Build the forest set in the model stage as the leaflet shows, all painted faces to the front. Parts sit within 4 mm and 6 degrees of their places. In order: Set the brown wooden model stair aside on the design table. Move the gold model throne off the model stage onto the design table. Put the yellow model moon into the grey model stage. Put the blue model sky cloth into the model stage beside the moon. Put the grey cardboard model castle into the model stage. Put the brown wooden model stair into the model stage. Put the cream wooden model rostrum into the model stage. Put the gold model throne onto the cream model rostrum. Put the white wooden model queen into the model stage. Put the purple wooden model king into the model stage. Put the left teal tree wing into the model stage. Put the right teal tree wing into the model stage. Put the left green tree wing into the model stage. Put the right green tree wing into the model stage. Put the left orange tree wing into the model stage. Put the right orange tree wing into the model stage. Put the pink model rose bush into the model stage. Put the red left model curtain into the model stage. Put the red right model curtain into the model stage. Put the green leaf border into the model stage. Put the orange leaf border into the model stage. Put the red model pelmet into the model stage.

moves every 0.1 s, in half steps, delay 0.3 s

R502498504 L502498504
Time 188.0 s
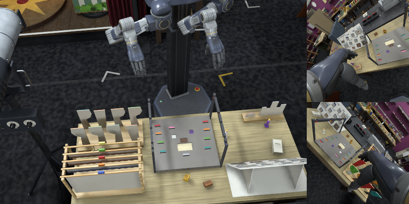C553 R466801540500600500536500407096t515488623i521606624m504606625r487607622l472604602e425804608 L563801549500600500463500593096t515512623i521394624m504394625r487393622l472396602e534802625

hold
Li501500500r500511501l500502501
Li502500500m501500500r500542494l502524507
Lm502500500r502564467l506554496
Li502500500r503551448l507561468
Lr502524456l504538454
Lr501504479l502512463
Ll500500483
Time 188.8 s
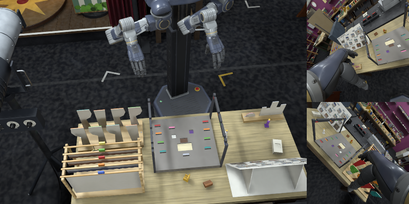C553 R466801540500600500536500407096t515488623i521606624m504606625r487607622l472604602e425804608 L563800549500600500463500593096t515512623i523395624m505394625r488437614l474422609e534802625

Lr500499495l501500494
hold
Ri501500500r500489501l500498501 Lr500500498
Ri502500500m501500500r500458494l502476507 Lr500500499
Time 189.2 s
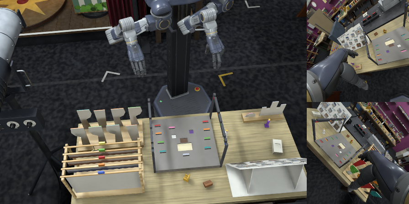C553 R466801540500600500536500407096t515488623i521606624m504606625r487607622l472604602e425804608 L563800549500600500463500593096t515512623i524395624m506394625r490461571l479461562e534802625

Rm502500500r502437467l506446496
Rm502500500r503449447l507439468
Ri501500500r502476456l505461455
Rr501496479l501489465
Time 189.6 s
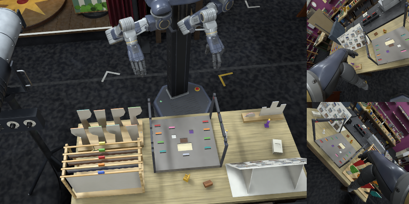C553 R466801540500600500536500407096t515488623i522605624m504606625r487591622l472598605e425804608 L563801549500600500463500593096t515512623i524395624m506394625r490460567l479461559e534802625

Rl500501483
Rt500501500i500499500m500499500r500501495 Lt500499500i500501500m500501500
R512502505t500509501i500488501m500491500l501500497 L505504491t500491501i500512501m500509500
R527508506497500500500t500511501i500485501m500488500 L513512474t500489501i500515501m500512500
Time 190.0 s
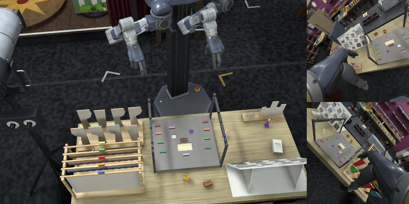C553 R466801540500600500536500407096t515488623i524605624m506606625r490540571l478538566e425804608 L563800549500600500463500593096t515512623i524395624m506394625r490460566l479461559e534802625

R546516510494500497500t500515501i500487500m500488500 L524522451t500485501i500513500m500512500
R564524513490500496500t500512500i500489500m500488500 L534532431500502500500t500488500i500511500m500512500
R576532518486500495500t500513500i500488500m500488500e508538500 L545536427499504501500t500487500i500511500m500512500
R580538525484500494500t500513500i500487500m500488500e509544505 L556536437499508501500t500494500i500506500m500512500
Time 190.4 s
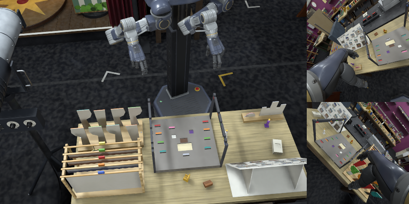C553 R469802540500600500536499407086t515495624i524595626m506599625r490540566l479539560e426805608 L564802546500600500463500593086t515505624i524405626m506402625r490460566l479461559e536802623

R575538528484500494500t500513500i500488500m500488500e510544507 L566530463497512500500t500494500i500505500m500505500
R565536524487500496500t500511500i500488500m500488500 L575522496497516500500t500496500m500504500
R549530521491500498500t500509500i500488500m500488500 L582514526497520500500t500495500i500503500r500500499e521504484
R535522516t500509500i500495500m500488500 L587510547499522499500t501485498i499508499m500508498r500500497l500499498e517504488
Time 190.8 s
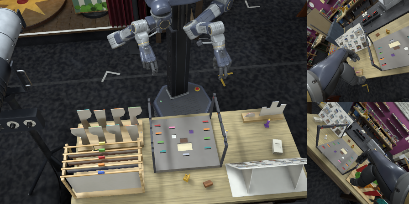C553 R484809543504599490536489407055t515511624i524580625m506584625r490540566l479539560e427813608 L573809530500600501467499594058t515490624i524418625m506416625r490460566l479461559e544802614

R519512509t500508500i500496500m500495500 L589508560500522500500t500496500i500503500m500503500r500500499l500499500e522504485
R507504504t500503500m500496500 L588510567500522500500t500502500i500498500m500499500r500500501l500500501e523502484
R503500503t500499500i500499500m500499500 L584514572500522500500e529502480
Rt500506498i500496499m500495498r500500499l500500499 L579516576500522500500r500500501e533502479
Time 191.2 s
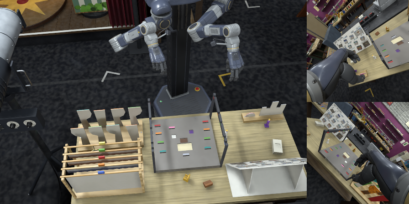C553 R495816546506598483536482408029t515524624i524566625m506569626r490540566l479539560e429819608 L590813533500600500480500598046t515483624i524423625m506421625r490460566l479461559e549804610

Rt500501500i500499500m500499500r500499500 L575522578500520500500t500502500e535508480
Rt500507499i500497499m500497499r500500499l500500499 L571530579501516499500e533504482
Rt501511497i499495498m500495498r500500497l500500497 L564534578501512499500e521482486
Rt500499500i500501500m500501500r500500501l500500501 L555534573500508500500e505456491
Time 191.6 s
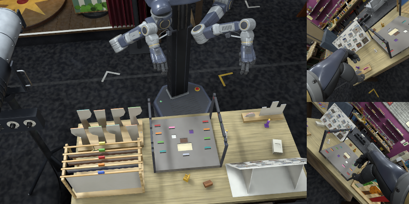C553 R496817546506598484536483408023t515527624i524565625m506565625r490540566l479539560e429819607 L606816546500600500495500600048t515484624i524421625m506421625r490460566l479461560e555805606

Rr500500501l500500501 L542528561e503448494
L530520544e508470494
Rt500497501 L517512526e510494495
Le504502498
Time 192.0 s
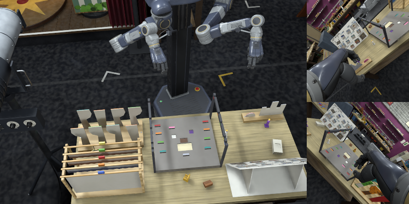C553 R496817546506598484536483408009t516536622i523560624m506560623r490540564l479539558e429819608 L623824564500600499506501600050t515485624i524421625m506421625r490460566l479461560e559801603

hold
L501498501
hold
hold
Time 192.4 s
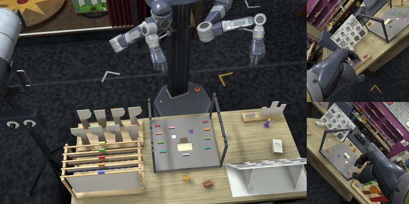C553 R496817546506598484536483408020t515529624i524564625m506564625r490540566l478539559e429819607 L627827570500600499506501600050t515485624i524421625m506421625r490460566l479461560e560797603

R502498504
R503496506 L503498506
hold
R503498506
hold
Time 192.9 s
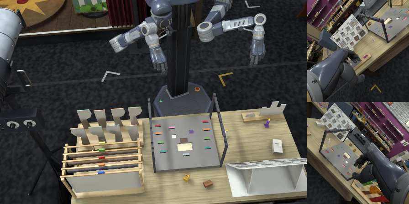C553 R496817546506598484536483408020t515529624i524564625m506564625r490540566l478539559e429819608 L627827570500600500506500600050t515485624i524421625m506421625r490460566l479461560e560797603

hold
R500498503 L502498504
R500488503e500490500 L502488504e500490500
R500472503e500474500 L502472504e500472500
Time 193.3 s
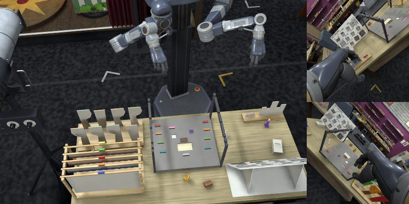C553 R497817547506598484536483408020t515529624i524564625m506564625r490540566l478539559e429819607 L627827570500600500506500600050t515485624i524421625m506421625r490460566l479461560e561797603

R502458504e500460497 L500460503e500460500
R502450504e500454494 L500454503e501458499
R503452503e501456496 L502452504e501458499
R501462501e501462501 L503462503e500460500
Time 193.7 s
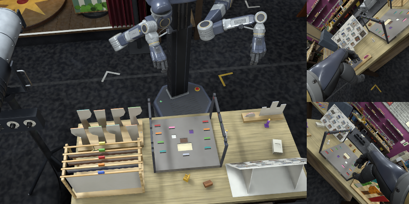C553 R496813547506598484536483408020t515529624i524564625m506564625r490540566l478539559e429816607 L627822570500600500506500600050t515485624i524421625m506421625r490460566l479461560e561794602

R500478503e500478506 L503478503e500474500
R502492504 Le500492500
hold
hold
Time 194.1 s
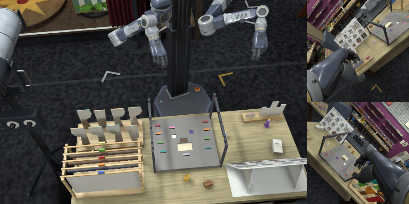C553 R496803547506598484536483408020t515529624i524564625m506564625r490540566l478539559e429806607 L627813570500600500506500600050t515485624i524421625m506421625r490460566l479461560e561785602

hold
hold
B502499497
B506495490
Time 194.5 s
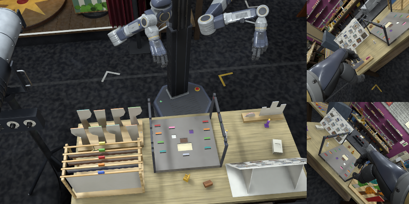C553 R497803547506598484536483408020t515529624i524564625m506564625r490540566l478539559e429805607 L627813570500600500506500600050t515485624i524421625m506421625r490460566l479461560e561784602

B513489479
B520483468
B526478458
B531473448
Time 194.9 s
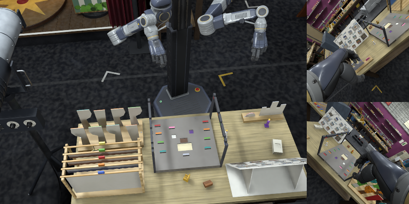C553 R494803546505598483534482408020t515529624i524564625m506564625r490540566l478539559e428805608 L625813567500600499508501600050t515485624i524421625m506421625r490460566l479461560e560784601

L496500499 B536469440
B540465434
B542462429
B544460424
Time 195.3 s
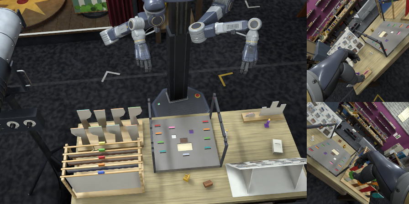C553 R476803539503598483523483404020t515529624i524564625m506564625r490540566l478539559e416805608 L608813545500600500520501598050t515485624i524421625m506421625r490460566l479461560e546784586

B545459422
B546458422
B545458423
B544460426
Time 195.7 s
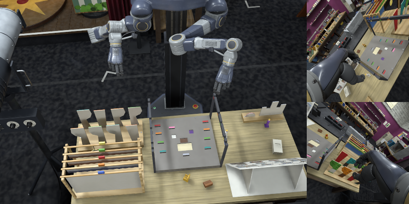C553 R434803532499598483499483402020t515529624i524564625m506564625r490540566l478539559e397805613 L564813506500600500543500590050t515485624i524421625m506421625r490460566l479461560e519784563

B541464430
B538467436
B533471444
B529475452
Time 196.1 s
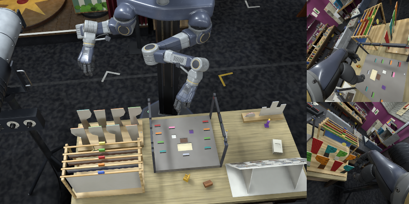C553 R399803535496599483479483404020t515529624i524564625m506564625r490540566l478539559e377806623 L521813483500600500560500580050t515485624i524421625m506421625r490460566l479461560e483784546

B523480462
R506496503 B517486472
B510492483
hold
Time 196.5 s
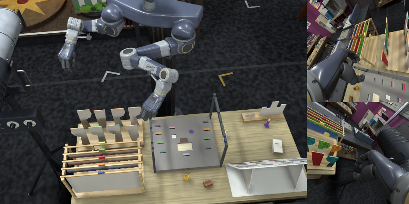C553 R368803544493598484461483409020t515529624i524564625m506564625r490540566l478539559e364805633 L477813469500600500574500567050t515485624i524421625m506420625r490460566l479461560e455784539

hold
hold
hold
hold
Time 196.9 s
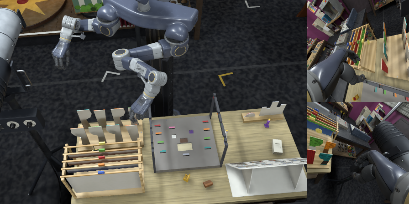C553 R361803547492598485457483411020t515529624i524564625m506564625r490540566l478539559e360805637 L467813468500600500577500564050t515485624i524421625m506420625r490460566l479461560e446784537

hold
hold
hold
hold
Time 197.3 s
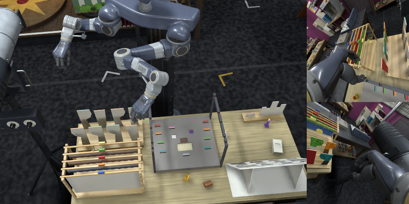C553 R362803547492598485457483411020t515529624i524564625m506564625r490540566l478539559e360805637 L468813468500600500577500564050t515485624i524421625m506420625r490460566l479461560e446784538

hold
L519500491e504480484
L539500479e511466467
L562500465500498500500e522468444
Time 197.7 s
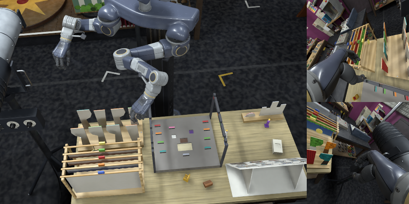C553 R362803547492598485457483411020t515529624i524564625m506564625r490540566l478539559e360805637 L468813468500600500577500564050t515485624i524421625m506420625r490460566l479461560e446784538

L580498454500494500500
L590498447500488500500
L593500447500484500500
L593500447500480500500e547494432
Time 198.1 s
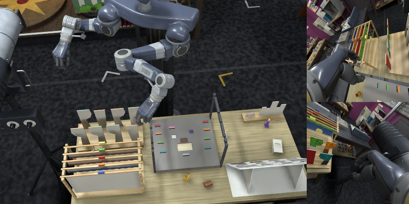C553 R361803547492598485457483411020t515529624i524564625m506564625r490540566l478539559e360805637 L475813463500600500577500564050t515485624i524421625m506420625r490460566l479461560e449778531

L591498448500478500500e550490437
L591496448500476500500e556490440
L593498447499474499500e557496444
L593500447497472500500e557498450
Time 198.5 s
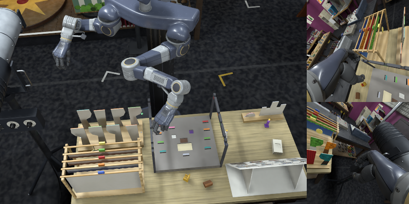C553 R362803546492598485457483411020t515529624i524564625m506564625r490540566l478539559e360805637 L497813450500600500567500574050t515485624i524421625m506420625r490460566l479461560e459777514

L593502447497470500500e559498454
L593502447500468500500e556504460
L590504447500468500500e561518461
L587514450499466499500e558524467
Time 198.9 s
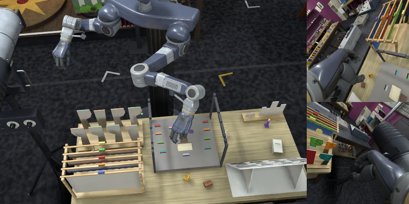C553 R362803546492598485457483411020t515529624i524564625m506564625r490540566l478539559e360805637 L517813438499600500551500586050t515485624i524421625m506420625r490460566l479461560e471775501

L582524453499464499500e547522475
L575530457499464499500e543520480
L568540462499464499500e536522484
L557556468499464499500
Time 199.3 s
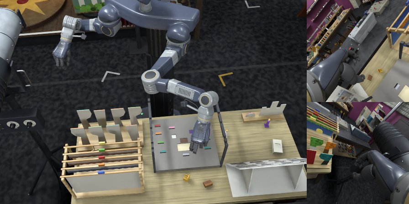C553 R362803546492598485457483411020t515529624i524564625m506564625r490540566l478539559e360806637 L536816426500600500528500596050t515485624i524421625m506420625r490460566l479461560e484778493

L546568471497464500500
L536584479499464499500
L529594486500466500500e504552504
L519602491500470500500e496550510
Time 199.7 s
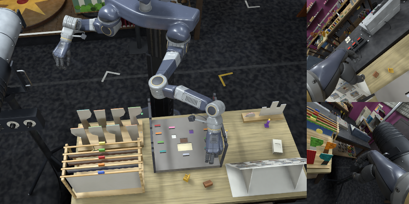C553 R362803546492598485457483411020t515529624i524564625m506564625r490540566l478539559e360806637 L550826417500600500502500600050t515485624i524421625m506420625r490460566l479461560e493783489

L511604494499474499500e493552513
L504604498499478499500
L501604501500482500500
L500604503500488500500
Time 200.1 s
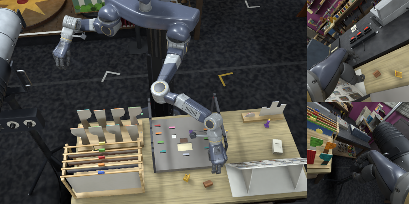C553 R362803546492598485457483411020t515529624i524564625m506564625r490540566l478539559e360805637 L555847414499600500478499597050t515485624i524421625m506420625r490460566l479461560e495794489

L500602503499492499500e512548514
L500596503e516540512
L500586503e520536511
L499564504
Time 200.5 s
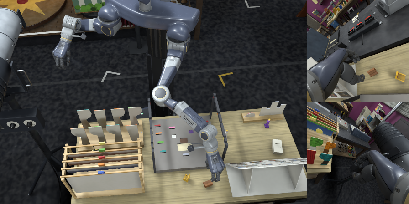C553 R362803546492598485457483411020t515529624i524564625m506564625r490540566l478539559e360805637 L555870413499600500466500594050t515485624i524421625m506420625r490460566l479461560e495806492

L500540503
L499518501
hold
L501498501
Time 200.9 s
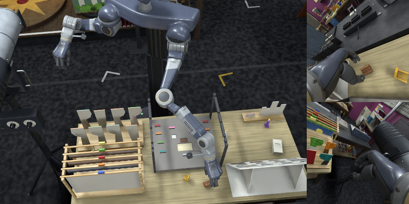C553 R362803546492598485457483411020t515529624i524564625m506564625r490540566l478539559e360806637 L555887414500600500465500594050t515485624i524421625m506420625r490460566l479461560e499814495

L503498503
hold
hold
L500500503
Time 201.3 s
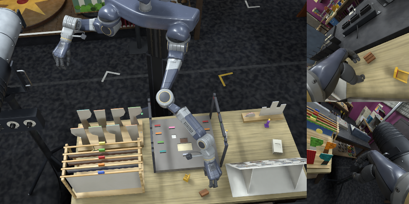C553 R362803546492598485457483411020t515529624i524564625m506564625r490540566l478539559e360805637 L555888414500600500465500594050t515485624i524421625m506420625r490460566l479461560e500815495

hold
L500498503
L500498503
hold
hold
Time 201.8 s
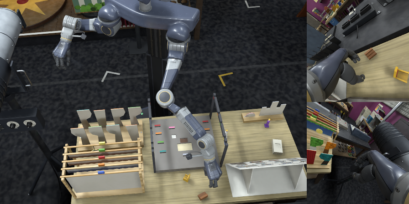C553 R362803546492598485457483411020t515529624i524564625m506564625r490540566l478539559e360805637 L555888414500600500465500594050t515485624i524421625m506420625r490460566l479461560e500815495

L500476503
L501452501500498500500
L501424501500494500500e476466491
L501404501500490500500e473456488
L504392504501484501500e473454491
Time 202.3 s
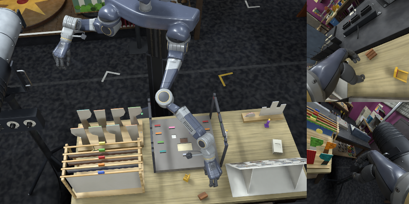C553 R362803546492598485457483411020t515529624i524564625m506564625r490540566l478539559e360805637 L555885414500600500465500594050t515485624i524421625m506420625r490460566l479461560e499815495

L509390505501478501500e474450493
L517392508500472500500e483450489
L529394510500470500500
L542400514500466500500
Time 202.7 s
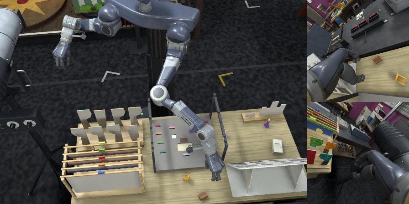C553 R362803546492598485457483411020t515529624i524564625m506564625r490540566l478539559e360805637 L555867414500600500458500591050t515485624i524421625m506420625r490460566l479461560e493806493

L556408519501464501500
L573424524501464501500
L586440528500466500500e546472480
L595456530500470500500e552476482
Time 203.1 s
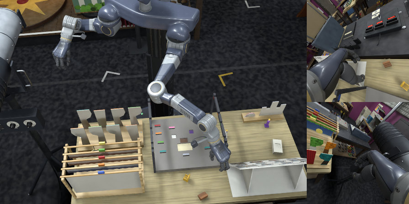C553 R362803546492598485457483411020t515529624i524564625m506564625r490540566l478539559e360805637 L562842416500600500436500577050t515485624i524421625m506420625r490460566l479461560e491796491

L600466533500476500500e559476484
L598478533500484500500
L589486530500492500500
L569492523
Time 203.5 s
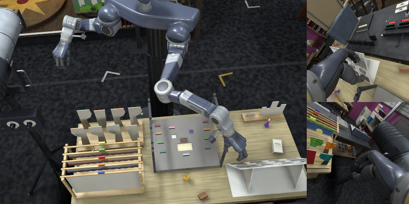C553 R362803546492598485457483411020t515529624i524564625m506564625r490540566l478539559e360805637 L581830422500600500419500559050t515485624i524421625m506420625r490460566l479461560e500790487

L545494517
L522496509
hold
hold
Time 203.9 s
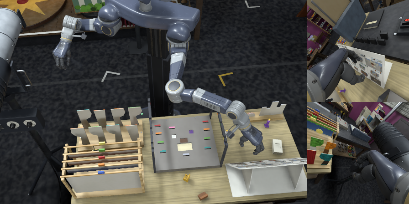C553 R362803546492598485457483411020t515529624i524564625m506564625r490540566l478539559e360806637 L598827427499600500416499554050t515485624i524421625m506420625r490460566l479461560e513787485

hold
B500500499
L500500503 B496504492
B490510479
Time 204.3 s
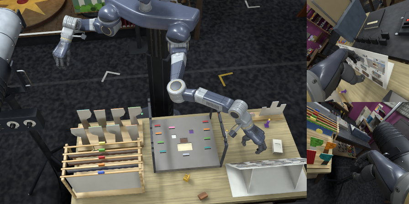C553 R362803546492598485457483411020t515529624i524564625m506564625r490540566l478539559e360805637 L600827428499600500416500554050t515485624i524421625m506420625r490460566l479461560e515787485

B482517465
B476524452
B471530441
B468533433
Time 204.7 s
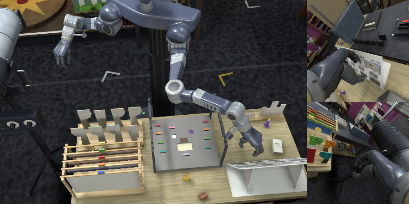C553 R362804550492599485455483412020t515529624i524564625m506564625r490540566l478539559e364805642 L596827425500600500418500557050t515485624i524421625m506420625r490460566l479461560e514787485

B467535429
B467536429
B468535431
B470532436
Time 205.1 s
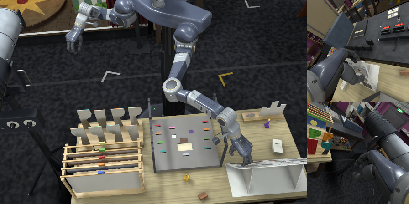C553 R375803581489598487439482423020t515529624i524564625m506564625r490540566l478539559e389805666 L580826412499600500430500572050t515485624i524421625m506420625r490460566l479461560e510787486

B473528444
B478522455
B485515468
B492508483
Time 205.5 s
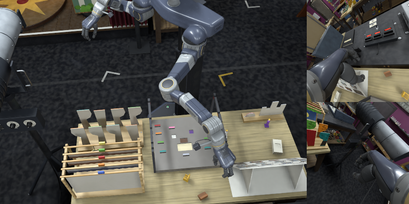C553 R392803607486598489424483437020t515529624i524564625m506564625r490540566l478539559e424805688 L559827400500600500446500584050t515485624i524421625m506420625r490460566l479461560e505787487

hold
hold
hold
hold
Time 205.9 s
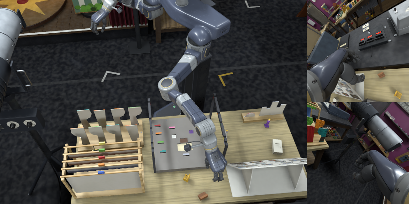C553 R401803617485598491419482444020t515529624i524564625m506564625r490540566l478539559e443805697 L550827397499600500454499589050t515485624i524421625m506420625r490460566l479461560e503787488

hold
hold
hold
hold
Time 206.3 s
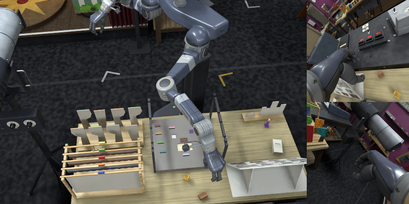C553 R400803617486599491419483443020t515529624i524564625m506564625r490540566l478539559e443805697 L549827397500600500454500589050t515485624i524421625m506420625r490460566l479461560e503787488

hold
hold
L500518503
L501540501
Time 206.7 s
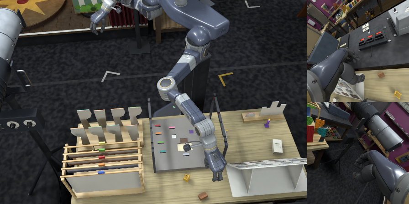C553 R400803617485598491419483443020t515529624i524564625m506564625r490540566l478539559e443805697 L550827397499600500453500589050t515485624i524421625m506420625r490460566l479461560e503787488

L500566503
L499584501
L496594502e502542507
L496598502
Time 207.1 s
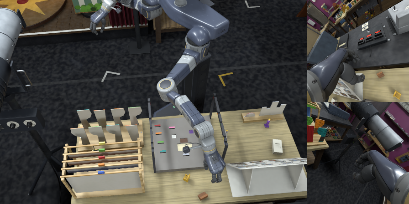C553 R400803617485598491419483443020t515529624i524564625m506564625r490540566l478539559e443805697 L549833397500600500453500589050t515485624i524421625m506420625r490460566l479461560e503789489

L497600503
L500600503
L501600501
L501600501e524544506
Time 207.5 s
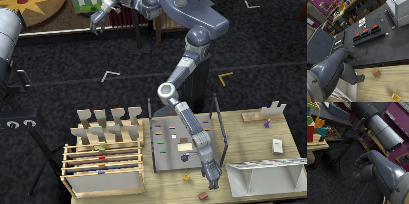C553 R400803617485598491419483443020t515529624i524564625m506564625r490540566l478539559e443805697 L548851397499600500454499589050t515485624i524421625m506420625r490460566l479461560e504799490

L499592501e526536502
L499580501
L500560503
L503538503
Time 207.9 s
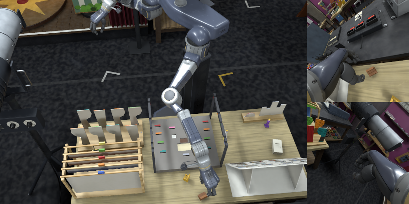C553 R400803617485598491419483443020t515529624i524564625m506564625r490540566l478539559e443805697 L548876397500600501453499589050t515485624i524421625m506420625r490460566l479461560e508810492

L501516501
hold
hold
hold
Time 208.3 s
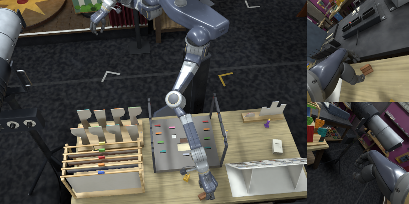C553 R400803617485598491419483443020t515529624i524564625m506564625r490540566l478539559e443805697 L548888397500600500453499589050t515485624i524421625m506420625r490460566l479461560e513816492

hold
L497516503
L494536503499502499500
L496546502
L500546500
L501538501
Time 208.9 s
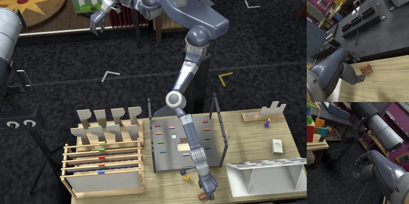C553 R400803617485598491419483443020t515529624i524564625m506564625r490540566l478539559e443805697 L547889397500600500453500589050t515485624i524421625m506420625r490460566l479461560e514817492

L503528503
L501514501
L500502503
hold
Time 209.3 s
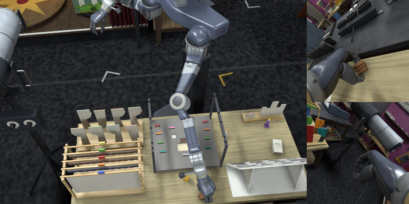C553 R400803617485598491419483443020t515529624i524564625m506564625r490540566l478539559e443805697 L547899397500600500454500589050t515485624i524421625m506420625r490460566l479461560e520821492

hold
Lt500495500i500504500m500504500
Li500505500
Lt500495500i500505500m500505500
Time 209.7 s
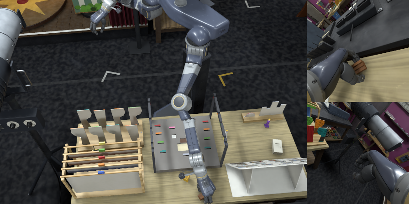C553 R400803617485598491419483443020t515529624i524564625m506564625r490540566l478539559e443805697 L547901397500600500454500589050t515486624i524421625m506420625r490460566l479461560e521822492

Lt500496500i500505500m500504500
Lt500496500i500505500m500504500
Li500504500m500504500
Lt500497500i500504500m501504500
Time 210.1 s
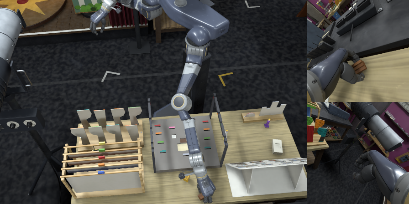C553 R400803617485598491419483443020t515529624i524564625m506564625r490540566l478539559e443805697 L547901397500600500454500589042t515481624i524425625m506425625r490460566l479461560e521822492

Lt500496500i500504500m501504500
Li500504500m500504500
Lt500496500i500505500m500504500
Lt500501500i500499500m500505500
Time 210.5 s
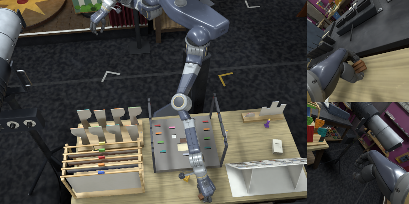C553 R400803617485598491419483443020t515529624i524564625m506564625r490540566l478539559e443805697 L547901397500600500454500589034t515478624i524430625m506429625r490460566l479461560e521822492

L501496501t500497500i500502500m500501500
L501478501t501487497i499505498m500504498r500500498l500500498
L501456501t502478494i499510497m499507497r500500497l501500497e469480498
L501430501t502477493i499511497m499510496e456468498
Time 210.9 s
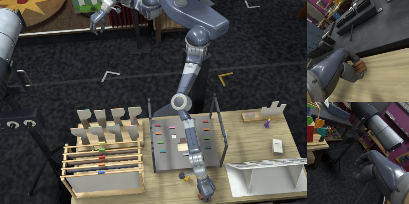C553 R400803617485598491419483443020t515529624i524564625m506564625r490540566l478539559e443805697 L547901397500600500454500589028t515476625i524434626m507433625r490460566l479461560e521822492

L503408503t502477493i499512497m499511496r500500497l501499497e453460498
L501394501500504500500i498512497r500500497
L500390503500510500500l500500498
L500390503500514500500r500500497l500500498
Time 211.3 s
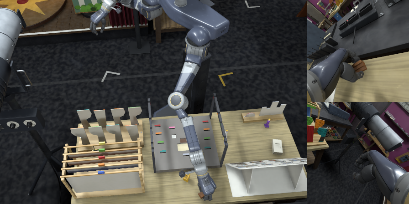C553 R400803617485598491419483443020t515529624i524564625m506564625r490540566l478539559e443805697 L547892397500600499454501589025t515474624i524434625m506434625r490460564l479461557e515818492

L499390504501516501500e473446494
L495392509503518500500r500499497l500499498e474438493
L488392513501520499500e472438498
L478394521500524500500
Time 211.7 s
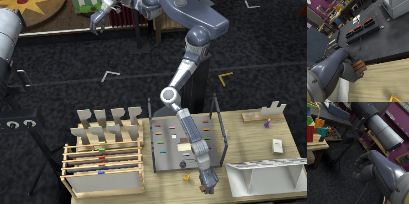C553 R400803617485598491419483443020t515529624i524564625m506564625r490540566l478539559e443805697 L547869397500600499460501592025t515474624i523434625m506434625r490460561l479461555e506808492

L467400530500528500500t501478493m500510496r500499498l500499498
L452414540500532500500
L440428551500534500500e453460533
L430444558500534500500r499499499e451464539
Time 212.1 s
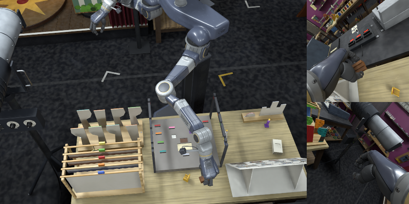C553 R400803617485598491419483443020t515529624i524564625m506564625r490540566l478539559e443805697 L544846399500600500474500597025t515474624i523434625m506434625r490459558l479460553e500795492

L425460564501532501500e448478550
L421474568503532500500e451484553
L418482568501530499500e450488563
L416494570500530500500e454496564
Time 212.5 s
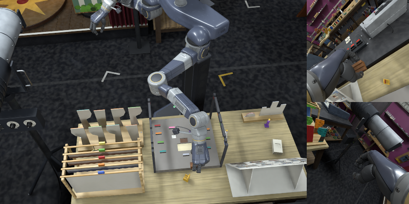C553 R400803617485598491419483443020t515529624i524564625m506564625r490540566l478539559e443806697 L533831408500600499496501600025t515474624i523435625m506434625r490459556l478459551e490786499

L418496568500528500500
L419500570503526500500
L418498568501526501500e467500571
L418502568501528501500e472498572
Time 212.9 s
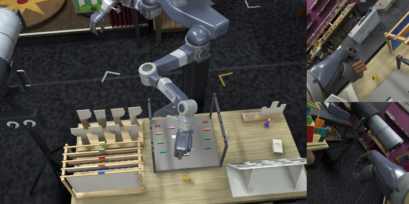C553 R400803617485598491419483443020t515529624i524564625m506564625r490540566l478539559e443805697 L513825424500600499522501598025t515474624i523435625m506434625r490458556l478459551e479784512

L418502568501526501500e476504573
L418502568501526501500e480508574
L418500568500526500500e485504576
L418500568500524500500e489498577
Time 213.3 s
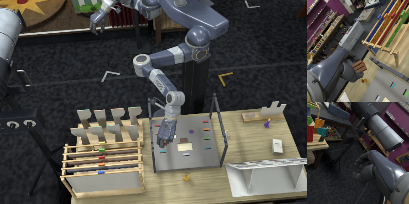C553 R400803617485598491419483443020t515529624i524564625m506564625r490540566l478539559e443805697 L494826440500600499541501591025t515474624i523435625m506434625r490458556l478459551e472785528

L418500568501522501500
L419500567501522501500
L419500567500522500500e503506565
L418500568500522500500e505500565
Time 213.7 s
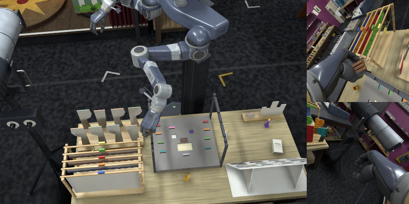C553 R400803617485598491419483443020t515529624i524564625m506564625r490540566l478539559e443805697 L475826455500600499558501581025t515474624i523435625m506434625r490458556l478459551e468786545

L418498568501520501500e508502559
L419500567501518501500e509504558
L419500567500516500500e512506555
L418498568500514500500e513506548
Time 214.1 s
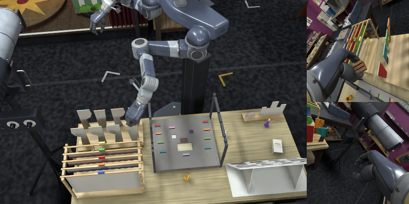C553 R400803617486598491419483443020t515529624i524564625m506564625r490540566l478539559e443805697 L457826470500600499571501571025t515474624i523435625m506434625r490458556l478459551e468787561

L418498568500514500500e515506546
L419500567e514506540
L421498565501504501500e513504533
L425498564e513504531
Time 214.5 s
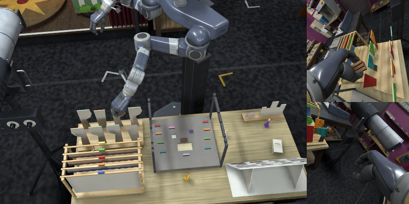C553 R400803617485598491419483443020t515529624i524564625m506564625r490540566l478539559e443805697 L438826485500600500579500561025t515474624i523435625m506434625r490458556l478459551e471788573

L431498557e511506524
L449500543e506502514
L469500528
L485498513
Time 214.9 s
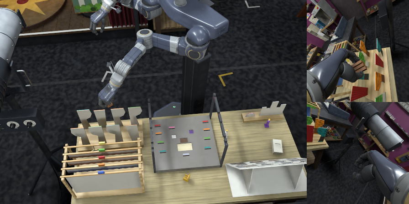C553 R400803617485598491419483443020t515529624i524564625m506564625r490540566l478539559e443805697 L420826500500600500582500558025t515474624i523435625m506434625r490458556l478459551e474789581

hold
hold
hold
hold
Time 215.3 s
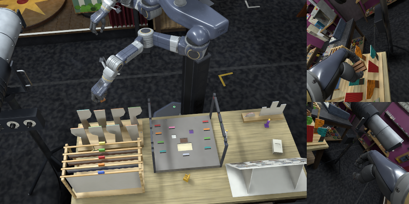C553 R400803617485598490419483443020t515529624i524564625m506564625r490540566l478539559e443805697 L411826507500600500582500558025t515474624i523435625m506434625r490458556l478459551e475789583

hold
L504498498
L506498497
hold
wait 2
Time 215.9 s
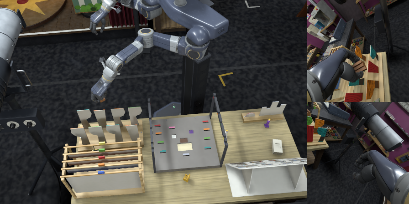C553 R400803617485598490419483443020t515529624i524564625m506564625r490540566l478539559e443805697 L412826507500600500582500558025t515474624i523435625m506434625r490458556l478459551e475789583

B500500502
B500500506
B500499512
L504500498 B500498520
B500498527
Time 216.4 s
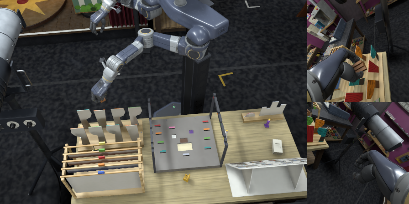C553 R400803617486598490420483443020t515529624i524564625m506564625r490540566l478539559e443805697 L412826506500600500581500558025t515474624i523435625m506434625r490458556l478459551e475789583

B501498533
B501498538
B501497545
B500497551
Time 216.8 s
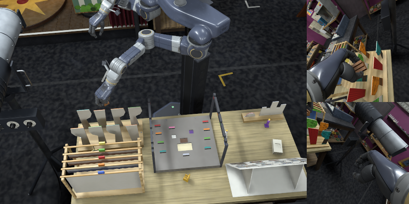C553 R399803609486598489424483438020t515529624i524564625m506564625r490540566l478539559e437805692 L419826499500600500577500563025t515474624i523435625m506434625r490458556l478459551e476789581

B501497556
B501497560
B501496565
B501495569
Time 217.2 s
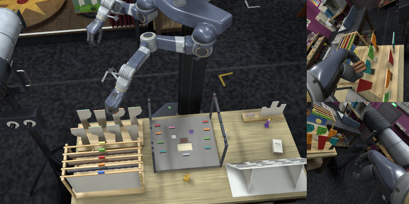C553 R399803593488598488432483429020t515529624i524564625m506564625r490540566l478539559e426805680 L432826487500600500569500572025t515474624i523435625m506434625r490458556l478459551e479789575

B501495573
B501496576
B501496579
B501495581
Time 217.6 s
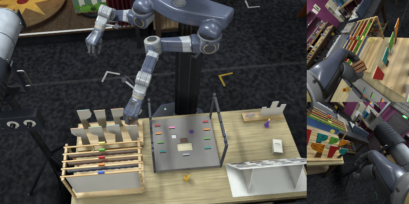C553 R403803566491598486449483416020t515529624i524564625m506564625r490540566l478539559e412805659 L459826470500600500551500586025t515474624i523435625m506434625r490458556l478459551e485789567

B501495583
B501495584
B501495584
B501494584
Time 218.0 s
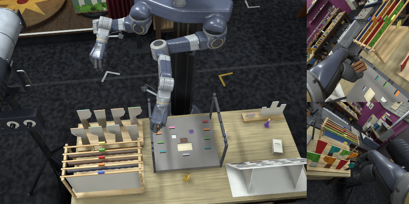C553 R415803538494599484471483406020t515529624i524564625m506564625r490540566l478539559e401805631 L492826458500600500529500596025t515474624i523435625m506434625r490458556l478459551e494789559

B502494583
B502495582
B501496580
B501496578
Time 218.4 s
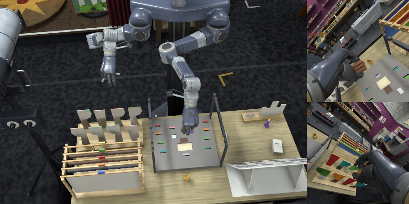C553 R434803513499598483496483402020t515529624i524564625m506564625r490540566l478539559e397805600 L529826455500600500504500600025t515474624i523435625m506434625r490458556l478459551e505789553

B501495576
B501495573
Lt503478493r500499500 B501496568
B501496564
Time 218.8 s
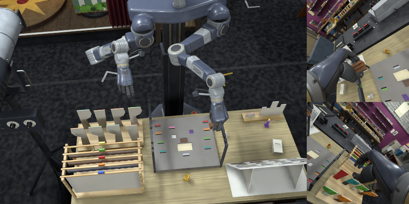C553 R455803496502599483517483403020t515529624i524564625m506564625r490540566l478539559e401805569 L560826460500600500482500598025t515474624i523435625m506434625r490458556l478459551e517789550

B501496560
B501497555
B501497549
B500497543
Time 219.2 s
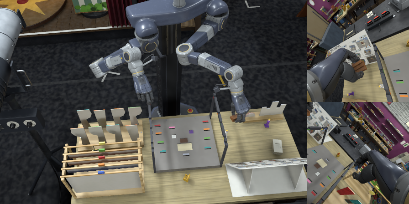C553 R481803483506598484539483410020t515529624i524564625m506564625r490540566l478539559e410805544 L591826472500600500460500592025t516474624i523434625m506434625r490457556l478459551e528789550

B500498537
B500498531
B500498525
B500499519
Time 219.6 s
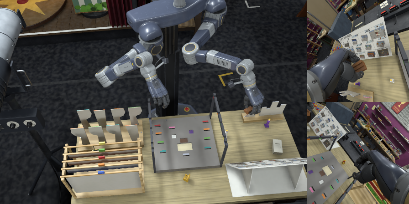C553 R497803479508599485550483415020t515529624i524564625m506564625r490540566l478539559e420805527 L608826482500600500448500586025t516474624i523434625m506434625r490457556l478459551e535789551

B501500512
hold
hold
hold
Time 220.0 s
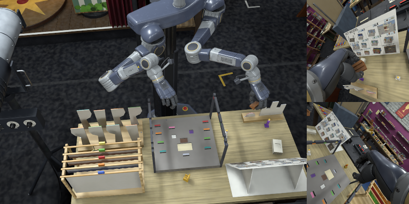C553 R507803477510598486557483420020t515529624i524564625m506564625r490540566l478539559e426805520 L617826490500600500441500581025t516474624i523434625m506434625r490457556l478459551e539789553

hold
hold
hold
hold
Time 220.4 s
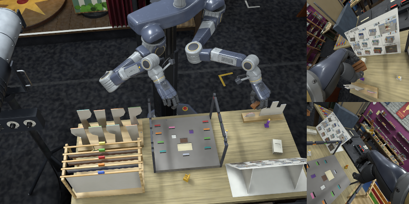C553 R507803477510598486558483420020t515529624i524564625m506564625r490540566l478539559e427805519 L618826490500600500441500581025t516474624i523434625m506434625r490457556l478459551e540789553

L499518501t501478493
L494542500
L490566496
L488584495e496542510
L490596496500502500500e496544513
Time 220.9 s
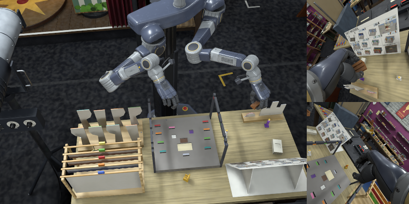C553 R507803477510598486558483420020t515529624i524564625m506564625r490540566l478539559e427805519 L618826490500600500441500581025t516474624i523434625m506434625r490457556l478459551e540790553

L493600499e502550513
L496602499499502499500e506552514
L499602499e512550514
L500600500e516548512
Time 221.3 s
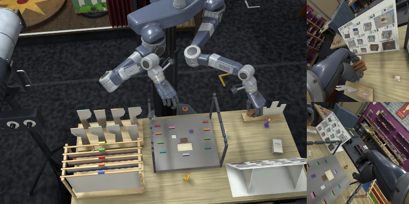C553 R507803477510598486558483420020t515529624i524564625m506564625r490540566l478539559e427805519 L615845489500600500442500581025t515474624i523434625m506434625r490457556l478459551e539799555

L500602503500502500500e519546512
L499602501e520544513
L497600503e522542515
L493592502e522540515
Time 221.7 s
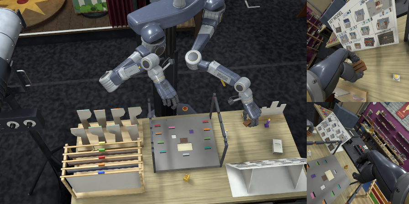C553 R507803477510598486558483420020t515529624i524564625m506564625r490540566l478539559e427805519 L615865488500600500442500582025t515474624i523434625m506434625r490457556l478459551e541810558

L489582503e519534512
L492560503e516524509
L496538502e514514505
L499518501e509506502
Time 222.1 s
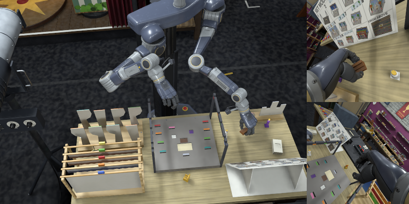C553 R507803477510598486558483420020t515529624i524564625m506564625r490540566l478539559e427805519 L614890488500600500443500582025t515474624i523434625m506434625r490457556l478459551e545819561

Le503502500
hold
hold
hold
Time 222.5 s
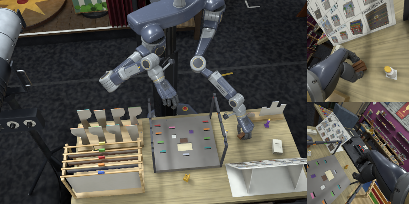C553 R507803477510598486558483420020t515529624i524564625m506564625r490540566l478539559e427805519 L612900488500600500443500582025t515474624i523434625m506434625r490457556l478459551e548823563

hold
L503500506497500503500
L504504504496498504500
L506506505496498504500
L502504504
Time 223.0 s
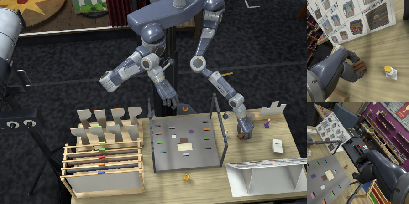C553 R507803477510598486558483420020t515529624i524564625m506564625r490540566l478539559e427805519 L612900488500600500443500582025t515474624i523434625m506434625r490457556l478459551e548823563

L502502504499500501500
hold
hold
hold
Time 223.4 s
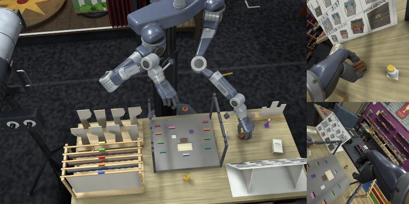C553 R507803477510598486558483420020t515529624i524564625m506564625r490540566l478539559e427805519 L613901488498600498442500582025t515474624i523434625m506434625r490457556l478459551e549824563

hold
R509500484t500498500i500503500m500503500 Lt501483495i499509497m499508497
R521502460499498501500 Lt500494499i500503499m500503499
R533504435499492504500 Lt500501500i500499500m500499500
R543504418496486507500e535482450 Lt500502500i500498500m500498500
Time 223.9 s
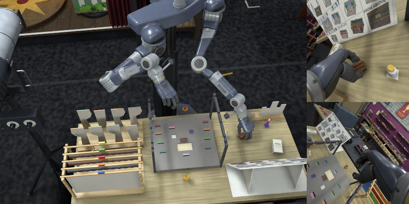C553 R507803477510598486558483420020t515529624i524564625m506564625r490540566l478539559e427805519 L613901488497600498442500582025t515474624i523434625m506434625r490457556l478459551e549824563

R549508409493482510500e539480449 Lt500503500i500496500m500497500
R547512408492478512500e545484452 L502496504t500503500i500496500m500496500
R547522408489472512500e545490457 L502480504t500506500i500493500m500493500r500501502l500500503
R547530410488468513500 L499460504t500504500r500502506l500501503
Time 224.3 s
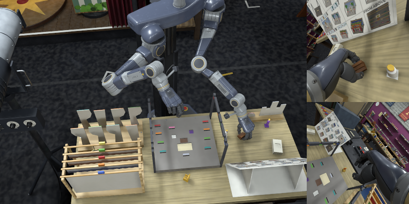C553 R514804463508599485563484424024t515527624i524567625m506567625r490540566l478539559e433803510 L613901488497600498442500582029t515476624i524433625m506433625r490457556l478459551e549824563

R543544415485468513500 L500444503i500496500r500501504l501502506
R539554422486470512500 L500436503l500501504
R536562432489476509500 L499420501r500500502e480466487
R532562442489484506500 L501406501l500500502e477454484
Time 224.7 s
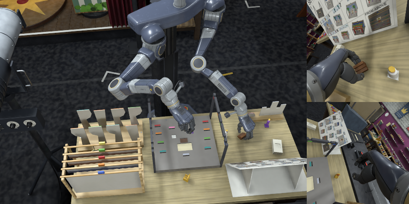C553 R524809442501598481578487439025t515527624i524567625m506567625r490540566l478539559e443800500 L613897488497600497442501582040t515481624i524426625m506426625r490458559l478459553e547822562

R522548458493492502500 L500396503499500499500r500500502e480456484
R513530474 L500394506r500500502e481458488
R507514490 L500394506499500499500r500500502l501500501e484456488
R503502500497500500500 L500394506497500497500r500500502e487450485
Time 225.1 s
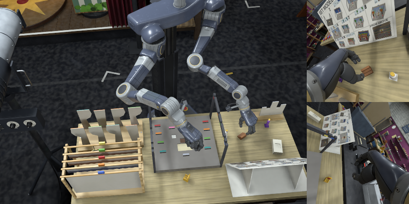C553 R531821427498597474588489454025t515527624i524567625m506567625r490540566l478539559e452803495 L613883488497600497442501582042t515482624i524425625m506425625r490459562l478460557e542816560

L500394508497500497500l501500501
L502394513497500497500r500501501
R500498503500500500500 L508396521497500497500r500501501
L510400531497500497500e491452492
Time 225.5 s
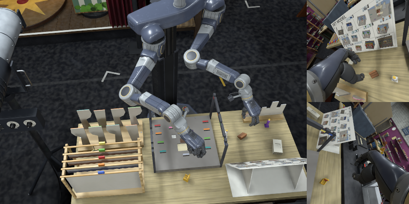C553 R533827422499596472589488456025t515527624i524567625m506567625r490540566l478539559e455805495 L613860488499600496442503582042t515482624i524425625m506425625r490459564l478460559e537806558

L512406541497498497500
L515412552496498496500
L521426571497500494500
L525442585497500494500e496474499
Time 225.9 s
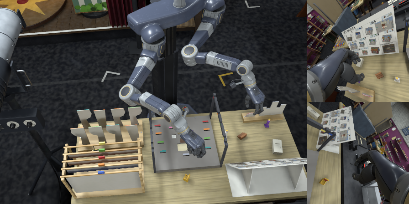C553 R533827422498596472589488456025t515527624i524567625m506567625r490540566l478539559e455805495 L614837491501600493442506581042t515482624i524425625m506425625r490460566l479461559e535796556

L528458594496500496500e500476497
L531468596497500497500e507480493
L532480601497500497500e519486488
L532488603497500497500e525488485
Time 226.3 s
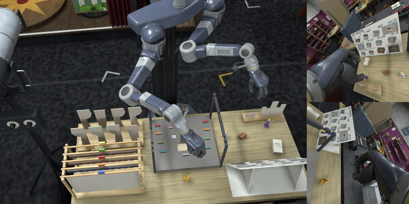C553 R533827422499596472589488456025t515527624i524567625m506567625r490540566l478539559e455805495 L618820503505599491442511581042t515482624i524425625m506425625r490460566l479461559e533790556

L534494605e535486480
L532496603500500497500e547482478
L532500603499500499500e557482474
L532502603499498499500e573484474
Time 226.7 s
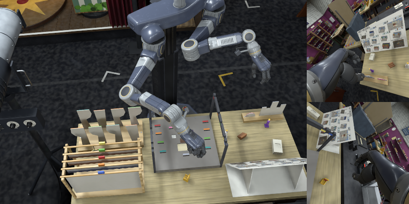C553 R533827422498596472589488456025t515527624i524567625m506567625r490540566l478539559e455805495 L626813527508599487442515580042t515482624i524425625m506425625r490460566l479461559e536786554

L532500603e588480475
L532502603e604476479
L531504596500500500500e610474487
L528502588e596446496
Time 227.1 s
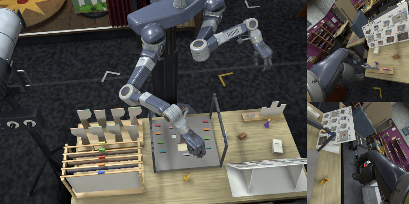C553 R533827422498596472589488456025t515527624i524567625m506567625r490540566l478539559e455805495 L633813549510599486442517580042t515482624i524425625m506425625r490460566l479461559e548782549

L521500566e568432506
L512498543e543446510
L504498522e519472506
L500500508
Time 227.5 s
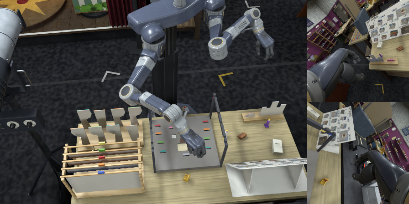C553 R533827422499596472589488456025t515527624i524567625m506567625r490540566l478539559e455805495 L639813567510598486442518579042t515482624i524425625m506425625r490460566l479461559e571774546

L500500503
hold
R502496504
R502488504e501486499 L502492504e500492500
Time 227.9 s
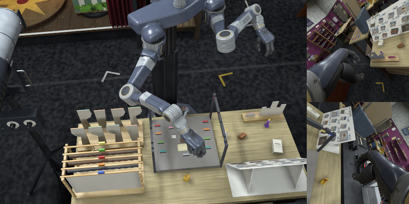C553 R533827422498596472589488456025t515527624i524567625m506567625r490540566l478539559e455805495 L641813575510598486442518579042t515482624i524425625m506425625r490460566l479461559e577766547

R499474504e501472499 L502476504e500478500
R499460504e501460499 L500462503e499464499
R500450506e503454497 L499452504e497456500
R502442504e504450496 L499442504e497452500
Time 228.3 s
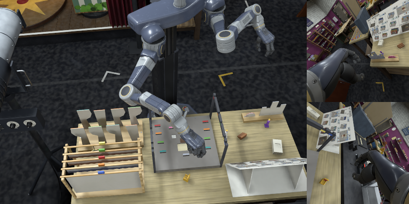C553 R533826422498596472589488456025t515527624i524567625m506567625r490540566l478539559e455804495 L641813574510599486442517580042t515482624i524425625m506425625r490460566l479461559e577766547

R500446503e504452496 L502446504e497454500
R500456503e504458498 L502458504e500460500
R500460503e504460498 L502462504e500462500
R502458504e504458498 L500460503e499462499
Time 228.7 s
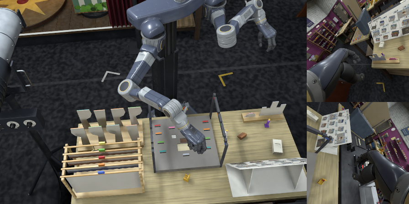C553 R533816422498596472589488456025t515527624i524567625m506567625r490540566l478539559e455794494 L641802574510598486442517579042t515482624i524425625m506425625r490460566l479461559e577756547

R502456504e504458498 L500460503e499460499
R500464503e503460500 L500466503e500460500
R500478503e503472500 L500480506e500472500
hold
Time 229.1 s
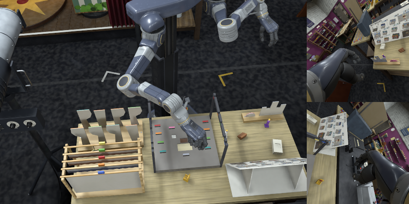C553 R533806422498596472589488456025t515527624i524567625m506567625r490540566l478539559e455785494 L641793574510598486442517580042t515482624i524425625m506425625r490460566l479461559e577747547

hold
hold
hold
R500496506
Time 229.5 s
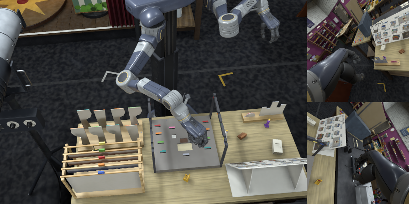C553 R533802422498596472589488456025t515527624i524567625m506567625r490540566l478539559e455779495 L641788575510598486442517580042t515482624i524425625m506425625r490460566l479461559e577741547

R499506504
R494526503
R492552500
R489576500
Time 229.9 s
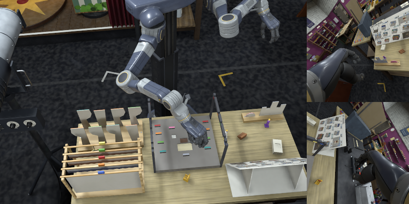C553 R533802422498596472589488456025t515527624i524567625m506567625r490540566l478539559e455779495 L641788574510599486442517580042t515482624i524425625m506425625r490460566l479461559e577741547

R487592499e498544523
R487600499500502500500e501542523
R489602500
R490604502
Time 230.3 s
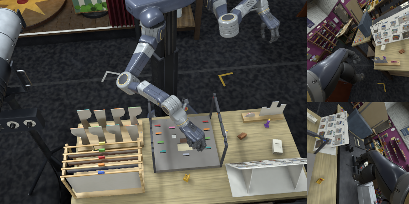C553 R532810421498596472589488456025t515527624i524567625m506567625r490540566l478539559e454785497 L641788575510598486442517579042t515482624i524425625m506425625r490460566l479461559e577741547

R493604502
R497604503499502499500e519538518
R500604503e522532515
R500604503
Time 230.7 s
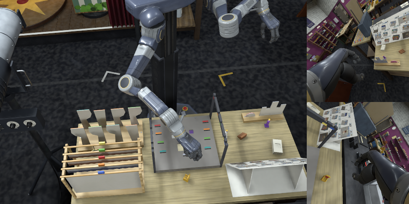C553 R529832421498596472589489455025t515527624i524567625m506567625r490540566l478539559e455796503 L641788574510598486442517580042t515482624i524425625m506425625r490460566l479461559e577741547

R500600503
R500592503
R500578503
R502556504499502501500
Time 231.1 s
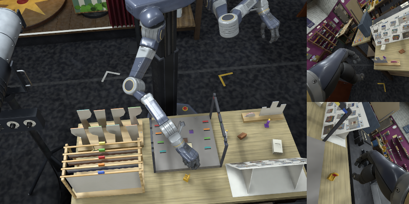C553 R529859420499596472588488455025t515527624i524567625m506567625r490540566l478539559e460804507 L641788574510598486442517579042t515482624i524425625m506425625r490460566l479461559e577741547

R500530503
R499510504
hold
hold
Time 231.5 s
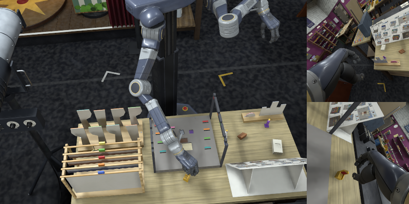C553 R529877420498596472588488454025t515527624i524567625m506567625r490540566l478539559e467808508 L641788574510598486442517580042t515482624i524425625m506425625r490460566l479461559e577741547

hold
hold
hold
R501496501
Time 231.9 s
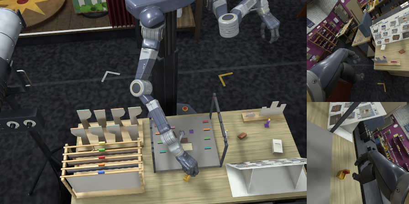C553 R528878420498596471588488454025t515527624i524567625m506567625r490540566l478539559e468809509 L641788574510598486442517579042t515482624i524425625m506425625r490460566l479461559e577741547

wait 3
R502516504
R502536504500498500500
R502548504
R500548503
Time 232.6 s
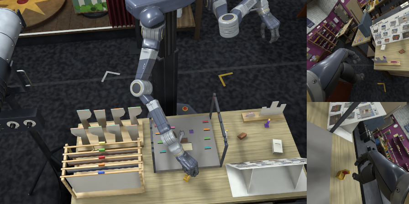C553 R529878420498596471588488454025t515527624i524567625m506567625r490540566l478539559e468809509 L641788574510598486442517580042t515482624i524425625m506425625r490460566l479461559e577741547

R500540503
R502528504
R502514504
hold
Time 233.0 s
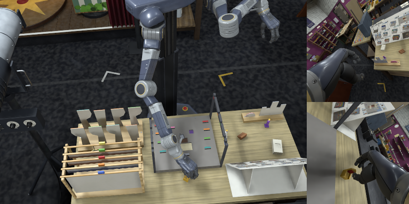C553 R529888420498596472588488455025t515527624i524567625m506567625r490540566l478539559e475810508 L641788574510598486442517579042t515482624i524425625m506425625r490460566l479461559e577741547

hold
hold
hold
Rt500504500i500497500m500497500
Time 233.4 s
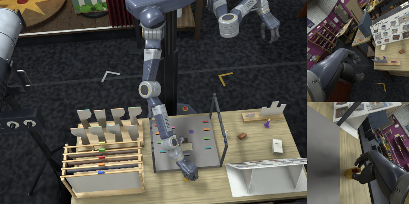C553 R529892420498596472588488455025t515527624i524567625m506567625r490540566l478539559e479810508 L641788574510598486442517580042t515482624i524425625m506425625r490460566l479461559e577741547

Rt500505500i500496500m500496500
Rt500505500
Rt500504500i500496500m500496500
Rt500504500i500496500m500496500
Rt500504500i500496500m500496500
Rt500504500i500496500m500496500
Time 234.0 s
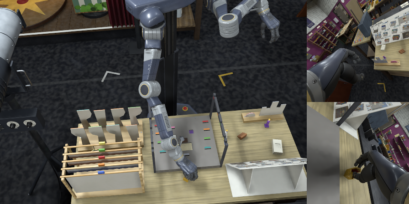C553 R529892420498596472588488455017t515532624i524563625m506564625r490540566l478539559e479810508 L641788574510598486442517579042t515482624i524425625m506425625r490460566l479461559e577741547

Rt500504500i500496500m500496500
Rt500504500i500496500m500496500
Rt500504500i500495500m500496500
Rt500499500i500495500m500496500
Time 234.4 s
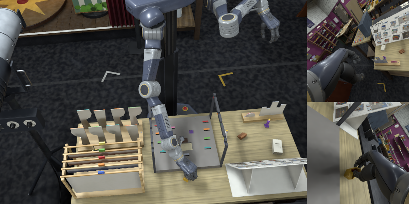C553 R529892420498596472588488455008t515536624i524559625m506559625r490540566l478539559e479810508 L641788574510598486442517580042t515482624i524425625m506425625r490460566l479461559e577741547

R499494504t500505498i499498499m500498499
R497478503t501515494i498495497m500495497r500501498l501500498
R499456501t503524490i498493496m500493495r500500497e463490496
R500428503i498491496m499491495l501500497
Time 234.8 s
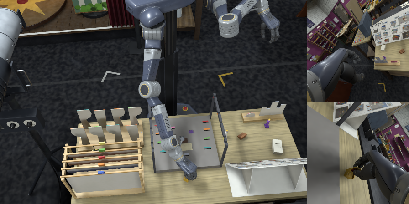C553 R529892420498596472588488455002t515538625i524555626m506556626r490540566l478539559e479810508 L641788574510598486442517579042t515482624i524425625m506425625r490460566l479461559e577741547

R499408504i498490496r500500497
R497394503r500500497l501500498
R499390504501502499500r500500497l500500498
R502388504501504499500r500500497l500500498e461466486
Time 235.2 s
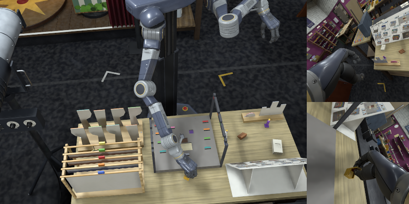C553 R529883420498596471588488455000t515541624i524555625m506555625r490540563l479539557e471809508 L641788574510599486442517580042t515482624i524425625m506425625r490460566l479461559e577741547

R503390506500506500500e467462483
R507390510500506500500r500501497l500501498
R512392517500506500500
R517392526500506500500
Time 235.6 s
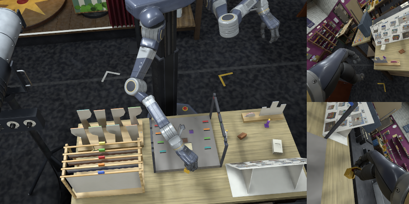C553 R529863420498596471588488454000t515540624i523555625m505555625r490540561l479539555e460803507 L641788575510598486442517579042t515482624i524425625m506425625r490460566l479461559e577741547

R524398536501508499500t502520492r500501499l500501498e491468481
R534408548503510500500
R545422560501510501500
R555438573500510500500r499501499l500501499
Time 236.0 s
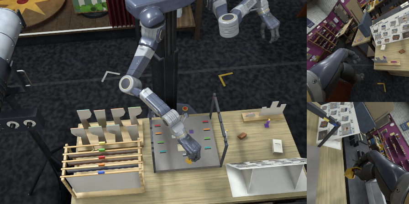C553 R530840422497596471586488450000t515540624i523555625m505555625r490541558l479540553e455797504 L641788574510599486442517580042t515482624i524425625m506425625r490460566l479461559e577741547

R561454581500510500500
R564470587500510500500e533498482
R564480589500508500500e542498481
R564488589500508500500e552502482 L500498503
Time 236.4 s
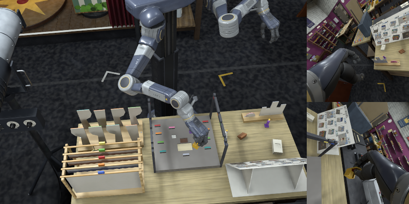C553 R540820435494596472581488443000t515541624i523555625m505555625r490542557l478541551e455793501 L641788574510598486442517579042t515482624i524425625m506425625r490460566l479461559e577741547

R567494589500508500500e560504482
R566500591501508501500e569504485
R566502591501508501500e576502486
R567504589500508500500e580502490
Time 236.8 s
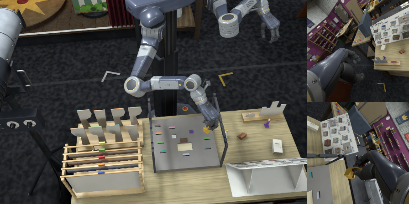C553 R554815454493596472577488438000t515541624i523555625m505555625r490542556l478542551e464793498 L641788574510598486442517579042t515482624i524425625m506425625r490460566l479461559e577741547

R567508589500508500500e586504495
R564512589500508500500e591502502
R563518588500510500500e592502509
R563524585500510500500e593506518
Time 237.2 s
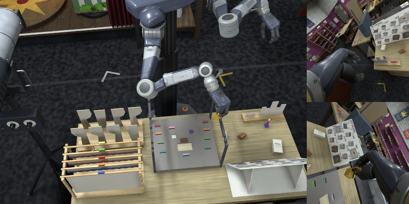C553 R568815473491596473573488433000t515541624i523555625m505555625r490542556l478542551e480794495 L641788574510598486442517580042t515482624i524425625m506425625r490460566l479461559e577741547

R561534584500508500500e587510526
R555548578500508500500e576514532
R548562569500510500500e562520539
R538580557501508499500e545524539
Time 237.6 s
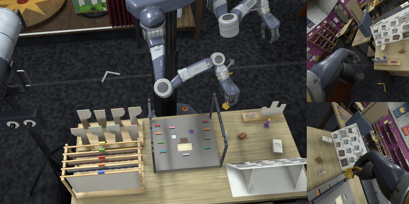C553 R581819489489596473569488429000t515541624i523555625m505555625r490542556l478542551e500795497 L641788574510598486442517579042t515482624i524425625m506425625r490460566l479461559e577741547

R527592544501508499500
R518600530500506500500
R512604519499506499500
R506606511e503528530
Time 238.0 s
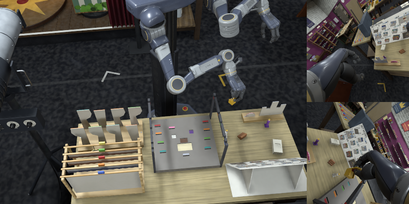C553 R594833506487596475564489424000t515541624i523555625m505555625r490542556l478542551e514799505 L641788575510598486442517579042t515482624i524425625m506425625r490460566l479461559e577741547

R502606507501502499500e501522525
R499606501501502499500e502522527
R497606500e505522530
R497600500
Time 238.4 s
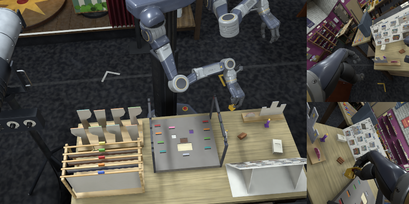C553 R597856511486596475560488421000t515541624i523555625m505555625r490542556l478542551e516806512 L641788575510598486442517579042t515482624i524425625m506425625r490460566l479461559e577741547

R497590500
R497566500
R497542500
R499520501
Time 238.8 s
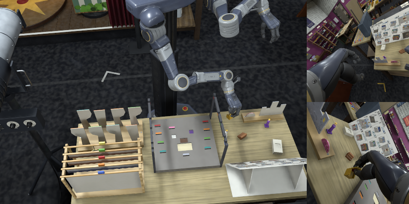C553 R597879511486596476559489420000t515541624i523555625m505555625r490542556l478542551e517811519 L641788575510598486442517579042t515482624i524425625m506425625r490460566l479461559e577741547

hold
hold
hold
hold
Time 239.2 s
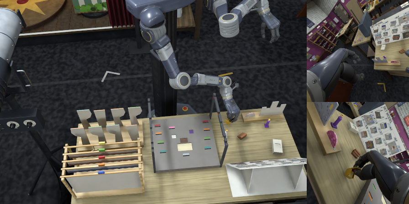C553 R597890511486596475559488420000t515541624i523555625m505555625r490542556l478542551e519812523 L641788575510598486442517579042t515482624i524425625m506425625r490460566l479461559e577741547

R497498500
R496500499
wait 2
Rt502519492i498489496r500501500
hold
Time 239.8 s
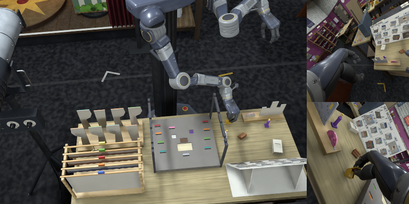C553 R597890511486596476559488420000t515541624i523555625m505555625r490542556l478542551e519813523 L641788575510598486442517579042t515482624i524425625m506425625r490460566l479461559e577741547

hold
R499504501503502503500
R500510503504502504500
R500506503503500503500
hold
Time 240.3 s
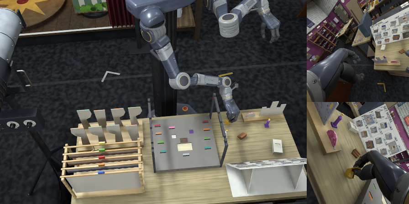C553 R597891511486596476559488420000t515540624i524555625m505555625r490543556l478542550e519813523 L641788575510598486442517579042t515482624i524425625m506425625r490460566l479461559e577741547

hold
hold
hold
R497500500
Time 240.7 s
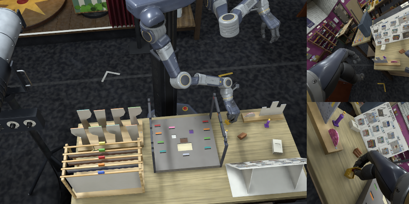C553 R597892511484596478559492420000t515540624i524555625m505555625r490543556l478542550e520812524 L641788575510598486442517579042t515482624i524425625m506425625r490460566l479461559e577741547

hold
R497500500
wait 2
Rt501510497i499494498m500495498
Rt501500500i500499500m500499500
Rt500499500i500502500m500502500
R496496502t500498500i500503500m500503500
R496478502t500497500i500504500m500504500
R499458501t500493500i500506500m500506500r500499502l500499501e494492480
R499444501m500504500r500500504l501498505e495488476
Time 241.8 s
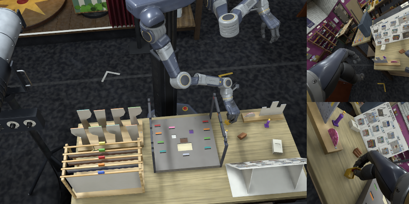C553 R597892511484596478559491420002t515539624i524555626m505556625r490543556l478542550e520812524 L641788575510598486442517579042t515482624i524425625m506425625r490460566l479461559e577741547

R497436500t500495500m501503500r500499504l500498504
R497418500r500497504l501498506
R497402500r500498504
R496392499501502499500r500499505l501500504e496476469
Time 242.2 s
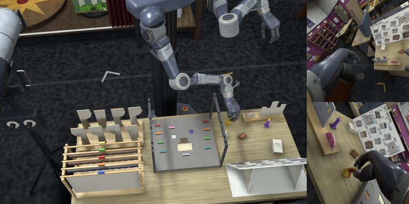C553 R597885511484596478559491420014t515533624i524562625m505562625r490542558l478541552e518811520 L641788575510598486442517579042t515482624i524425625m506425625r490460566l479461559e577741547

R491390498501504499500l500500502e500474467
R486392492501504499500e496476469
R478394485501504496500r500500501l500500501e489476471
R467398477503506494500e478478468
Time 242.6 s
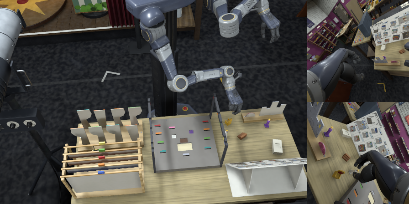C553 R597867511484596478559491420017t515531624i524563625m506563625r490540563l479539558e515808514 L641788575510598486442517579042t515482624i524425625m506425625r490460566l479461559e577741547

R452408469504506496500e465484467
R436426457503506494500e445492468
R423444448503508494500e428500472
R414460443503508494500e413506479
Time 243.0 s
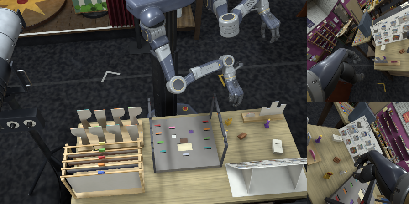C553 R592841508487597480555491417017t515531624i524563625m506563625r490540566l478539560e512803507 L641788575510598486442517580042t515482624i524425625m506425625r490460566l479461559e577741547

R410472438503506494500e402508488
R408484440504506496500e398510498
R408492440504506496500e396512510
R408496437503506494500e396510521
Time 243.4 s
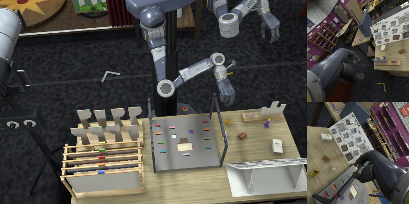C553 R579829498490598483551490415017t515531624i524563625m506563625r490540566l478539560e497803502 L641788575510598486442517579042t515482624i524425625m506425625r490460566l479461559e577741547

R408498437503506494500e399508529
R408500437501506496500e405506535
R408502437501506496500e414502540
R407500439503506494500e421500544
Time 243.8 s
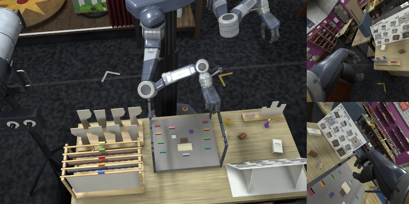C553 R557826483495599486547490412017t515531624i524563625m506563625r490540566l478539560e474805504 L641788574510598486442517580042t515482624i524425625m506425625r490460566l479461559e577741547

R407500439503506494500e428496545
R408500437501506496500e437494542
R410498438501506496500e446490538
R410498438501506496500e453488533
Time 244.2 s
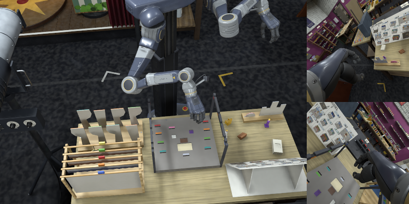C553 R537826469498599488543490410017t515531624i524563625m506563625r490540566l478539560e454806513 L641788574510598486442517579042t515482624i524425625m506425625r490460566l479461559e577741547

R410498438500504497500e460486528
R410498438500504497500e466484523
R408498440500504497500e468480517
R408498440500502497500
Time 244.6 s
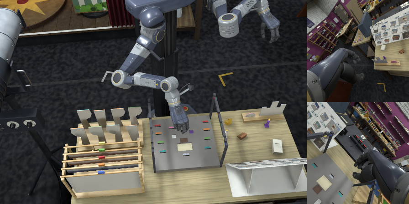C553 R517827455502599489538490408017t515531624i524563625m506563625r490540566l478539560e442804522 L641788574510598486442517579042t515482624i524425625m506425625r490460566l479461559e577741547

R411498440
R417498442
R424498449500502500500e487478493
R442496463e490480493
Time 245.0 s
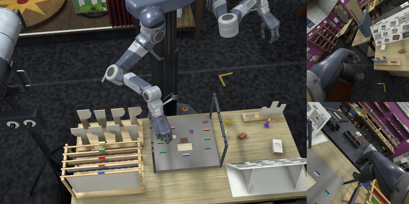C553 R497827441504599490536489407017t515531624i524563625m506563625r490540566l478539560e434800526 L641788574510598486442517580042t515482624i524425625m506425625r490460566l479461559e577741547

R464496477e495488493
R484498491e498494496
hold
hold
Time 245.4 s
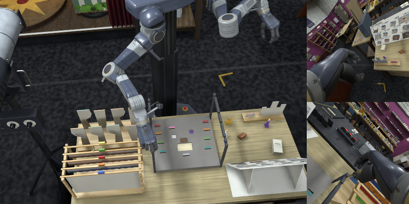C553 R481827430504599490535490407017t515531624i524563625m506563625r490540566l478539560e432796525 L641788574510598486442517580042t515482624i524425625m506425625r490460566l479461559e577741547

hold
hold
hold
R503498506
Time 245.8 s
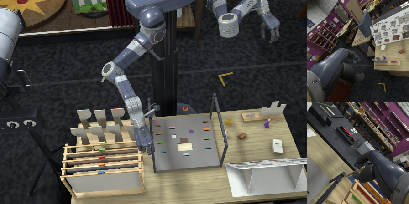C553 R479827428504599490535489407017t515531624i524563625m506563625r490540566l478539560e431795525 L641788574510598486442517579042t515482624i524425625m506425625r490460566l479461559e577741547

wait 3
B500499497
B499496486
R499498504 B497491468
B495487452
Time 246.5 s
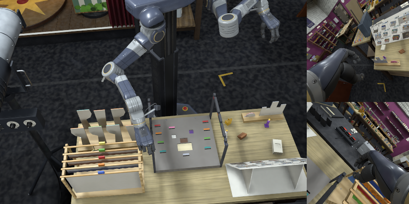C553 R479827428504599490535489407017t515531624i524563625m506563625r490540566l478539560e431795525 L641788574510598486442517579042t515482624i524425625m506425625r490460566l479461559e577741547

B493484441
B493483438
B494483440
B495486449
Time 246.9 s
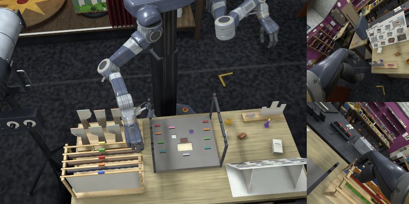C553 R462826432502599490527490404017t515531624i524563625m506563625r490540566l478539560e421795532 L636789563508599485449517584042t515482624i524425625m506425625r490460566l479461559e568741541

B496490464
B498495482
hold
hold
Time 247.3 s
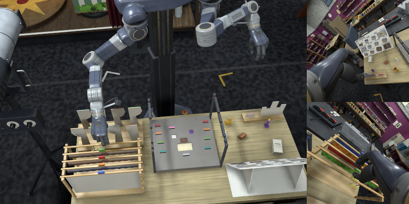C553 R422827442502599490510489401017t515531624i524563625m506563625r490540566l478539560e402795548 L616788541506598484465517592042t515482624i524425625m506425625r490460566l479461559e548741531

hold
hold
hold
hold
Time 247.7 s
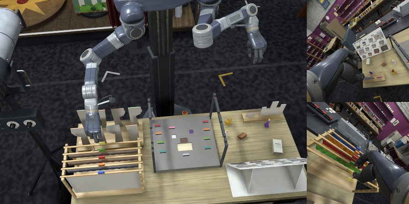C553 R417826445501599489507489401017t515531624i524563625m506563625r490540566l478539560e399795551 L615788537505599484467517593042t515482624i524425625m506425625r490460566l479461559e545741530

hold
hold
hold
R508512500
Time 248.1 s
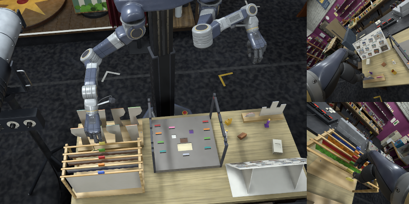C553 R416827445501599490507489401017t515531624i524563625m506563625r490540566l478539560e399795551 L614788537506598484468517593042t515482624i524425625m506425625r490460566l479461559e545741530

R510528495500498500500
R508536494
R504534498
R504530501
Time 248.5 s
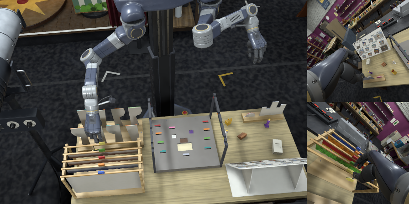C553 R417828445501599490507489401017t515531624i524563625m506563625r490540566l478539560e399796551 L614788537505598484468517593042t515482624i524425625m506425625r490460566l479461559e545741530

R503524503
hold
R502502504
hold
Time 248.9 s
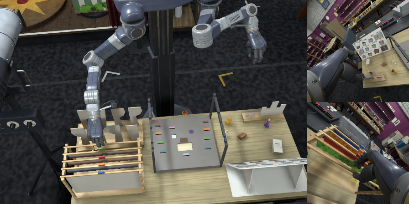C553 R418835444501599490508490401017t515531624i524563625m506563625r490540566l478539560e402799551 L614788537506598484468517593042t515482624i524425625m506425625r490460566l479461559e545741530

hold
hold
hold
R500496503
hold
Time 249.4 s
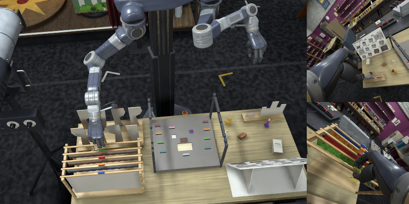C553 R418837444501599490508490401017t515531624i524563625m506563625r490540566l478539560e402800551 L614788537505598484468517593042t515482624i524425625m506425625r490460566l479461559e545741530

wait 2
Rt500505500i500495500m500496500
hold
Ri500494500m500495500
Rt500504500i500494500m500495500
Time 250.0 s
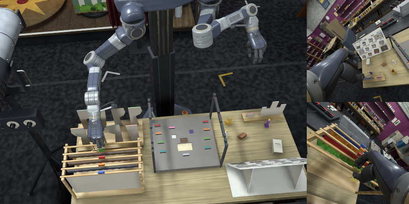C553 R418837444501599490508490401017t515531624i524563625m506563625r490540566l478539560e402800551 L614788537505598484468517593042t515482624i524425625m506425625r490460566l479461559e545741530

Rt500504500i500494500m500495500
Rt500501500i500499499m500495500
Rt500504498i499496498m500499499
R502496504t501512495i498493497m499496497r500500498l501500498
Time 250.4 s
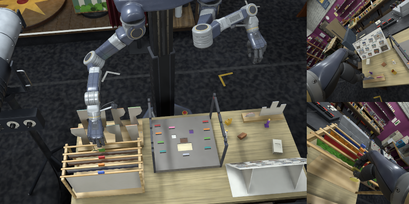C553 R418837444501599490508490401007t515535624i524557626m506558625r490540566l478539560e402800551 L614788537505598484468517593042t515482624i524425625m506425625r490460566l479461559e545741530

R502480504t502520493i498490497m499494496r500500497
R503462503t502520492i498490496m499492496l501500497e488480492
R503450503i497489496r500500497l501500497e485474489
R507444504t502519493r500500497e487474488
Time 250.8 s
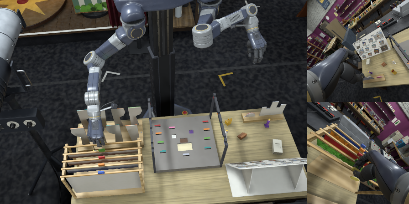C553 R418837444501599490508490401004t515537624i524555625m506556625r490540565l479539559e402800551 L614788537505598484468517593042t515482624i524425625m506425625r490460566l479461559e545741530

R519428504l501500498e487470482
R530414503r500500497l500500498e485462475
R545412504e487460469
R561416505r500501497l500500498e493462463
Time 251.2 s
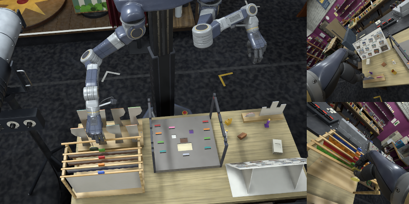C553 R419826444501599490508490401003t514537624i523555626m506556625r490540561l479539556e400795550 L614788537505598484468517593042t515482624i524425625m506425625r490460566l479461559e545741530

R578430507e500466456
R591446508r500501498l500501498e507470452
R599462507
R601472506
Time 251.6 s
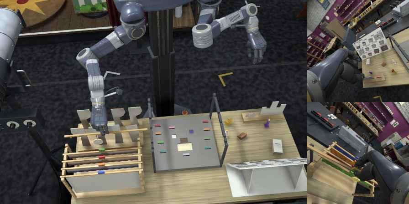C553 R430807444501599489508489401003t514537624i523555626m506556625r490540558l479539553e397787544 L614788537505598484468517593042t515482624i524425625m506425625r490460566l479461559e545741530

R604482506r500501499l500501499
R605488507e534484439
R606494509e537480439
R606496509r499502499l500501500
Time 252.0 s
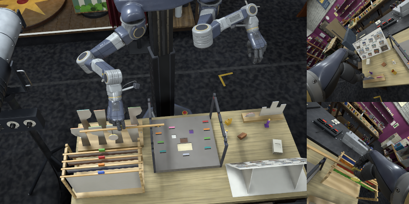C553 R451800445501599490508490401003t514537624i523555626m506556625r490541557l478540552e400782533 L614788537505598484468517593042t515482624i524425625m506425625r490460566l479461559e545741530

R606498509
R605500507
R605504507e567488442
R605506507e569486446
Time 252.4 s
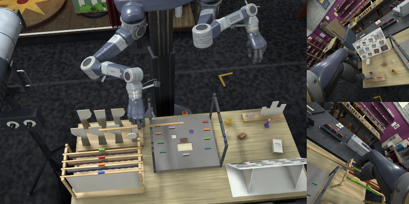C553 R474799446501599490508489401003t514538624i523555626m506556625r490543556l478542551e408779520 L614788537506598484468517593042t515482624i524425625m506425625r490460566l479461559e545741530

R605512507e576492450
R602520507e580498457
R599530507e579504467
R594542508e577510476
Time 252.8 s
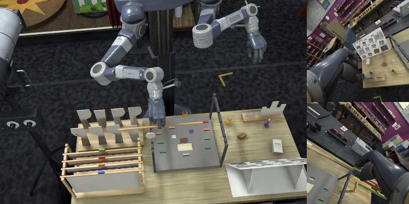C553 R494800446501599490507490401003t514538624i523555626m506556625r490543556l478542551e422777507 L614788537506598484468517593042t515482624i524425625m506425625r490460566l479461559e545741530

R581560507e567520486
R565574506e556528495
R547580505e541532503
R530578503
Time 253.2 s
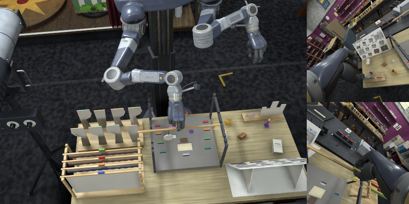C553 R518809447500599490508490401003t514538624i523555626m506556625r490543556l478542551e439777499 L614788537505598484468517593042t515482624i524425625m506425625r490460566l479461559e545741530

R514560502
R504538504
R500518503
hold
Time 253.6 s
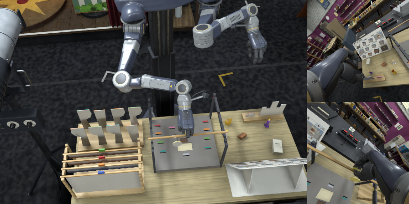C553 R528826447500599490508490401003t514538624i523555626m506556625r490543556l478542551e448784500 L614788537505598484468517593042t515482624i524425625m506425625r490460566l479461559e545741530

hold
hold
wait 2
R497498503
hold
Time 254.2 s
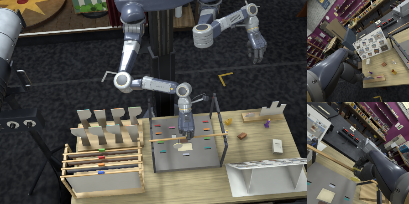C553 R528830447501599490508490401003t514538624i523555626m506556625r490543556l478542551e449787501 L614788537505598484468517593042t515482624i524425625m506425625r490460566l479461559e545741530

hold
R499498501
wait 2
R501502501503502497500
R501506501504504496500
R501512501504504496500
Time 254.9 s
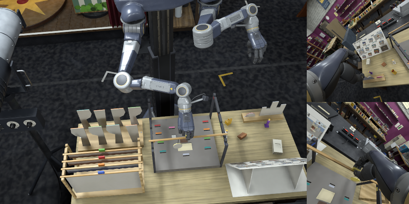C553 R528829447501599490508490401003t514538624i523555626m506556625r490543556l478542551e449787501 L614788537505598484468517593042t515482624i524425625m506425625r490460566l479461559e545741530

R501514501503502497500
hold
R500498503
R500500503
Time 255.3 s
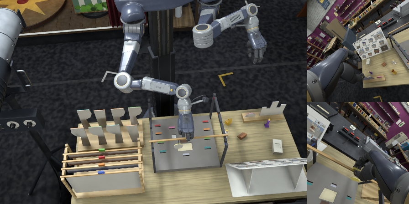C553 R528831447503600492505492400003t514538624i523555626m506556625r490543556l478542551e449788501 L614788537505598484468517593042t515482624i524425625m506425625r490460566l479461559e545741530

R499506501
R499508501
hold
R499498504
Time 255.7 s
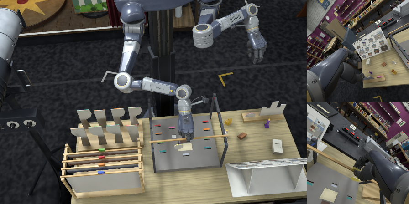C553 R528832447504600492505492400003t514538624i523555626m506556625r490543556l478542551e449789502 L614788537505598484468517593042t515482624i524425625m506425625r490460566l479461559e545741530

hold
hold
R500502503
R500504503501502499500
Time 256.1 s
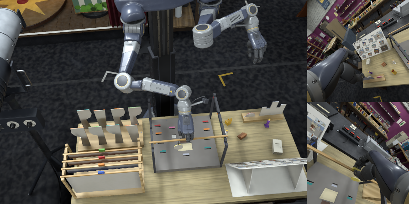C553 R528833447504600493505492400003t514538624i523555626m506556625r490543556l478542551e449789502 L614788537505598484468517593042t515482624i524425625m506425625r490460566l479461559e545741530

R500504503
Re500494497
R500502503
R499506501
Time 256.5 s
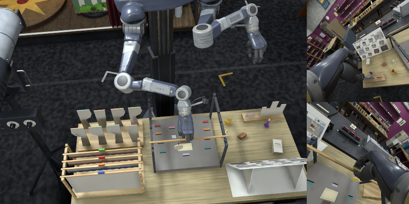C553 R528834447504600493504493400003t514538624i523555626m506556625r490543556l478542551e449790502 L614788537505598484468517593042t515482624i524425625m506425625r490460566l479461559e545741530

R500512503
R500512503
R500508503
hold
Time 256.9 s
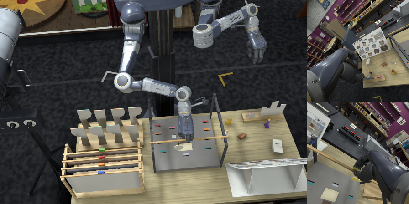C553 R528835447504600493504493400003t514538624i523555626m506556625r490543556l478542551e449789502 L614788537505598484468517593042t515482624i524425625m506425625r490460566l479461559e545741530

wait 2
Rt501509497i499494498m500496498
Rt501500500i500499500m500499500
Rt500499500i500502500m500502500
Rt500498500i500503500m500503500
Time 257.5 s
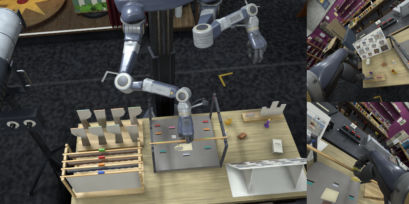C553 R528837447504600493504493400003t514537624i523555626m506556625r490543556l478542551e449790502 L614788537505598484468517593042t515482624i524425625m506425625r490460566l479461559e545741530

Rt500497500i500504500m500504500
R500496503t500494500i500507500m500505500r500499502l500499501
R499480504t501496500r501496504l501498505
R496462502r500499505l500499503
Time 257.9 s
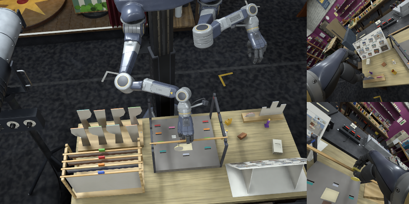C553 R528837447504600493504493400008t514535624i523557626m506558625r490543556l478542551e449790502 L614788537505598484468517593042t515482624i524425625m506425625r490460566l479461559e545741530

R481452494r500499503l501499505
R464452489r500501504l501499504e473478494
R440462480e455482502
R418476471r500501503l501499502e441490511
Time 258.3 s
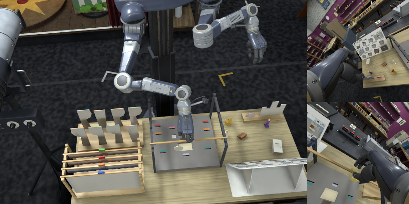C553 R528832447504600493504493400017t515531624i523564626m506563625r490541560l478540555e449789502 L614788537505598484468517593042t515482624i524425625m506425625r490460566l479461559e545741530

R407488463m500501500r500500502l500500502e437496518
R404496463499498501500i500499499l500500501e439498522
R404500463r500499501e443500526
R405504464r500499501e447500528
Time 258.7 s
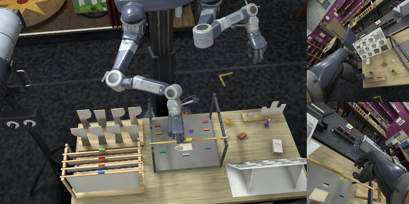C553 R513825441504600493504493400017t515531624i523564626m506563625r490542564l479539559e439786503 L614788537505598484468517593042t515482624i524425625m506425625r490460566l479461559e545741530

R405504464499500501500e453498527
R407502465e459496524
R407500463499498501500r500500501e463496523
R407498463497498503500e467494521
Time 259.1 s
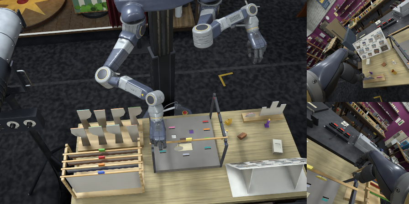C553 R495825434504600493505493400017t515531624i523563625m506564625r490541565l479539560e426786508 L614788537505598484468517593042t515482624i524425625m506425625r490460566l479461559e545741530

R405496464e471492520
R405496464e475488515
R405496464497500500500e481490512
R408494464497498500500e485490508
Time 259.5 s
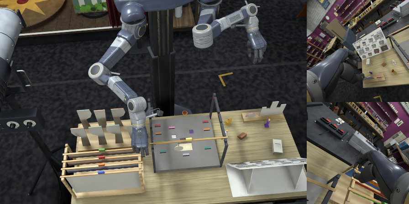C553 R471826424502600492506491401017t515531624i523563625m506564625r490540566l479539560e417785514 L614788537505598484468517593042t515482624i524425625m506425625r490460566l479461559e545741530

R407494465499498501500e490488502
R407494465e497488497
R405498464499500501500e504488493
R409504465e509490487
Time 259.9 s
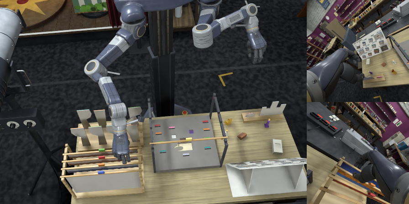C553 R453826417502600491507491401017t515531624i523563625m506564625r490540566l479539560e412782517 L614788537505598484468517593042t515482624i524425625m506425625r490460566l479461559e545741530

R420516469499500501500e516494482 L502500504
R432526473
R455534483
R480538495
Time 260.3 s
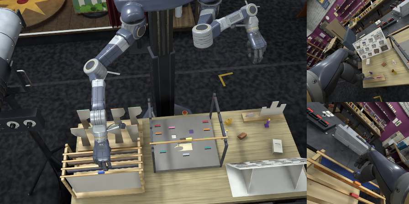C553 R430826407502600491507490401017t515531624i523563625m506564625r490540566l479539560e412780516 L614788537505598484468517593042t515482624i524425625m506425625r490460566l479461559e545741530

R493534502
R500528503499500501500
R502514504
hold
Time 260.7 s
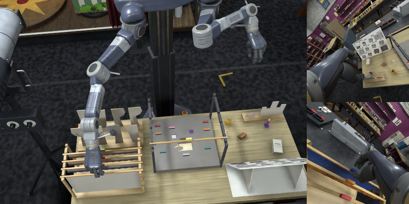C553 R421834404501600490508490401017t515531624i523563625m506564625r490540566l479539560e417781513 L614788537505598484468517593042t515482624i524425625m506425625r490460566l479461559e545741530

R502498504
hold
Rt500503500i500497500m500497500
Rt500504500m500496500
R504496504t500504500i500496500m500496500
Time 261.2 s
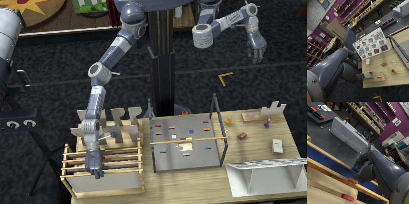C553 R421837404501599490508490401017t515531624i523563625m506564625r490540566l479539560e418783513 L614788537505598484468517593042t515482624i524425625m506425625r490460566l479461559e545741530

Rt500504500i500496500m500496500
Rt500504500i500496500m500496500
Rt500504500i500496500m500496500
Rt499500500i500496500m500495500
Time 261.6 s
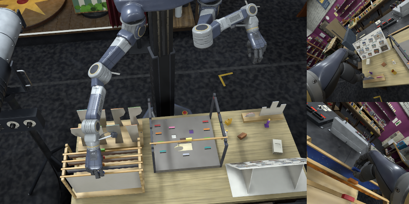C553 R421837404501599490508490401010t515534624i523559625m506560625r490540566l479539560e418783513 L614788537505598484468517593042t515482624i524425625m506425625r490460566l479461559e545741530

Rt500504498i500499499m500499499
R503496506t501512496i499496498m500496498r500500498l500500498
R503482506t502520493i498494497m500494496r500500497l501500497
R502464504t502520493i498492497m500492496
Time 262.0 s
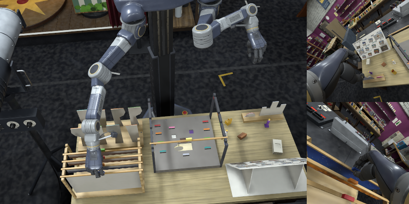C553 R421837404501599490508490401005t515535625i524556626m506556626r490540566l479539560e418783513 L614788537505598484468517593042t515482624i524425625m506425625r490460566l479461559e545741530

R499448504t502518493i498491497m499491496r500500497l501501497
R502434504r500500497
R503422506i499490496l500500498e487464496
R502412504r500500497l500500498e487456496
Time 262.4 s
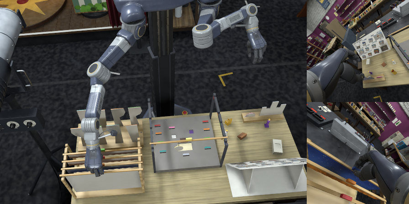C553 R421834404501599490508490401003t515539624i523557625m506556625r490540564l479539557e417782513 L614788537505599484468517593042t515482624i524425625m506425625r490460566l479461559e545741530

R502408504e491454495
R503406503r500500497l500501498e498456490
R503408503e500452492
R503408503
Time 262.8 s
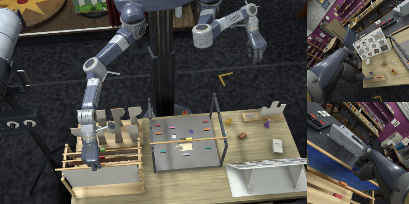C553 R421816404501599490507490401003t515538624i524556625m505556625r490540560l479540554e413775513 L614788537505598484468517593042t515482624i524425625m506425625r490460566l479461559e545741530

R502408504i498491497r499501498l500501498
R503408506
R507412507
R516418509m500491495r500502499
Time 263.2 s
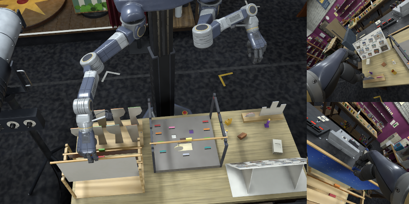C553 R421796404501599490507490401003t515538624i524556625m505556625r491540558l479541552e412764512 L614788537505598484468517593042t515482624i524425625m506425625r490460566l479461559e545741530

R537430515
R562446524e499472504
R585464532
R598478539
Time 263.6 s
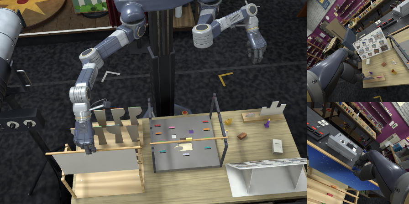C553 R424778405501599490507490401003t515538624i524556625m506556625r490542556l478541551e413755510 L614788537505598484468517593042t515482624i524425625m506425625r490460566l479461559e545741530

R605490540
R603498538e510496493
R603502538e512492492
R603504538e521492484
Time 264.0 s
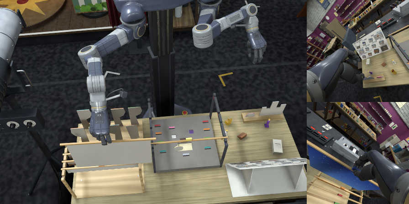C553 R442771411501599490507490401003t515538624i524556625m506556625r490543556l478541551e413751511 L614788537505598484468517593042t515482624i524425625m506425625r490460566l479461559e545741530

R605508540e526498481
R605512540e530498479
R605514540e534502477
R603512538e544496473
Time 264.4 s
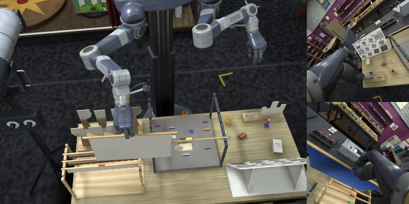C553 R465772418501599490507490401003t515538624i524556625m506556625r490543556l478541551e415750509 L614788537505598484468517593042t515482624i524425625m506425625r490460566l479461559e545741530

R602516540e546498474
R602514540e553500472
R603510538e561492472
R603510538
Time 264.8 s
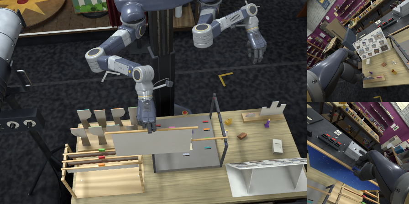C553 R484775425501599490507490401003t515538624i524556625m506556625r490543556l478541551e422750504 L614788537506598484468517593042t515482624i524425625m506425625r490460566l479461559e545741530

R603502538
R600498536
R588494532e572488484
R569494526e558488491
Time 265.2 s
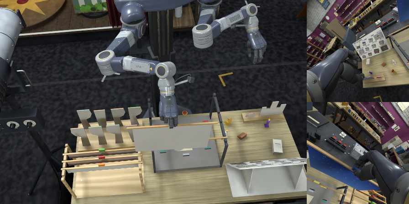C553 R510779434501599490507490401003t515538624i524556625m506556625r490543556l478541551e435748498 L614788537505598484468517593042t515482624i524425625m506425625r490460566l479461559e545741530

R543504515i497490496m500492496e538498494
R520516508
R504514504
hold
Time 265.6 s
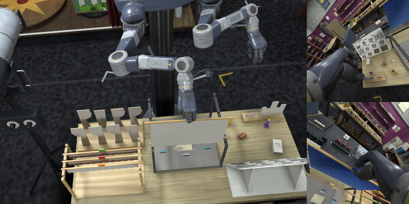C553 R528778439501599490508490401003t515538624i524556625m506556625r490543556l478541551e449746494 L614788537505598484468517593042t515482624i524425625m506425625r490460566l479461559e545741530

hold
hold
hold
hold
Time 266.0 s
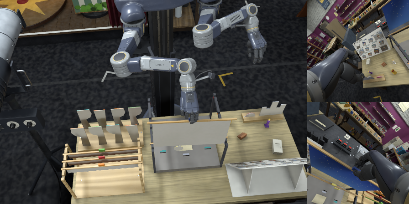C553 R529781440501599490507490401003t515538624i523556625m507556625r490543556l478541551e452747494 L614788537505598484468517593042t515482624i524425625m506425625r490460566l479461559e545741530

R502500504
hold
hold
R499498504
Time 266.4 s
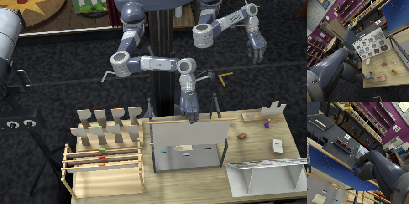C553 R529781440501599490508490401003t515538624i523556625m507556625r490543556l478541551e452747494 L614788537505598484468517593042t515482624i524425625m506425625r490460566l479461559e545741530

hold
hold
R497502503500496497500
R496508502501494496500
R496516502
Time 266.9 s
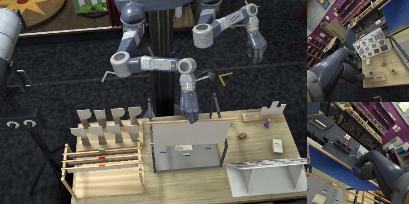C553 R529781440501599490508490401003t515538624i523556625m507556625r490543556l478541551e452748494 L614788537505598484468517593042t515482624i524425625m506425625r490460566l479461559e545741530

R499522501501498499500
R500536503
R500552503e499526499
R500572503e499530499
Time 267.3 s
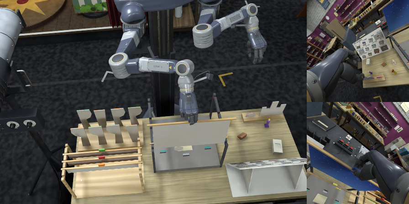C553 R529783440503600491510490401003t515538624i523556625m507556625r490543556l478541551e450750494 L614788537505598484468517593042t515482624i524425625m506425625r490460566l479461559e545741530

R500586503
R500594503
R499594501e503550503
R497594503e502544504
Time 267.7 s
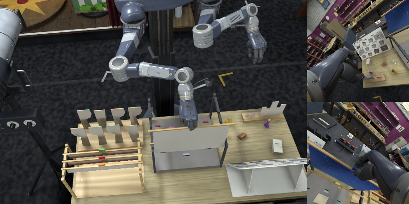C553 R529797440503600491511491401003t515538624i523556625m507556625r490543556l478541551e449755494 L614788537505598484468517593042t515482624i524425625m506425625r490460566l479461559e545741530

R499592504e506546505
R500584503e507544507
R500572503e509534505
R500552503
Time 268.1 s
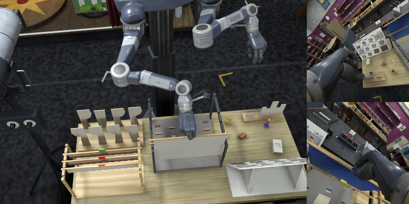C553 R529818440503600491511491401003t515538624i523556625m507556625r490543556l478541551e448765495 L614788537505598484468517593042t515482624i524425625m506425625r490460566l479461559e545741530

R500532503
R500514503
hold
hold
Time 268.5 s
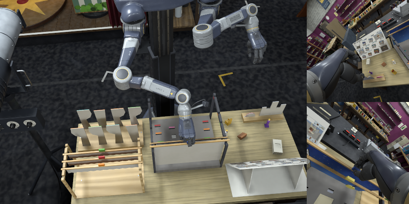C553 R529831440503600491510491401003t515538624i523556625m507556625r490543556l478541551e449773496 L614788537505598484468517593042t515482624i524425625m506425625r490460566l479461559e545741530

hold
R497500503
R497504503
hold
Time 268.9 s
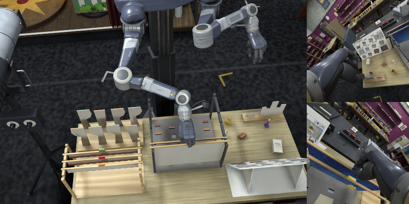C553 R529833440503600491511491401003t515538624i523556625m507556625r490543556l478541551e449774496 L614788537505598484468517593042t515482624i524425625m506425625r490460566l479461559e545741530

hold
R500502503
R500508503
R499512504
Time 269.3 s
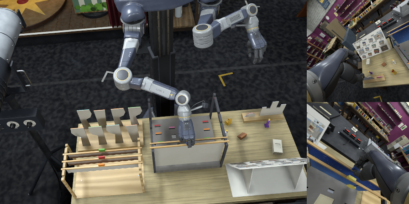C553 R529834440503600491511491401003t515538624i523556625m507556625r490543556l478541551e449775496 L614788537505598484468517593042t515482624i524425625m506425625r490460566l479461559e545741530

R500512503
hold
hold
hold
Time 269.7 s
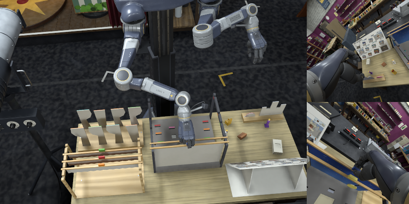C553 R529836440503600491510491401003t515538624i523556625m507556625r490543556l478541551e449776497 L614788537505598484468517593042t515482624i524425625m506425625r490460566l479461559e545741530

Rt500509497i500495498m499496498 L521500498t500491500i500508500m500508500
Rt500499500i500499500m500499500 L545500493t500498500i500501500m500501500
R500498503t500499500i500502500m500501500 L572502487500502500500t501491498i500504499m500504499r500500499l500500499
R500496503t500498500i499503500m500503500 L593506485t500496500i500505500m500505500r500500501l500501500e586502495
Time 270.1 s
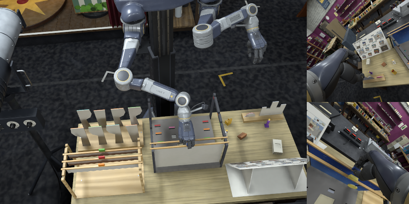C553 R529837440503600491510491401003t515538624i523556625m507556625r490543556l478541551e450777497 L614788537505598484468517593042t515482624i524425625m506425625r490460566l479461559e545741530

R500480503t500498500i500504500m500504500 L604510482500504500500t500497500i500504500m500504500e589500498
R500460503 L605514480500506500500t500499501i500504501m500504501r500500501l500500501e594506505
R499440504t500498500r500499502l500499502 L604520482501508499500t500497500i500504500m500504500e592516509
R495424506m500501500r500499504l500499503 L601530482501508499500i500504500e588524513
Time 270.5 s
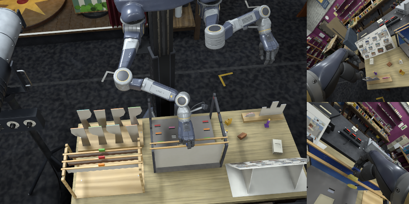C553 R528837440503600491511491401007t515536624i523558625m507558625r490543556l478541551e449776497 L628789534505599484469517593029t515474623i524430625m506430625r490460565l479461559e558741529

R489410509497498500500t500499500r500497505l501498506 L593544482501508499500t500495499i500504499m500503499r500500499l500500499e586532519
R483404512497496500500t500499500i501500500r500499506l500500504 L586558484501510499500t501487497i499507498m500506498r500500497l500500497e576538521
R477402516499494501500l500500502 L574572484501510499500t500499500i500501500m500501500r500500499l501500500e570546524
R467404521499492501500r500501503l500500502 L560584488501510499500t500494498i500504499m500504499r500500499l501500499e565548527
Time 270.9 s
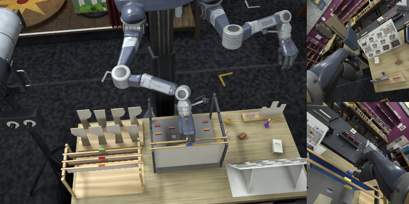C553 R528823440503599491511490401012t515534624i523561625m507561625r490541559l478540553e448771496 L654795529503599485475515596020t515471624i524436625m506436625r490460566l478461560e579744530

R454412529497492500500r500500502e448462512 L545594493501510499500t499506502i501497501m500497501r500500502l500500502
R441424538497490500500r500500502e436464520 L532600494501510499500i500497501l500500501
R427440544497490500500l500500502e425474528 L520604496501508499500
R418458550497490500500r500500501e418486539 L513608498501508499500
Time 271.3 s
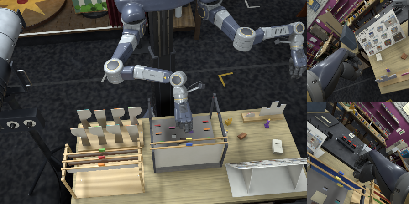C553 R523802444503599489516488402013t515533624i524561625m506561625r490541564l478540557e441761496 L670812525502599486483514597009t516464623i523440624m506440624r490460565l479461558e595753536

R414468552497490500500 L507608498501508499500
R410480553497490500500l501499501 L503610500501506499500
R412488554497492500500 L500608503
R412494554499494499500e418512577 L500606503500502497500e515556533
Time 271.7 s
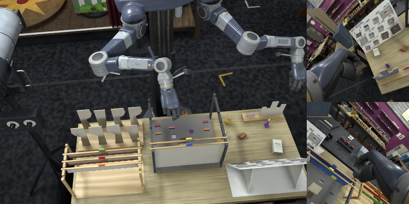C553 R507790454504599486523485404013t515533624i524561625m506561625r490540566l478540559e424755502 L674835524500599487489513599018t515469624i523437626m506437625r490460566l479461560e603765542

R410498556500494500500e421514588 L499598501e518548536
R410500556500494500500e429518598 L497586503
R410500556500494500500 L497568503
R412502554499496501500 L497550503
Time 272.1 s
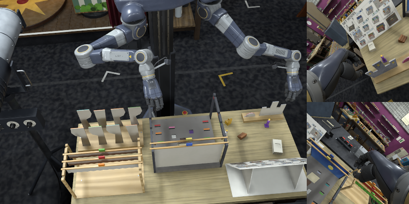C553 R488787465505599484528483406013t515533624i524561625m506561625r490540566l479539560e405757518 L675859524501599488492512599018t515469624i523437626m506437625r490460566l479461560e607778548

R417502551 L499536501500500500500
R428502545 L499528501
R448502533 L499516501
R464500521e492508550
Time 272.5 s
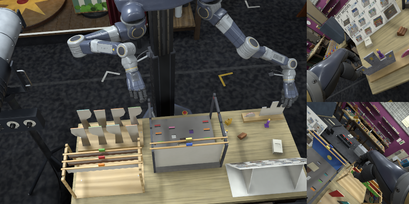C553 R471787475505598483532482407013t515533624i524561625m506561625r490540566l479539560e391762542 L675872524501599488492512599018t515469624i523437626m506437625r490460566l479461560e610787556

R482500511e494498527
R493500505e498496509
Re500500497
hold
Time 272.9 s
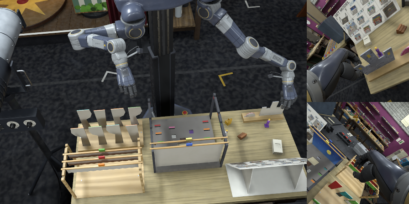C553 R459788483505598483532482407013t515533624i524561625m506561625r490540566l479539560e387767560 L674876524501599488492512599018t515469624i523437626m506437625r490460566l479461560e611789559

hold
hold
hold
hold
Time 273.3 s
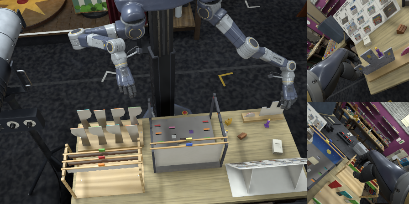C553 R459788483505598483532482407013t515533624i524561625m506561625r490540566l479539560e387767561 L675876524501599488492512599018t515469624i523437626m506437625r490460566l479461560e611789558

L497500500
hold
hold
hold
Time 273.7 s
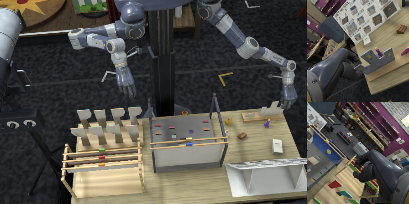C553 R459788483505598483532482407013t515533624i524561625m506561625r490540566l479539560e387767561 L675876524501599488492512599018t515469624i523437626m506437625r490460566l479461560e611789558

hold
hold
Lt500494500i500506500m500504501
hold
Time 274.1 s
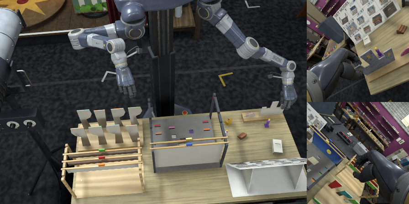C553 R459788483505598483532482407013t515533624i524561625m506561625r490540566l479539560e387767561 L674876524501599488492512599018t515469624i523437626m506437625r490460566l479461560e611789558

Lt500494500i500506500m500505500
Lt500495500i500506500m500506500
Lt500495500i500506500m500506500
Lt500495500i500506500m500506500
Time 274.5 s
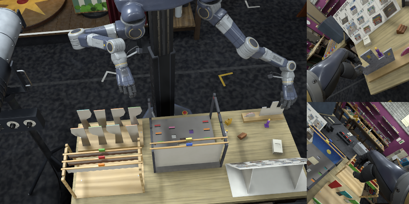C553 R459788483505598483532482407013t515533624i524561625m506561625r490540566l479539560e387767561 L674876524501599488492512599009t515465625i523442626m506440626r490460566l479461560e611789558

Lt500498499i500503499m500501499
L499496501t501491497i499505498m500503498r500500499l500500499
L499480501t502485494i498508496m500506496r500500497l500500497
L499460501t503479492i498507496m500507496l501500497
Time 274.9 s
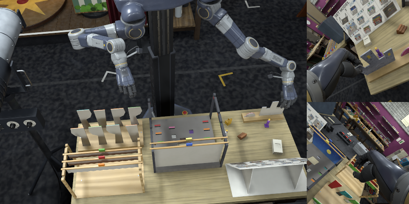C553 R459788483505598483532482407013t515533624i524561625m506561625r490540566l479539560e387767561 L674876524501599488492512599001t515462625i524446627m506445626r490460566l479461560e611789558

L499446501r500500497
L499434501t502481492m499505497r500500497l501499498e492462468
L496416502t502483493m499506497l501500498e489452462
L494400500m499507497r500500497l500500498e483444460
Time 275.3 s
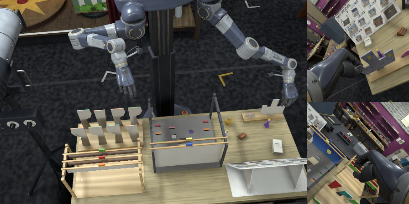C553 R459788483505598483532482407013t515533624i524561625m506561625r490540566l479539560e387767561 L674870524501599488492512599000t515461625i524448626m507447625r490460564l479461557e609787555

L492392500i498509497r500500497l500500498
L487388499
L481390496r500499497l500499498
L474392493e472440469
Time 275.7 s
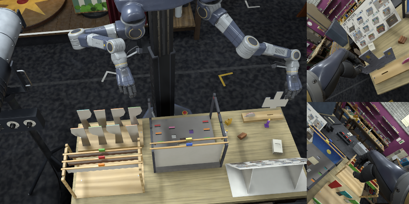C553 R459788483505598483532482407013t515533624i524561625m506561625r490540566l479539560e387767561 L674851524501599488492512599000t515460624i524446626m506446625r490460560l479461555e606777547

L466396490e462438468
L454400488r500499499l500499499e453444468
L440412483e441454467
L427422476e427458468
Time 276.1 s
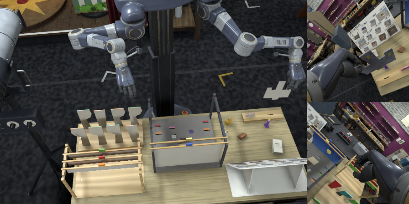C553 R459788483505598483532482407013t515533624i524561625m506561625r490540566l479539560e387767561 L669827522501599488492512599000t515460624i524447626m506446625r490459557l479460552e600765539

L414438472r499499499l500499499e414462469
L407450471e407470474
L404462468e402478480
R500498503 L402470467e395480487
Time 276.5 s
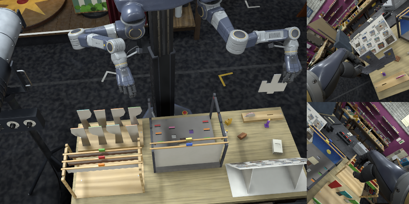C553 R459788483505598483532482407013t515533624i524561625m506561625r490540566l479539560e387767561 L658811518501599488492512599000t515460624i524447626m506446625r490459557l478459552e587754532

L398480469e392484496
L397486467e390488504
L397490467e387492513
L397494467e388498521
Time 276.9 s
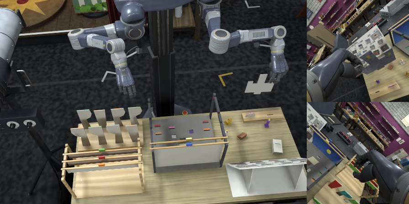C553 R458788483505598483532482407013t515533624i524561625m506561625r490540566l479539560e387767561 L634801510501599488492512599000t515460624i524447626m506446625r490458556l478458551e565748528

L397496467e389500531
L398498466e395502540
L398502466e399504548
L397506467e402506556
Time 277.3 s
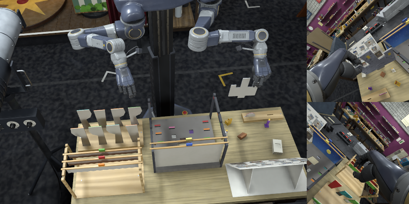C553 R458788483505598483532482407013t515533624i524561625m506561625r490540566l479539560e387767561 L611800502501599488492512599000t515460624i524447626m506446625r490458556l478458551e540746530

L398510469e412510560
L398514469e418510566
L398520469e428516567
L400526470e436526566
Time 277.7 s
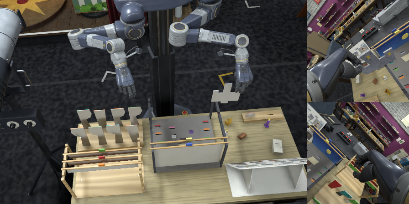C553 R458788483505598483532482407013t515533624i524561625m506561625r490540566l479539560e387767560 L588800495501599488492512599000t515460624i524447626m506446625r490458556l478458551e517747541

L404536471e446552562
L408548473
L417560472t503484494i497509496r500499500
L425572475
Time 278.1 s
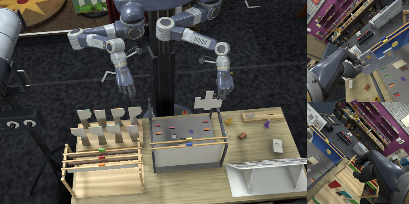C553 R458788483505598483532482407013t515533624i524561625m506561625r490540566l479539560e387767560 L568805488501599488492512599000t515460624i524447626m506446625r490458556l478458551e501751555

L440582477e490542526
L452592478e498548517
L465598479e506556508
L476602478e513554498
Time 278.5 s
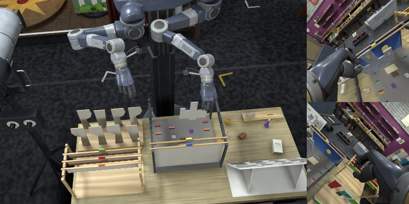C553 R458788483505598483532482407013t515533624i524561625m506561625r490540566l479539560e387767560 L547820481501599488492512599000t515460624i523447626m506446625r490457556l478458551e494762566

L486604476
L493602472
L501600463
L505594453e548544460
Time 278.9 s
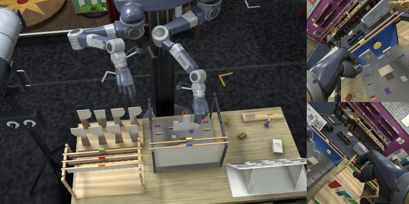C553 R458788483505598483532482407013t515533624i524561625m506561625r490540566l479539560e387767560 L540842475501599488492512599000t515460624i523447626m506446625r490457556l478458551e496773568

L508572442e553522446
L509546435e556506440
L509524443e549496447
L507506460
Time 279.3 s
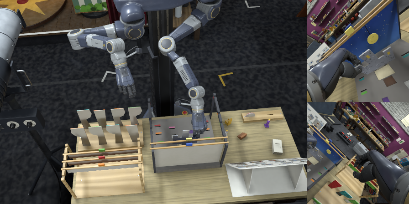C553 R458788483505598483532482407013t515533624i524561625m506561625r490540566l479539560e387767560 L540864466501599489492511599000t515460624i523447626m506446625r490457556l478458551e504785562

L503496479
hold
hold
hold
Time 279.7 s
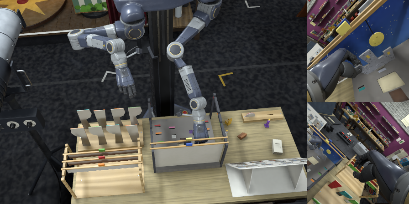C553 R458788483505598483532482407013t515533624i524561625m506561625r490540566l479539560e387767560 L541869455501599489492511599000t515460624i523447626m506446625r490457556l478458551e514785551

hold
hold
L506498503
hold
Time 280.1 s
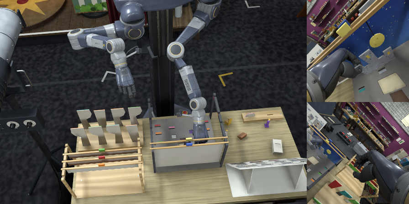C553 R458788483505598483532482407013t515533624i524561625m506561625r490540566l479539560e387767560 L541868455501599488492512599000t515460624i523447626m506446625r490457556l478458551e515785550

L504498504
hold
hold
L503502506
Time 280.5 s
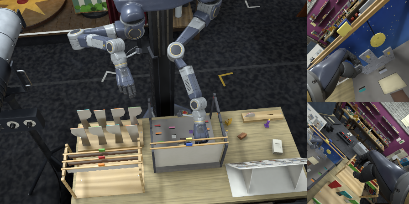C553 R458788483505598483532482407013t515533624i524561625m506561625r490540566l479539560e387767560 L541868454501599488492512599000t515460624i523447626m506446625r490457556l478458551e515785550

L503506508
L503506508
L502506507
hold
L502504504
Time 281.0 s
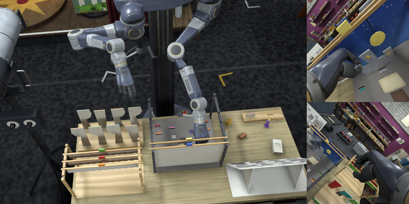C553 R458788483505598483532482407013t515533624i524561625m506561625r490540566l479539560e387767560 L542869455501599488492512599000t515460624i523447626m506446625r490457556l478458551e515786550

L502506504
L503508503
hold
hold
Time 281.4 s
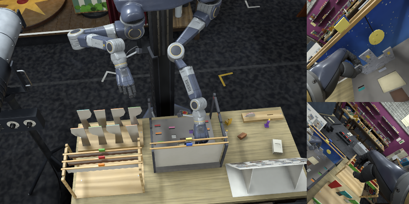C553 R458788483505598483532482407013t515533624i524561625m506561625r490540566l479539560e387767560 L542871455501599488492512599000t515460624i523447626m506446625r490457556l478458551e515787551

hold
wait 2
L499498504
hold
hold
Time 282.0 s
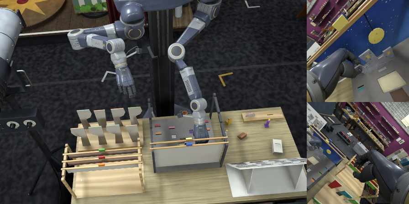C553 R458788483505598483532482407013t515533624i524561625m506561625r490540566l479539560e387767560 L542872455501599488492512599000t515460624i523447626m506446625r490457556l478458551e516788551

hold
L499500501503500497500
L494500500504500496500
L494500497503500494500
L499506499501502496500
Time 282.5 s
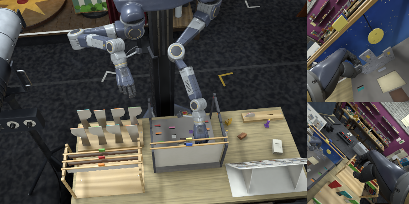C553 R458788483505598483532482407013t515533624i524561625m506561625r490540566l479539560e387767560 L541872455501599488492512599000t515460624i523447626m506446625r490457556l478458551e515788551

L500510500501506499500t502484494i499508497m499508496
L503512500500508500500
L501508501
hold
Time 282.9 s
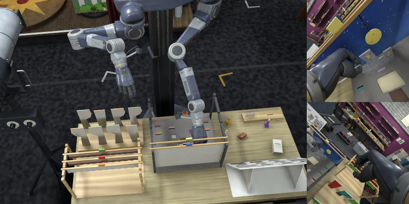C553 R458788483505598483532482407013t515533624i524561625m506561625r490540566l479539560e387767560 L540873455504599490493510599000t515460624i523447626m506446625r490457556l478458551e516786549

hold
hold
Lt501492497i499504498m500504498
Lt501500500i500501500m500501500
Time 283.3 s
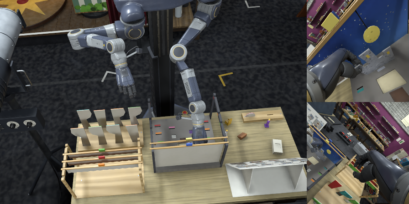C553 R458788483505598483532482407013t515533624i524561625m506561625r490540566l479539560e387767560 L540875454504599490497510599000t515460624i524446626m506447624r490457556l478458551e518787549

Lt500501500i500498500m500498500
L500496503t500502500i500497500m500497500
L500482503t500503500i500496500m500496500
L502468504t500505500i500493500m500494500r500501502l500501501e486478498
L502466504i500495500r500501504l501503503
L503472506l500502504
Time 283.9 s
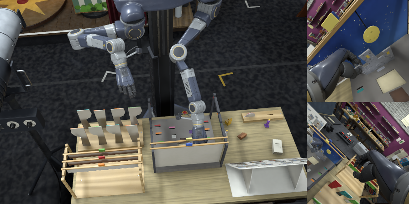C553 R458788483505598483532482407013t515533624i524561625m506561625r490540566l479539560e387767560 L540874454504599490497510599003t515463624i524445626m506445625r490457556l478458551e518787549

L502482504m500499501r500501506l501502506
Lr500501505
L503498503r500501505l501500504
Lr500500502l500500502
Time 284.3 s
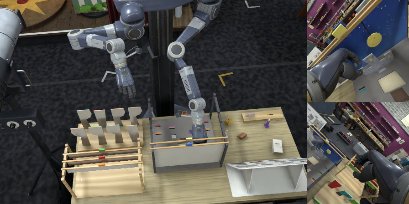C553 R458788483505598483532482407013t515533624i524561625m506561625r490540566l479539560e387767560 L540869454504599490497510599013t514467624i524439626m506439625r490458559l478460553e515783549

Lr500500502
Ll500500501
hold
hold
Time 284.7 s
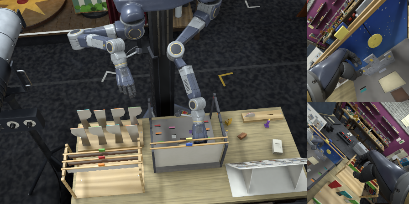C553 R458788483505598483532482407013t515533624i524561625m506561625r490540566l479539560e387767560 L540868454504599490497510599014t515468624i524438626m506439625r490460565l479461558e514783549

hold
L504492522t500506500i500494500m500494500
L506482544t500515500i500486500m500485500
L505464562501504499500t500522500i500481500m500478500
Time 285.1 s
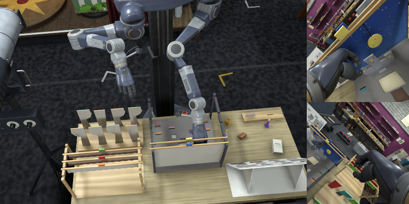C553 R458788483505598483532482407013t515533624i524561625m506561625r490540566l479539560e387767560 L540868454504599490497510599014t515468624i524438626m506439625r490459566l478461560e514783549

L506444573501508496500t500520500i500481500m500481500
L508426568500516492500e455486548
L518414554502526489500e469480531
L536414541504530484500e488484508
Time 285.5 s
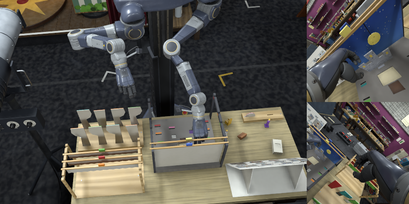C553 R458788483505598483532483407013t515533624i524561625m506561625r490540566l479539560e387767560 L541865460504599490497510599033t515477625i524429626m506429626r490459566l478461560e508783556

L554420530504532484500e501492493
L570430524501532484500e517500475
L586442522499530486500e532508462
L596458523499530486500e545514452
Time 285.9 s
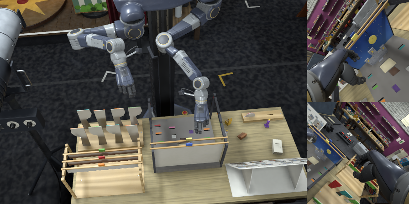C553 R458788483505598483532482407013t515533624i524561625m506561625r490540566l479539560e387767560 L544848473510599490512509599064t515493625i524414626m506414626r490459566l478461560e501781564

L600470524498528485500e556518448
L603488524497528486500e564520448
L604502523495526487500e574524449
L604516523495526487500e579530456
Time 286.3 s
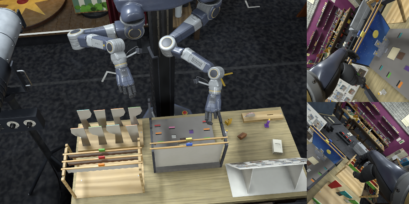C553 R458788483505598483532482407013t515533624i524561625m506561625r490540566l479539560e387767560 L562833478520597486538506592064t515493624i524414626m506414626r490459566l478461560e507782556

L600528524495526487500e585532464
L596540523494526489500e585534473
L590552523494526489500e586536481
L577568522492526488500e579540494
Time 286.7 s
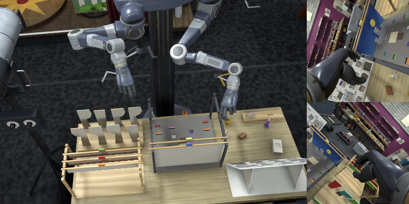C553 R458788483505598483532482407013t515533624i524561625m506561625r490540566l479539560e387767560 L582833482526594479554504584064t515493624i524414626m506414626r490459566l478461560e522788546

L563580517491526489500e572540504
L547590514493522490500e563540512
L533598511493518493500e552538518
L520602508494514495500e545534519
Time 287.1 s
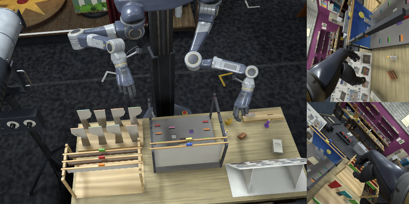C553 R458788483505598483532482407013t515533624i524561625m506561625r490540566l479539560e387767561 L604845486529590468572501569064t515493624i524414626m506414626r490459566l478461560e540796542

L513602507497508497500e539530520
L506596505e535524518
L502586504499500499500e532520516
L500564503499500499500e525512512
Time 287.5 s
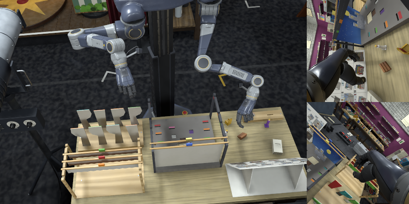C553 R458788483505598483532482407013t515533624i524561625m506561625r490540566l479539560e387767561 L612863487528587460581501559065t515493624i524414626m506414626r490459566l478461560e552804545

L500542503
L501518501
L500504503
hold
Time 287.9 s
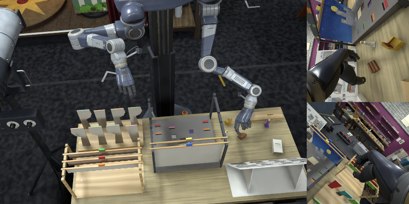C553 R458788483505598483532482407013t515533624i524561625m506561625r490540566l479539560e387767561 L613885488528587459582500557065t515493624i524414626m506414626r490459566l478461560e559808549

hold
L502516504
L502534504500502500500
L502542504
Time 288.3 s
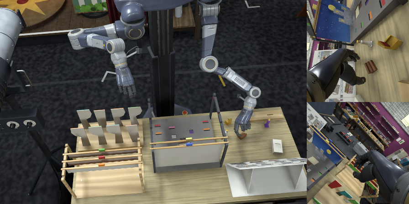C553 R458788483505598483532482407013t515533624i524561625m506561625r490540566l479539560e387767561 L613887488528587459582500557065t515493624i524414626m506414626r490459566l478461560e560809549

L500542503
L500536503
L500524503
L500512503
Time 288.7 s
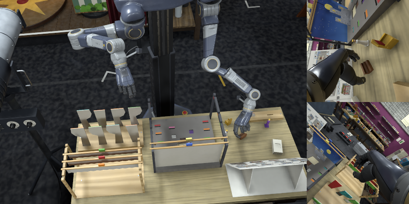C553 R458788483505598483532482407013t515533624i524561625m506561625r490540566l479539560e387767561 L613892488528587459583500556065t515493624i524414626m506414626r490459566l478461560e564810550

hold
hold
hold
L500498503
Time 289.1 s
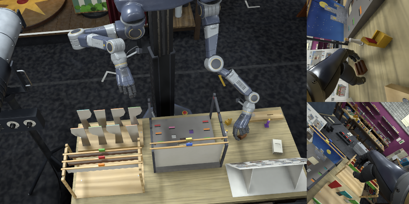C553 R458788483505598483532482407013t515533624i524561625m506561625r490540566l479539560e387767561 L613899488528587459583500556065t515493624i524414626m506414626r490459566l478461560e568811552

Lt500495500i500503500m500504500
Li500504500m500505500
Lt500495500m500505500
Lt500496500i500504500m500505500
Lt500496500i500504500m500505500
Lt500496500i500505500m500505500
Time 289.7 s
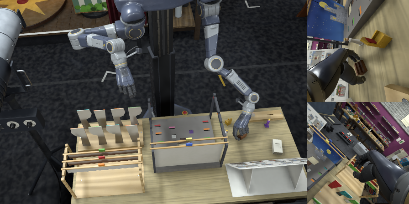C553 R458788483505598483532482407013t515533624i524561625m506561625r490540566l479539560e387767561 L613899488528587459583500556059t515490624i524416626m506417626r490459566l478461560e568811552

Lt500496500i500506500m500506500
Lt500496500i500506500m500505500
Lt500496500i500506500m500506500
Lt500501500i500507500m500501500
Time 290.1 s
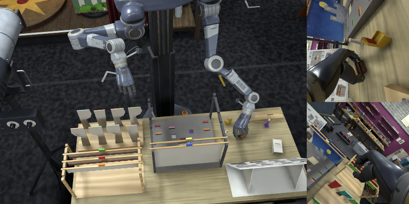C553 R458788483505598483532482407013t515533624i524561625m506561625r490540566l479539560e387767561 L613899488528587459583500556049t515485624i524421626m506423626r490459566l478461560e568811552

Lt500499500i500502500m500501500
Lt501489498i499504498m500505498r500500499l501500499
L501496501t502479496i499507498m500509497r500500497l501500497
L500480503t502474494i499511497m500511496
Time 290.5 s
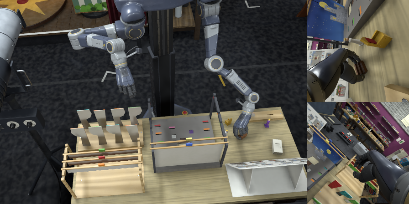C553 R458788483505598483532482407013t515533624i524561625m506561625r490540566l479539560e387767561 L613899488528587459583500556042t515484625i524427626m506427626r490459566l478461560e568811552

L500460503t502476495r500500497l501500497e473492486
L499436501i499513497m499512496r500500497l501500497e462486482
L499416501e458484483
L500402500r500500497l500500498e458482483
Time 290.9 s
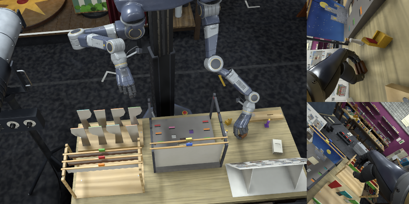C553 R458788483505598483532482407013t515533624i524561625m506561625r490540566l479539560e387767561 L613899488528587459583500556039t515482624i524428625m506428625r490459564l479461558e566811552

L500398503r500500497l500500498e465480482
L503396503e472476480
L504396504r500499497l500499498e481474480
L510396507e489472479
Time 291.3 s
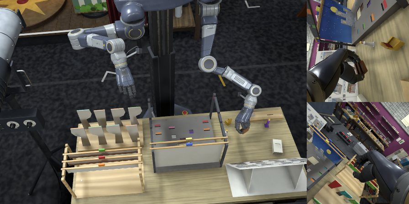C553 R458788483505598483532482407013t515533624i524561625m506561625r490540566l479539560e387767561 L613881488528587459583500556039t515482624i524428625m506428625r490460561l479461554e557808548

L515398511e499470477
L525402517e512468475
L533404523r499499499l500499499e524468474
L545412531e539470476
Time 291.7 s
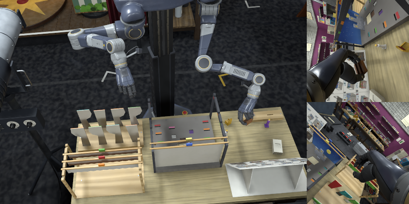C553 R458788483505598483532482407013t515533624i524561625m506561625r490540566l479539560e387767561 L613858489528587459583500556039t515482624i524428625m506428625r490459557l479460552e552802544

L555422537e552470480
L560434542e557472485
L558448540e558476491
L545464534
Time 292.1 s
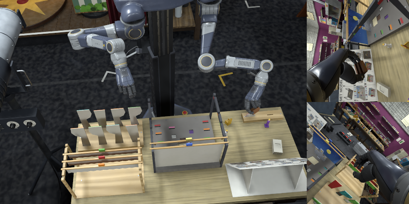C553 R458788483505598483532482407013t515533624i524561625m506561625r490540566l479539560e387767561 L618839492528587459583500556039t515482624i524428625m506428625r490458557l478459551e556796538

L531476523
L515488511
hold
hold
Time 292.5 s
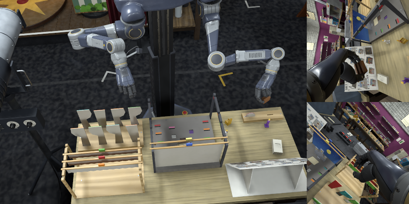C553 R459788483505598483532482407013t515533624i524561625m506561625r490540566l479539560e387767561 L632825501528587459583500556039t515482624i524428625m506428625r490458556l478459551e568790536

L500500503
hold
hold
hold
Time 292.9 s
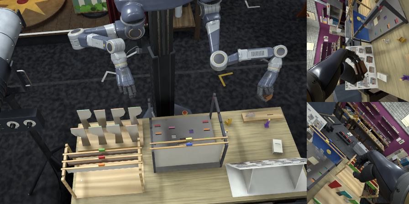C553 R458788483505598483532482407013t515533624i524561625m506561625r490540566l479539560e387767561 L633824502528587459583500556039t515482624i524428625m506428625r490458556l478459551e570790536

L500500503
hold
L500500503t501476494r500499499l500499500
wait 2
B499498496
B494493486
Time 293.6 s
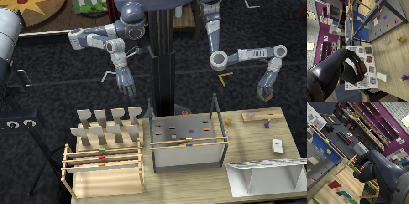C553 R458788483505598483532482407013t515533624i524561625m506561625r490540566l479539560e387767561 L633824502528587459583500556039t515482624i524428625m506428625r490458556l478458551e570790536

B488486472
B481478458
B476472446
B471468437
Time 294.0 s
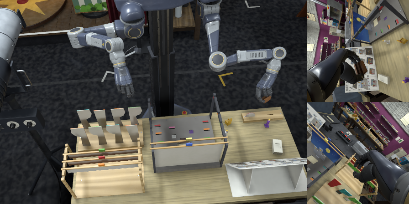C553 R454788485504598483529483406013t515533624i524561625m506561625r490540566l479539560e385767563 L630825499526587458584500554039t515482624i524428625m506428625r490457556l478458551e567790536

B469466431
B468465428
B468465429
B470467433
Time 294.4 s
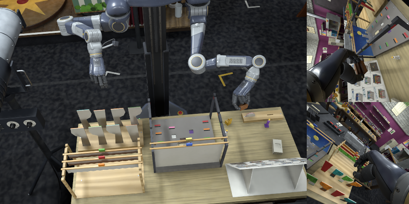C553 R418788503502598483512482402013t515533624i524561625m506561625r490540566l479539560e366767589 L593824486519587454592500539039t515482624i524428625m506428625r490457556l478458551e542790533

B473471441
B478476451
B484482463
B490489476
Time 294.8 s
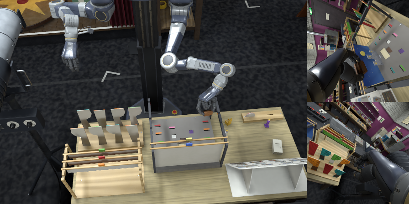C553 R380788532498598482492482402013t515533624i524561625m506561625r490540566l479539560e347767627 L548824479509587451598500519039t515482624i524428625m506428625r490457556l478458551e508790535

hold
hold
hold
hold
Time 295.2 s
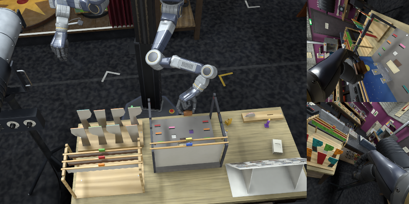C553 R365788549497598482482482403013t515533624i524561625m506561625r490540566l479539560e341767649 L527824480505587450600500509039t515482624i524428625m506428625r490457556l478458551e490790539

hold
R493498510499500499500
hold
L501500501
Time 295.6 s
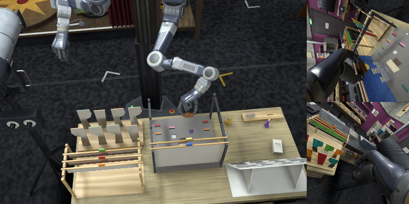C553 R367788546496598483483483403013t515533624i524561625m506561625r490540566l479539560e341767650 L529825478504587451600500509039t514482624i524428625m506428625r490457556l478458551e490790540

hold
hold
L501522501
L499544504
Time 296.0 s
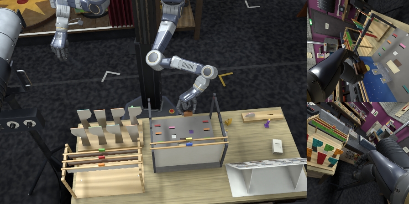C553 R365788548497598482482482403013t515533624i524561625m506561625r490540566l479539560e341767650 L528824479505587450600500509039t514482624i524428625m506428625r490457556l478458551e489790540

L496570504
L496588502e504532520
L497600500e506532520
L499606501e511532521
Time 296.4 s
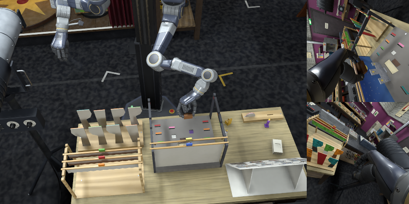C553 R366788547497598483482482403013t515533624i524561625m506561625r490540566l479539560e341767650 L528831479505587450600500509039t514482624i524428625m506428625r490457556l478458551e489792541

L499608501e515532519
L499606501e520530516
L497604503500502500500e526528516
L497602503e532524513
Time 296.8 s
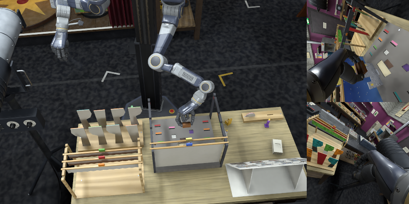C553 R366788547497598483482482403013t515533624i524561625m506561625r490540566l479539560e341767650 L527854479504587451600500509039t514482624i524428625m506428625r490457556l478458551e491800546

L500598503e536520508
L500588503e538516506
L501566501e534512504
L501542501e523506502
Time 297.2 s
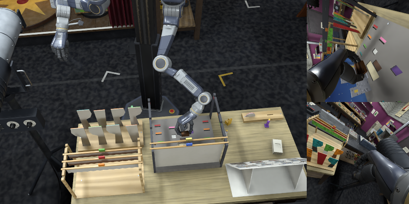C553 R366788547497598483482482403013t515533624i524561625m506561625r490540566l479539560e341767650 L526877479504587451600500508039t514482624i524428625m506428625r490457556l478458551e497806549

L500518503
L500504503
hold
hold
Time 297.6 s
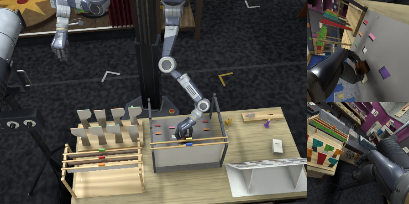C553 R366788547497598483482482403013t515533624i524561625m506561625r490540566l479539560e341767650 L526889478504587451600500508039t514482624i524428625m506428625r490457556l478458551e504809550

hold
Lt503476494i497513497m501512496
hold
hold
hold
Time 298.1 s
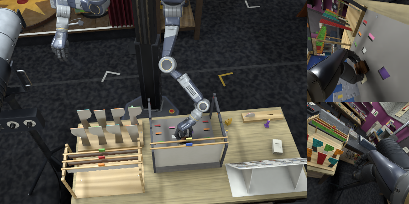C553 R366788547497598483482482403013t515533624i524561625m506561625r490540566l479539560e341767650 L526890479504587451600500508039t514482624i524428625m506428625r490457556l478458551e504809550

L497502503
L496506504497502500500
L497506506
L499504504
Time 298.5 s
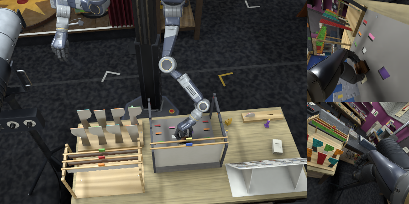C553 R366788547497598483482482403013t515533624i524561625m506561625r490540566l479539560e341767650 L526890478504587451600500508039t515482624i523428625m507428625r490457556l478458551e504809550

hold
hold
L501502501
L501506501
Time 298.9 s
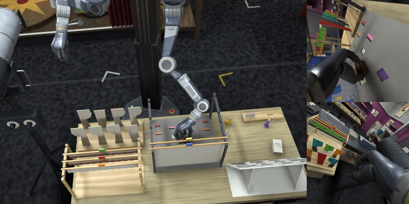C553 R366788547497598483482482403013t515533624i524561625m506561625r490540566l479539560e341767650 L525891479504586450600500507039t515482624i523428625m507428625r490457556l478458551e504809550

L503506503t501476495i499512498m499511497
L503504503
L501502501
hold
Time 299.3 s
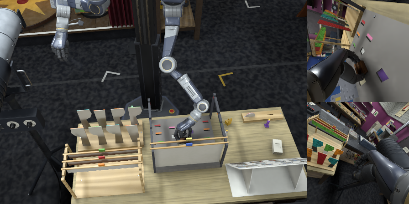C553 R366788547497598483482482403013t515533624i524561625m506561625r490540566l479539560e341767650 L525892479503586450600500507039t515482624i523428625m507428625r490457556l478458551e505809550

hold
hold
Lt501488498i500506499m500506499
L501498501t500499500i500500501m500501500
Lt500501500i500498500m500498500
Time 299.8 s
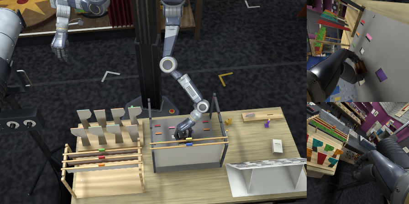C553 R366788547497598483482482403013t515533624i524561625m506561625r490540566l479539560e341767650 L525893479503586449600500507039t515482624i523428626m507428625r490457556l478458551e505809550

L499498501t500502500i500497500m500497500
Lt500503500i500496500m500496500
L501496501t500507500i500492500m500492500r500501502l500501501
L503482503r500502506l501503503
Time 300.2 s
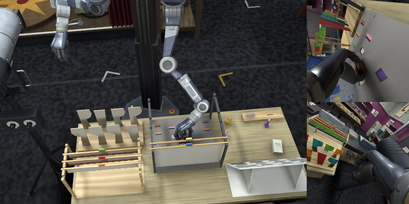C553 R366788547497598483482482403013t515533624i524561625m506561625r490540566l479539560e341767650 L525892479503586450600500507042t515484625i523427626m507427626r490457556l478458551e505809550

L501466501t500503499r500502506l501502506
L500464503r500502504l501502505
L500470503t500499500r500500504l500500502
L501482501r500499503l500500502
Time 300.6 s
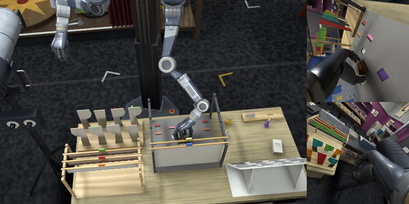C553 R366788547497598483482482403013t515533624i524561625m506561625r490540566l479539560e341767650 L525890479504586450600500507056t515490625i523419626m507419626r490459559l478460553e504809550

Lr500499503
Lr500500502l501501502
Ll501500502
L501496501t500504500i501495499m500495499
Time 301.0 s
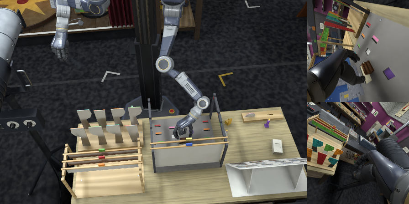C553 R366788547497598483482482403013t515533624i524561625m506561625r490540566l479539560e341767650 L525885479504586450600500507056t515489624i523418626m507418626r490459564l478461557e500809551

L500478503t500512500i501487499m500487499
L500458503500498500500t500519500i500480500m500479500e477488495
L500432503500492500500t500519499i500484500m499481500e463482496
L499412501501484501500e453480498
L499404501504476501500i500496499e448478498
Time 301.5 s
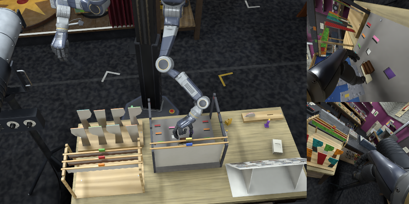C553 R366788547497598483482482403013t515533624i524561625m506561625r490540566l479539560e341767650 L525883479504586450600500507066t515493625i524413625m507413625r490460566l479461559e499809551

L501406501507470501500e449472496
L507414501509466502500e456470495
L513424504506464503500e462470494
L517436505506466503500
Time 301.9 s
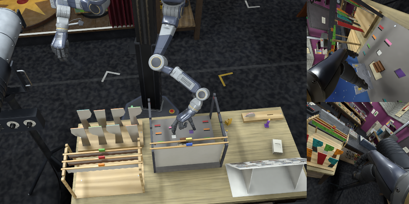C553 R366788547497598483482482403013t515533624i524561625m506561625r490540566l479539560e341767650 L525866479509587451598500518096t515512623i524397625m506394625r490460566l479461559e489804550

L519442504507466504500
L521446503507466504500
L524450506504466504500
L527456506504466504500e483470489
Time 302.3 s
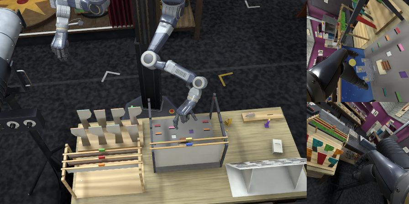C553 R366788547497598483482482403013t515533624i524561625m506561625r490540566l479539560e341767650 L527849480519590460590500543096t515512623i524396625m506394625r490460566l479461559e480798549

L531460507504466504500e488468486
L537464507504466504500
L541468508504466504500
L547474511506464505500
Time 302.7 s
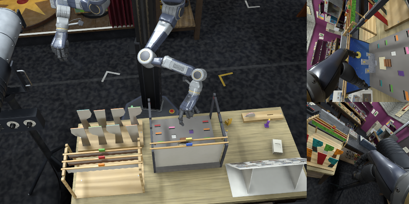C553 R366788547497598483482482403013t515533624i524561625m506561625r490540566l479539560e341767650 L532838481525592469576501565096t515512623i524396625m506394625r490460566l479461559e477792548

L553476513505464507500
L559478513503466506500e515476478
L563482514503466506500e522476476
L571486517503466506500e530482476
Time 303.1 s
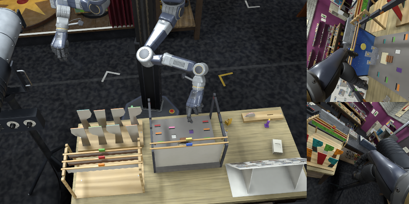C553 R366788547497598483482482403013t515533624i524561625m506561625r490540566l479539560e341767650 L541831483529594480556500583096t515512623i524396625m506394625r490460566l479461559e476788545

L580488519502466507500e540486474
L591492522500468506500e554486471
L599496523502474504500e564490472
L594500525500484503500e570492475
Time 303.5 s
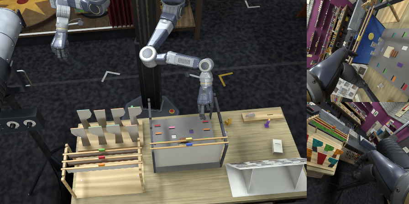C553 R366788547497598483482482403013t515533624i524561625m506561625r490540566l479539560e341767650 L554827486528595490533500594096t515512623i524396625m506394625r490460566l479461559e481783540

L584500524e570494480
L563500517500498500500
L541498511
L520498508
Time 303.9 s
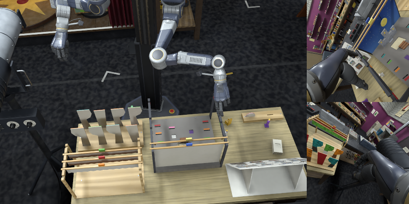C553 R366788547497598483482482403013t515533624i524561625m506561625r490540566l479539560e341767650 L574827491526597496514500599096t515512623i524396625m506394625r490460566l479461559e495780534

hold
L499500501
hold
hold
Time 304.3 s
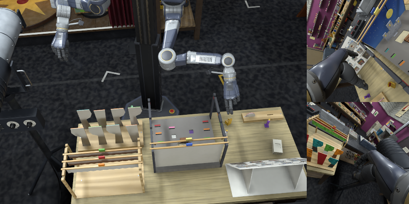C553 R366788547497598483482482403013t515533624i524561625m506561625r490540566l479539560e341767650 L584827493526597497513500599096t515512623i524396625m506394625r490460566l479461559e504780532

hold
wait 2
L500500503
hold
hold
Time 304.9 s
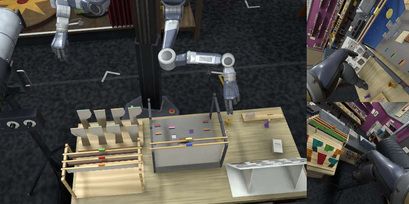C553 R366788547497598483482482403013t515533624i524561625m506561625r490540566l479539560e341767650 L584827493526597496513500599096t515512623i524396625m506394625r490460566l479461559e504780532

hold
B500502500
B501509500
B502519500
B504530500
L514506499 B505539500
B506547500
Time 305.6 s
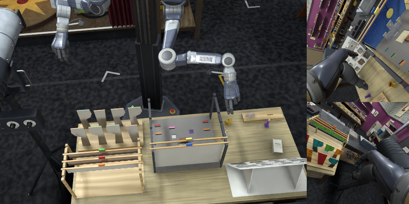C553 R367788547497598482482482403013t515533624i524561625m506561625r490540566l479539560e342767650 L585826493526596496513500599096t515512623i524396625m506394625r490460566l479461559e505780532

B507553500
B507557500
B507560500
B508562500
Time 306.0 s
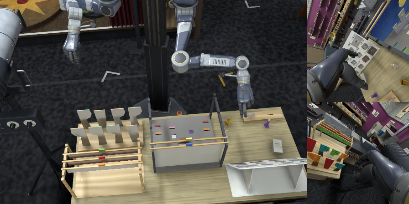C553 R386788541497598483483482403013t515533624i524561625m506561625r490540566l479539560e357767644 L604827487526597497513500599096t515512623i524396625m506394625r490460566l479461559e521780527

B508562500
B508560500
B507557500
B506552500
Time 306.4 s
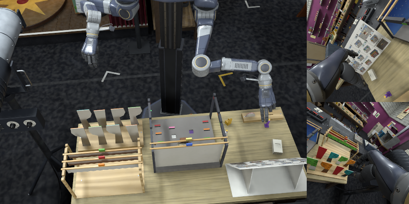C553 R411788534497598482482482403013t515533624i524561625m506561625r490540566l479539560e383767637 L629827479526597496513500599096t515512623i524396625m506394625r490460566l479461559e545780519

B505545500
B505537500
B504528500
B502518499
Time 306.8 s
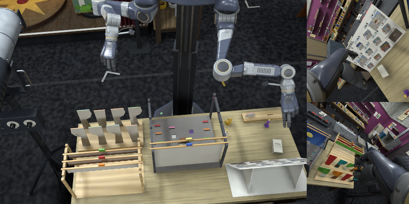C553 R433788526496598483483482403013t515533624i524561625m506561625r490540566l479539560e407767630 L651827472525597497513500599096t515512623i524396625m506394625r490460566l479461559e570780511

B501508500
hold
hold
hold
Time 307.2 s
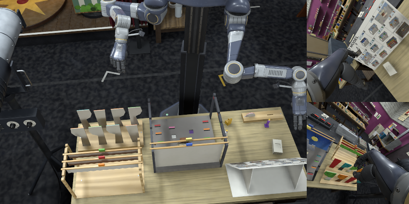C553 R445788523496598483482482403013t515533624i524561625m506561625r490540566l479539560e420767626 L663827468525597497513500599096t515512623i524396625m506394625r490460566l479461559e582780508

hold
hold
L504522501
L500542500
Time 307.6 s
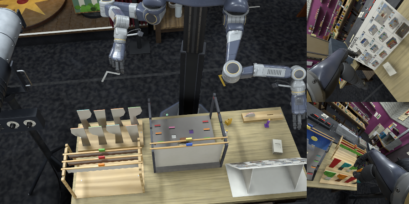C553 R444788523497598483482482403013t515533624i524561625m506561625r490540566l479539560e420767626 L662826469526597496513500599096t515512623i524396625m506394625r490460566l479461559e582780507

L494564500
L493580499e498534514
L493594499e499534516
L493598499e502538518
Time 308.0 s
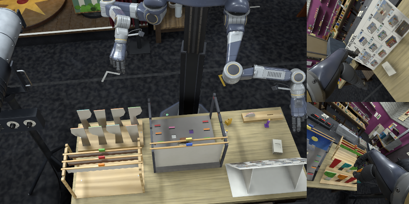C553 R445788523497598483483482403013t515533624i524561625m506561625r490540566l479539560e420767626 L663833468526597497513500599096t515512623i524396625m506394625r490460566l479461559e582783508

L496602499e508540521
L497602500e512540522
L497600500500502500500e518538522
L496598502e522536520
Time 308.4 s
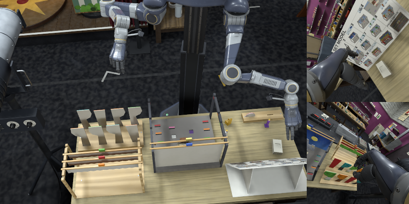C553 R445788523497598483482482403013t515533624i524561625m506561625r490540566l479539560e420767626 L661854468526597497513500599096t515512623i524396625m506394625r490460566l479461559e582791512

L496590502e523532519
L499580501e523528519
L500560500e522520515
L500538503e516512509
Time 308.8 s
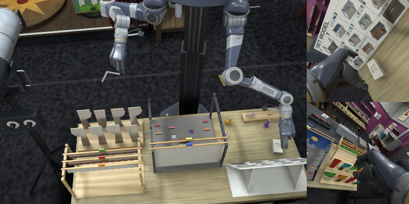C553 R445788523497598483482482403013t515533624i524561625m506561625r490540566l479539560e420767626 L660876467525597497514499599096t515512623i524396625m506394625r490460566l479461559e586799516

L500518503
hold
hold
hold
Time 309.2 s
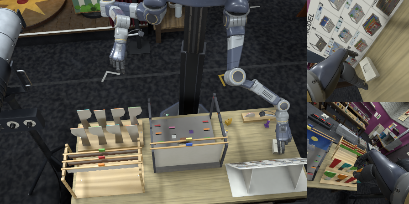C553 R445788523497598483482482403013t515533624i524561625m506561625r490540566l479539560e420767626 L660888467525597497514500599096t515512623i524396625m506394625r490460566l479461559e591803520

hold
L500498500
L500496500
hold
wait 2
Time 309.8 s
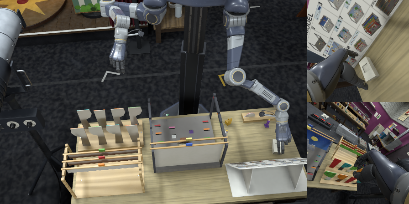C553 R445788523497598483482482403013t515533624i524561625m506561625r490540566l479539560e420767626 L660888467525597497514500599096t515512623i524396625m506394625r490460566l479461559e591804520

L497516503
L495532506
L496540507
L499540504
L501534501
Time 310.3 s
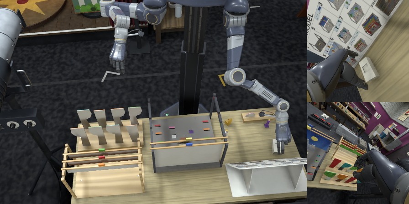C553 R445788523497598483482482403013t515533624i524561625m506561625r490540566l479539560e420767626 L659889467525597497514500599096t515512623i524396625m506394625r490460566l479461559e591804520

L500526500
L500512503
L500502503
hold
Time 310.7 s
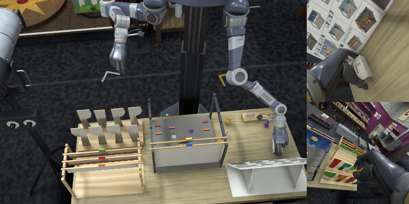C553 R445788523497598483482482403013t515533624i524561625m506561625r490540566l479539560e420767626 L659897468525597497514500599096t515512623i524396625m506394625r490460566l479461559e595807523

hold
Lt500492501i500504500m500504500
Lt500491501i500505500m500505500
Lt500492501i500504500m500505500
Lt500499500i500495498m500505500
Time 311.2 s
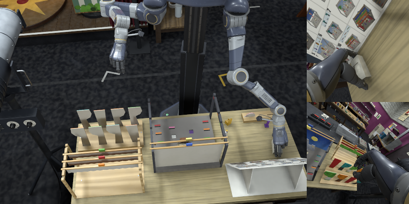C553 R445788523497598483482482403013t515533624i524561625m506561625r490540566l479539560e420767626 L659899468525597497514500599096t515512623i524396625m506394625r490460566l479461559e596807523

Lm500505500
Lm500505500
Lm501505500
Lm501505500
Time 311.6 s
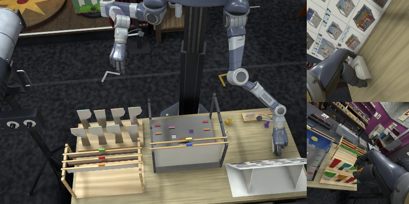C553 R445788523497598483482482403013t515533624i524561625m506561625r490540566l479539560e420767626 L659899468525597497514500599090t515506624i523402627m506400625r490460566l479461559e596807523

Lm500505500
L501496501m500505500
L500480503m500505500e490490491
L499458501t500489502i501500500m500503500
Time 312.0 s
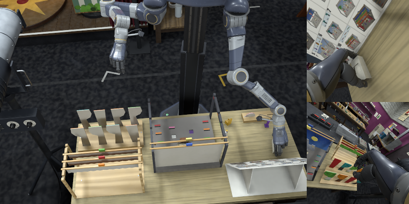C553 R445788523497598483482482403013t515533624i524561625m506561625r490540566l479539560e420767626 L659899468525597497514500599088t515506624i523400626m507406625r490460566l479461559e596807523

L499432501t500479502i500504501m500507499r500500497l500500497
L497412503500504500500t501471501i500508502m500511499e462476479
L496398502500512500500t500475501m500513499r500500497l501500497e471470476
L497394503500520500500r500500497l501499498e482470478
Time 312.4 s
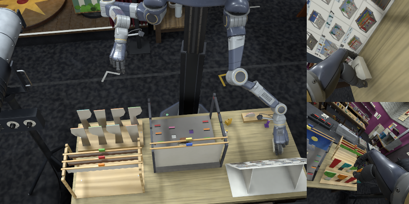C553 R445788523497598483482482403013t515533624i524561625m506561625r490540566l479539560e420767626 L659895468526597496514500599086t515506624i523401626m506409625r490460566l479461559e593806522

L494392503500528500500m499514498l501499498e491472481
L487396502501532501500r500500497l500500498e496472480
L482400502501534501500r500500497l500500498e501472482
L480406504501536501500e505472483
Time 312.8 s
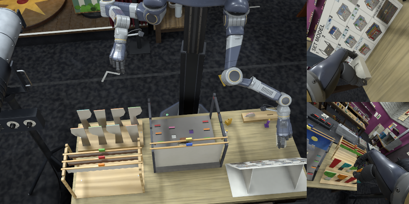C553 R445788523497598483482482403013t515533624i524561625m506561625r490540566l479539560e420767626 L658877468525597495520500598081t515502625i523403627m507408625r490460563l479461556e586800517

L476418502500538500500m500514499r500499497l500499498e508476486
L470428503500538500500e507480487
L463438501500538500500e501482490
L459444500499536501500r500499499l500499499e500484492
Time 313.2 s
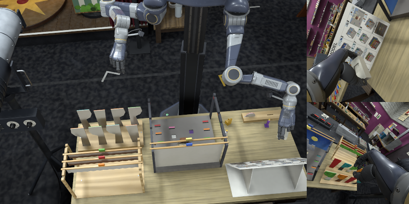C553 R445788523497598483482482403013t515533624i524561625m506561625r490540566l479539560e420767626 L655854468524597489543500590081t515502625i523403627m506408625r490460559l479460554e585794514

L455452502500536503500e495486493
L452456502501538501500e491488495
L448462501500538500500r499499499e487490496
L443466499500536500500
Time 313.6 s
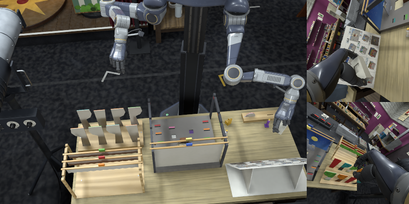C553 R445788523497598483482482403013t515533624i524561625m506561625r490540566l479539560e420767626 L646838467519596482569500573081t515502625i523403627m506408625r490459557l478459552e585790512

L435472500500536500500
L428476501500536500500
L424480500501536501500e463494504
L422482499501536501500e453466495
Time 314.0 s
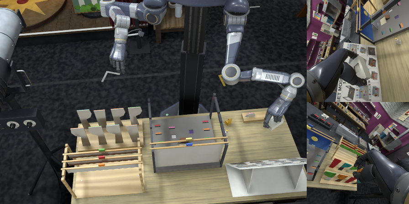C553 R445788523497598483482482403013t515533624i524561625m506561625r490540566l479539560e420767626 L634829467513597478586500551081t515502625i523403627m506408625r490458556l478458551e582788511

L412486498499538501500e440448494
L404488498499536501500e432450503
L400492500500534500500e434466513
L397494500500532500500e437480521
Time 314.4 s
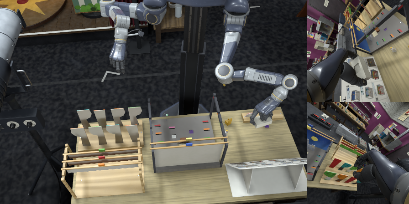C553 R445788523497598483482482403013t515533624i524561625m506561625r490540566l479539560e420767626 L617825466507597475597500525081t515502625i523403627m506408625r489458556l478458551e573786511

L395496499500530500500e440488526
L397496497501526501500e445494531
L397498497501520501500e448496533
L398500498500514500500e446496538
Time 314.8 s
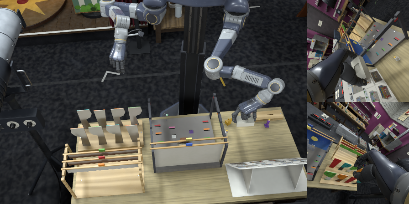C553 R445788523497598483482482403013t515533624i524561625m506561625r490540566l479539560e420767626 L595823466500596474600500499081t515502625i523403627m506408625r489458556l478458551e559778514

L402502500e449494537
L414502499499502501500e456494536
L435500500
L459498500
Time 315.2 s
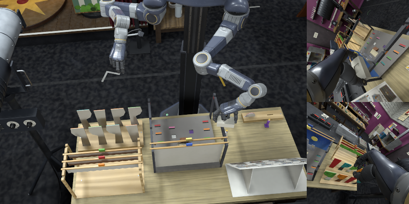C553 R445788523497598483482482403013t515533624i524561625m506561625r490540566l479539560e420767626 L571823465496597475599499483081t515502625i523403627m506408625r489458556l478458551e546777522

L483498501
hold
hold
hold
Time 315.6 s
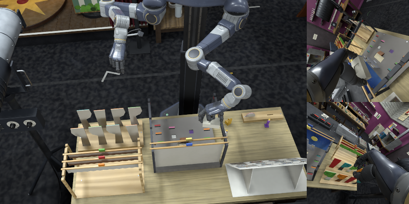C553 R444788523497598483482482403013t515533624i524561625m506561625r490540566l479539560e420767626 L557824465496597474598500482081t515502625i523403627m506408625r489458556l478458551e539776528

hold
hold
hold
L504498504
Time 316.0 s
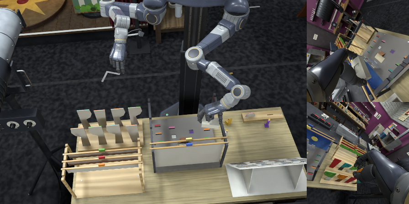C553 R445788523497598483483482403013t515533624i524561625m506561625r490540566l479539560e420767625 L555824464495596474598500482081t515502625i523403627m506408625r489458556l478458551e539776529

hold
hold
hold
B500497501
B501490505
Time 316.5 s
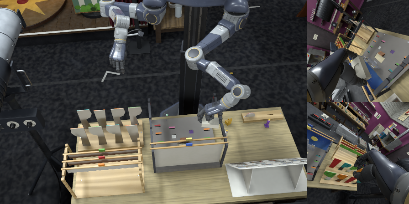C553 R445788523497598483482482403013t515533624i524561625m506561625r490540566l479539560e420767626 L555823465495596474598500482081t515502625i523403627m506408625r489458556l478458551e538776529

B503481511
B504471517
B505462522
Lt500477500i499506501m501514499r500499500 B506454527
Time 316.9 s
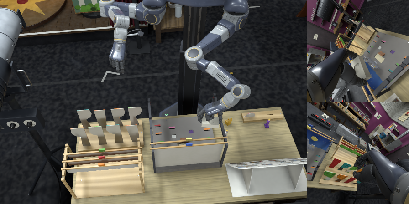C553 R444787522496598483484482403013t515533624i524561625m506561625r490540566l479539560e418767625 L555823465495596474599500483081t515502625i523403627m506408625r489458556l478458551e537776529

B508449530
B508446531
L501500501 B508446532
B508446532
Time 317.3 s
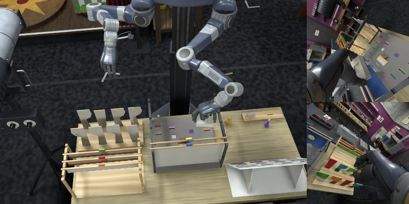C553 R432788516498598482490482402013t515533624i524561625m506561625r490540566l479539560e401767617 L547824467497596474600500490081t515501625i523403627m507408625r490457556l478458551e527776529

B508448531
B507452528
B506459524
B505466520
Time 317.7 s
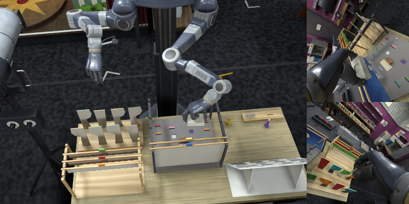C553 R416788505500598482500482402013t515533624i524561625m506561625r490540566l479539560e377767604 L536824468500596474600500500080t515501625i523404627m507407625r490457556l478458551e510776528

B503475515
B502485509
hold
hold
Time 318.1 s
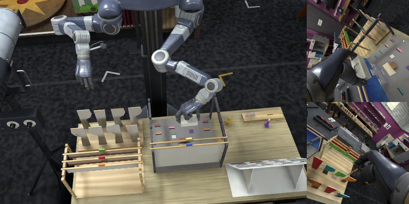C553 R406788497501598482507482402013t515533624i524561625m506561625r490540566l479539560e359767591 L528824468502596474600500507080t515501625i523404627m507407625r490457556l478458551e498776526

hold
hold
hold
L496502502
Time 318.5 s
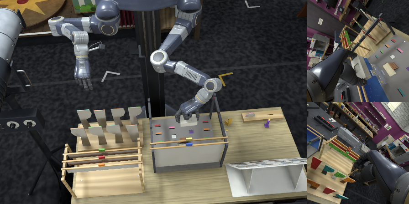C553 R406788496501598482508482402013t515533624i524561625m506561625r490540566l479539560e355767588 L528824468502596474600500508080t515501625i523404627m507407625r490457556l478458551e495776525

L497520503
L499542504
R507496504 L499570507
L498590509e502538515
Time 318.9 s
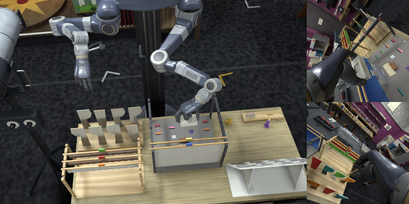C553 R405788496501598482508482402013t515533624i524561625m506561625r490540566l479539560e356767589 L528824468502596474600500508080t515501625i523404627m507407625r490457556l478458551e495776525

L495600509e505538515
L490604507e509542517
R500500503 L492606509e516546515
L496606507500502500500m499515499e522542512
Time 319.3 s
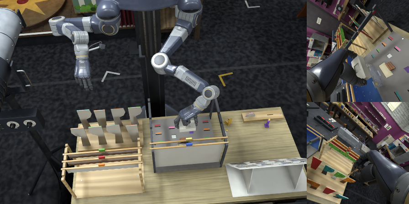C553 R406788496501598482508482402013t515533624i524561625m506561625r490540566l479539560e355767589 L527841469502597474600500508080t515501625i523404627m507407625r490457556l478458551e495783528

L500604503e530540509
L503604500e536536506
L503598497e540530501
L501586496
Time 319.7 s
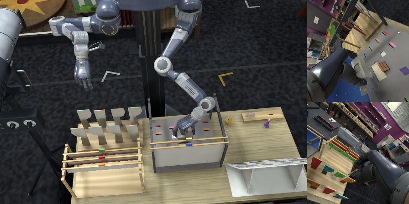C553 R406788496501598482508482402013t515533624i524561625m506561625r490540566l479539560e355767589 L525865470502597475600500507080t515501625i523404627m507407625r490457556l478458551e499793531

L501564496
L501542499
L501518501
L502504504
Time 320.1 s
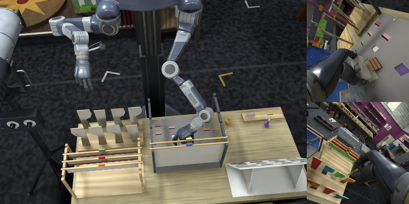C553 R406788496501598482508482402013t515533624i524561625m506561625r490540566l479539560e355767589 L525885469502597475600500507080t515501625i523404627m507407626r490457556l478458551e507800532

hold
hold
hold
L501498501
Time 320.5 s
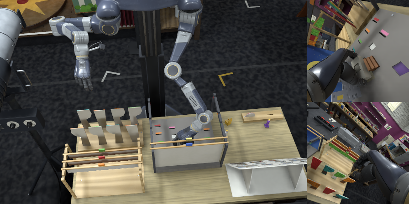C553 R406788496501598482508482402013t515533624i524561625m506561625r490540566l479539560e355767589 L525889468502597474600500507080t515501625i523404627m507407626r490457556l478458551e511802532

L503498500
hold
L504498501
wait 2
Lt500479501i501505501
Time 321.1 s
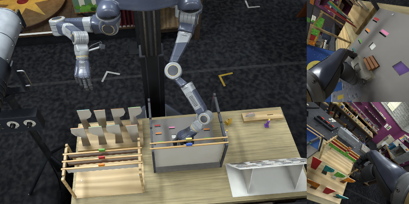C553 R406788496501598482508482402013t515533624i524561625m506561625r490540566l479539560e355767589 L525889468502597474600500507080t515501625i523404627m507407626r490457556l478458551e511802532

L502498504
L505500507502500504500
L506502508
L506504508502500504500
hold
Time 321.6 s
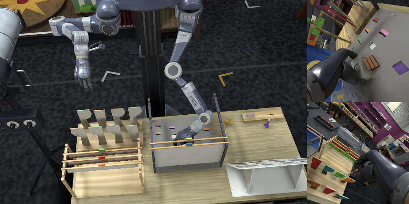C553 R406788496501598482508482402013t515533624i524561625m506561625r490540566l479539560e355767589 L525889468502597474600500507080t515501625i523404627m507407626r490457556l478458551e511802532

hold
L503500503
hold
hold
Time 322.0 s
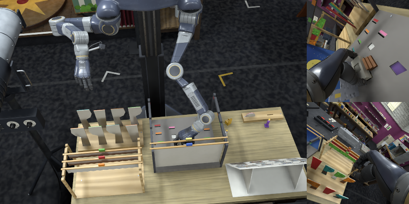C553 R406788496501598482508482402013t515533624i524561625m506561625r490540566l479539560e355767589 L526890469499597475600503507081t515501625i524404627m507407626r490457556l478458551e513802531

hold
L500500503501500501500
hold
L501502501501500501500
L501506501
L503506503
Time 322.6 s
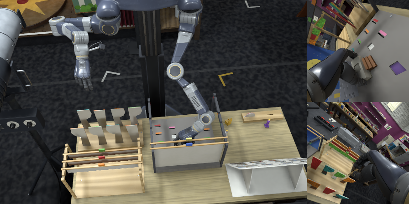C553 R406788496501598482508482402013t515533624i524561625m506561625r490540566l479539560e355767589 L526891469499597476600503507081t515501625i524404627m507407626r490457556l478458551e514803531

L503506503
hold
hold
hold
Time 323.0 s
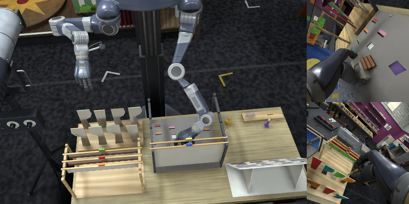C553 R406788496501598482508482402013t515533624i524561625m506561625r490540566l479539560e355767589 L526892469498597477600503507081t515501625i524404627m507407626r490457556l478458551e515803531

Lt500489501i500502501m500508500
Lt499500500i500501500m500501500
Lt500501500i500499500m500499500
L500496503t500502500i500498499m500497500
L500482503t500503500i500497499m500496500
L501468501
L501466501
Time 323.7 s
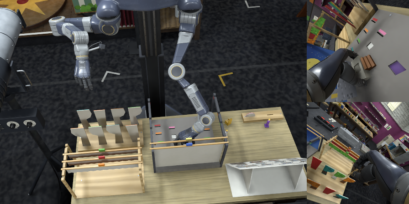C553 R406788496501598482508482402013t515533624i524561625m506561625r490540566l479539560e355767589 L526892469498597477600503507085t515504624i524402627m507406626r490457556l478458551e516803531

L500470503t500502500i500494498m500495500r500502503l501502502e486486495
Lr500503504l500501503
Li500495499r500502507l501502506
L503498503t501501500i500495499
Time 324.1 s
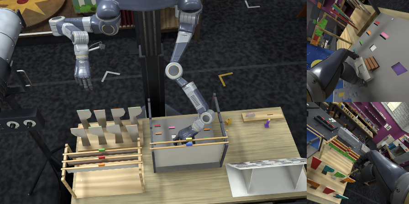C553 R406788496501598482508482402013t515533624i524561625m506561625r490540566l479539560e355767589 L526886469499597477600503507088t514506624i523404627m507403626r490457556l478458551e512802531

Lr500500504l500500503
Ll500500502
L500498506t500496500i500500499m499503499r500500503l500500502
L497494521t500488500i500508499m499511499r500500502
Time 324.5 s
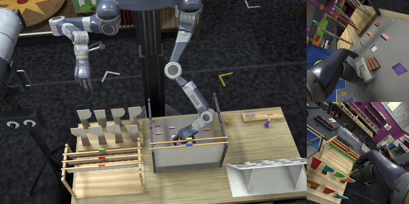C553 R406788496501598482508482402013t515533624i524561625m506561625r490540566l479539560e355767589 L526885469499597477600503507095t515508624i523400626m507398626r490460563l479461557e511800530

L492490544t500488500m500512500
L486484571t500489500i501506499m500513501e441508538
L482476593501498499500t500488500i501508499m500512500e428506548
L481470603504494498500t500489500i500511500m500511500e426502557
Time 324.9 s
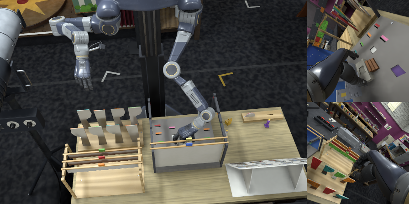C553 R406788496501598482508482402013t515533624i524561625m506561625r490540566l479539560e355767589 L525884472498597477600503507080t515501625i523406627m506405625r490460566l478461559e509801531

L487466605504492498500t500496500i500511500m500505500e433498558
L496460602506490497500t500497500i500505500m500503500e441492552
L507452596508488497500t500501500i500500499e449486543
L522438583508486497500t500494499i500502499m500504499r500500499l501500499e464484527
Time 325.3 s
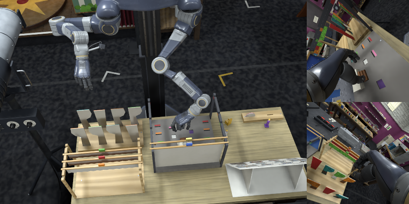C553 R406788496501598482508482402013t515533624i524561625m506561625r490540566l479539560e355767589 L521879492500597478599502510054t515487625i524416625m506420625r490460566l478461559e494802542

L538428568508484497500t500498500i500502500m500501500r501500500l501500500e480484506
L554424550510482495500t500493499i500505500m500503499r500500499e501488484
L565420533511482497500t500501500i500501500m500499500r500500501
L572420523510484498500
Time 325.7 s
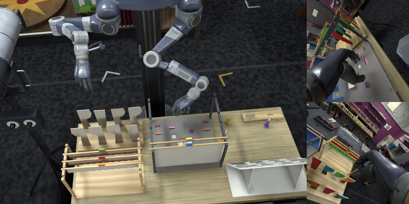C553 R406788496501598482508482402013t515533624i524561625m506561625r490540566l479539560e355767588 L524867511505598482598498520048t515485624i524420625m506423625r490460566l479461559e483800552

L577422517508486497500i500499501m500498501e547474426
L583424517508486497500e554422389
L587428515507486498500e567396380
L594438516507488498500e588408399
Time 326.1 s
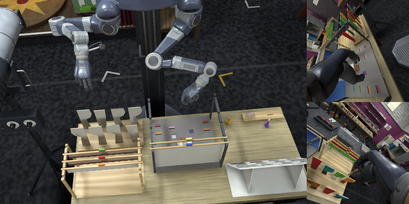C553 R406788496501598482508482402013t515533624i524561625m506561625r490540566l479539560e355767588 L538850518510599489595494531047t515484624i524422625m506423625r490460566l479461559e487799546

L601450517508490497500e599430422
L608468518508488497500e607444441
L611484518507488498500e614444453
L608506516507488498500e613440466
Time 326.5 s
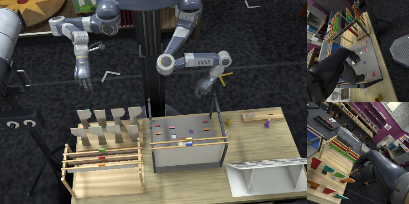C553 R406788496501598482508482402013t515533624i524561625m506561625r490540566l479539560e355767589 L557835521512599495591491540048t515485624i524422626m506422626r490460566l479461559e501781524

L602528510506490497500e605464483
L591552505506490497500e586504498
L576572500507490495500e568534509
L558588491506490497500e553542513
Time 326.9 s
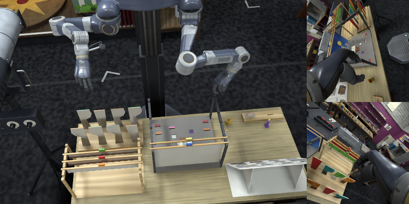C553 R406788496501598482508482402013t515533624i524561625m506561625r490540566l479539560e355767589 L577833524513599501588488547048t515485624i524422626m506422626r490460566l479461559e526768513

L542596481504490498500e538554518
L521598468504492498500e518556519
L505598459504494498500e506548517
L494592456e503538514
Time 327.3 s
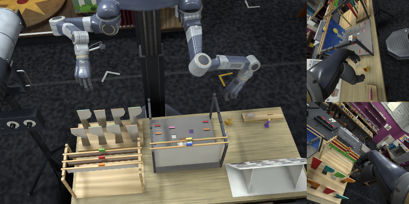C553 R406788496501598482508482402013t515533624i524561625m506561625r490540566l479539560e355767589 L595851523514599507584485553048t515485624i524422626m506422626r490460566l479461559e543773514

L490584464499498499500e503534514
L491564478
L497542492
L500522500
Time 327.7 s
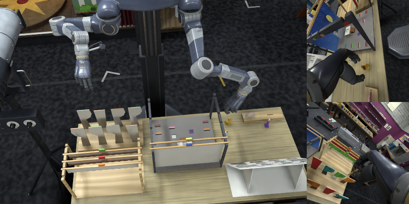C553 R406788496501598482508482402013t515533624i524561625m506561625r490540566l479539560e355767589 L596871515514598511582483555048t515485624i524422626m506422626r490460566l479461559e546783518

hold
hold
hold
hold
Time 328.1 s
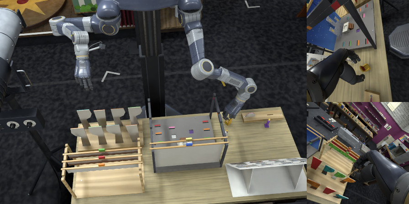C553 R406788496501598482508482402013t515533624i524561625m506561625r490540566l479539560e355767589 L596880513514598510581483556048t515485624i524422626m506422626r490460566l479461559e547788520

hold
hold
L499500504
hold
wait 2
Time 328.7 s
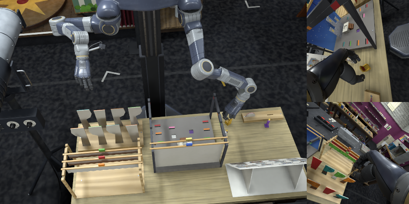C553 R406788496501598482508482402013t515533624i524561625m506561625r490540566l479539560e355767589 L596880513514598510581483556048t515485624i524422626m506422626r490460566l479461559e547788520

L499512499500494500500
L497528497500490500500
L496542499
L499550499
L501554501e519522518
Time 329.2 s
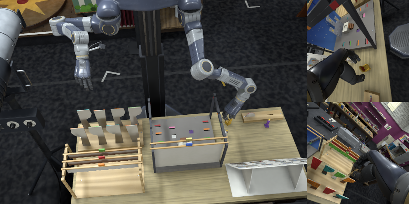C553 R406788496501598482508482402013t515533624i524561625m506561625r490540566l479539560e355767589 L595881512514598510580483557048t515485624i524422626m506422626r490460566l479461559e547789520

L503550503e523520519
L500538503
L499528501
L499514501
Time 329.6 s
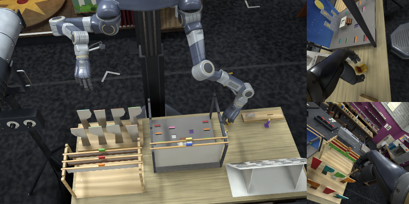C553 R406788496501598482508482402013t515533624i524561625m506561625r490540566l479539560e355767589 L595890512514598511579483559048t515485624i524422626m506422626r490460566l479461559e550794523

hold
hold
hold
L501500501t500496501i500505500m500505500
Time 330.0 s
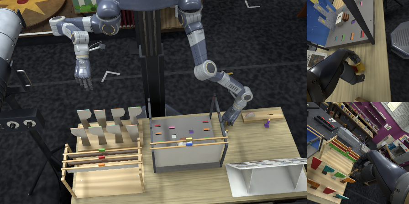C553 R406788496501598482508482402013t515533624i524561625m506561625r490540566l479539560e355767589 L595898512514598511579483559048t515485624i524422626m506422626r490460566l479461559e552797526

Lt500495501i500506500
Lt500495500i500506500m500505500
L501498501t500495500i500507500m500506500
Lt500494500i500507500m500505500
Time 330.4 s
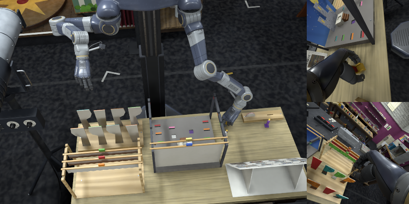C553 R406788496501598482508482402013t515533624i524561625m506561625r490540566l479539560e355767589 L595898512514598510579483559044t515483625i524424626m506424626r490460566l479461559e552797526

Li500507500m500506500
Lt499495500i500507500m500506500
Lm500506500
Lt500497499i500503499m500501499
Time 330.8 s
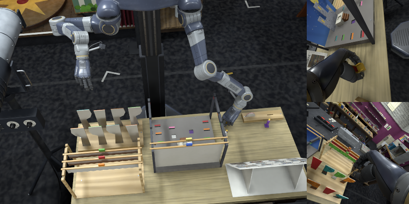C553 R406788496501598482508482402013t515533624i524561625m506561625r490540566l479539560e355767589 L595898512514598510579483559030t516476625i524433626m506431626r490460566l479461559e552797526

L500496503t501488497i499506498m500504498r500500499l500500499
L502480504t502479494i498509497m500507497r500500497l500500497
L502460507t503474492i498513496m500511496
L508438521r500500497e485470478
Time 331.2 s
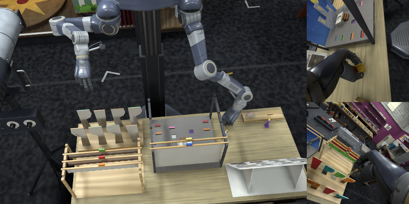C553 R406788496501598482508482402013t515533624i524561625m506561625r490540566l479539560e355767589 L595898512514598510579483559026t515476625i524436626m506434626r490460566l479461559e552797526

L513422536500502500500r500500497l501499498e489464476
L515414549500504500500l501499498e493464478
L516412553501508501500r500500497l501499498e496468483
L512406546501510501500r500500497l500500498e496466483
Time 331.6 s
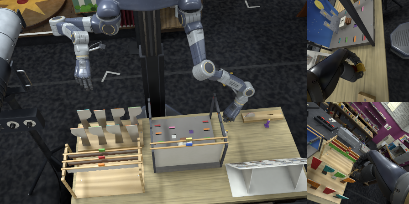C553 R406788496501598482508482402013t515533624i524561625m506561625r490540566l479539560e355767589 L596887515514598510579483559023t515473624i524436626m507435625r490460563l479461556e550793523

L503402538501510501500e489462482
L490400526500510500500r500499497l500500498e478460480
L475400518500510500500e467460480
L458404516501510501500e453462481
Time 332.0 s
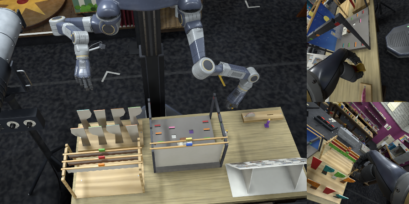C553 R406788496501598482508482402013t515533624i524561625m506561625r490540566l479539560e355767589 L599867525515598509582483554023t515473624i524436626m507434625r490460560l479460554e548785519

L444410514503510500500i498514495m499511495r499499499l500499499e441464484
L431420513503508500500e430462487
L424432512501508501500e430436487
L417452508501510501500t504476493m499511496r500499499e430422493
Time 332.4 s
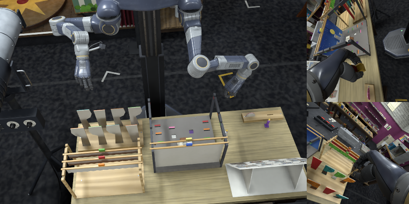C553 R406788496501598482508482402013t515533624i524561625m506561625r490540566l479539560e355767589 L592846528515598508586483548023t515473624i524436626m507434625r490459557l479459552e541777515

L411472505501510501500e421438503
L412500501501508501500e414474513
L418524495501508501500e419496520
L423548489500508500500e423506524
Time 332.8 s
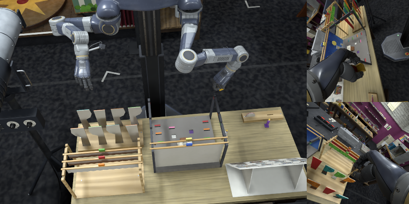C553 R406788496501598482508482402013t515533624i524561625m506561625r490540566l479539560e355767589 L575833530516598507589482542023t515474624i525437626m507435625r490458556l478459551e526764512

L426564483499508501500e423524530
L429574483499510501500e433536534
L433576484500510500500e442536536
L434578486500510500500e437554548
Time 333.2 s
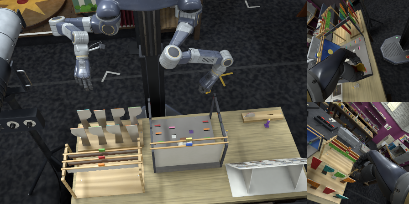C553 R406788496501598482508482402013t515533624i524561625m506561625r490540566l479539560e355767589 L556840528517598507591482537023t516474625i525437626m507435625r490458556l478459551e507761516

L436580484499512501500e436578563
L435580479499514501500e443584573
L439574468499516501500e456578574
L446562453499516501500e475560556
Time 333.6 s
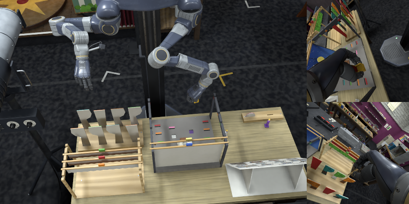C553 R406788496501598482508482402013t515533624i524561625m506561625r490540566l479539560e355767589 L541857524517598506594482529023t516474625i525437626m507435625r490458556l478459551e493770525

L452548434499516501500e494530524
L466530416499514501500e512508492
L481516403497512500500e527500473
L492504397499510499500e538496462
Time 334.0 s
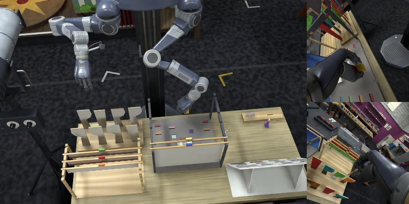C553 R406788496501598482508482402013t515533624i524561625m506561625r490540566l479539560e355767588 L528873515517598504597482518023t516474625i525437626m507435625r490458556l478459551e483787540

L500496397500508500500e549496456
L507496398e560496452
L512498399497504500500e567496453
L513508412497502500500e572502460
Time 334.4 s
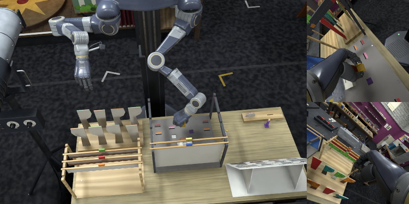C553 R406788496501598482508482402013t515533624i524561625m506561625r490540566l479539560e355767588 L523876493518598503598482509023t516474625i525437626m507435625r490458556l478459551e489787535

L513520430e572508469
L508528459
L502528483
L500516497
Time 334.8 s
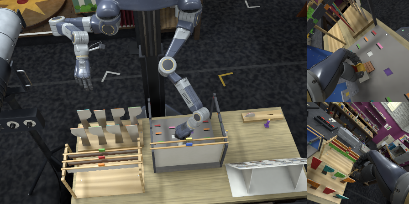C553 R406788496501598482508482402013t515533624i524561625m506561625r490540566l479539560e355767589 L526877473518598502598482507023t516474625i525437626m507435625r490458556l478459551e503787525

hold
hold
hold
L501502501499496504500
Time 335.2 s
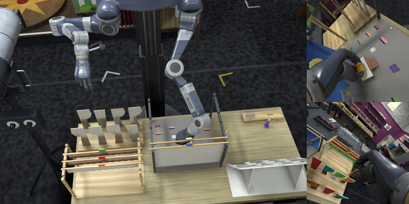C553 R406788496501598482508482402013t515533624i524561625m506561625r490540566l479539560e355767589 L526882468518598502598482508023t516474625i525437626m507435625r490458556l478459551e512790523

L501504501499494507500
L501506501500494508500
L500508503500494506500
L502506504500496503500
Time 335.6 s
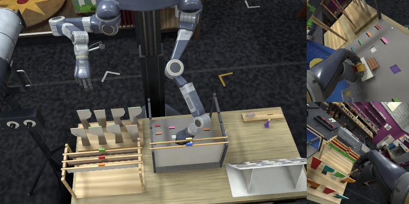C553 R406788496501598482508482402013t515533624i524561625m506561625r490540566l479539560e355767589 L526882468516599502598484509023t516474625i525437626m507435625r490458556l478459551e512790523

hold
hold
hold
L502500504
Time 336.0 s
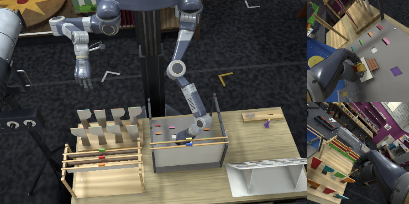C553 R406788496501598482508482402013t515533624i524561625m506561625r490540566l479539560e355767589 L526884468513599503598487513023t516474625i525437626m507435625r490458556l478459551e514791523

L502504504
L501506501
L501506501
L503504503
L503502503
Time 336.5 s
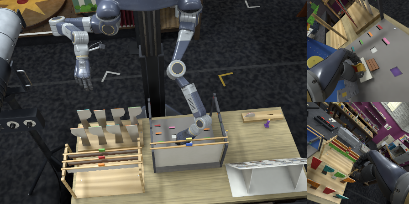C553 R406788496501598482508482402013t515533624i524561625m506561625r490540566l479539560e355767589 L526884468512599503598487513023t516474625i525437626m507435625r490458556l478459551e514791523

hold
hold
Lt503481495i498510497m499507497
Lt501494499i499503499m500503499
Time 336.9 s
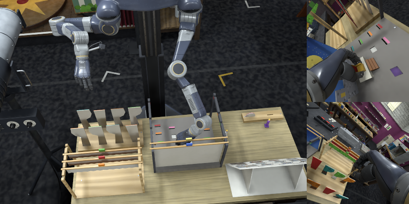C553 R406788496501598482508482402013t515533624i524561625m506561625r490540566l479539560e355767589 L526886468512599503598487513023t516474625i525437626m507435625r490458556l478459551e515792523

Lt500501500i500499500m500499500
Lt500502500i500498500m500498500
Lt500503500i500497500m500497500
L500496503t500504500i500496500m500496500
L500480503t500507500i500491500m500493500r500500503l500501502
L501462501t499504500r500501504l500502505
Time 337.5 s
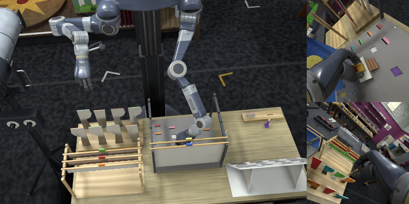C553 R406788496501598482508482402013t515533624i524561625m506561625r490540566l479539560e355767589 L526885468512599503598487513027t516476625i525435626m507434625r490458556l478459551e515792523

L500450503t499501500m500496500r500500505l500501504
L502444504i499499500r500501504e473468494
L504440504r500500503l500500502
L506434503
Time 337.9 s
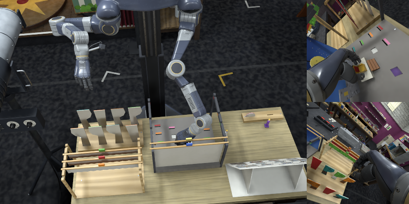C553 R406788496501598482508482402013t515533624i524561625m506561625r490540566l479539560e355767589 L526881468512599502598487513040t516482625i524427626m506427625r490458559l478460553e513790523

L513422507500496500500r500500502
L520410511501492501500r500500502l501500502e476454494
L533406514500484503500e485452489
L546408518499478504500r500501501e495454487
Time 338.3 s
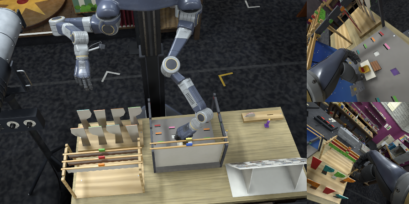C553 R406788496501598482508482402013t515533624i524561625m506561625r490540566l479539560e355767589 L526868468512599502598487513040t515481625i524426626m507426625r490459563l478460557e506783522

L562418522499474504500r500501501e508460486
L573430524499472504500l500501501e522466482
L585444526499472504500e536470479
L592454527500472503500r500500501e544476478
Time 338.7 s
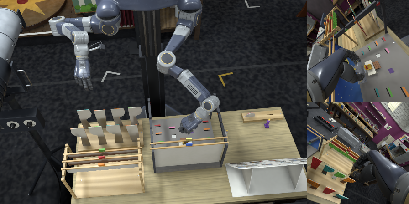C553 R406788496501598482508482402013t515533624i524561625m506561625r490540566l479539560e355767589 L532849471510599503597490524040t515481625i524426626m507426625r490459565l479460559e502773521

L597466530500472503500e556484478
L599476531499472504500e562492481
L600482530497474503500e571494482
L602488529497476503500e573496486
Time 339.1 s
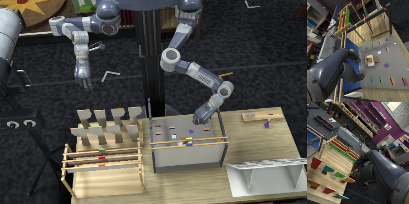C553 R406788496501598482508482402013t515533624i524561625m506561625r490540566l479539560e355767589 L550836476506600503590493544040t515481625i524426626m507426625r490460566l478461560e508766517

L599502529497476503500e577502490
L595518527497476503500e578512495
L579544524497476503500e567524502
L563566520497478500500e554532506
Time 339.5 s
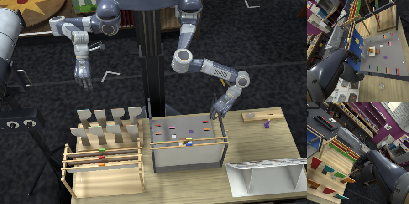C553 R406788496501598482508482402013t515533624i524561625m506561625r490540566l479539560e355767589 L571831482503600503579496561040t515481625i524426626m507426625r490460566l478461560e523764513

L540582515497482500500e540540510
L520594513497484500500e526550513
L502600510497488500500e515550514
L490600507497492500500e508548515
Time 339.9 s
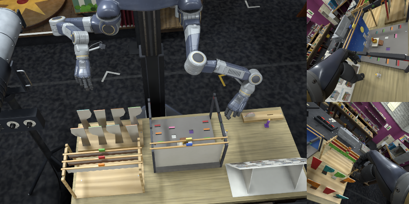C553 R406788496501598482508482402013t515533624i524561625m506561625r490540566l479539560e355767589 L588840486500600501567499574040t515481625i524426626m507426625r490460566l478461560e538769513

L487594505e506546517
L489582503500498500500e508542518
L493560502e509532514
L497540503e506522511
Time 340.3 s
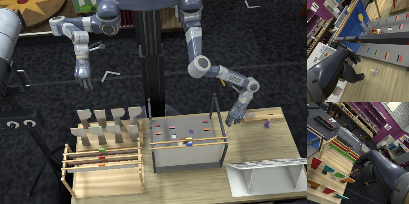C553 R406788496501598482508482402013t515533624i524561625m506561625r490540566l479539560e355767589 L590862488500600500560500580040t515481625i524426626m507426625r490460566l478461560e542779516

L499520501e503510506
hold
hold
hold
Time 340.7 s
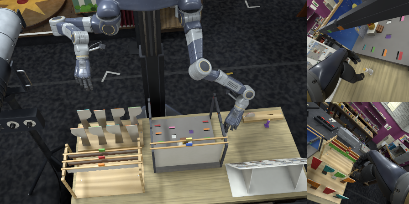C553 R406788496501598482508482402013t515533624i524561625m506561625r490540566l479539560e355767589 L588876488499600500559500580040t515481625i524426626m507426625r490460566l478461560e544787519

L499516504t500496500i500504500m500504500
L499536504t500493499i500504499m500503499r500500499
L499548504t500497500m500503500r500501500
L500546503t500493498i500504499m500503499r500500499
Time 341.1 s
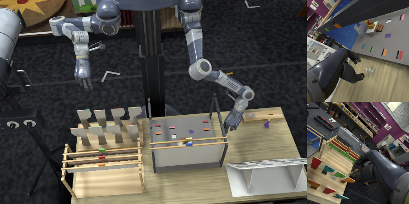C553 R406788496501598482508482402013t515533624i524561625m506561625r490540566l479539560e355767589 L588877488500600500559500580040t515481625i524426626m507426625r490460566l478461560e544787519

L500538503t500501500i500500501m500501500r500500501
L501528501
L500514500m500499501
L500504503
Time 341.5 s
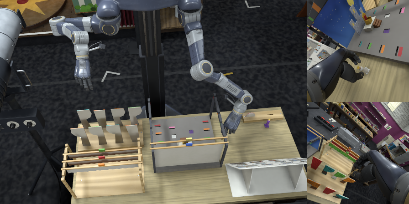C553 R406788496501598482508482402013t515533624i524561625m506561625r490540566l479539560e355767589 L588887488499600500559500580029t515474624i524431625m506430625r490460566l478461560e547792522

Li500500499r500500499
hold
Lt500496500i500506500m500505500
Lt500495500i500504500
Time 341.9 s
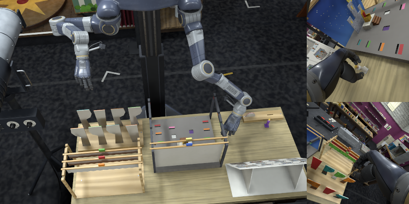C553 R406788496501598482508482402013t515533624i524561625m506561625r490540566l479539560e355767589 L588890488500600500559500580032t515477624i524430626m506429625r490460567l478461560e549794524

L501498501t500495500i500505500m500505500
Lt500496500i500506500m500506500
Lt500496500i500505500m500505500
Lt500496500i500505500m500506500
Lt500496500i500506500m500506500
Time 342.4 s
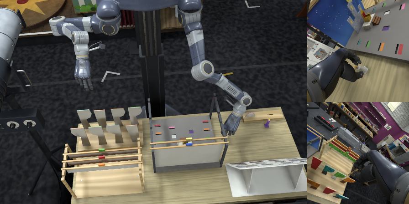C553 R406788496501598482508482402013t515533624i524561625m506561625r490540566l479539560e355767589 L588890488500600500559500580023t515472624i524434625m506434625r490460566l478461560e549794524

Lt500496500m500506500
Lt500496500i500506500m500506500
Lt500499499i500502499m500502499
Lt500494498i499503499m500503498l501500499
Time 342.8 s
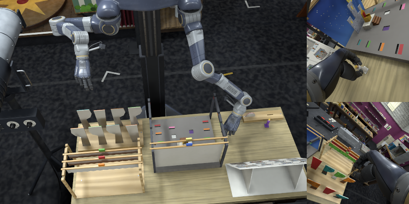C553 R406788496501598482508482402013t515533624i524561625m506561625r490540566l479539560e355767589 L588890488500600500559500580014t515468624i524440626m506440626r490460566l478461560e549794524

Lt501489497i499504498m499504497r500500497l501500498
L500496503t501487496i499505498m499505497l501500497
L500480503r500500497e495484490
L501458501i499506498m500506497r500500497l501500497
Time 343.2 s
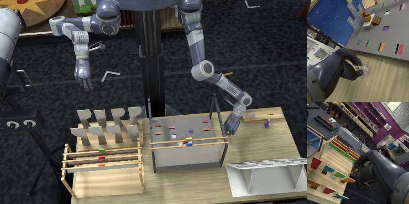C553 R406788496501598482508482402013t515533624i524561625m506561625r490540566l479539560e355767589 L588890488500600500559500580010t515468625i524444626m507444626r490460566l478461560e549794524

L504434501t500491498i499505499m500506498r500500497
L503416503t500493498m500505498r500500497l501499498
L506402503t500492498r500500497l500500498e476448473
L507396504500498500500t501490497m500506498l500500498e481442474
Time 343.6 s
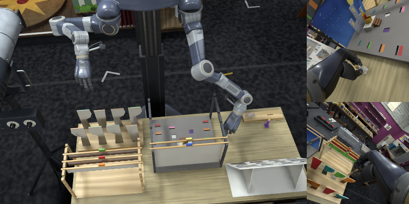C553 R406788496501598482508482402013t515533624i524561625m506561625r490540566l479539560e355767589 L588886488500600500559500580007t515465624i524444625m506443625r490460562l479461556e547791522

L506394503t501489497i498505498r500499498l500499498e479446478
L504396501m500506497e482444481
L497396503501498501500r499499498l500499499
L489396503501496501500r499499499l500499499
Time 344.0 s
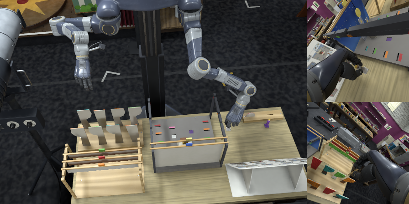C553 R406788496501598482508482402013t515533624i524561625m506561625r490540566l479539560e355767589 L589865489500600499559500581007t515466624i524445626m506443626r491460559l479461553e542781516

L479398502500496500500e463448490
L469402501500496500500e456440492
L453410500501496501500r500499499l500499499
L438420500501496501500
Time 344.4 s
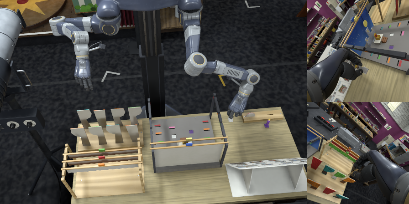C553 R406788496501598482508482402013t515533624i524561625m506561625r490540566l479539560e355767589 L588842489500600500557500582007t515466624i523444626m507444625r490459557l479459552e536769513

L422436499500496500500
L408454499500496500500e407466521
L401470498501496501500e398468531
L400482500501496501500e398476539
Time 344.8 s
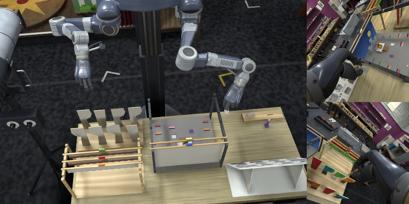C553 R406788496501598482508482402013t515533624i524561625m506561625r490540566l479539560e355767588 L578823488500600500555500584007t515466624i523444626m507444625r490458556l478458551e523758512

L400492500500496500500e404486548
L399498497500496500500e405488556
L400512500501494501500e409496563
L401522498e421502565
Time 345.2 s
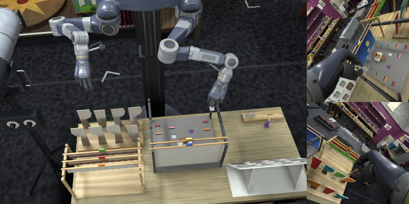C553 R406788496501598482508482402013t515533624i524561625m506561625r490540566l479539560e355767589 L557816488500600500552500586007t515466624i523444626m507444625r490458556l478458551e501752519

L405538500499496501500e426510568
L412550501499496501500e437516565
L426564500500496500500e453524554
Re500502497 L441580500500496500500e468534541
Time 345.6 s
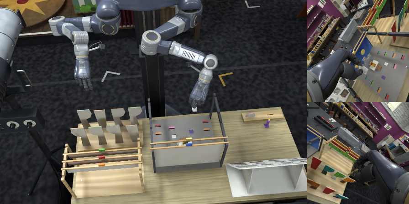C553 R406788496501598482508482402013t515533624i524561625m506561625r490540566l479539560e355767589 L537817487500600501549500587007t515466624i523444626m507444625r490458556l478458551e482750532

L453590500499496501500e483546528
L466596501499496501500e491554519
L477600501499496499500e498554511
L487602502e506562505
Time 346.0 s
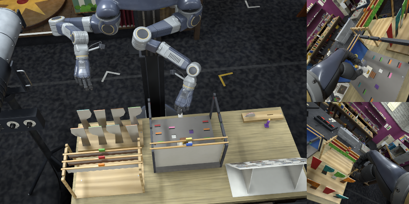C553 R406788496501598482508482402013t515533624i524561625m506561625r490540566l479539560e355767588 L517832486500600500546500589007t515466624i523444626m507444625r490458556l478458551e472755544

L493600502e513566501
L497600503e518564498
L500596503e521562498
L503586503e523556499
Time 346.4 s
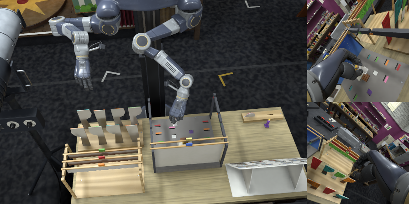C553 R406788496501598482508482402013t515533624i524561625m506561625r490540566l479539560e355767588 L511854486500600500544500590007t515466624i523444626m507444625r490458556l478458551e471768547

L503564503
L503540503
L501518501
hold
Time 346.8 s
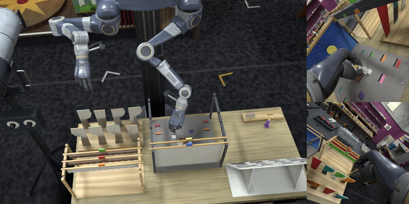C553 R406788496501598482508482402013t515533624i524561625m506561625r490540566l479539560e355767588 L511875486500600500544500590007t515466624i523444626m507444625r490458556l478458551e475781546

hold
hold
hold
hold
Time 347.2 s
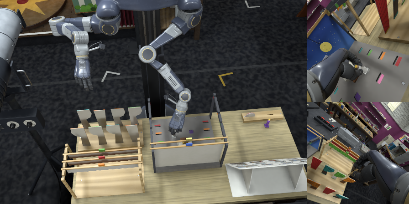C553 R406788496501598482508482402013t515533624i524561625m506561625r490540566l479539560e355767589 L511880486500600500544500590007t515466624i523444626m507444625r490458556l478458551e477785547

L503498503
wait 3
L501506501500502503500
L503510500500504506500
L503510500500504506500t500489497m499505498r500499500
L501506501502504504500
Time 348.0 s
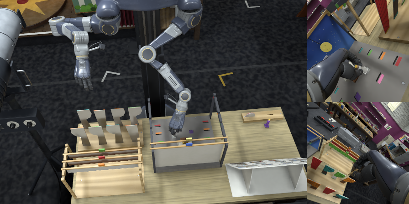C553 R406788496501598482508482402013t515533624i524561625m506561625r490540566l479539560e355767588 L511880486500600500544500590007t515466624i523444626m507444625r490458556l478458551e477785547

hold
Lt500491497
L501502501t500493497i500504498m500504498
L501506501
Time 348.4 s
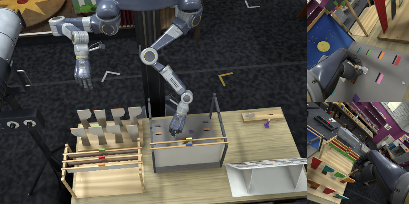C553 R406788496501598482508482402013t515533624i524561625m506561625r490540566l479539560e355767588 L511882486497600501546501589007t515466624i523444626m506443626r490457556l478458551e479787545

L501506501t500492498l500500501
L501506501
Lt500491498m500505498
Lt501490497i499504499
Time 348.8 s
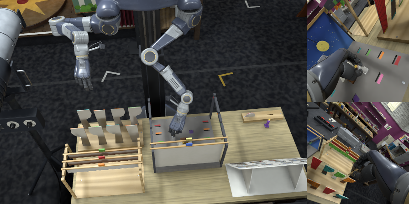C553 R406788496501598482508482402013t515533624i524561625m506561625r490540566l479539560e355767589 L511883486497600501546501589007t515466624i524445625m506443625r490457556l478458551e480788545

Lt501490497i498505499m500506498
Ll500500499
L502500504
L503492503i499506498
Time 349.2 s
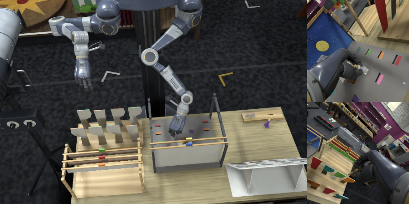C553 R406788496501598482508482402013t515533624i524561625m506561625r490540566l479539560e355767588 L511884486497600501546501589006t515465624i524445625m506443625r490457556l478458551e480788545

L503484503e495484493
L501486501e497488494
hold
hold
L500500503496498502500
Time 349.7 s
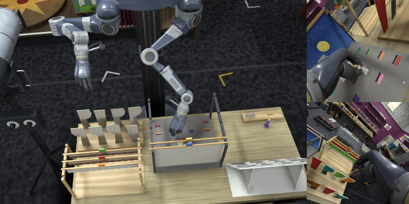C553 R406788496501598482508482402013t515533624i524561625m506561625r490540566l479539560e355767588 L511882486497600501546501589006t515465624i524445626m506443626r490457556l478458551e480787544

L502500504492496500500
L503500506490496499500
L503500506491496498500
L502502504493498499500
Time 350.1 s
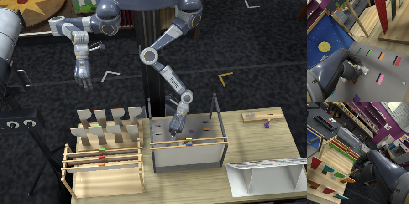C553 R406788496501598482508482402013t515533624i524561625m506561625r490540566l479539560e355767588 L511881486496600500546501589006t515465624i524445626m506443626r490457556l478458551e479787545

L502504504494498500500
hold
hold
hold
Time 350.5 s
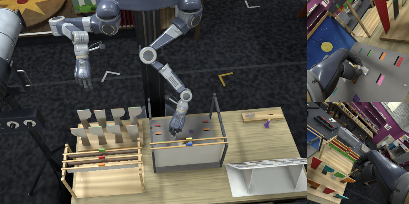C553 R406788496501598482508482402013t515533624i524561625m506561625r490540566l479539560e355767588 L511882486497600494544507590006t515465624i524445626m506443626r490457556l478458551e478788548

L500502503
L500504503497500500500
L501506501
L501506501
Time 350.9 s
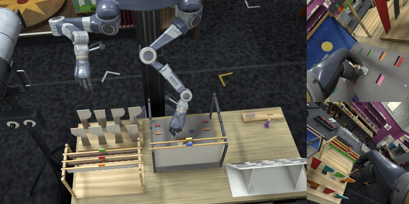C553 R406788496501598482508482402013t515533624i524561625m506561625r490540566l479539560e355767588 L511882486497600492543508590006t515465624i524445626m506443626r490457556l478458551e478789548

L501506501
L503506503
L503504503
hold
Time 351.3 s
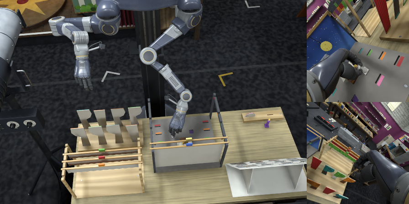C553 R406788496501598482508482402013t515533624i524561625m506561625r490540566l479539560e355767588 L511884486497600491543509590006t515465624i524445626m506443626r490457556l478458551e478790549

Lt502493498i498504498m500505497
hold
Lm500505498l501500501
hold
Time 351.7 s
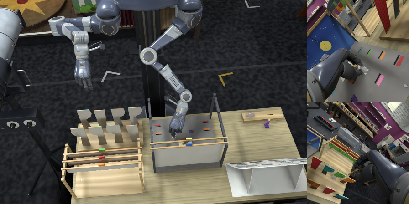C553 R406788496501598482508482402013t515533624i524561625m506561625r490540566l479539560e355767588 L511884486497600491543509590006t515465624i524445626m506443626r490457556l478458551e478791549

hold
L503502503
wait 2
Lt501494499i499504499m500504499
Lt500498500i500501500m500501500
Lt500501500i500499500m500499500
Lt500502500i500498500m500498500
Lt500503500i500497500m500497500
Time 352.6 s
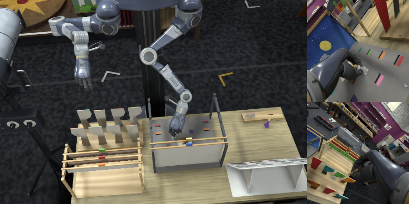C553 R406788496501598482508482402013t515533624i524561625m506561625r490540566l479539560e355767588 L511885486497600491543509590007t515466624i523445625m506443626r490457556l478458551e479791549

L500496503t500504500i500496500m500496500
L500480503t500510500i500487500m500488499r500501502l501502502e493484496
L500462503t500507500r500502506l500501503e487472493
L501448501r500501504l500502505e484468496
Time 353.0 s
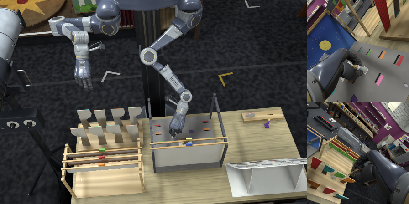C553 R406788496501598482508482402013t515533624i524561625m506561625r490540566l479539560e355767588 L511885486497600491543509590013t515469624i523442625m506441626r490457556l478458551e479791549

L501438501l500501503e482464499
L504424501500498500500r500500502e480454498
L507410501499496501500l500500502e477442498
L513400501499492501500r500500502e480438498
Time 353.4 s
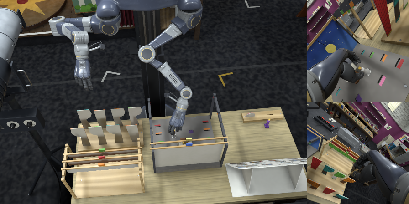C553 R406788496501598482508482402013t515533624i524561625m506561625r490540566l479539560e355767588 L511876486497600491543509590031t515476624i523430625m506430625r490459561l478460555e476786549

L518398501499488501500r500500502e483434498
L530400500499484501500r500500502l501500502e488428492
L541404497499480501500r500500502
L558414493499476501500
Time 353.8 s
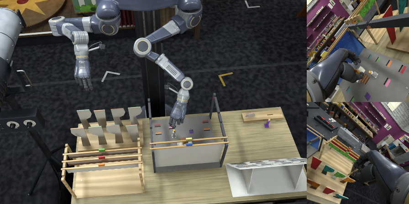C553 R406788496501598482508482402013t515533624i524561625m506561625r490540566l479539560e355767588 L513856486497599490539511592032t515476624i523430625m506429625r490459563l478460557e471774549

L572426493499474501500r500501501e517454470
L586442492496474502500r500501501e528468458
L594456489496474502500e538482450
L600470489497476500500e546492444
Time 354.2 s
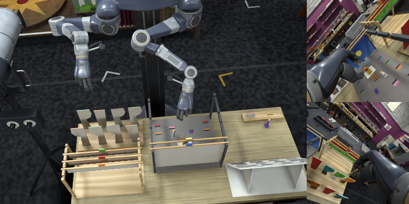C553 R406788496501598482508482402013t515533624i524561625m506561625r490540566l479539560e355767588 L522836484498599488523512597032t515476624i523430625m506429625r490459565l479460559e470761546

L604480487497478500500e553502443
L604488487497478500500e560508444
L604494487497480500500e567508445
L606496489497482500500e573510448
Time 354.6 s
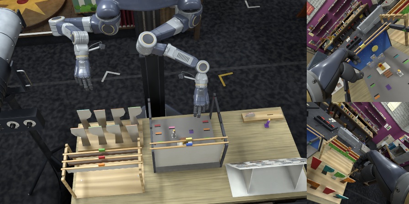C553 R406788496501598482508482402013t515533624i524561625m506561625r490540566l479539560e355767588 L543828482500599486505514599032t515476624i523430625m506429625r490460566l479460559e478756536

L606498489497482500500e576512453
L606500489497484500500e576514459
L606502489499486499500e579516464
L606502489499488499500e584512468
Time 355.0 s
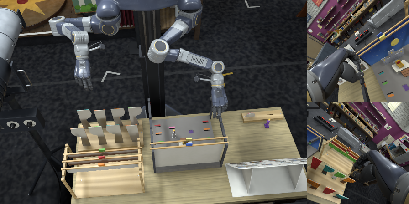C553 R406788496501598482508482402013t515533624i524561625m506561625r490540566l479539560e355767589 L566826478501599484490516598032t515476624i523430625m506429625r490460566l479460559e493757523

L604500487497492500500e588508472
L597498489e587510480
L587498491499498499500e580508487
L566500493
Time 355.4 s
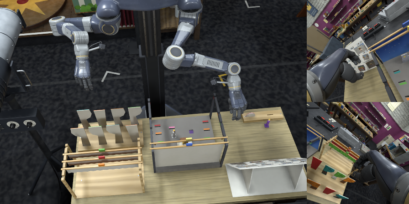C553 R406788496501598482508482402013t515533624i524561625m506561625r490540566l479539560e355767589 L589827475503599483481517597032t515476624i523430625m506429625r490460566l479460559e510760515

L544500497
L521498501
hold
hold
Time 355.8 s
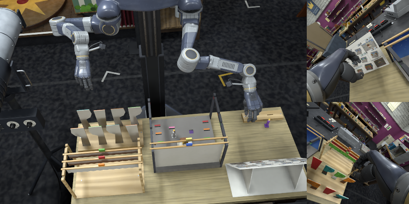C553 R406788496501598482508482402013t515533624i524561625m506561625r490540566l479539560e355767589 L606827472503598483479517596032t515476624i523430625m506429625r490460566l479460559e528762512

hold
hold
hold
B498503500
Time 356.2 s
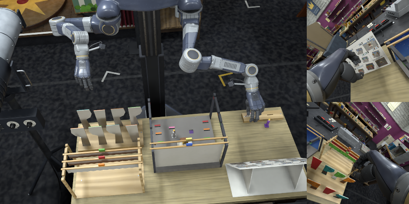C553 R406788496501598482508482402013t515533624i524561625m506561625r490540566l479539560e355767589 L607827472504598483479518596032t515476624i523430625m506429625r490460566l479460559e530762512

B493511500
B486522500
B480533501
B474542501
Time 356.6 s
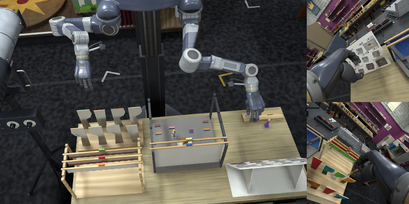C553 R406788496501598482508482402013t515533624i524561625m506561625r490540566l479539560e356767589 L607827472504598483479518596032t515476624i523430625m506429625r490460566l479460559e530762512

B469549501
B467552501
B468552501
B469549500
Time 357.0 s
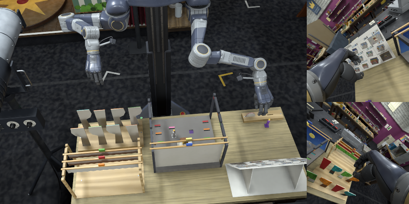C553 R421788507501598482508482402013t515533624i524561625m506561625r490540566l479539560e368767598 L622827484504598483479518596032t515476624i523430625m506429625r490460566l479460559e544762521

B472544500
B477536500
B483527501
B490516501
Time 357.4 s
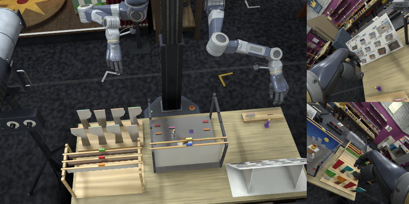C553 R441787522501598482508482402013t515533624i524561625m506561625r490540566l479539560e389767614 L642827499504598482479518596032t515476624i523430625m506429625r490460566l479460559e564762537

hold
hold
L490516496 B500500500
L496540499
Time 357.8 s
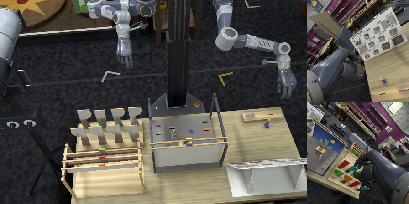C553 R454787531501598482509482402013t515533624i524561625m506561625r490540566l479539560e401767622 L655827508503598482479518596032t515476624i523430625m506429625r490460566l479460559e576762546

L504566504e510534504
L509584505e510542507
L504594501e513550509
L497598497e513552512
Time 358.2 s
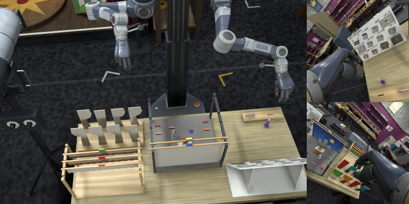C553 R451788529502598483508482402013t515533624i524561625m506561625r490540566l479539560e401767622 L652833506504598483479517596032t515476624i523430625m506429625r490460566l479460559e577765547

L494600495e519554515
L494598495501502499500e521556519
L496590499e523552519
L499580501e521546519
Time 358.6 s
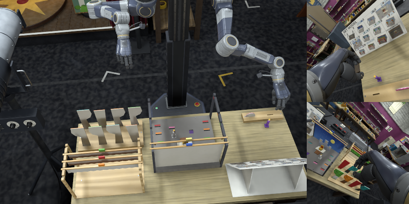C553 R453788530501598482508482402013t515533624i524561625m506561625r490540566l479539560e401767623 L653854506504598483479518596032t515476624i523430625m506429625r490460566l479460559e580775549

L503560503e518534516
L503538503
L500518503
hold
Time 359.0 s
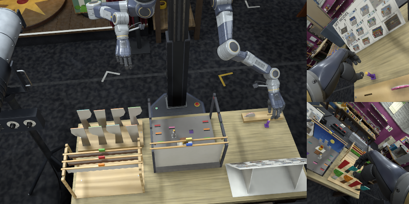C553 R452788530501598482508482402013t515533624i524561625m506561625r490540566l479539560e401767623 L652871505504599484480517596032t515476624i523430625m506429625r490460566l479460559e585786553

hold
hold
L501498501
hold
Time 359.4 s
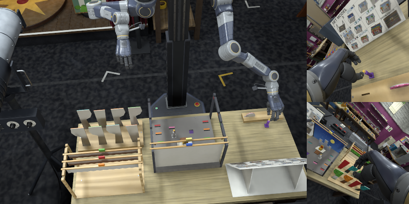C553 R453788530501598482508482402013t515533624i524561625m506561625r490540566l479539560e401767622 L653877506504599483480517596032t515476624i523430625m506429625r490460566l479460559e586790554

L503508503
L503526506500498500500
L505542507
L502550504
L500546503e525522517
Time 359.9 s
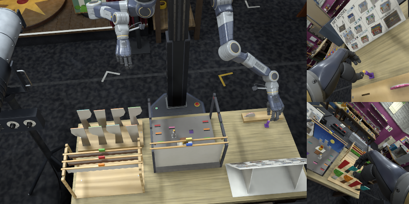C553 R453788530501598482508482402013t515533624i524561625m506561625r490540566l479539560e401767622 L653877505504599483480517596032t515476624i523430625m506429625r490460566l479460559e587790555

L500536503e520514513
L500522503
hold
hold
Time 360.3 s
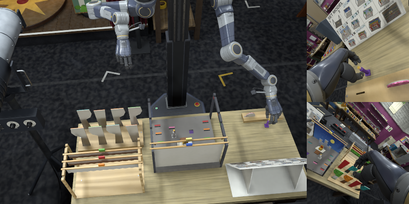C553 R453788530501598482508482402013t515533624i524561625m506561625r490540566l479539560e401767622 L653887506504599484479517596032t515476624i523430625m506429625r490460566l479460559e591795558

hold
hold
hold
L500498500
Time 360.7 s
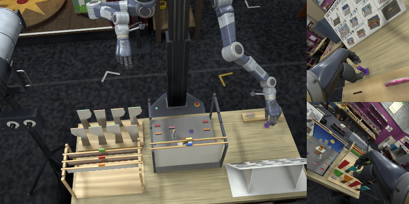C553 R453788530501598482508482402013t515533624i524561625m506561625r490540566l479539560e401767622 L653890506504599484479517596032t515476624i523430625m506429625r490460566l479460559e592797559

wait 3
L500500503499500501500t500495500i500505500m500505500
L500500506
Lt500495500i500505500m500505500
Lt500495500i500506500m500505500
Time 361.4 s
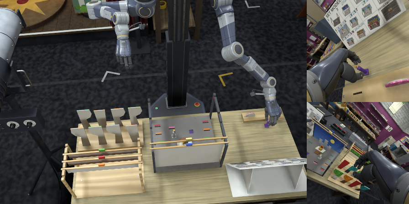C553 R453788530501598482508482402013t515533624i524561625m506561625r490540566l479539560e401767622 L653890506504599484479517596032t515476624i523430625m506429625r490460566l479460559e592797559

Lt500496500i500505500m500505500
Lt500496500i500506500m500505500
Lt500496500i500506500m500505500
Lt500495500i500506500m500505500
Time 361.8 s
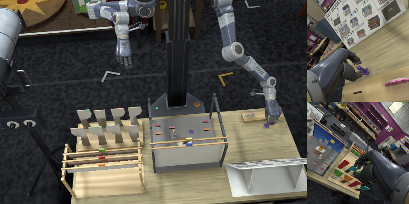C553 R453788530501598482508482402013t515533624i524561625m506561625r490540566l479539560e401767622 L653890506504598483479517596020t515471624i523436626m506435625r490460566l479460559e593797559

Lt500495500i500506500m500505500
Lt500498499i500502499m500501499
Lt500494498i499503498m500503498r500500499
L500496503t501489496i499504498m500504497r500500497l500500498
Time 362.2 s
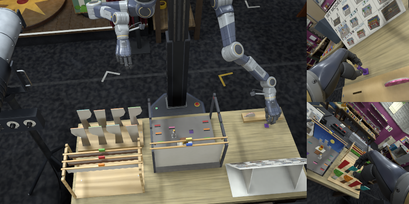C553 R453788530501598482508482402013t515533624i524561625m506561625r490540566l479539560e401767622 L653890506504598483479517596010t515467625i524443626m506441626r490460566l479460559e593797559

L500480503
L500456500t501491498m500504499r500500497l501500497
L501430501t501493498r500500497e472462474
L499410501l501499498e466450469
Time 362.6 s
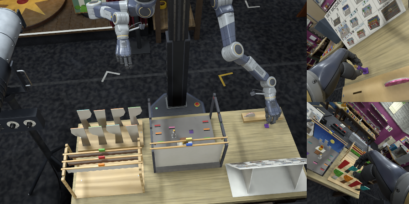C553 R453788530501598482508482402013t515533624i524561625m506561625r490540566l479539560e401767622 L653890506504598483479517596008t515466625i524444625m506442625r490460565l479460559e592797559

L497398503500498500500t501492498m500505498r500500497l500500498e463444469
L496392502t501490497l500500498e466442472
L494390500t501489496i499505498m499506497r500500497l500500498e468438476
L493392502l500499498e465442482
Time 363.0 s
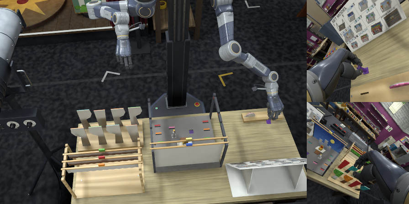C553 R453788530501598482508482402013t515533624i524561625m506561625r490540566l479539560e401767622 L653879506504598483479518596007t515465624i524445625m506441626r490460562l479460556e586789554

L486392501500498500500r500499498l500499498e463440485
L476394500l500499498e457434488
L463400499e449438494
L450406498500498500500r499499499l500499499e439442501
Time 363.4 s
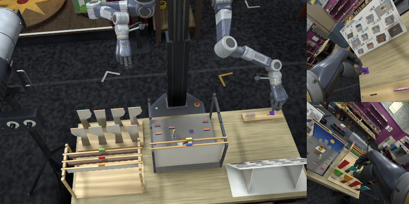C553 R452788530501598482508482402013t515533624i524561625m506561625r490540566l479539560e401767622 L652856506504598483478518596007t516465624i524445625m506442625r490460559l479460553e578776549

L435416494e430444508
L422428493501498501500e416448518
L412444492501496501500t500489497r500498499e411458529
L405454491e408460538
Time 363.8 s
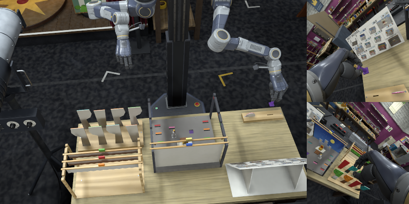C553 R453788530501598482508482402013t515533624i524561625m506561625r490540566l479539560e401767622 L644831505505598483476518595006t516465624i524445625m506442625r490459557l478459551e566763548

L399468491499498501500e408468546
L396476491499498501500e412472554
L395486490500498500500e416478561
L395490490500498500500e428476564
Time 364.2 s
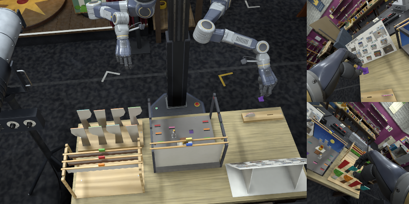C553 R452788530501598482508482402013t515533624i524561625m506561625r490540566l479539560e401767622 L624818503505598483474517595006t515465624i524445625m506442625r490457556l478458551e547753554

L395496490501498501500e433476566
L396502491501498501500e440478567
L395504490500498500500e445498569
L395510490500498500500e448516569
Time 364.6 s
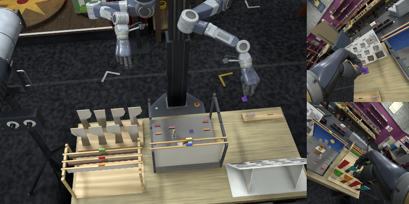C553 R452788530501598482508482402013t515533624i524561625m506561625r490540566l479539560e401767622 L601814501505598482473518594006t515465624i524445625m506442625r490457556l478458551e528747567

L395516490500498500500e457524564
L398524490e466518558
L402534491500498500500e472532551
L408546491499496501500e480536536
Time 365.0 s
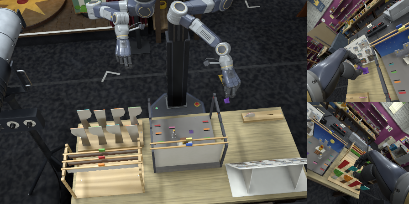C553 R452788530501598482508482402013t515533624i524561625m506561625r490540566l479539560e401767622 L580815499505598483471518594006t515465624i524445625m506442625r490457556l478458551e516746582

L416560491e485540525
L426572494
L440588497501498501500
L455594496501496501500
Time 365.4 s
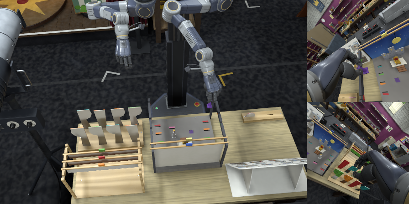C553 R452788530501598482508482402013t515533624i524561625m506561625r490540566l479539560e401767622 L555822496506598483469518594006t515465624i524445625m506442625r490457556l478458551e510752593

L470600497499496501500e512590508
L482604499e520590502
L490606502e528592502
L493604502e537594501
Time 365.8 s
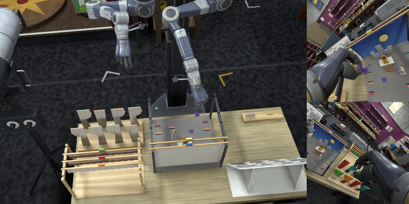C553 R452788530501598482508482402013t515533624i524561625m506561625r490540566l479539560e401767622 L541841494506599484468517593006t515465624i524445625m506442625r490457556l478458551e510767596

L497598500e544590502
L500590503e547580500
L500568503
L500544503
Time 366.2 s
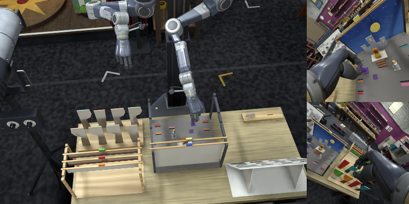C553 R452788530501598482508482402013t515533624i524561625m506561625r490540566l479539560e401767622 L538864494506598483467518593006t515465624i524445625m506442625r490457556l478458551e515787597

L500520503
hold
hold
hold
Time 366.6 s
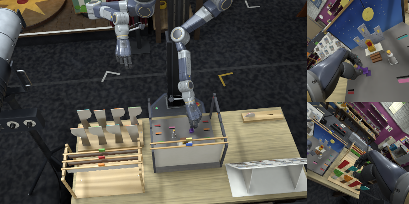C553 R452788530501598482508482402013t515533624i524561625m506561625r490540566l479539560e401767622 L537880494506598483467518593006t515465624i524445625m506442625r490457556l478458551e524801598

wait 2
L504496501
hold
L503498503
hold
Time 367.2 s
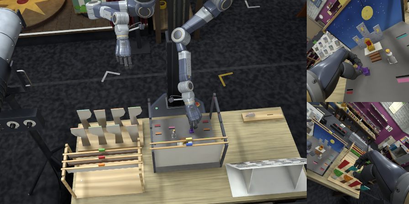C553 R452788530501598482508482402013t515533624i524561625m506561625r490540566l479539560e401767622 L537881494506598483467518593006t515465624i524445625m506442625r490457556l478458551e524801598

hold
L500500503503502500500
L500502503506506497500
L500502503507508498500
L499502501507506498500
L499504501504506498500
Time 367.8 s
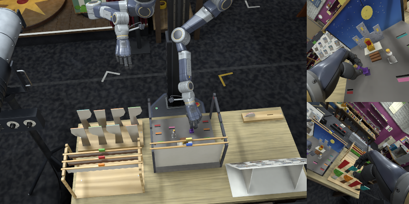C553 R452788530501598482508482402013t515533624i524561625m506561625r490540566l479539560e401767622 L537881494506599485468517593006t515465624i524445625m506442625r490457556l478458551e524801597

L500506503504504498500
L503502503503502500500
hold
hold
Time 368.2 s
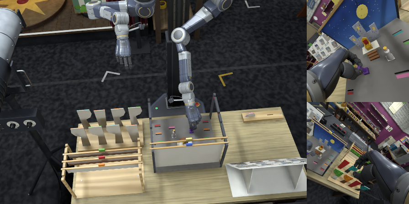C553 R452788530501598482508482402013t515533624i524561625m506561625r490540566l479539560e401767622 L537882494507599489473513595006t515465624i524445625m506442625r490457556l478458551e524798594

hold
L500500503
L501502501
L503504503
L503506503
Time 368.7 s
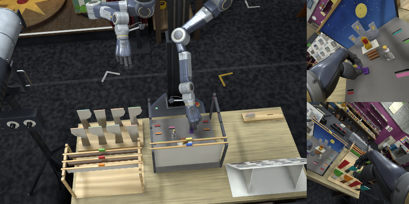C553 R452788530501598482508482402013t515533624i524561625m506561625r490540566l479539560e401767622 L537882494507599490474512596006t515465624i524445625m506442625r490457556l478458551e524798594

L503506503
L503506503
hold
hold
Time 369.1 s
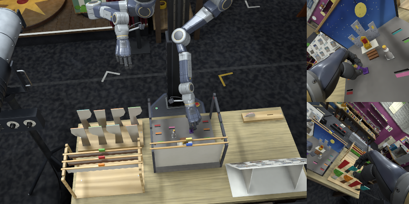C553 R452788530501598482508482402013t515533624i524561625m506561625r490540566l479539560e401767622 L537883494507599489474512596006t515465624i524445625m506442625r490457556l478458551e525799594

hold
Lt500495498i499502499m500503498
Lt500501500i500501500m500501500
Lt500502500i500499500m500499500
Lt500502500i500497500m500497500
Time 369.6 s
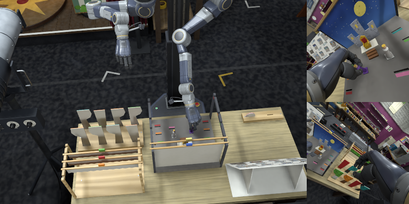C553 R452788530501598482508482402013t515533624i524561625m506561625r490540566l479539560e401767622 L537884494507599490474512596007t515465624i524445625m506442625r490457556l478458551e525800594

Lt500503500i500495500m500496500
L502496504t500506500i500490500m500492500r500501502l500501501
L501478501t500505500m500495500r500504503l500500503
L501460501r500501505l500501504e476466497
L502458504r500501503l501502506e473460497
L502464504m501500500r500499505
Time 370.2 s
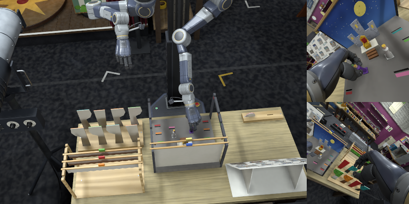C553 R452788530501598482508482402013t515533624i524561625m506561625r490540566l479539560e401767622 L537884494507599490474512596016t515469624i524440625m506437625r490457556l478458551e525800594

L503478503l500501502
Lr500499503l500500502
Lr500500502
hold
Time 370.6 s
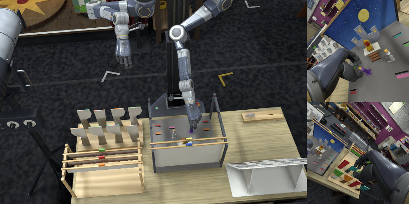C553 R452788530501598482508482402013t515533624i524561625m506561625r490540566l479539560e401767622 L537876494507599489474512596024t515472624i524434625m506434625r490459561l479460557e520792593

hold
Lr500501501e506516508
L501496501e513532515
Le518538519
L503498503e520538516
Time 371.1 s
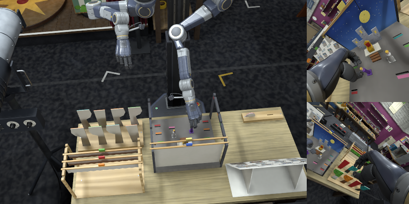C553 R452788530501598482508482402013t515533624i524561625m506561625r490540566l479539560e401767622 L537876494507599490474512596024t515473624i524434625m507434625r490459565l478460559e520792593

Le522536515
hold
hold
hold
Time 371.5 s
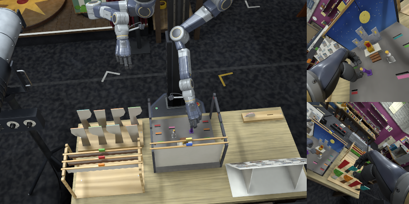C553 R452788530501598482508482402013t515533624i524561625m506561625r490540566l479539560e401767622 L537875494507599490474512596024t515473624i524434625m507434625r490460566l478460559e523799597

R494498486t500497500i500503500m500503500 L500480503
R484498464 L500456503
R474498440t500497500i500503500m500503500 L499428501
R465500426500500497500 L501408501
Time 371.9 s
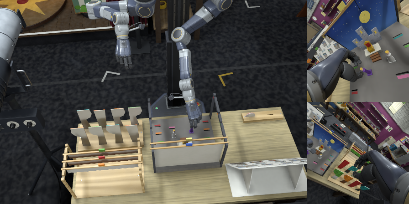C553 R452788530501598482508482402013t515533624i524561625m506561625r490540566l479539560e401767622 L537875494507599490474512596024t515473624i524434625m507434625r490460566l478460559e524801598

R460502417500500494500e499500448 L503398503500502500500
R458506412501500493500e501500443 L504394504e468448506
R458512412501500493500e505506442 L507392504499504501500e472446501
R458520412500500492500e509514443 L510392504e476448500
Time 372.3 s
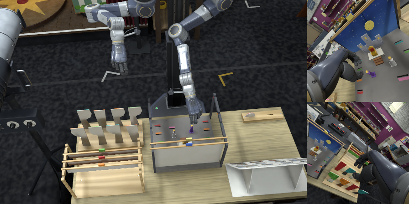C553 R447788518503598483508483402019t515530624i524564625m507564625r490540566l479539560e401768614 L536861494507599489473512596024t515473624i524434625m507434625r490460566l478460559e519795600

R460532417500500489500e513524444 L516394506500504500500e480450498
R462546424501500487500e516530447 L520394511499504499500e481448496
R468564438501500487500e518538457 L527398514497506500500e484448496
R474578449501502487500e521546465 L536400517499506501500e487450493
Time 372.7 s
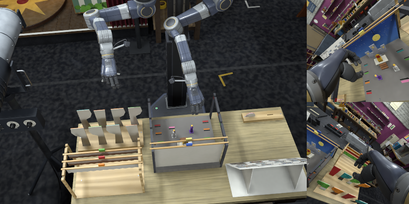C553 R437791498509598484508484402020t515529624i524564625m507564625r490540566l479539560e402768601 L537838494506599488476513596024t515473624i524434625m507434625r490460566l478460559e513784602

R480588463500502489500e524550474 L546406524499506501500e490452491
R488594475501500490500e525552482 L558414532499506501500e494454489
R494598486501500493500e525552488 L569424537497506500500e498458485
R497600492500500494500e527552492 L578436542497506500500e501462479
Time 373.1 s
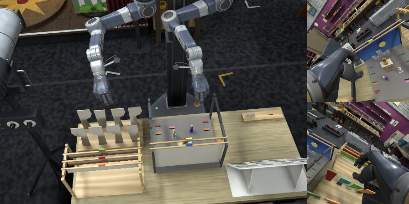C553 R430805483519597486506485401020t515529624i524564625m507564625r490540566l479539560e406776591 L543816496506599487480514597024t515473624i524434625m507434625r490460566l478460559e509773601

R498598496500500494500e527550495 L584450548499506501500e506468473
R500596500e527546495 L588460552499506501500e510470466
R501582501e524538495 L590470556499506501500e514472458
R501564501e521528495 L590474559e519474453
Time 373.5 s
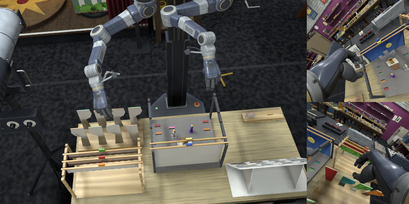C553 R427826479525596487505485401020t515529624i524564625m507564625r490540566l479539560e411787589 L557799503504599485484516597024t515473624i524434625m507434625r490460566l478460559e508764599

R503548503e517520494 L590480559500504500500e527474444
R503538503 L592486560500504500500e537470433
R502532504 L592490563500504500500e547472426
R502526504 L589492563500504500500e555472423
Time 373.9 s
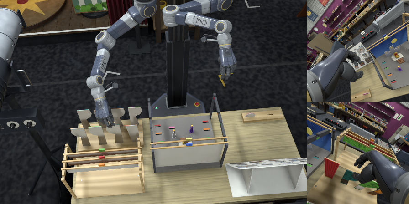C553 R427845478527596487505485401020t515529624i524564625m507564625r490540566l479539560e416796588 L576792515502599484487516598024t515473624i524434625m507434625r490460566l478460559e511758590

R501512501 L587494564e570468421
R501502501 L588494567500502500500
L582496565
L574498558
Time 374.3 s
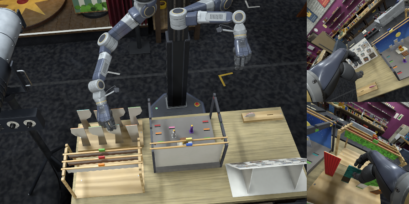C553 R427853478527596487505485401020t515529624i524564625m507564625r490540566l479539560e418799587 L595789528502599483490517598024t515473624i524434625m507434625r490460566l478460559e521751575

L556498546
L535498533e547486475
L518500516500500500500
L505500507
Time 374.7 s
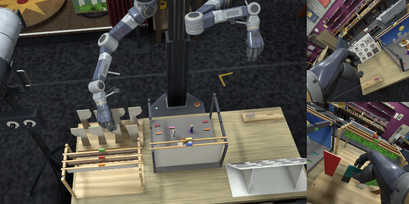C553 R427853478527596487505485401020t515529624i524564625m507564625r490540566l479539560e419799587 L612788541502598483491517598024t515473624i524434625m507434625r490460566l478460559e540746558

hold
hold
hold
hold
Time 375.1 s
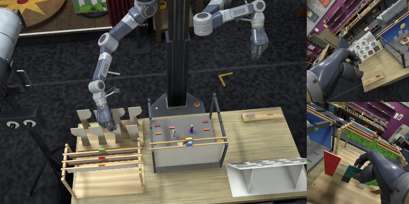C553 R427853478527596487505485401020t515529624i524564625m507564625r490540566l479539560e419799587 L617788545502598483491517598024t515473624i524434625m507434625r490460566l478460559e547744555

R506496503 L506502503
hold
hold
L502500504
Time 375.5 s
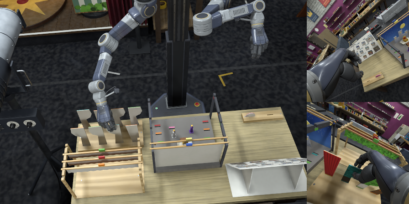C553 R427853478527596487505485401020t515529624i524564625m507564625r490540566l479539560e419799587 L616788544502598483491517598024t515473624i524434625m507434625r490460566l478460559e547744555

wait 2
Rt500505500i500495500m500495500
hold
Ri500494500m500495500
Rt500504500i500494500m500495500
Rt500504500i500494500m500495500
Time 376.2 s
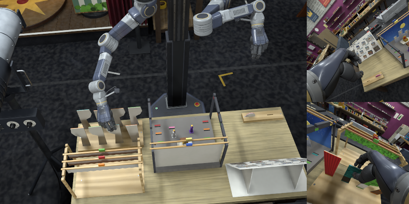C553 R427853478527596487505485401018t515530624i524563626m507564625r490540566l479539560e419799587 L617789545502598483491517598024t515473624i524434625m507434625r490460566l478460559e548744555

Ri500494500m500495500
Rt500504500i500495500m500495500
Rt500501500m500497500
Rt501505498i499497498m500498499l500500499
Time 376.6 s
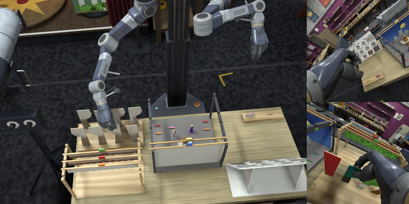C553 R427853478527596487505485401005t515536624i524556626m507557625r490540566l479539560e419799587 L617789545502598483491517598024t515473624i524434625m507434625r490460566l478460559e548744555

R503496503t501511496i498495497m499497497r500500497l500500497
R503480503t502515495i498494497m499495497l501500497
R503460503r500500497
R500446503i498493497r500500497l501501497
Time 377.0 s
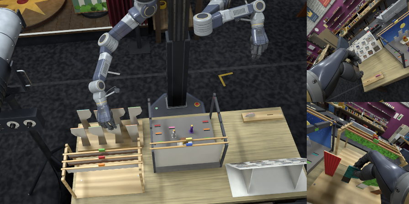C553 R427853478527596487505485401001t515536625i524552626m507553626r490540566l479539560e419799587 L617789545502598483491517598024t515473624i524434625m507434625r490460566l478460559e548744555

R502434504t501512496i498492497m500494497
R502416504r500500497e476462500
R503400503r500500497l500500498e473452497
R501392501e474448495
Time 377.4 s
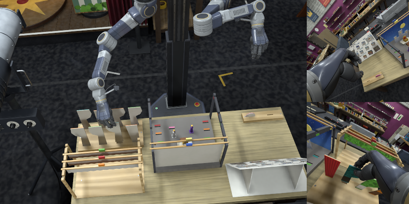C553 R428848478526596487505485401000t515539624i524553626m506554625r490540563l479539557e417797588 L617789544502599483491517598024t515473624i524434625m507434625r490460566l478460559e548744554

R504390501r500501497l500500498e478448491
R509388502e481446488
R516388504e484444485
R526390502t502513495r499501499l500501499e488442481
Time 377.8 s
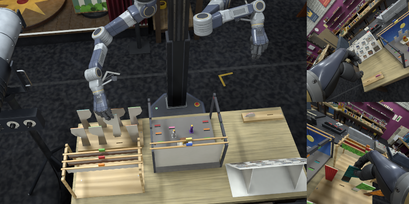C553 R427829478526596487505485401000t515539624i524552625m507554625r491540559l479540554e411787588 L617789545502598483491517598024t515473624i524434625m507434625r490460566l478460559e548744554

R537396499e493442478
R552404497e499444472
R569414496r500502499l500501499
R585432494
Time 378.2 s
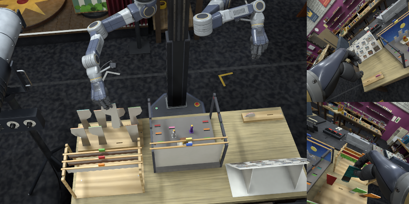C553 R429805478526596487504485401000t515539624i524552625m507554625r491541557l479540552e407775586 L617789544502598483491517598024t515473624i524434625m507434625r490460566l478460559e548744554

R596448493
R604462493503500500500e521460454
R609474491e526464451
R609484491e532472448
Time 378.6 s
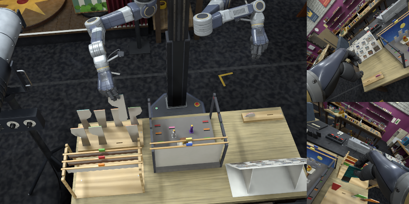C553 R441786477526596487505485401000t515539624i524552625m507554625r490543556l478541551e407764580 L617789545502598483491517598024t515473624i524434625m507434625r490460566l478460559e548744554

R610490493e535478448
R610492493e542478446
R611494491e547476446
R611498491
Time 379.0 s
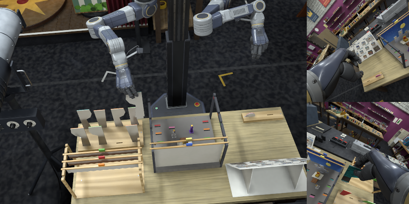C553 R467778474526596489505487401000t515539624i524552625m507554625r490543556l478542551e413757570 L617788544502598483491517598024t515473624i524434625m507434625r490460566l478460559e548744555

R611496491 L503498503
R610498493e564486445
R610502493e569486449
R610506493e579486450
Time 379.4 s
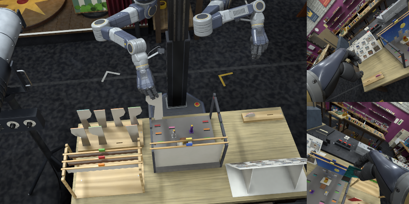C553 R488778472526596489505487401000t515539624i524552625m507554625r490543556l478542551e422752559 L617789545502598483491517598024t515473624i524434625m507434625r490460566l478460559e547745555

R609508491500500500500e582496456
R609510491e586498460
R606518492e591502464
R602532493500500500500e591512469
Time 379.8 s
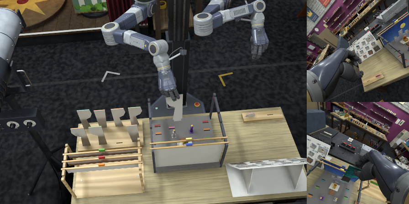C553 R515778469526596489505487401000t515539624i524552625m507554625r490543556l478542551e437749547 L617789545502599483491517598024t515473624i524434625m507434625r490460566l478460559e548744554

R596546493e587520477
R583562495e579528483
R568578497e565538489
R549592497e552542494
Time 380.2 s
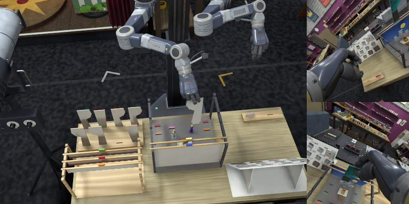C553 R538783466526596489505488401000t515539624i524552625m507554625r490543556l478542551e456749540 L617789544502598483491517598024t515473624i524434625m507434625r490460566l478460559e548744554

R534598499
R521604501
R511606502500500500500
R504608501e520550508
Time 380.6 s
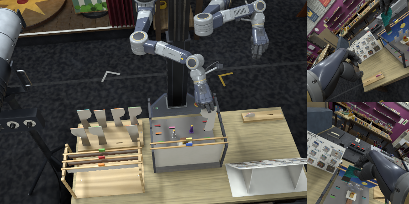C553 R554800464526596490505488401000t515539624i524552625m507554625r490543556l478542551e470756537 L617789545502598483491517598024t515473624i524434625m507434625r490460566l478460559e548744554

R503606503
R500600503
R499590504
R497566503
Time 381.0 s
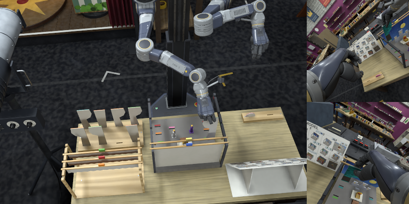C553 R557823464526596490505488401000t515539624i524552625m507554625r490543556l478542551e476768538 L617789544502598483491517598024t515473624i524434625m507434625r490460566l478460559e548744554

R497542503e516518506
R497520503
hold
hold
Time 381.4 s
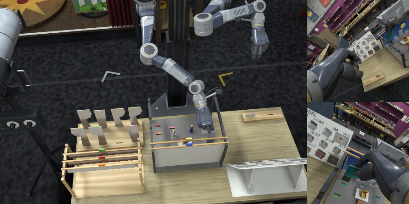C553 R557843464526596490505488401000t515539624i524552625m507554625r490543556l478542551e480778540 L617789544502598483491517598024t515473624i524434625m507434625r490460566l478460559e548744554

hold
hold
hold
R494498503
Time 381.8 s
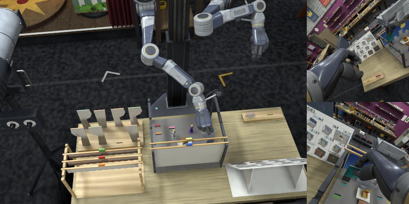C553 R557846464526596490505488401000t515539624i524552625m507554625r490543556l478542551e480779541 L617789545501598483491517598024t515473624i524434625m507434625r490460566l478460559e548744554

hold
hold
hold
R500500503503504500500
R502502504503506500500
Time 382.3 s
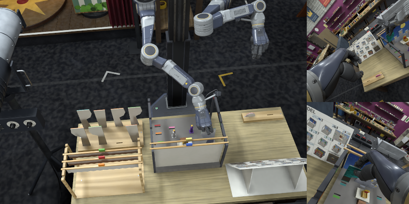C553 R557846464526596490505488401000t515539624i524552625m507554625r490543556l478542551e480779541 L617789545501598483491517598024t515473624i524434625m507434625r490460566l478460559e548744554

R502502504503506500500
R500502503
R500500503501502501500
hold
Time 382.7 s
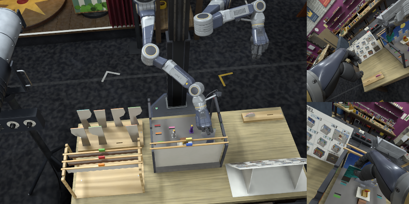C553 R557846464526596490503489401000t515539624i524552625m507554625r490543556l478542551e481779541 L617789545502598483491517598024t515473624i524434625m507434625r490460566l478460559e548744554

hold
hold
hold
R499500501
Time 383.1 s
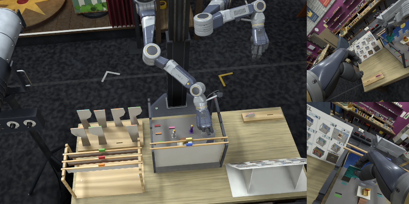C553 R557847464525596491501491400000t515539624i524552625m507554625r490543556l478542551e482779541 L617789545501598483491517598024t515473624i524434625m507434625r490460566l478460559e548744554

R499502501
R499504504
R499506504
R497508503
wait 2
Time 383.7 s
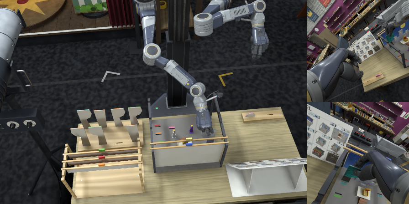C553 R557847464525596491501491400000t515539624i524552625m507554625r490543556l478542551e483779541 L617789545501598483491517598024t515473624i524434625m507434625r490460566l478460559e548744554

hold
R500506503
R500514503500498500500
R499516504500494500500
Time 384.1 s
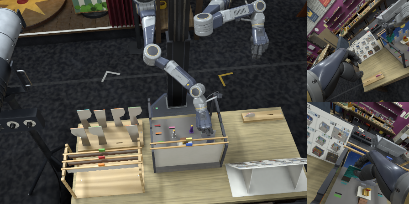C553 R557849464525596491501491400000t515539624i524552625m507554625r490543556l478542551e483780541 L617789545501598483491517598024t515473624i524434625m507434625r490460566l478460559e548744554

R497512503500494500500
R497506503
hold
hold
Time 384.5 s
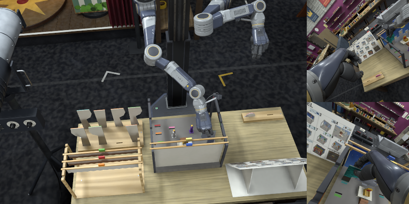C553 R557851464525596492504491400000t515539624i524552625m507553625r490543556l478542551e484781542 L617789545501598483491517598024t515473624i524434625m507434625r490460566l478460559e548744554

hold
Rt502510497i498495498m499495498
Rt501503499i499498499m500498499
Rt500499500i500501500m500501500
Rt500498500i500502500m500502500
Rt500497500i500503500m500504500
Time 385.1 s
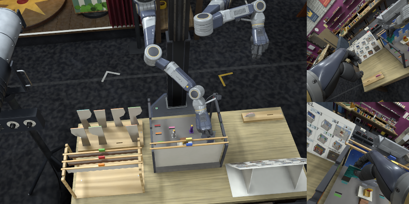C553 R557852464525596492504491401000t515539624i524553625m506554625r490543556l478542551e484782542 L617789545501598483491517598024t515473624i524434625m507434625r490460566l478460559e548744554

R497496503t500497500i500504500m500504500
R499480504i500504500m500504500r500499501l500500501
R499462504t500499500i500504500r500498504l500499503
R497458503r500499503l501497504
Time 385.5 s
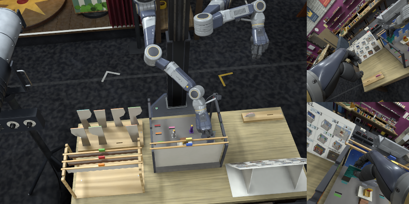C553 R557852464525596492504491401004t515536624i524555625m507556625r490543556l478542551e484782542 L617789545501598483491517598024t515473624i524434625m507434625r490460566l478460559e548744554

R497464503r500498506l501498505e493478493
R499476501r500499504l500499503
Rr500500504l500500502
Rr500500502l500500502
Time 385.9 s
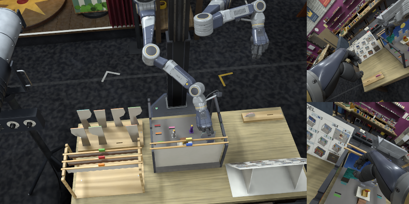C553 R557845464525596492504491401010t515534624i524560625m507560625r490542559l478539554e482780541 L617789545501598483491517598024t515473624i524434625m507434625r490460566l478460559e548744554

Rr500500502
Rr500500502l501500502
Rr500500502
Rl500500502
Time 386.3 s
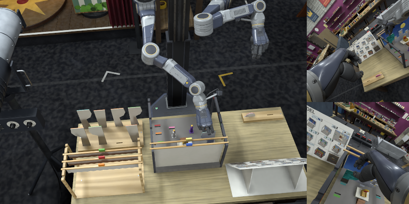C553 R557843464525596492504491401011t515534624i524560625m507560625r490541564l478539558e481777540 L617789544501598483491517598024t515473624i524434625m507434625r490460566l478460559e548744554

R489492506t500495500i500504500m500505500r500499501l500500501
R474480511
R450466516
R427456520500500503500
R412452522499500507500e411474502
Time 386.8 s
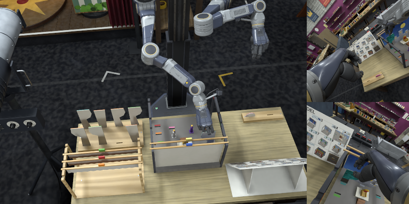C553 R556843464525596492504491401012t515533624i524561625m507561625r490541566l478539560e480777540 L617789545501598483491517598024t515473624i524434625m507434625r490460566l478460559e548744554

R403454525499500510500e413468506
R401462528500500511500e413470515
R399470527499500513500e419474520
R399478527498500514500e422476526
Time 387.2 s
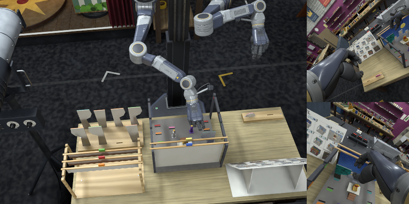C553 R542834467523597491504490401020t515529624i524564625m507565625r490540566l479539560e463773540 L617789545501599483491517598024t515473624i524434625m507434625r490460566l478460559e548744554

R396484527498500514500e425480531
R396488527501500514500e431478534
R396492527501500514500e431478540
R396496527498500514500e437482542
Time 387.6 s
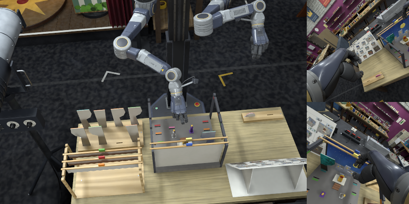C553 R520828473514598489505489401020t515529624i524564625m507565625r490540566l479539560e444767545 L617789545501598483491517598024t515473624i524434625m507434625r490460566l478460559e548744554

R396496527498500514500e437482548
R396498527498500514500e443482550
R398500528499500516500e445480553
R398498528499500516500e450478554
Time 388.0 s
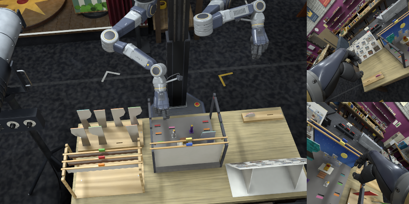C553 R497826478503599488506488401020t515529624i524564625m507565625r490540566l479539560e428763554 L617789545502599483491517598024t515473624i524434625m507434625r490460566l478460559e548744554

R398500528498500514500e454482558
R396500527498500514500e460480558
R398498525498500514500e464480557
R399500527499500516500e468482558
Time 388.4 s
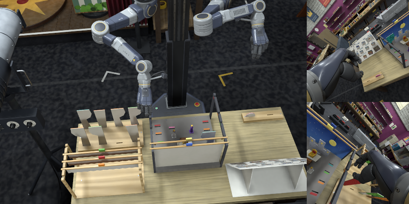C553 R473826484493599487507487401020t515529624i524564625m507565625r490540566l479539560e416759566 L617789545502598483491517598024t515473624i524434625m507434625r490460566l478460559e548744555

R398500528499500516500e474476555
R398500528498500514500e477480558
R399500527498500514500e481478553
R399504527499500513500e485482549
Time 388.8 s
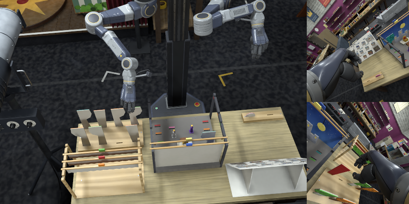C553 R450826489482597485509487401020t515529624i524564625m507565625r490540566l479539560e407755579 L617789545502599483491517598024t515473624i524434625m507434625r490460566l478460559e548744554

R396504527498500514500e486486550
R398510528498500511500e489492547
R399512527498500511500e493494537
R399516527498500511500e495496528
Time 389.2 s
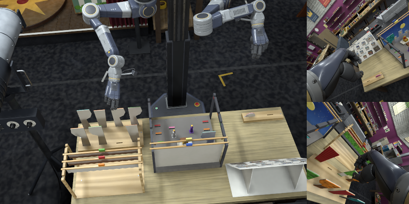C553 R427827494472595484510487401020t515529624i524564625m507565625r490540566l479539560e403750592 L617788544502598483491517598024t515473624i524434625m507434625r490460566l478460559e548744554

R402522527498500511500
R405532526499500510500
R410546523
R426554519500500503500
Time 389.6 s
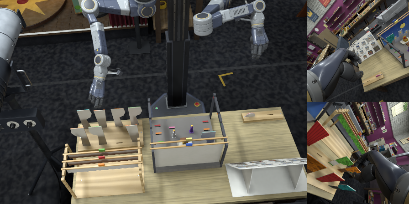C553 R404830500464592483512486402020t515529624i524564625m507565625r490540566l479539560e401748601 L617788545502598483491517598024t515473624i524434625m507434625r490460566l478460559e548744554

R451558515
R475556509
R492548506
R500538503
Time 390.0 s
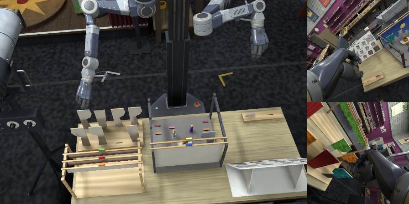C553 R386838504460590483512486402020t515529624i524564625m507565625r490540566l479539560e400752604 L617788545502598483491517598024t515473624i524434625m507434625r490460566l478460559e548744554

R503532503
R504522501
hold
hold
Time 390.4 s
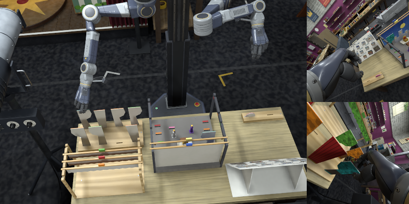C553 R380851506460590483512487402020t515529624i524564625m507565625r490540566l479539560e401762604 L617788544502599483491517598024t515473624i524434625m507434625r490460566l478460559e548744554

hold
hold
hold
hold
R504498501
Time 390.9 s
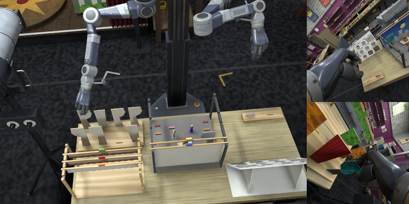C553 R381854506459590483512486402020t515529624i524564625m507565625r490540566l479539560e401766604 L617788545502598483491517598024t515473624i524434625m507434625r490460566l478460559e548744554

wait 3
R504494501t500504500i500495500m500495500
R507492501497498500500
Rt500504500i500494500m500495500
Rt500504500i500494500m500495500
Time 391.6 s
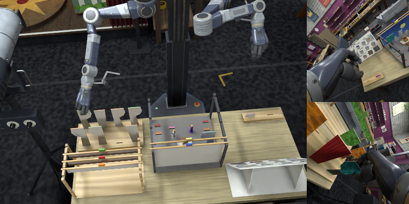C553 R381854505459590482512486402020t515529624i524564625m507565625r490540566l479539560e401766604 L617788544502598483491517598024t515473624i524434625m507434625r490460566l478460559e548744554

Ri500494500m500495500
Rt500503500i500494500m500495500
Rt500504500i500495499m500495500
Rm500495500
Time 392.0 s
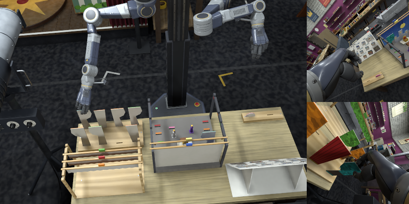C553 R381853505460589481513485402009t515534624i524557626m507559625r490540566l479539560e401766605 L617788545502598483491517598024t515473624i524434625m507434625r490460566l478460559e548744554

Rt500502499i499497499m499499499
R501494501t501507497i498495498m499498498r500501498l500500498
R501480501t501513495i498493497m499496497r500500497l501500497
R503462503t501514495i498493497
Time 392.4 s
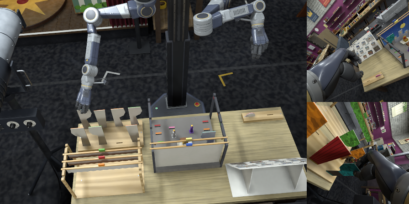C553 R381853505460590481513485402002t515536624i524552626m507553625r490540566l479539560e401766604 L617788544502598483491517598024t515473624i524434625m507434625r490460566l478460559e548744554

R502448510m500495498r500500497l501501497
R506446517r500500497
R521458525t502512496r500500497l500500498
R541476530r500500497l500500498
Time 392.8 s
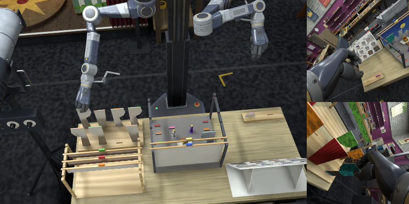C553 R381849505460589481513485402000t515537624i524551625m506553625r490540564l479539557e401762604 L617788544502599483491517598024t515473624i524434625m507434625r490460566l478460559e548744554

R568494533
R592506530m499495497r500501497l500501498e503554544
R604508523501500501500e507562528
R610506517e511566515
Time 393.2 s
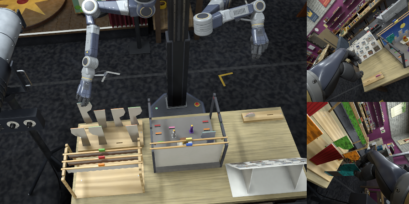C553 R386841509460589481513485402000t515538624i524551625m506553625r491540560l479539554e400756611 L617789545502598483491517598024t515473624i524434625m507434625r490460566l478460559e548744554

R611506518r499501498l500501499e513562507
R610504523
R609506530
R607508534
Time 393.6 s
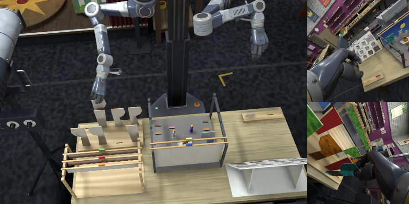C553 R404842514459589482513486402000t515537624i524552625m506552624r491541558l479540552e401770619 L617788545502598483491517598024t515473624i524434625m507434625r490460566l478460559e548744554

R606512538501500499500r500502499l500501499e522558488
R605518540e525558482
R603524538e532562480
R602526540e537564477
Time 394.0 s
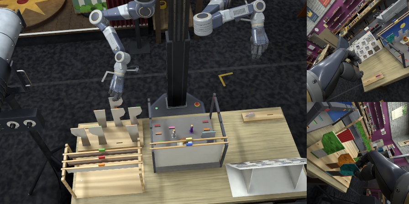C553 R430844520459589482513486402000t515538624i524552625m506552624r490542556l478541552e406784620 L617789544502599483491517598024t515473624i524434625m507434625r490460566l478460559e548744554

R604524541501500501500
R603518538
R604504526
R601490509
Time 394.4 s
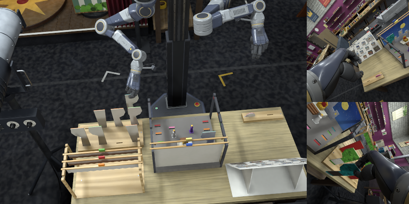C553 R453849528460590482513486402000t515538624i524552625m506552624r490543556l478542551e412797616 L617788544502598483491517598024t515473624i524434625m507434625r490460566l478460559e548744555

R596474482503500500500
R586462457
R566464444
R547470440
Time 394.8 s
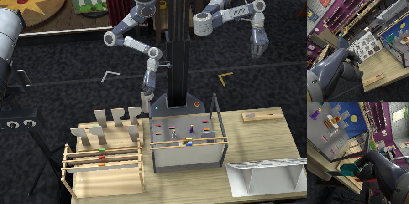C553 R475850533459590482513487402000t515538624i524552625m506552624r490543556l478542551e425812608 L617788545502598483491517598024t515473624i524434625m507434625r490460566l478460559e548744555

R534474431
R526476413
R520478396e508462391
R515480389499500499500e504450392
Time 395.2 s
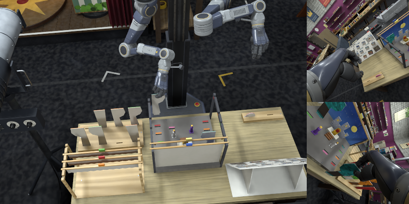C553 R490843521459590485513489401000t515538624i524552625m506552624r490543556l478542551e446824598 L617789544502599483491517598024t515473624i524434625m507434625r490460566l478460559e548744555

R511480385e509448405
R508482385e514450417
R507486387e518450424
R505490388t501513496m500496498e526448431
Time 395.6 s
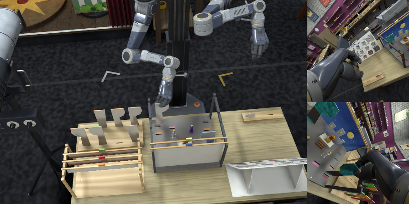C553 R495839501459590486513490401000t515538624i524552625m506552624r490543556l478542551e451818578 L617788544502598483491517598024t515473624i524434625m507434625r490460566l478460559e548744555

R504500392e530450441
R502514404e533456452
R501524425e530468465
R500528456
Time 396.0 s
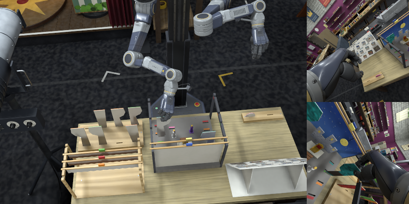C553 R497838477459590486512490401000t515538624i524552625m506553624r490543556l478542551e456808561 L617789545502598483491517598024t515473624i524434625m507434625r490460566l478460559e548744554

R498522479
R495508493
hold
hold
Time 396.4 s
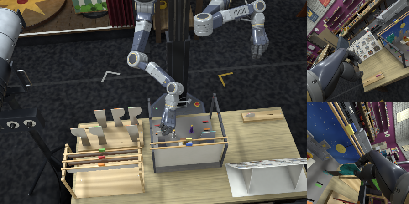C553 R498844461459590486513490401000t515538624i524552625m506553625r490543556l478542551e462802554 L617789544502599483491517598024t515473624i524434625m507434625r490460566l478460559e548744554

hold
R500498500
hold
R500498500500504500500
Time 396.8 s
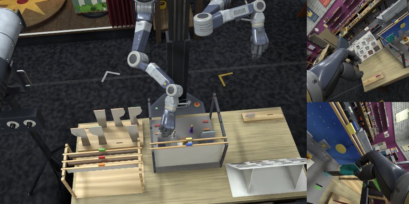C553 R497846460459590485513489401000t515538624i524552625m506553625r490543556l478542551e463802554 L617788545502598483491517598024t515473624i524434625m507434625r490460566l478460559e548744554

R501500499497508500500
R503502497497508500500
R503502497499508499500
hold
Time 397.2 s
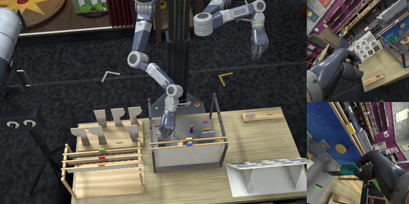C553 R497846460459590485512489401000t515538624i524552625m506553625r490543556l478542551e463802553 L617789544502599483491517598024t515473624i524434625m507434625r490460566l478460559e548744554

R501498501500502500500
hold
hold
hold
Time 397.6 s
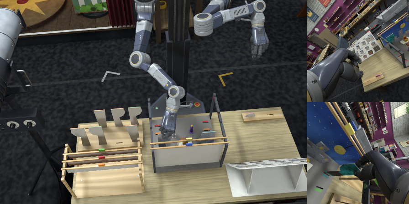C553 R498846459459590486506488401000t515538624i524552625m506553625r490543556l478542551e466801552 L617789545502598483491517598024t515473624i524434625m507434625r490460566l478460559e548744554

hold
R497500503
hold
R497500503
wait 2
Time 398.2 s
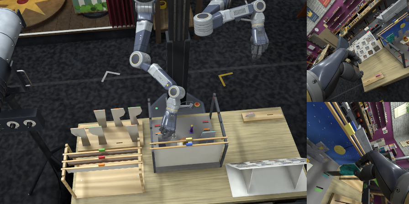C553 R498846459459590487506488401000t515538624i524552625m506553625r490543556l478542551e466801552 L617789545502598483491517598024t515473624i524434625m507434625r490460566l478460559e548744554

hold
R500500506
R500502506
R500502503
R500504503
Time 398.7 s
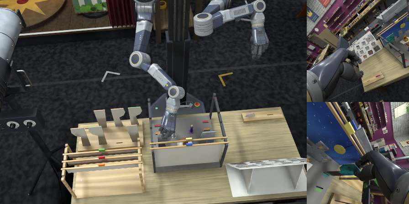C553 R497847459459590486506488401000t515538624i524552625m506553625r490543556l478542551e466801553 L617789545502598483491517598024t515473624i524434625m507434625r490460566l478460559e548744554

R500508503
hold
hold
hold
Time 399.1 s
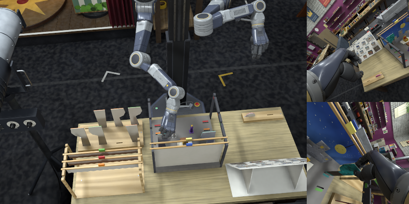C553 R497848459459590486506488401000t515538624i524552625m506553625r490543556l478542551e466801553 L617789545502598483491517598024t515473624i524434625m507434625r490460566l478460559e548744554

R500506503500498500500
R500514503500496500500
R500516503499494501500
R500512503
R499506504500498500500
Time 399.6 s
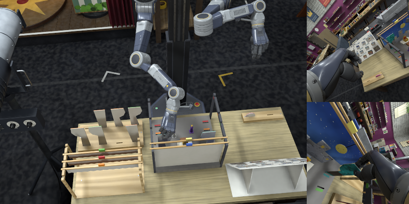C553 R497849459459590486506488401000t515538624i524552625m506553625r490543556l478542551e466802553 L617789545502598483491517598024t515473624i524434625m507434625r490460566l478460559e548744554

hold
hold
Rt501506498i499496499m500498499
Rt500499500i500499500m500499500
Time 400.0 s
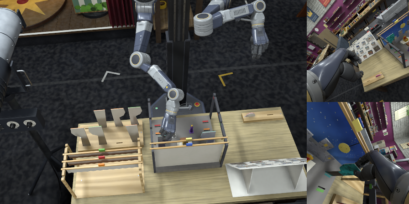C553 R498852459458590485510488401000t515538624i524552625m506553625r490543556l478542551e466803554 L617789545502598483491517598024t515473624i524434625m507434625r490460566l478460559e548744554

Rt500498500i500501500m500501500
Rt500498500i500503500m500503500
Rt500497500i500504500m500504500
R500496503t500498500
R500480503t500499500i500505500m500503500r500499502l500499501
R500462503r500498506l501497503
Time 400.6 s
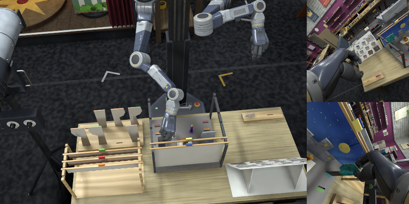C553 R498852459459590485510488401002t514536624i524553626m506554625r490543556l478542551e465803554 L617789545502598483491517598024t515473624i524434625m507434625r490460566l478460559e548744554

R500456503m500502500r500498504l501498506
R500462503r500497504l501499504
R499476501r500498504l500500502
Rl500500502
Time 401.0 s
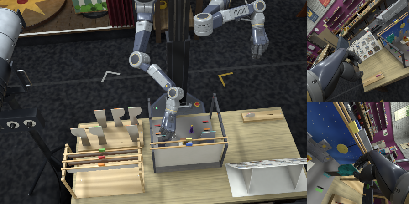C553 R498849459459590485510488401009t514534624i524557625m506558625r490543557l478542551e465802554 L617789544502599483491517598024t515473624i524434625m507434625r490460566l478460559e548744554

R500498503
Rr500500502
Rt501495501i500505500m500505501l500500502
Rt501490501i500510500m500510501r500501501
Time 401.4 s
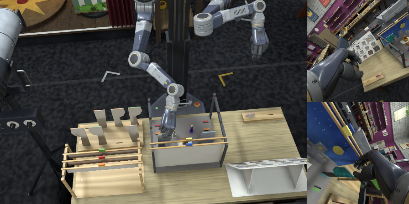C553 R497843459459590485510488401010t514534624i524559626m506560625r490539563l478540556e464801553 L617789545502598483491517598024t515473624i524434625m507434625r490460566l478460559e548744554

Rm500509500r500501501
hold
Rl501499501
R497502503500498500500
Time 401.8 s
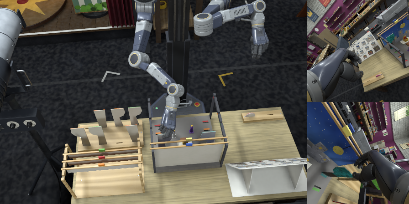C553 R498843459459590485510488401023t515528625i524566625m506566626r490540565l478540559e464801553 L617789545502598483491517598024t515473624i524434625m507434625r490460566l478460559e548744554

R496506504500494500500
R497512506501494501500
R497516506
R499524504
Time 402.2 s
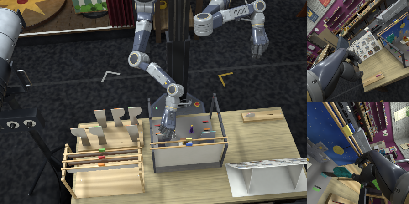C553 R497844459459590484511488401030t515524625i524569626m506569625r490540566l479539560e464801553 L617789544502598483491517598024t515473624i524434625m507434625r490460566l478460559e548744554

R500528503
R500526503
R500520503
R500512503
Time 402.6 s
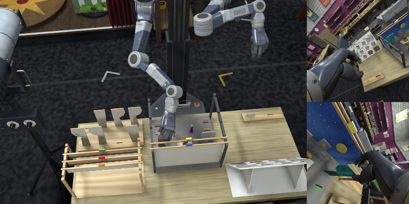C553 R497848459459590484513489401030t515524625i524569626m506569625r490540566l479539560e463803554 L617789545502598483491517598024t515473624i524434625m507434625r490460566l478460559e548744554

hold
hold
hold
Rt500507499i500494500m500495500
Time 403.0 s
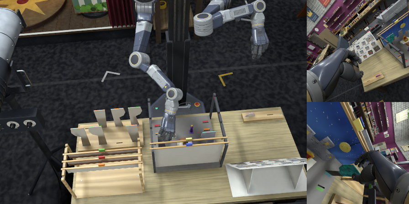C553 R497852459459590484513489401030t515524625i524569626m506569625r490540566l479539560e465804555 L617789544502598483491517598024t515473624i524434625m507434625r490460566l478460559e548744554

hold
Ri500494500m500495500
Rt500504500i500494500m500495500
Ri500494500m500495500
R499498501501498499500t500503500i500494500m500495500
Rt500504500i499494500m500495500
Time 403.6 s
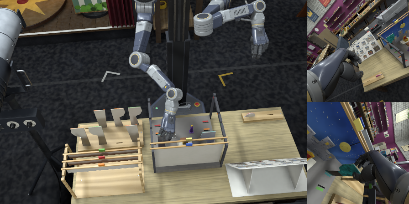C553 R497852459459590484513489401019t515530624i524564626m506565625r490540566l479539560e465804555 L617789545502598483491517598024t515473624i524434625m507434625r490460566l478460559e548744554

Ri499494500m500495500
Rt499504500i500494499m500495500
Rt499504500m500495500
Rt500502500i500498500m500495500
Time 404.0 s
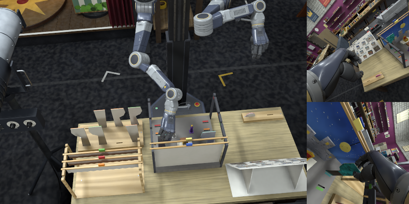C553 R497852459459590485514489402010t516533624i524557626m506559625r490540566l479539560e464804555 L617789545502598483491517598024t515473624i524434625m507434625r490460566l478460559e548744554

Rt501505498i499497499m500499499l500500499
R500498503t501510496i498494497m500497497r500500497l500500498
Rt501514495i498492497m499496497l501500497
Rr500500497
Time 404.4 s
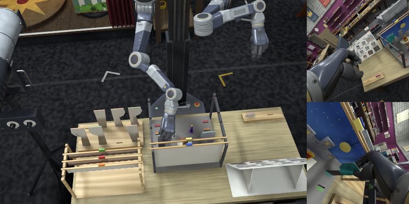C553 R497852459459590484514489402002t515536625i524553626m506553626r490540566l479539560e464804555 L617789545502598483491517598024t515473624i524434625m507434625r490460566l478460559e548744554

Ri498492497m499495498r500500497l501501497
Rr500500497
R500498500500502500500r500500497l500500498
Rr500500497l500500498
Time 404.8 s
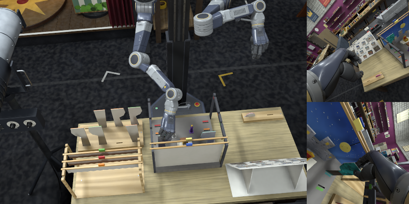C553 R497852459459590485514489402000t515538624i524552626m506553625r490540563l479539557e464804555 L617789544502598483491517598024t515473624i524434625m507434625r490460566l478460559e548744554

R500500500501498499500
R500500503501494499500t502513496r500501497l500501498e493494496
R499498504500494500500
hold
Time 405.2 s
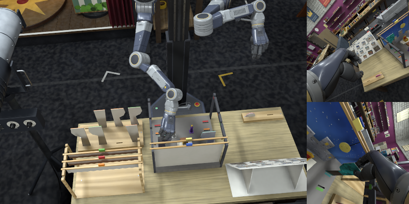C553 R497852459459590485513489401000t515538624i524551625m506552625r490540560l479539554e465803555 L617789545502598483491517598024t515473624i524434625m507434625r490460566l478460559e548744554

Ri497491497r499501499l500501499
hold
Rt501510496i498493497m500497498
Rt500503499i500498499m500499499r501500500
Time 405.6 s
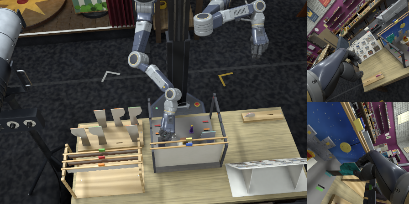C553 R497852459460590484516490402000t515538624i524552626m505552625r490541557l479540552e463803555 L617789545502598483491517598024t515473624i524434625m507434625r490460566l478460559e548744554

Rt500499500i501501500m500501500l500499501
Rt500498500i500502500m500502500
Rt500497500i500504500m500503500
Rt500497500i500505500m500504500
R500494503i500504500m500504500r500499501
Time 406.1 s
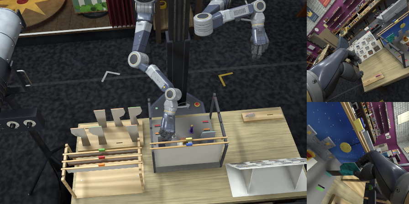C553 R497852459460590484516490402001t515537624i524553626m506553625r491541557l478541552e463803555 L617789545502598483491517598024t515473624i524434625m507434625r490460566l478460559e548744554

R500478503t501500500i500504499m500503500r499499502l501499503
R500462503t500501500r499499506l501499504
R500458503i500502500m501502501r499500504l500499503
R500462503r500500503l500500502
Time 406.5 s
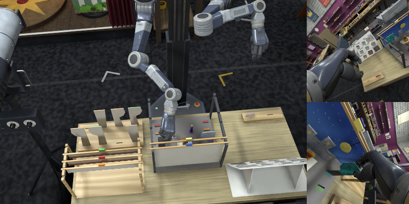C553 R497852459460590484516490402008t515534624i524557626m506557625r491541557l478540552e463803555 L617789545502598483491517598024t515473624i524434625m507434625r490460566l478460559e548744554

R499476501r500500502l500500502
Rr500500502
Rr500500502l501500502
Rr500500502
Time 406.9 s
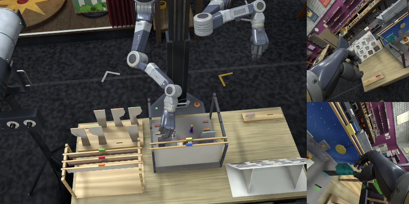C553 R497844459460590484516490402011t515534624i524560625m506560625r490540562l478539556e462802554 L617789545502598483491517598024t515473624i524434625m507434625r490460566l478460559e548744554

R499496504t500495500i500504500m500504500r500500502l501500502
R485484508r500500502l500500501
R468468511
R447452513500500497500
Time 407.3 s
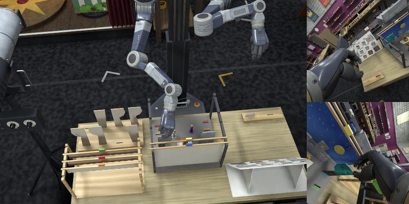C553 R497843459460590484516490402011t515534624i524560625m507560625r490540564l479539559e462801553 L617789544502598483491517598024t515473624i524434625m507434625r490460566l478460559e548744554

R427442517498500496500m500501500
R412448519498502496500e440498524
R403460519500502494500
R396470518500500494500
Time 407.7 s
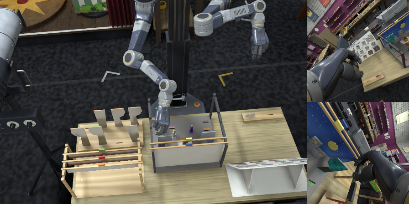C553 R488835461461591484516489402019t515530624i524564625m507564626r490540566l479539560e456802555 L617789544501599483491517598024t515473624i524434625m507434625r490460566l478460559e548744554

R395478520500500494500
R393484521500502494500
R395490523500502494500e455504540
R395496523500502494500e456502541
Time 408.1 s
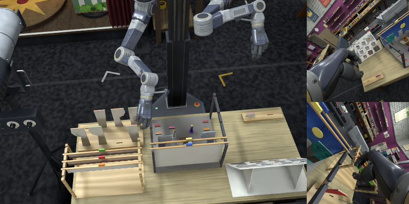C553 R467827465465592483515488402020t515529624i524564625m507564626r490540566l479539560e443803563 L617789545502598483491517598024t515473624i524434625m507434625r490460566l478460559e548744554

R393502521500500494500e463502540
R393508521500500494500e470502538
R395514523498502493500e475502536
R398520522498502493500
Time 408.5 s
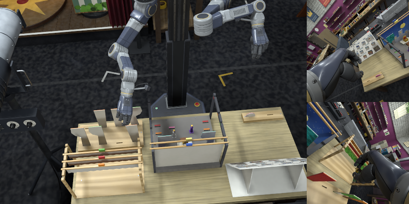C553 R444826469469594483513487402020t515529624i524564625m507564626r490540566l479539560e433805573 L617789545502598483491517598024t515473624i524434625m507434625r490460566l478460559e548744554

R400528520500502494500
R407542518
R417554519500500497500
R440562515
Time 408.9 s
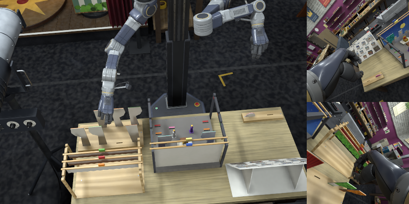C553 R421830473474595483512486402020t515529624i524564625m507564626r490540566l479539560e427806582 L617788545502598483491517598024t515473624i524434625m507434625r490460566l478460559e548744554

R465560508
R486552506
R499542504e504506501
R503534503e503504500
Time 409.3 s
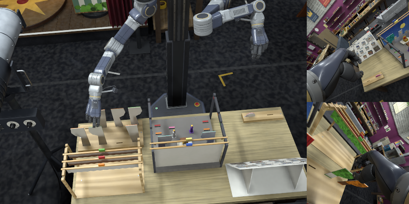C553 R404843476476596483511486402020t515529624i524564625m507564626r490540566l479539560e426807586 L617788545502598483491517598024t515473624i524434625m507434625r490460566l478460559e548744554

R502528504e506504497
R503516503e506502497
hold
hold
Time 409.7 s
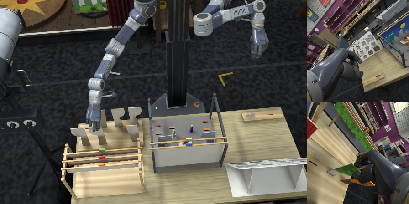C553 R403852477475595483511486402020t515529624i524564625m507564626r490540566l479539560e427808586 L617789544502598483491517598024t515473624i524434625m507434625r490460566l478460559e548744554

hold
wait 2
R504494501
hold
hold
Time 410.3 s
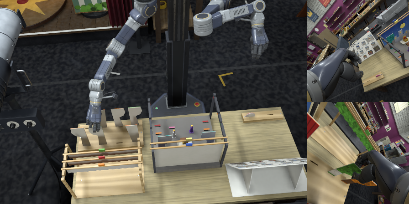C553 R403854477475595483511486402020t515529624i524564625m507564626r490540566l479539560e428809586 L617789544502598483491517598024t515473624i524434625m507434625r490460566l478460559e548744554

hold
R503498503499500499500t500504500i500495500m500494500
R504500501
Rt500504500i499494500m500494500
Rt500504500i499494500m500494500
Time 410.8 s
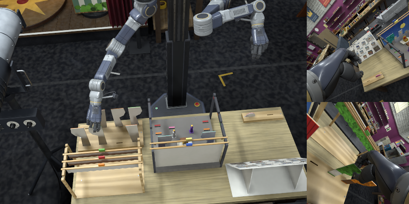C553 R403853476475595483511486402020t515529624i524564625m507564626r490540566l479539560e428809586 L617788544502598483491517598024t515473624i524434625m507434625r490460566l478460559e548744554

Rt500504500i500494500m500494500
Rt500504500i500494499m500494499
Rt500504500i500495499m500495499
Rt500501500i500499500m500499500
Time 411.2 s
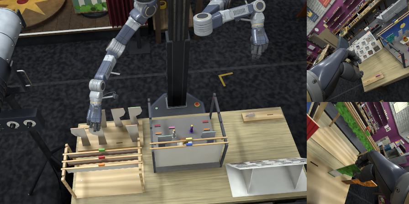C553 R404854476476596483511485402008t515534624i524558626m507557626r490540566l479539560e428809586 L617788544502598483491517598024t515473624i524434625m507434625r490460566l478460559e548744554

Rt500506498i499498499m499497499r500500499l500500499
R503494503t501512496i498495498m499495497r500500497l501500497
R503478503t501514494i498494497m499493496
R500460503t502513495r500500497
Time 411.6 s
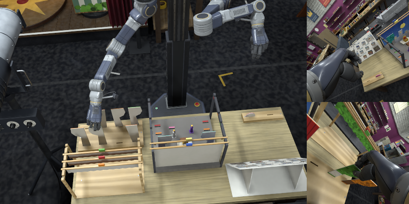C553 R404854476476596483511485402002t515536625i524553626m507553626r490540566l479539560e428809586 L617788545502598483491517598024t515473624i524434625m507434625r490460566l478460559e548744554

R500446503i499493498m499493497r500500497l501500497
R502436504i499493498
R503418503t501513496r500500497
R501402501r500500497l500500498e475466488
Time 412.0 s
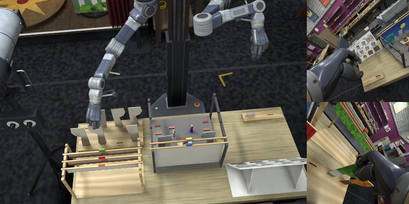C553 R404848476476596483511485402000t515538624i523553625m506552625r490540563l479539557e427808586 L617788544502599483491517598024t515473624i524434625m507434625r490460566l478460559e548744554

R503392503e471458484
R504390504e472456483
R510390504r500501498l500501498e476456478
R516390504e479452475
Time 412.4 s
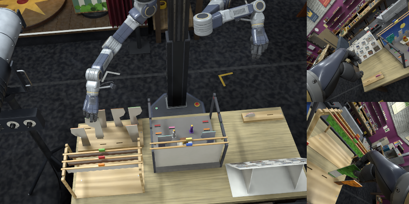C553 R404830476476595483511485402000t515538624i524552625m505552625r490540559l479539554e423804585 L617788544502598483491517598024t515473624i524434625m507434625r490460566l478460559e548744554

R527392503e482450472
R538396503r499501499l500501499e486450471
R554404504
R568414506
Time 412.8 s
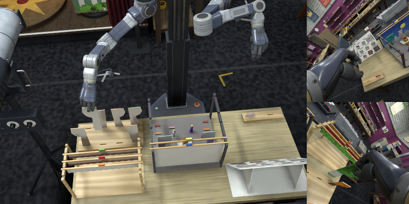C553 R406806477476596483511485402000t515538624i524552625m505552625r491540557l479540552e418794582 L617788544502598483491517598024t515473624i524434625m507434625r490460566l478460559e548744554

R582430505r500502499l500501500
R594446505501500501500
R604462506e515476463
R609474506e520478461
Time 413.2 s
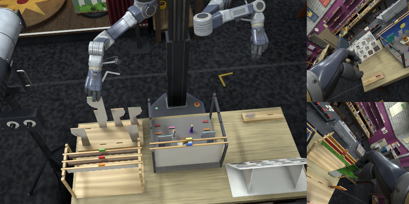C553 R416788477476596483511485402000t515538624i524552625m505552625r490541556l478541551e416785576 L617788544502598483491517598024t515473624i524434625m507434625r490460566l478460559e548744554

R609482506501500499500e527484459
R609488506e534486455
R611492507e536484455
R611496507
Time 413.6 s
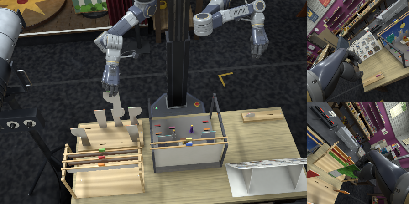C553 R437780477475595483511486402000t515538624i524552625m505552625r490543556l478542551e419780568 L617789544502599483491517598024t515473624i524434625m507434625r490460566l478460559e548744554

R611498504
R611498504501500501500
R611496507
R611498507e563480455
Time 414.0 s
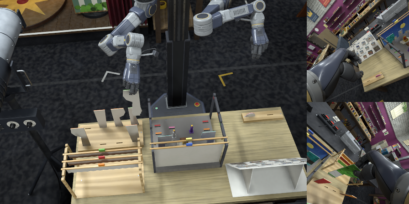C553 R464778478476596484511486402000t515538624i524552625m505552625r490543556l478542551e427777559 L617788544502598483491517598024t515473624i524434625m507434625r490460566l478460559e548744555

R609500506e565478459
R609500506e571480462
R609500506e575482466
R608500504e584480468
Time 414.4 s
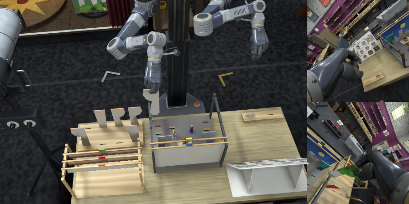C553 R488778478475596485511487401000t515538624i524552625m505552625r490543556l478542551e439774548 L617789544502598483491517598024t515473624i524434625m507434625r490460566l478460559e548744555

R608502504e583482475
R609506506e586484481
R606512506e589488487
R605522504e587494494
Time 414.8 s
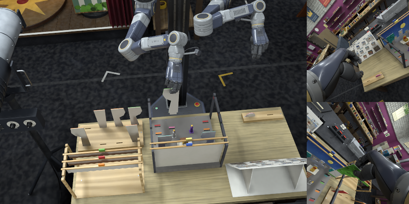C553 R509778478475596485511487401000t515538624i524552625m505552625r490543556l478542551e455769541 L617789545502598483491517598024t515473624i524434625m507434625r490460566l478460559e548744554

R601532503e585498499
R594546505501500499500e579504505
R581564504t500514495i498493497m500494497e567516510
R567580504e553528513
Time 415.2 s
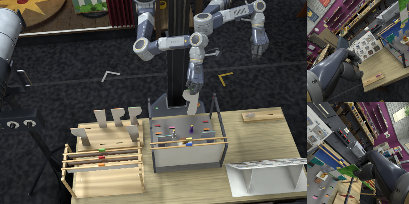C553 R535782479475596485511487401000t515538624i524552625m505552625r490543556l478542551e474767538 L617789545502598483491517598024t515473624i524434625m507434625r490460566l478460559e548744554

R545592504e536538514
R533598503e525542515
R520604502e516544515
R512606505e513546515
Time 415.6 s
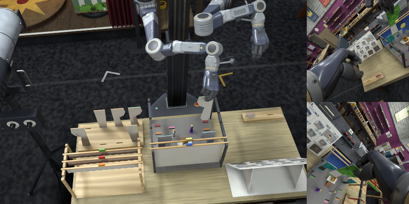C553 R551795479475596486511488401000t514538624i523552625m506552625r490543556l478542551e489770540 L617789545501598483491517598024t515473624i524434625m507434625r490460566l478460559e548744554

R507606507e512546517
R506606505e511542518
R507598504
R506588505
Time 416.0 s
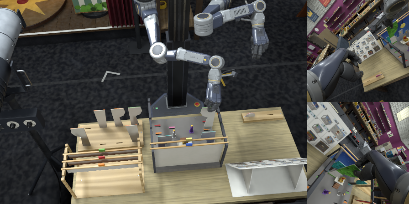C553 R557821479475596486511488401000t514538624i523552625m506552625r490543556l478542551e493779543 L617789545502599483491517598024t515473624i524434625m507434625r490460566l478460559e548744554

R504566504
R500542503
R499520501
hold
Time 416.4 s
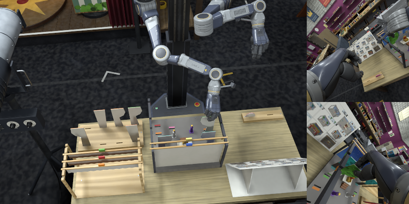C553 R558840480475596486511488401000t514538624i523552625m506552625r490543556l478542551e496787547 L617789545501598483491517598024t515473624i524434625m507434625r490460566l478460559e548744554

R497498503
hold
hold
R500502500
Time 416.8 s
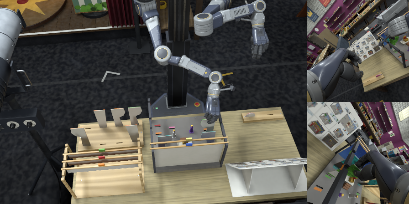C553 R559846480476596486511488401000t514538624i523552625m506552625r490543556l478542551e498789549 L617789545501598483491517598024t515473624i524434625m507434625r490460566l478460559e548744554

R500506500
R500504500
R499504501
R497506503
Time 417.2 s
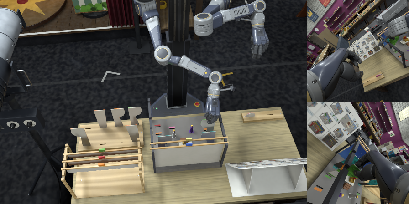C553 R559847479476596486511488401000t514538624i523552625m506552625r490543556l478542551e498789549 L617789545501598483491517598024t515473624i524434625m507434625r490460566l478460559e548744554

R499508504
hold
hold
hold
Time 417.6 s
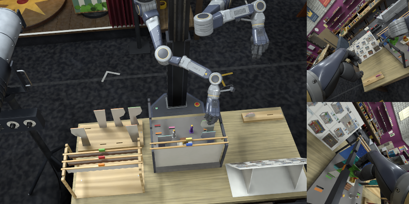C553 R559848479475596486511488401000t514538624i523552625m506552625r490543556l478542551e498790549 L617789545501598483491517598024t515473624i524434625m507434625r490460566l478460559e548744554

hold
R497498503
R494500503
R493500502
hold
R497498503
hold
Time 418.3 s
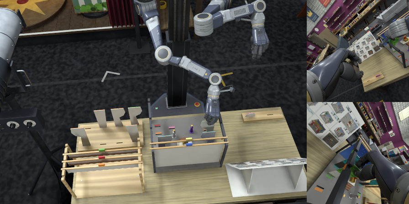C553 R559849479476596486511488401000t514538624i523552625m506552625r490543556l478542551e498790549 L617789545501598483491517598024t515473624i524434625m507434625r490460566l478460559e548744554

hold
R497504503500502500500
R496512502499504501500
R497514503499504501500
R497512503500506500500
R497508503
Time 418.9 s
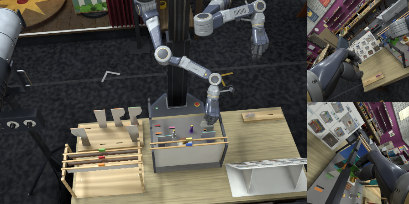C553 R559849479475596486510488401000t514538624i523552625m506552625r490543556l478542551e498790549 L617789545501598483491517598024t515473624i524434625m507434625r490460566l478460559e548744554

hold
hold
hold
hold
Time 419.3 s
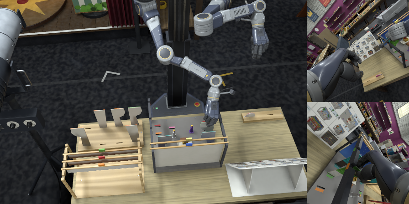C553 R558852479475596486507488401000t514538624i523552625m506552626r490543556l478542551e501791551 L617789545501598483491517598024t515473624i524434625m507434625r490460566l478460559e548744554

hold
R497500503
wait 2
R494500503t501508498i499496499m500496498
R493500502t500501500i500499500m500499500
Rt500499500i500501500m500501500
Rt500498500i500503500m500503500
Rt500497500i500505500m500504500
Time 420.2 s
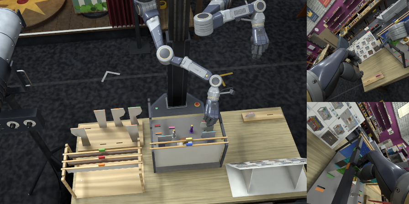C553 R558852479475596486507488401000t514537624i523552625m506552626r490543556l478542551e501791551 L617789545501598483491517598024t515473624i524434625m507434625r490460566l478460559e548744554

R499496504t500497500m500504500
R499480504i500504500m500505500r500499502l500499501
R497464503t501500500i500503500r500497503l500500503
R496458502r500498506l500499503
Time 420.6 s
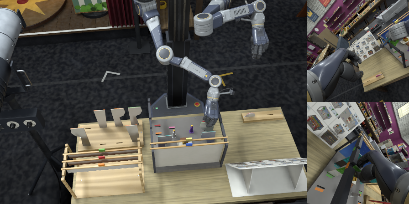C553 R558853479474596487507488401005t514535624i523555625m506555626r490543556l478542551e500791551 L617789544501599483491517598024t515473624i524434625m507434625r490460566l478460559e548744554

R496462502r500499504l501498506
R499478501
Rr500500502l500500503
R499498504r500500502l500500502
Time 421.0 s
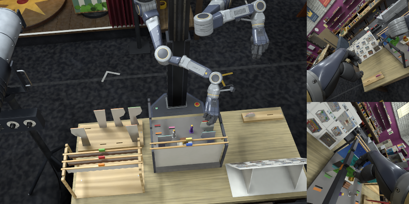C553 R558846479475596486507488401011t515534624i523559625m506560626r490540560l478541554e498790549 L617789545501598483491517598024t515473624i524434625m507434625r490460566l478460559e548744554

Rr500500502e503492497
R497498503r500500502
Rr500500502
R494496503t500496500i500504500m500504500r500500502l501500501
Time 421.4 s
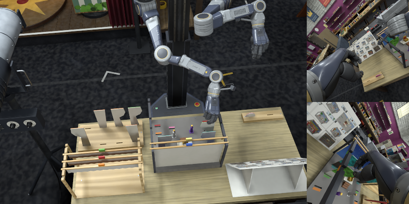C553 R558844480475596486507488401011t515534624i523559625m506560626r490540563l478540558e498789549 L617789544501598483491517598024t515473624i524434625m507434625r490460566l478460559e548744554

R483484506i500505500
R466468510t500496500
R444452516
R426444521
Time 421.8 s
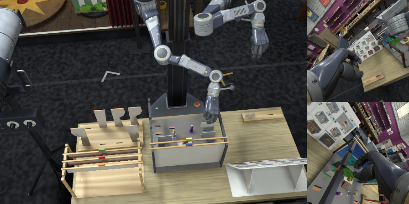C553 R558844480475596486507488401012t515533624i523560625m506561626r490540565l478539559e498788548 L617789545501598483491517598024t515473624i524434625m507434625r490460566l478460559e548744554

R410446526e408506491
R402454529501498501500e404508498
R399466529e404512509
R396476530e405516521
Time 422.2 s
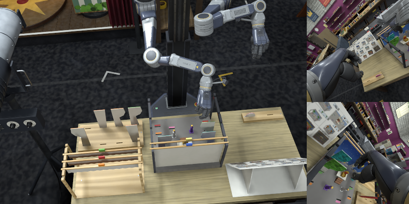C553 R545833483475596486507487401019t515529624i523564625m506564626r490540566l479539560e484790546 L617789545501599483491517598024t515473624i524434625m507434625r490460566l478460559e548744554

R394486530503500500500e405518529
R394492530504498501500e407520539
R394496533e410518547
R394498533e413516556
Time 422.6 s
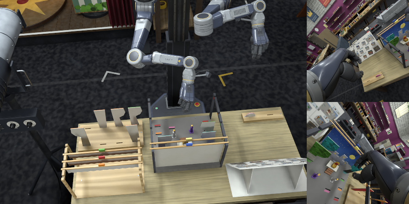C553 R525827488475596486508488401019t515529624i523564625m506564626r490540566l479539560e462793548 L617789544501598483491517598024t515473624i524434625m507434625r490460566l478460559e548744554

R395502531e418516563
R396504530503498500500e424516571
R396508530e428514578
R396514530e434512586
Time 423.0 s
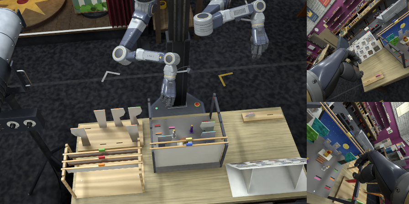C553 R499826496475596487509489401019t515529624i523564625m506564626r490540566l479539560e442797559 L617789544501598483491517598024t515473624i524434625m507434625r490460566l478460559e548744554

R396520530e443510591
R399528529501500501500e451508597
R406542528e466508596
R417556525e477510590
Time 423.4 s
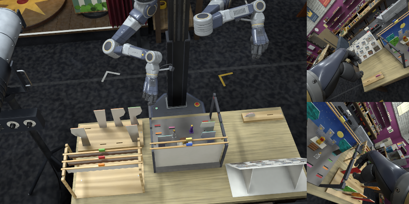C553 R479828501475596488510490401019t515529624i523564625m506564626r490540566l479539560e426800576 L617789545501598483491517598024t515473624i524434625m507434625r490460566l478460559e548744554

R440564518
R464562513
R485552505500498500500
R496544502
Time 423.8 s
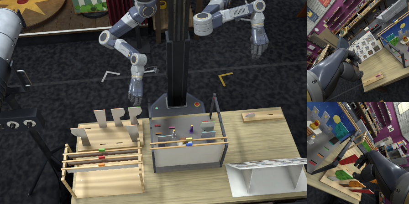C553 R457839507475596488510491401019t515529624i523564625m506564626r490540566l479539560e418803598 L617789545502599483491517598024t515473624i524434625m507434625r490460566l478460559e548744554

R500536503
R502528504
R502516504
hold
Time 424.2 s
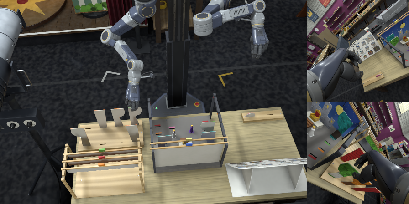C553 R454850508475596488511491401019t515529624i523564625m506564626r490540566l479539560e419806605 L617789544502599483491517598024t515473624i524434625m507434625r490460566l478460559e548744555

hold
hold
hold
R501498501
R504496501
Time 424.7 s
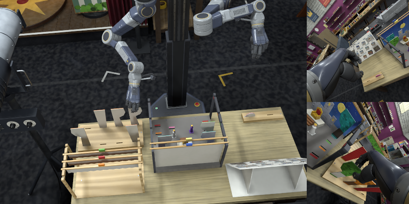C553 R454853508475596488511491401019t515529624i523564625m506564626r490540566l479539560e420807606 L617788545502598483491517598024t515473624i524434625m507434625r490460566l478460559e548744555

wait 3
R503500503t500505500i500495500m500494500
R504502501501502499500
Rt500505500i500495500m500494499
R501498501500500500500t500505500i500494500m500494499
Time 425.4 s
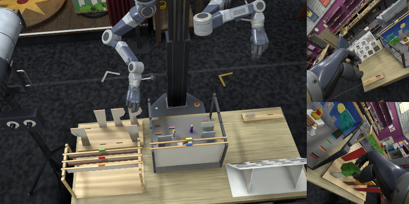C553 R454853508475596488511491401019t515529624i523564625m506564626r490540566l479539560e420807606 L617789545502598483491517598024t515473624i524434625m507434625r490460566l478460559e548744555

Rt500504500i500495500m500494500
Rt500505500i500494500m500495500
Rt500505500i500494500m500496500
Rt500504499i500498499m500498499
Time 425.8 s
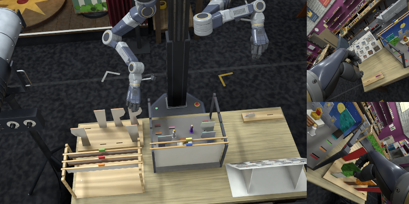C553 R454853508476596489510491401007t515535624i523558626m506557625r490540566l479539560e421808606 L617789544502598483491517598024t515473624i524434625m507434625r490460566l478460559e548744555

Rt501509496i499497497m500496497r500500498l500500498
R500498503t502514494i498495497m499494496r500500497
R502482504l500500497
R502464504i499494498m499493497r500500497
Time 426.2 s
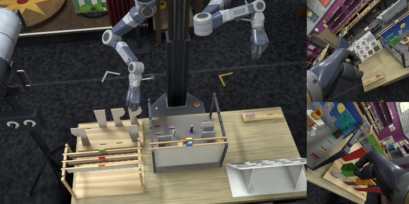C553 R454853508476596489511491401001t515537625i524553626m506553626r490540566l479539560e421808606 L617788545502598483491517598024t515473624i524434625m507434625r490460566l478460559e548744555

R505458513r500500497l501500498
R507462525l501501498e489486503
R512478549r500500497l501501498
R521500571
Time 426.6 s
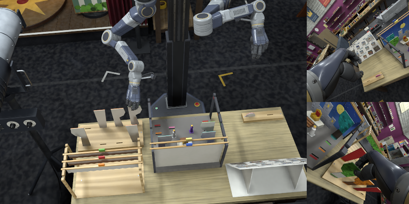C553 R454851508475596489511491401000t515539624i523554625m506553625r490540563l479540557e420807605 L617789544502599483491517598024t515473624i524434625m507434625r490460566l478460559e548744555

R536520582r500501497l500500498e509512558
R549530583e494494536
R566536570l500500498e487484493
R578534551e494494456
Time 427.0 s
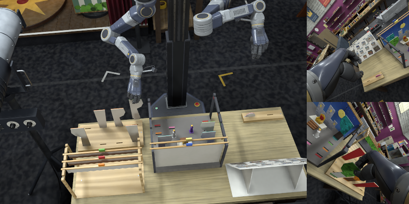C553 R457846517475596489511491401000t515539624i524553625m506553625r490540559l479540554e419806612 L617789544502599483491517598024t515473624i524434625m507434625r490460566l478460559e548744554

R582520526500500500500r499501499l500501498e518520446
R578500504
R573472480499500501500
R566452458t501513496r500501499e583564457
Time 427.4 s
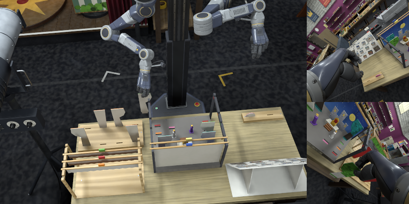C553 R470853532475596488511491401000t515539624i524553625m506553625r491541557l479540552e418805613 L617788545502598483491517598024t515473624i524434625m507434625r490460566l478460559e548744555

R554448438e589556451
R539452425e571530432
R528462411e543502415
R519472400496500499500e522480409
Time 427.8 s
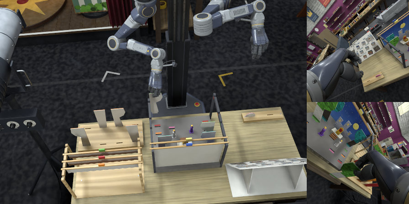C553 R486848528475596487511490401000t515539624i524553625m506553625r490542556l478541551e431816602 L617788544502599483491517598024t515473624i524434625m507434625r490460566l478460559e548744555

R513478395e511466409
R509482396e511460415
R507488395e513458424
R504498398e516460433
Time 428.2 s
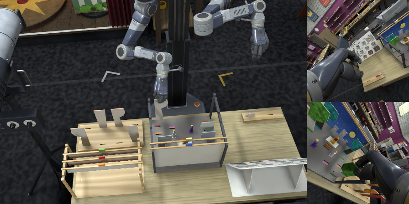C553 R493840509475596488510490401000t515539624i524553625m506553625r490542556l478541551e442818585 L617789545502598483491517598024t515473624i524434625m507434625r490460566l478460559e548744555

R499512409e516468450
R496526425e516478465
R494530454
R495528479
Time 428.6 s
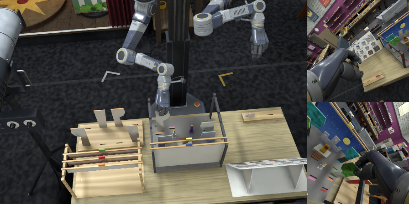C553 R494839489475596488510490401000t515539624i524553625m506553625r490542556l478541551e445809568 L617788544502598483491517598024t515473624i524434625m507434625r490460566l478460559e548744555

R494516495
hold
R499498501
hold
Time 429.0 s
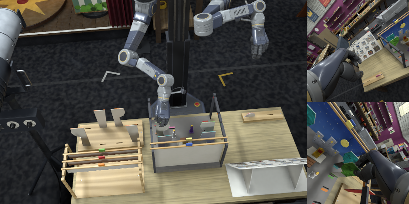C553 R494845475475596487510490401000t515539624i524553625m506553625r490542556l478541551e448807564 L617789544502599483491517598024t515473624i524434625m507434625r490460566l478460559e548744554

hold
hold
R503500500501496501500
R504502498503492503500
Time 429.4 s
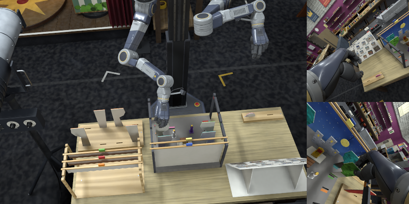C553 R494846475475596487510489401000t515539624i524553625m506553625r490542556l478541551e448807564 L617788545502598483491517598024t515473624i524434625m507434625r490460566l478460559e548744554

hold
hold
hold
R499500504
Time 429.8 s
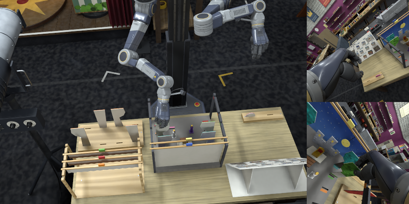C553 R494846474475596487513490401000t515539624i524553625m506553625r490542556l478541551e448807563 L617789544502598483491517598024t515473624i524434625m507434625r490460566l478460559e548744554

R497502506
R499502504
R500504503
R500506503
R500508503
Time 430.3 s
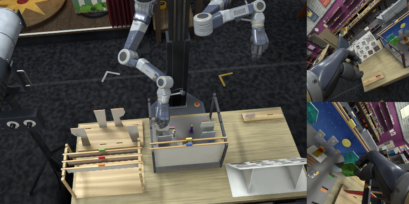C553 R494847474475596487514490401000t515539624i524553625m506553625r490542556l478541551e448807564 L617789545502598483491517598024t515473624i524434625m507434625r490460566l478460559e548744554

R500506503
hold
hold
hold
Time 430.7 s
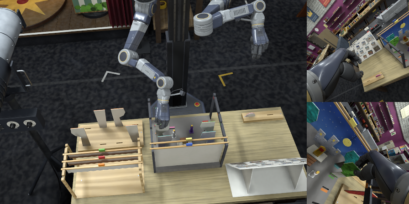C553 R494848474475596487514490401000t515539624i524553625m506553625r490542556l478541551e448807564 L617789544502598483491517598024t515473624i524434625m507434625r490460566l478460559e548744554

R501506501501498501500
R501512501501496501500t500513495m500493496r500501500
R501514501500494500500
R500512503500494500500
hold
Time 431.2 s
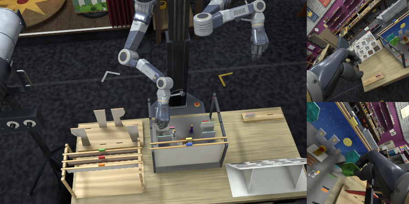C553 R494849475475596487514490401000t515539624i524553625m506553625r490542556l478541551e448808564 L617789545502598483491517598024t515473624i524434625m507434625r490460566l478460559e548744554

hold
hold
Rt500507498i499497499m500497498
Rt499500500i500499500m500499500
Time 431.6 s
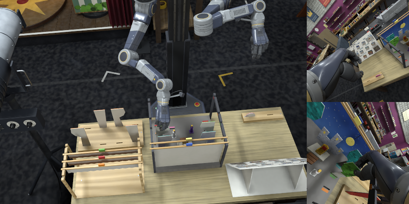C553 R494852474475596487518491402000t515539624i524553625m506552625r490543556l478541551e448808565 L617789545502598483491517598024t515473624i524434625m507434625r490460566l478460559e548744554

Rt500498500i500502500m500501500
Rt500497500i500503500m500503500
Rt500497500i500504500m500504500
R501496501
R501480501t500499500i500503500m500504500r500498503l500500502
R500464503r500497504l500499503
R500458503r500498507l501498506e492482488
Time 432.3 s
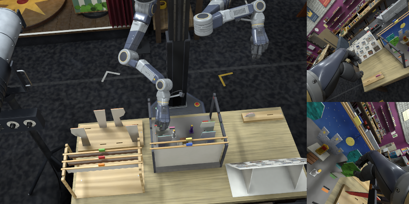C553 R494852474475596487518491402006t515535624i524556625m507556625r490543556l478541551e448808565 L617789545502598483491517598024t515473624i524434625m507434625r490460566l478460559e548744554

R500464503
R500478503r500500504l500500503
Rr500500502l500500502
Rr500500502l500500502
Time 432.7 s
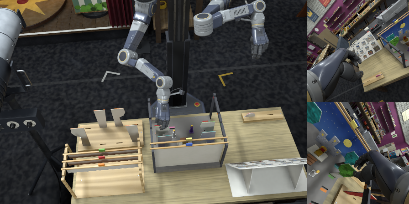C553 R494846474475596487518491402010t515534624i524559625m507559625r490540560l478540554e447806564 L617789544502598483491517598024t515473624i524434625m507434625r490460566l478460559e548744554

Rt500499500r500500502
R499496501t500496500i500504500m500504500
R489482503t500495500i500505500m500505500l500500501
R472466504
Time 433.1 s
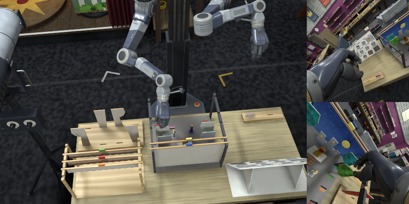C553 R494843474475596487518491402010t515534624i524559625m507559625r490540565l479539558e447805563 L617789545502599483491517598024t515473624i524434625m507434625r490460566l478460559e548744554

R451450503
R432440503
R417446502499502499500e453484516
R405460502e450486525
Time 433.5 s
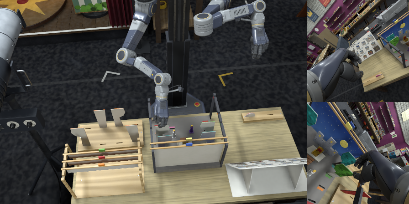C553 R491840474475596487518491402019t515530624i524564625m507564625r490540566l479539560e445805563 L617789544502599483491517598024t515473624i524434625m507434625r490460566l478460559e548744554

R397472503497502500500e455492532
R395480501e459494536
R395488501499502499500e463494534
R395490501e467492532
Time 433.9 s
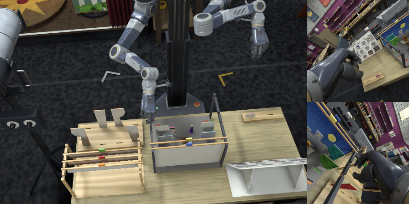C553 R474829474475596486517490402020t515530624i524564625m507564625r490540566l478539560e435802568 L617789545502598483491517598024t515473624i524434625m507434625r490460566l478460559e548744554

R395492504499502501500e472492531
R394494503497504500500e473492529
R395498501e474490525
R397500503499502499500e478488521
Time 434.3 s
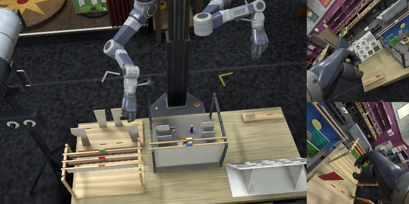C553 R450826474476596485516489402020t515529624i524564625m507564625r490540566l478539560e427801576 L617788545502598483491517598024t515473624i524434625m507434625r490460566l478460559e548744554

R397502503497502500500e481488518
R397504503
R397508503497502500500
R397512503
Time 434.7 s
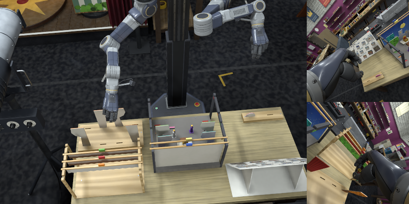C553 R427826474476596485514488402020t515529624i524564625m507564625r490540566l478539560e421799582 L617788545502598483491517598024t515473624i524434625m507434625r490460566l478460559e548744554

R400522503499502499500
R402530502
R411542502499502501500e499486483
R422554502e505488477
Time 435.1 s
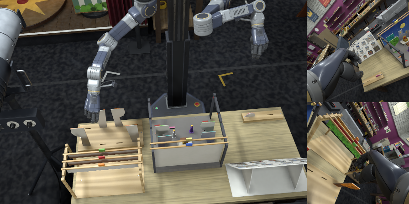C553 R407828474476596484513486402020t515529624i524564625m507564625r490540566l478539560e418796585 L617788545502598483491517598024t515473624i524434625m507434625r490460566l478460559e548744554

R443560502499502501500e512496475
R468558503
R487550505
R499540504
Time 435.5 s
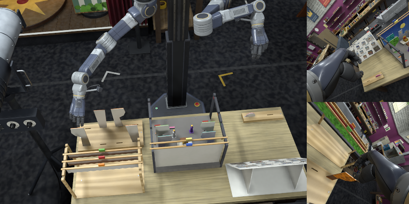C553 R384838474476596483511486402020t515529624i524564625m507564625r490540566l478539560e418793581 L617788545502598483491517598024t515473624i524434625m507434625r490460566l478460559e548744554

R503532503
R503528503
R502516504
hold
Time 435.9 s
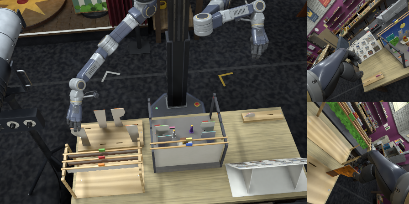C553 R379849474476596483511485402020t515529624i524564625m507564625r490540566l478539560e421795577 L617788544502598483491517598024t515473624i524434625m507434625r490460566l478460559e548744554

hold
R503496503
Rt500504500i500496500m500496500
R506496503t500505500i500495500m500495500
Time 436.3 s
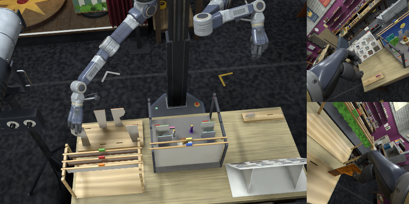C553 R379854474476596483511485402020t515529624i524564625m507564625r490540566l478539560e422796576 L617788544502598483491517598024t515473624i524434625m507434625r490460566l478460559e548744554

R506494503t500505500i500495500m500495500
R506496503t500504500i500495500m500495500
Rt500504500i500495500m500495500
Rt500504500i500495500m500495500
Rt500504500i500494500m500495500
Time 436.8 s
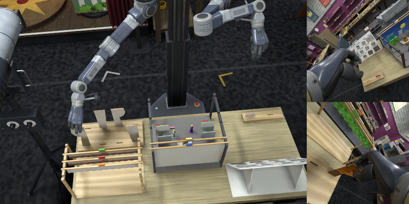C553 R379853474476596483511485402011t515534624i524560625m507560625r490540566l478539560e422796576 L617788544502598483491517598024t515473624i524434625m507434625r490460566l478460559e548744554

Rt500504500i500495500m500495500
Rt501504499i499498499m500499499
Rt501510496i499497497m499497497r500500498l501500498
R502496504t502515494i498495497m499495496r500500497
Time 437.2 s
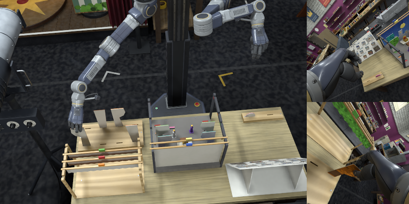C553 R379853474476596483511485402002t515537625i524554626m507555626r490540566l478539560e422796576 L617788544502598483491517598024t515473624i524434625m507434625r490460566l478460559e548744554

R503480503l501500497
R503460503i498493497m499493497r500500497
R503446503r500500497l500500498
R503436506r500500497l500500498
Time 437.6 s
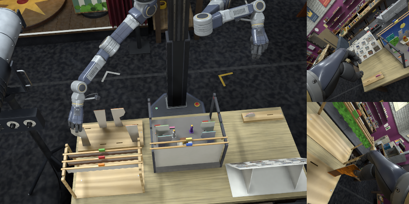C553 R379853474476596483511485402000t515539624i524554625m506554625r490540565l479539558e422796576 L617788544502598483491517598024t515473624i524434625m507434625r490460566l478460559e548744554

R504420504e478474509
R504402504i499493498m500494497r500500497l500501498e473464508
R507394504
R510392504t501512496r500501497l500501498
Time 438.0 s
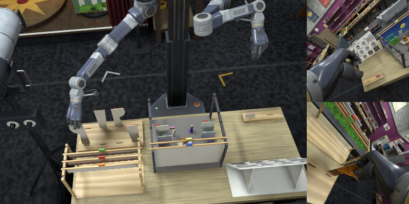C553 R379843474476595483511485402000t515539624i523554625m506554625r490540561l479539556e419794579 L617788545502598483491517598024t515473624i524434625m507434625r490460566l478460559e548744554

R514390502
R520392505l500501498
R530396506t501513495r499501499e483454498
R541400508
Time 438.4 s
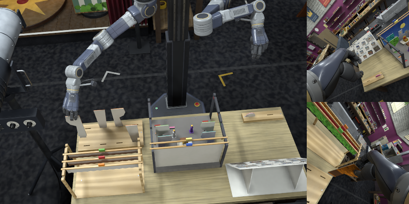C553 R380824475476595483511485402000t515539624i524554625m506554625r490540559l479540554e414787581 L617788545502598483491517598024t515473624i524434625m507434625r490460566l478460559e548744554

R554406509
R567416510r500501499
R581430512
R591444513e497478494
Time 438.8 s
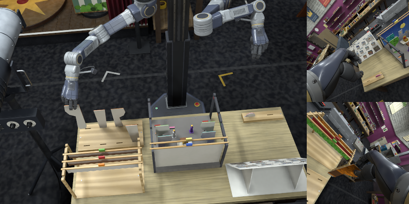C553 R385802475475595483511485402000t515539624i524553625m506554625r490541557l478541552e410778581 L617788544502599483491517598024t515473624i524434625m507434625r490460566l478460559e548744554

R598458514e498478490
R604468517503500500500
R607478517
R608484516
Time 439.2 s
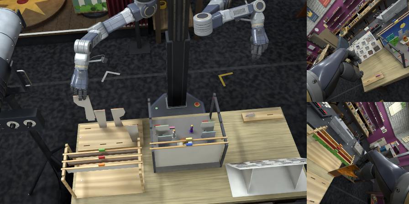C553 R403784477475595483511485402000t514539624i524553625m506554625r490542556l478542551e409773581 L617788545502599483491517598024t515473624i524434625m507434625r490460566l478460559e548744554

R608490516e513494474
R600494516e513492474
R563496512
R523498505
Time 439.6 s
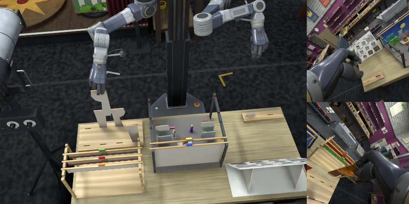C553 R425779480475596484511486402000t514539624i524553625m506554625r490542556l478542551e410771577 L617788545502598483491517598024t515473624i524434625m507434625r490460566l478460559e548744554

hold
hold
hold
hold
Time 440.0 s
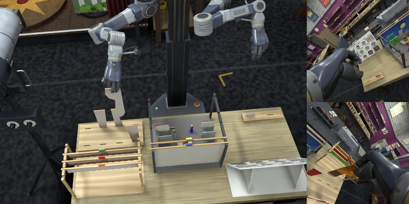C553 R439778482475596484510486401000t514539624i524553625m506554625r490542556l478542551e412770574 L617789544502599483491517598024t515473624i524434625m507434625r490460566l478460559e548744554

R547496508
R594496513
R614496515e529484454
R612498514e533480452
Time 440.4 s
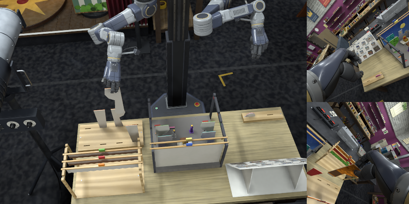C553 R439778482476596484510486401000t514539624i524553625m506554625r490542556l478542551e412770574 L617788545502598483491517598024t515473624i524434625m507434625r490460566l478460559e548744554

R610498514e539480449
R607498514
R607498514
R608500513503498500500
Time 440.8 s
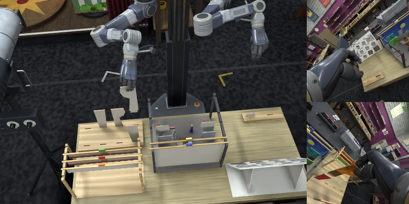C553 R457778484475596484511486402000t514539624i524553625m506554625r490542556l478542551e418767565 L617789544502599483491517598024t515473624i524434625m507434625r490460566l478460559e548744554

R608500510e569478446
R609498508500500500500
R609500508
R608502507
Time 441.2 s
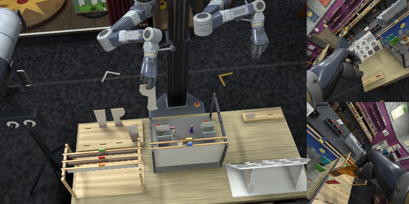C553 R483778486476596485511487401000t514539624i524553625m506554625r490542556l478542551e429764553 L617788545502598483491517598024t515473624i524434625m507434625r490460566l478460559e548744555

R608506504e591486464
R605512504e589484471
R603518503
R601528503
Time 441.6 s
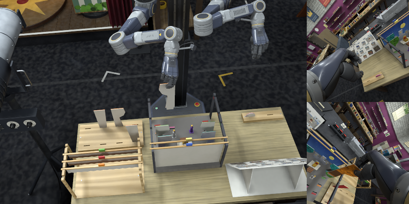C553 R507778487475596485511487401000t514539624i524553625m506554625r490542556l478542551e447760543 L617789544502599483491517598024t515473624i524434625m507434625r490460566l478460559e548744555

R595542503
R588554502500500500500
R572572504e564526502
R558584508e547532505
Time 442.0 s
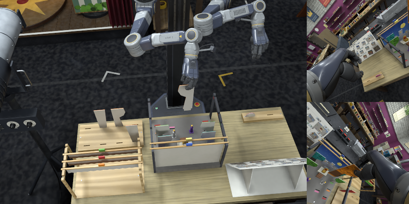C553 R530783487475596485511488401000t514539624i524553625m506554625r490542556l478542551e466759538 L617789545502598483491517598024t515473624i524434625m507434625r490460566l478460559e548744555

R543592512e534538507
R535596516
R528598520
R525600526
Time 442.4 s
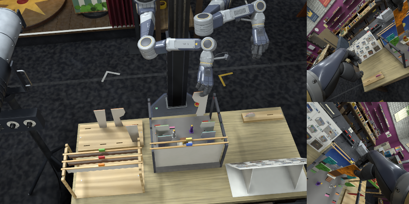C553 R547798487475596486511488401000t514539624i524553625m506554625r490542556l478542551e480765538 L617789545501598483491517598024t515473624i524434625m507434625r490460566l478460559e548744555

R522600529e520548516
R521598527e520540516
R519592520500500500500
R519582515
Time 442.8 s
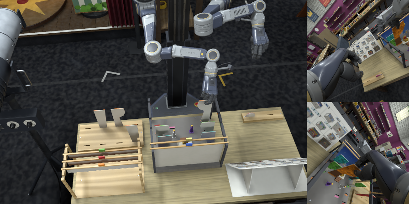C553 R553817490475596485511488401000t514539624i524553625m506554625r490542556l478542551e486775540 L617789545502598483491517598024t515473624i524434625m507434625r490460566l478460559e548744554

R513562509
R506540505
R500518503
hold
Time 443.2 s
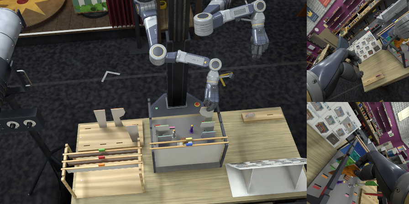C553 R559840495475596486511488401000t514539624i524553625m506554625r490542556l478542551e491784544 L617789545501598483491517598024t515473624i524434625m507434625r490460566l478460559e548744554

R497500503
hold
Ri498492497r500501500
hold
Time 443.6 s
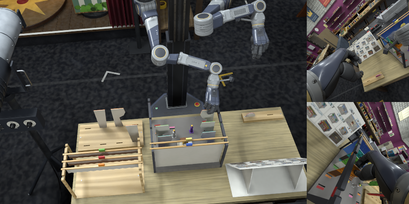C553 R560846496475596486511488401000t514539624i524553625m506554625r490542556l478542551e493787546 L617789545501598483491517598024t515473624i524434625m507434625r490460566l478460559e548744554

hold
R497496503
hold
R496498502
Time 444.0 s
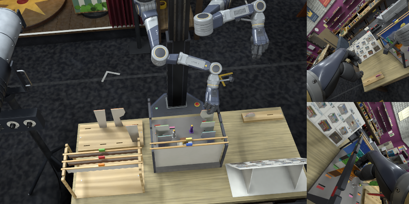C553 R560846496475596486511488401000t514539624i523553625m506554625r490543556l478542551e493787546 L617789545501598483491517598024t515473624i524434625m507434625r490460566l478460559e548744554

hold
hold
R500500503
R501502501
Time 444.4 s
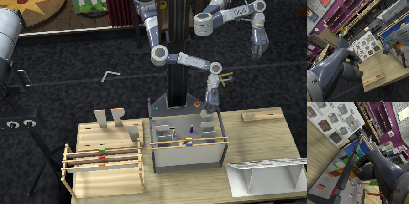C553 R559846496475596486511488401000t514539624i523553625m506554625r490543556l478542551e493787546 L617789545501598483491517598024t515473624i524434625m507434625r490460566l478460559e548744554

R503504500
hold
R499502501
R499502501
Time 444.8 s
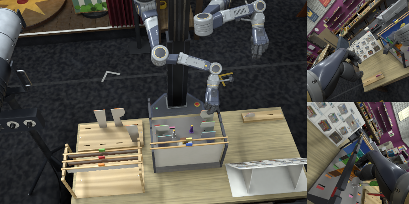C553 R560847495475596486511488401000t514539624i523553625m506554625r490543556l478542551e493787546 L617789545501598483491517598024t515473624i524434625m507434625r490460566l478460559e548744554

R497506503
R497508503
hold
R499502501
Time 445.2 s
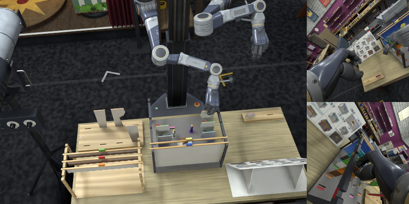C553 R560848495475596486511488401000t514539624i523553625m506554625r490543556l478542551e494787546 L617789545501598483491517598024t515473624i524434625m507434625r490460566l478460559e548744554

hold
hold
R496504502501502499500
R496510502
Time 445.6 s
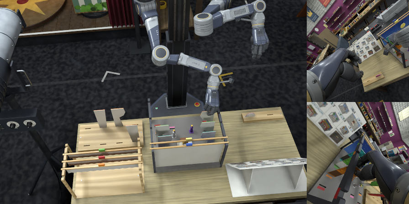C553 R560849495475596486511488401000t514539624i523553625m506554625r490543556l478542551e494788547 L617789545501598483491517598024t515473624i524434625m507434625r490460566l478460559e548744554

R496514502500498500500
R497514503499494499500
R497510503
R497502503500498500500
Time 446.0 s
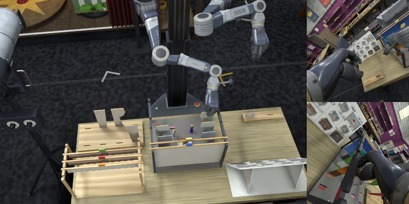C553 R560851495475596486510489401000t514539624i523553625m506554625r490543556l478542551e494788547 L617789545501598483491517598024t515473624i524434625m507434625r490460566l478460559e548744554

Re503492497
hold
hold
hold
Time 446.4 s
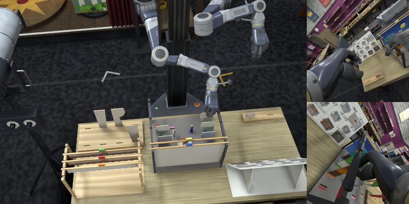C553 R559852495476596485513488402000t514539624i523553625m506553625r490543556l478542551e493789547 L617789545501598483491517598024t515473624i524434625m507434625r490460566l478460559e548744554

hold
Rt500506498i499496499m500497499
Rt499500500i500499500m500499500
Rt500499500i500501500m500502500
Rt500498500i500503500m500503500
Rt500497500i500504500m500504500
R499496501m500503500
R499480501t501499500i500504500m500503500r500499502l500499501
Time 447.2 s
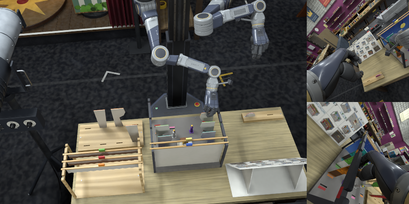C553 R560852495476596485513488402001t514538624i524553626m506554625r490543556l478542551e493788547 L617789545501598483491517598024t515473624i524434625m507434625r490460566l478460559e548744554

R497462503t501499500r500500504l500499504
R497458503r500499504l500499503
R499462501l501499505
R499478501r500497504l501499504
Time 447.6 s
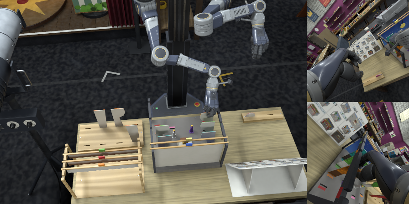C553 R560851495476596485513488402008t514535624i524558626m506558625r490543557l478541551e493788546 L617789544501599483491517598024t515473624i524434625m507434625r490460566l478460559e548744554

R497492503r500498504l501499504
Rr500499504l500500502
Rr500500502l500500501
Rr500500502l500500501
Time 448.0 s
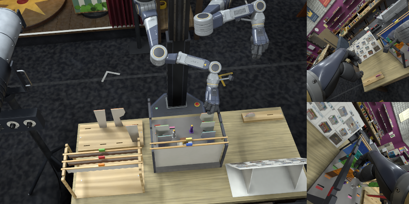C553 R560844495476596485513488402010t515534624i523560626m506559625r490541561l479540557e491786545 L617789545501598483491517598024t515473624i524434625m507434625r490460566l478460559e548744554

hold
hold
R483486504t500495500i500504500m500505500
R463470504
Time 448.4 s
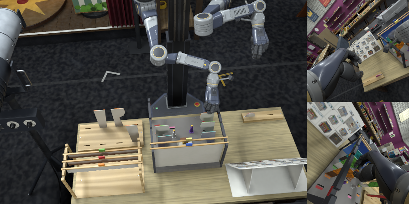C553 R559844495476596485513488402010t515534624i523560626m506559625r490540565l479539559e491786545 L617789545501598483491517598024t515473624i524434625m507434625r490460566l478460559e548744554

R441454505i500504500e440486483
R422446507500500503500e426482483
R410448509502500504500e416484491
R403454511502500504500e412488498
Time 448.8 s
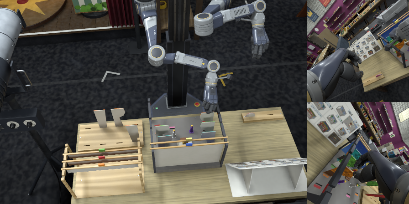C553 R556841495476596485513488402017t515531624i523563626m506563625r490540566l479539560e487785544 L618789545501598483491517598024t515473624i524434625m507434625r490460566l478460559e548744554

R397466511500500506500e408490505
R394476511500500506500e406494514
R393484510500502506500e407496521
R393490510502502507500e409496528
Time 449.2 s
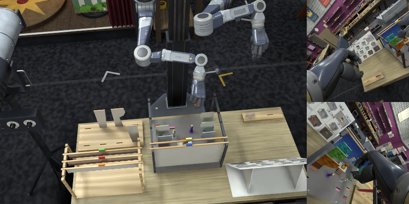C553 R538830497474595485513489402020t515530624i523564626m506564625r490540566l479539560e469782542 L617789544501598483491517598024t515473624i524434625m507434625r490460566l478460559e548744554

R393494510e409494536
R393496510502500504500e410494545
R393498510500500506500e416492550
R394498511500502506500e419490556
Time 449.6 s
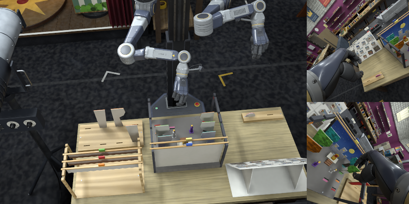C553 R514826499470594486513489401020t515530624i523564626m506564625r490540566l479539560e448781546 L617789545501599483491517598024t515473624i524434625m507434625r490460566l478460559e548744554

R394500511500502506500e425488561
R394502511500500506500e428488569
R396504510500500506500e432486573
R396506510500500506500e441486576
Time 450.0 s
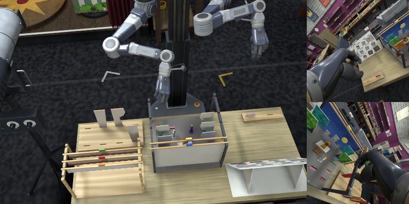C553 R490826501467593486513490401020t515530624i523564626m506564625r490540566l479539560e428779558 L617788545501598483491517598024t515473624i524434625m507434625r490460566l478460559e548744554

R394508511502500504500e448486580
R394512511502502504500e455484578
R397520511500502506500e463486575
R401530510e472490572
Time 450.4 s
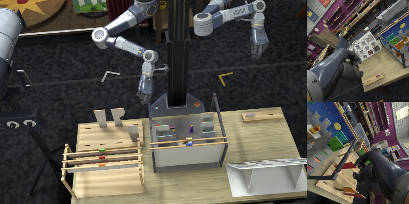C553 R467827503463592486513491401020t515530624i523564626m506564625r490540566l479539560e413776574 L617789545502599483491517598024t515473624i524434625m507434625r490460566l478460559e548744554

R407542509500500503500e481500564
R417554508500500503500e489510553
R442562507e500524533
R466560504e505530518
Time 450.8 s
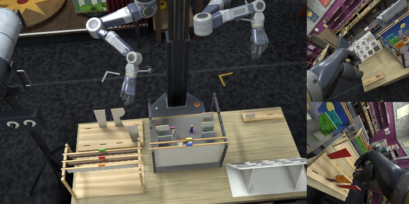C553 R444832505460591487513492401020t515530624i523564626m506564625r490540566l479539560e405773592 L617788545502598483491517598024t515473624i524434625m507434625r490460566l478460559e548744554

R486552503e509532508
R497542503e509528502
R503534503e508526500
R503528503e507520498
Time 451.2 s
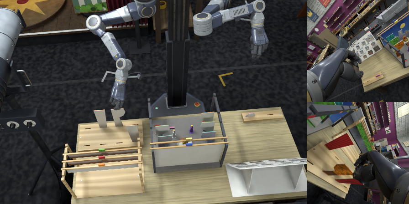C553 R430845506459591488513492401020t515529624i523564626m506564625r490540566l479539560e404777600 L617788545502598483491517598024t515473624i524434625m507434625r490460566l478460559e548744555

R503516503
hold
hold
hold
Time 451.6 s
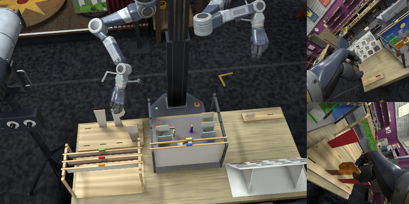C553 R430853506459591488513492401020t515529624i523564626m506564625r490540566l479539560e406783601 L617789544502599483491517598024t515473624i524434625m507434625r490460566l478460559e548744554

hold
hold
R503498503
hold
R503498503
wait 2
R506496503t500505500i500494500m500496500
hold
R506496503i500494499m500496500
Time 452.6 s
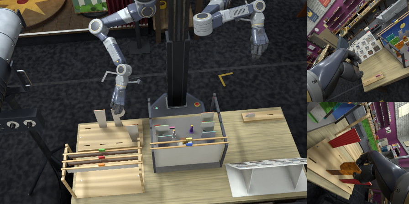C553 R430854506459590488513492401020t515529624i523564626m506564625r490540566l479539560e406784601 L617788545502598483491517598024t515473624i524434625m507434625r490460566l478460559e548744555

Rt500504500i500494499m500495500
Ri500495500
Rt500503500m500495500
Rt500504500i500496500m500495500
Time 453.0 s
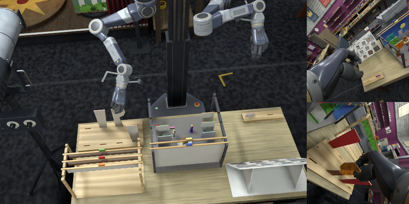C553 R430853506459590488513492401011t515534624i523559625m506561625r490540566l479539560e406784601 L617788544502598483491517598024t515473624i524434625m507434625r490460566l478460559e548744555

Rt500504500i500496500m500495500
Rt501500500i500499500m501500500
R500496503t501506498i499497499m500499499r500500499l500500499
R500482503t501511495i498495497m500496497r500500497l501500497
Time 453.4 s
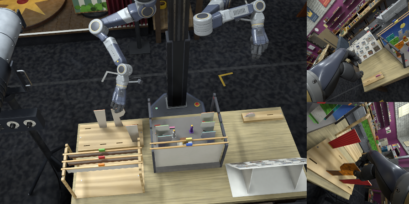C553 R431853506459590488513492401002t515537624i524554626m506555625r490540566l479539560e406784601 L617788545502598483491517598024t515473624i524434625m507434625r490460566l478460559e548744555

R503464503t501514495i498493497m499494497
R506454508r500500497
R512454517i499492497m499494497r500500497l501500497
R525464532e493484510
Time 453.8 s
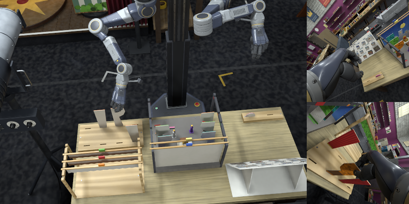C553 R430851506459590488513492401000t515538624i523553625m507554625r490540564l479539558e406783601 L617789544502599483491517598024t515473624i524434625m507434625r490460566l478460559e548744555

R541480546499500501500r500500497e498502517
R556504560i498493497r500500497l500500498e507528522
R571522568e514546521
R579528568499500499500e520554513
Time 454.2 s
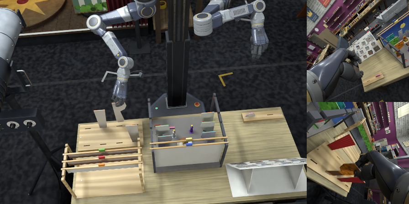C553 R434843511459590487513492401000t515539624i524552625m506554625r490540561l479539555e404778603 L617788544502598483491517598024t515473624i524434625m507434625r490460566l478460559e548744554

R583530560r499501498l500501498
R587528553
R592524547
R598512536499500501500t502513496r500502499l500501499
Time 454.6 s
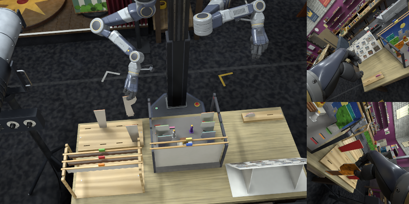C553 R447846523459590486513491401000t515539624i524552625m506554625r491540558l479539553e407787608 L617789545502599483491517598024t515473624i524434625m507434625r490460566l478460559e548744555

R601498520
R597482495
R589470471
R577464449500500500500
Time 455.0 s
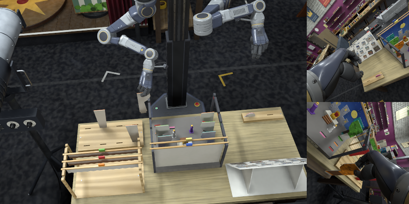C553 R470851533459590485513490401000t515539624i524552625m506554625r490541556l478541551e415801604 L617788545502598483491517598024t515473624i524434625m507434625r490460566l478460559e548744555

R562462432497500500500e575530433
R545466419e557504427
R527470408e541486426
R513478400e526474431
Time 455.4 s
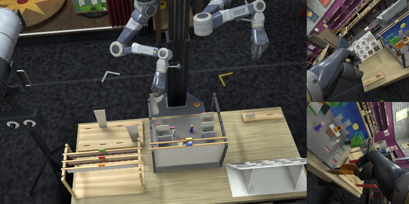C553 R488845524459590486513490401000t515539624i524552625m506554625r490542556l478541551e433815591 L617789544502598483491517598024t515473624i524434625m507434625r490460566l478460559e547744555

R503488399e516470439
R494502410e508474456
R487516428e505482474
R488526457e501492490
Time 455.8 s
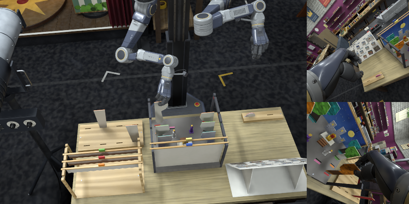C553 R493840507458590486513490401000t515539624i524552625m506554625r490542556l478541551e442813576 L617789544502598483491517598024t515473624i524434625m507434625r490460566l478460559e548744555

R491528481
R494516495
hold
hold
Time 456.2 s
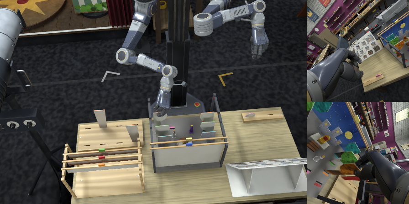C553 R491844491459590485513490401000t515539624i524552625m506554625r490542556l478541551e444809569 L617789544502599483491517598024t515473624i524434625m507434625r490460566l478460559e548744555

hold
hold
hold
hold
R499500501
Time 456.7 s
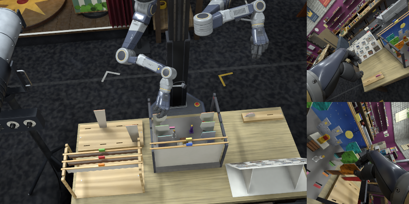C553 R491846490459590485513489401000t515539624i524552625m506554625r490542556l478541551e444810570 L617789545502598483491517598024t515473624i524434625m507434625r490460566l478460559e548744554

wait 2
R500498503
hold
R501498501500504500500
R504500501501508501500
R506500500503510500500
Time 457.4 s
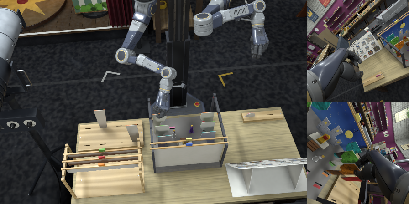C553 R491846490459590484513489401000t515539624i524552625m506554625r490542556l478541551e444810570 L617789545502598483491517598024t515473624i524434625m507434625r490460566l478460559e548744554

R506500500503510500500t501514495m500495498r500501499l500501500
R503500500501508501500
hold
hold
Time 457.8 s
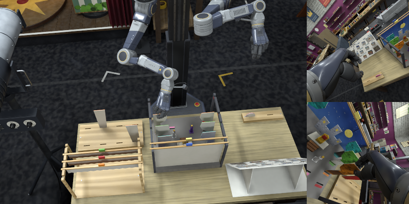C553 R491846490458590488507490401000t515539624i524552625m506554625r490542556l478541551e446810568 L617789545502598483491517598024t515473624i524434625m507434625r490460566l478460559e548744555

R496498502
R493500499
R494500497
R496500499
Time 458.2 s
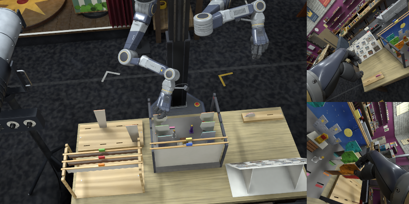C553 R491846490457590490505491401000t514539624i524552625m506554625r490543556l478542551e448809567 L617789544502599483491517598024t515473624i524434625m507434625r490460566l478460559e548744554

R497502500
hold
R500506503
R500508503
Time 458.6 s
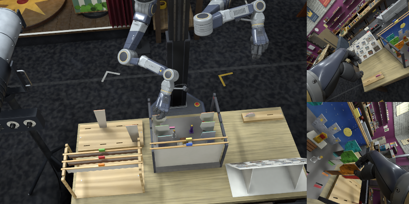C553 R490847489457590490505491401000t514539624i524552625m506554625r490543556l478542551e447809567 L617789545502598483491517598024t515473624i524434625m507434625r490460566l478460559e548744554

R500506503
hold
hold
hold
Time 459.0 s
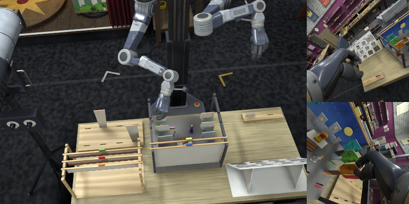C553 R490848489457590490505491401000t514539624i524552625m506554625r490543556l478542551e447810567 L617789545502598483491517598024t515473624i524434625m507434625r490460566l478460559e548744554

R505502507497502503500
R507508510496502504500
R507514507497498503500
R503516506499494501500t503513495i498493497
R502512504
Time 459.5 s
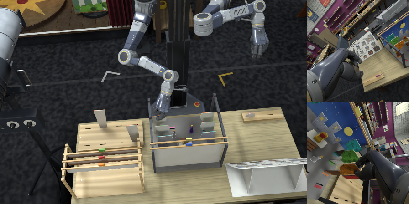C553 R490849489456589489504490401000t514539624i524552625m506554625r490543556l478542551e448810568 L617789544502598483491517598024t515473624i524434625m507434625r490460566l478460559e548744554

R500504503500498500500
hold
R500498503
Rt501510497i498494498m500495498
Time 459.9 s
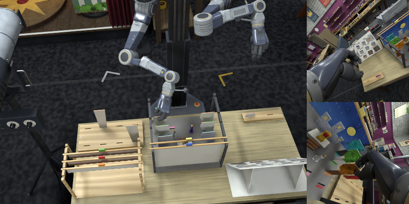C553 R491852490455589487507489401000t515539624i524552625m506554625r490543556l478542551e448811569 L617789545502598483491517598024t515473624i524434625m507434625r490460566l478460559e548744554

Rt500503499i499498499m500498499
R499498501t500499500i500501500m500501500
Rt500498500i500502500m500502500
Rt500497500i500503500m500504500
Ri500503500
R500496503i500504500m500504500r500500501l500500501
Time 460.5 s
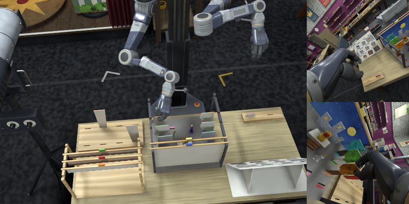C553 R491852490455589487507489401001t515538624i523553625m507554625r490543556l478542551e448811569 L617789544502598483491517598024t515473624i524434625m507434625r490460566l478460559e548744554

R500480503i500504500r500498504l501498503
R500462503r500497505l501497504
R500456503r500498506l500499503e494484483
R500462503t500499500l500499502
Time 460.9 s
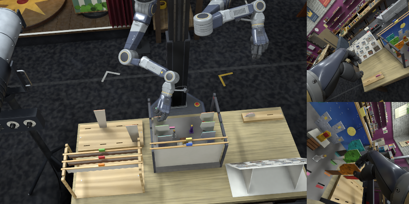C553 R491852490456589487507489401007t514535624i524556625m507558625r490543556l478542551e448811569 L617789545502598483491517598024t515473624i524434625m507434625r490460566l478460559e548744554

R500478503l500500502
R500492503r500500502
R500498503r500500502l500500502
Rr500500502
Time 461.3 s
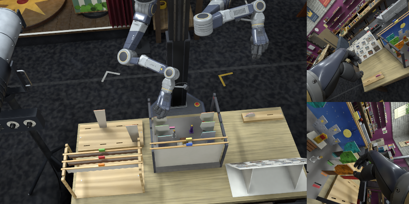C553 R491844490456589487507489401010t515535624i524560625m507560625r490540562l478540555e447809567 L617789545502598483491517598024t515473624i524434625m507434625r490460566l478460559e548744555

R500496503t501495500i500505500m500504500r500500502l500500502 L503502500t500497500i500503500m500503500
R500480503 L511512488t500496500i499501500m500502500
R500458503 L524524474500500503500t500498500i500502500m500502500
R500434503500498497500t500499500l501500501 L541540456498500509500t500497500i500501500m500501500
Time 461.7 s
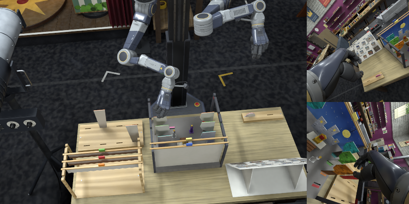C553 R491843490456589487507489401011t515534624i524560625m507560625r490540564l478539557e446809566 L617789544502598483491517598024t515473624i524434625m507434625r490460566l478460559e548744555

R497414503498498493500e489472479 L553558446498502514500t500500501e565514473
R495402506498498490500e485468478 L553574446497502521500t500497499m500502499e578518474
R493398510499498486500e485468481 L546584450497502524500t500501500m499500500e581528477
R487400518499498483500e481472488 L537594460495502526500e579538483
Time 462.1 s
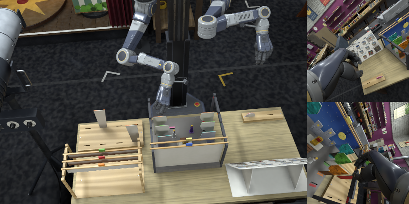C553 R491832490457589487508489401020t515529624i524564625m507564625r490540566l479539559e446807564 L623795537497598482491517598018t515469624i524436625m507436625r490460566l478460559e553746552

R475400524499496480500 L528600469495500526500e576548488
R464408533499496477500 L520606478495500523500e568552494
R455416543500496476500 L514608485497502521500m501500500e562556500
R445432553500496476500 L509610490498502520500e560562506
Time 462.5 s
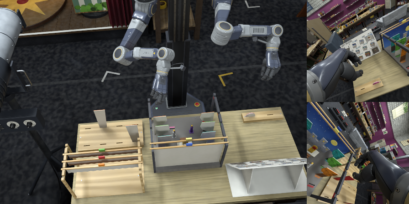C553 R490813491466593485508487401020t515529624i524565625m507564625r490540566l479540559e442800561 L631812527481596481490517598017t515469624i524437625m506437625r490460566l478460559e570752547

R437446562499496477500 L507610493498500517500e554564512
R431462569499496477500 L506610497498500514500e552570518
R428472572499498480500 L503608500498500514500e548566522
R427484574501498484500 L500610503498500511500e545568528
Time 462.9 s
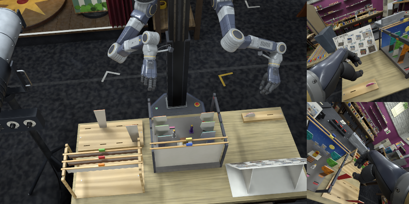C553 R481795500483597483509485402020t515529624i524565625m507564625r490540566l479540559e434798565 L634835522464591480488517598018t515469624i524437625m506437625r490460566l478460559e585764547

R428492572501498490500 L501610501498500509500e544572535
R433496569501498493500e473516576 L500608503500500506500e537568537
R442498560e463500578 L500600503e531562540
R455500546e469492564 L499580501e524550536
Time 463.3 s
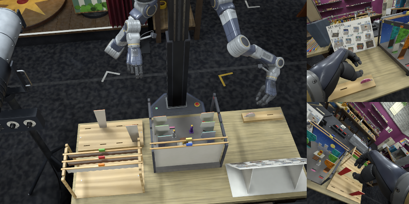C553 R464789517499598482509482402020t515529624i524565625m507564625r490540566l479540559e427804580 L634863521453586479487517598018t515470624i524437625m507437625r490460566l478460559e596779552

R472500531e482494540 L499560501e518538530
R485500516 L500546500e518530525
L501540501
L501536501
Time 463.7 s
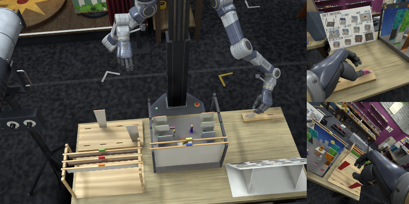C553 R453788529502598482509482402020t515529624i524565625m507564625r490540566l479540559e421806596 L634883521451585479486516598018t515470624i524437625m507437625r490460566l478460559e604792560

L501530501
L500518503
hold
hold
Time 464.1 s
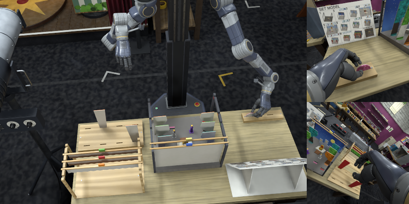C553 R452789529502598483509483402020t515529624i524565625m507564625r490540566l479540559e421806599 L634892521452585479486516598018t515470624i524437625m507437625r490460566l478460559e607799566

hold
hold
hold
L499498501
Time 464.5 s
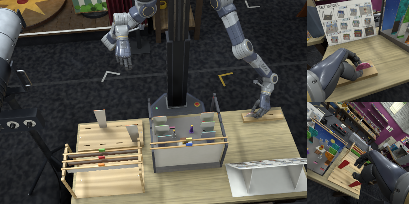C553 R452789530501598483509483402020t515529624i524565625m507564625r490540566l479540559e421806599 L634893521452585479486516598018t515470624i524437625m507437625r490460566l478460559e608800568

L496496502
hold
L499498501
hold
hold
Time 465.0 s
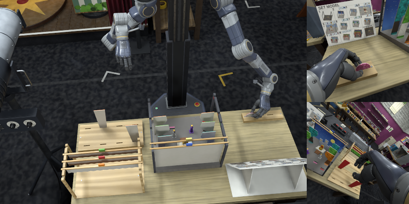C553 R452789530501598483509483402020t515529624i524565625m507564625r490540566l479540559e421806599 L634893521452585479486516598018t515470624i524437625m507437625r490460566l478460559e607800567

L500500500507500501500t500495500i500504500m500504500
L500500497511500502500
L498498496509500502500t500495500i500504500m500505500
Lt500495500i500505500m500505500
Lt500496500m500505500
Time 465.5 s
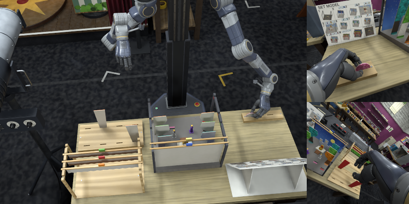C553 R452789530501598483509483402020t515529624i524565625m507564625r490540566l479540559e421806599 L634893521452585479486516598018t515469624i524437625m507437625r490460566l478460559e607800567

Lt500496500i500505500m500505500
Lt500495500i500505500m500505500
L500500503t500500499i500505500m499500500
L500500503t500495498i499501499m499502499
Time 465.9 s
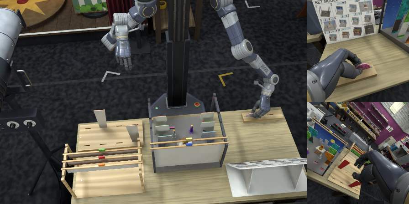C553 R452789529501598483509483402020t515529624i524565625m507564625r490540566l479540559e421806599 L634893521451586484486510598004t515462625i524443625m507444625r490460566l478460559e607799566

L500496503t501488495i498503498m499505497r500500498l501500498
L499480501t502481493i498506497m500508496r500500497
R500498503 L499462501i498507497l501500497
L499448501i498508497r500500497
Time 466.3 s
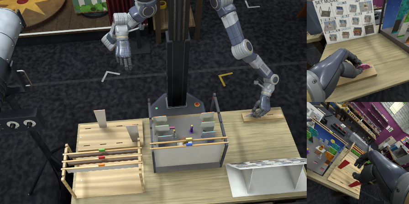C553 R452789530501598483509483402020t515529624i524565625m507564625r490540566l479540559e421806599 L634893521451586484486510598002t515463625i525446626m506446626r490460566l478460559e607799566

L499438501t501485494m499508496r500500497l500500498e480460465
L499420501l500500498e476448461
L497404503r500500497l500500498e472440460
L494396500500502500500e466436463
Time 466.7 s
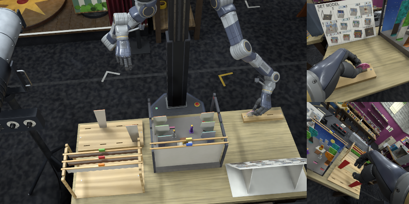C553 R452788530501598483509483402020t515529624i524565625m507564625r490540566l479540559e421806598 L634886521451586484486510598000t515460624i523446625m507446625r490460563l479460556e603795562

L492394500r500499497l500499498e465436467
L486392501e462434470
L479392499e458436475
L470396497r499499499l500499498e451434479
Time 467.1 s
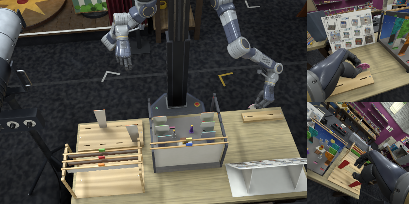C553 R452788529501598483509483402020t515529624i524565625m507564625r490540566l479540559e421806598 L633869521451586484486511598000t515460624i523446625m507446625r490460560l479460554e597783553

L459402495e446438485
L444410492e430440490
L433420490r500499499e422442496
L419434488e414444505
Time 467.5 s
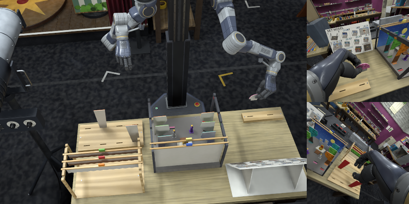C553 R452788530501598483509483402020t515529624i524565625m507564625r490540566l479540559e420806598 L628843520452586484486511598000t515460624i523446625m507446625r490459557l478459552e587768548

L409446487e409452514
L402460486e403456522
L400470484e401460531
L397478484e408464538
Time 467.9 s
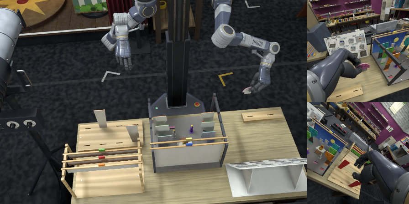C553 R452788530501598483509483402020t515529624i524565625m507564625r490540566l479540559e421806599 L614826517451586484486510598000t515460624i523446625m507446625r490458556l478459551e570755547

L397486484e408468546
L397490484e413470553
L396496483e420474557
L396498483e429478559
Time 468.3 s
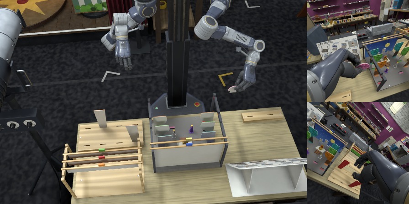C553 R452789529502598483509483402020t515529624i524565625m507564625r490540566l479540559e421806598 L592819513451586484486510599000t515460624i523446625m507446625r490458556l478459551e549746553

L397502484e425498567
L397506484e426516571
L397512484e429528574
L397518484e441532570
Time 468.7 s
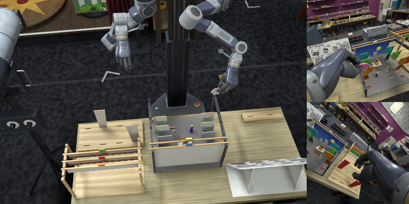C553 R452789530502598483509483402020t515529624i524565625m507564625r490540566l479540559e420806598 L568818509451586484487510599000t515460624i523446625m507446625r490458556l478459551e531740566

L399526486e458524560
L405538485e469520548
L410548485e477524536
L422562488e484538523
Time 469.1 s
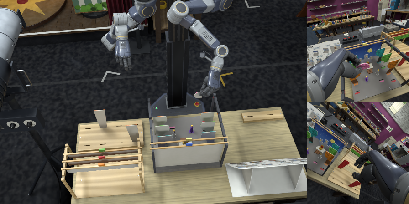C553 R452788530502598483509483402020t515529624i524565625m507564625r490540566l479540559e421806599 L548820506451586485487510599000t515460624i523446625m507446625r490458556l478459551e517745582

L430574490e488552516
L444586492t500486495i499508497m499509496r500499499e493566513
L460596496e502576504
L472600498e509584502
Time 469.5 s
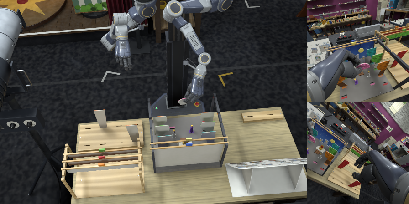C553 R452789530502598483509483402020t515529624i524565625m507564625r490540566l479540559e420806598 L527829502451586484487510599000t515460624i523446625m507446625r490458556l478459551e512751590

L482604499e516588501
L489604498e523590502
L493604499e530590500
L497598500e535582500
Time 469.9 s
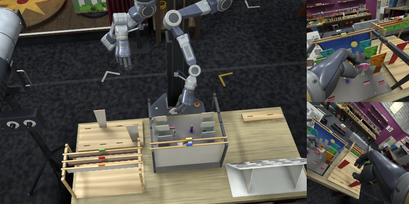C553 R452789530502598483509483402020t515529624i524565625m507564625r490540566l479540559e421806598 L515852500451586485487510599000t515461624i524446625m507447625r490457556l478459551e512768591

L500588503e537574501
L502566504e531556502
L502542504e524536500
L501518501e513516501
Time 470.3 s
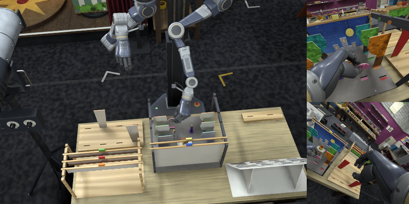C553 R452789529502598483509483402020t515529624i524565625m507564625r490540566l479540559e420806598 L512875500451586485487510599000t515461624i524446625m507447625r490457556l478459551e518787591

Le504506498
hold
L500498503
L502498504500498500500
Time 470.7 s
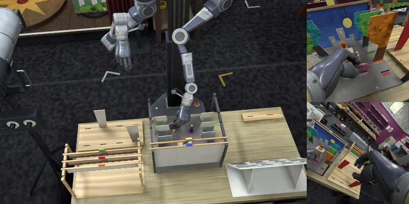C553 R452789529502598483509483402020t515529624i524565625m507564625r490540566l479540559e420806598 L512885500451586484487510599000t515461624i524446625m507447625r490457556l478459551e523796591

L503498503
hold
hold
hold
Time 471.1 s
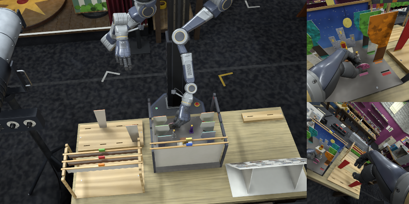C553 R452789530502598483509483402020t515529624i524565625m507564625r490540566l479540559e420806598 L512886500451586484486510599000t515461624i524446625m507447625r490457556l478459551e523796591

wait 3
L501502501
L500506500
L501506501
L500504503
L503506503
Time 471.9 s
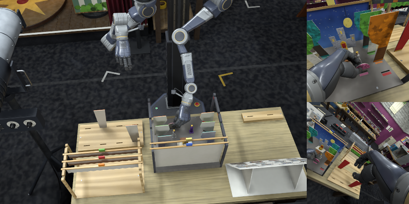C553 R452789530502598483509483402020t515529624i524565625m507564625r490540566l479540559e420806598 L512886500451586484486510598000t515461624i524446625m507447625r490457556l478459551e523796591

L503508503
L501506501
Lt501485495i498506498m498509495
hold
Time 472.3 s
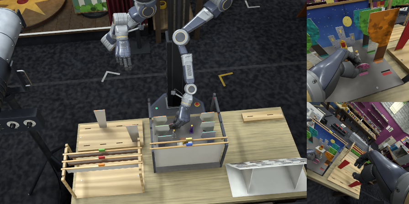C553 R452789529502598483509483402020t515529624i524565625m507564625r490540566l479540559e420806598 L512887500451586484486510598000t515461624i524446625m507447625r490457556l478459551e524797591

hold
L503502503497502497500
L500508503496502496500i499507497
L500514503
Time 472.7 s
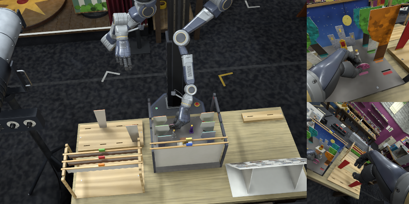C553 R452789530502598483509483402020t515529624i524565625m507564625r490540566l479540559e420806598 L512888500451586484486510598000t515460624i524446625m506447625r490457556l478459551e525798591

L501516501
L503510503
hold
hold
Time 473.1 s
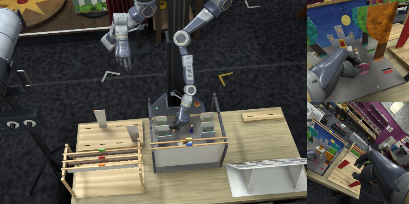C553 R452789530502598483509483402020t515529624i524565625m507564625r490540566l479540559e420806598 L512890500453586483487512598000t515460624i524446625m505447625r490457556l478459551e526801592

hold
L501498501t500492498i499503499m500504498
Lt501500500i500501500m500501500
Lt500501500i500498500m500498500
L503494500t500503500i500497500m500497500
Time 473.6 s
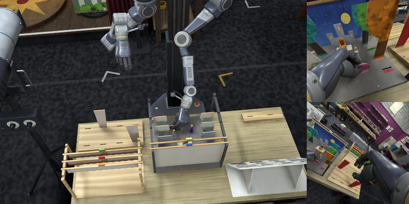C553 R452789530502598483509483402020t515529624i524565625m507564625r490540566l479540559e420806598 L512892500453586483487512598000t515460624i524446625m505447625r490457556l478459551e527802592

L501476501t500503500i500496500m500496500
L501458501t500504500i500496500m500496500r500501502l500501501e476464497
L500452503m500496500r500503503l501502505e473460497
L502458504m501498500r500502506l500501504e477466498
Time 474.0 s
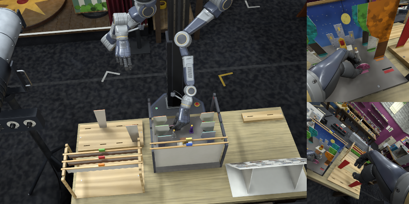C553 R452789530502598483509483402020t515529624i524565625m507564625r490540566l479540559e420806598 L512891499453586483487512598005t515463625i524444625m505444625r490457556l478459551e527802592

L502476504i500499500m501499500r500501504l501502504e487480496
Ll500501505
Lr500500502
Lr500500502
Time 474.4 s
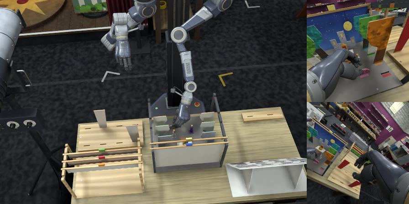C553 R452789530502598483509483402020t515529624i524565625m507564625r490540566l479540559e421806598 L512882500453586483487513598012t515467625i524440625m506440625r490460560l478460555e522794593

Lr500500502
Lr500500502
L502498504r500500502
Lr500500502
Lr500500502
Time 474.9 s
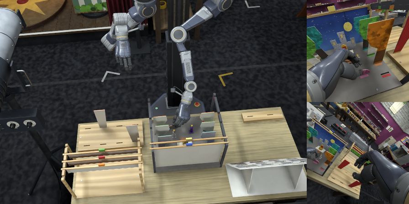C553 R452789529502598483509483402020t515529624i524565625m507564625r490540566l479540559e420806598 L512882499453586483487512598012t515467625i524440625m506440625r490459563l478461559e521793592

hold
hold
Le503512508
Le508528524
Le514540532
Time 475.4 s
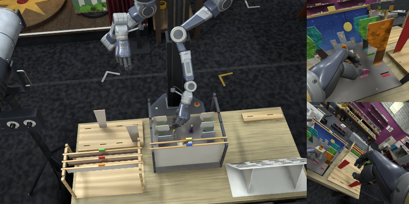C553 R452789530502598483509483402020t515529624i524565625m507564625r490540566l479540559e420806598 L512882500453586483487512598012t515467625i524440625m506440625r490460566l478461559e521793592

Le518544533
Le521544530
Le524542527
Le528540526
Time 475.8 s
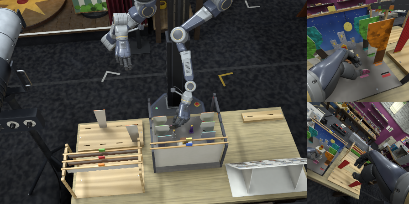C553 R452789529502598483509483402020t515529624i524565625m507564625r490540566l479540559e421806598 L512882500453587483487512598012t515467625i524440625m506440625r490460566l478461559e522798597

Le525532517
hold
hold
hold
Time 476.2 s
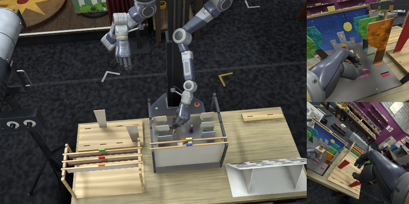C553 R452789530502598483509483402020t515529624i524565625m507564625r490540566l479540559e420806598 L512882500453587483487512598012t515467625i524440625m506440625r490460566l478461559e528807603

R501498482 L500478503
R498498458 L500452503
R497500432501500496500 L500426503
R497502412502500491500 L500408503
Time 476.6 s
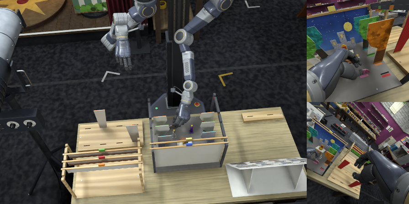C553 R452789530502598483509483402020t515529624i524565625m507564625r490540566l479540559e420806598 L512882500453587483487512598012t515467625i524440625m506440625r490460566l478461559e529809605

R497506400502502489500 L499398501500500497500e452438505
R497512397502502486500 L500394503500500494500e452430502
R497524400504500481500 L500392503500500494500e456426500
R498536405505500477500 L501392501501500493500e462426497
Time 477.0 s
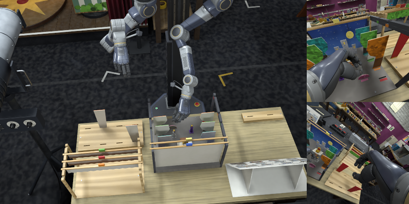C553 R451789515505599484509484402020t515529624i524565625m507564625r490540566l479540559e420803590 L512867500453586483487513598012t515467625i524440625m506440625r490460566l478461559e522802607

R501554416505502477500 L500392503500500492500e467424497
R503572429505502477500 L503392503500500492500e472424498
R504588446503502479500 L504392504500500492500e476422500
R503598462503502479500 L506392505501500490500e485446505
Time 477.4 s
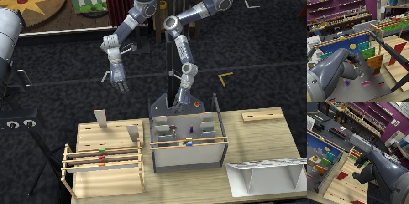C553 R450794493518598488506487401020t515529624i524565625m507564625r490540566l479540559e423800580 L511844500457589483487513598012t515467625i524440625m506440625r490460566l478461559e512787608

R502602474502500483500 L513392509500500489500e495482509
R502604486501500484500 L523394513501500487500e502510504
R503606494500500489500 L535400518501500487500e501508499
R503602500501500493500 L548410522499498486500e501502493
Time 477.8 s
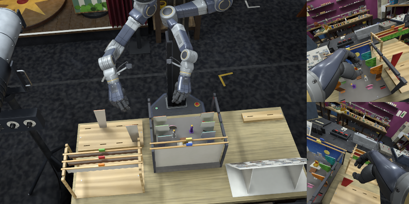C553 R451813480534594492503491400020t515529624i524565625m507564625r490540566l479540559e429805578 L512820500463591482488514598012t515467625i524440625m506440625r490460566l478461559e507772609

R501588501 L565426530499498486500e504504487
R501574501 L578442537501500484500
R503556503 L589458539501500484500
R502542504 L595470542501500487500
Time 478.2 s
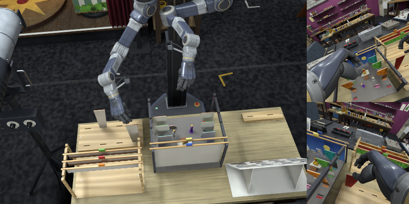C553 R451833478542591494503492400020t515529624i524565625m507564625r490540566l479540559e435812581 L518801503472594482488515598012t515467625i524440625m506440625r490460566l478461559e507773610

R500532503 L597482543500500489500e505488474
R503528503 L598490541500500489500e505490472
R503516503 L599496540501500490500e508492461
L601496538501500490500e512492451
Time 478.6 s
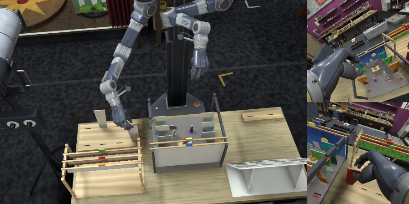C553 R451849477543590494503492400020t515529624i524565625m507564625r490540566l479540559e438815583 L538789511484597482489516598012t515467625i524440625m506440625r490460566l478461559e508772607

L602498540501500490500e519492441
L603498538501498490500e523490434
L602500537500498492500e534484425
L602500537501500493500e536468419
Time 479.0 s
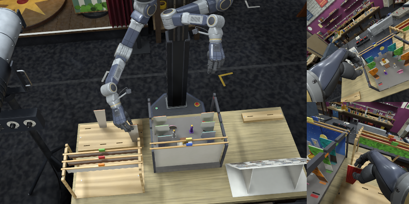C553 R451854478543590494503492400020t515529624i524565625m507564625r490540566l479540559e439815583 L560788520491598482491517598012t515467625i524440625m506440625r490460566l478461559e509770599

L602498537501500493500e546460415
L603500538501500493500e562466410
L602502543
L599502546500500497500e590470412
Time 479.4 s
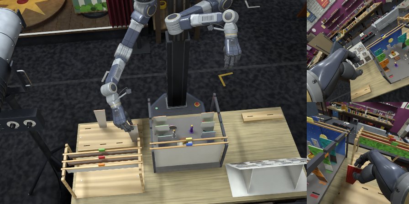C553 R451853478543590494503492400020t515529624i524565625m507564625r490540566l479540559e439815583 L582788527497598482491518598012t515467625i524440625m506440625r490460566l478461559e516766583

L591502549e589446427
L578504551e581416447
L555504543e564422469
L535502530e543446486
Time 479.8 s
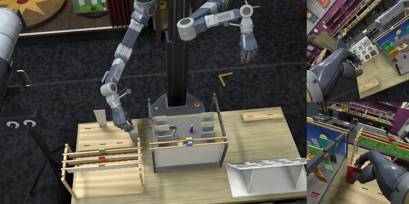C553 R451853478543590494503492400020t515529624i524565625m507564625r490540566l479540559e439815583 L601788534501598482491518598012t515467625i524440625m506440625r490460566l478461559e532758563

L518500516e521472495
hold
hold
hold
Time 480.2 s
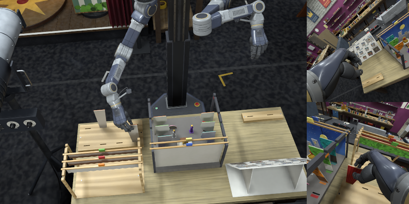C553 R451853478543590494503492400020t515529624i524565625m507564625r490540566l479540559e439815583 L616789543501598482492518598012t515467625i524440625m506440625r490460566l478461559e547743555

hold
hold
hold
R504498504 L504500504
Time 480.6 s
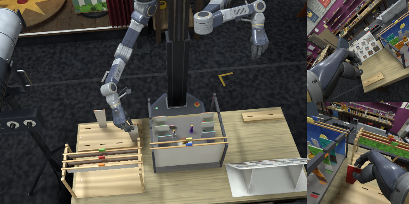C553 R451853477543590494503492400020t515529624i524565625m507564625r490540566l479540559e439815583 L617789544501598482492518598012t515467625i524440625m506440625r490460566l478461559e548742555

hold
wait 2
R501496501t500505500i500496500m500495500
R504496501 L502500504
Ri500496500m500495500
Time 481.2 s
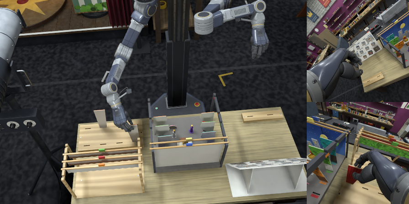C553 R452853478543590494503492400020t515529624i524565625m507564625r490540566l479540559e439816583 L617789544501598482492518598012t515467625i524440625m506440625r490460566l478461559e548742555

Rt500504500i500495500m500495500
Rm500495500
Rt500503500i500495500m500494500
Rt500504500i500495500m500494500
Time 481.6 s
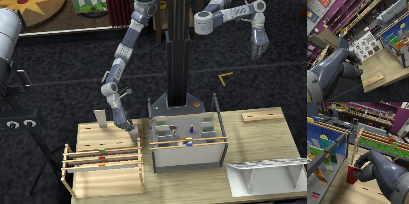C553 R452853477543590494503492400010t515534624i524560625m507559625r490540566l479540559e439816583 L617789544501598482492518598012t515467625i524440625m506440625r490460566l478461559e548742555

Ri500495500
Rt499500500i500496500m499498499
R500496503t500506498i499499499m499496498
R500482503t501512496i499497498m499494497r500500497l500500498
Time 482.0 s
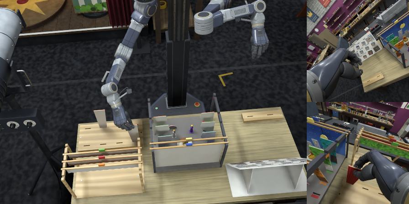C553 R452853477543590494503492400002t515537625i524554626m507553626r490540566l479540559e439816583 L617789544501598482492518598012t515467625i524440625m506440625r490460566l478461559e548742555

R501462501t502516494i499496497m499493496
R503446503t502514495i499495498r500500497l501500497
R502434504t501514495i499494498m499491496r500500497e481484494
R500416503m500492496r500500497l501501498e475476488
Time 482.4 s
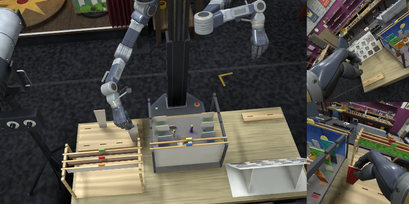C553 R452851477543590494503492400000t515538624i523553625m506552626r490540564l479540558e439815583 L617789544501598482492518598012t515467625i524440625m506440625r490460566l478461559e548742555

R500400503r500500497l500500498e474470481
R501392501e474466476
R501388501r500500497l500500498e473462473
R506388503e475458471
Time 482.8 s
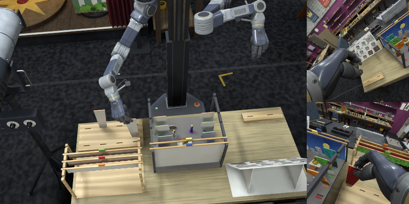C553 R452835477542590494503492400000t515538624i524553625m506552626r490540561l479540555e435812582 L617789545501598482492518598012t515467625i524440625m506440625r490460566l478461559e548742555

R512390505e478456471
R522390509499500499500r499501498l500501498e482454470
R530392512e485454469
R545402517e490458469
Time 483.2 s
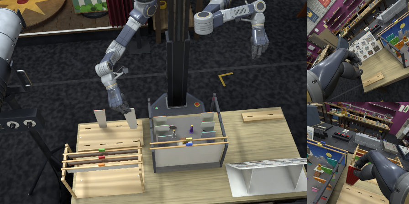C553 R452811477542590494503492400000t516538624i524553625m507552626r491540558l479540553e429804577 L617789544501598482492518598012t515467625i524440625m506440625r490460566l478461559e548742555

R562414522r500502499l500501499e497464468
R579430527e506474470
R592446530e512482473
R600464533e517486472
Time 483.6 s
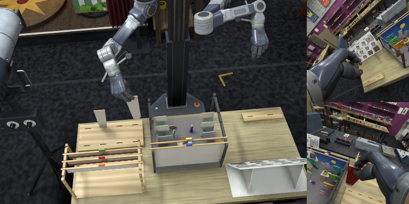C553 R460789480543590493502491400000t516538624i524553625m507552626r490541557l478541551e426795571 L617789545501598482492518598012t515467625i524440625m506440625r490460566l478461559e548742555

R605476534
R605484534499500501500
R605490534
R607494534499500499500
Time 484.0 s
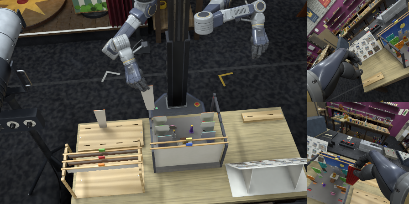C553 R479779486543590493502491400000t516538624i524553625m507552626r490542556l478542551e428791565 L617789544501598482492518598012t515467625i524440625m506440625r490460566l478461559e548742555

R607496531e540490466
R607500528e542486463
R609504527e551488463
R609510527e557492465
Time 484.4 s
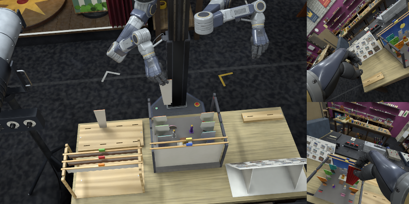C553 R503777493543590492502490401000t516538624i524553625m507552626r490542556l478542551e435790558 L617789544501598482492518598012t515467625i524440625m506440625r490460566l478461559e548742555

R604518526e558496472
R596538520e554510482 L500500503
R587558518499500499500e548522495
R569576517
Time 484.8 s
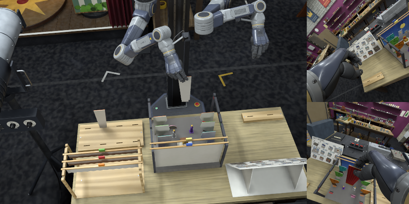C553 R523778497543590492502490401000t516538624i524553625m507552626r490542556l478542551e446787550 L617789544501598482492518598012t515467625i524440625m506440625r490460566l478461559e548742555

R552590518
R535600518
R526602519499500501500e503554535
R522604520e500550538
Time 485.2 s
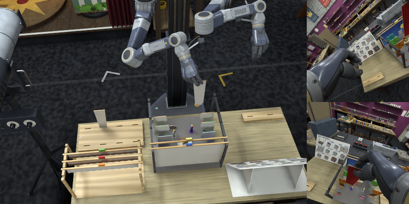C553 R542790500543590492502490401000t516538624i524553625m507552626r490542556l478542551e456792549 L617789544501598482492518598012t515467625i524440625m506440625r490460566l478461559e548742555

R522604520e502550542
R525602520499500499500e505546542
R526602519e509542538
R529596519e514534532
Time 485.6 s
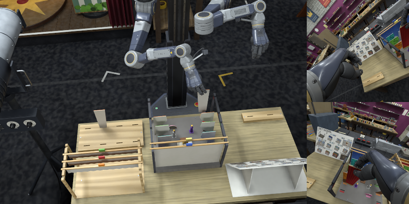C553 R550816505542590491502489401000t516538624i524553625m507552626r490542556l478542551e458804556 L617789544501598482492518598012t515467625i524440625m506440625r490460566l478461559e548742555

R529586516
R520564511
R510542507
R502520504
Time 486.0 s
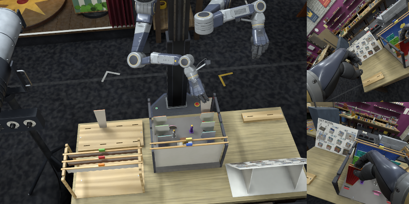C553 R555835508543590491502489401000t516538624i524553625m507552626r490542556l478542551e460813565 L617789545501598482492518598012t515467625i524440625m506440625r490460566l478461559e548742555

hold
hold
R499498501
hold
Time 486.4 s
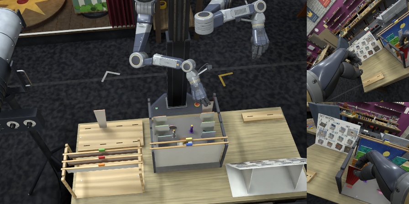C553 R558846509543590491502489401000t516538624i524553625m507552626r490542556l478542551e462816568 L617789544501598482492518598012t515467625i524440625m506440625r490460566l478461559e548742555

hold
R499498501
R496500502
hold
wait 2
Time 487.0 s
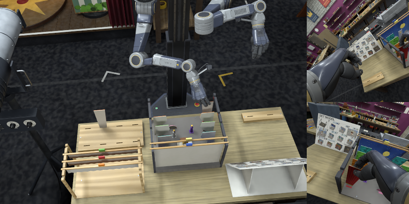C553 R558846509543590491502489401000t516538624i524553625m507552626r490542556l478542551e462816568 L617789544501598482492518598012t515467625i524440625m506440625r490460566l478461559e548742555

R501500501499496501500
R501500501497492500500
R501500501497490500500
R500500503497490500500
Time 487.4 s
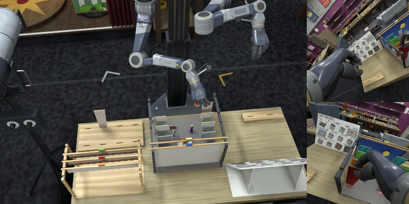C553 R558846509543590491502489401000t516538624i524553625m507552626r490542556l478542551e462816569 L617789544501598482492518598012t515467625i524440625m506440625r490460566l478461559e548742555

R500500503
hold
hold
hold
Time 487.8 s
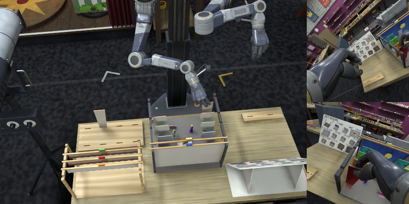C553 R558846509543590492510487401000t516538624i524553625m507552626r490542556l478542551e461816569 L617789544501598482492518598012t515467625i524440625m506440625r490460566l478461559e548742555

R500500503
R499502504
R499502504
R499502501
R499506501
R500508503
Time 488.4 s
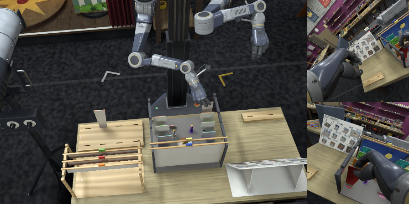C553 R558847509543590492510487401000t516538624i524553625m507552626r490542556l478542551e461816569 L617789544501598482492518598012t515467625i524440625m506440625r490460566l478461559e548742555

R500506503
Re498494493
hold
hold
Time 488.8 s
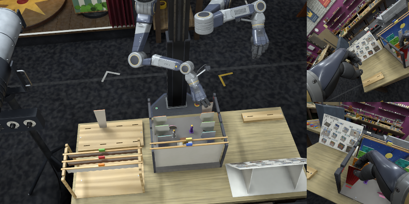C553 R558848509543590492510487401000t516538624i524553625m507552626r490542556l478542551e461816569 L617789544501598482492518598012t515467625i524440625m506440625r490460566l478461559e548742555

R499506501500502500500
R499514501500504500500
R500516503500506500500
R500512503500506500500
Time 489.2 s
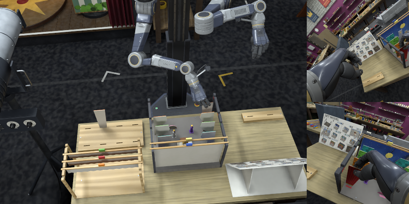C553 R558848509543590492510487401000t516538624i524553625m507552626r490542556l478542551e460816569 L617789544501598482492518598012t515467625i524440625m506440625r490460566l478461559e548742555

hold
hold
hold
Rt500507498i499497499m500496498
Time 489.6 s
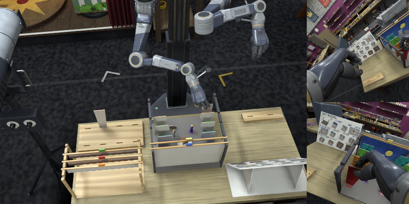C553 R558852509543590491506487401000t516538624i524553625m507552626r490542556l478542551e462817570 L617789544501598482492518598012t515467625i524440625m506440625r490460566l478461559e548742555

Rt499500500i500499500m500499500
Rt500498500i500502500m500501500
Rt500497500i500503500m500503500
Rt500497500i500504500m500504500
R500496503t500497500i500504500m500504500
R500480503t500499500i500503500m500506500r500498502l500499501
R499462501m500504499r500498506l501498505
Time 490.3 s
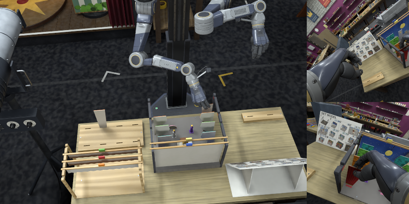C553 R558852509543590490506487401004t515535624i524556625m507554626r490542556l478542551e462817570 L617789544501598482492518598012t515467625i524440625m506440625r490460566l478461559e548742555

R500456503i500501500l500499504
R500462503m499500500l501498504
R500476503r500500502l501498503
Rr500500502l501499503
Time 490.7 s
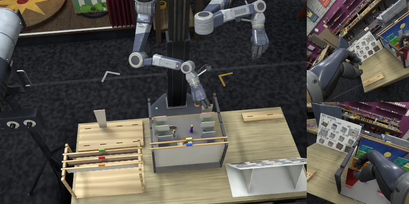C553 R558848509543590490505487401010t515534624i524559625m507560626r490540558l478541552e462816569 L617789544501598482492518598012t515467625i524440625m506440625r490460566l478461559e548742555

Rr500500502
R499500501r500500502
Rr500500502l500500502
Rr500500502
Rt500492500i500509500m500508500
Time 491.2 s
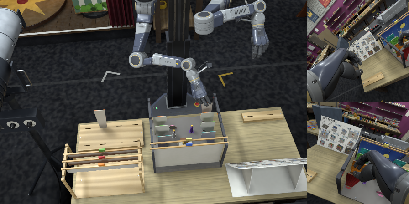C553 R558843509543590490506487401010t515534624i524559625m506560626r490540563l479539558e462815568 L617789544501598482492518598012t515467625i524440625m506440625r490460566l478461559e548742555

Rt500490500i500510500m500510500
hold
hold
hold
hold
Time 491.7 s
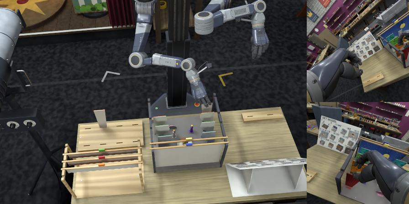C553 R558843509543590490506487401022t515528624i524566625m506566626r490540566l479539560e462815568 L617789544501598482492518598012t515467625i524440625m506440625r490460566l478461559e548742555

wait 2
R500502503501502499500
R499508504503504500500e501498496
R496516504503504500500
R497526503503502500500
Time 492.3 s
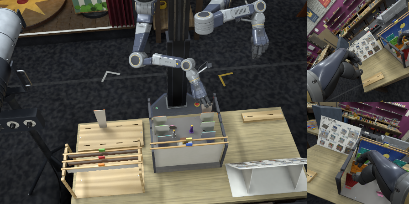C553 R558843509543590490506487401030t515524624i524569625m506570626r490540566l479539560e462815568 L617789544501598482492518598012t515467625i524440625m506440625r490460566l478461559e548742555

R497532503
R499534504
R500524503
R500510503
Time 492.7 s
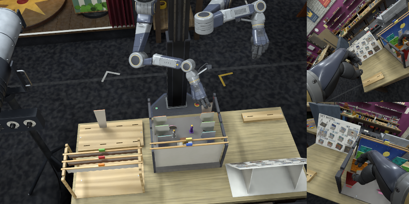C553 R558846509543590491503489401030t515524624i524569625m506570626r490540566l479539560e462816569 L617789544501598482492518598012t515467625i524440625m506440625r490460566l478461559e548742555

hold
hold
hold
Rt500505500i500495500m500494500
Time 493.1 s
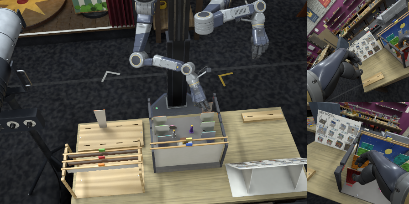C553 R558852509543590492503489401030t515524624i524569625m506570626r490540566l479539560e462818571 L617789544501598482492518598012t515467625i524440625m506440625r490460566l478461559e548742555

hold
R499498501t500505500m500494500
Rt500504500i500495500m500494500
R500498500t500504500i500495500m500494500
R500500500t500504500i500495500m500494500
R499500501t500504500i500495500m500494499
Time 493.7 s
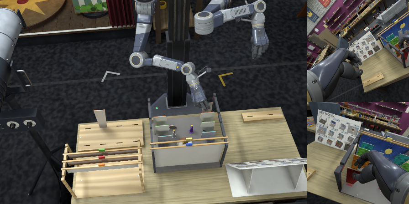C553 R558852509543590492503489401021t515529624i524565625m506564626r490540566l479539560e462818571 L617789544501598482492518598012t515467625i524440625m506440625r490460566l478461559e548742555

Rt499504500i500495500m500494499
Rt499504500i499495500m500495500
Rt500505500i499495500m500496500
Rt500505500i500495500
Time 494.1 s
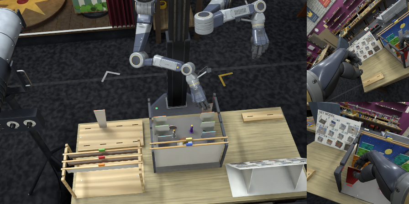C553 R558852509543590492503489401011t516533624i524560625m506558626r490540566l479539560e462818571 L617789544501598482492518598012t515467625i524440625m506440625r490460566l478461559e548742555

Rt501505498i500498499m500498498l500500499
Rt501509496i499497498m500495497r500500497l500500498
Rt501514494i498495497m500493496l501500497
Rt501513495r500500497
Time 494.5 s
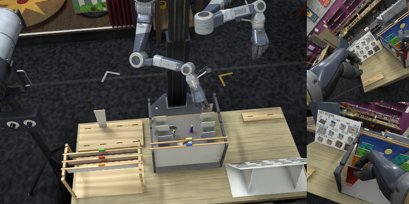C553 R558852509543590492503489401001t515536625i524553626m506553626r490540566l479539560e462818571 L617789544501598482492518598012t515467625i524440625m506440625r490460566l478461559e548742555

Rr500500497l501501497
Rr500500497
Rm498493496r500500497l500500498
Rr500500497l500500498
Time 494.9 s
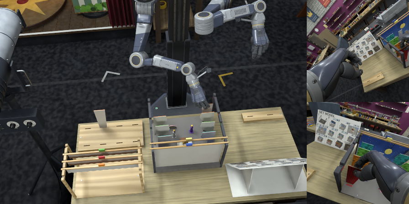C553 R558852509543590492503489401000t515538624i523553625m507552625r490540563l479539557e462818571 L617789544501598482492518598012t515467625i524440625m506440625r490460566l478461559e548742555

R500500500
R499500499500498500500m500493497r500501497l500501498
R499500501500502500500
R497502503500506500500
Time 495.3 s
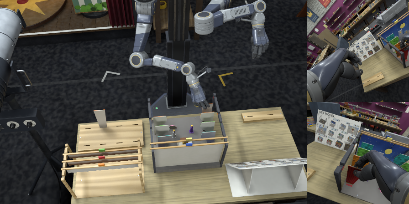C553 R558852509543590492503489401000t515538624i523553625m506552625r490540560l479539554e462818571 L617789544501598482492518598012t515467625i524440625m506440625r490460566l478461559e548742555

Rr499501499l500501499
R500500503500502500500
hold
Rm499492496r500502499l500501499
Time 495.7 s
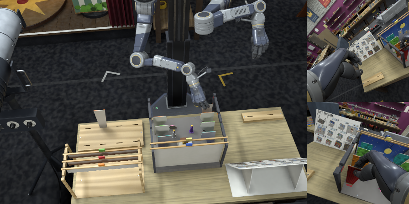C553 R558852509543590491501489401000t515538624i523553625m506552625r490541557l479540552e463818571 L617789544501598482492518598012t515467625i524440625m506440625r490460566l478461559e548742555

Rt501509497i499496499m499494497r500501499
Rt500503499i500499499m500498499r500499500
R499498501t500499500i500501500m500501500r500499501l500499501
Rt500498500i500502500m500502500
Rt500497500i500503500m500503500
Ri500503500m500503500
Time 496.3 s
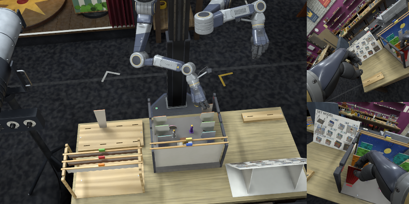C553 R558852509543590491501489401000t515538624i523553625m506552625r490542556l478542551e463818571 L617789544501598482492518598012t515467625i524440625m506440625r490460566l478461559e548742555

R500496503i500503500m500504500r500500501
R500480503t500500501i500503500m500504500r500500503l501498503e498490487
R500462503r500499504e498486482
R499458501l501499505e499488483
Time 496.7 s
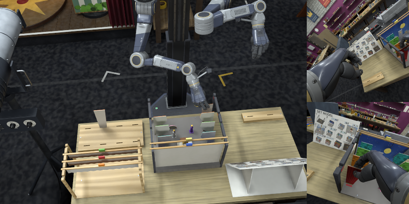C553 R558852509542590491501490401005t515535624i523555625m506555625r490542557l478541552e463818571 L617789544501598482492518598012t515467625i524440625m506440625r490460566l478461559e548742555

R500462503i500501501r500498504e499490486
R500476503t500499500l500500503
Rr500499503
Rl500500502
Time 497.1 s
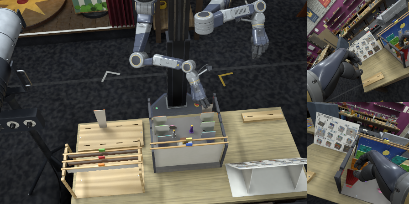C553 R558846509543590491501489401009t515534625i523559625m506559625r490541561l478539555e462816568 L617789544501598482492518598012t515467625i524440625m506440625r490460566l478461559e548742555

hold
R497496503t500497500i500504500m500504500r500501501
R482486502t500496500i500505500m500505500r500501501
R463474501r500501501
R442462501500500503500
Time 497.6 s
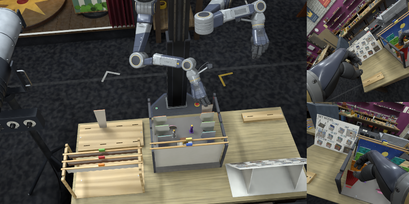C553 R558843509543590491501489401011t515534625i523559626m506559625r490539565l478539559e463815567 L617789544501598482492518598012t515467625i524440625m506440625r490460566l478461559e548742555

R425452499499500507500e454490506
R412452498499500510500e446484505
R405458500501500514500e445482506
R402466500501498517500e445484512
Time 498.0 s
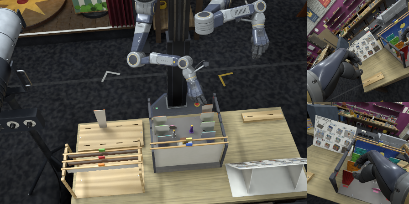C553 R552839509542590491501489401019t515530625i523564626m506564625r490540566l478539559e458815569 L618789544501598482492518598012t515467625i524440625m506440625r490460566l478461559e548742555

R401472498501498517500e446484518
R401480498499500516500e444484525
R400486500499500516500e446484529
R397492500501498517500e448484533
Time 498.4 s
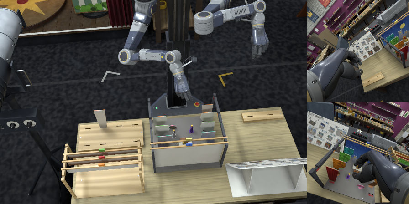C553 R530829508533594490502489401020t515530625i523564626m506564625r490540566l478539559e446812572 L617789544501598482492518598012t515467625i524440625m506440625r490460566l478461559e548742555

R398494498499498518500e450482536
R398496498499500518500e452482537
R398498498501500517500e453480539
R398498498501500517500e456480541
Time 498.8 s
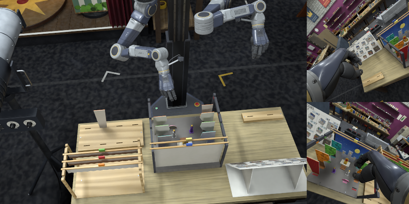C553 R507826507522597490504489401020t515530625i523564626m506564625r490540566l478539559e434809579 L617789544501598482492518598012t515467625i524440625m506440625r490460566l478461559e548742555

R398498498498498517500e461478543
R400500500499498516500e463478542
R400500500499500516500e468478541
R398500498499500518500e472476539
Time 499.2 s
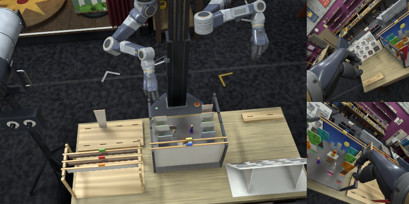C553 R484826507509599490506490401020t515530625i523564626m506564625r490540566l478539559e424805588 L617789544501598482492518598012t515467625i524440625m506440625r490460566l478461559e548742555

R400502500499500518500e475476539
R400504500499500516500e476478538
R401506498499500516500e480482536
R401510498499500516500e484482532
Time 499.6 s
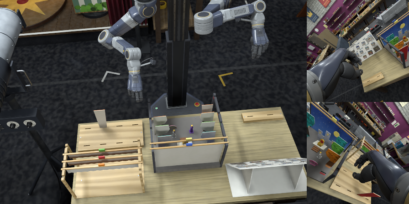C553 R464826506499599489508490401020t515530625i523564626m506564625r490540566l478539559e416801599 L617789544501598482492518598012t515467625i524440625m506440625r490460566l478461559e548742555

R401514498499500516500e487484532
R402522500499500513500e490488529
R405530500499500513500e494492524
R411542499499500510500e499498518
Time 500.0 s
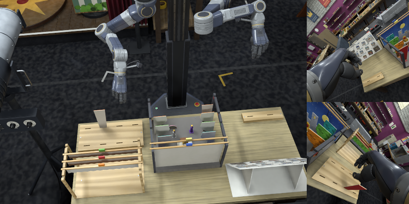C553 R438828505485598489510490401020t515530625i523564626m506564625r490540566l478539559e412796607 L617789544501598482492518598012t515467625i524440625m506440625r490460566l478461559e548742555

R421552500499500507500
R445558501
R467558500
R487550502
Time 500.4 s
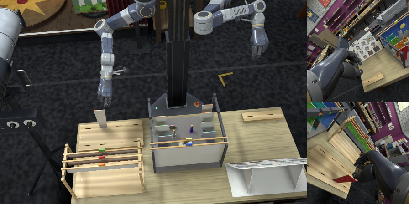C553 R417835505476597489511491401020t515530625i523564626m506564625r490540566l478539559e410794613 L617789544501598482492518598012t515467625i524440625m506440625r490460566l478461559e548742555

R499540501
R503532503
R503528503
R500514503
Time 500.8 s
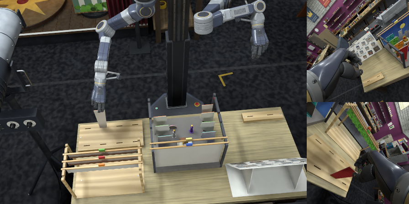C553 R408847504475596489511491401020t515530625i523564626m506564625r490540566l478539559e413798614 L617789544501598482492518598012t515467625i524440625m506440625r490460566l478461559e548742555

hold
R503498503
hold
hold
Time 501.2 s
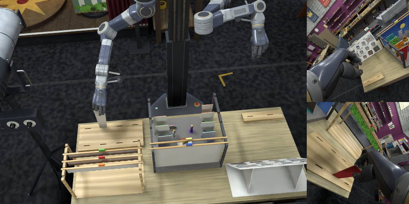C553 R408853504475596489511491401020t515530625i523564626m506564625r490540566l478539559e414800614 L617789544501598482492518598012t515467625i524440625m506440625r490460566l478461559e548742555

hold
R503496503
R506496503
hold
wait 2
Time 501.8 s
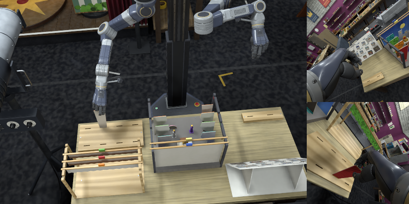C553 R408853504475596489511491401020t515530625i523564626m506564625r490540566l478539559e415801614 L617789544501598482492518598012t515467625i524440625m506440625r490460566l478461559e548742555

Rt500507500i500494500m500495500
hold
Rt500507500i500494500m500495500
Rt500506500i500493500m500495500
Rt500506500i500494500m500495500
Rt500506499i500493499m500495500
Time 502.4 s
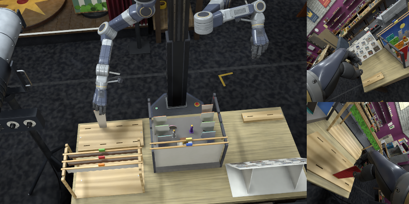C553 R408853504475596489511491401011t515534625i523560626m506561625r490540566l478539559e415801614 L617789544501598482492518598012t515467625i524440625m506440625r490460566l478461559e548742555

Rt500502499i500498499m500495500
R500496503t501505498i500496498m500499499
R500480503t501511496i499494498m500497498r500500499l501500499
R503460503t502517494i498492497m499496497r500500497l501500497e486480498
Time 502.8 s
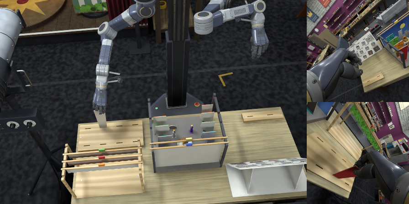C553 R408853504475596489511491401001t515539625i524555626m506556626r490540566l478539559e415801614 L617789544501598482492518598012t515467625i524440625m506440625r490460566l478461559e548742555

R503446503t502517494i497491497m499494497
R500436503r500500497
R500416503r500500497l501500498
R500398503l501501498e471452493
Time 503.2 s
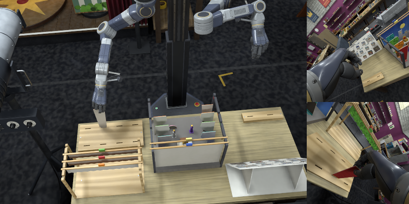C553 R408849504475596489510491401000t515540625i524554626m507555625r490540565l479539558e413799614 L617789544501598482492518598012t515467625i524440625m506440625r490460566l478461559e548742555

R501390501r500500497l500501498e470444491
R503390503r500500497l500500498e474444487
R506388503e478446485
R509388502r500501498l500501498e480444484
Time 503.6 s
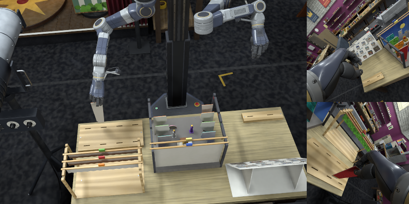C553 R408835505475596488510491401000t514540624i523554626m506555625r490540561l479539556e408791614 L617789544501598482492518598012t515467625i524440625m506440625r490460566l478461559e548742555

R517390502e481440482
R530394503e485438475
R547400502499500499500r499501499l500501499e489442474
R562410503
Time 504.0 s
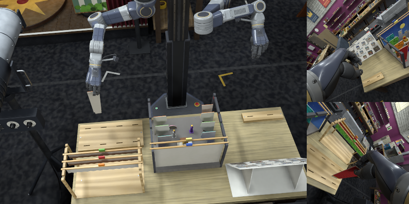C553 R408808505475596488511491401000t514540624i523554626m506555625r490540558l479540553e403779611 L617789544501598482492518598012t515467625i524440625m506440625r490460566l478461559e548742555

R581430504
R595446503m500493497r500501499l500500499
R603462503499500501500e508458444
R608476501e510460442
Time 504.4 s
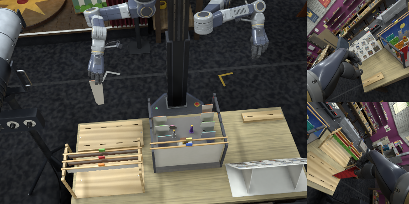C553 R416789505476596488511490401000t514540624i523554626m506555625r490541557l478541552e401766606 L617789544501598482492518598012t515467625i524440625m506440625r490460566l478461559e548742555

R612488503e516468433
R612496503e523468428
R611502504
R611506504499502499500
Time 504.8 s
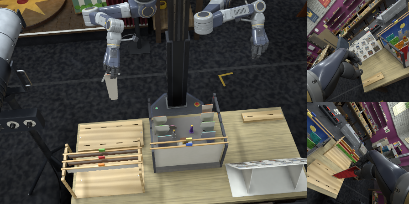C553 R436778505475596487511490401000t514540624i523554626m507555625r490542556l478542551e402757594 L617789544501598482492518598012t515467625i524440625m506440625r490460566l478461559e548742555

R611512504
R609522503e552482417
R605534504
R599546505
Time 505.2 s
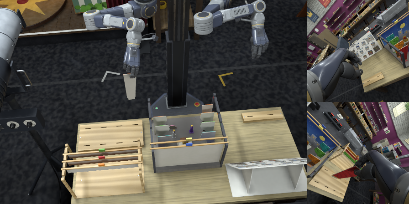C553 R460778505475596487510489401000t514540624i523554626m507555625r490542556l478542551e408752578 L617789544501598482492518598012t515467625i524440625m506440625r490460566l478461559e548742555

R585564505
R567580504e549528453
R543594504497500500500
R523602505
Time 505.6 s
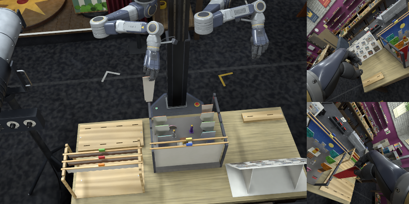C553 R486786505475596487510489401000t514540624i523553626m507555625r490542556l478542551e421750560 L617789544501598482492518598012t515467625i524440625m506440625r490460566l478461559e548742555

R510606504e510556495
R502608504e507552501
R494608503e502552507
R489606500e496552513
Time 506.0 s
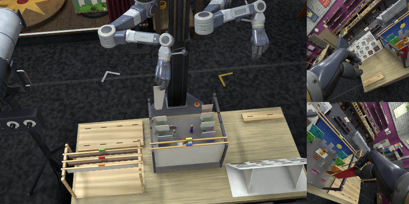C553 R496806505475596486510488401000t514540624i523553626m507555625r490542556l478542551e429759553 L617789544501598482492518598012t515467625i524440625m506440625r490460566l478461559e548742555

R480598501e494550519
R476586502e489540520
R480564501
R489542500
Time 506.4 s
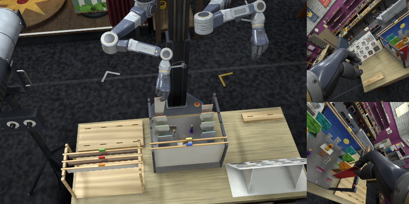C553 R495830505475596486510488401000t514540624i523553626m507555625r490542556l478542551e429770554 L617789544501598482492518598012t515467625i524440625m506440625r490460566l478461559e548742555

R496520502
hold
Rm499493496r500501500
hold
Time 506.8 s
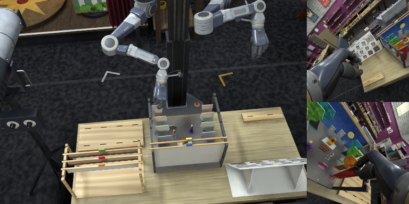C553 R491845504475596486510488401000t514540624i523553626m507555625r490542556l478542551e427778558 L617789544501598482492518598012t515467625i524440625m506440625r490460566l478461559e548742555

R500498503
hold
hold
R499500504
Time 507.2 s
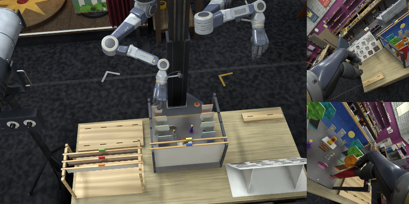C553 R491846504475596486510488401000t514540624i523554626m506555625r490543556l478542551e427778558 L617789544501598482492518598012t515467625i524440625m506440625r490460566l478461559e548742555

hold
hold
hold
R503500500501502499500
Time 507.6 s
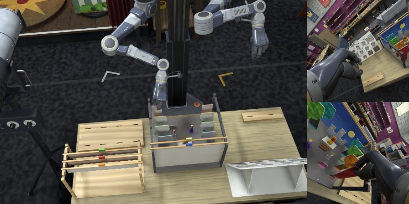C553 R491846505475596486510488401000t514540624i523554626m506555625r490543556l478542551e427778558 L617789544501598482492518598012t515467625i524440625m506440625r490460566l478461559e548742555

R504500498501506496500
R504500498501506496500
R503500500500506497500
hold
hold
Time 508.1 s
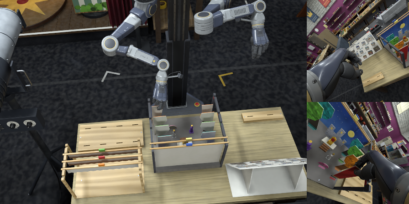C553 R491846504477596487507489401000t514540624i523554626m506555625r490543556l478542551e428779558 L617789544501598482492518598012t515467625i524440625m506440625r490460566l478461559e548742555

hold
R502502504
R502504504
R502504504
R502504504
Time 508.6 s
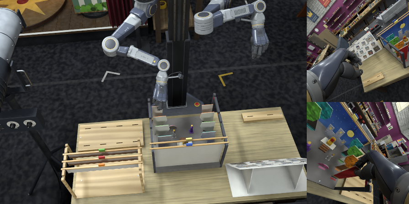C553 R492846504477597488505488401000t514540624i523554626m506555625r490543556l478542551e428780558 L617789544501598482492518598012t515467625i524440625m506440625r490460566l478461559e548742555

R501506501
R501508501
hold
R500500503
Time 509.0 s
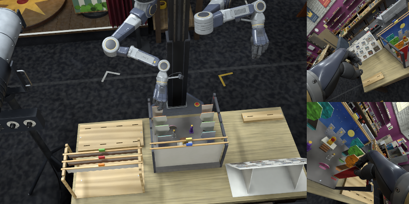C553 R492848504477597488505489401000t514540624i523554626m506555625r490543556l478542551e428780558 L617789544501598482492518598012t515467625i524440625m506440625r490460566l478461559e548742555

hold
hold
R500506503500498500500
R500514503500496500500
R497516503500496500500e499498501
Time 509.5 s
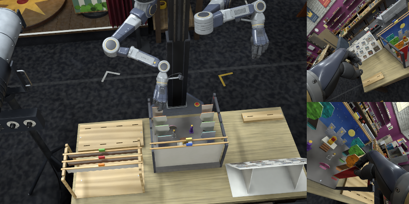C553 R492849504477597488505488401000t514540624i523554626m506555625r490543556l478542551e429781559 L617789544501598482492518598012t515467625i524440625m506440625r490460566l478461559e548742555

R499512504500494500500
R500506503
hold
hold
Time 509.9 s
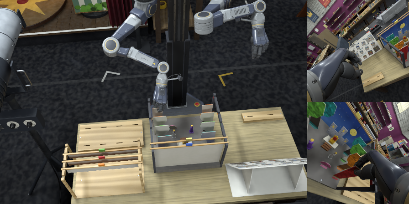C553 R492851504478597487507489401000t514540624i523554626m506555625r490543556l478542551e428781559 L617789544501598482492518598012t515467625i524440625m506440625r490460566l478461559e548742555

hold
Rt502508498i499495499m500497499
Rt501500500i500499500m500499500
Rt500499500i500501500m500501500
Rt500498500i500503500m500503500
Rt500497500i500504500m500504500
R500496503t500495499i500506499m500505500r500499502l500499501
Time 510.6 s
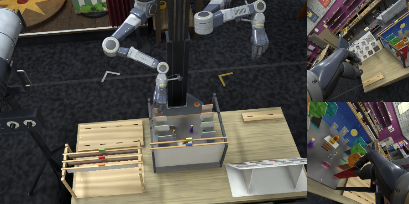C553 R492852504478597487509489401000t514539625i524554626m506555625r490543556l478542551e428781559 L617789544501598482492518598012t515467625i524440625m506440625r490460566l478461559e548742555

R500480503i500504499m500503500r500500504l501497503
R500464503t501498499m500501500r500499504l501498505
R501458501t501500500r500497504
R503462503r500498504l500500502
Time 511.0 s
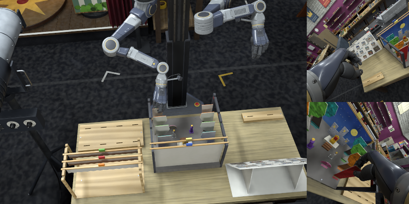C553 R491852505478597487509489401009t514535624i524559626m506560625r490542557l478541551e428781559 L617789544501598482492518598012t515467625i524440625m506440625r490460566l478461559e548742555

R501478501i500499500r500499505l500500502
R500492503
Rr500500502
Rr500500501l501500502
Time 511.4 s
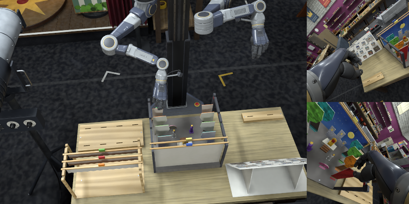C553 R492844505478597487509489401011t515534624i524560625m506560625r490540563l478539556e427778559 L617789545501598482492518598012t515467625i524440625m506440625r490460566l478461559e548742555

hold
R499496501t500496500i500504500m500503500
R490482499l500500501e492482500
R477464495500502500500e482470505
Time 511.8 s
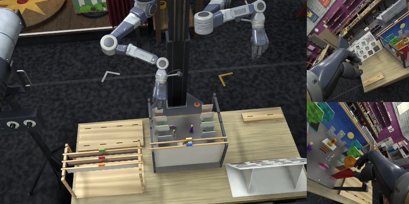C553 R492843505478597487509489401011t515534624i524559625m506560625r490540566l479539558e426778559 L617789544501598482492518598012t515467625i524440625m506440625r490460566l478461559e548742555

R456450489500508497500e468468520
R436444484501512493500e456466536
R417450481501516490500e451466547
R406460478501520490500e451470553
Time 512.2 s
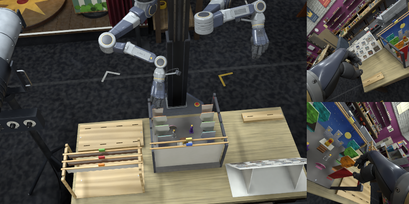C553 R489840504478597487508489401017t515531624i524563625m506563625r490540566l479539559e424774560 L617789544501598482492518598012t515467625i524440625m506440625r490460566l478461559e548742555

R400472476498522490500e458480554
R398480474498524490500e468490549
R398488474498524490500e472496548
R398492474498522490500e476494543
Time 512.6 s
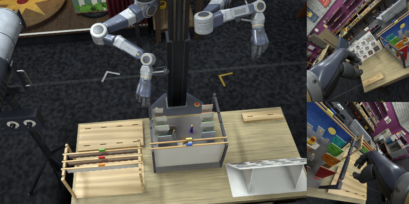C553 R472829499483598490496489401018t515530624i524563625m506563625r490540566l479539559e414767570 L617789545501598482492518598012t515467625i524440625m506440625r490460566l478461559e548742555

R399494477498520490500e482494538
R399496477497518492500e486498533
R400498476498518493500e490502526
R400500476498518493500e495502514
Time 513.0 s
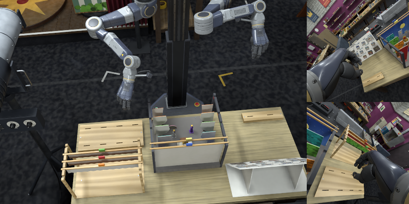C553 R450827493489599492478489403018t515530624i524563625m506563625r490540566l479539559e407765581 L617789544501598482492518598012t515467625i524440625m506440625r490460566l478461559e548742555

R400500476497514494500e495502514
R400498476496512496500e497498506
R407498477497508497500
R417498481
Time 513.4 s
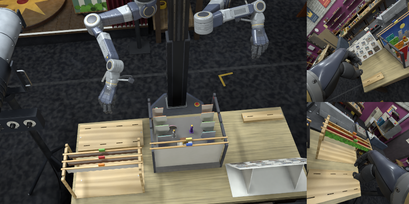C553 R424827487494599492463490408018t515530624i524563625m506563625r490540566l479539559e405765587 L617789544501598482492518598012t515467625i524440625m506440625r490460566l478461559e548742555

R439498487
R461498492
R484498496
hold
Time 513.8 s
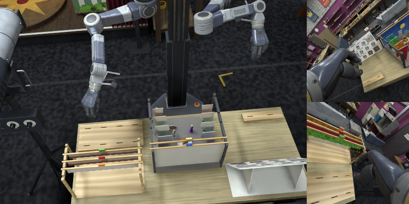C553 R406827482496599491458490410018t515530624i524563625m506563625r490540566l479539559e404765588 L617789544501598482492518598012t515467625i524440625m506440625r490460566l478461559e548742555

R503496503
hold
hold
hold
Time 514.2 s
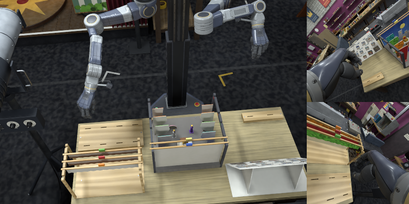C553 R401827481496599490459489410018t515530624i524563625m506563625r490540566l479539559e405766588 L617789544501598482492518598012t515467625i524440625m506440625r490460566l478461559e548742555

R503498503
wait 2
R504498504 B499498502
B498492509
B495482518
B493472527
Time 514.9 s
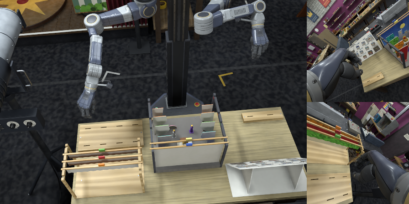C553 R401827481496599490459489410018t515530624i524563625m506563625r490540566l479539559e405765588 L617789544501598482492518598012t515467625i524440625m506440625r490460566l478461559e548742555

B491464535
B489457542
B488451548
B487446552
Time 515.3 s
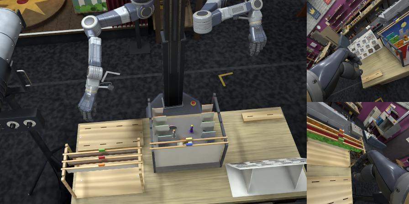C553 R403826475496599490464489407018t515530624i524563625m506563625r490540566l479539559e400766583 L615790552502598482485518597012t515467625i524440625m506440625r490460566l478461559e545742557

B487444555
B487443557
B487444556
B487446553
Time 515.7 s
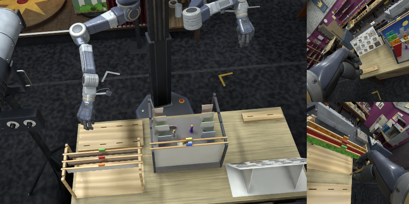C553 R405827461498599489478489403018t515530624i524563625m506563625r490540566l479539559e388766568 L603789569505598483471518594012t515467625i524440625m506440625r490460566l478461559e535742563

B488450550
B489455545
B491461538
B492469530
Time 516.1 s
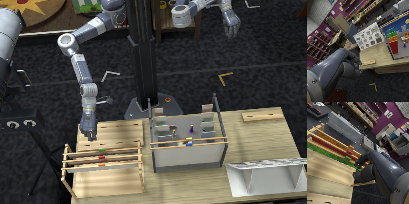C553 R411827446500599489495489401018t515530624i524563625m506563625r490540566l479539559e376766549 L588789585508598484456518588012t515467625i524440625m506440625r490460566l478461559e522742569

B494479522
R504496504 B497488512
hold
hold
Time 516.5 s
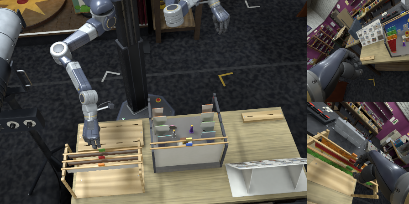C553 R416827437501599490506489401018t515530624i524563625m506563625r490540566l479539559e370765534 L577789594510598485447518583012t515467625i524440625m506440625r490460566l478461559e513742571

hold
hold
hold
hold
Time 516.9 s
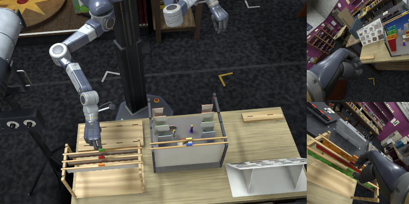C553 R418827436501599489507489401018t515530624i524563625m506563625r490540566l479539559e369765531 L577789595509598485446518582012t515467625i524440625m506440625r490460566l478461559e512742571

hold
hold
hold
R504508498
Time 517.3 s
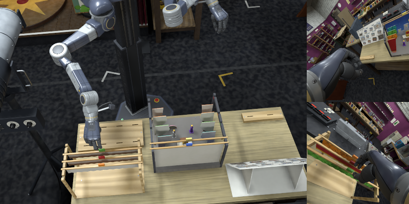C553 R417827436501599489507489401018t515530624i524563625m506563625r490540566l479539559e369766531 L576789595510598485446518582012t515467625i524440625m506440625r490460566l478461559e511742571

R501520493
R500524494
R499520499
R500510503
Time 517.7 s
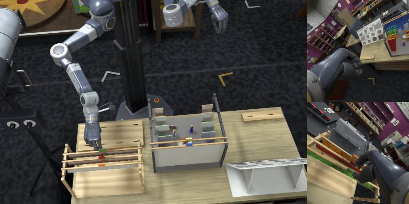C553 R417828435501599489507489401018t515530624i524563625m506563625r490540566l479539559e369766531 L576789595510598485446518582012t515467625i524440625m506440625r490460566l478461559e511742571

hold
R502496504
hold
R503500503
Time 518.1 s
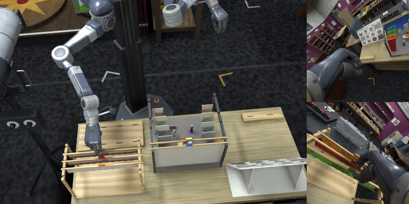C553 R417832434501599489507489401018t515530624i524563625m506563625r490540566l479539559e371769530 L576789595510598485446518582012t515467625i524440625m506440625r490460566l478461559e511742571

R507508501
R511518502
R510522504
R504518504
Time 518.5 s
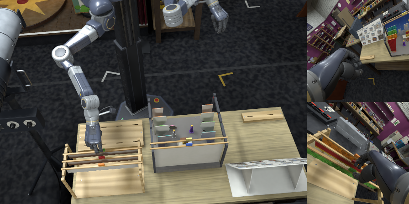C553 R418832434501599489507489401018t515530624i524563625m506563625r490540566l479539559e371769530 L576789595510598485446518582012t515467625i524440625m506440625r490460566l478461559e511742571

R502508504
hold
R500498503
hold
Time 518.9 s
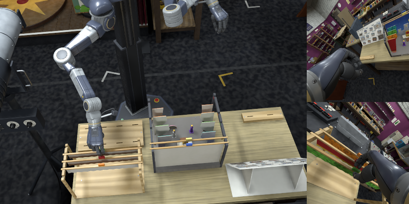C553 R419837434501599489507489401018t515530624i524563625m506563625r490540566l479539559e373772529 L576789595510598485446518582012t515467625i524440625m506440625r490460566l478461559e511742571

Rt500504500i500496500m500496500
Ri500495500
R502498504t500504500i500495500m500495500
Rt500504500i500495500m500495500
Rt500504500i500495500m500495500
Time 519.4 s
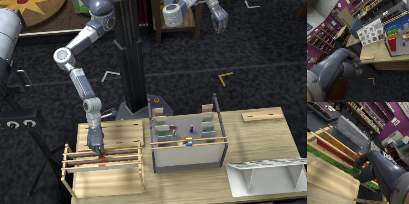C553 R419837434501599489507489401017t515531624i524563625m506562625r490540566l479539559e373772529 L576789595510598485446518582012t515467625i524440625m506440625r490460566l478461559e511742571

Rt500504500i500495500m500495500
Rt500501500i500498500m500499500
Rt501508497i499496498m500497498r500500499l500500499
R502496504t501515494i498493497m499493496r500500497l500500497
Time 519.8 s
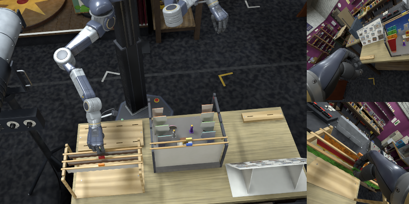C553 R419837434501599489507489401006t515536624i524556626m506556626r490540566l479539559e373772529 L576789595510598485446518582012t515467625i524440625m506440625r490460566l478461559e511742571

R502482504t502520492i498491496m499491495l501500497e501486496
R500466503r500500497e498476496
R499452504i498490496m500490495r500500497l501501498
R502442504l501501498
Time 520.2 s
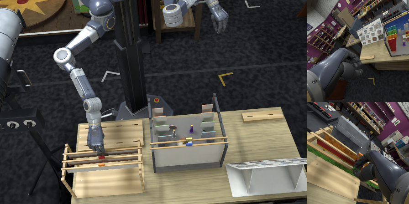C553 R419837434501599489507489401003t515537624i524555626m506556625r490540564l478539557e373772529 L576789595510598485446518582012t515467625i524440625m506440625r490460566l478461559e511742571

R507434507r500500497l500500498
R519436509r500500497l500500498
R543448518e511470488
R569466526r500501497l500501498e520472481
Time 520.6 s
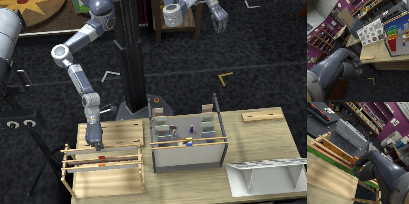C553 R419828434501599489507489401003t515537624i524555625m507555625r490540561l479540555e371766529 L576789595510598485446518582012t515467625i524440625m506440625r490460566l478461559e511742571

R588482532
R598494536
R600498536r499501499l500501499e548498468
R599504537e555498467
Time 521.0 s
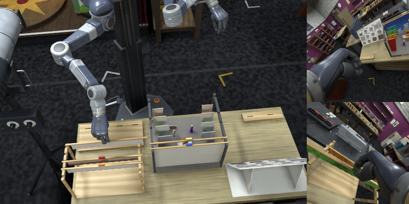C553 R430817437501599489507489401003t515537624i524555625m507555625r490541558l479540552e373760527 L576789595510598485445518582012t515467625i524440625m506440625r490460566l478461559e511742571

R599504537e560502468 L499500504
R599502537r500502499e564504469
R599500537e571504470
R599498537500502500500e577504473
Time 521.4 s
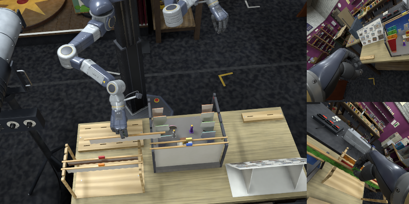C553 R452817444501599489507489401003t515537624i524555625m507555625r490542557l478541551e382759521 L576789595510598485446518582012t515467625i524440625m506440625r490460566l478461559e511742571

R600496536e583502475
R600494536e587500480
R599490537e584498485
R598490539e592496489
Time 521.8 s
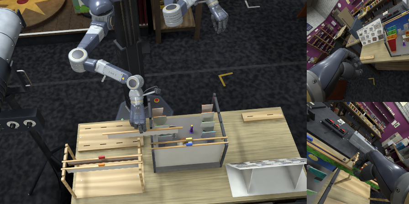C553 R474818452501599489506489401003t515537624i524555625m507555625r490543556l478542551e396760515 L576789595510598485446518582012t515467625i524440625m506440625r490460566l478461559e511742571

R598490539
R598488536
R598494536e595500509
R595500536e601498514
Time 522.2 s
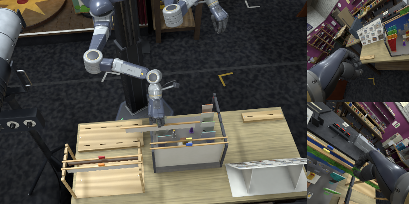C553 R496816459501599490506490401003t515537624i524555625m507555625r490543556l478541551e414759511 L576789595510598485445518582012t515467625i524440625m506440625r490460566l478461559e511742571

R583512531
R565524524
R537530515
R514530508
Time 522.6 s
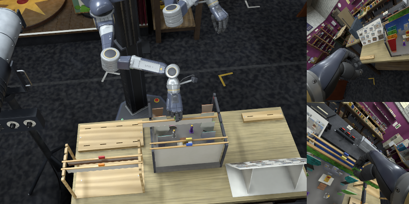C553 R514816465500599490506490401003t515537624i524555625m507555625r490543556l478541551e435759513 L576789595510598485446518582012t515467625i524440625m506440625r490460566l478461559e511742571

R500518503
R496504502
hold
hold
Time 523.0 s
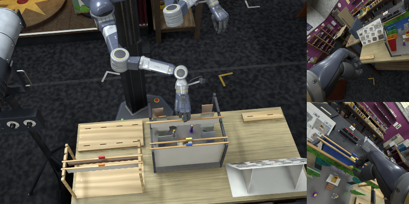C553 R525822469500599490506490401003t515537624i524555625m507555625r490543556l478542551e445763516 L576789595509598485446518582012t515467625i524440625m506440625r490460566l478461559e511742571

hold
hold
hold
R497498500t503518493m498490495
hold
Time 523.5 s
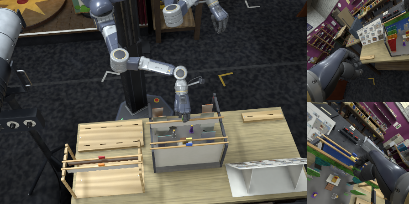C553 R524823469501599489506489401003t515537624i524555625m507555625r490543556l478542551e445764516 L576789595510598485445518582012t515467625i524440625m506440625r490460566l478461559e511742571

hold
hold
R506504505503498500500
R512508508506498500500
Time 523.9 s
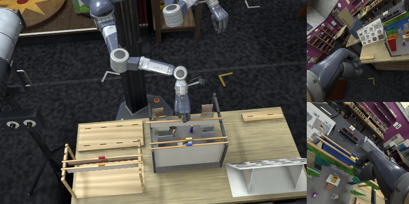C553 R524823468501599489506489401003t516537624i524555625m506555625r490543556l478542551e445764516 L576789595510598485446518582012t515467625i524440625m506440625r490460566l478461559e511742571

R510514507506498500500
R506518505
R500528503
R497534503
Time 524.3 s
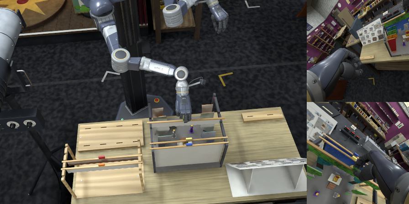C553 R526824469501600492507492401003t516537624i524555625m506555625r490543556l478541551e446764517 L576789595510598485445518582012t515467625i524440625m506440625r490460566l478461559e511742571

R497534503e510512507
R499526501
R497514503
hold
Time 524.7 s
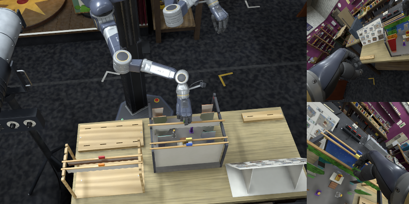C553 R526831469501600493507493401003t516537624i524555625m506555625r490543556l478542551e447768518 L576789595509598485446518582012t515467625i524440625m506440625r490460566l478461559e511742571

hold
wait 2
R500498503500498500500
R501500501501496501500
hold
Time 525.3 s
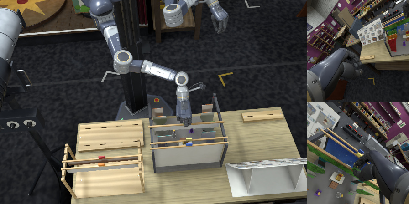C553 R526834469501600493508493401003t516537624i524555625m506555625r490543556l478541551e448769518 L576789595510598485445518582012t515467625i524440625m506440625r490460566l478461559e511742571

hold
hold
R497500503
R497502503500500497500
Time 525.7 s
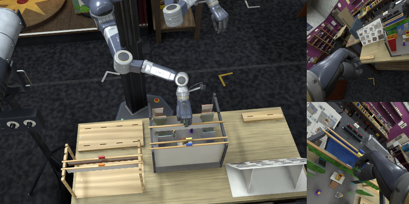C553 R527834469500600494509494401003t516537624i524555625m506555625r490543556l478541551e448769518 L576789595510598485445518582012t515467625i524440625m506440625r490460566l478461559e511742571

R497506503
R497508503500500500500
R497512503
R499512504t502518493m499491496
R499508504
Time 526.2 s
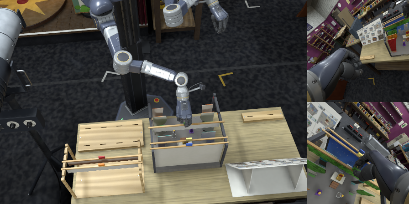C553 R527835469502600494509494401003t516537624i524555625m506555625r490543556l478541551e447769518 L576789595510598485446518582012t515467625i524440625m506440625r490460566l478461559e511742571

hold
hold
hold
Rt501509497i499495498m500495498
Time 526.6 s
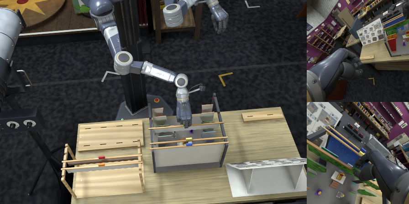C553 R527837469501600494509494401003t516537624i524555625m506555625r490543556l478541551e448771519 L576789595510598485445518582012t515467625i524440625m506440625r490460566l478461559e511742571

Rt500499500i500499500m500499500
Rt500498500i500501500m500501500
R497496503t500498500i500503500m500503500
R497480503t500497500i500504500m500504500
R494460500t500495500i500507500m500507500r500499502l500499501
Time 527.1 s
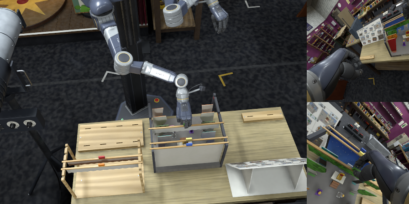C553 R527837469501600494509494401005t515536624i524556626m506555626r490543556l478541551e448771519 L576789595510598485446518582012t515467625i524440625m506440625r490460566l478461559e511742571

R480450492t500497500r500497503l501497503
R461452483t500498500r500499505l500498505
R436462469i500501500r500499503l500499503e447476478
R418476459r500501505l500500502
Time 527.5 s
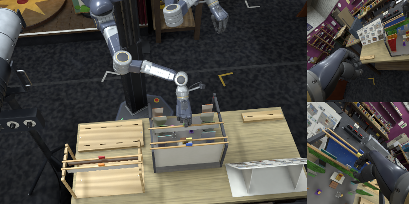C553 R526832469501600494509494401015t515531624i524561626m506561625r490542557l478541552e447769518 L576789595509598485445518582012t515467625i524440625m506440625r490460566l478461559e511742571

R406488454r500499505l500501503
R403496451497500500500r500499505
R405502453e428498493
R406504454l501500501e432496497
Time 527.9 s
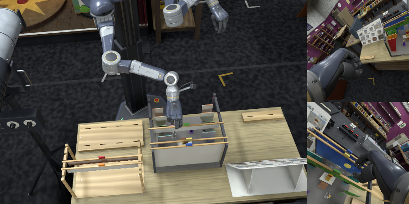C553 R512825462501600494509493401018t515531624i524563626m506563625r490541562l478539556e435765513 L576789595509598485445518582012t515467625i524440625m506440625r490460566l478461559e511742571

R406502454e434500501
R406502454e435504505
R405500453497502500500l500499501e441506508
R405498453e444502511
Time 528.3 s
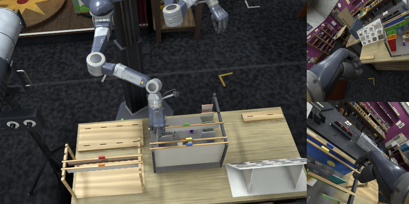C553 R493825452501600492509492401018t515531624i524563626m506563625r490540566l478540558e417764512 L576789595510598485446518582012t515467625i524440625m506440625r490460566l478461559e511742571

R406498454e452504510
R406498454e457506512
R408496456497500500500e458502513
R406494454e465502511
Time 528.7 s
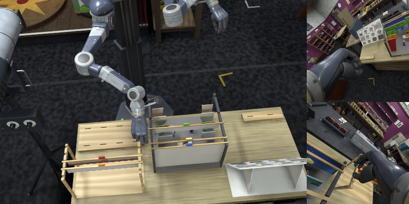C553 R470826440501600491508491401018t515531624i524563626m506563625r490540566l478539559e403765514 L576789595510598485446518582012t515467625i524440625m506440625r490460566l478461559e511742571

R406492454e471500511
R406494454
R406498454497502500500
R410504455
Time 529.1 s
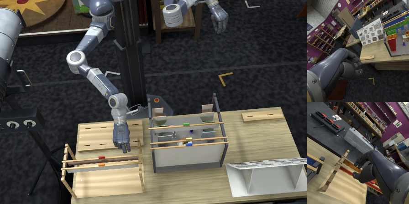C553 R449825429501600490508490401018t515531624i524563626m506563625r490540566l478539559e393765517 L576789595510598485445518582012t515467625i524440625m506440625r490460566l478461559e511742571

R418514459
R431524466e515516495
R454536479
R476538491
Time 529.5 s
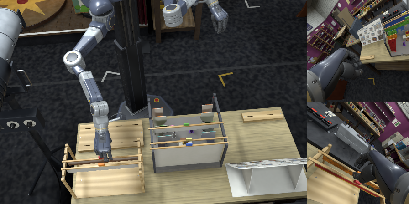C553 R429826418501599490508490401018t515531624i524563626m506563625r490540566l478539559e388768519 L576789595510598485446518582012t515467625i524440625m506440625r490460566l478461559e511742571

R492536500
R500526503
R502514504
hold
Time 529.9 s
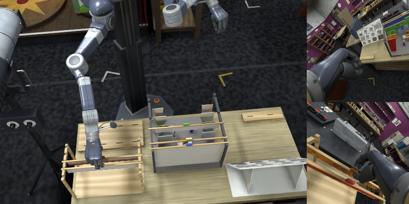C553 R420833414501599490508490401018t515531624i524563626m506563625r490540566l478539559e391772519 L576789595510598485446518582012t515467625i524440625m506440625r490460566l478461559e511742571

hold
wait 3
R503496506
hold
R502496507
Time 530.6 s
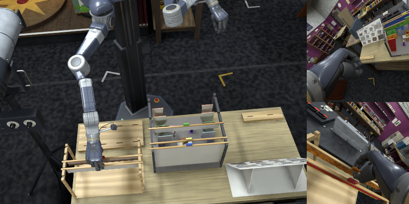C553 R420837414501599489508489401018t515531624i524563626m506563625r490540566l478539559e392774519 L576789595510598485446518582012t515467625i524440625m506440625r490460566l478461559e511742571

R500496506
hold
Rt500503500i500495500m500496500
Rt500504500i500494500m500495500
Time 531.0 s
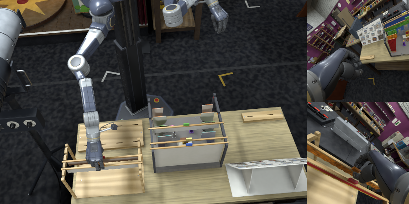C553 R420837414501599489508489401018t515531624i524563626m506563625r490540566l478539559e392774519 L576789595510598485446518582012t515467625i524440625m506440625r490460566l478461559e511742571

Ri500494500m500495500
Rt500504501i500494500m500495500
Ri500494500m500495500
Rt500504500i500494500m500495500
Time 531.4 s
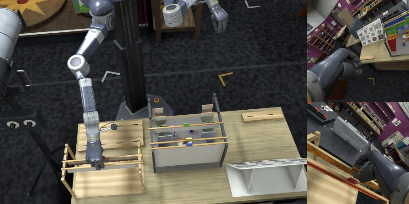C553 R420837414501599489508489401012t515533624i524560626m506561626r490540566l478539559e392774519 L576789595510598485446518582012t515467625i524440625m506440625r490460566l478461559e511742571

Rt500502499i499497499m500499499
Rt500510497i498495498m500497498r500500499l501500499
Rt501518494i497492496m500494496r500500497l501500498
Rt502523491i497489495m499491495l501500497
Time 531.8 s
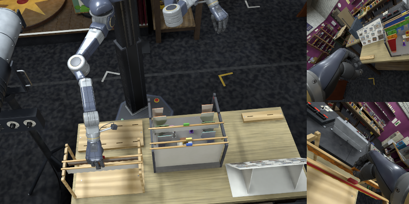C553 R420837414501599489508489401006t515535625i525555626m506556626r490540566l478539559e392774519 L576789595510598485446518582012t515467625i524440625m506440625r490460566l478461559e511742571

Rt502521492r500500497
Ri498488495m499491496r500500497l501500497
Rr500500497
Rr500500497l500501498
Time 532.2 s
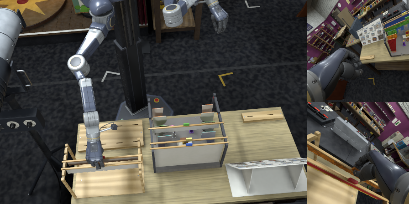C553 R420837414501599489508489401003t515537625i524555626m506555625r490540564l479539558e392774519 L576789595510598485446518582012t515467625i524440625m506440625r490460566l478461559e511742571

Rr500500497l500500498
hold
R502494504r500501497l500501498
R500480506
R500464506
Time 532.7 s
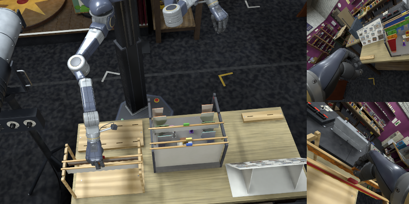C553 R420837414501599489508489401002t515537625i525554626m506555625r490540560l479540554e392774519 L576789595510598485446518582012t515467625i524440625m506440625r490460566l478461559e511742571

R500450506
R503440506t503521492r499501499l500501499
R507434510e490466499
R519438518e489464500
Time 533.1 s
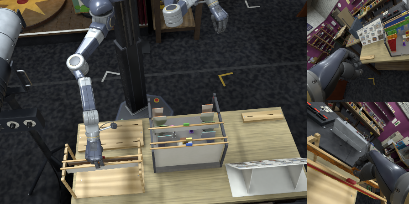C553 R420834414501599489508489401002t515537624i525554626m506555625r491541557l479540552e391772519 L576789595510598485446518582012t515467625i524440625m506440625r490460566l478461559e511742571

R541452532r500502499e489468500
R563468547e492476500
R580486558e499484499
R589498563e507490495
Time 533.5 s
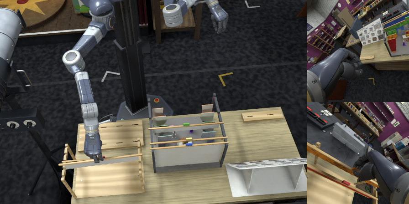C553 R422821415501599489508489401002t515537625i525554626m506555625r490541556l478541551e387766519 L576789595510598485446518582012t515467625i524440625m506440625r490460566l478461559e511742571

R590504564e515496492
R587506564e519496491
R587508564e529498486
R587508564e536504484
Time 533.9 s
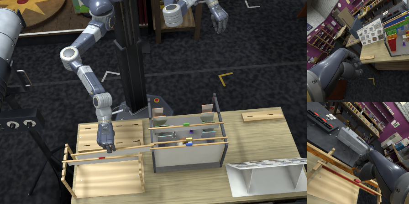C553 R438817426501599489508489401002t515537625i525554626m506555625r490543556l478542551e385761519 L576789595510598485445518582012t515467625i524440625m506440625r490460566l478461559e511742571

R590504564e543500483
R590504564e549500482
R590500564e554498482
R589496566
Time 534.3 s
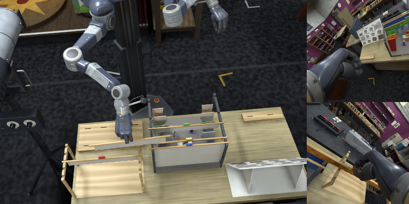C553 R458819439501599489508489401002t515537625i525554626m506555625r490543556l478542551e390761517 L576789595510598485446518582012t515467625i524440625m506440625r490460566l478461559e511742571

R587492564
R587492564503500500500e569496487
R587488564
R589484563
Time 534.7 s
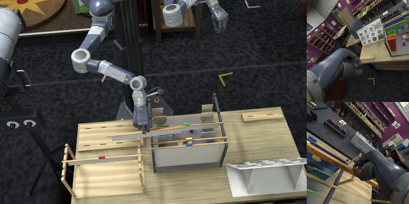C553 R477819453501599489508489401002t515537625i525554626m506555625r490543556l478542551e401761514 L576789595510598485446518582012t515467625i524440625m506440625r490460566l478461559e511742571

R589484563e581496498
R586486563e585492502
R586490563e585494508
R585496562
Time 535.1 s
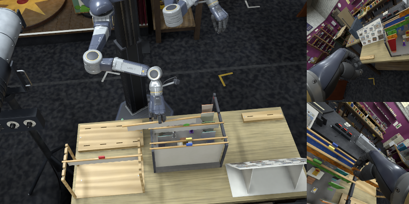C553 R497817466501600490508490401002t515537625i525554626m506555625r490543556l478542551e416760511 L576789595510598485446518582012t515467625i524440625m506440625r490460566l478461559e511742571

R574508555
R560522544
R535528527
R515528514
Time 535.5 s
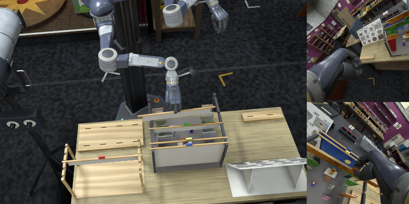C553 R516815479501600490508490401002t515537625i525554626m506555625r490543556l478542551e434759513 L576789595510598485445518582012t515467625i524440625m506440625r490460566l478461559e511742571

R502518504
Re501498501
Rt504521492i496488495
hold
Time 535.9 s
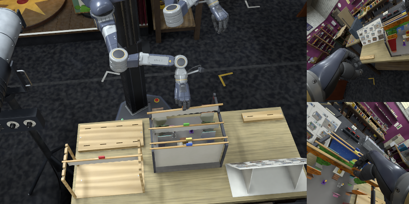C553 R525821485500600490507490401002t515537625i525554626m506555625r490543556l478542551e444763516 L576789596509598485445518582012t515467625i524440625m506440625r490460566l478461559e511742571

hold
hold
R499500501
R497500500
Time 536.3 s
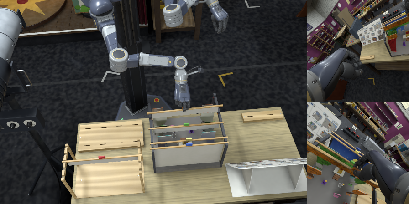C553 R525822485501600490508490401002t515537625i524554626m506555625r490543556l478542551e444763516 L576789595510598485446518582012t515467625i524440625m506440625r490460566l478461559e511742571

hold
hold
hold
R499502501504500501500
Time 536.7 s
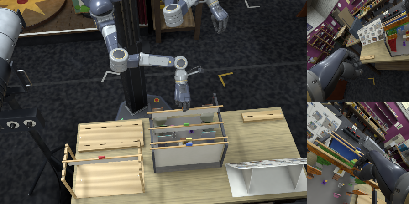C553 R525822485501600490508490401002t515537625i523554626m506555625r490543556l478542551e444763516 L576789595510598485445518582012t515467625i524440625m506440625r490460566l478461559e511742571

R500504500509500502500
R500506497509500502500
R500508497509500502500
R499516499
R499522501
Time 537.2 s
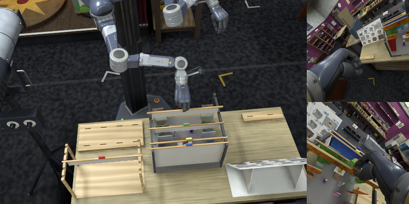C553 R525823485500600492508493401002t515537625i523554626m506555625r490543556l478542551e444763516 L576789595510598485446518582012t515467625i524440625m506440625r490460566l478461559e511742571

R497534503
R497542503
R499536501e506516505
R499526501e504508504
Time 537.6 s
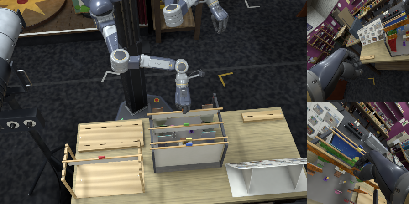C553 R525827484499600498508498400002t515537625i523554626m506555625r490543556l478542551e445765516 L576789595510598485446518582012t515467625i524440625m506440625r490460566l478461559e511742571

R499520501
R499518504
R499510504
hold
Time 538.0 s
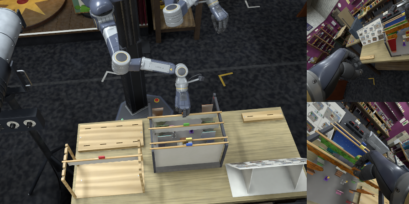C553 R525834484499600497508498400002t515537625i523554626m506555625r490543556l478542551e445769517 L576789595510598485446518582012t515467625i524440625m506440625r490460566l478461559e511742571

hold
Rt502516495i498491497m500493497
Rt501505498i499497499m500498499
Rt500499500i500501500m500501500
Rt500498500i500502500m500502500
Rt500497500i500503500m500503500
R499496501t500496500i500504500m500504500
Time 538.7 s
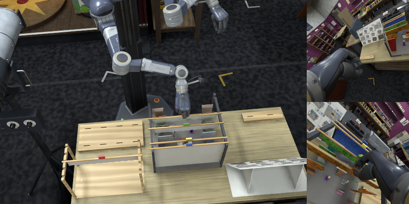C553 R525837485499600497508497400003t515537625i523555626m506555625r490543556l478542551e446770518 L576789595510598485445518582012t515467625i524440625m506440625r490460566l478461559e511742571

R497480503t500495500i500507500m500506500r500498504l500500503
R494460500t500497500r500499504l500499503
R478450491r500498507l501498506
R461452480l500499504e464472483
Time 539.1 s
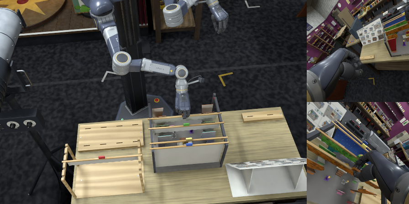C553 R525837484499600497508497400010t515533625i523558626m506558625r490543556l478542551e446770518 L576789595510598485446518582012t515467625i524440625m506440625r490460566l478461559e511742571

R435464467r500500504l500500503e440478480
R416476455499500499500r500500502l500500502e421484479
R406488449r500500502
R403498446497500500500
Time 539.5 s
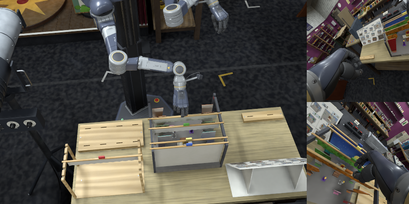C553 R521828482499600497508497400018t515530625i523564626m506563625r490541563l479540556e441766515 L576789596509598485445518582012t515467625i524440625m506440625r490460566l478461559e511742571

R404502447r500500502l500500501e415500498
R406504449497500500500e422498502
R406502449e424498506
R407502450497500500500l501499501e428502510
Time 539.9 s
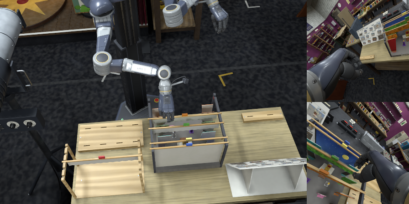C553 R505825473499600496508496400018t515530625i523564626m506563625r490541565l478540558e422764512 L576789595509598485445518582012t515467625i524440625m506440625r490460566l478461559e511742571

R406498449496500499500e430502514
R406500449e436504517
R406498449e438498519
R407496450497500500500e447498519
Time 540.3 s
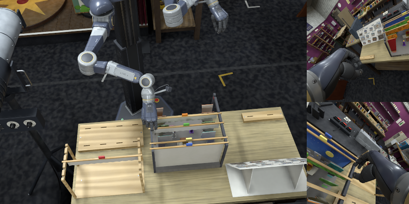C553 R481826459499600494508494400018t515530625i523564626m506563626r490541566l478540559e404763513 L576789595510598485445518582012t515467625i524440625m506440625r490460566l478461559e511742571

R406494449496500499500e453502519
R407494450e458502519
R407494450497500500500e464500518
R407494450496500499500e468500517
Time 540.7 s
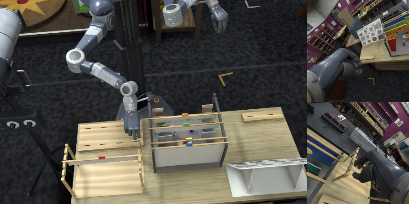C553 R461826447500600492508492401018t515530625i523564626m506563626r490541566l479539560e390763517 L576789595510598485446518582012t515467625i524440625m506440625r490460566l478461559e511742571

R407498450e476506514
R410504450e488510508
R419516455e497516503
R431528463
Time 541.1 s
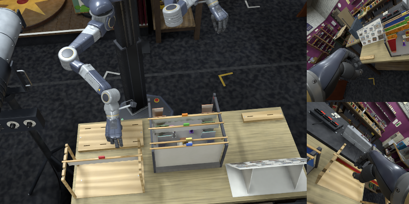C553 R440825436501600490508490401018t515530625i523564626m506563626r490541566l479539560e381763522 L576789595510598485445518582012t515467625i524440625m506440625r490460566l478461559e511742571

R457536476497500500500
R481540491
R494536500
R499528504
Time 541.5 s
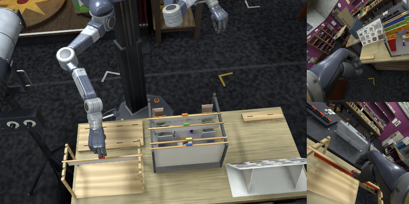C553 R422829425501600490508490401018t515530625i523564626m506563626r490541566l479539560e379767524 L576789595510598485446518582012t515467625i524440625m506440625r490460566l478461559e511742571

R502516504
hold
R502498504
hold
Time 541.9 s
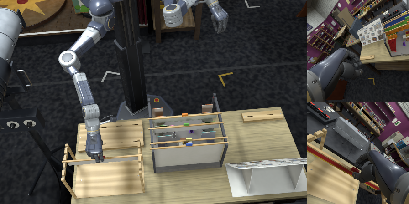C553 R419837423501599489508489401018t515530625i523564626m506563626r490541566l479539560e380772524 L576789595510598485446518582012t515467625i524440625m506440625r490460566l478461559e511742571

hold
hold
R502496504
R503496506
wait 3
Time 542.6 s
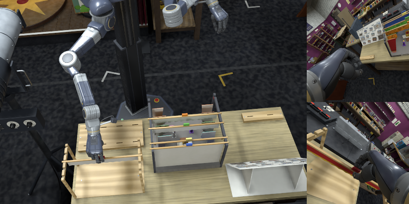C553 R419838423501599489508489401018t515530625i523564626m506563626r490541566l479539560e381772524 L576789595510598485446518582012t515467625i524440625m506440625r490460566l478461559e511742571

Rt500506500i500493500m500495500
hold
Rt500506500i500492499m500495500
Rt500506500i500492499m500494500
Rt500506500m500495500
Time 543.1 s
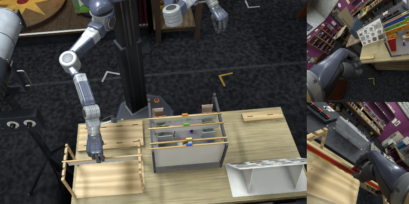C553 R420838424501599489508489401016t515531625i523563626m506562626r490541566l479539560e380772524 L576789595510598485446518582012t515467625i524440625m506440625r490460566l478461559e511742571

Rt500501499i500499499m500494499
Rt501510497i499495498m500497498r500500499l500500499
R502496504t502518493i498492496m500494496r500500497l500500497
R502482504t502524491i497489496m499492495l501500497
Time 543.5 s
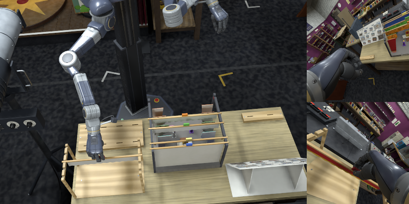C553 R420837424501599489508489401005t515536626i524555626m506556626r490541566l479539560e380772524 L576789595510598485446518582012t515467625i524440625m506440625r490460566l478461559e511742571

R500464503r500500497e498478496
R499450504r500500497l501501497
R500440506r500500497
R507430510r500500497
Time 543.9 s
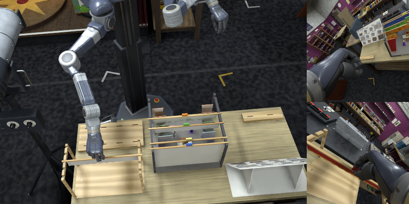C553 R420835424501599489508489401003t515537625i524555626m506555625r490540564l479539557e380772524 L576789595510598485446518582012t515467625i524440625m506440625r490460566l478461559e511742571

R516428518r500500497l500500498
R538440535e492462503
R557454553r500501497l500500498e496460499
R572470566
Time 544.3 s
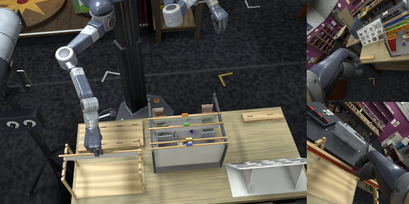C553 R420824424501599489508489401003t514537625i523555626m505555625r490540561l479540555e378765524 L576789595510598485446518582012t515467625i524440625m506440625r490460566l478461559e511742571

R579484573
R582488573r499501498l500501499e512488490
R581494572e522488485
R579498573e528494482
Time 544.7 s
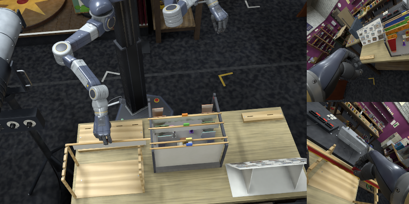C553 R434814436501599489508489401003t514537625i523555626m505555625r491541557l479540552e376758525 L576789595510598485445518582012t515467625i524440625m506440625r490460566l478461559e511742571

R581500575e532498480
R581500575r500501499l500501500e540498477
R581500575e549502474
R582500573e554502474
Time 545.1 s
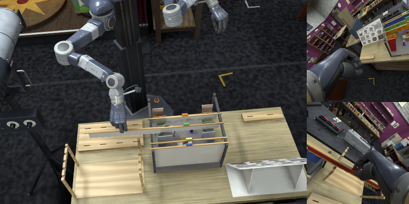C553 R449813449501599489508489401003t514537625i523555626m505555625r490542556l479541551e379755523 L576789595510598485446518582012t515467625i524440625m506440625r490460566l478461559e511742571

R582500573e560502474
R579498573e567502475
R579496573e574504476
R581498575e578504480
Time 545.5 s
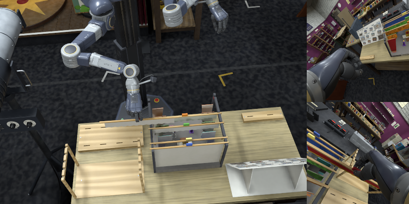C553 R469813466501599489508489401003t514537625i523555626m505555625r490543556l478542551e388755518 L576789595510598485445518582012t515467625i524440625m506440625r490460566l478461559e511742571

R581498575e587502482
R581496575e590502488
R581496572e593504493
R579498573e596506499
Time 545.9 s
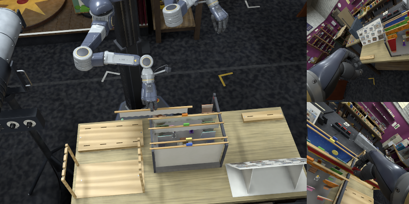C553 R487813482501599489508489401003t514537625i523555626m505555625r490543556l478542551e403756513 L576789595510598485445518582012t515467625i524440625m506440625r490460566l478461559e511742571

R579498573e595508506
R579504573e597510513
R576512571e596512520
R565524560e580518522
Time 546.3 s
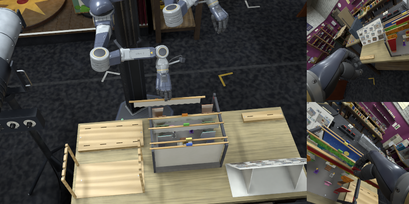C553 R504813497501599489508489401002t514537625i523555626m505555625r490543556l478542551e423756511 L576789595510598485445518582012t515467625i524440625m506440625r490460566l478461559e511742571

R550536546e562522522
R528538529
R510532512
R500520503
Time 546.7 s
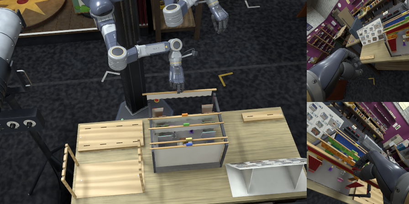C553 R520817511501599489508489401002t514537625i523555626m505555625r490543556l478542551e443759515 L576789596510598485445518582012t515467625i524440625m506440625r490460566l478461559e511742571

hold
hold
hold
hold
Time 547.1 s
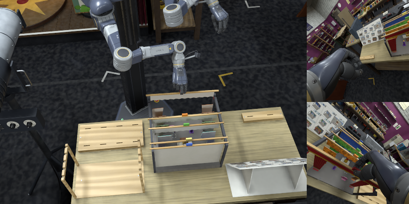C553 R523823513501599489508489401002t514537625i523555626m505555625r490543556l478542551e448763517 L576789595510598485446518582012t515467625i524440625m506440625r490460566l478461559e511742571

hold
hold
R496498499
hold
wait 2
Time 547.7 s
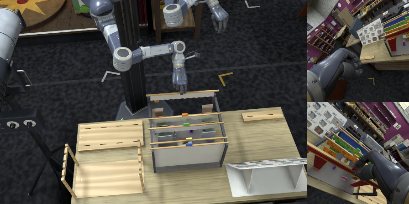C553 R523823513501599489508489401002t514537625i523555626m505555625r490543556l478542551e448763517 L576789596509598485445518582012t515467625i524440625m506440625r490460566l478461559e511742571

R497502503504500498500
R499504501508500497500
R499506501510502498500
R497508500510502498500
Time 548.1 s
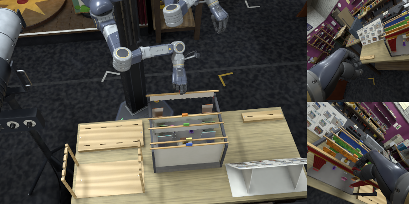C553 R523823513501599489508489401002t514537625i523555626m505555625r490543556l478542551e448763517 L576789595510598485446518582012t515467625i524440625m506440625r490460566l478461559e511742571

R497514500
R497522500501500499500
R497534503
R497542503e504516504
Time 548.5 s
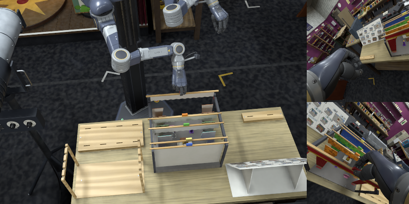C553 R523825513503600496507496400002t514537625i523555626m505555625r490543556l478542551e446765517 L576789595509598485445518582012t515467625i524440625m506440625r490460566l478461559e511742571

R500538503
R500526503
R499520501
R497518500
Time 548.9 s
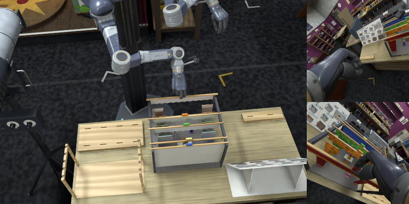C553 R523832513503600497507496400002t514537625i523555626m505555625r490543556l478542551e446768517 L576789595510598485445518582012t515467625i524440625m506440625r490460566l478461559e511742571

R497512503
hold
hold
R499498501
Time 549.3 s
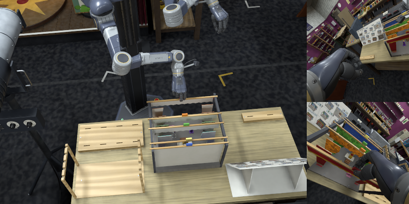C553 R523838513503600497507496400002t514537625i523555626m505555625r490543556l478542551e446771518 L576789595510598485446518582012t515467625i524440625m506440625r490460566l478461559e511742571

Rt502516494i499491497m500493497
R497498503t501506498i500497499m500498499
R497500503t500499500i500501500m500501500
Rt500498500i499502500m500502500
Rt500497500i500503500m500503500
Rt500496500i500504500m500504500
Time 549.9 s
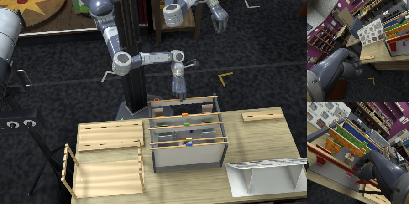C553 R523838513503600496507496400004t515537625i524556626m506556626r490543556l478542551e446771518 L576789595509598485445518582012t515467625i524440625m506440625r490460566l478461559e511742571

R497496503i500505500m500504500r500499504l501498502
R499478501i500503500r500499503l501497503
R499460501m501501500r500498507l500499504
R499448501r500499504l500499503e501474496
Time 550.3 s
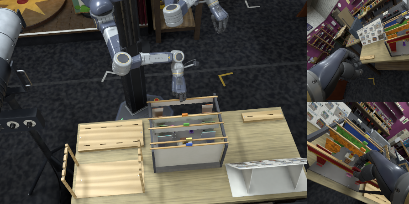C553 R523838513503600497507496400010t514534625i524559626m506559626r490543556l478542551e446771518 L576789595510598485445518582012t515467625i524440625m506440625r490460566l478461559e511742571

R499442501t501500500e500466494
R499440501r500500502l500500502
R499440501r500500502l501500502
R497442503r500500502
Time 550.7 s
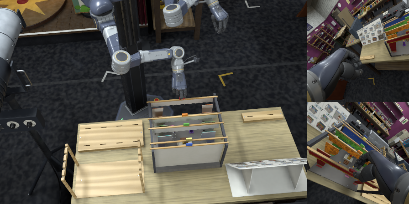C553 R523829513503600496507496400015t514532625i524562626m506562626r490541562l478539556e446768517 L576789595509598485446518582012t515467625i524440625m506440625r490460566l478461559e511742571

R497444503r500500502l501500502
R499450501r500500502e501470499
R499460501l500500502
R499478501
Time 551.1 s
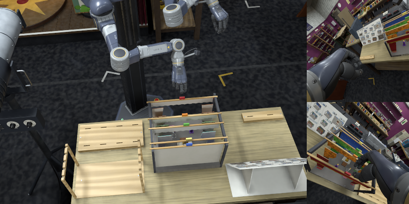C553 R523817514503600497507496400015t515532625i524562626m507562626r490541564l479539558e445762516 L576789595509598485445518582012t515467625i524440625m506440625r490460566l478461559e511742571

R499492501
hold
hold
R479492505t500493500i500507500m500507500 Lt500508500i500492500m500492500
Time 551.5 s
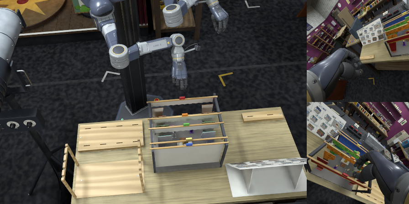C553 R523810513503600497507496400015t515532625i524562626m507562626r490541566l479539560e445757516 L576789595509598485445518582012t515467625i524440625m506440625r490460566l478461559e511742571

R458486507t500485500i500515500m500515500 Lt500516500i500484500m500484500
R442480509 Lt500515500i500485500m500485500
R435480511i500509499
R434478510e449490488
R437478510e453488492 Lm500499500
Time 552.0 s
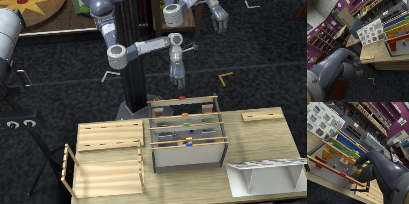C553 R519808514503600496507496400027t515526625i524568626m507568626r490541566l479539560e442757515 L576789595509598485446518582026t515473625i524433625m506433626r490460566l478461559e511742571

R448482509e459486495
R462488509
R479492505
hold
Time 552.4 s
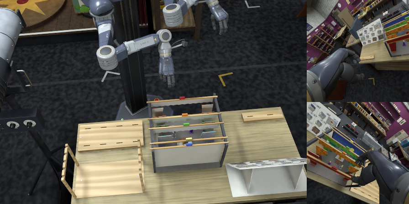C553 R505804516504600496507496400044t515517625i524577625m507576626r490541566l479539560e430755512 L576789595510598485446518582044t515483625i524423625m506424626r490460566l478461559e511742571

hold
hold
hold
hold
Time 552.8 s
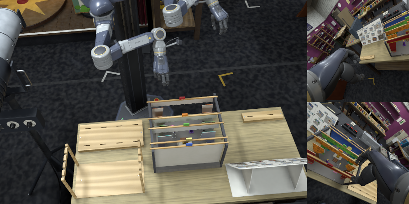C553 R500802517504600496507496400045t515517625i524577625m507576626r490541566l479539560e426753512 L576789595510598485445518582045t515483625i524423625m506423626r490460566l478461559e511742571

L496498502
hold
hold
hold
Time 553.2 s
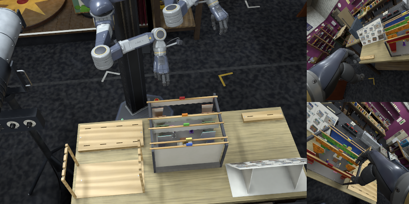C553 R500802517503600497507496400045t515517625i524577625m507576626r490541566l479539560e426753512 L576789595510598485446518582045t515483625i524423625m506423626r490460566l478461559e511742571

hold
hold
hold
hold
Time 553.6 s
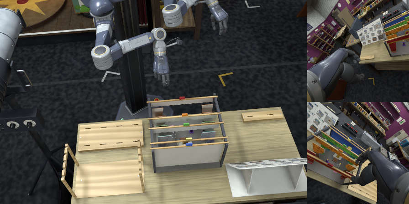C553 R500802516503600497507496400045t515517625i524577625m507576626r490541566l479539560e426753512 L576789595510598485445518582045t515483625i524423625m506423626r490460566l478461559e510742571

hold
hold
hold
hold
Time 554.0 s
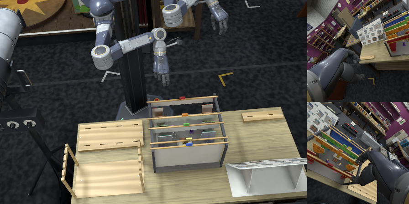C553 R500802516503600497507496400045t515517625i524577625m507576626r490541566l479539560e426753512 L576789595510598485446518582045t515483625i524423625m506423626r490460566l478461559e510742571

done
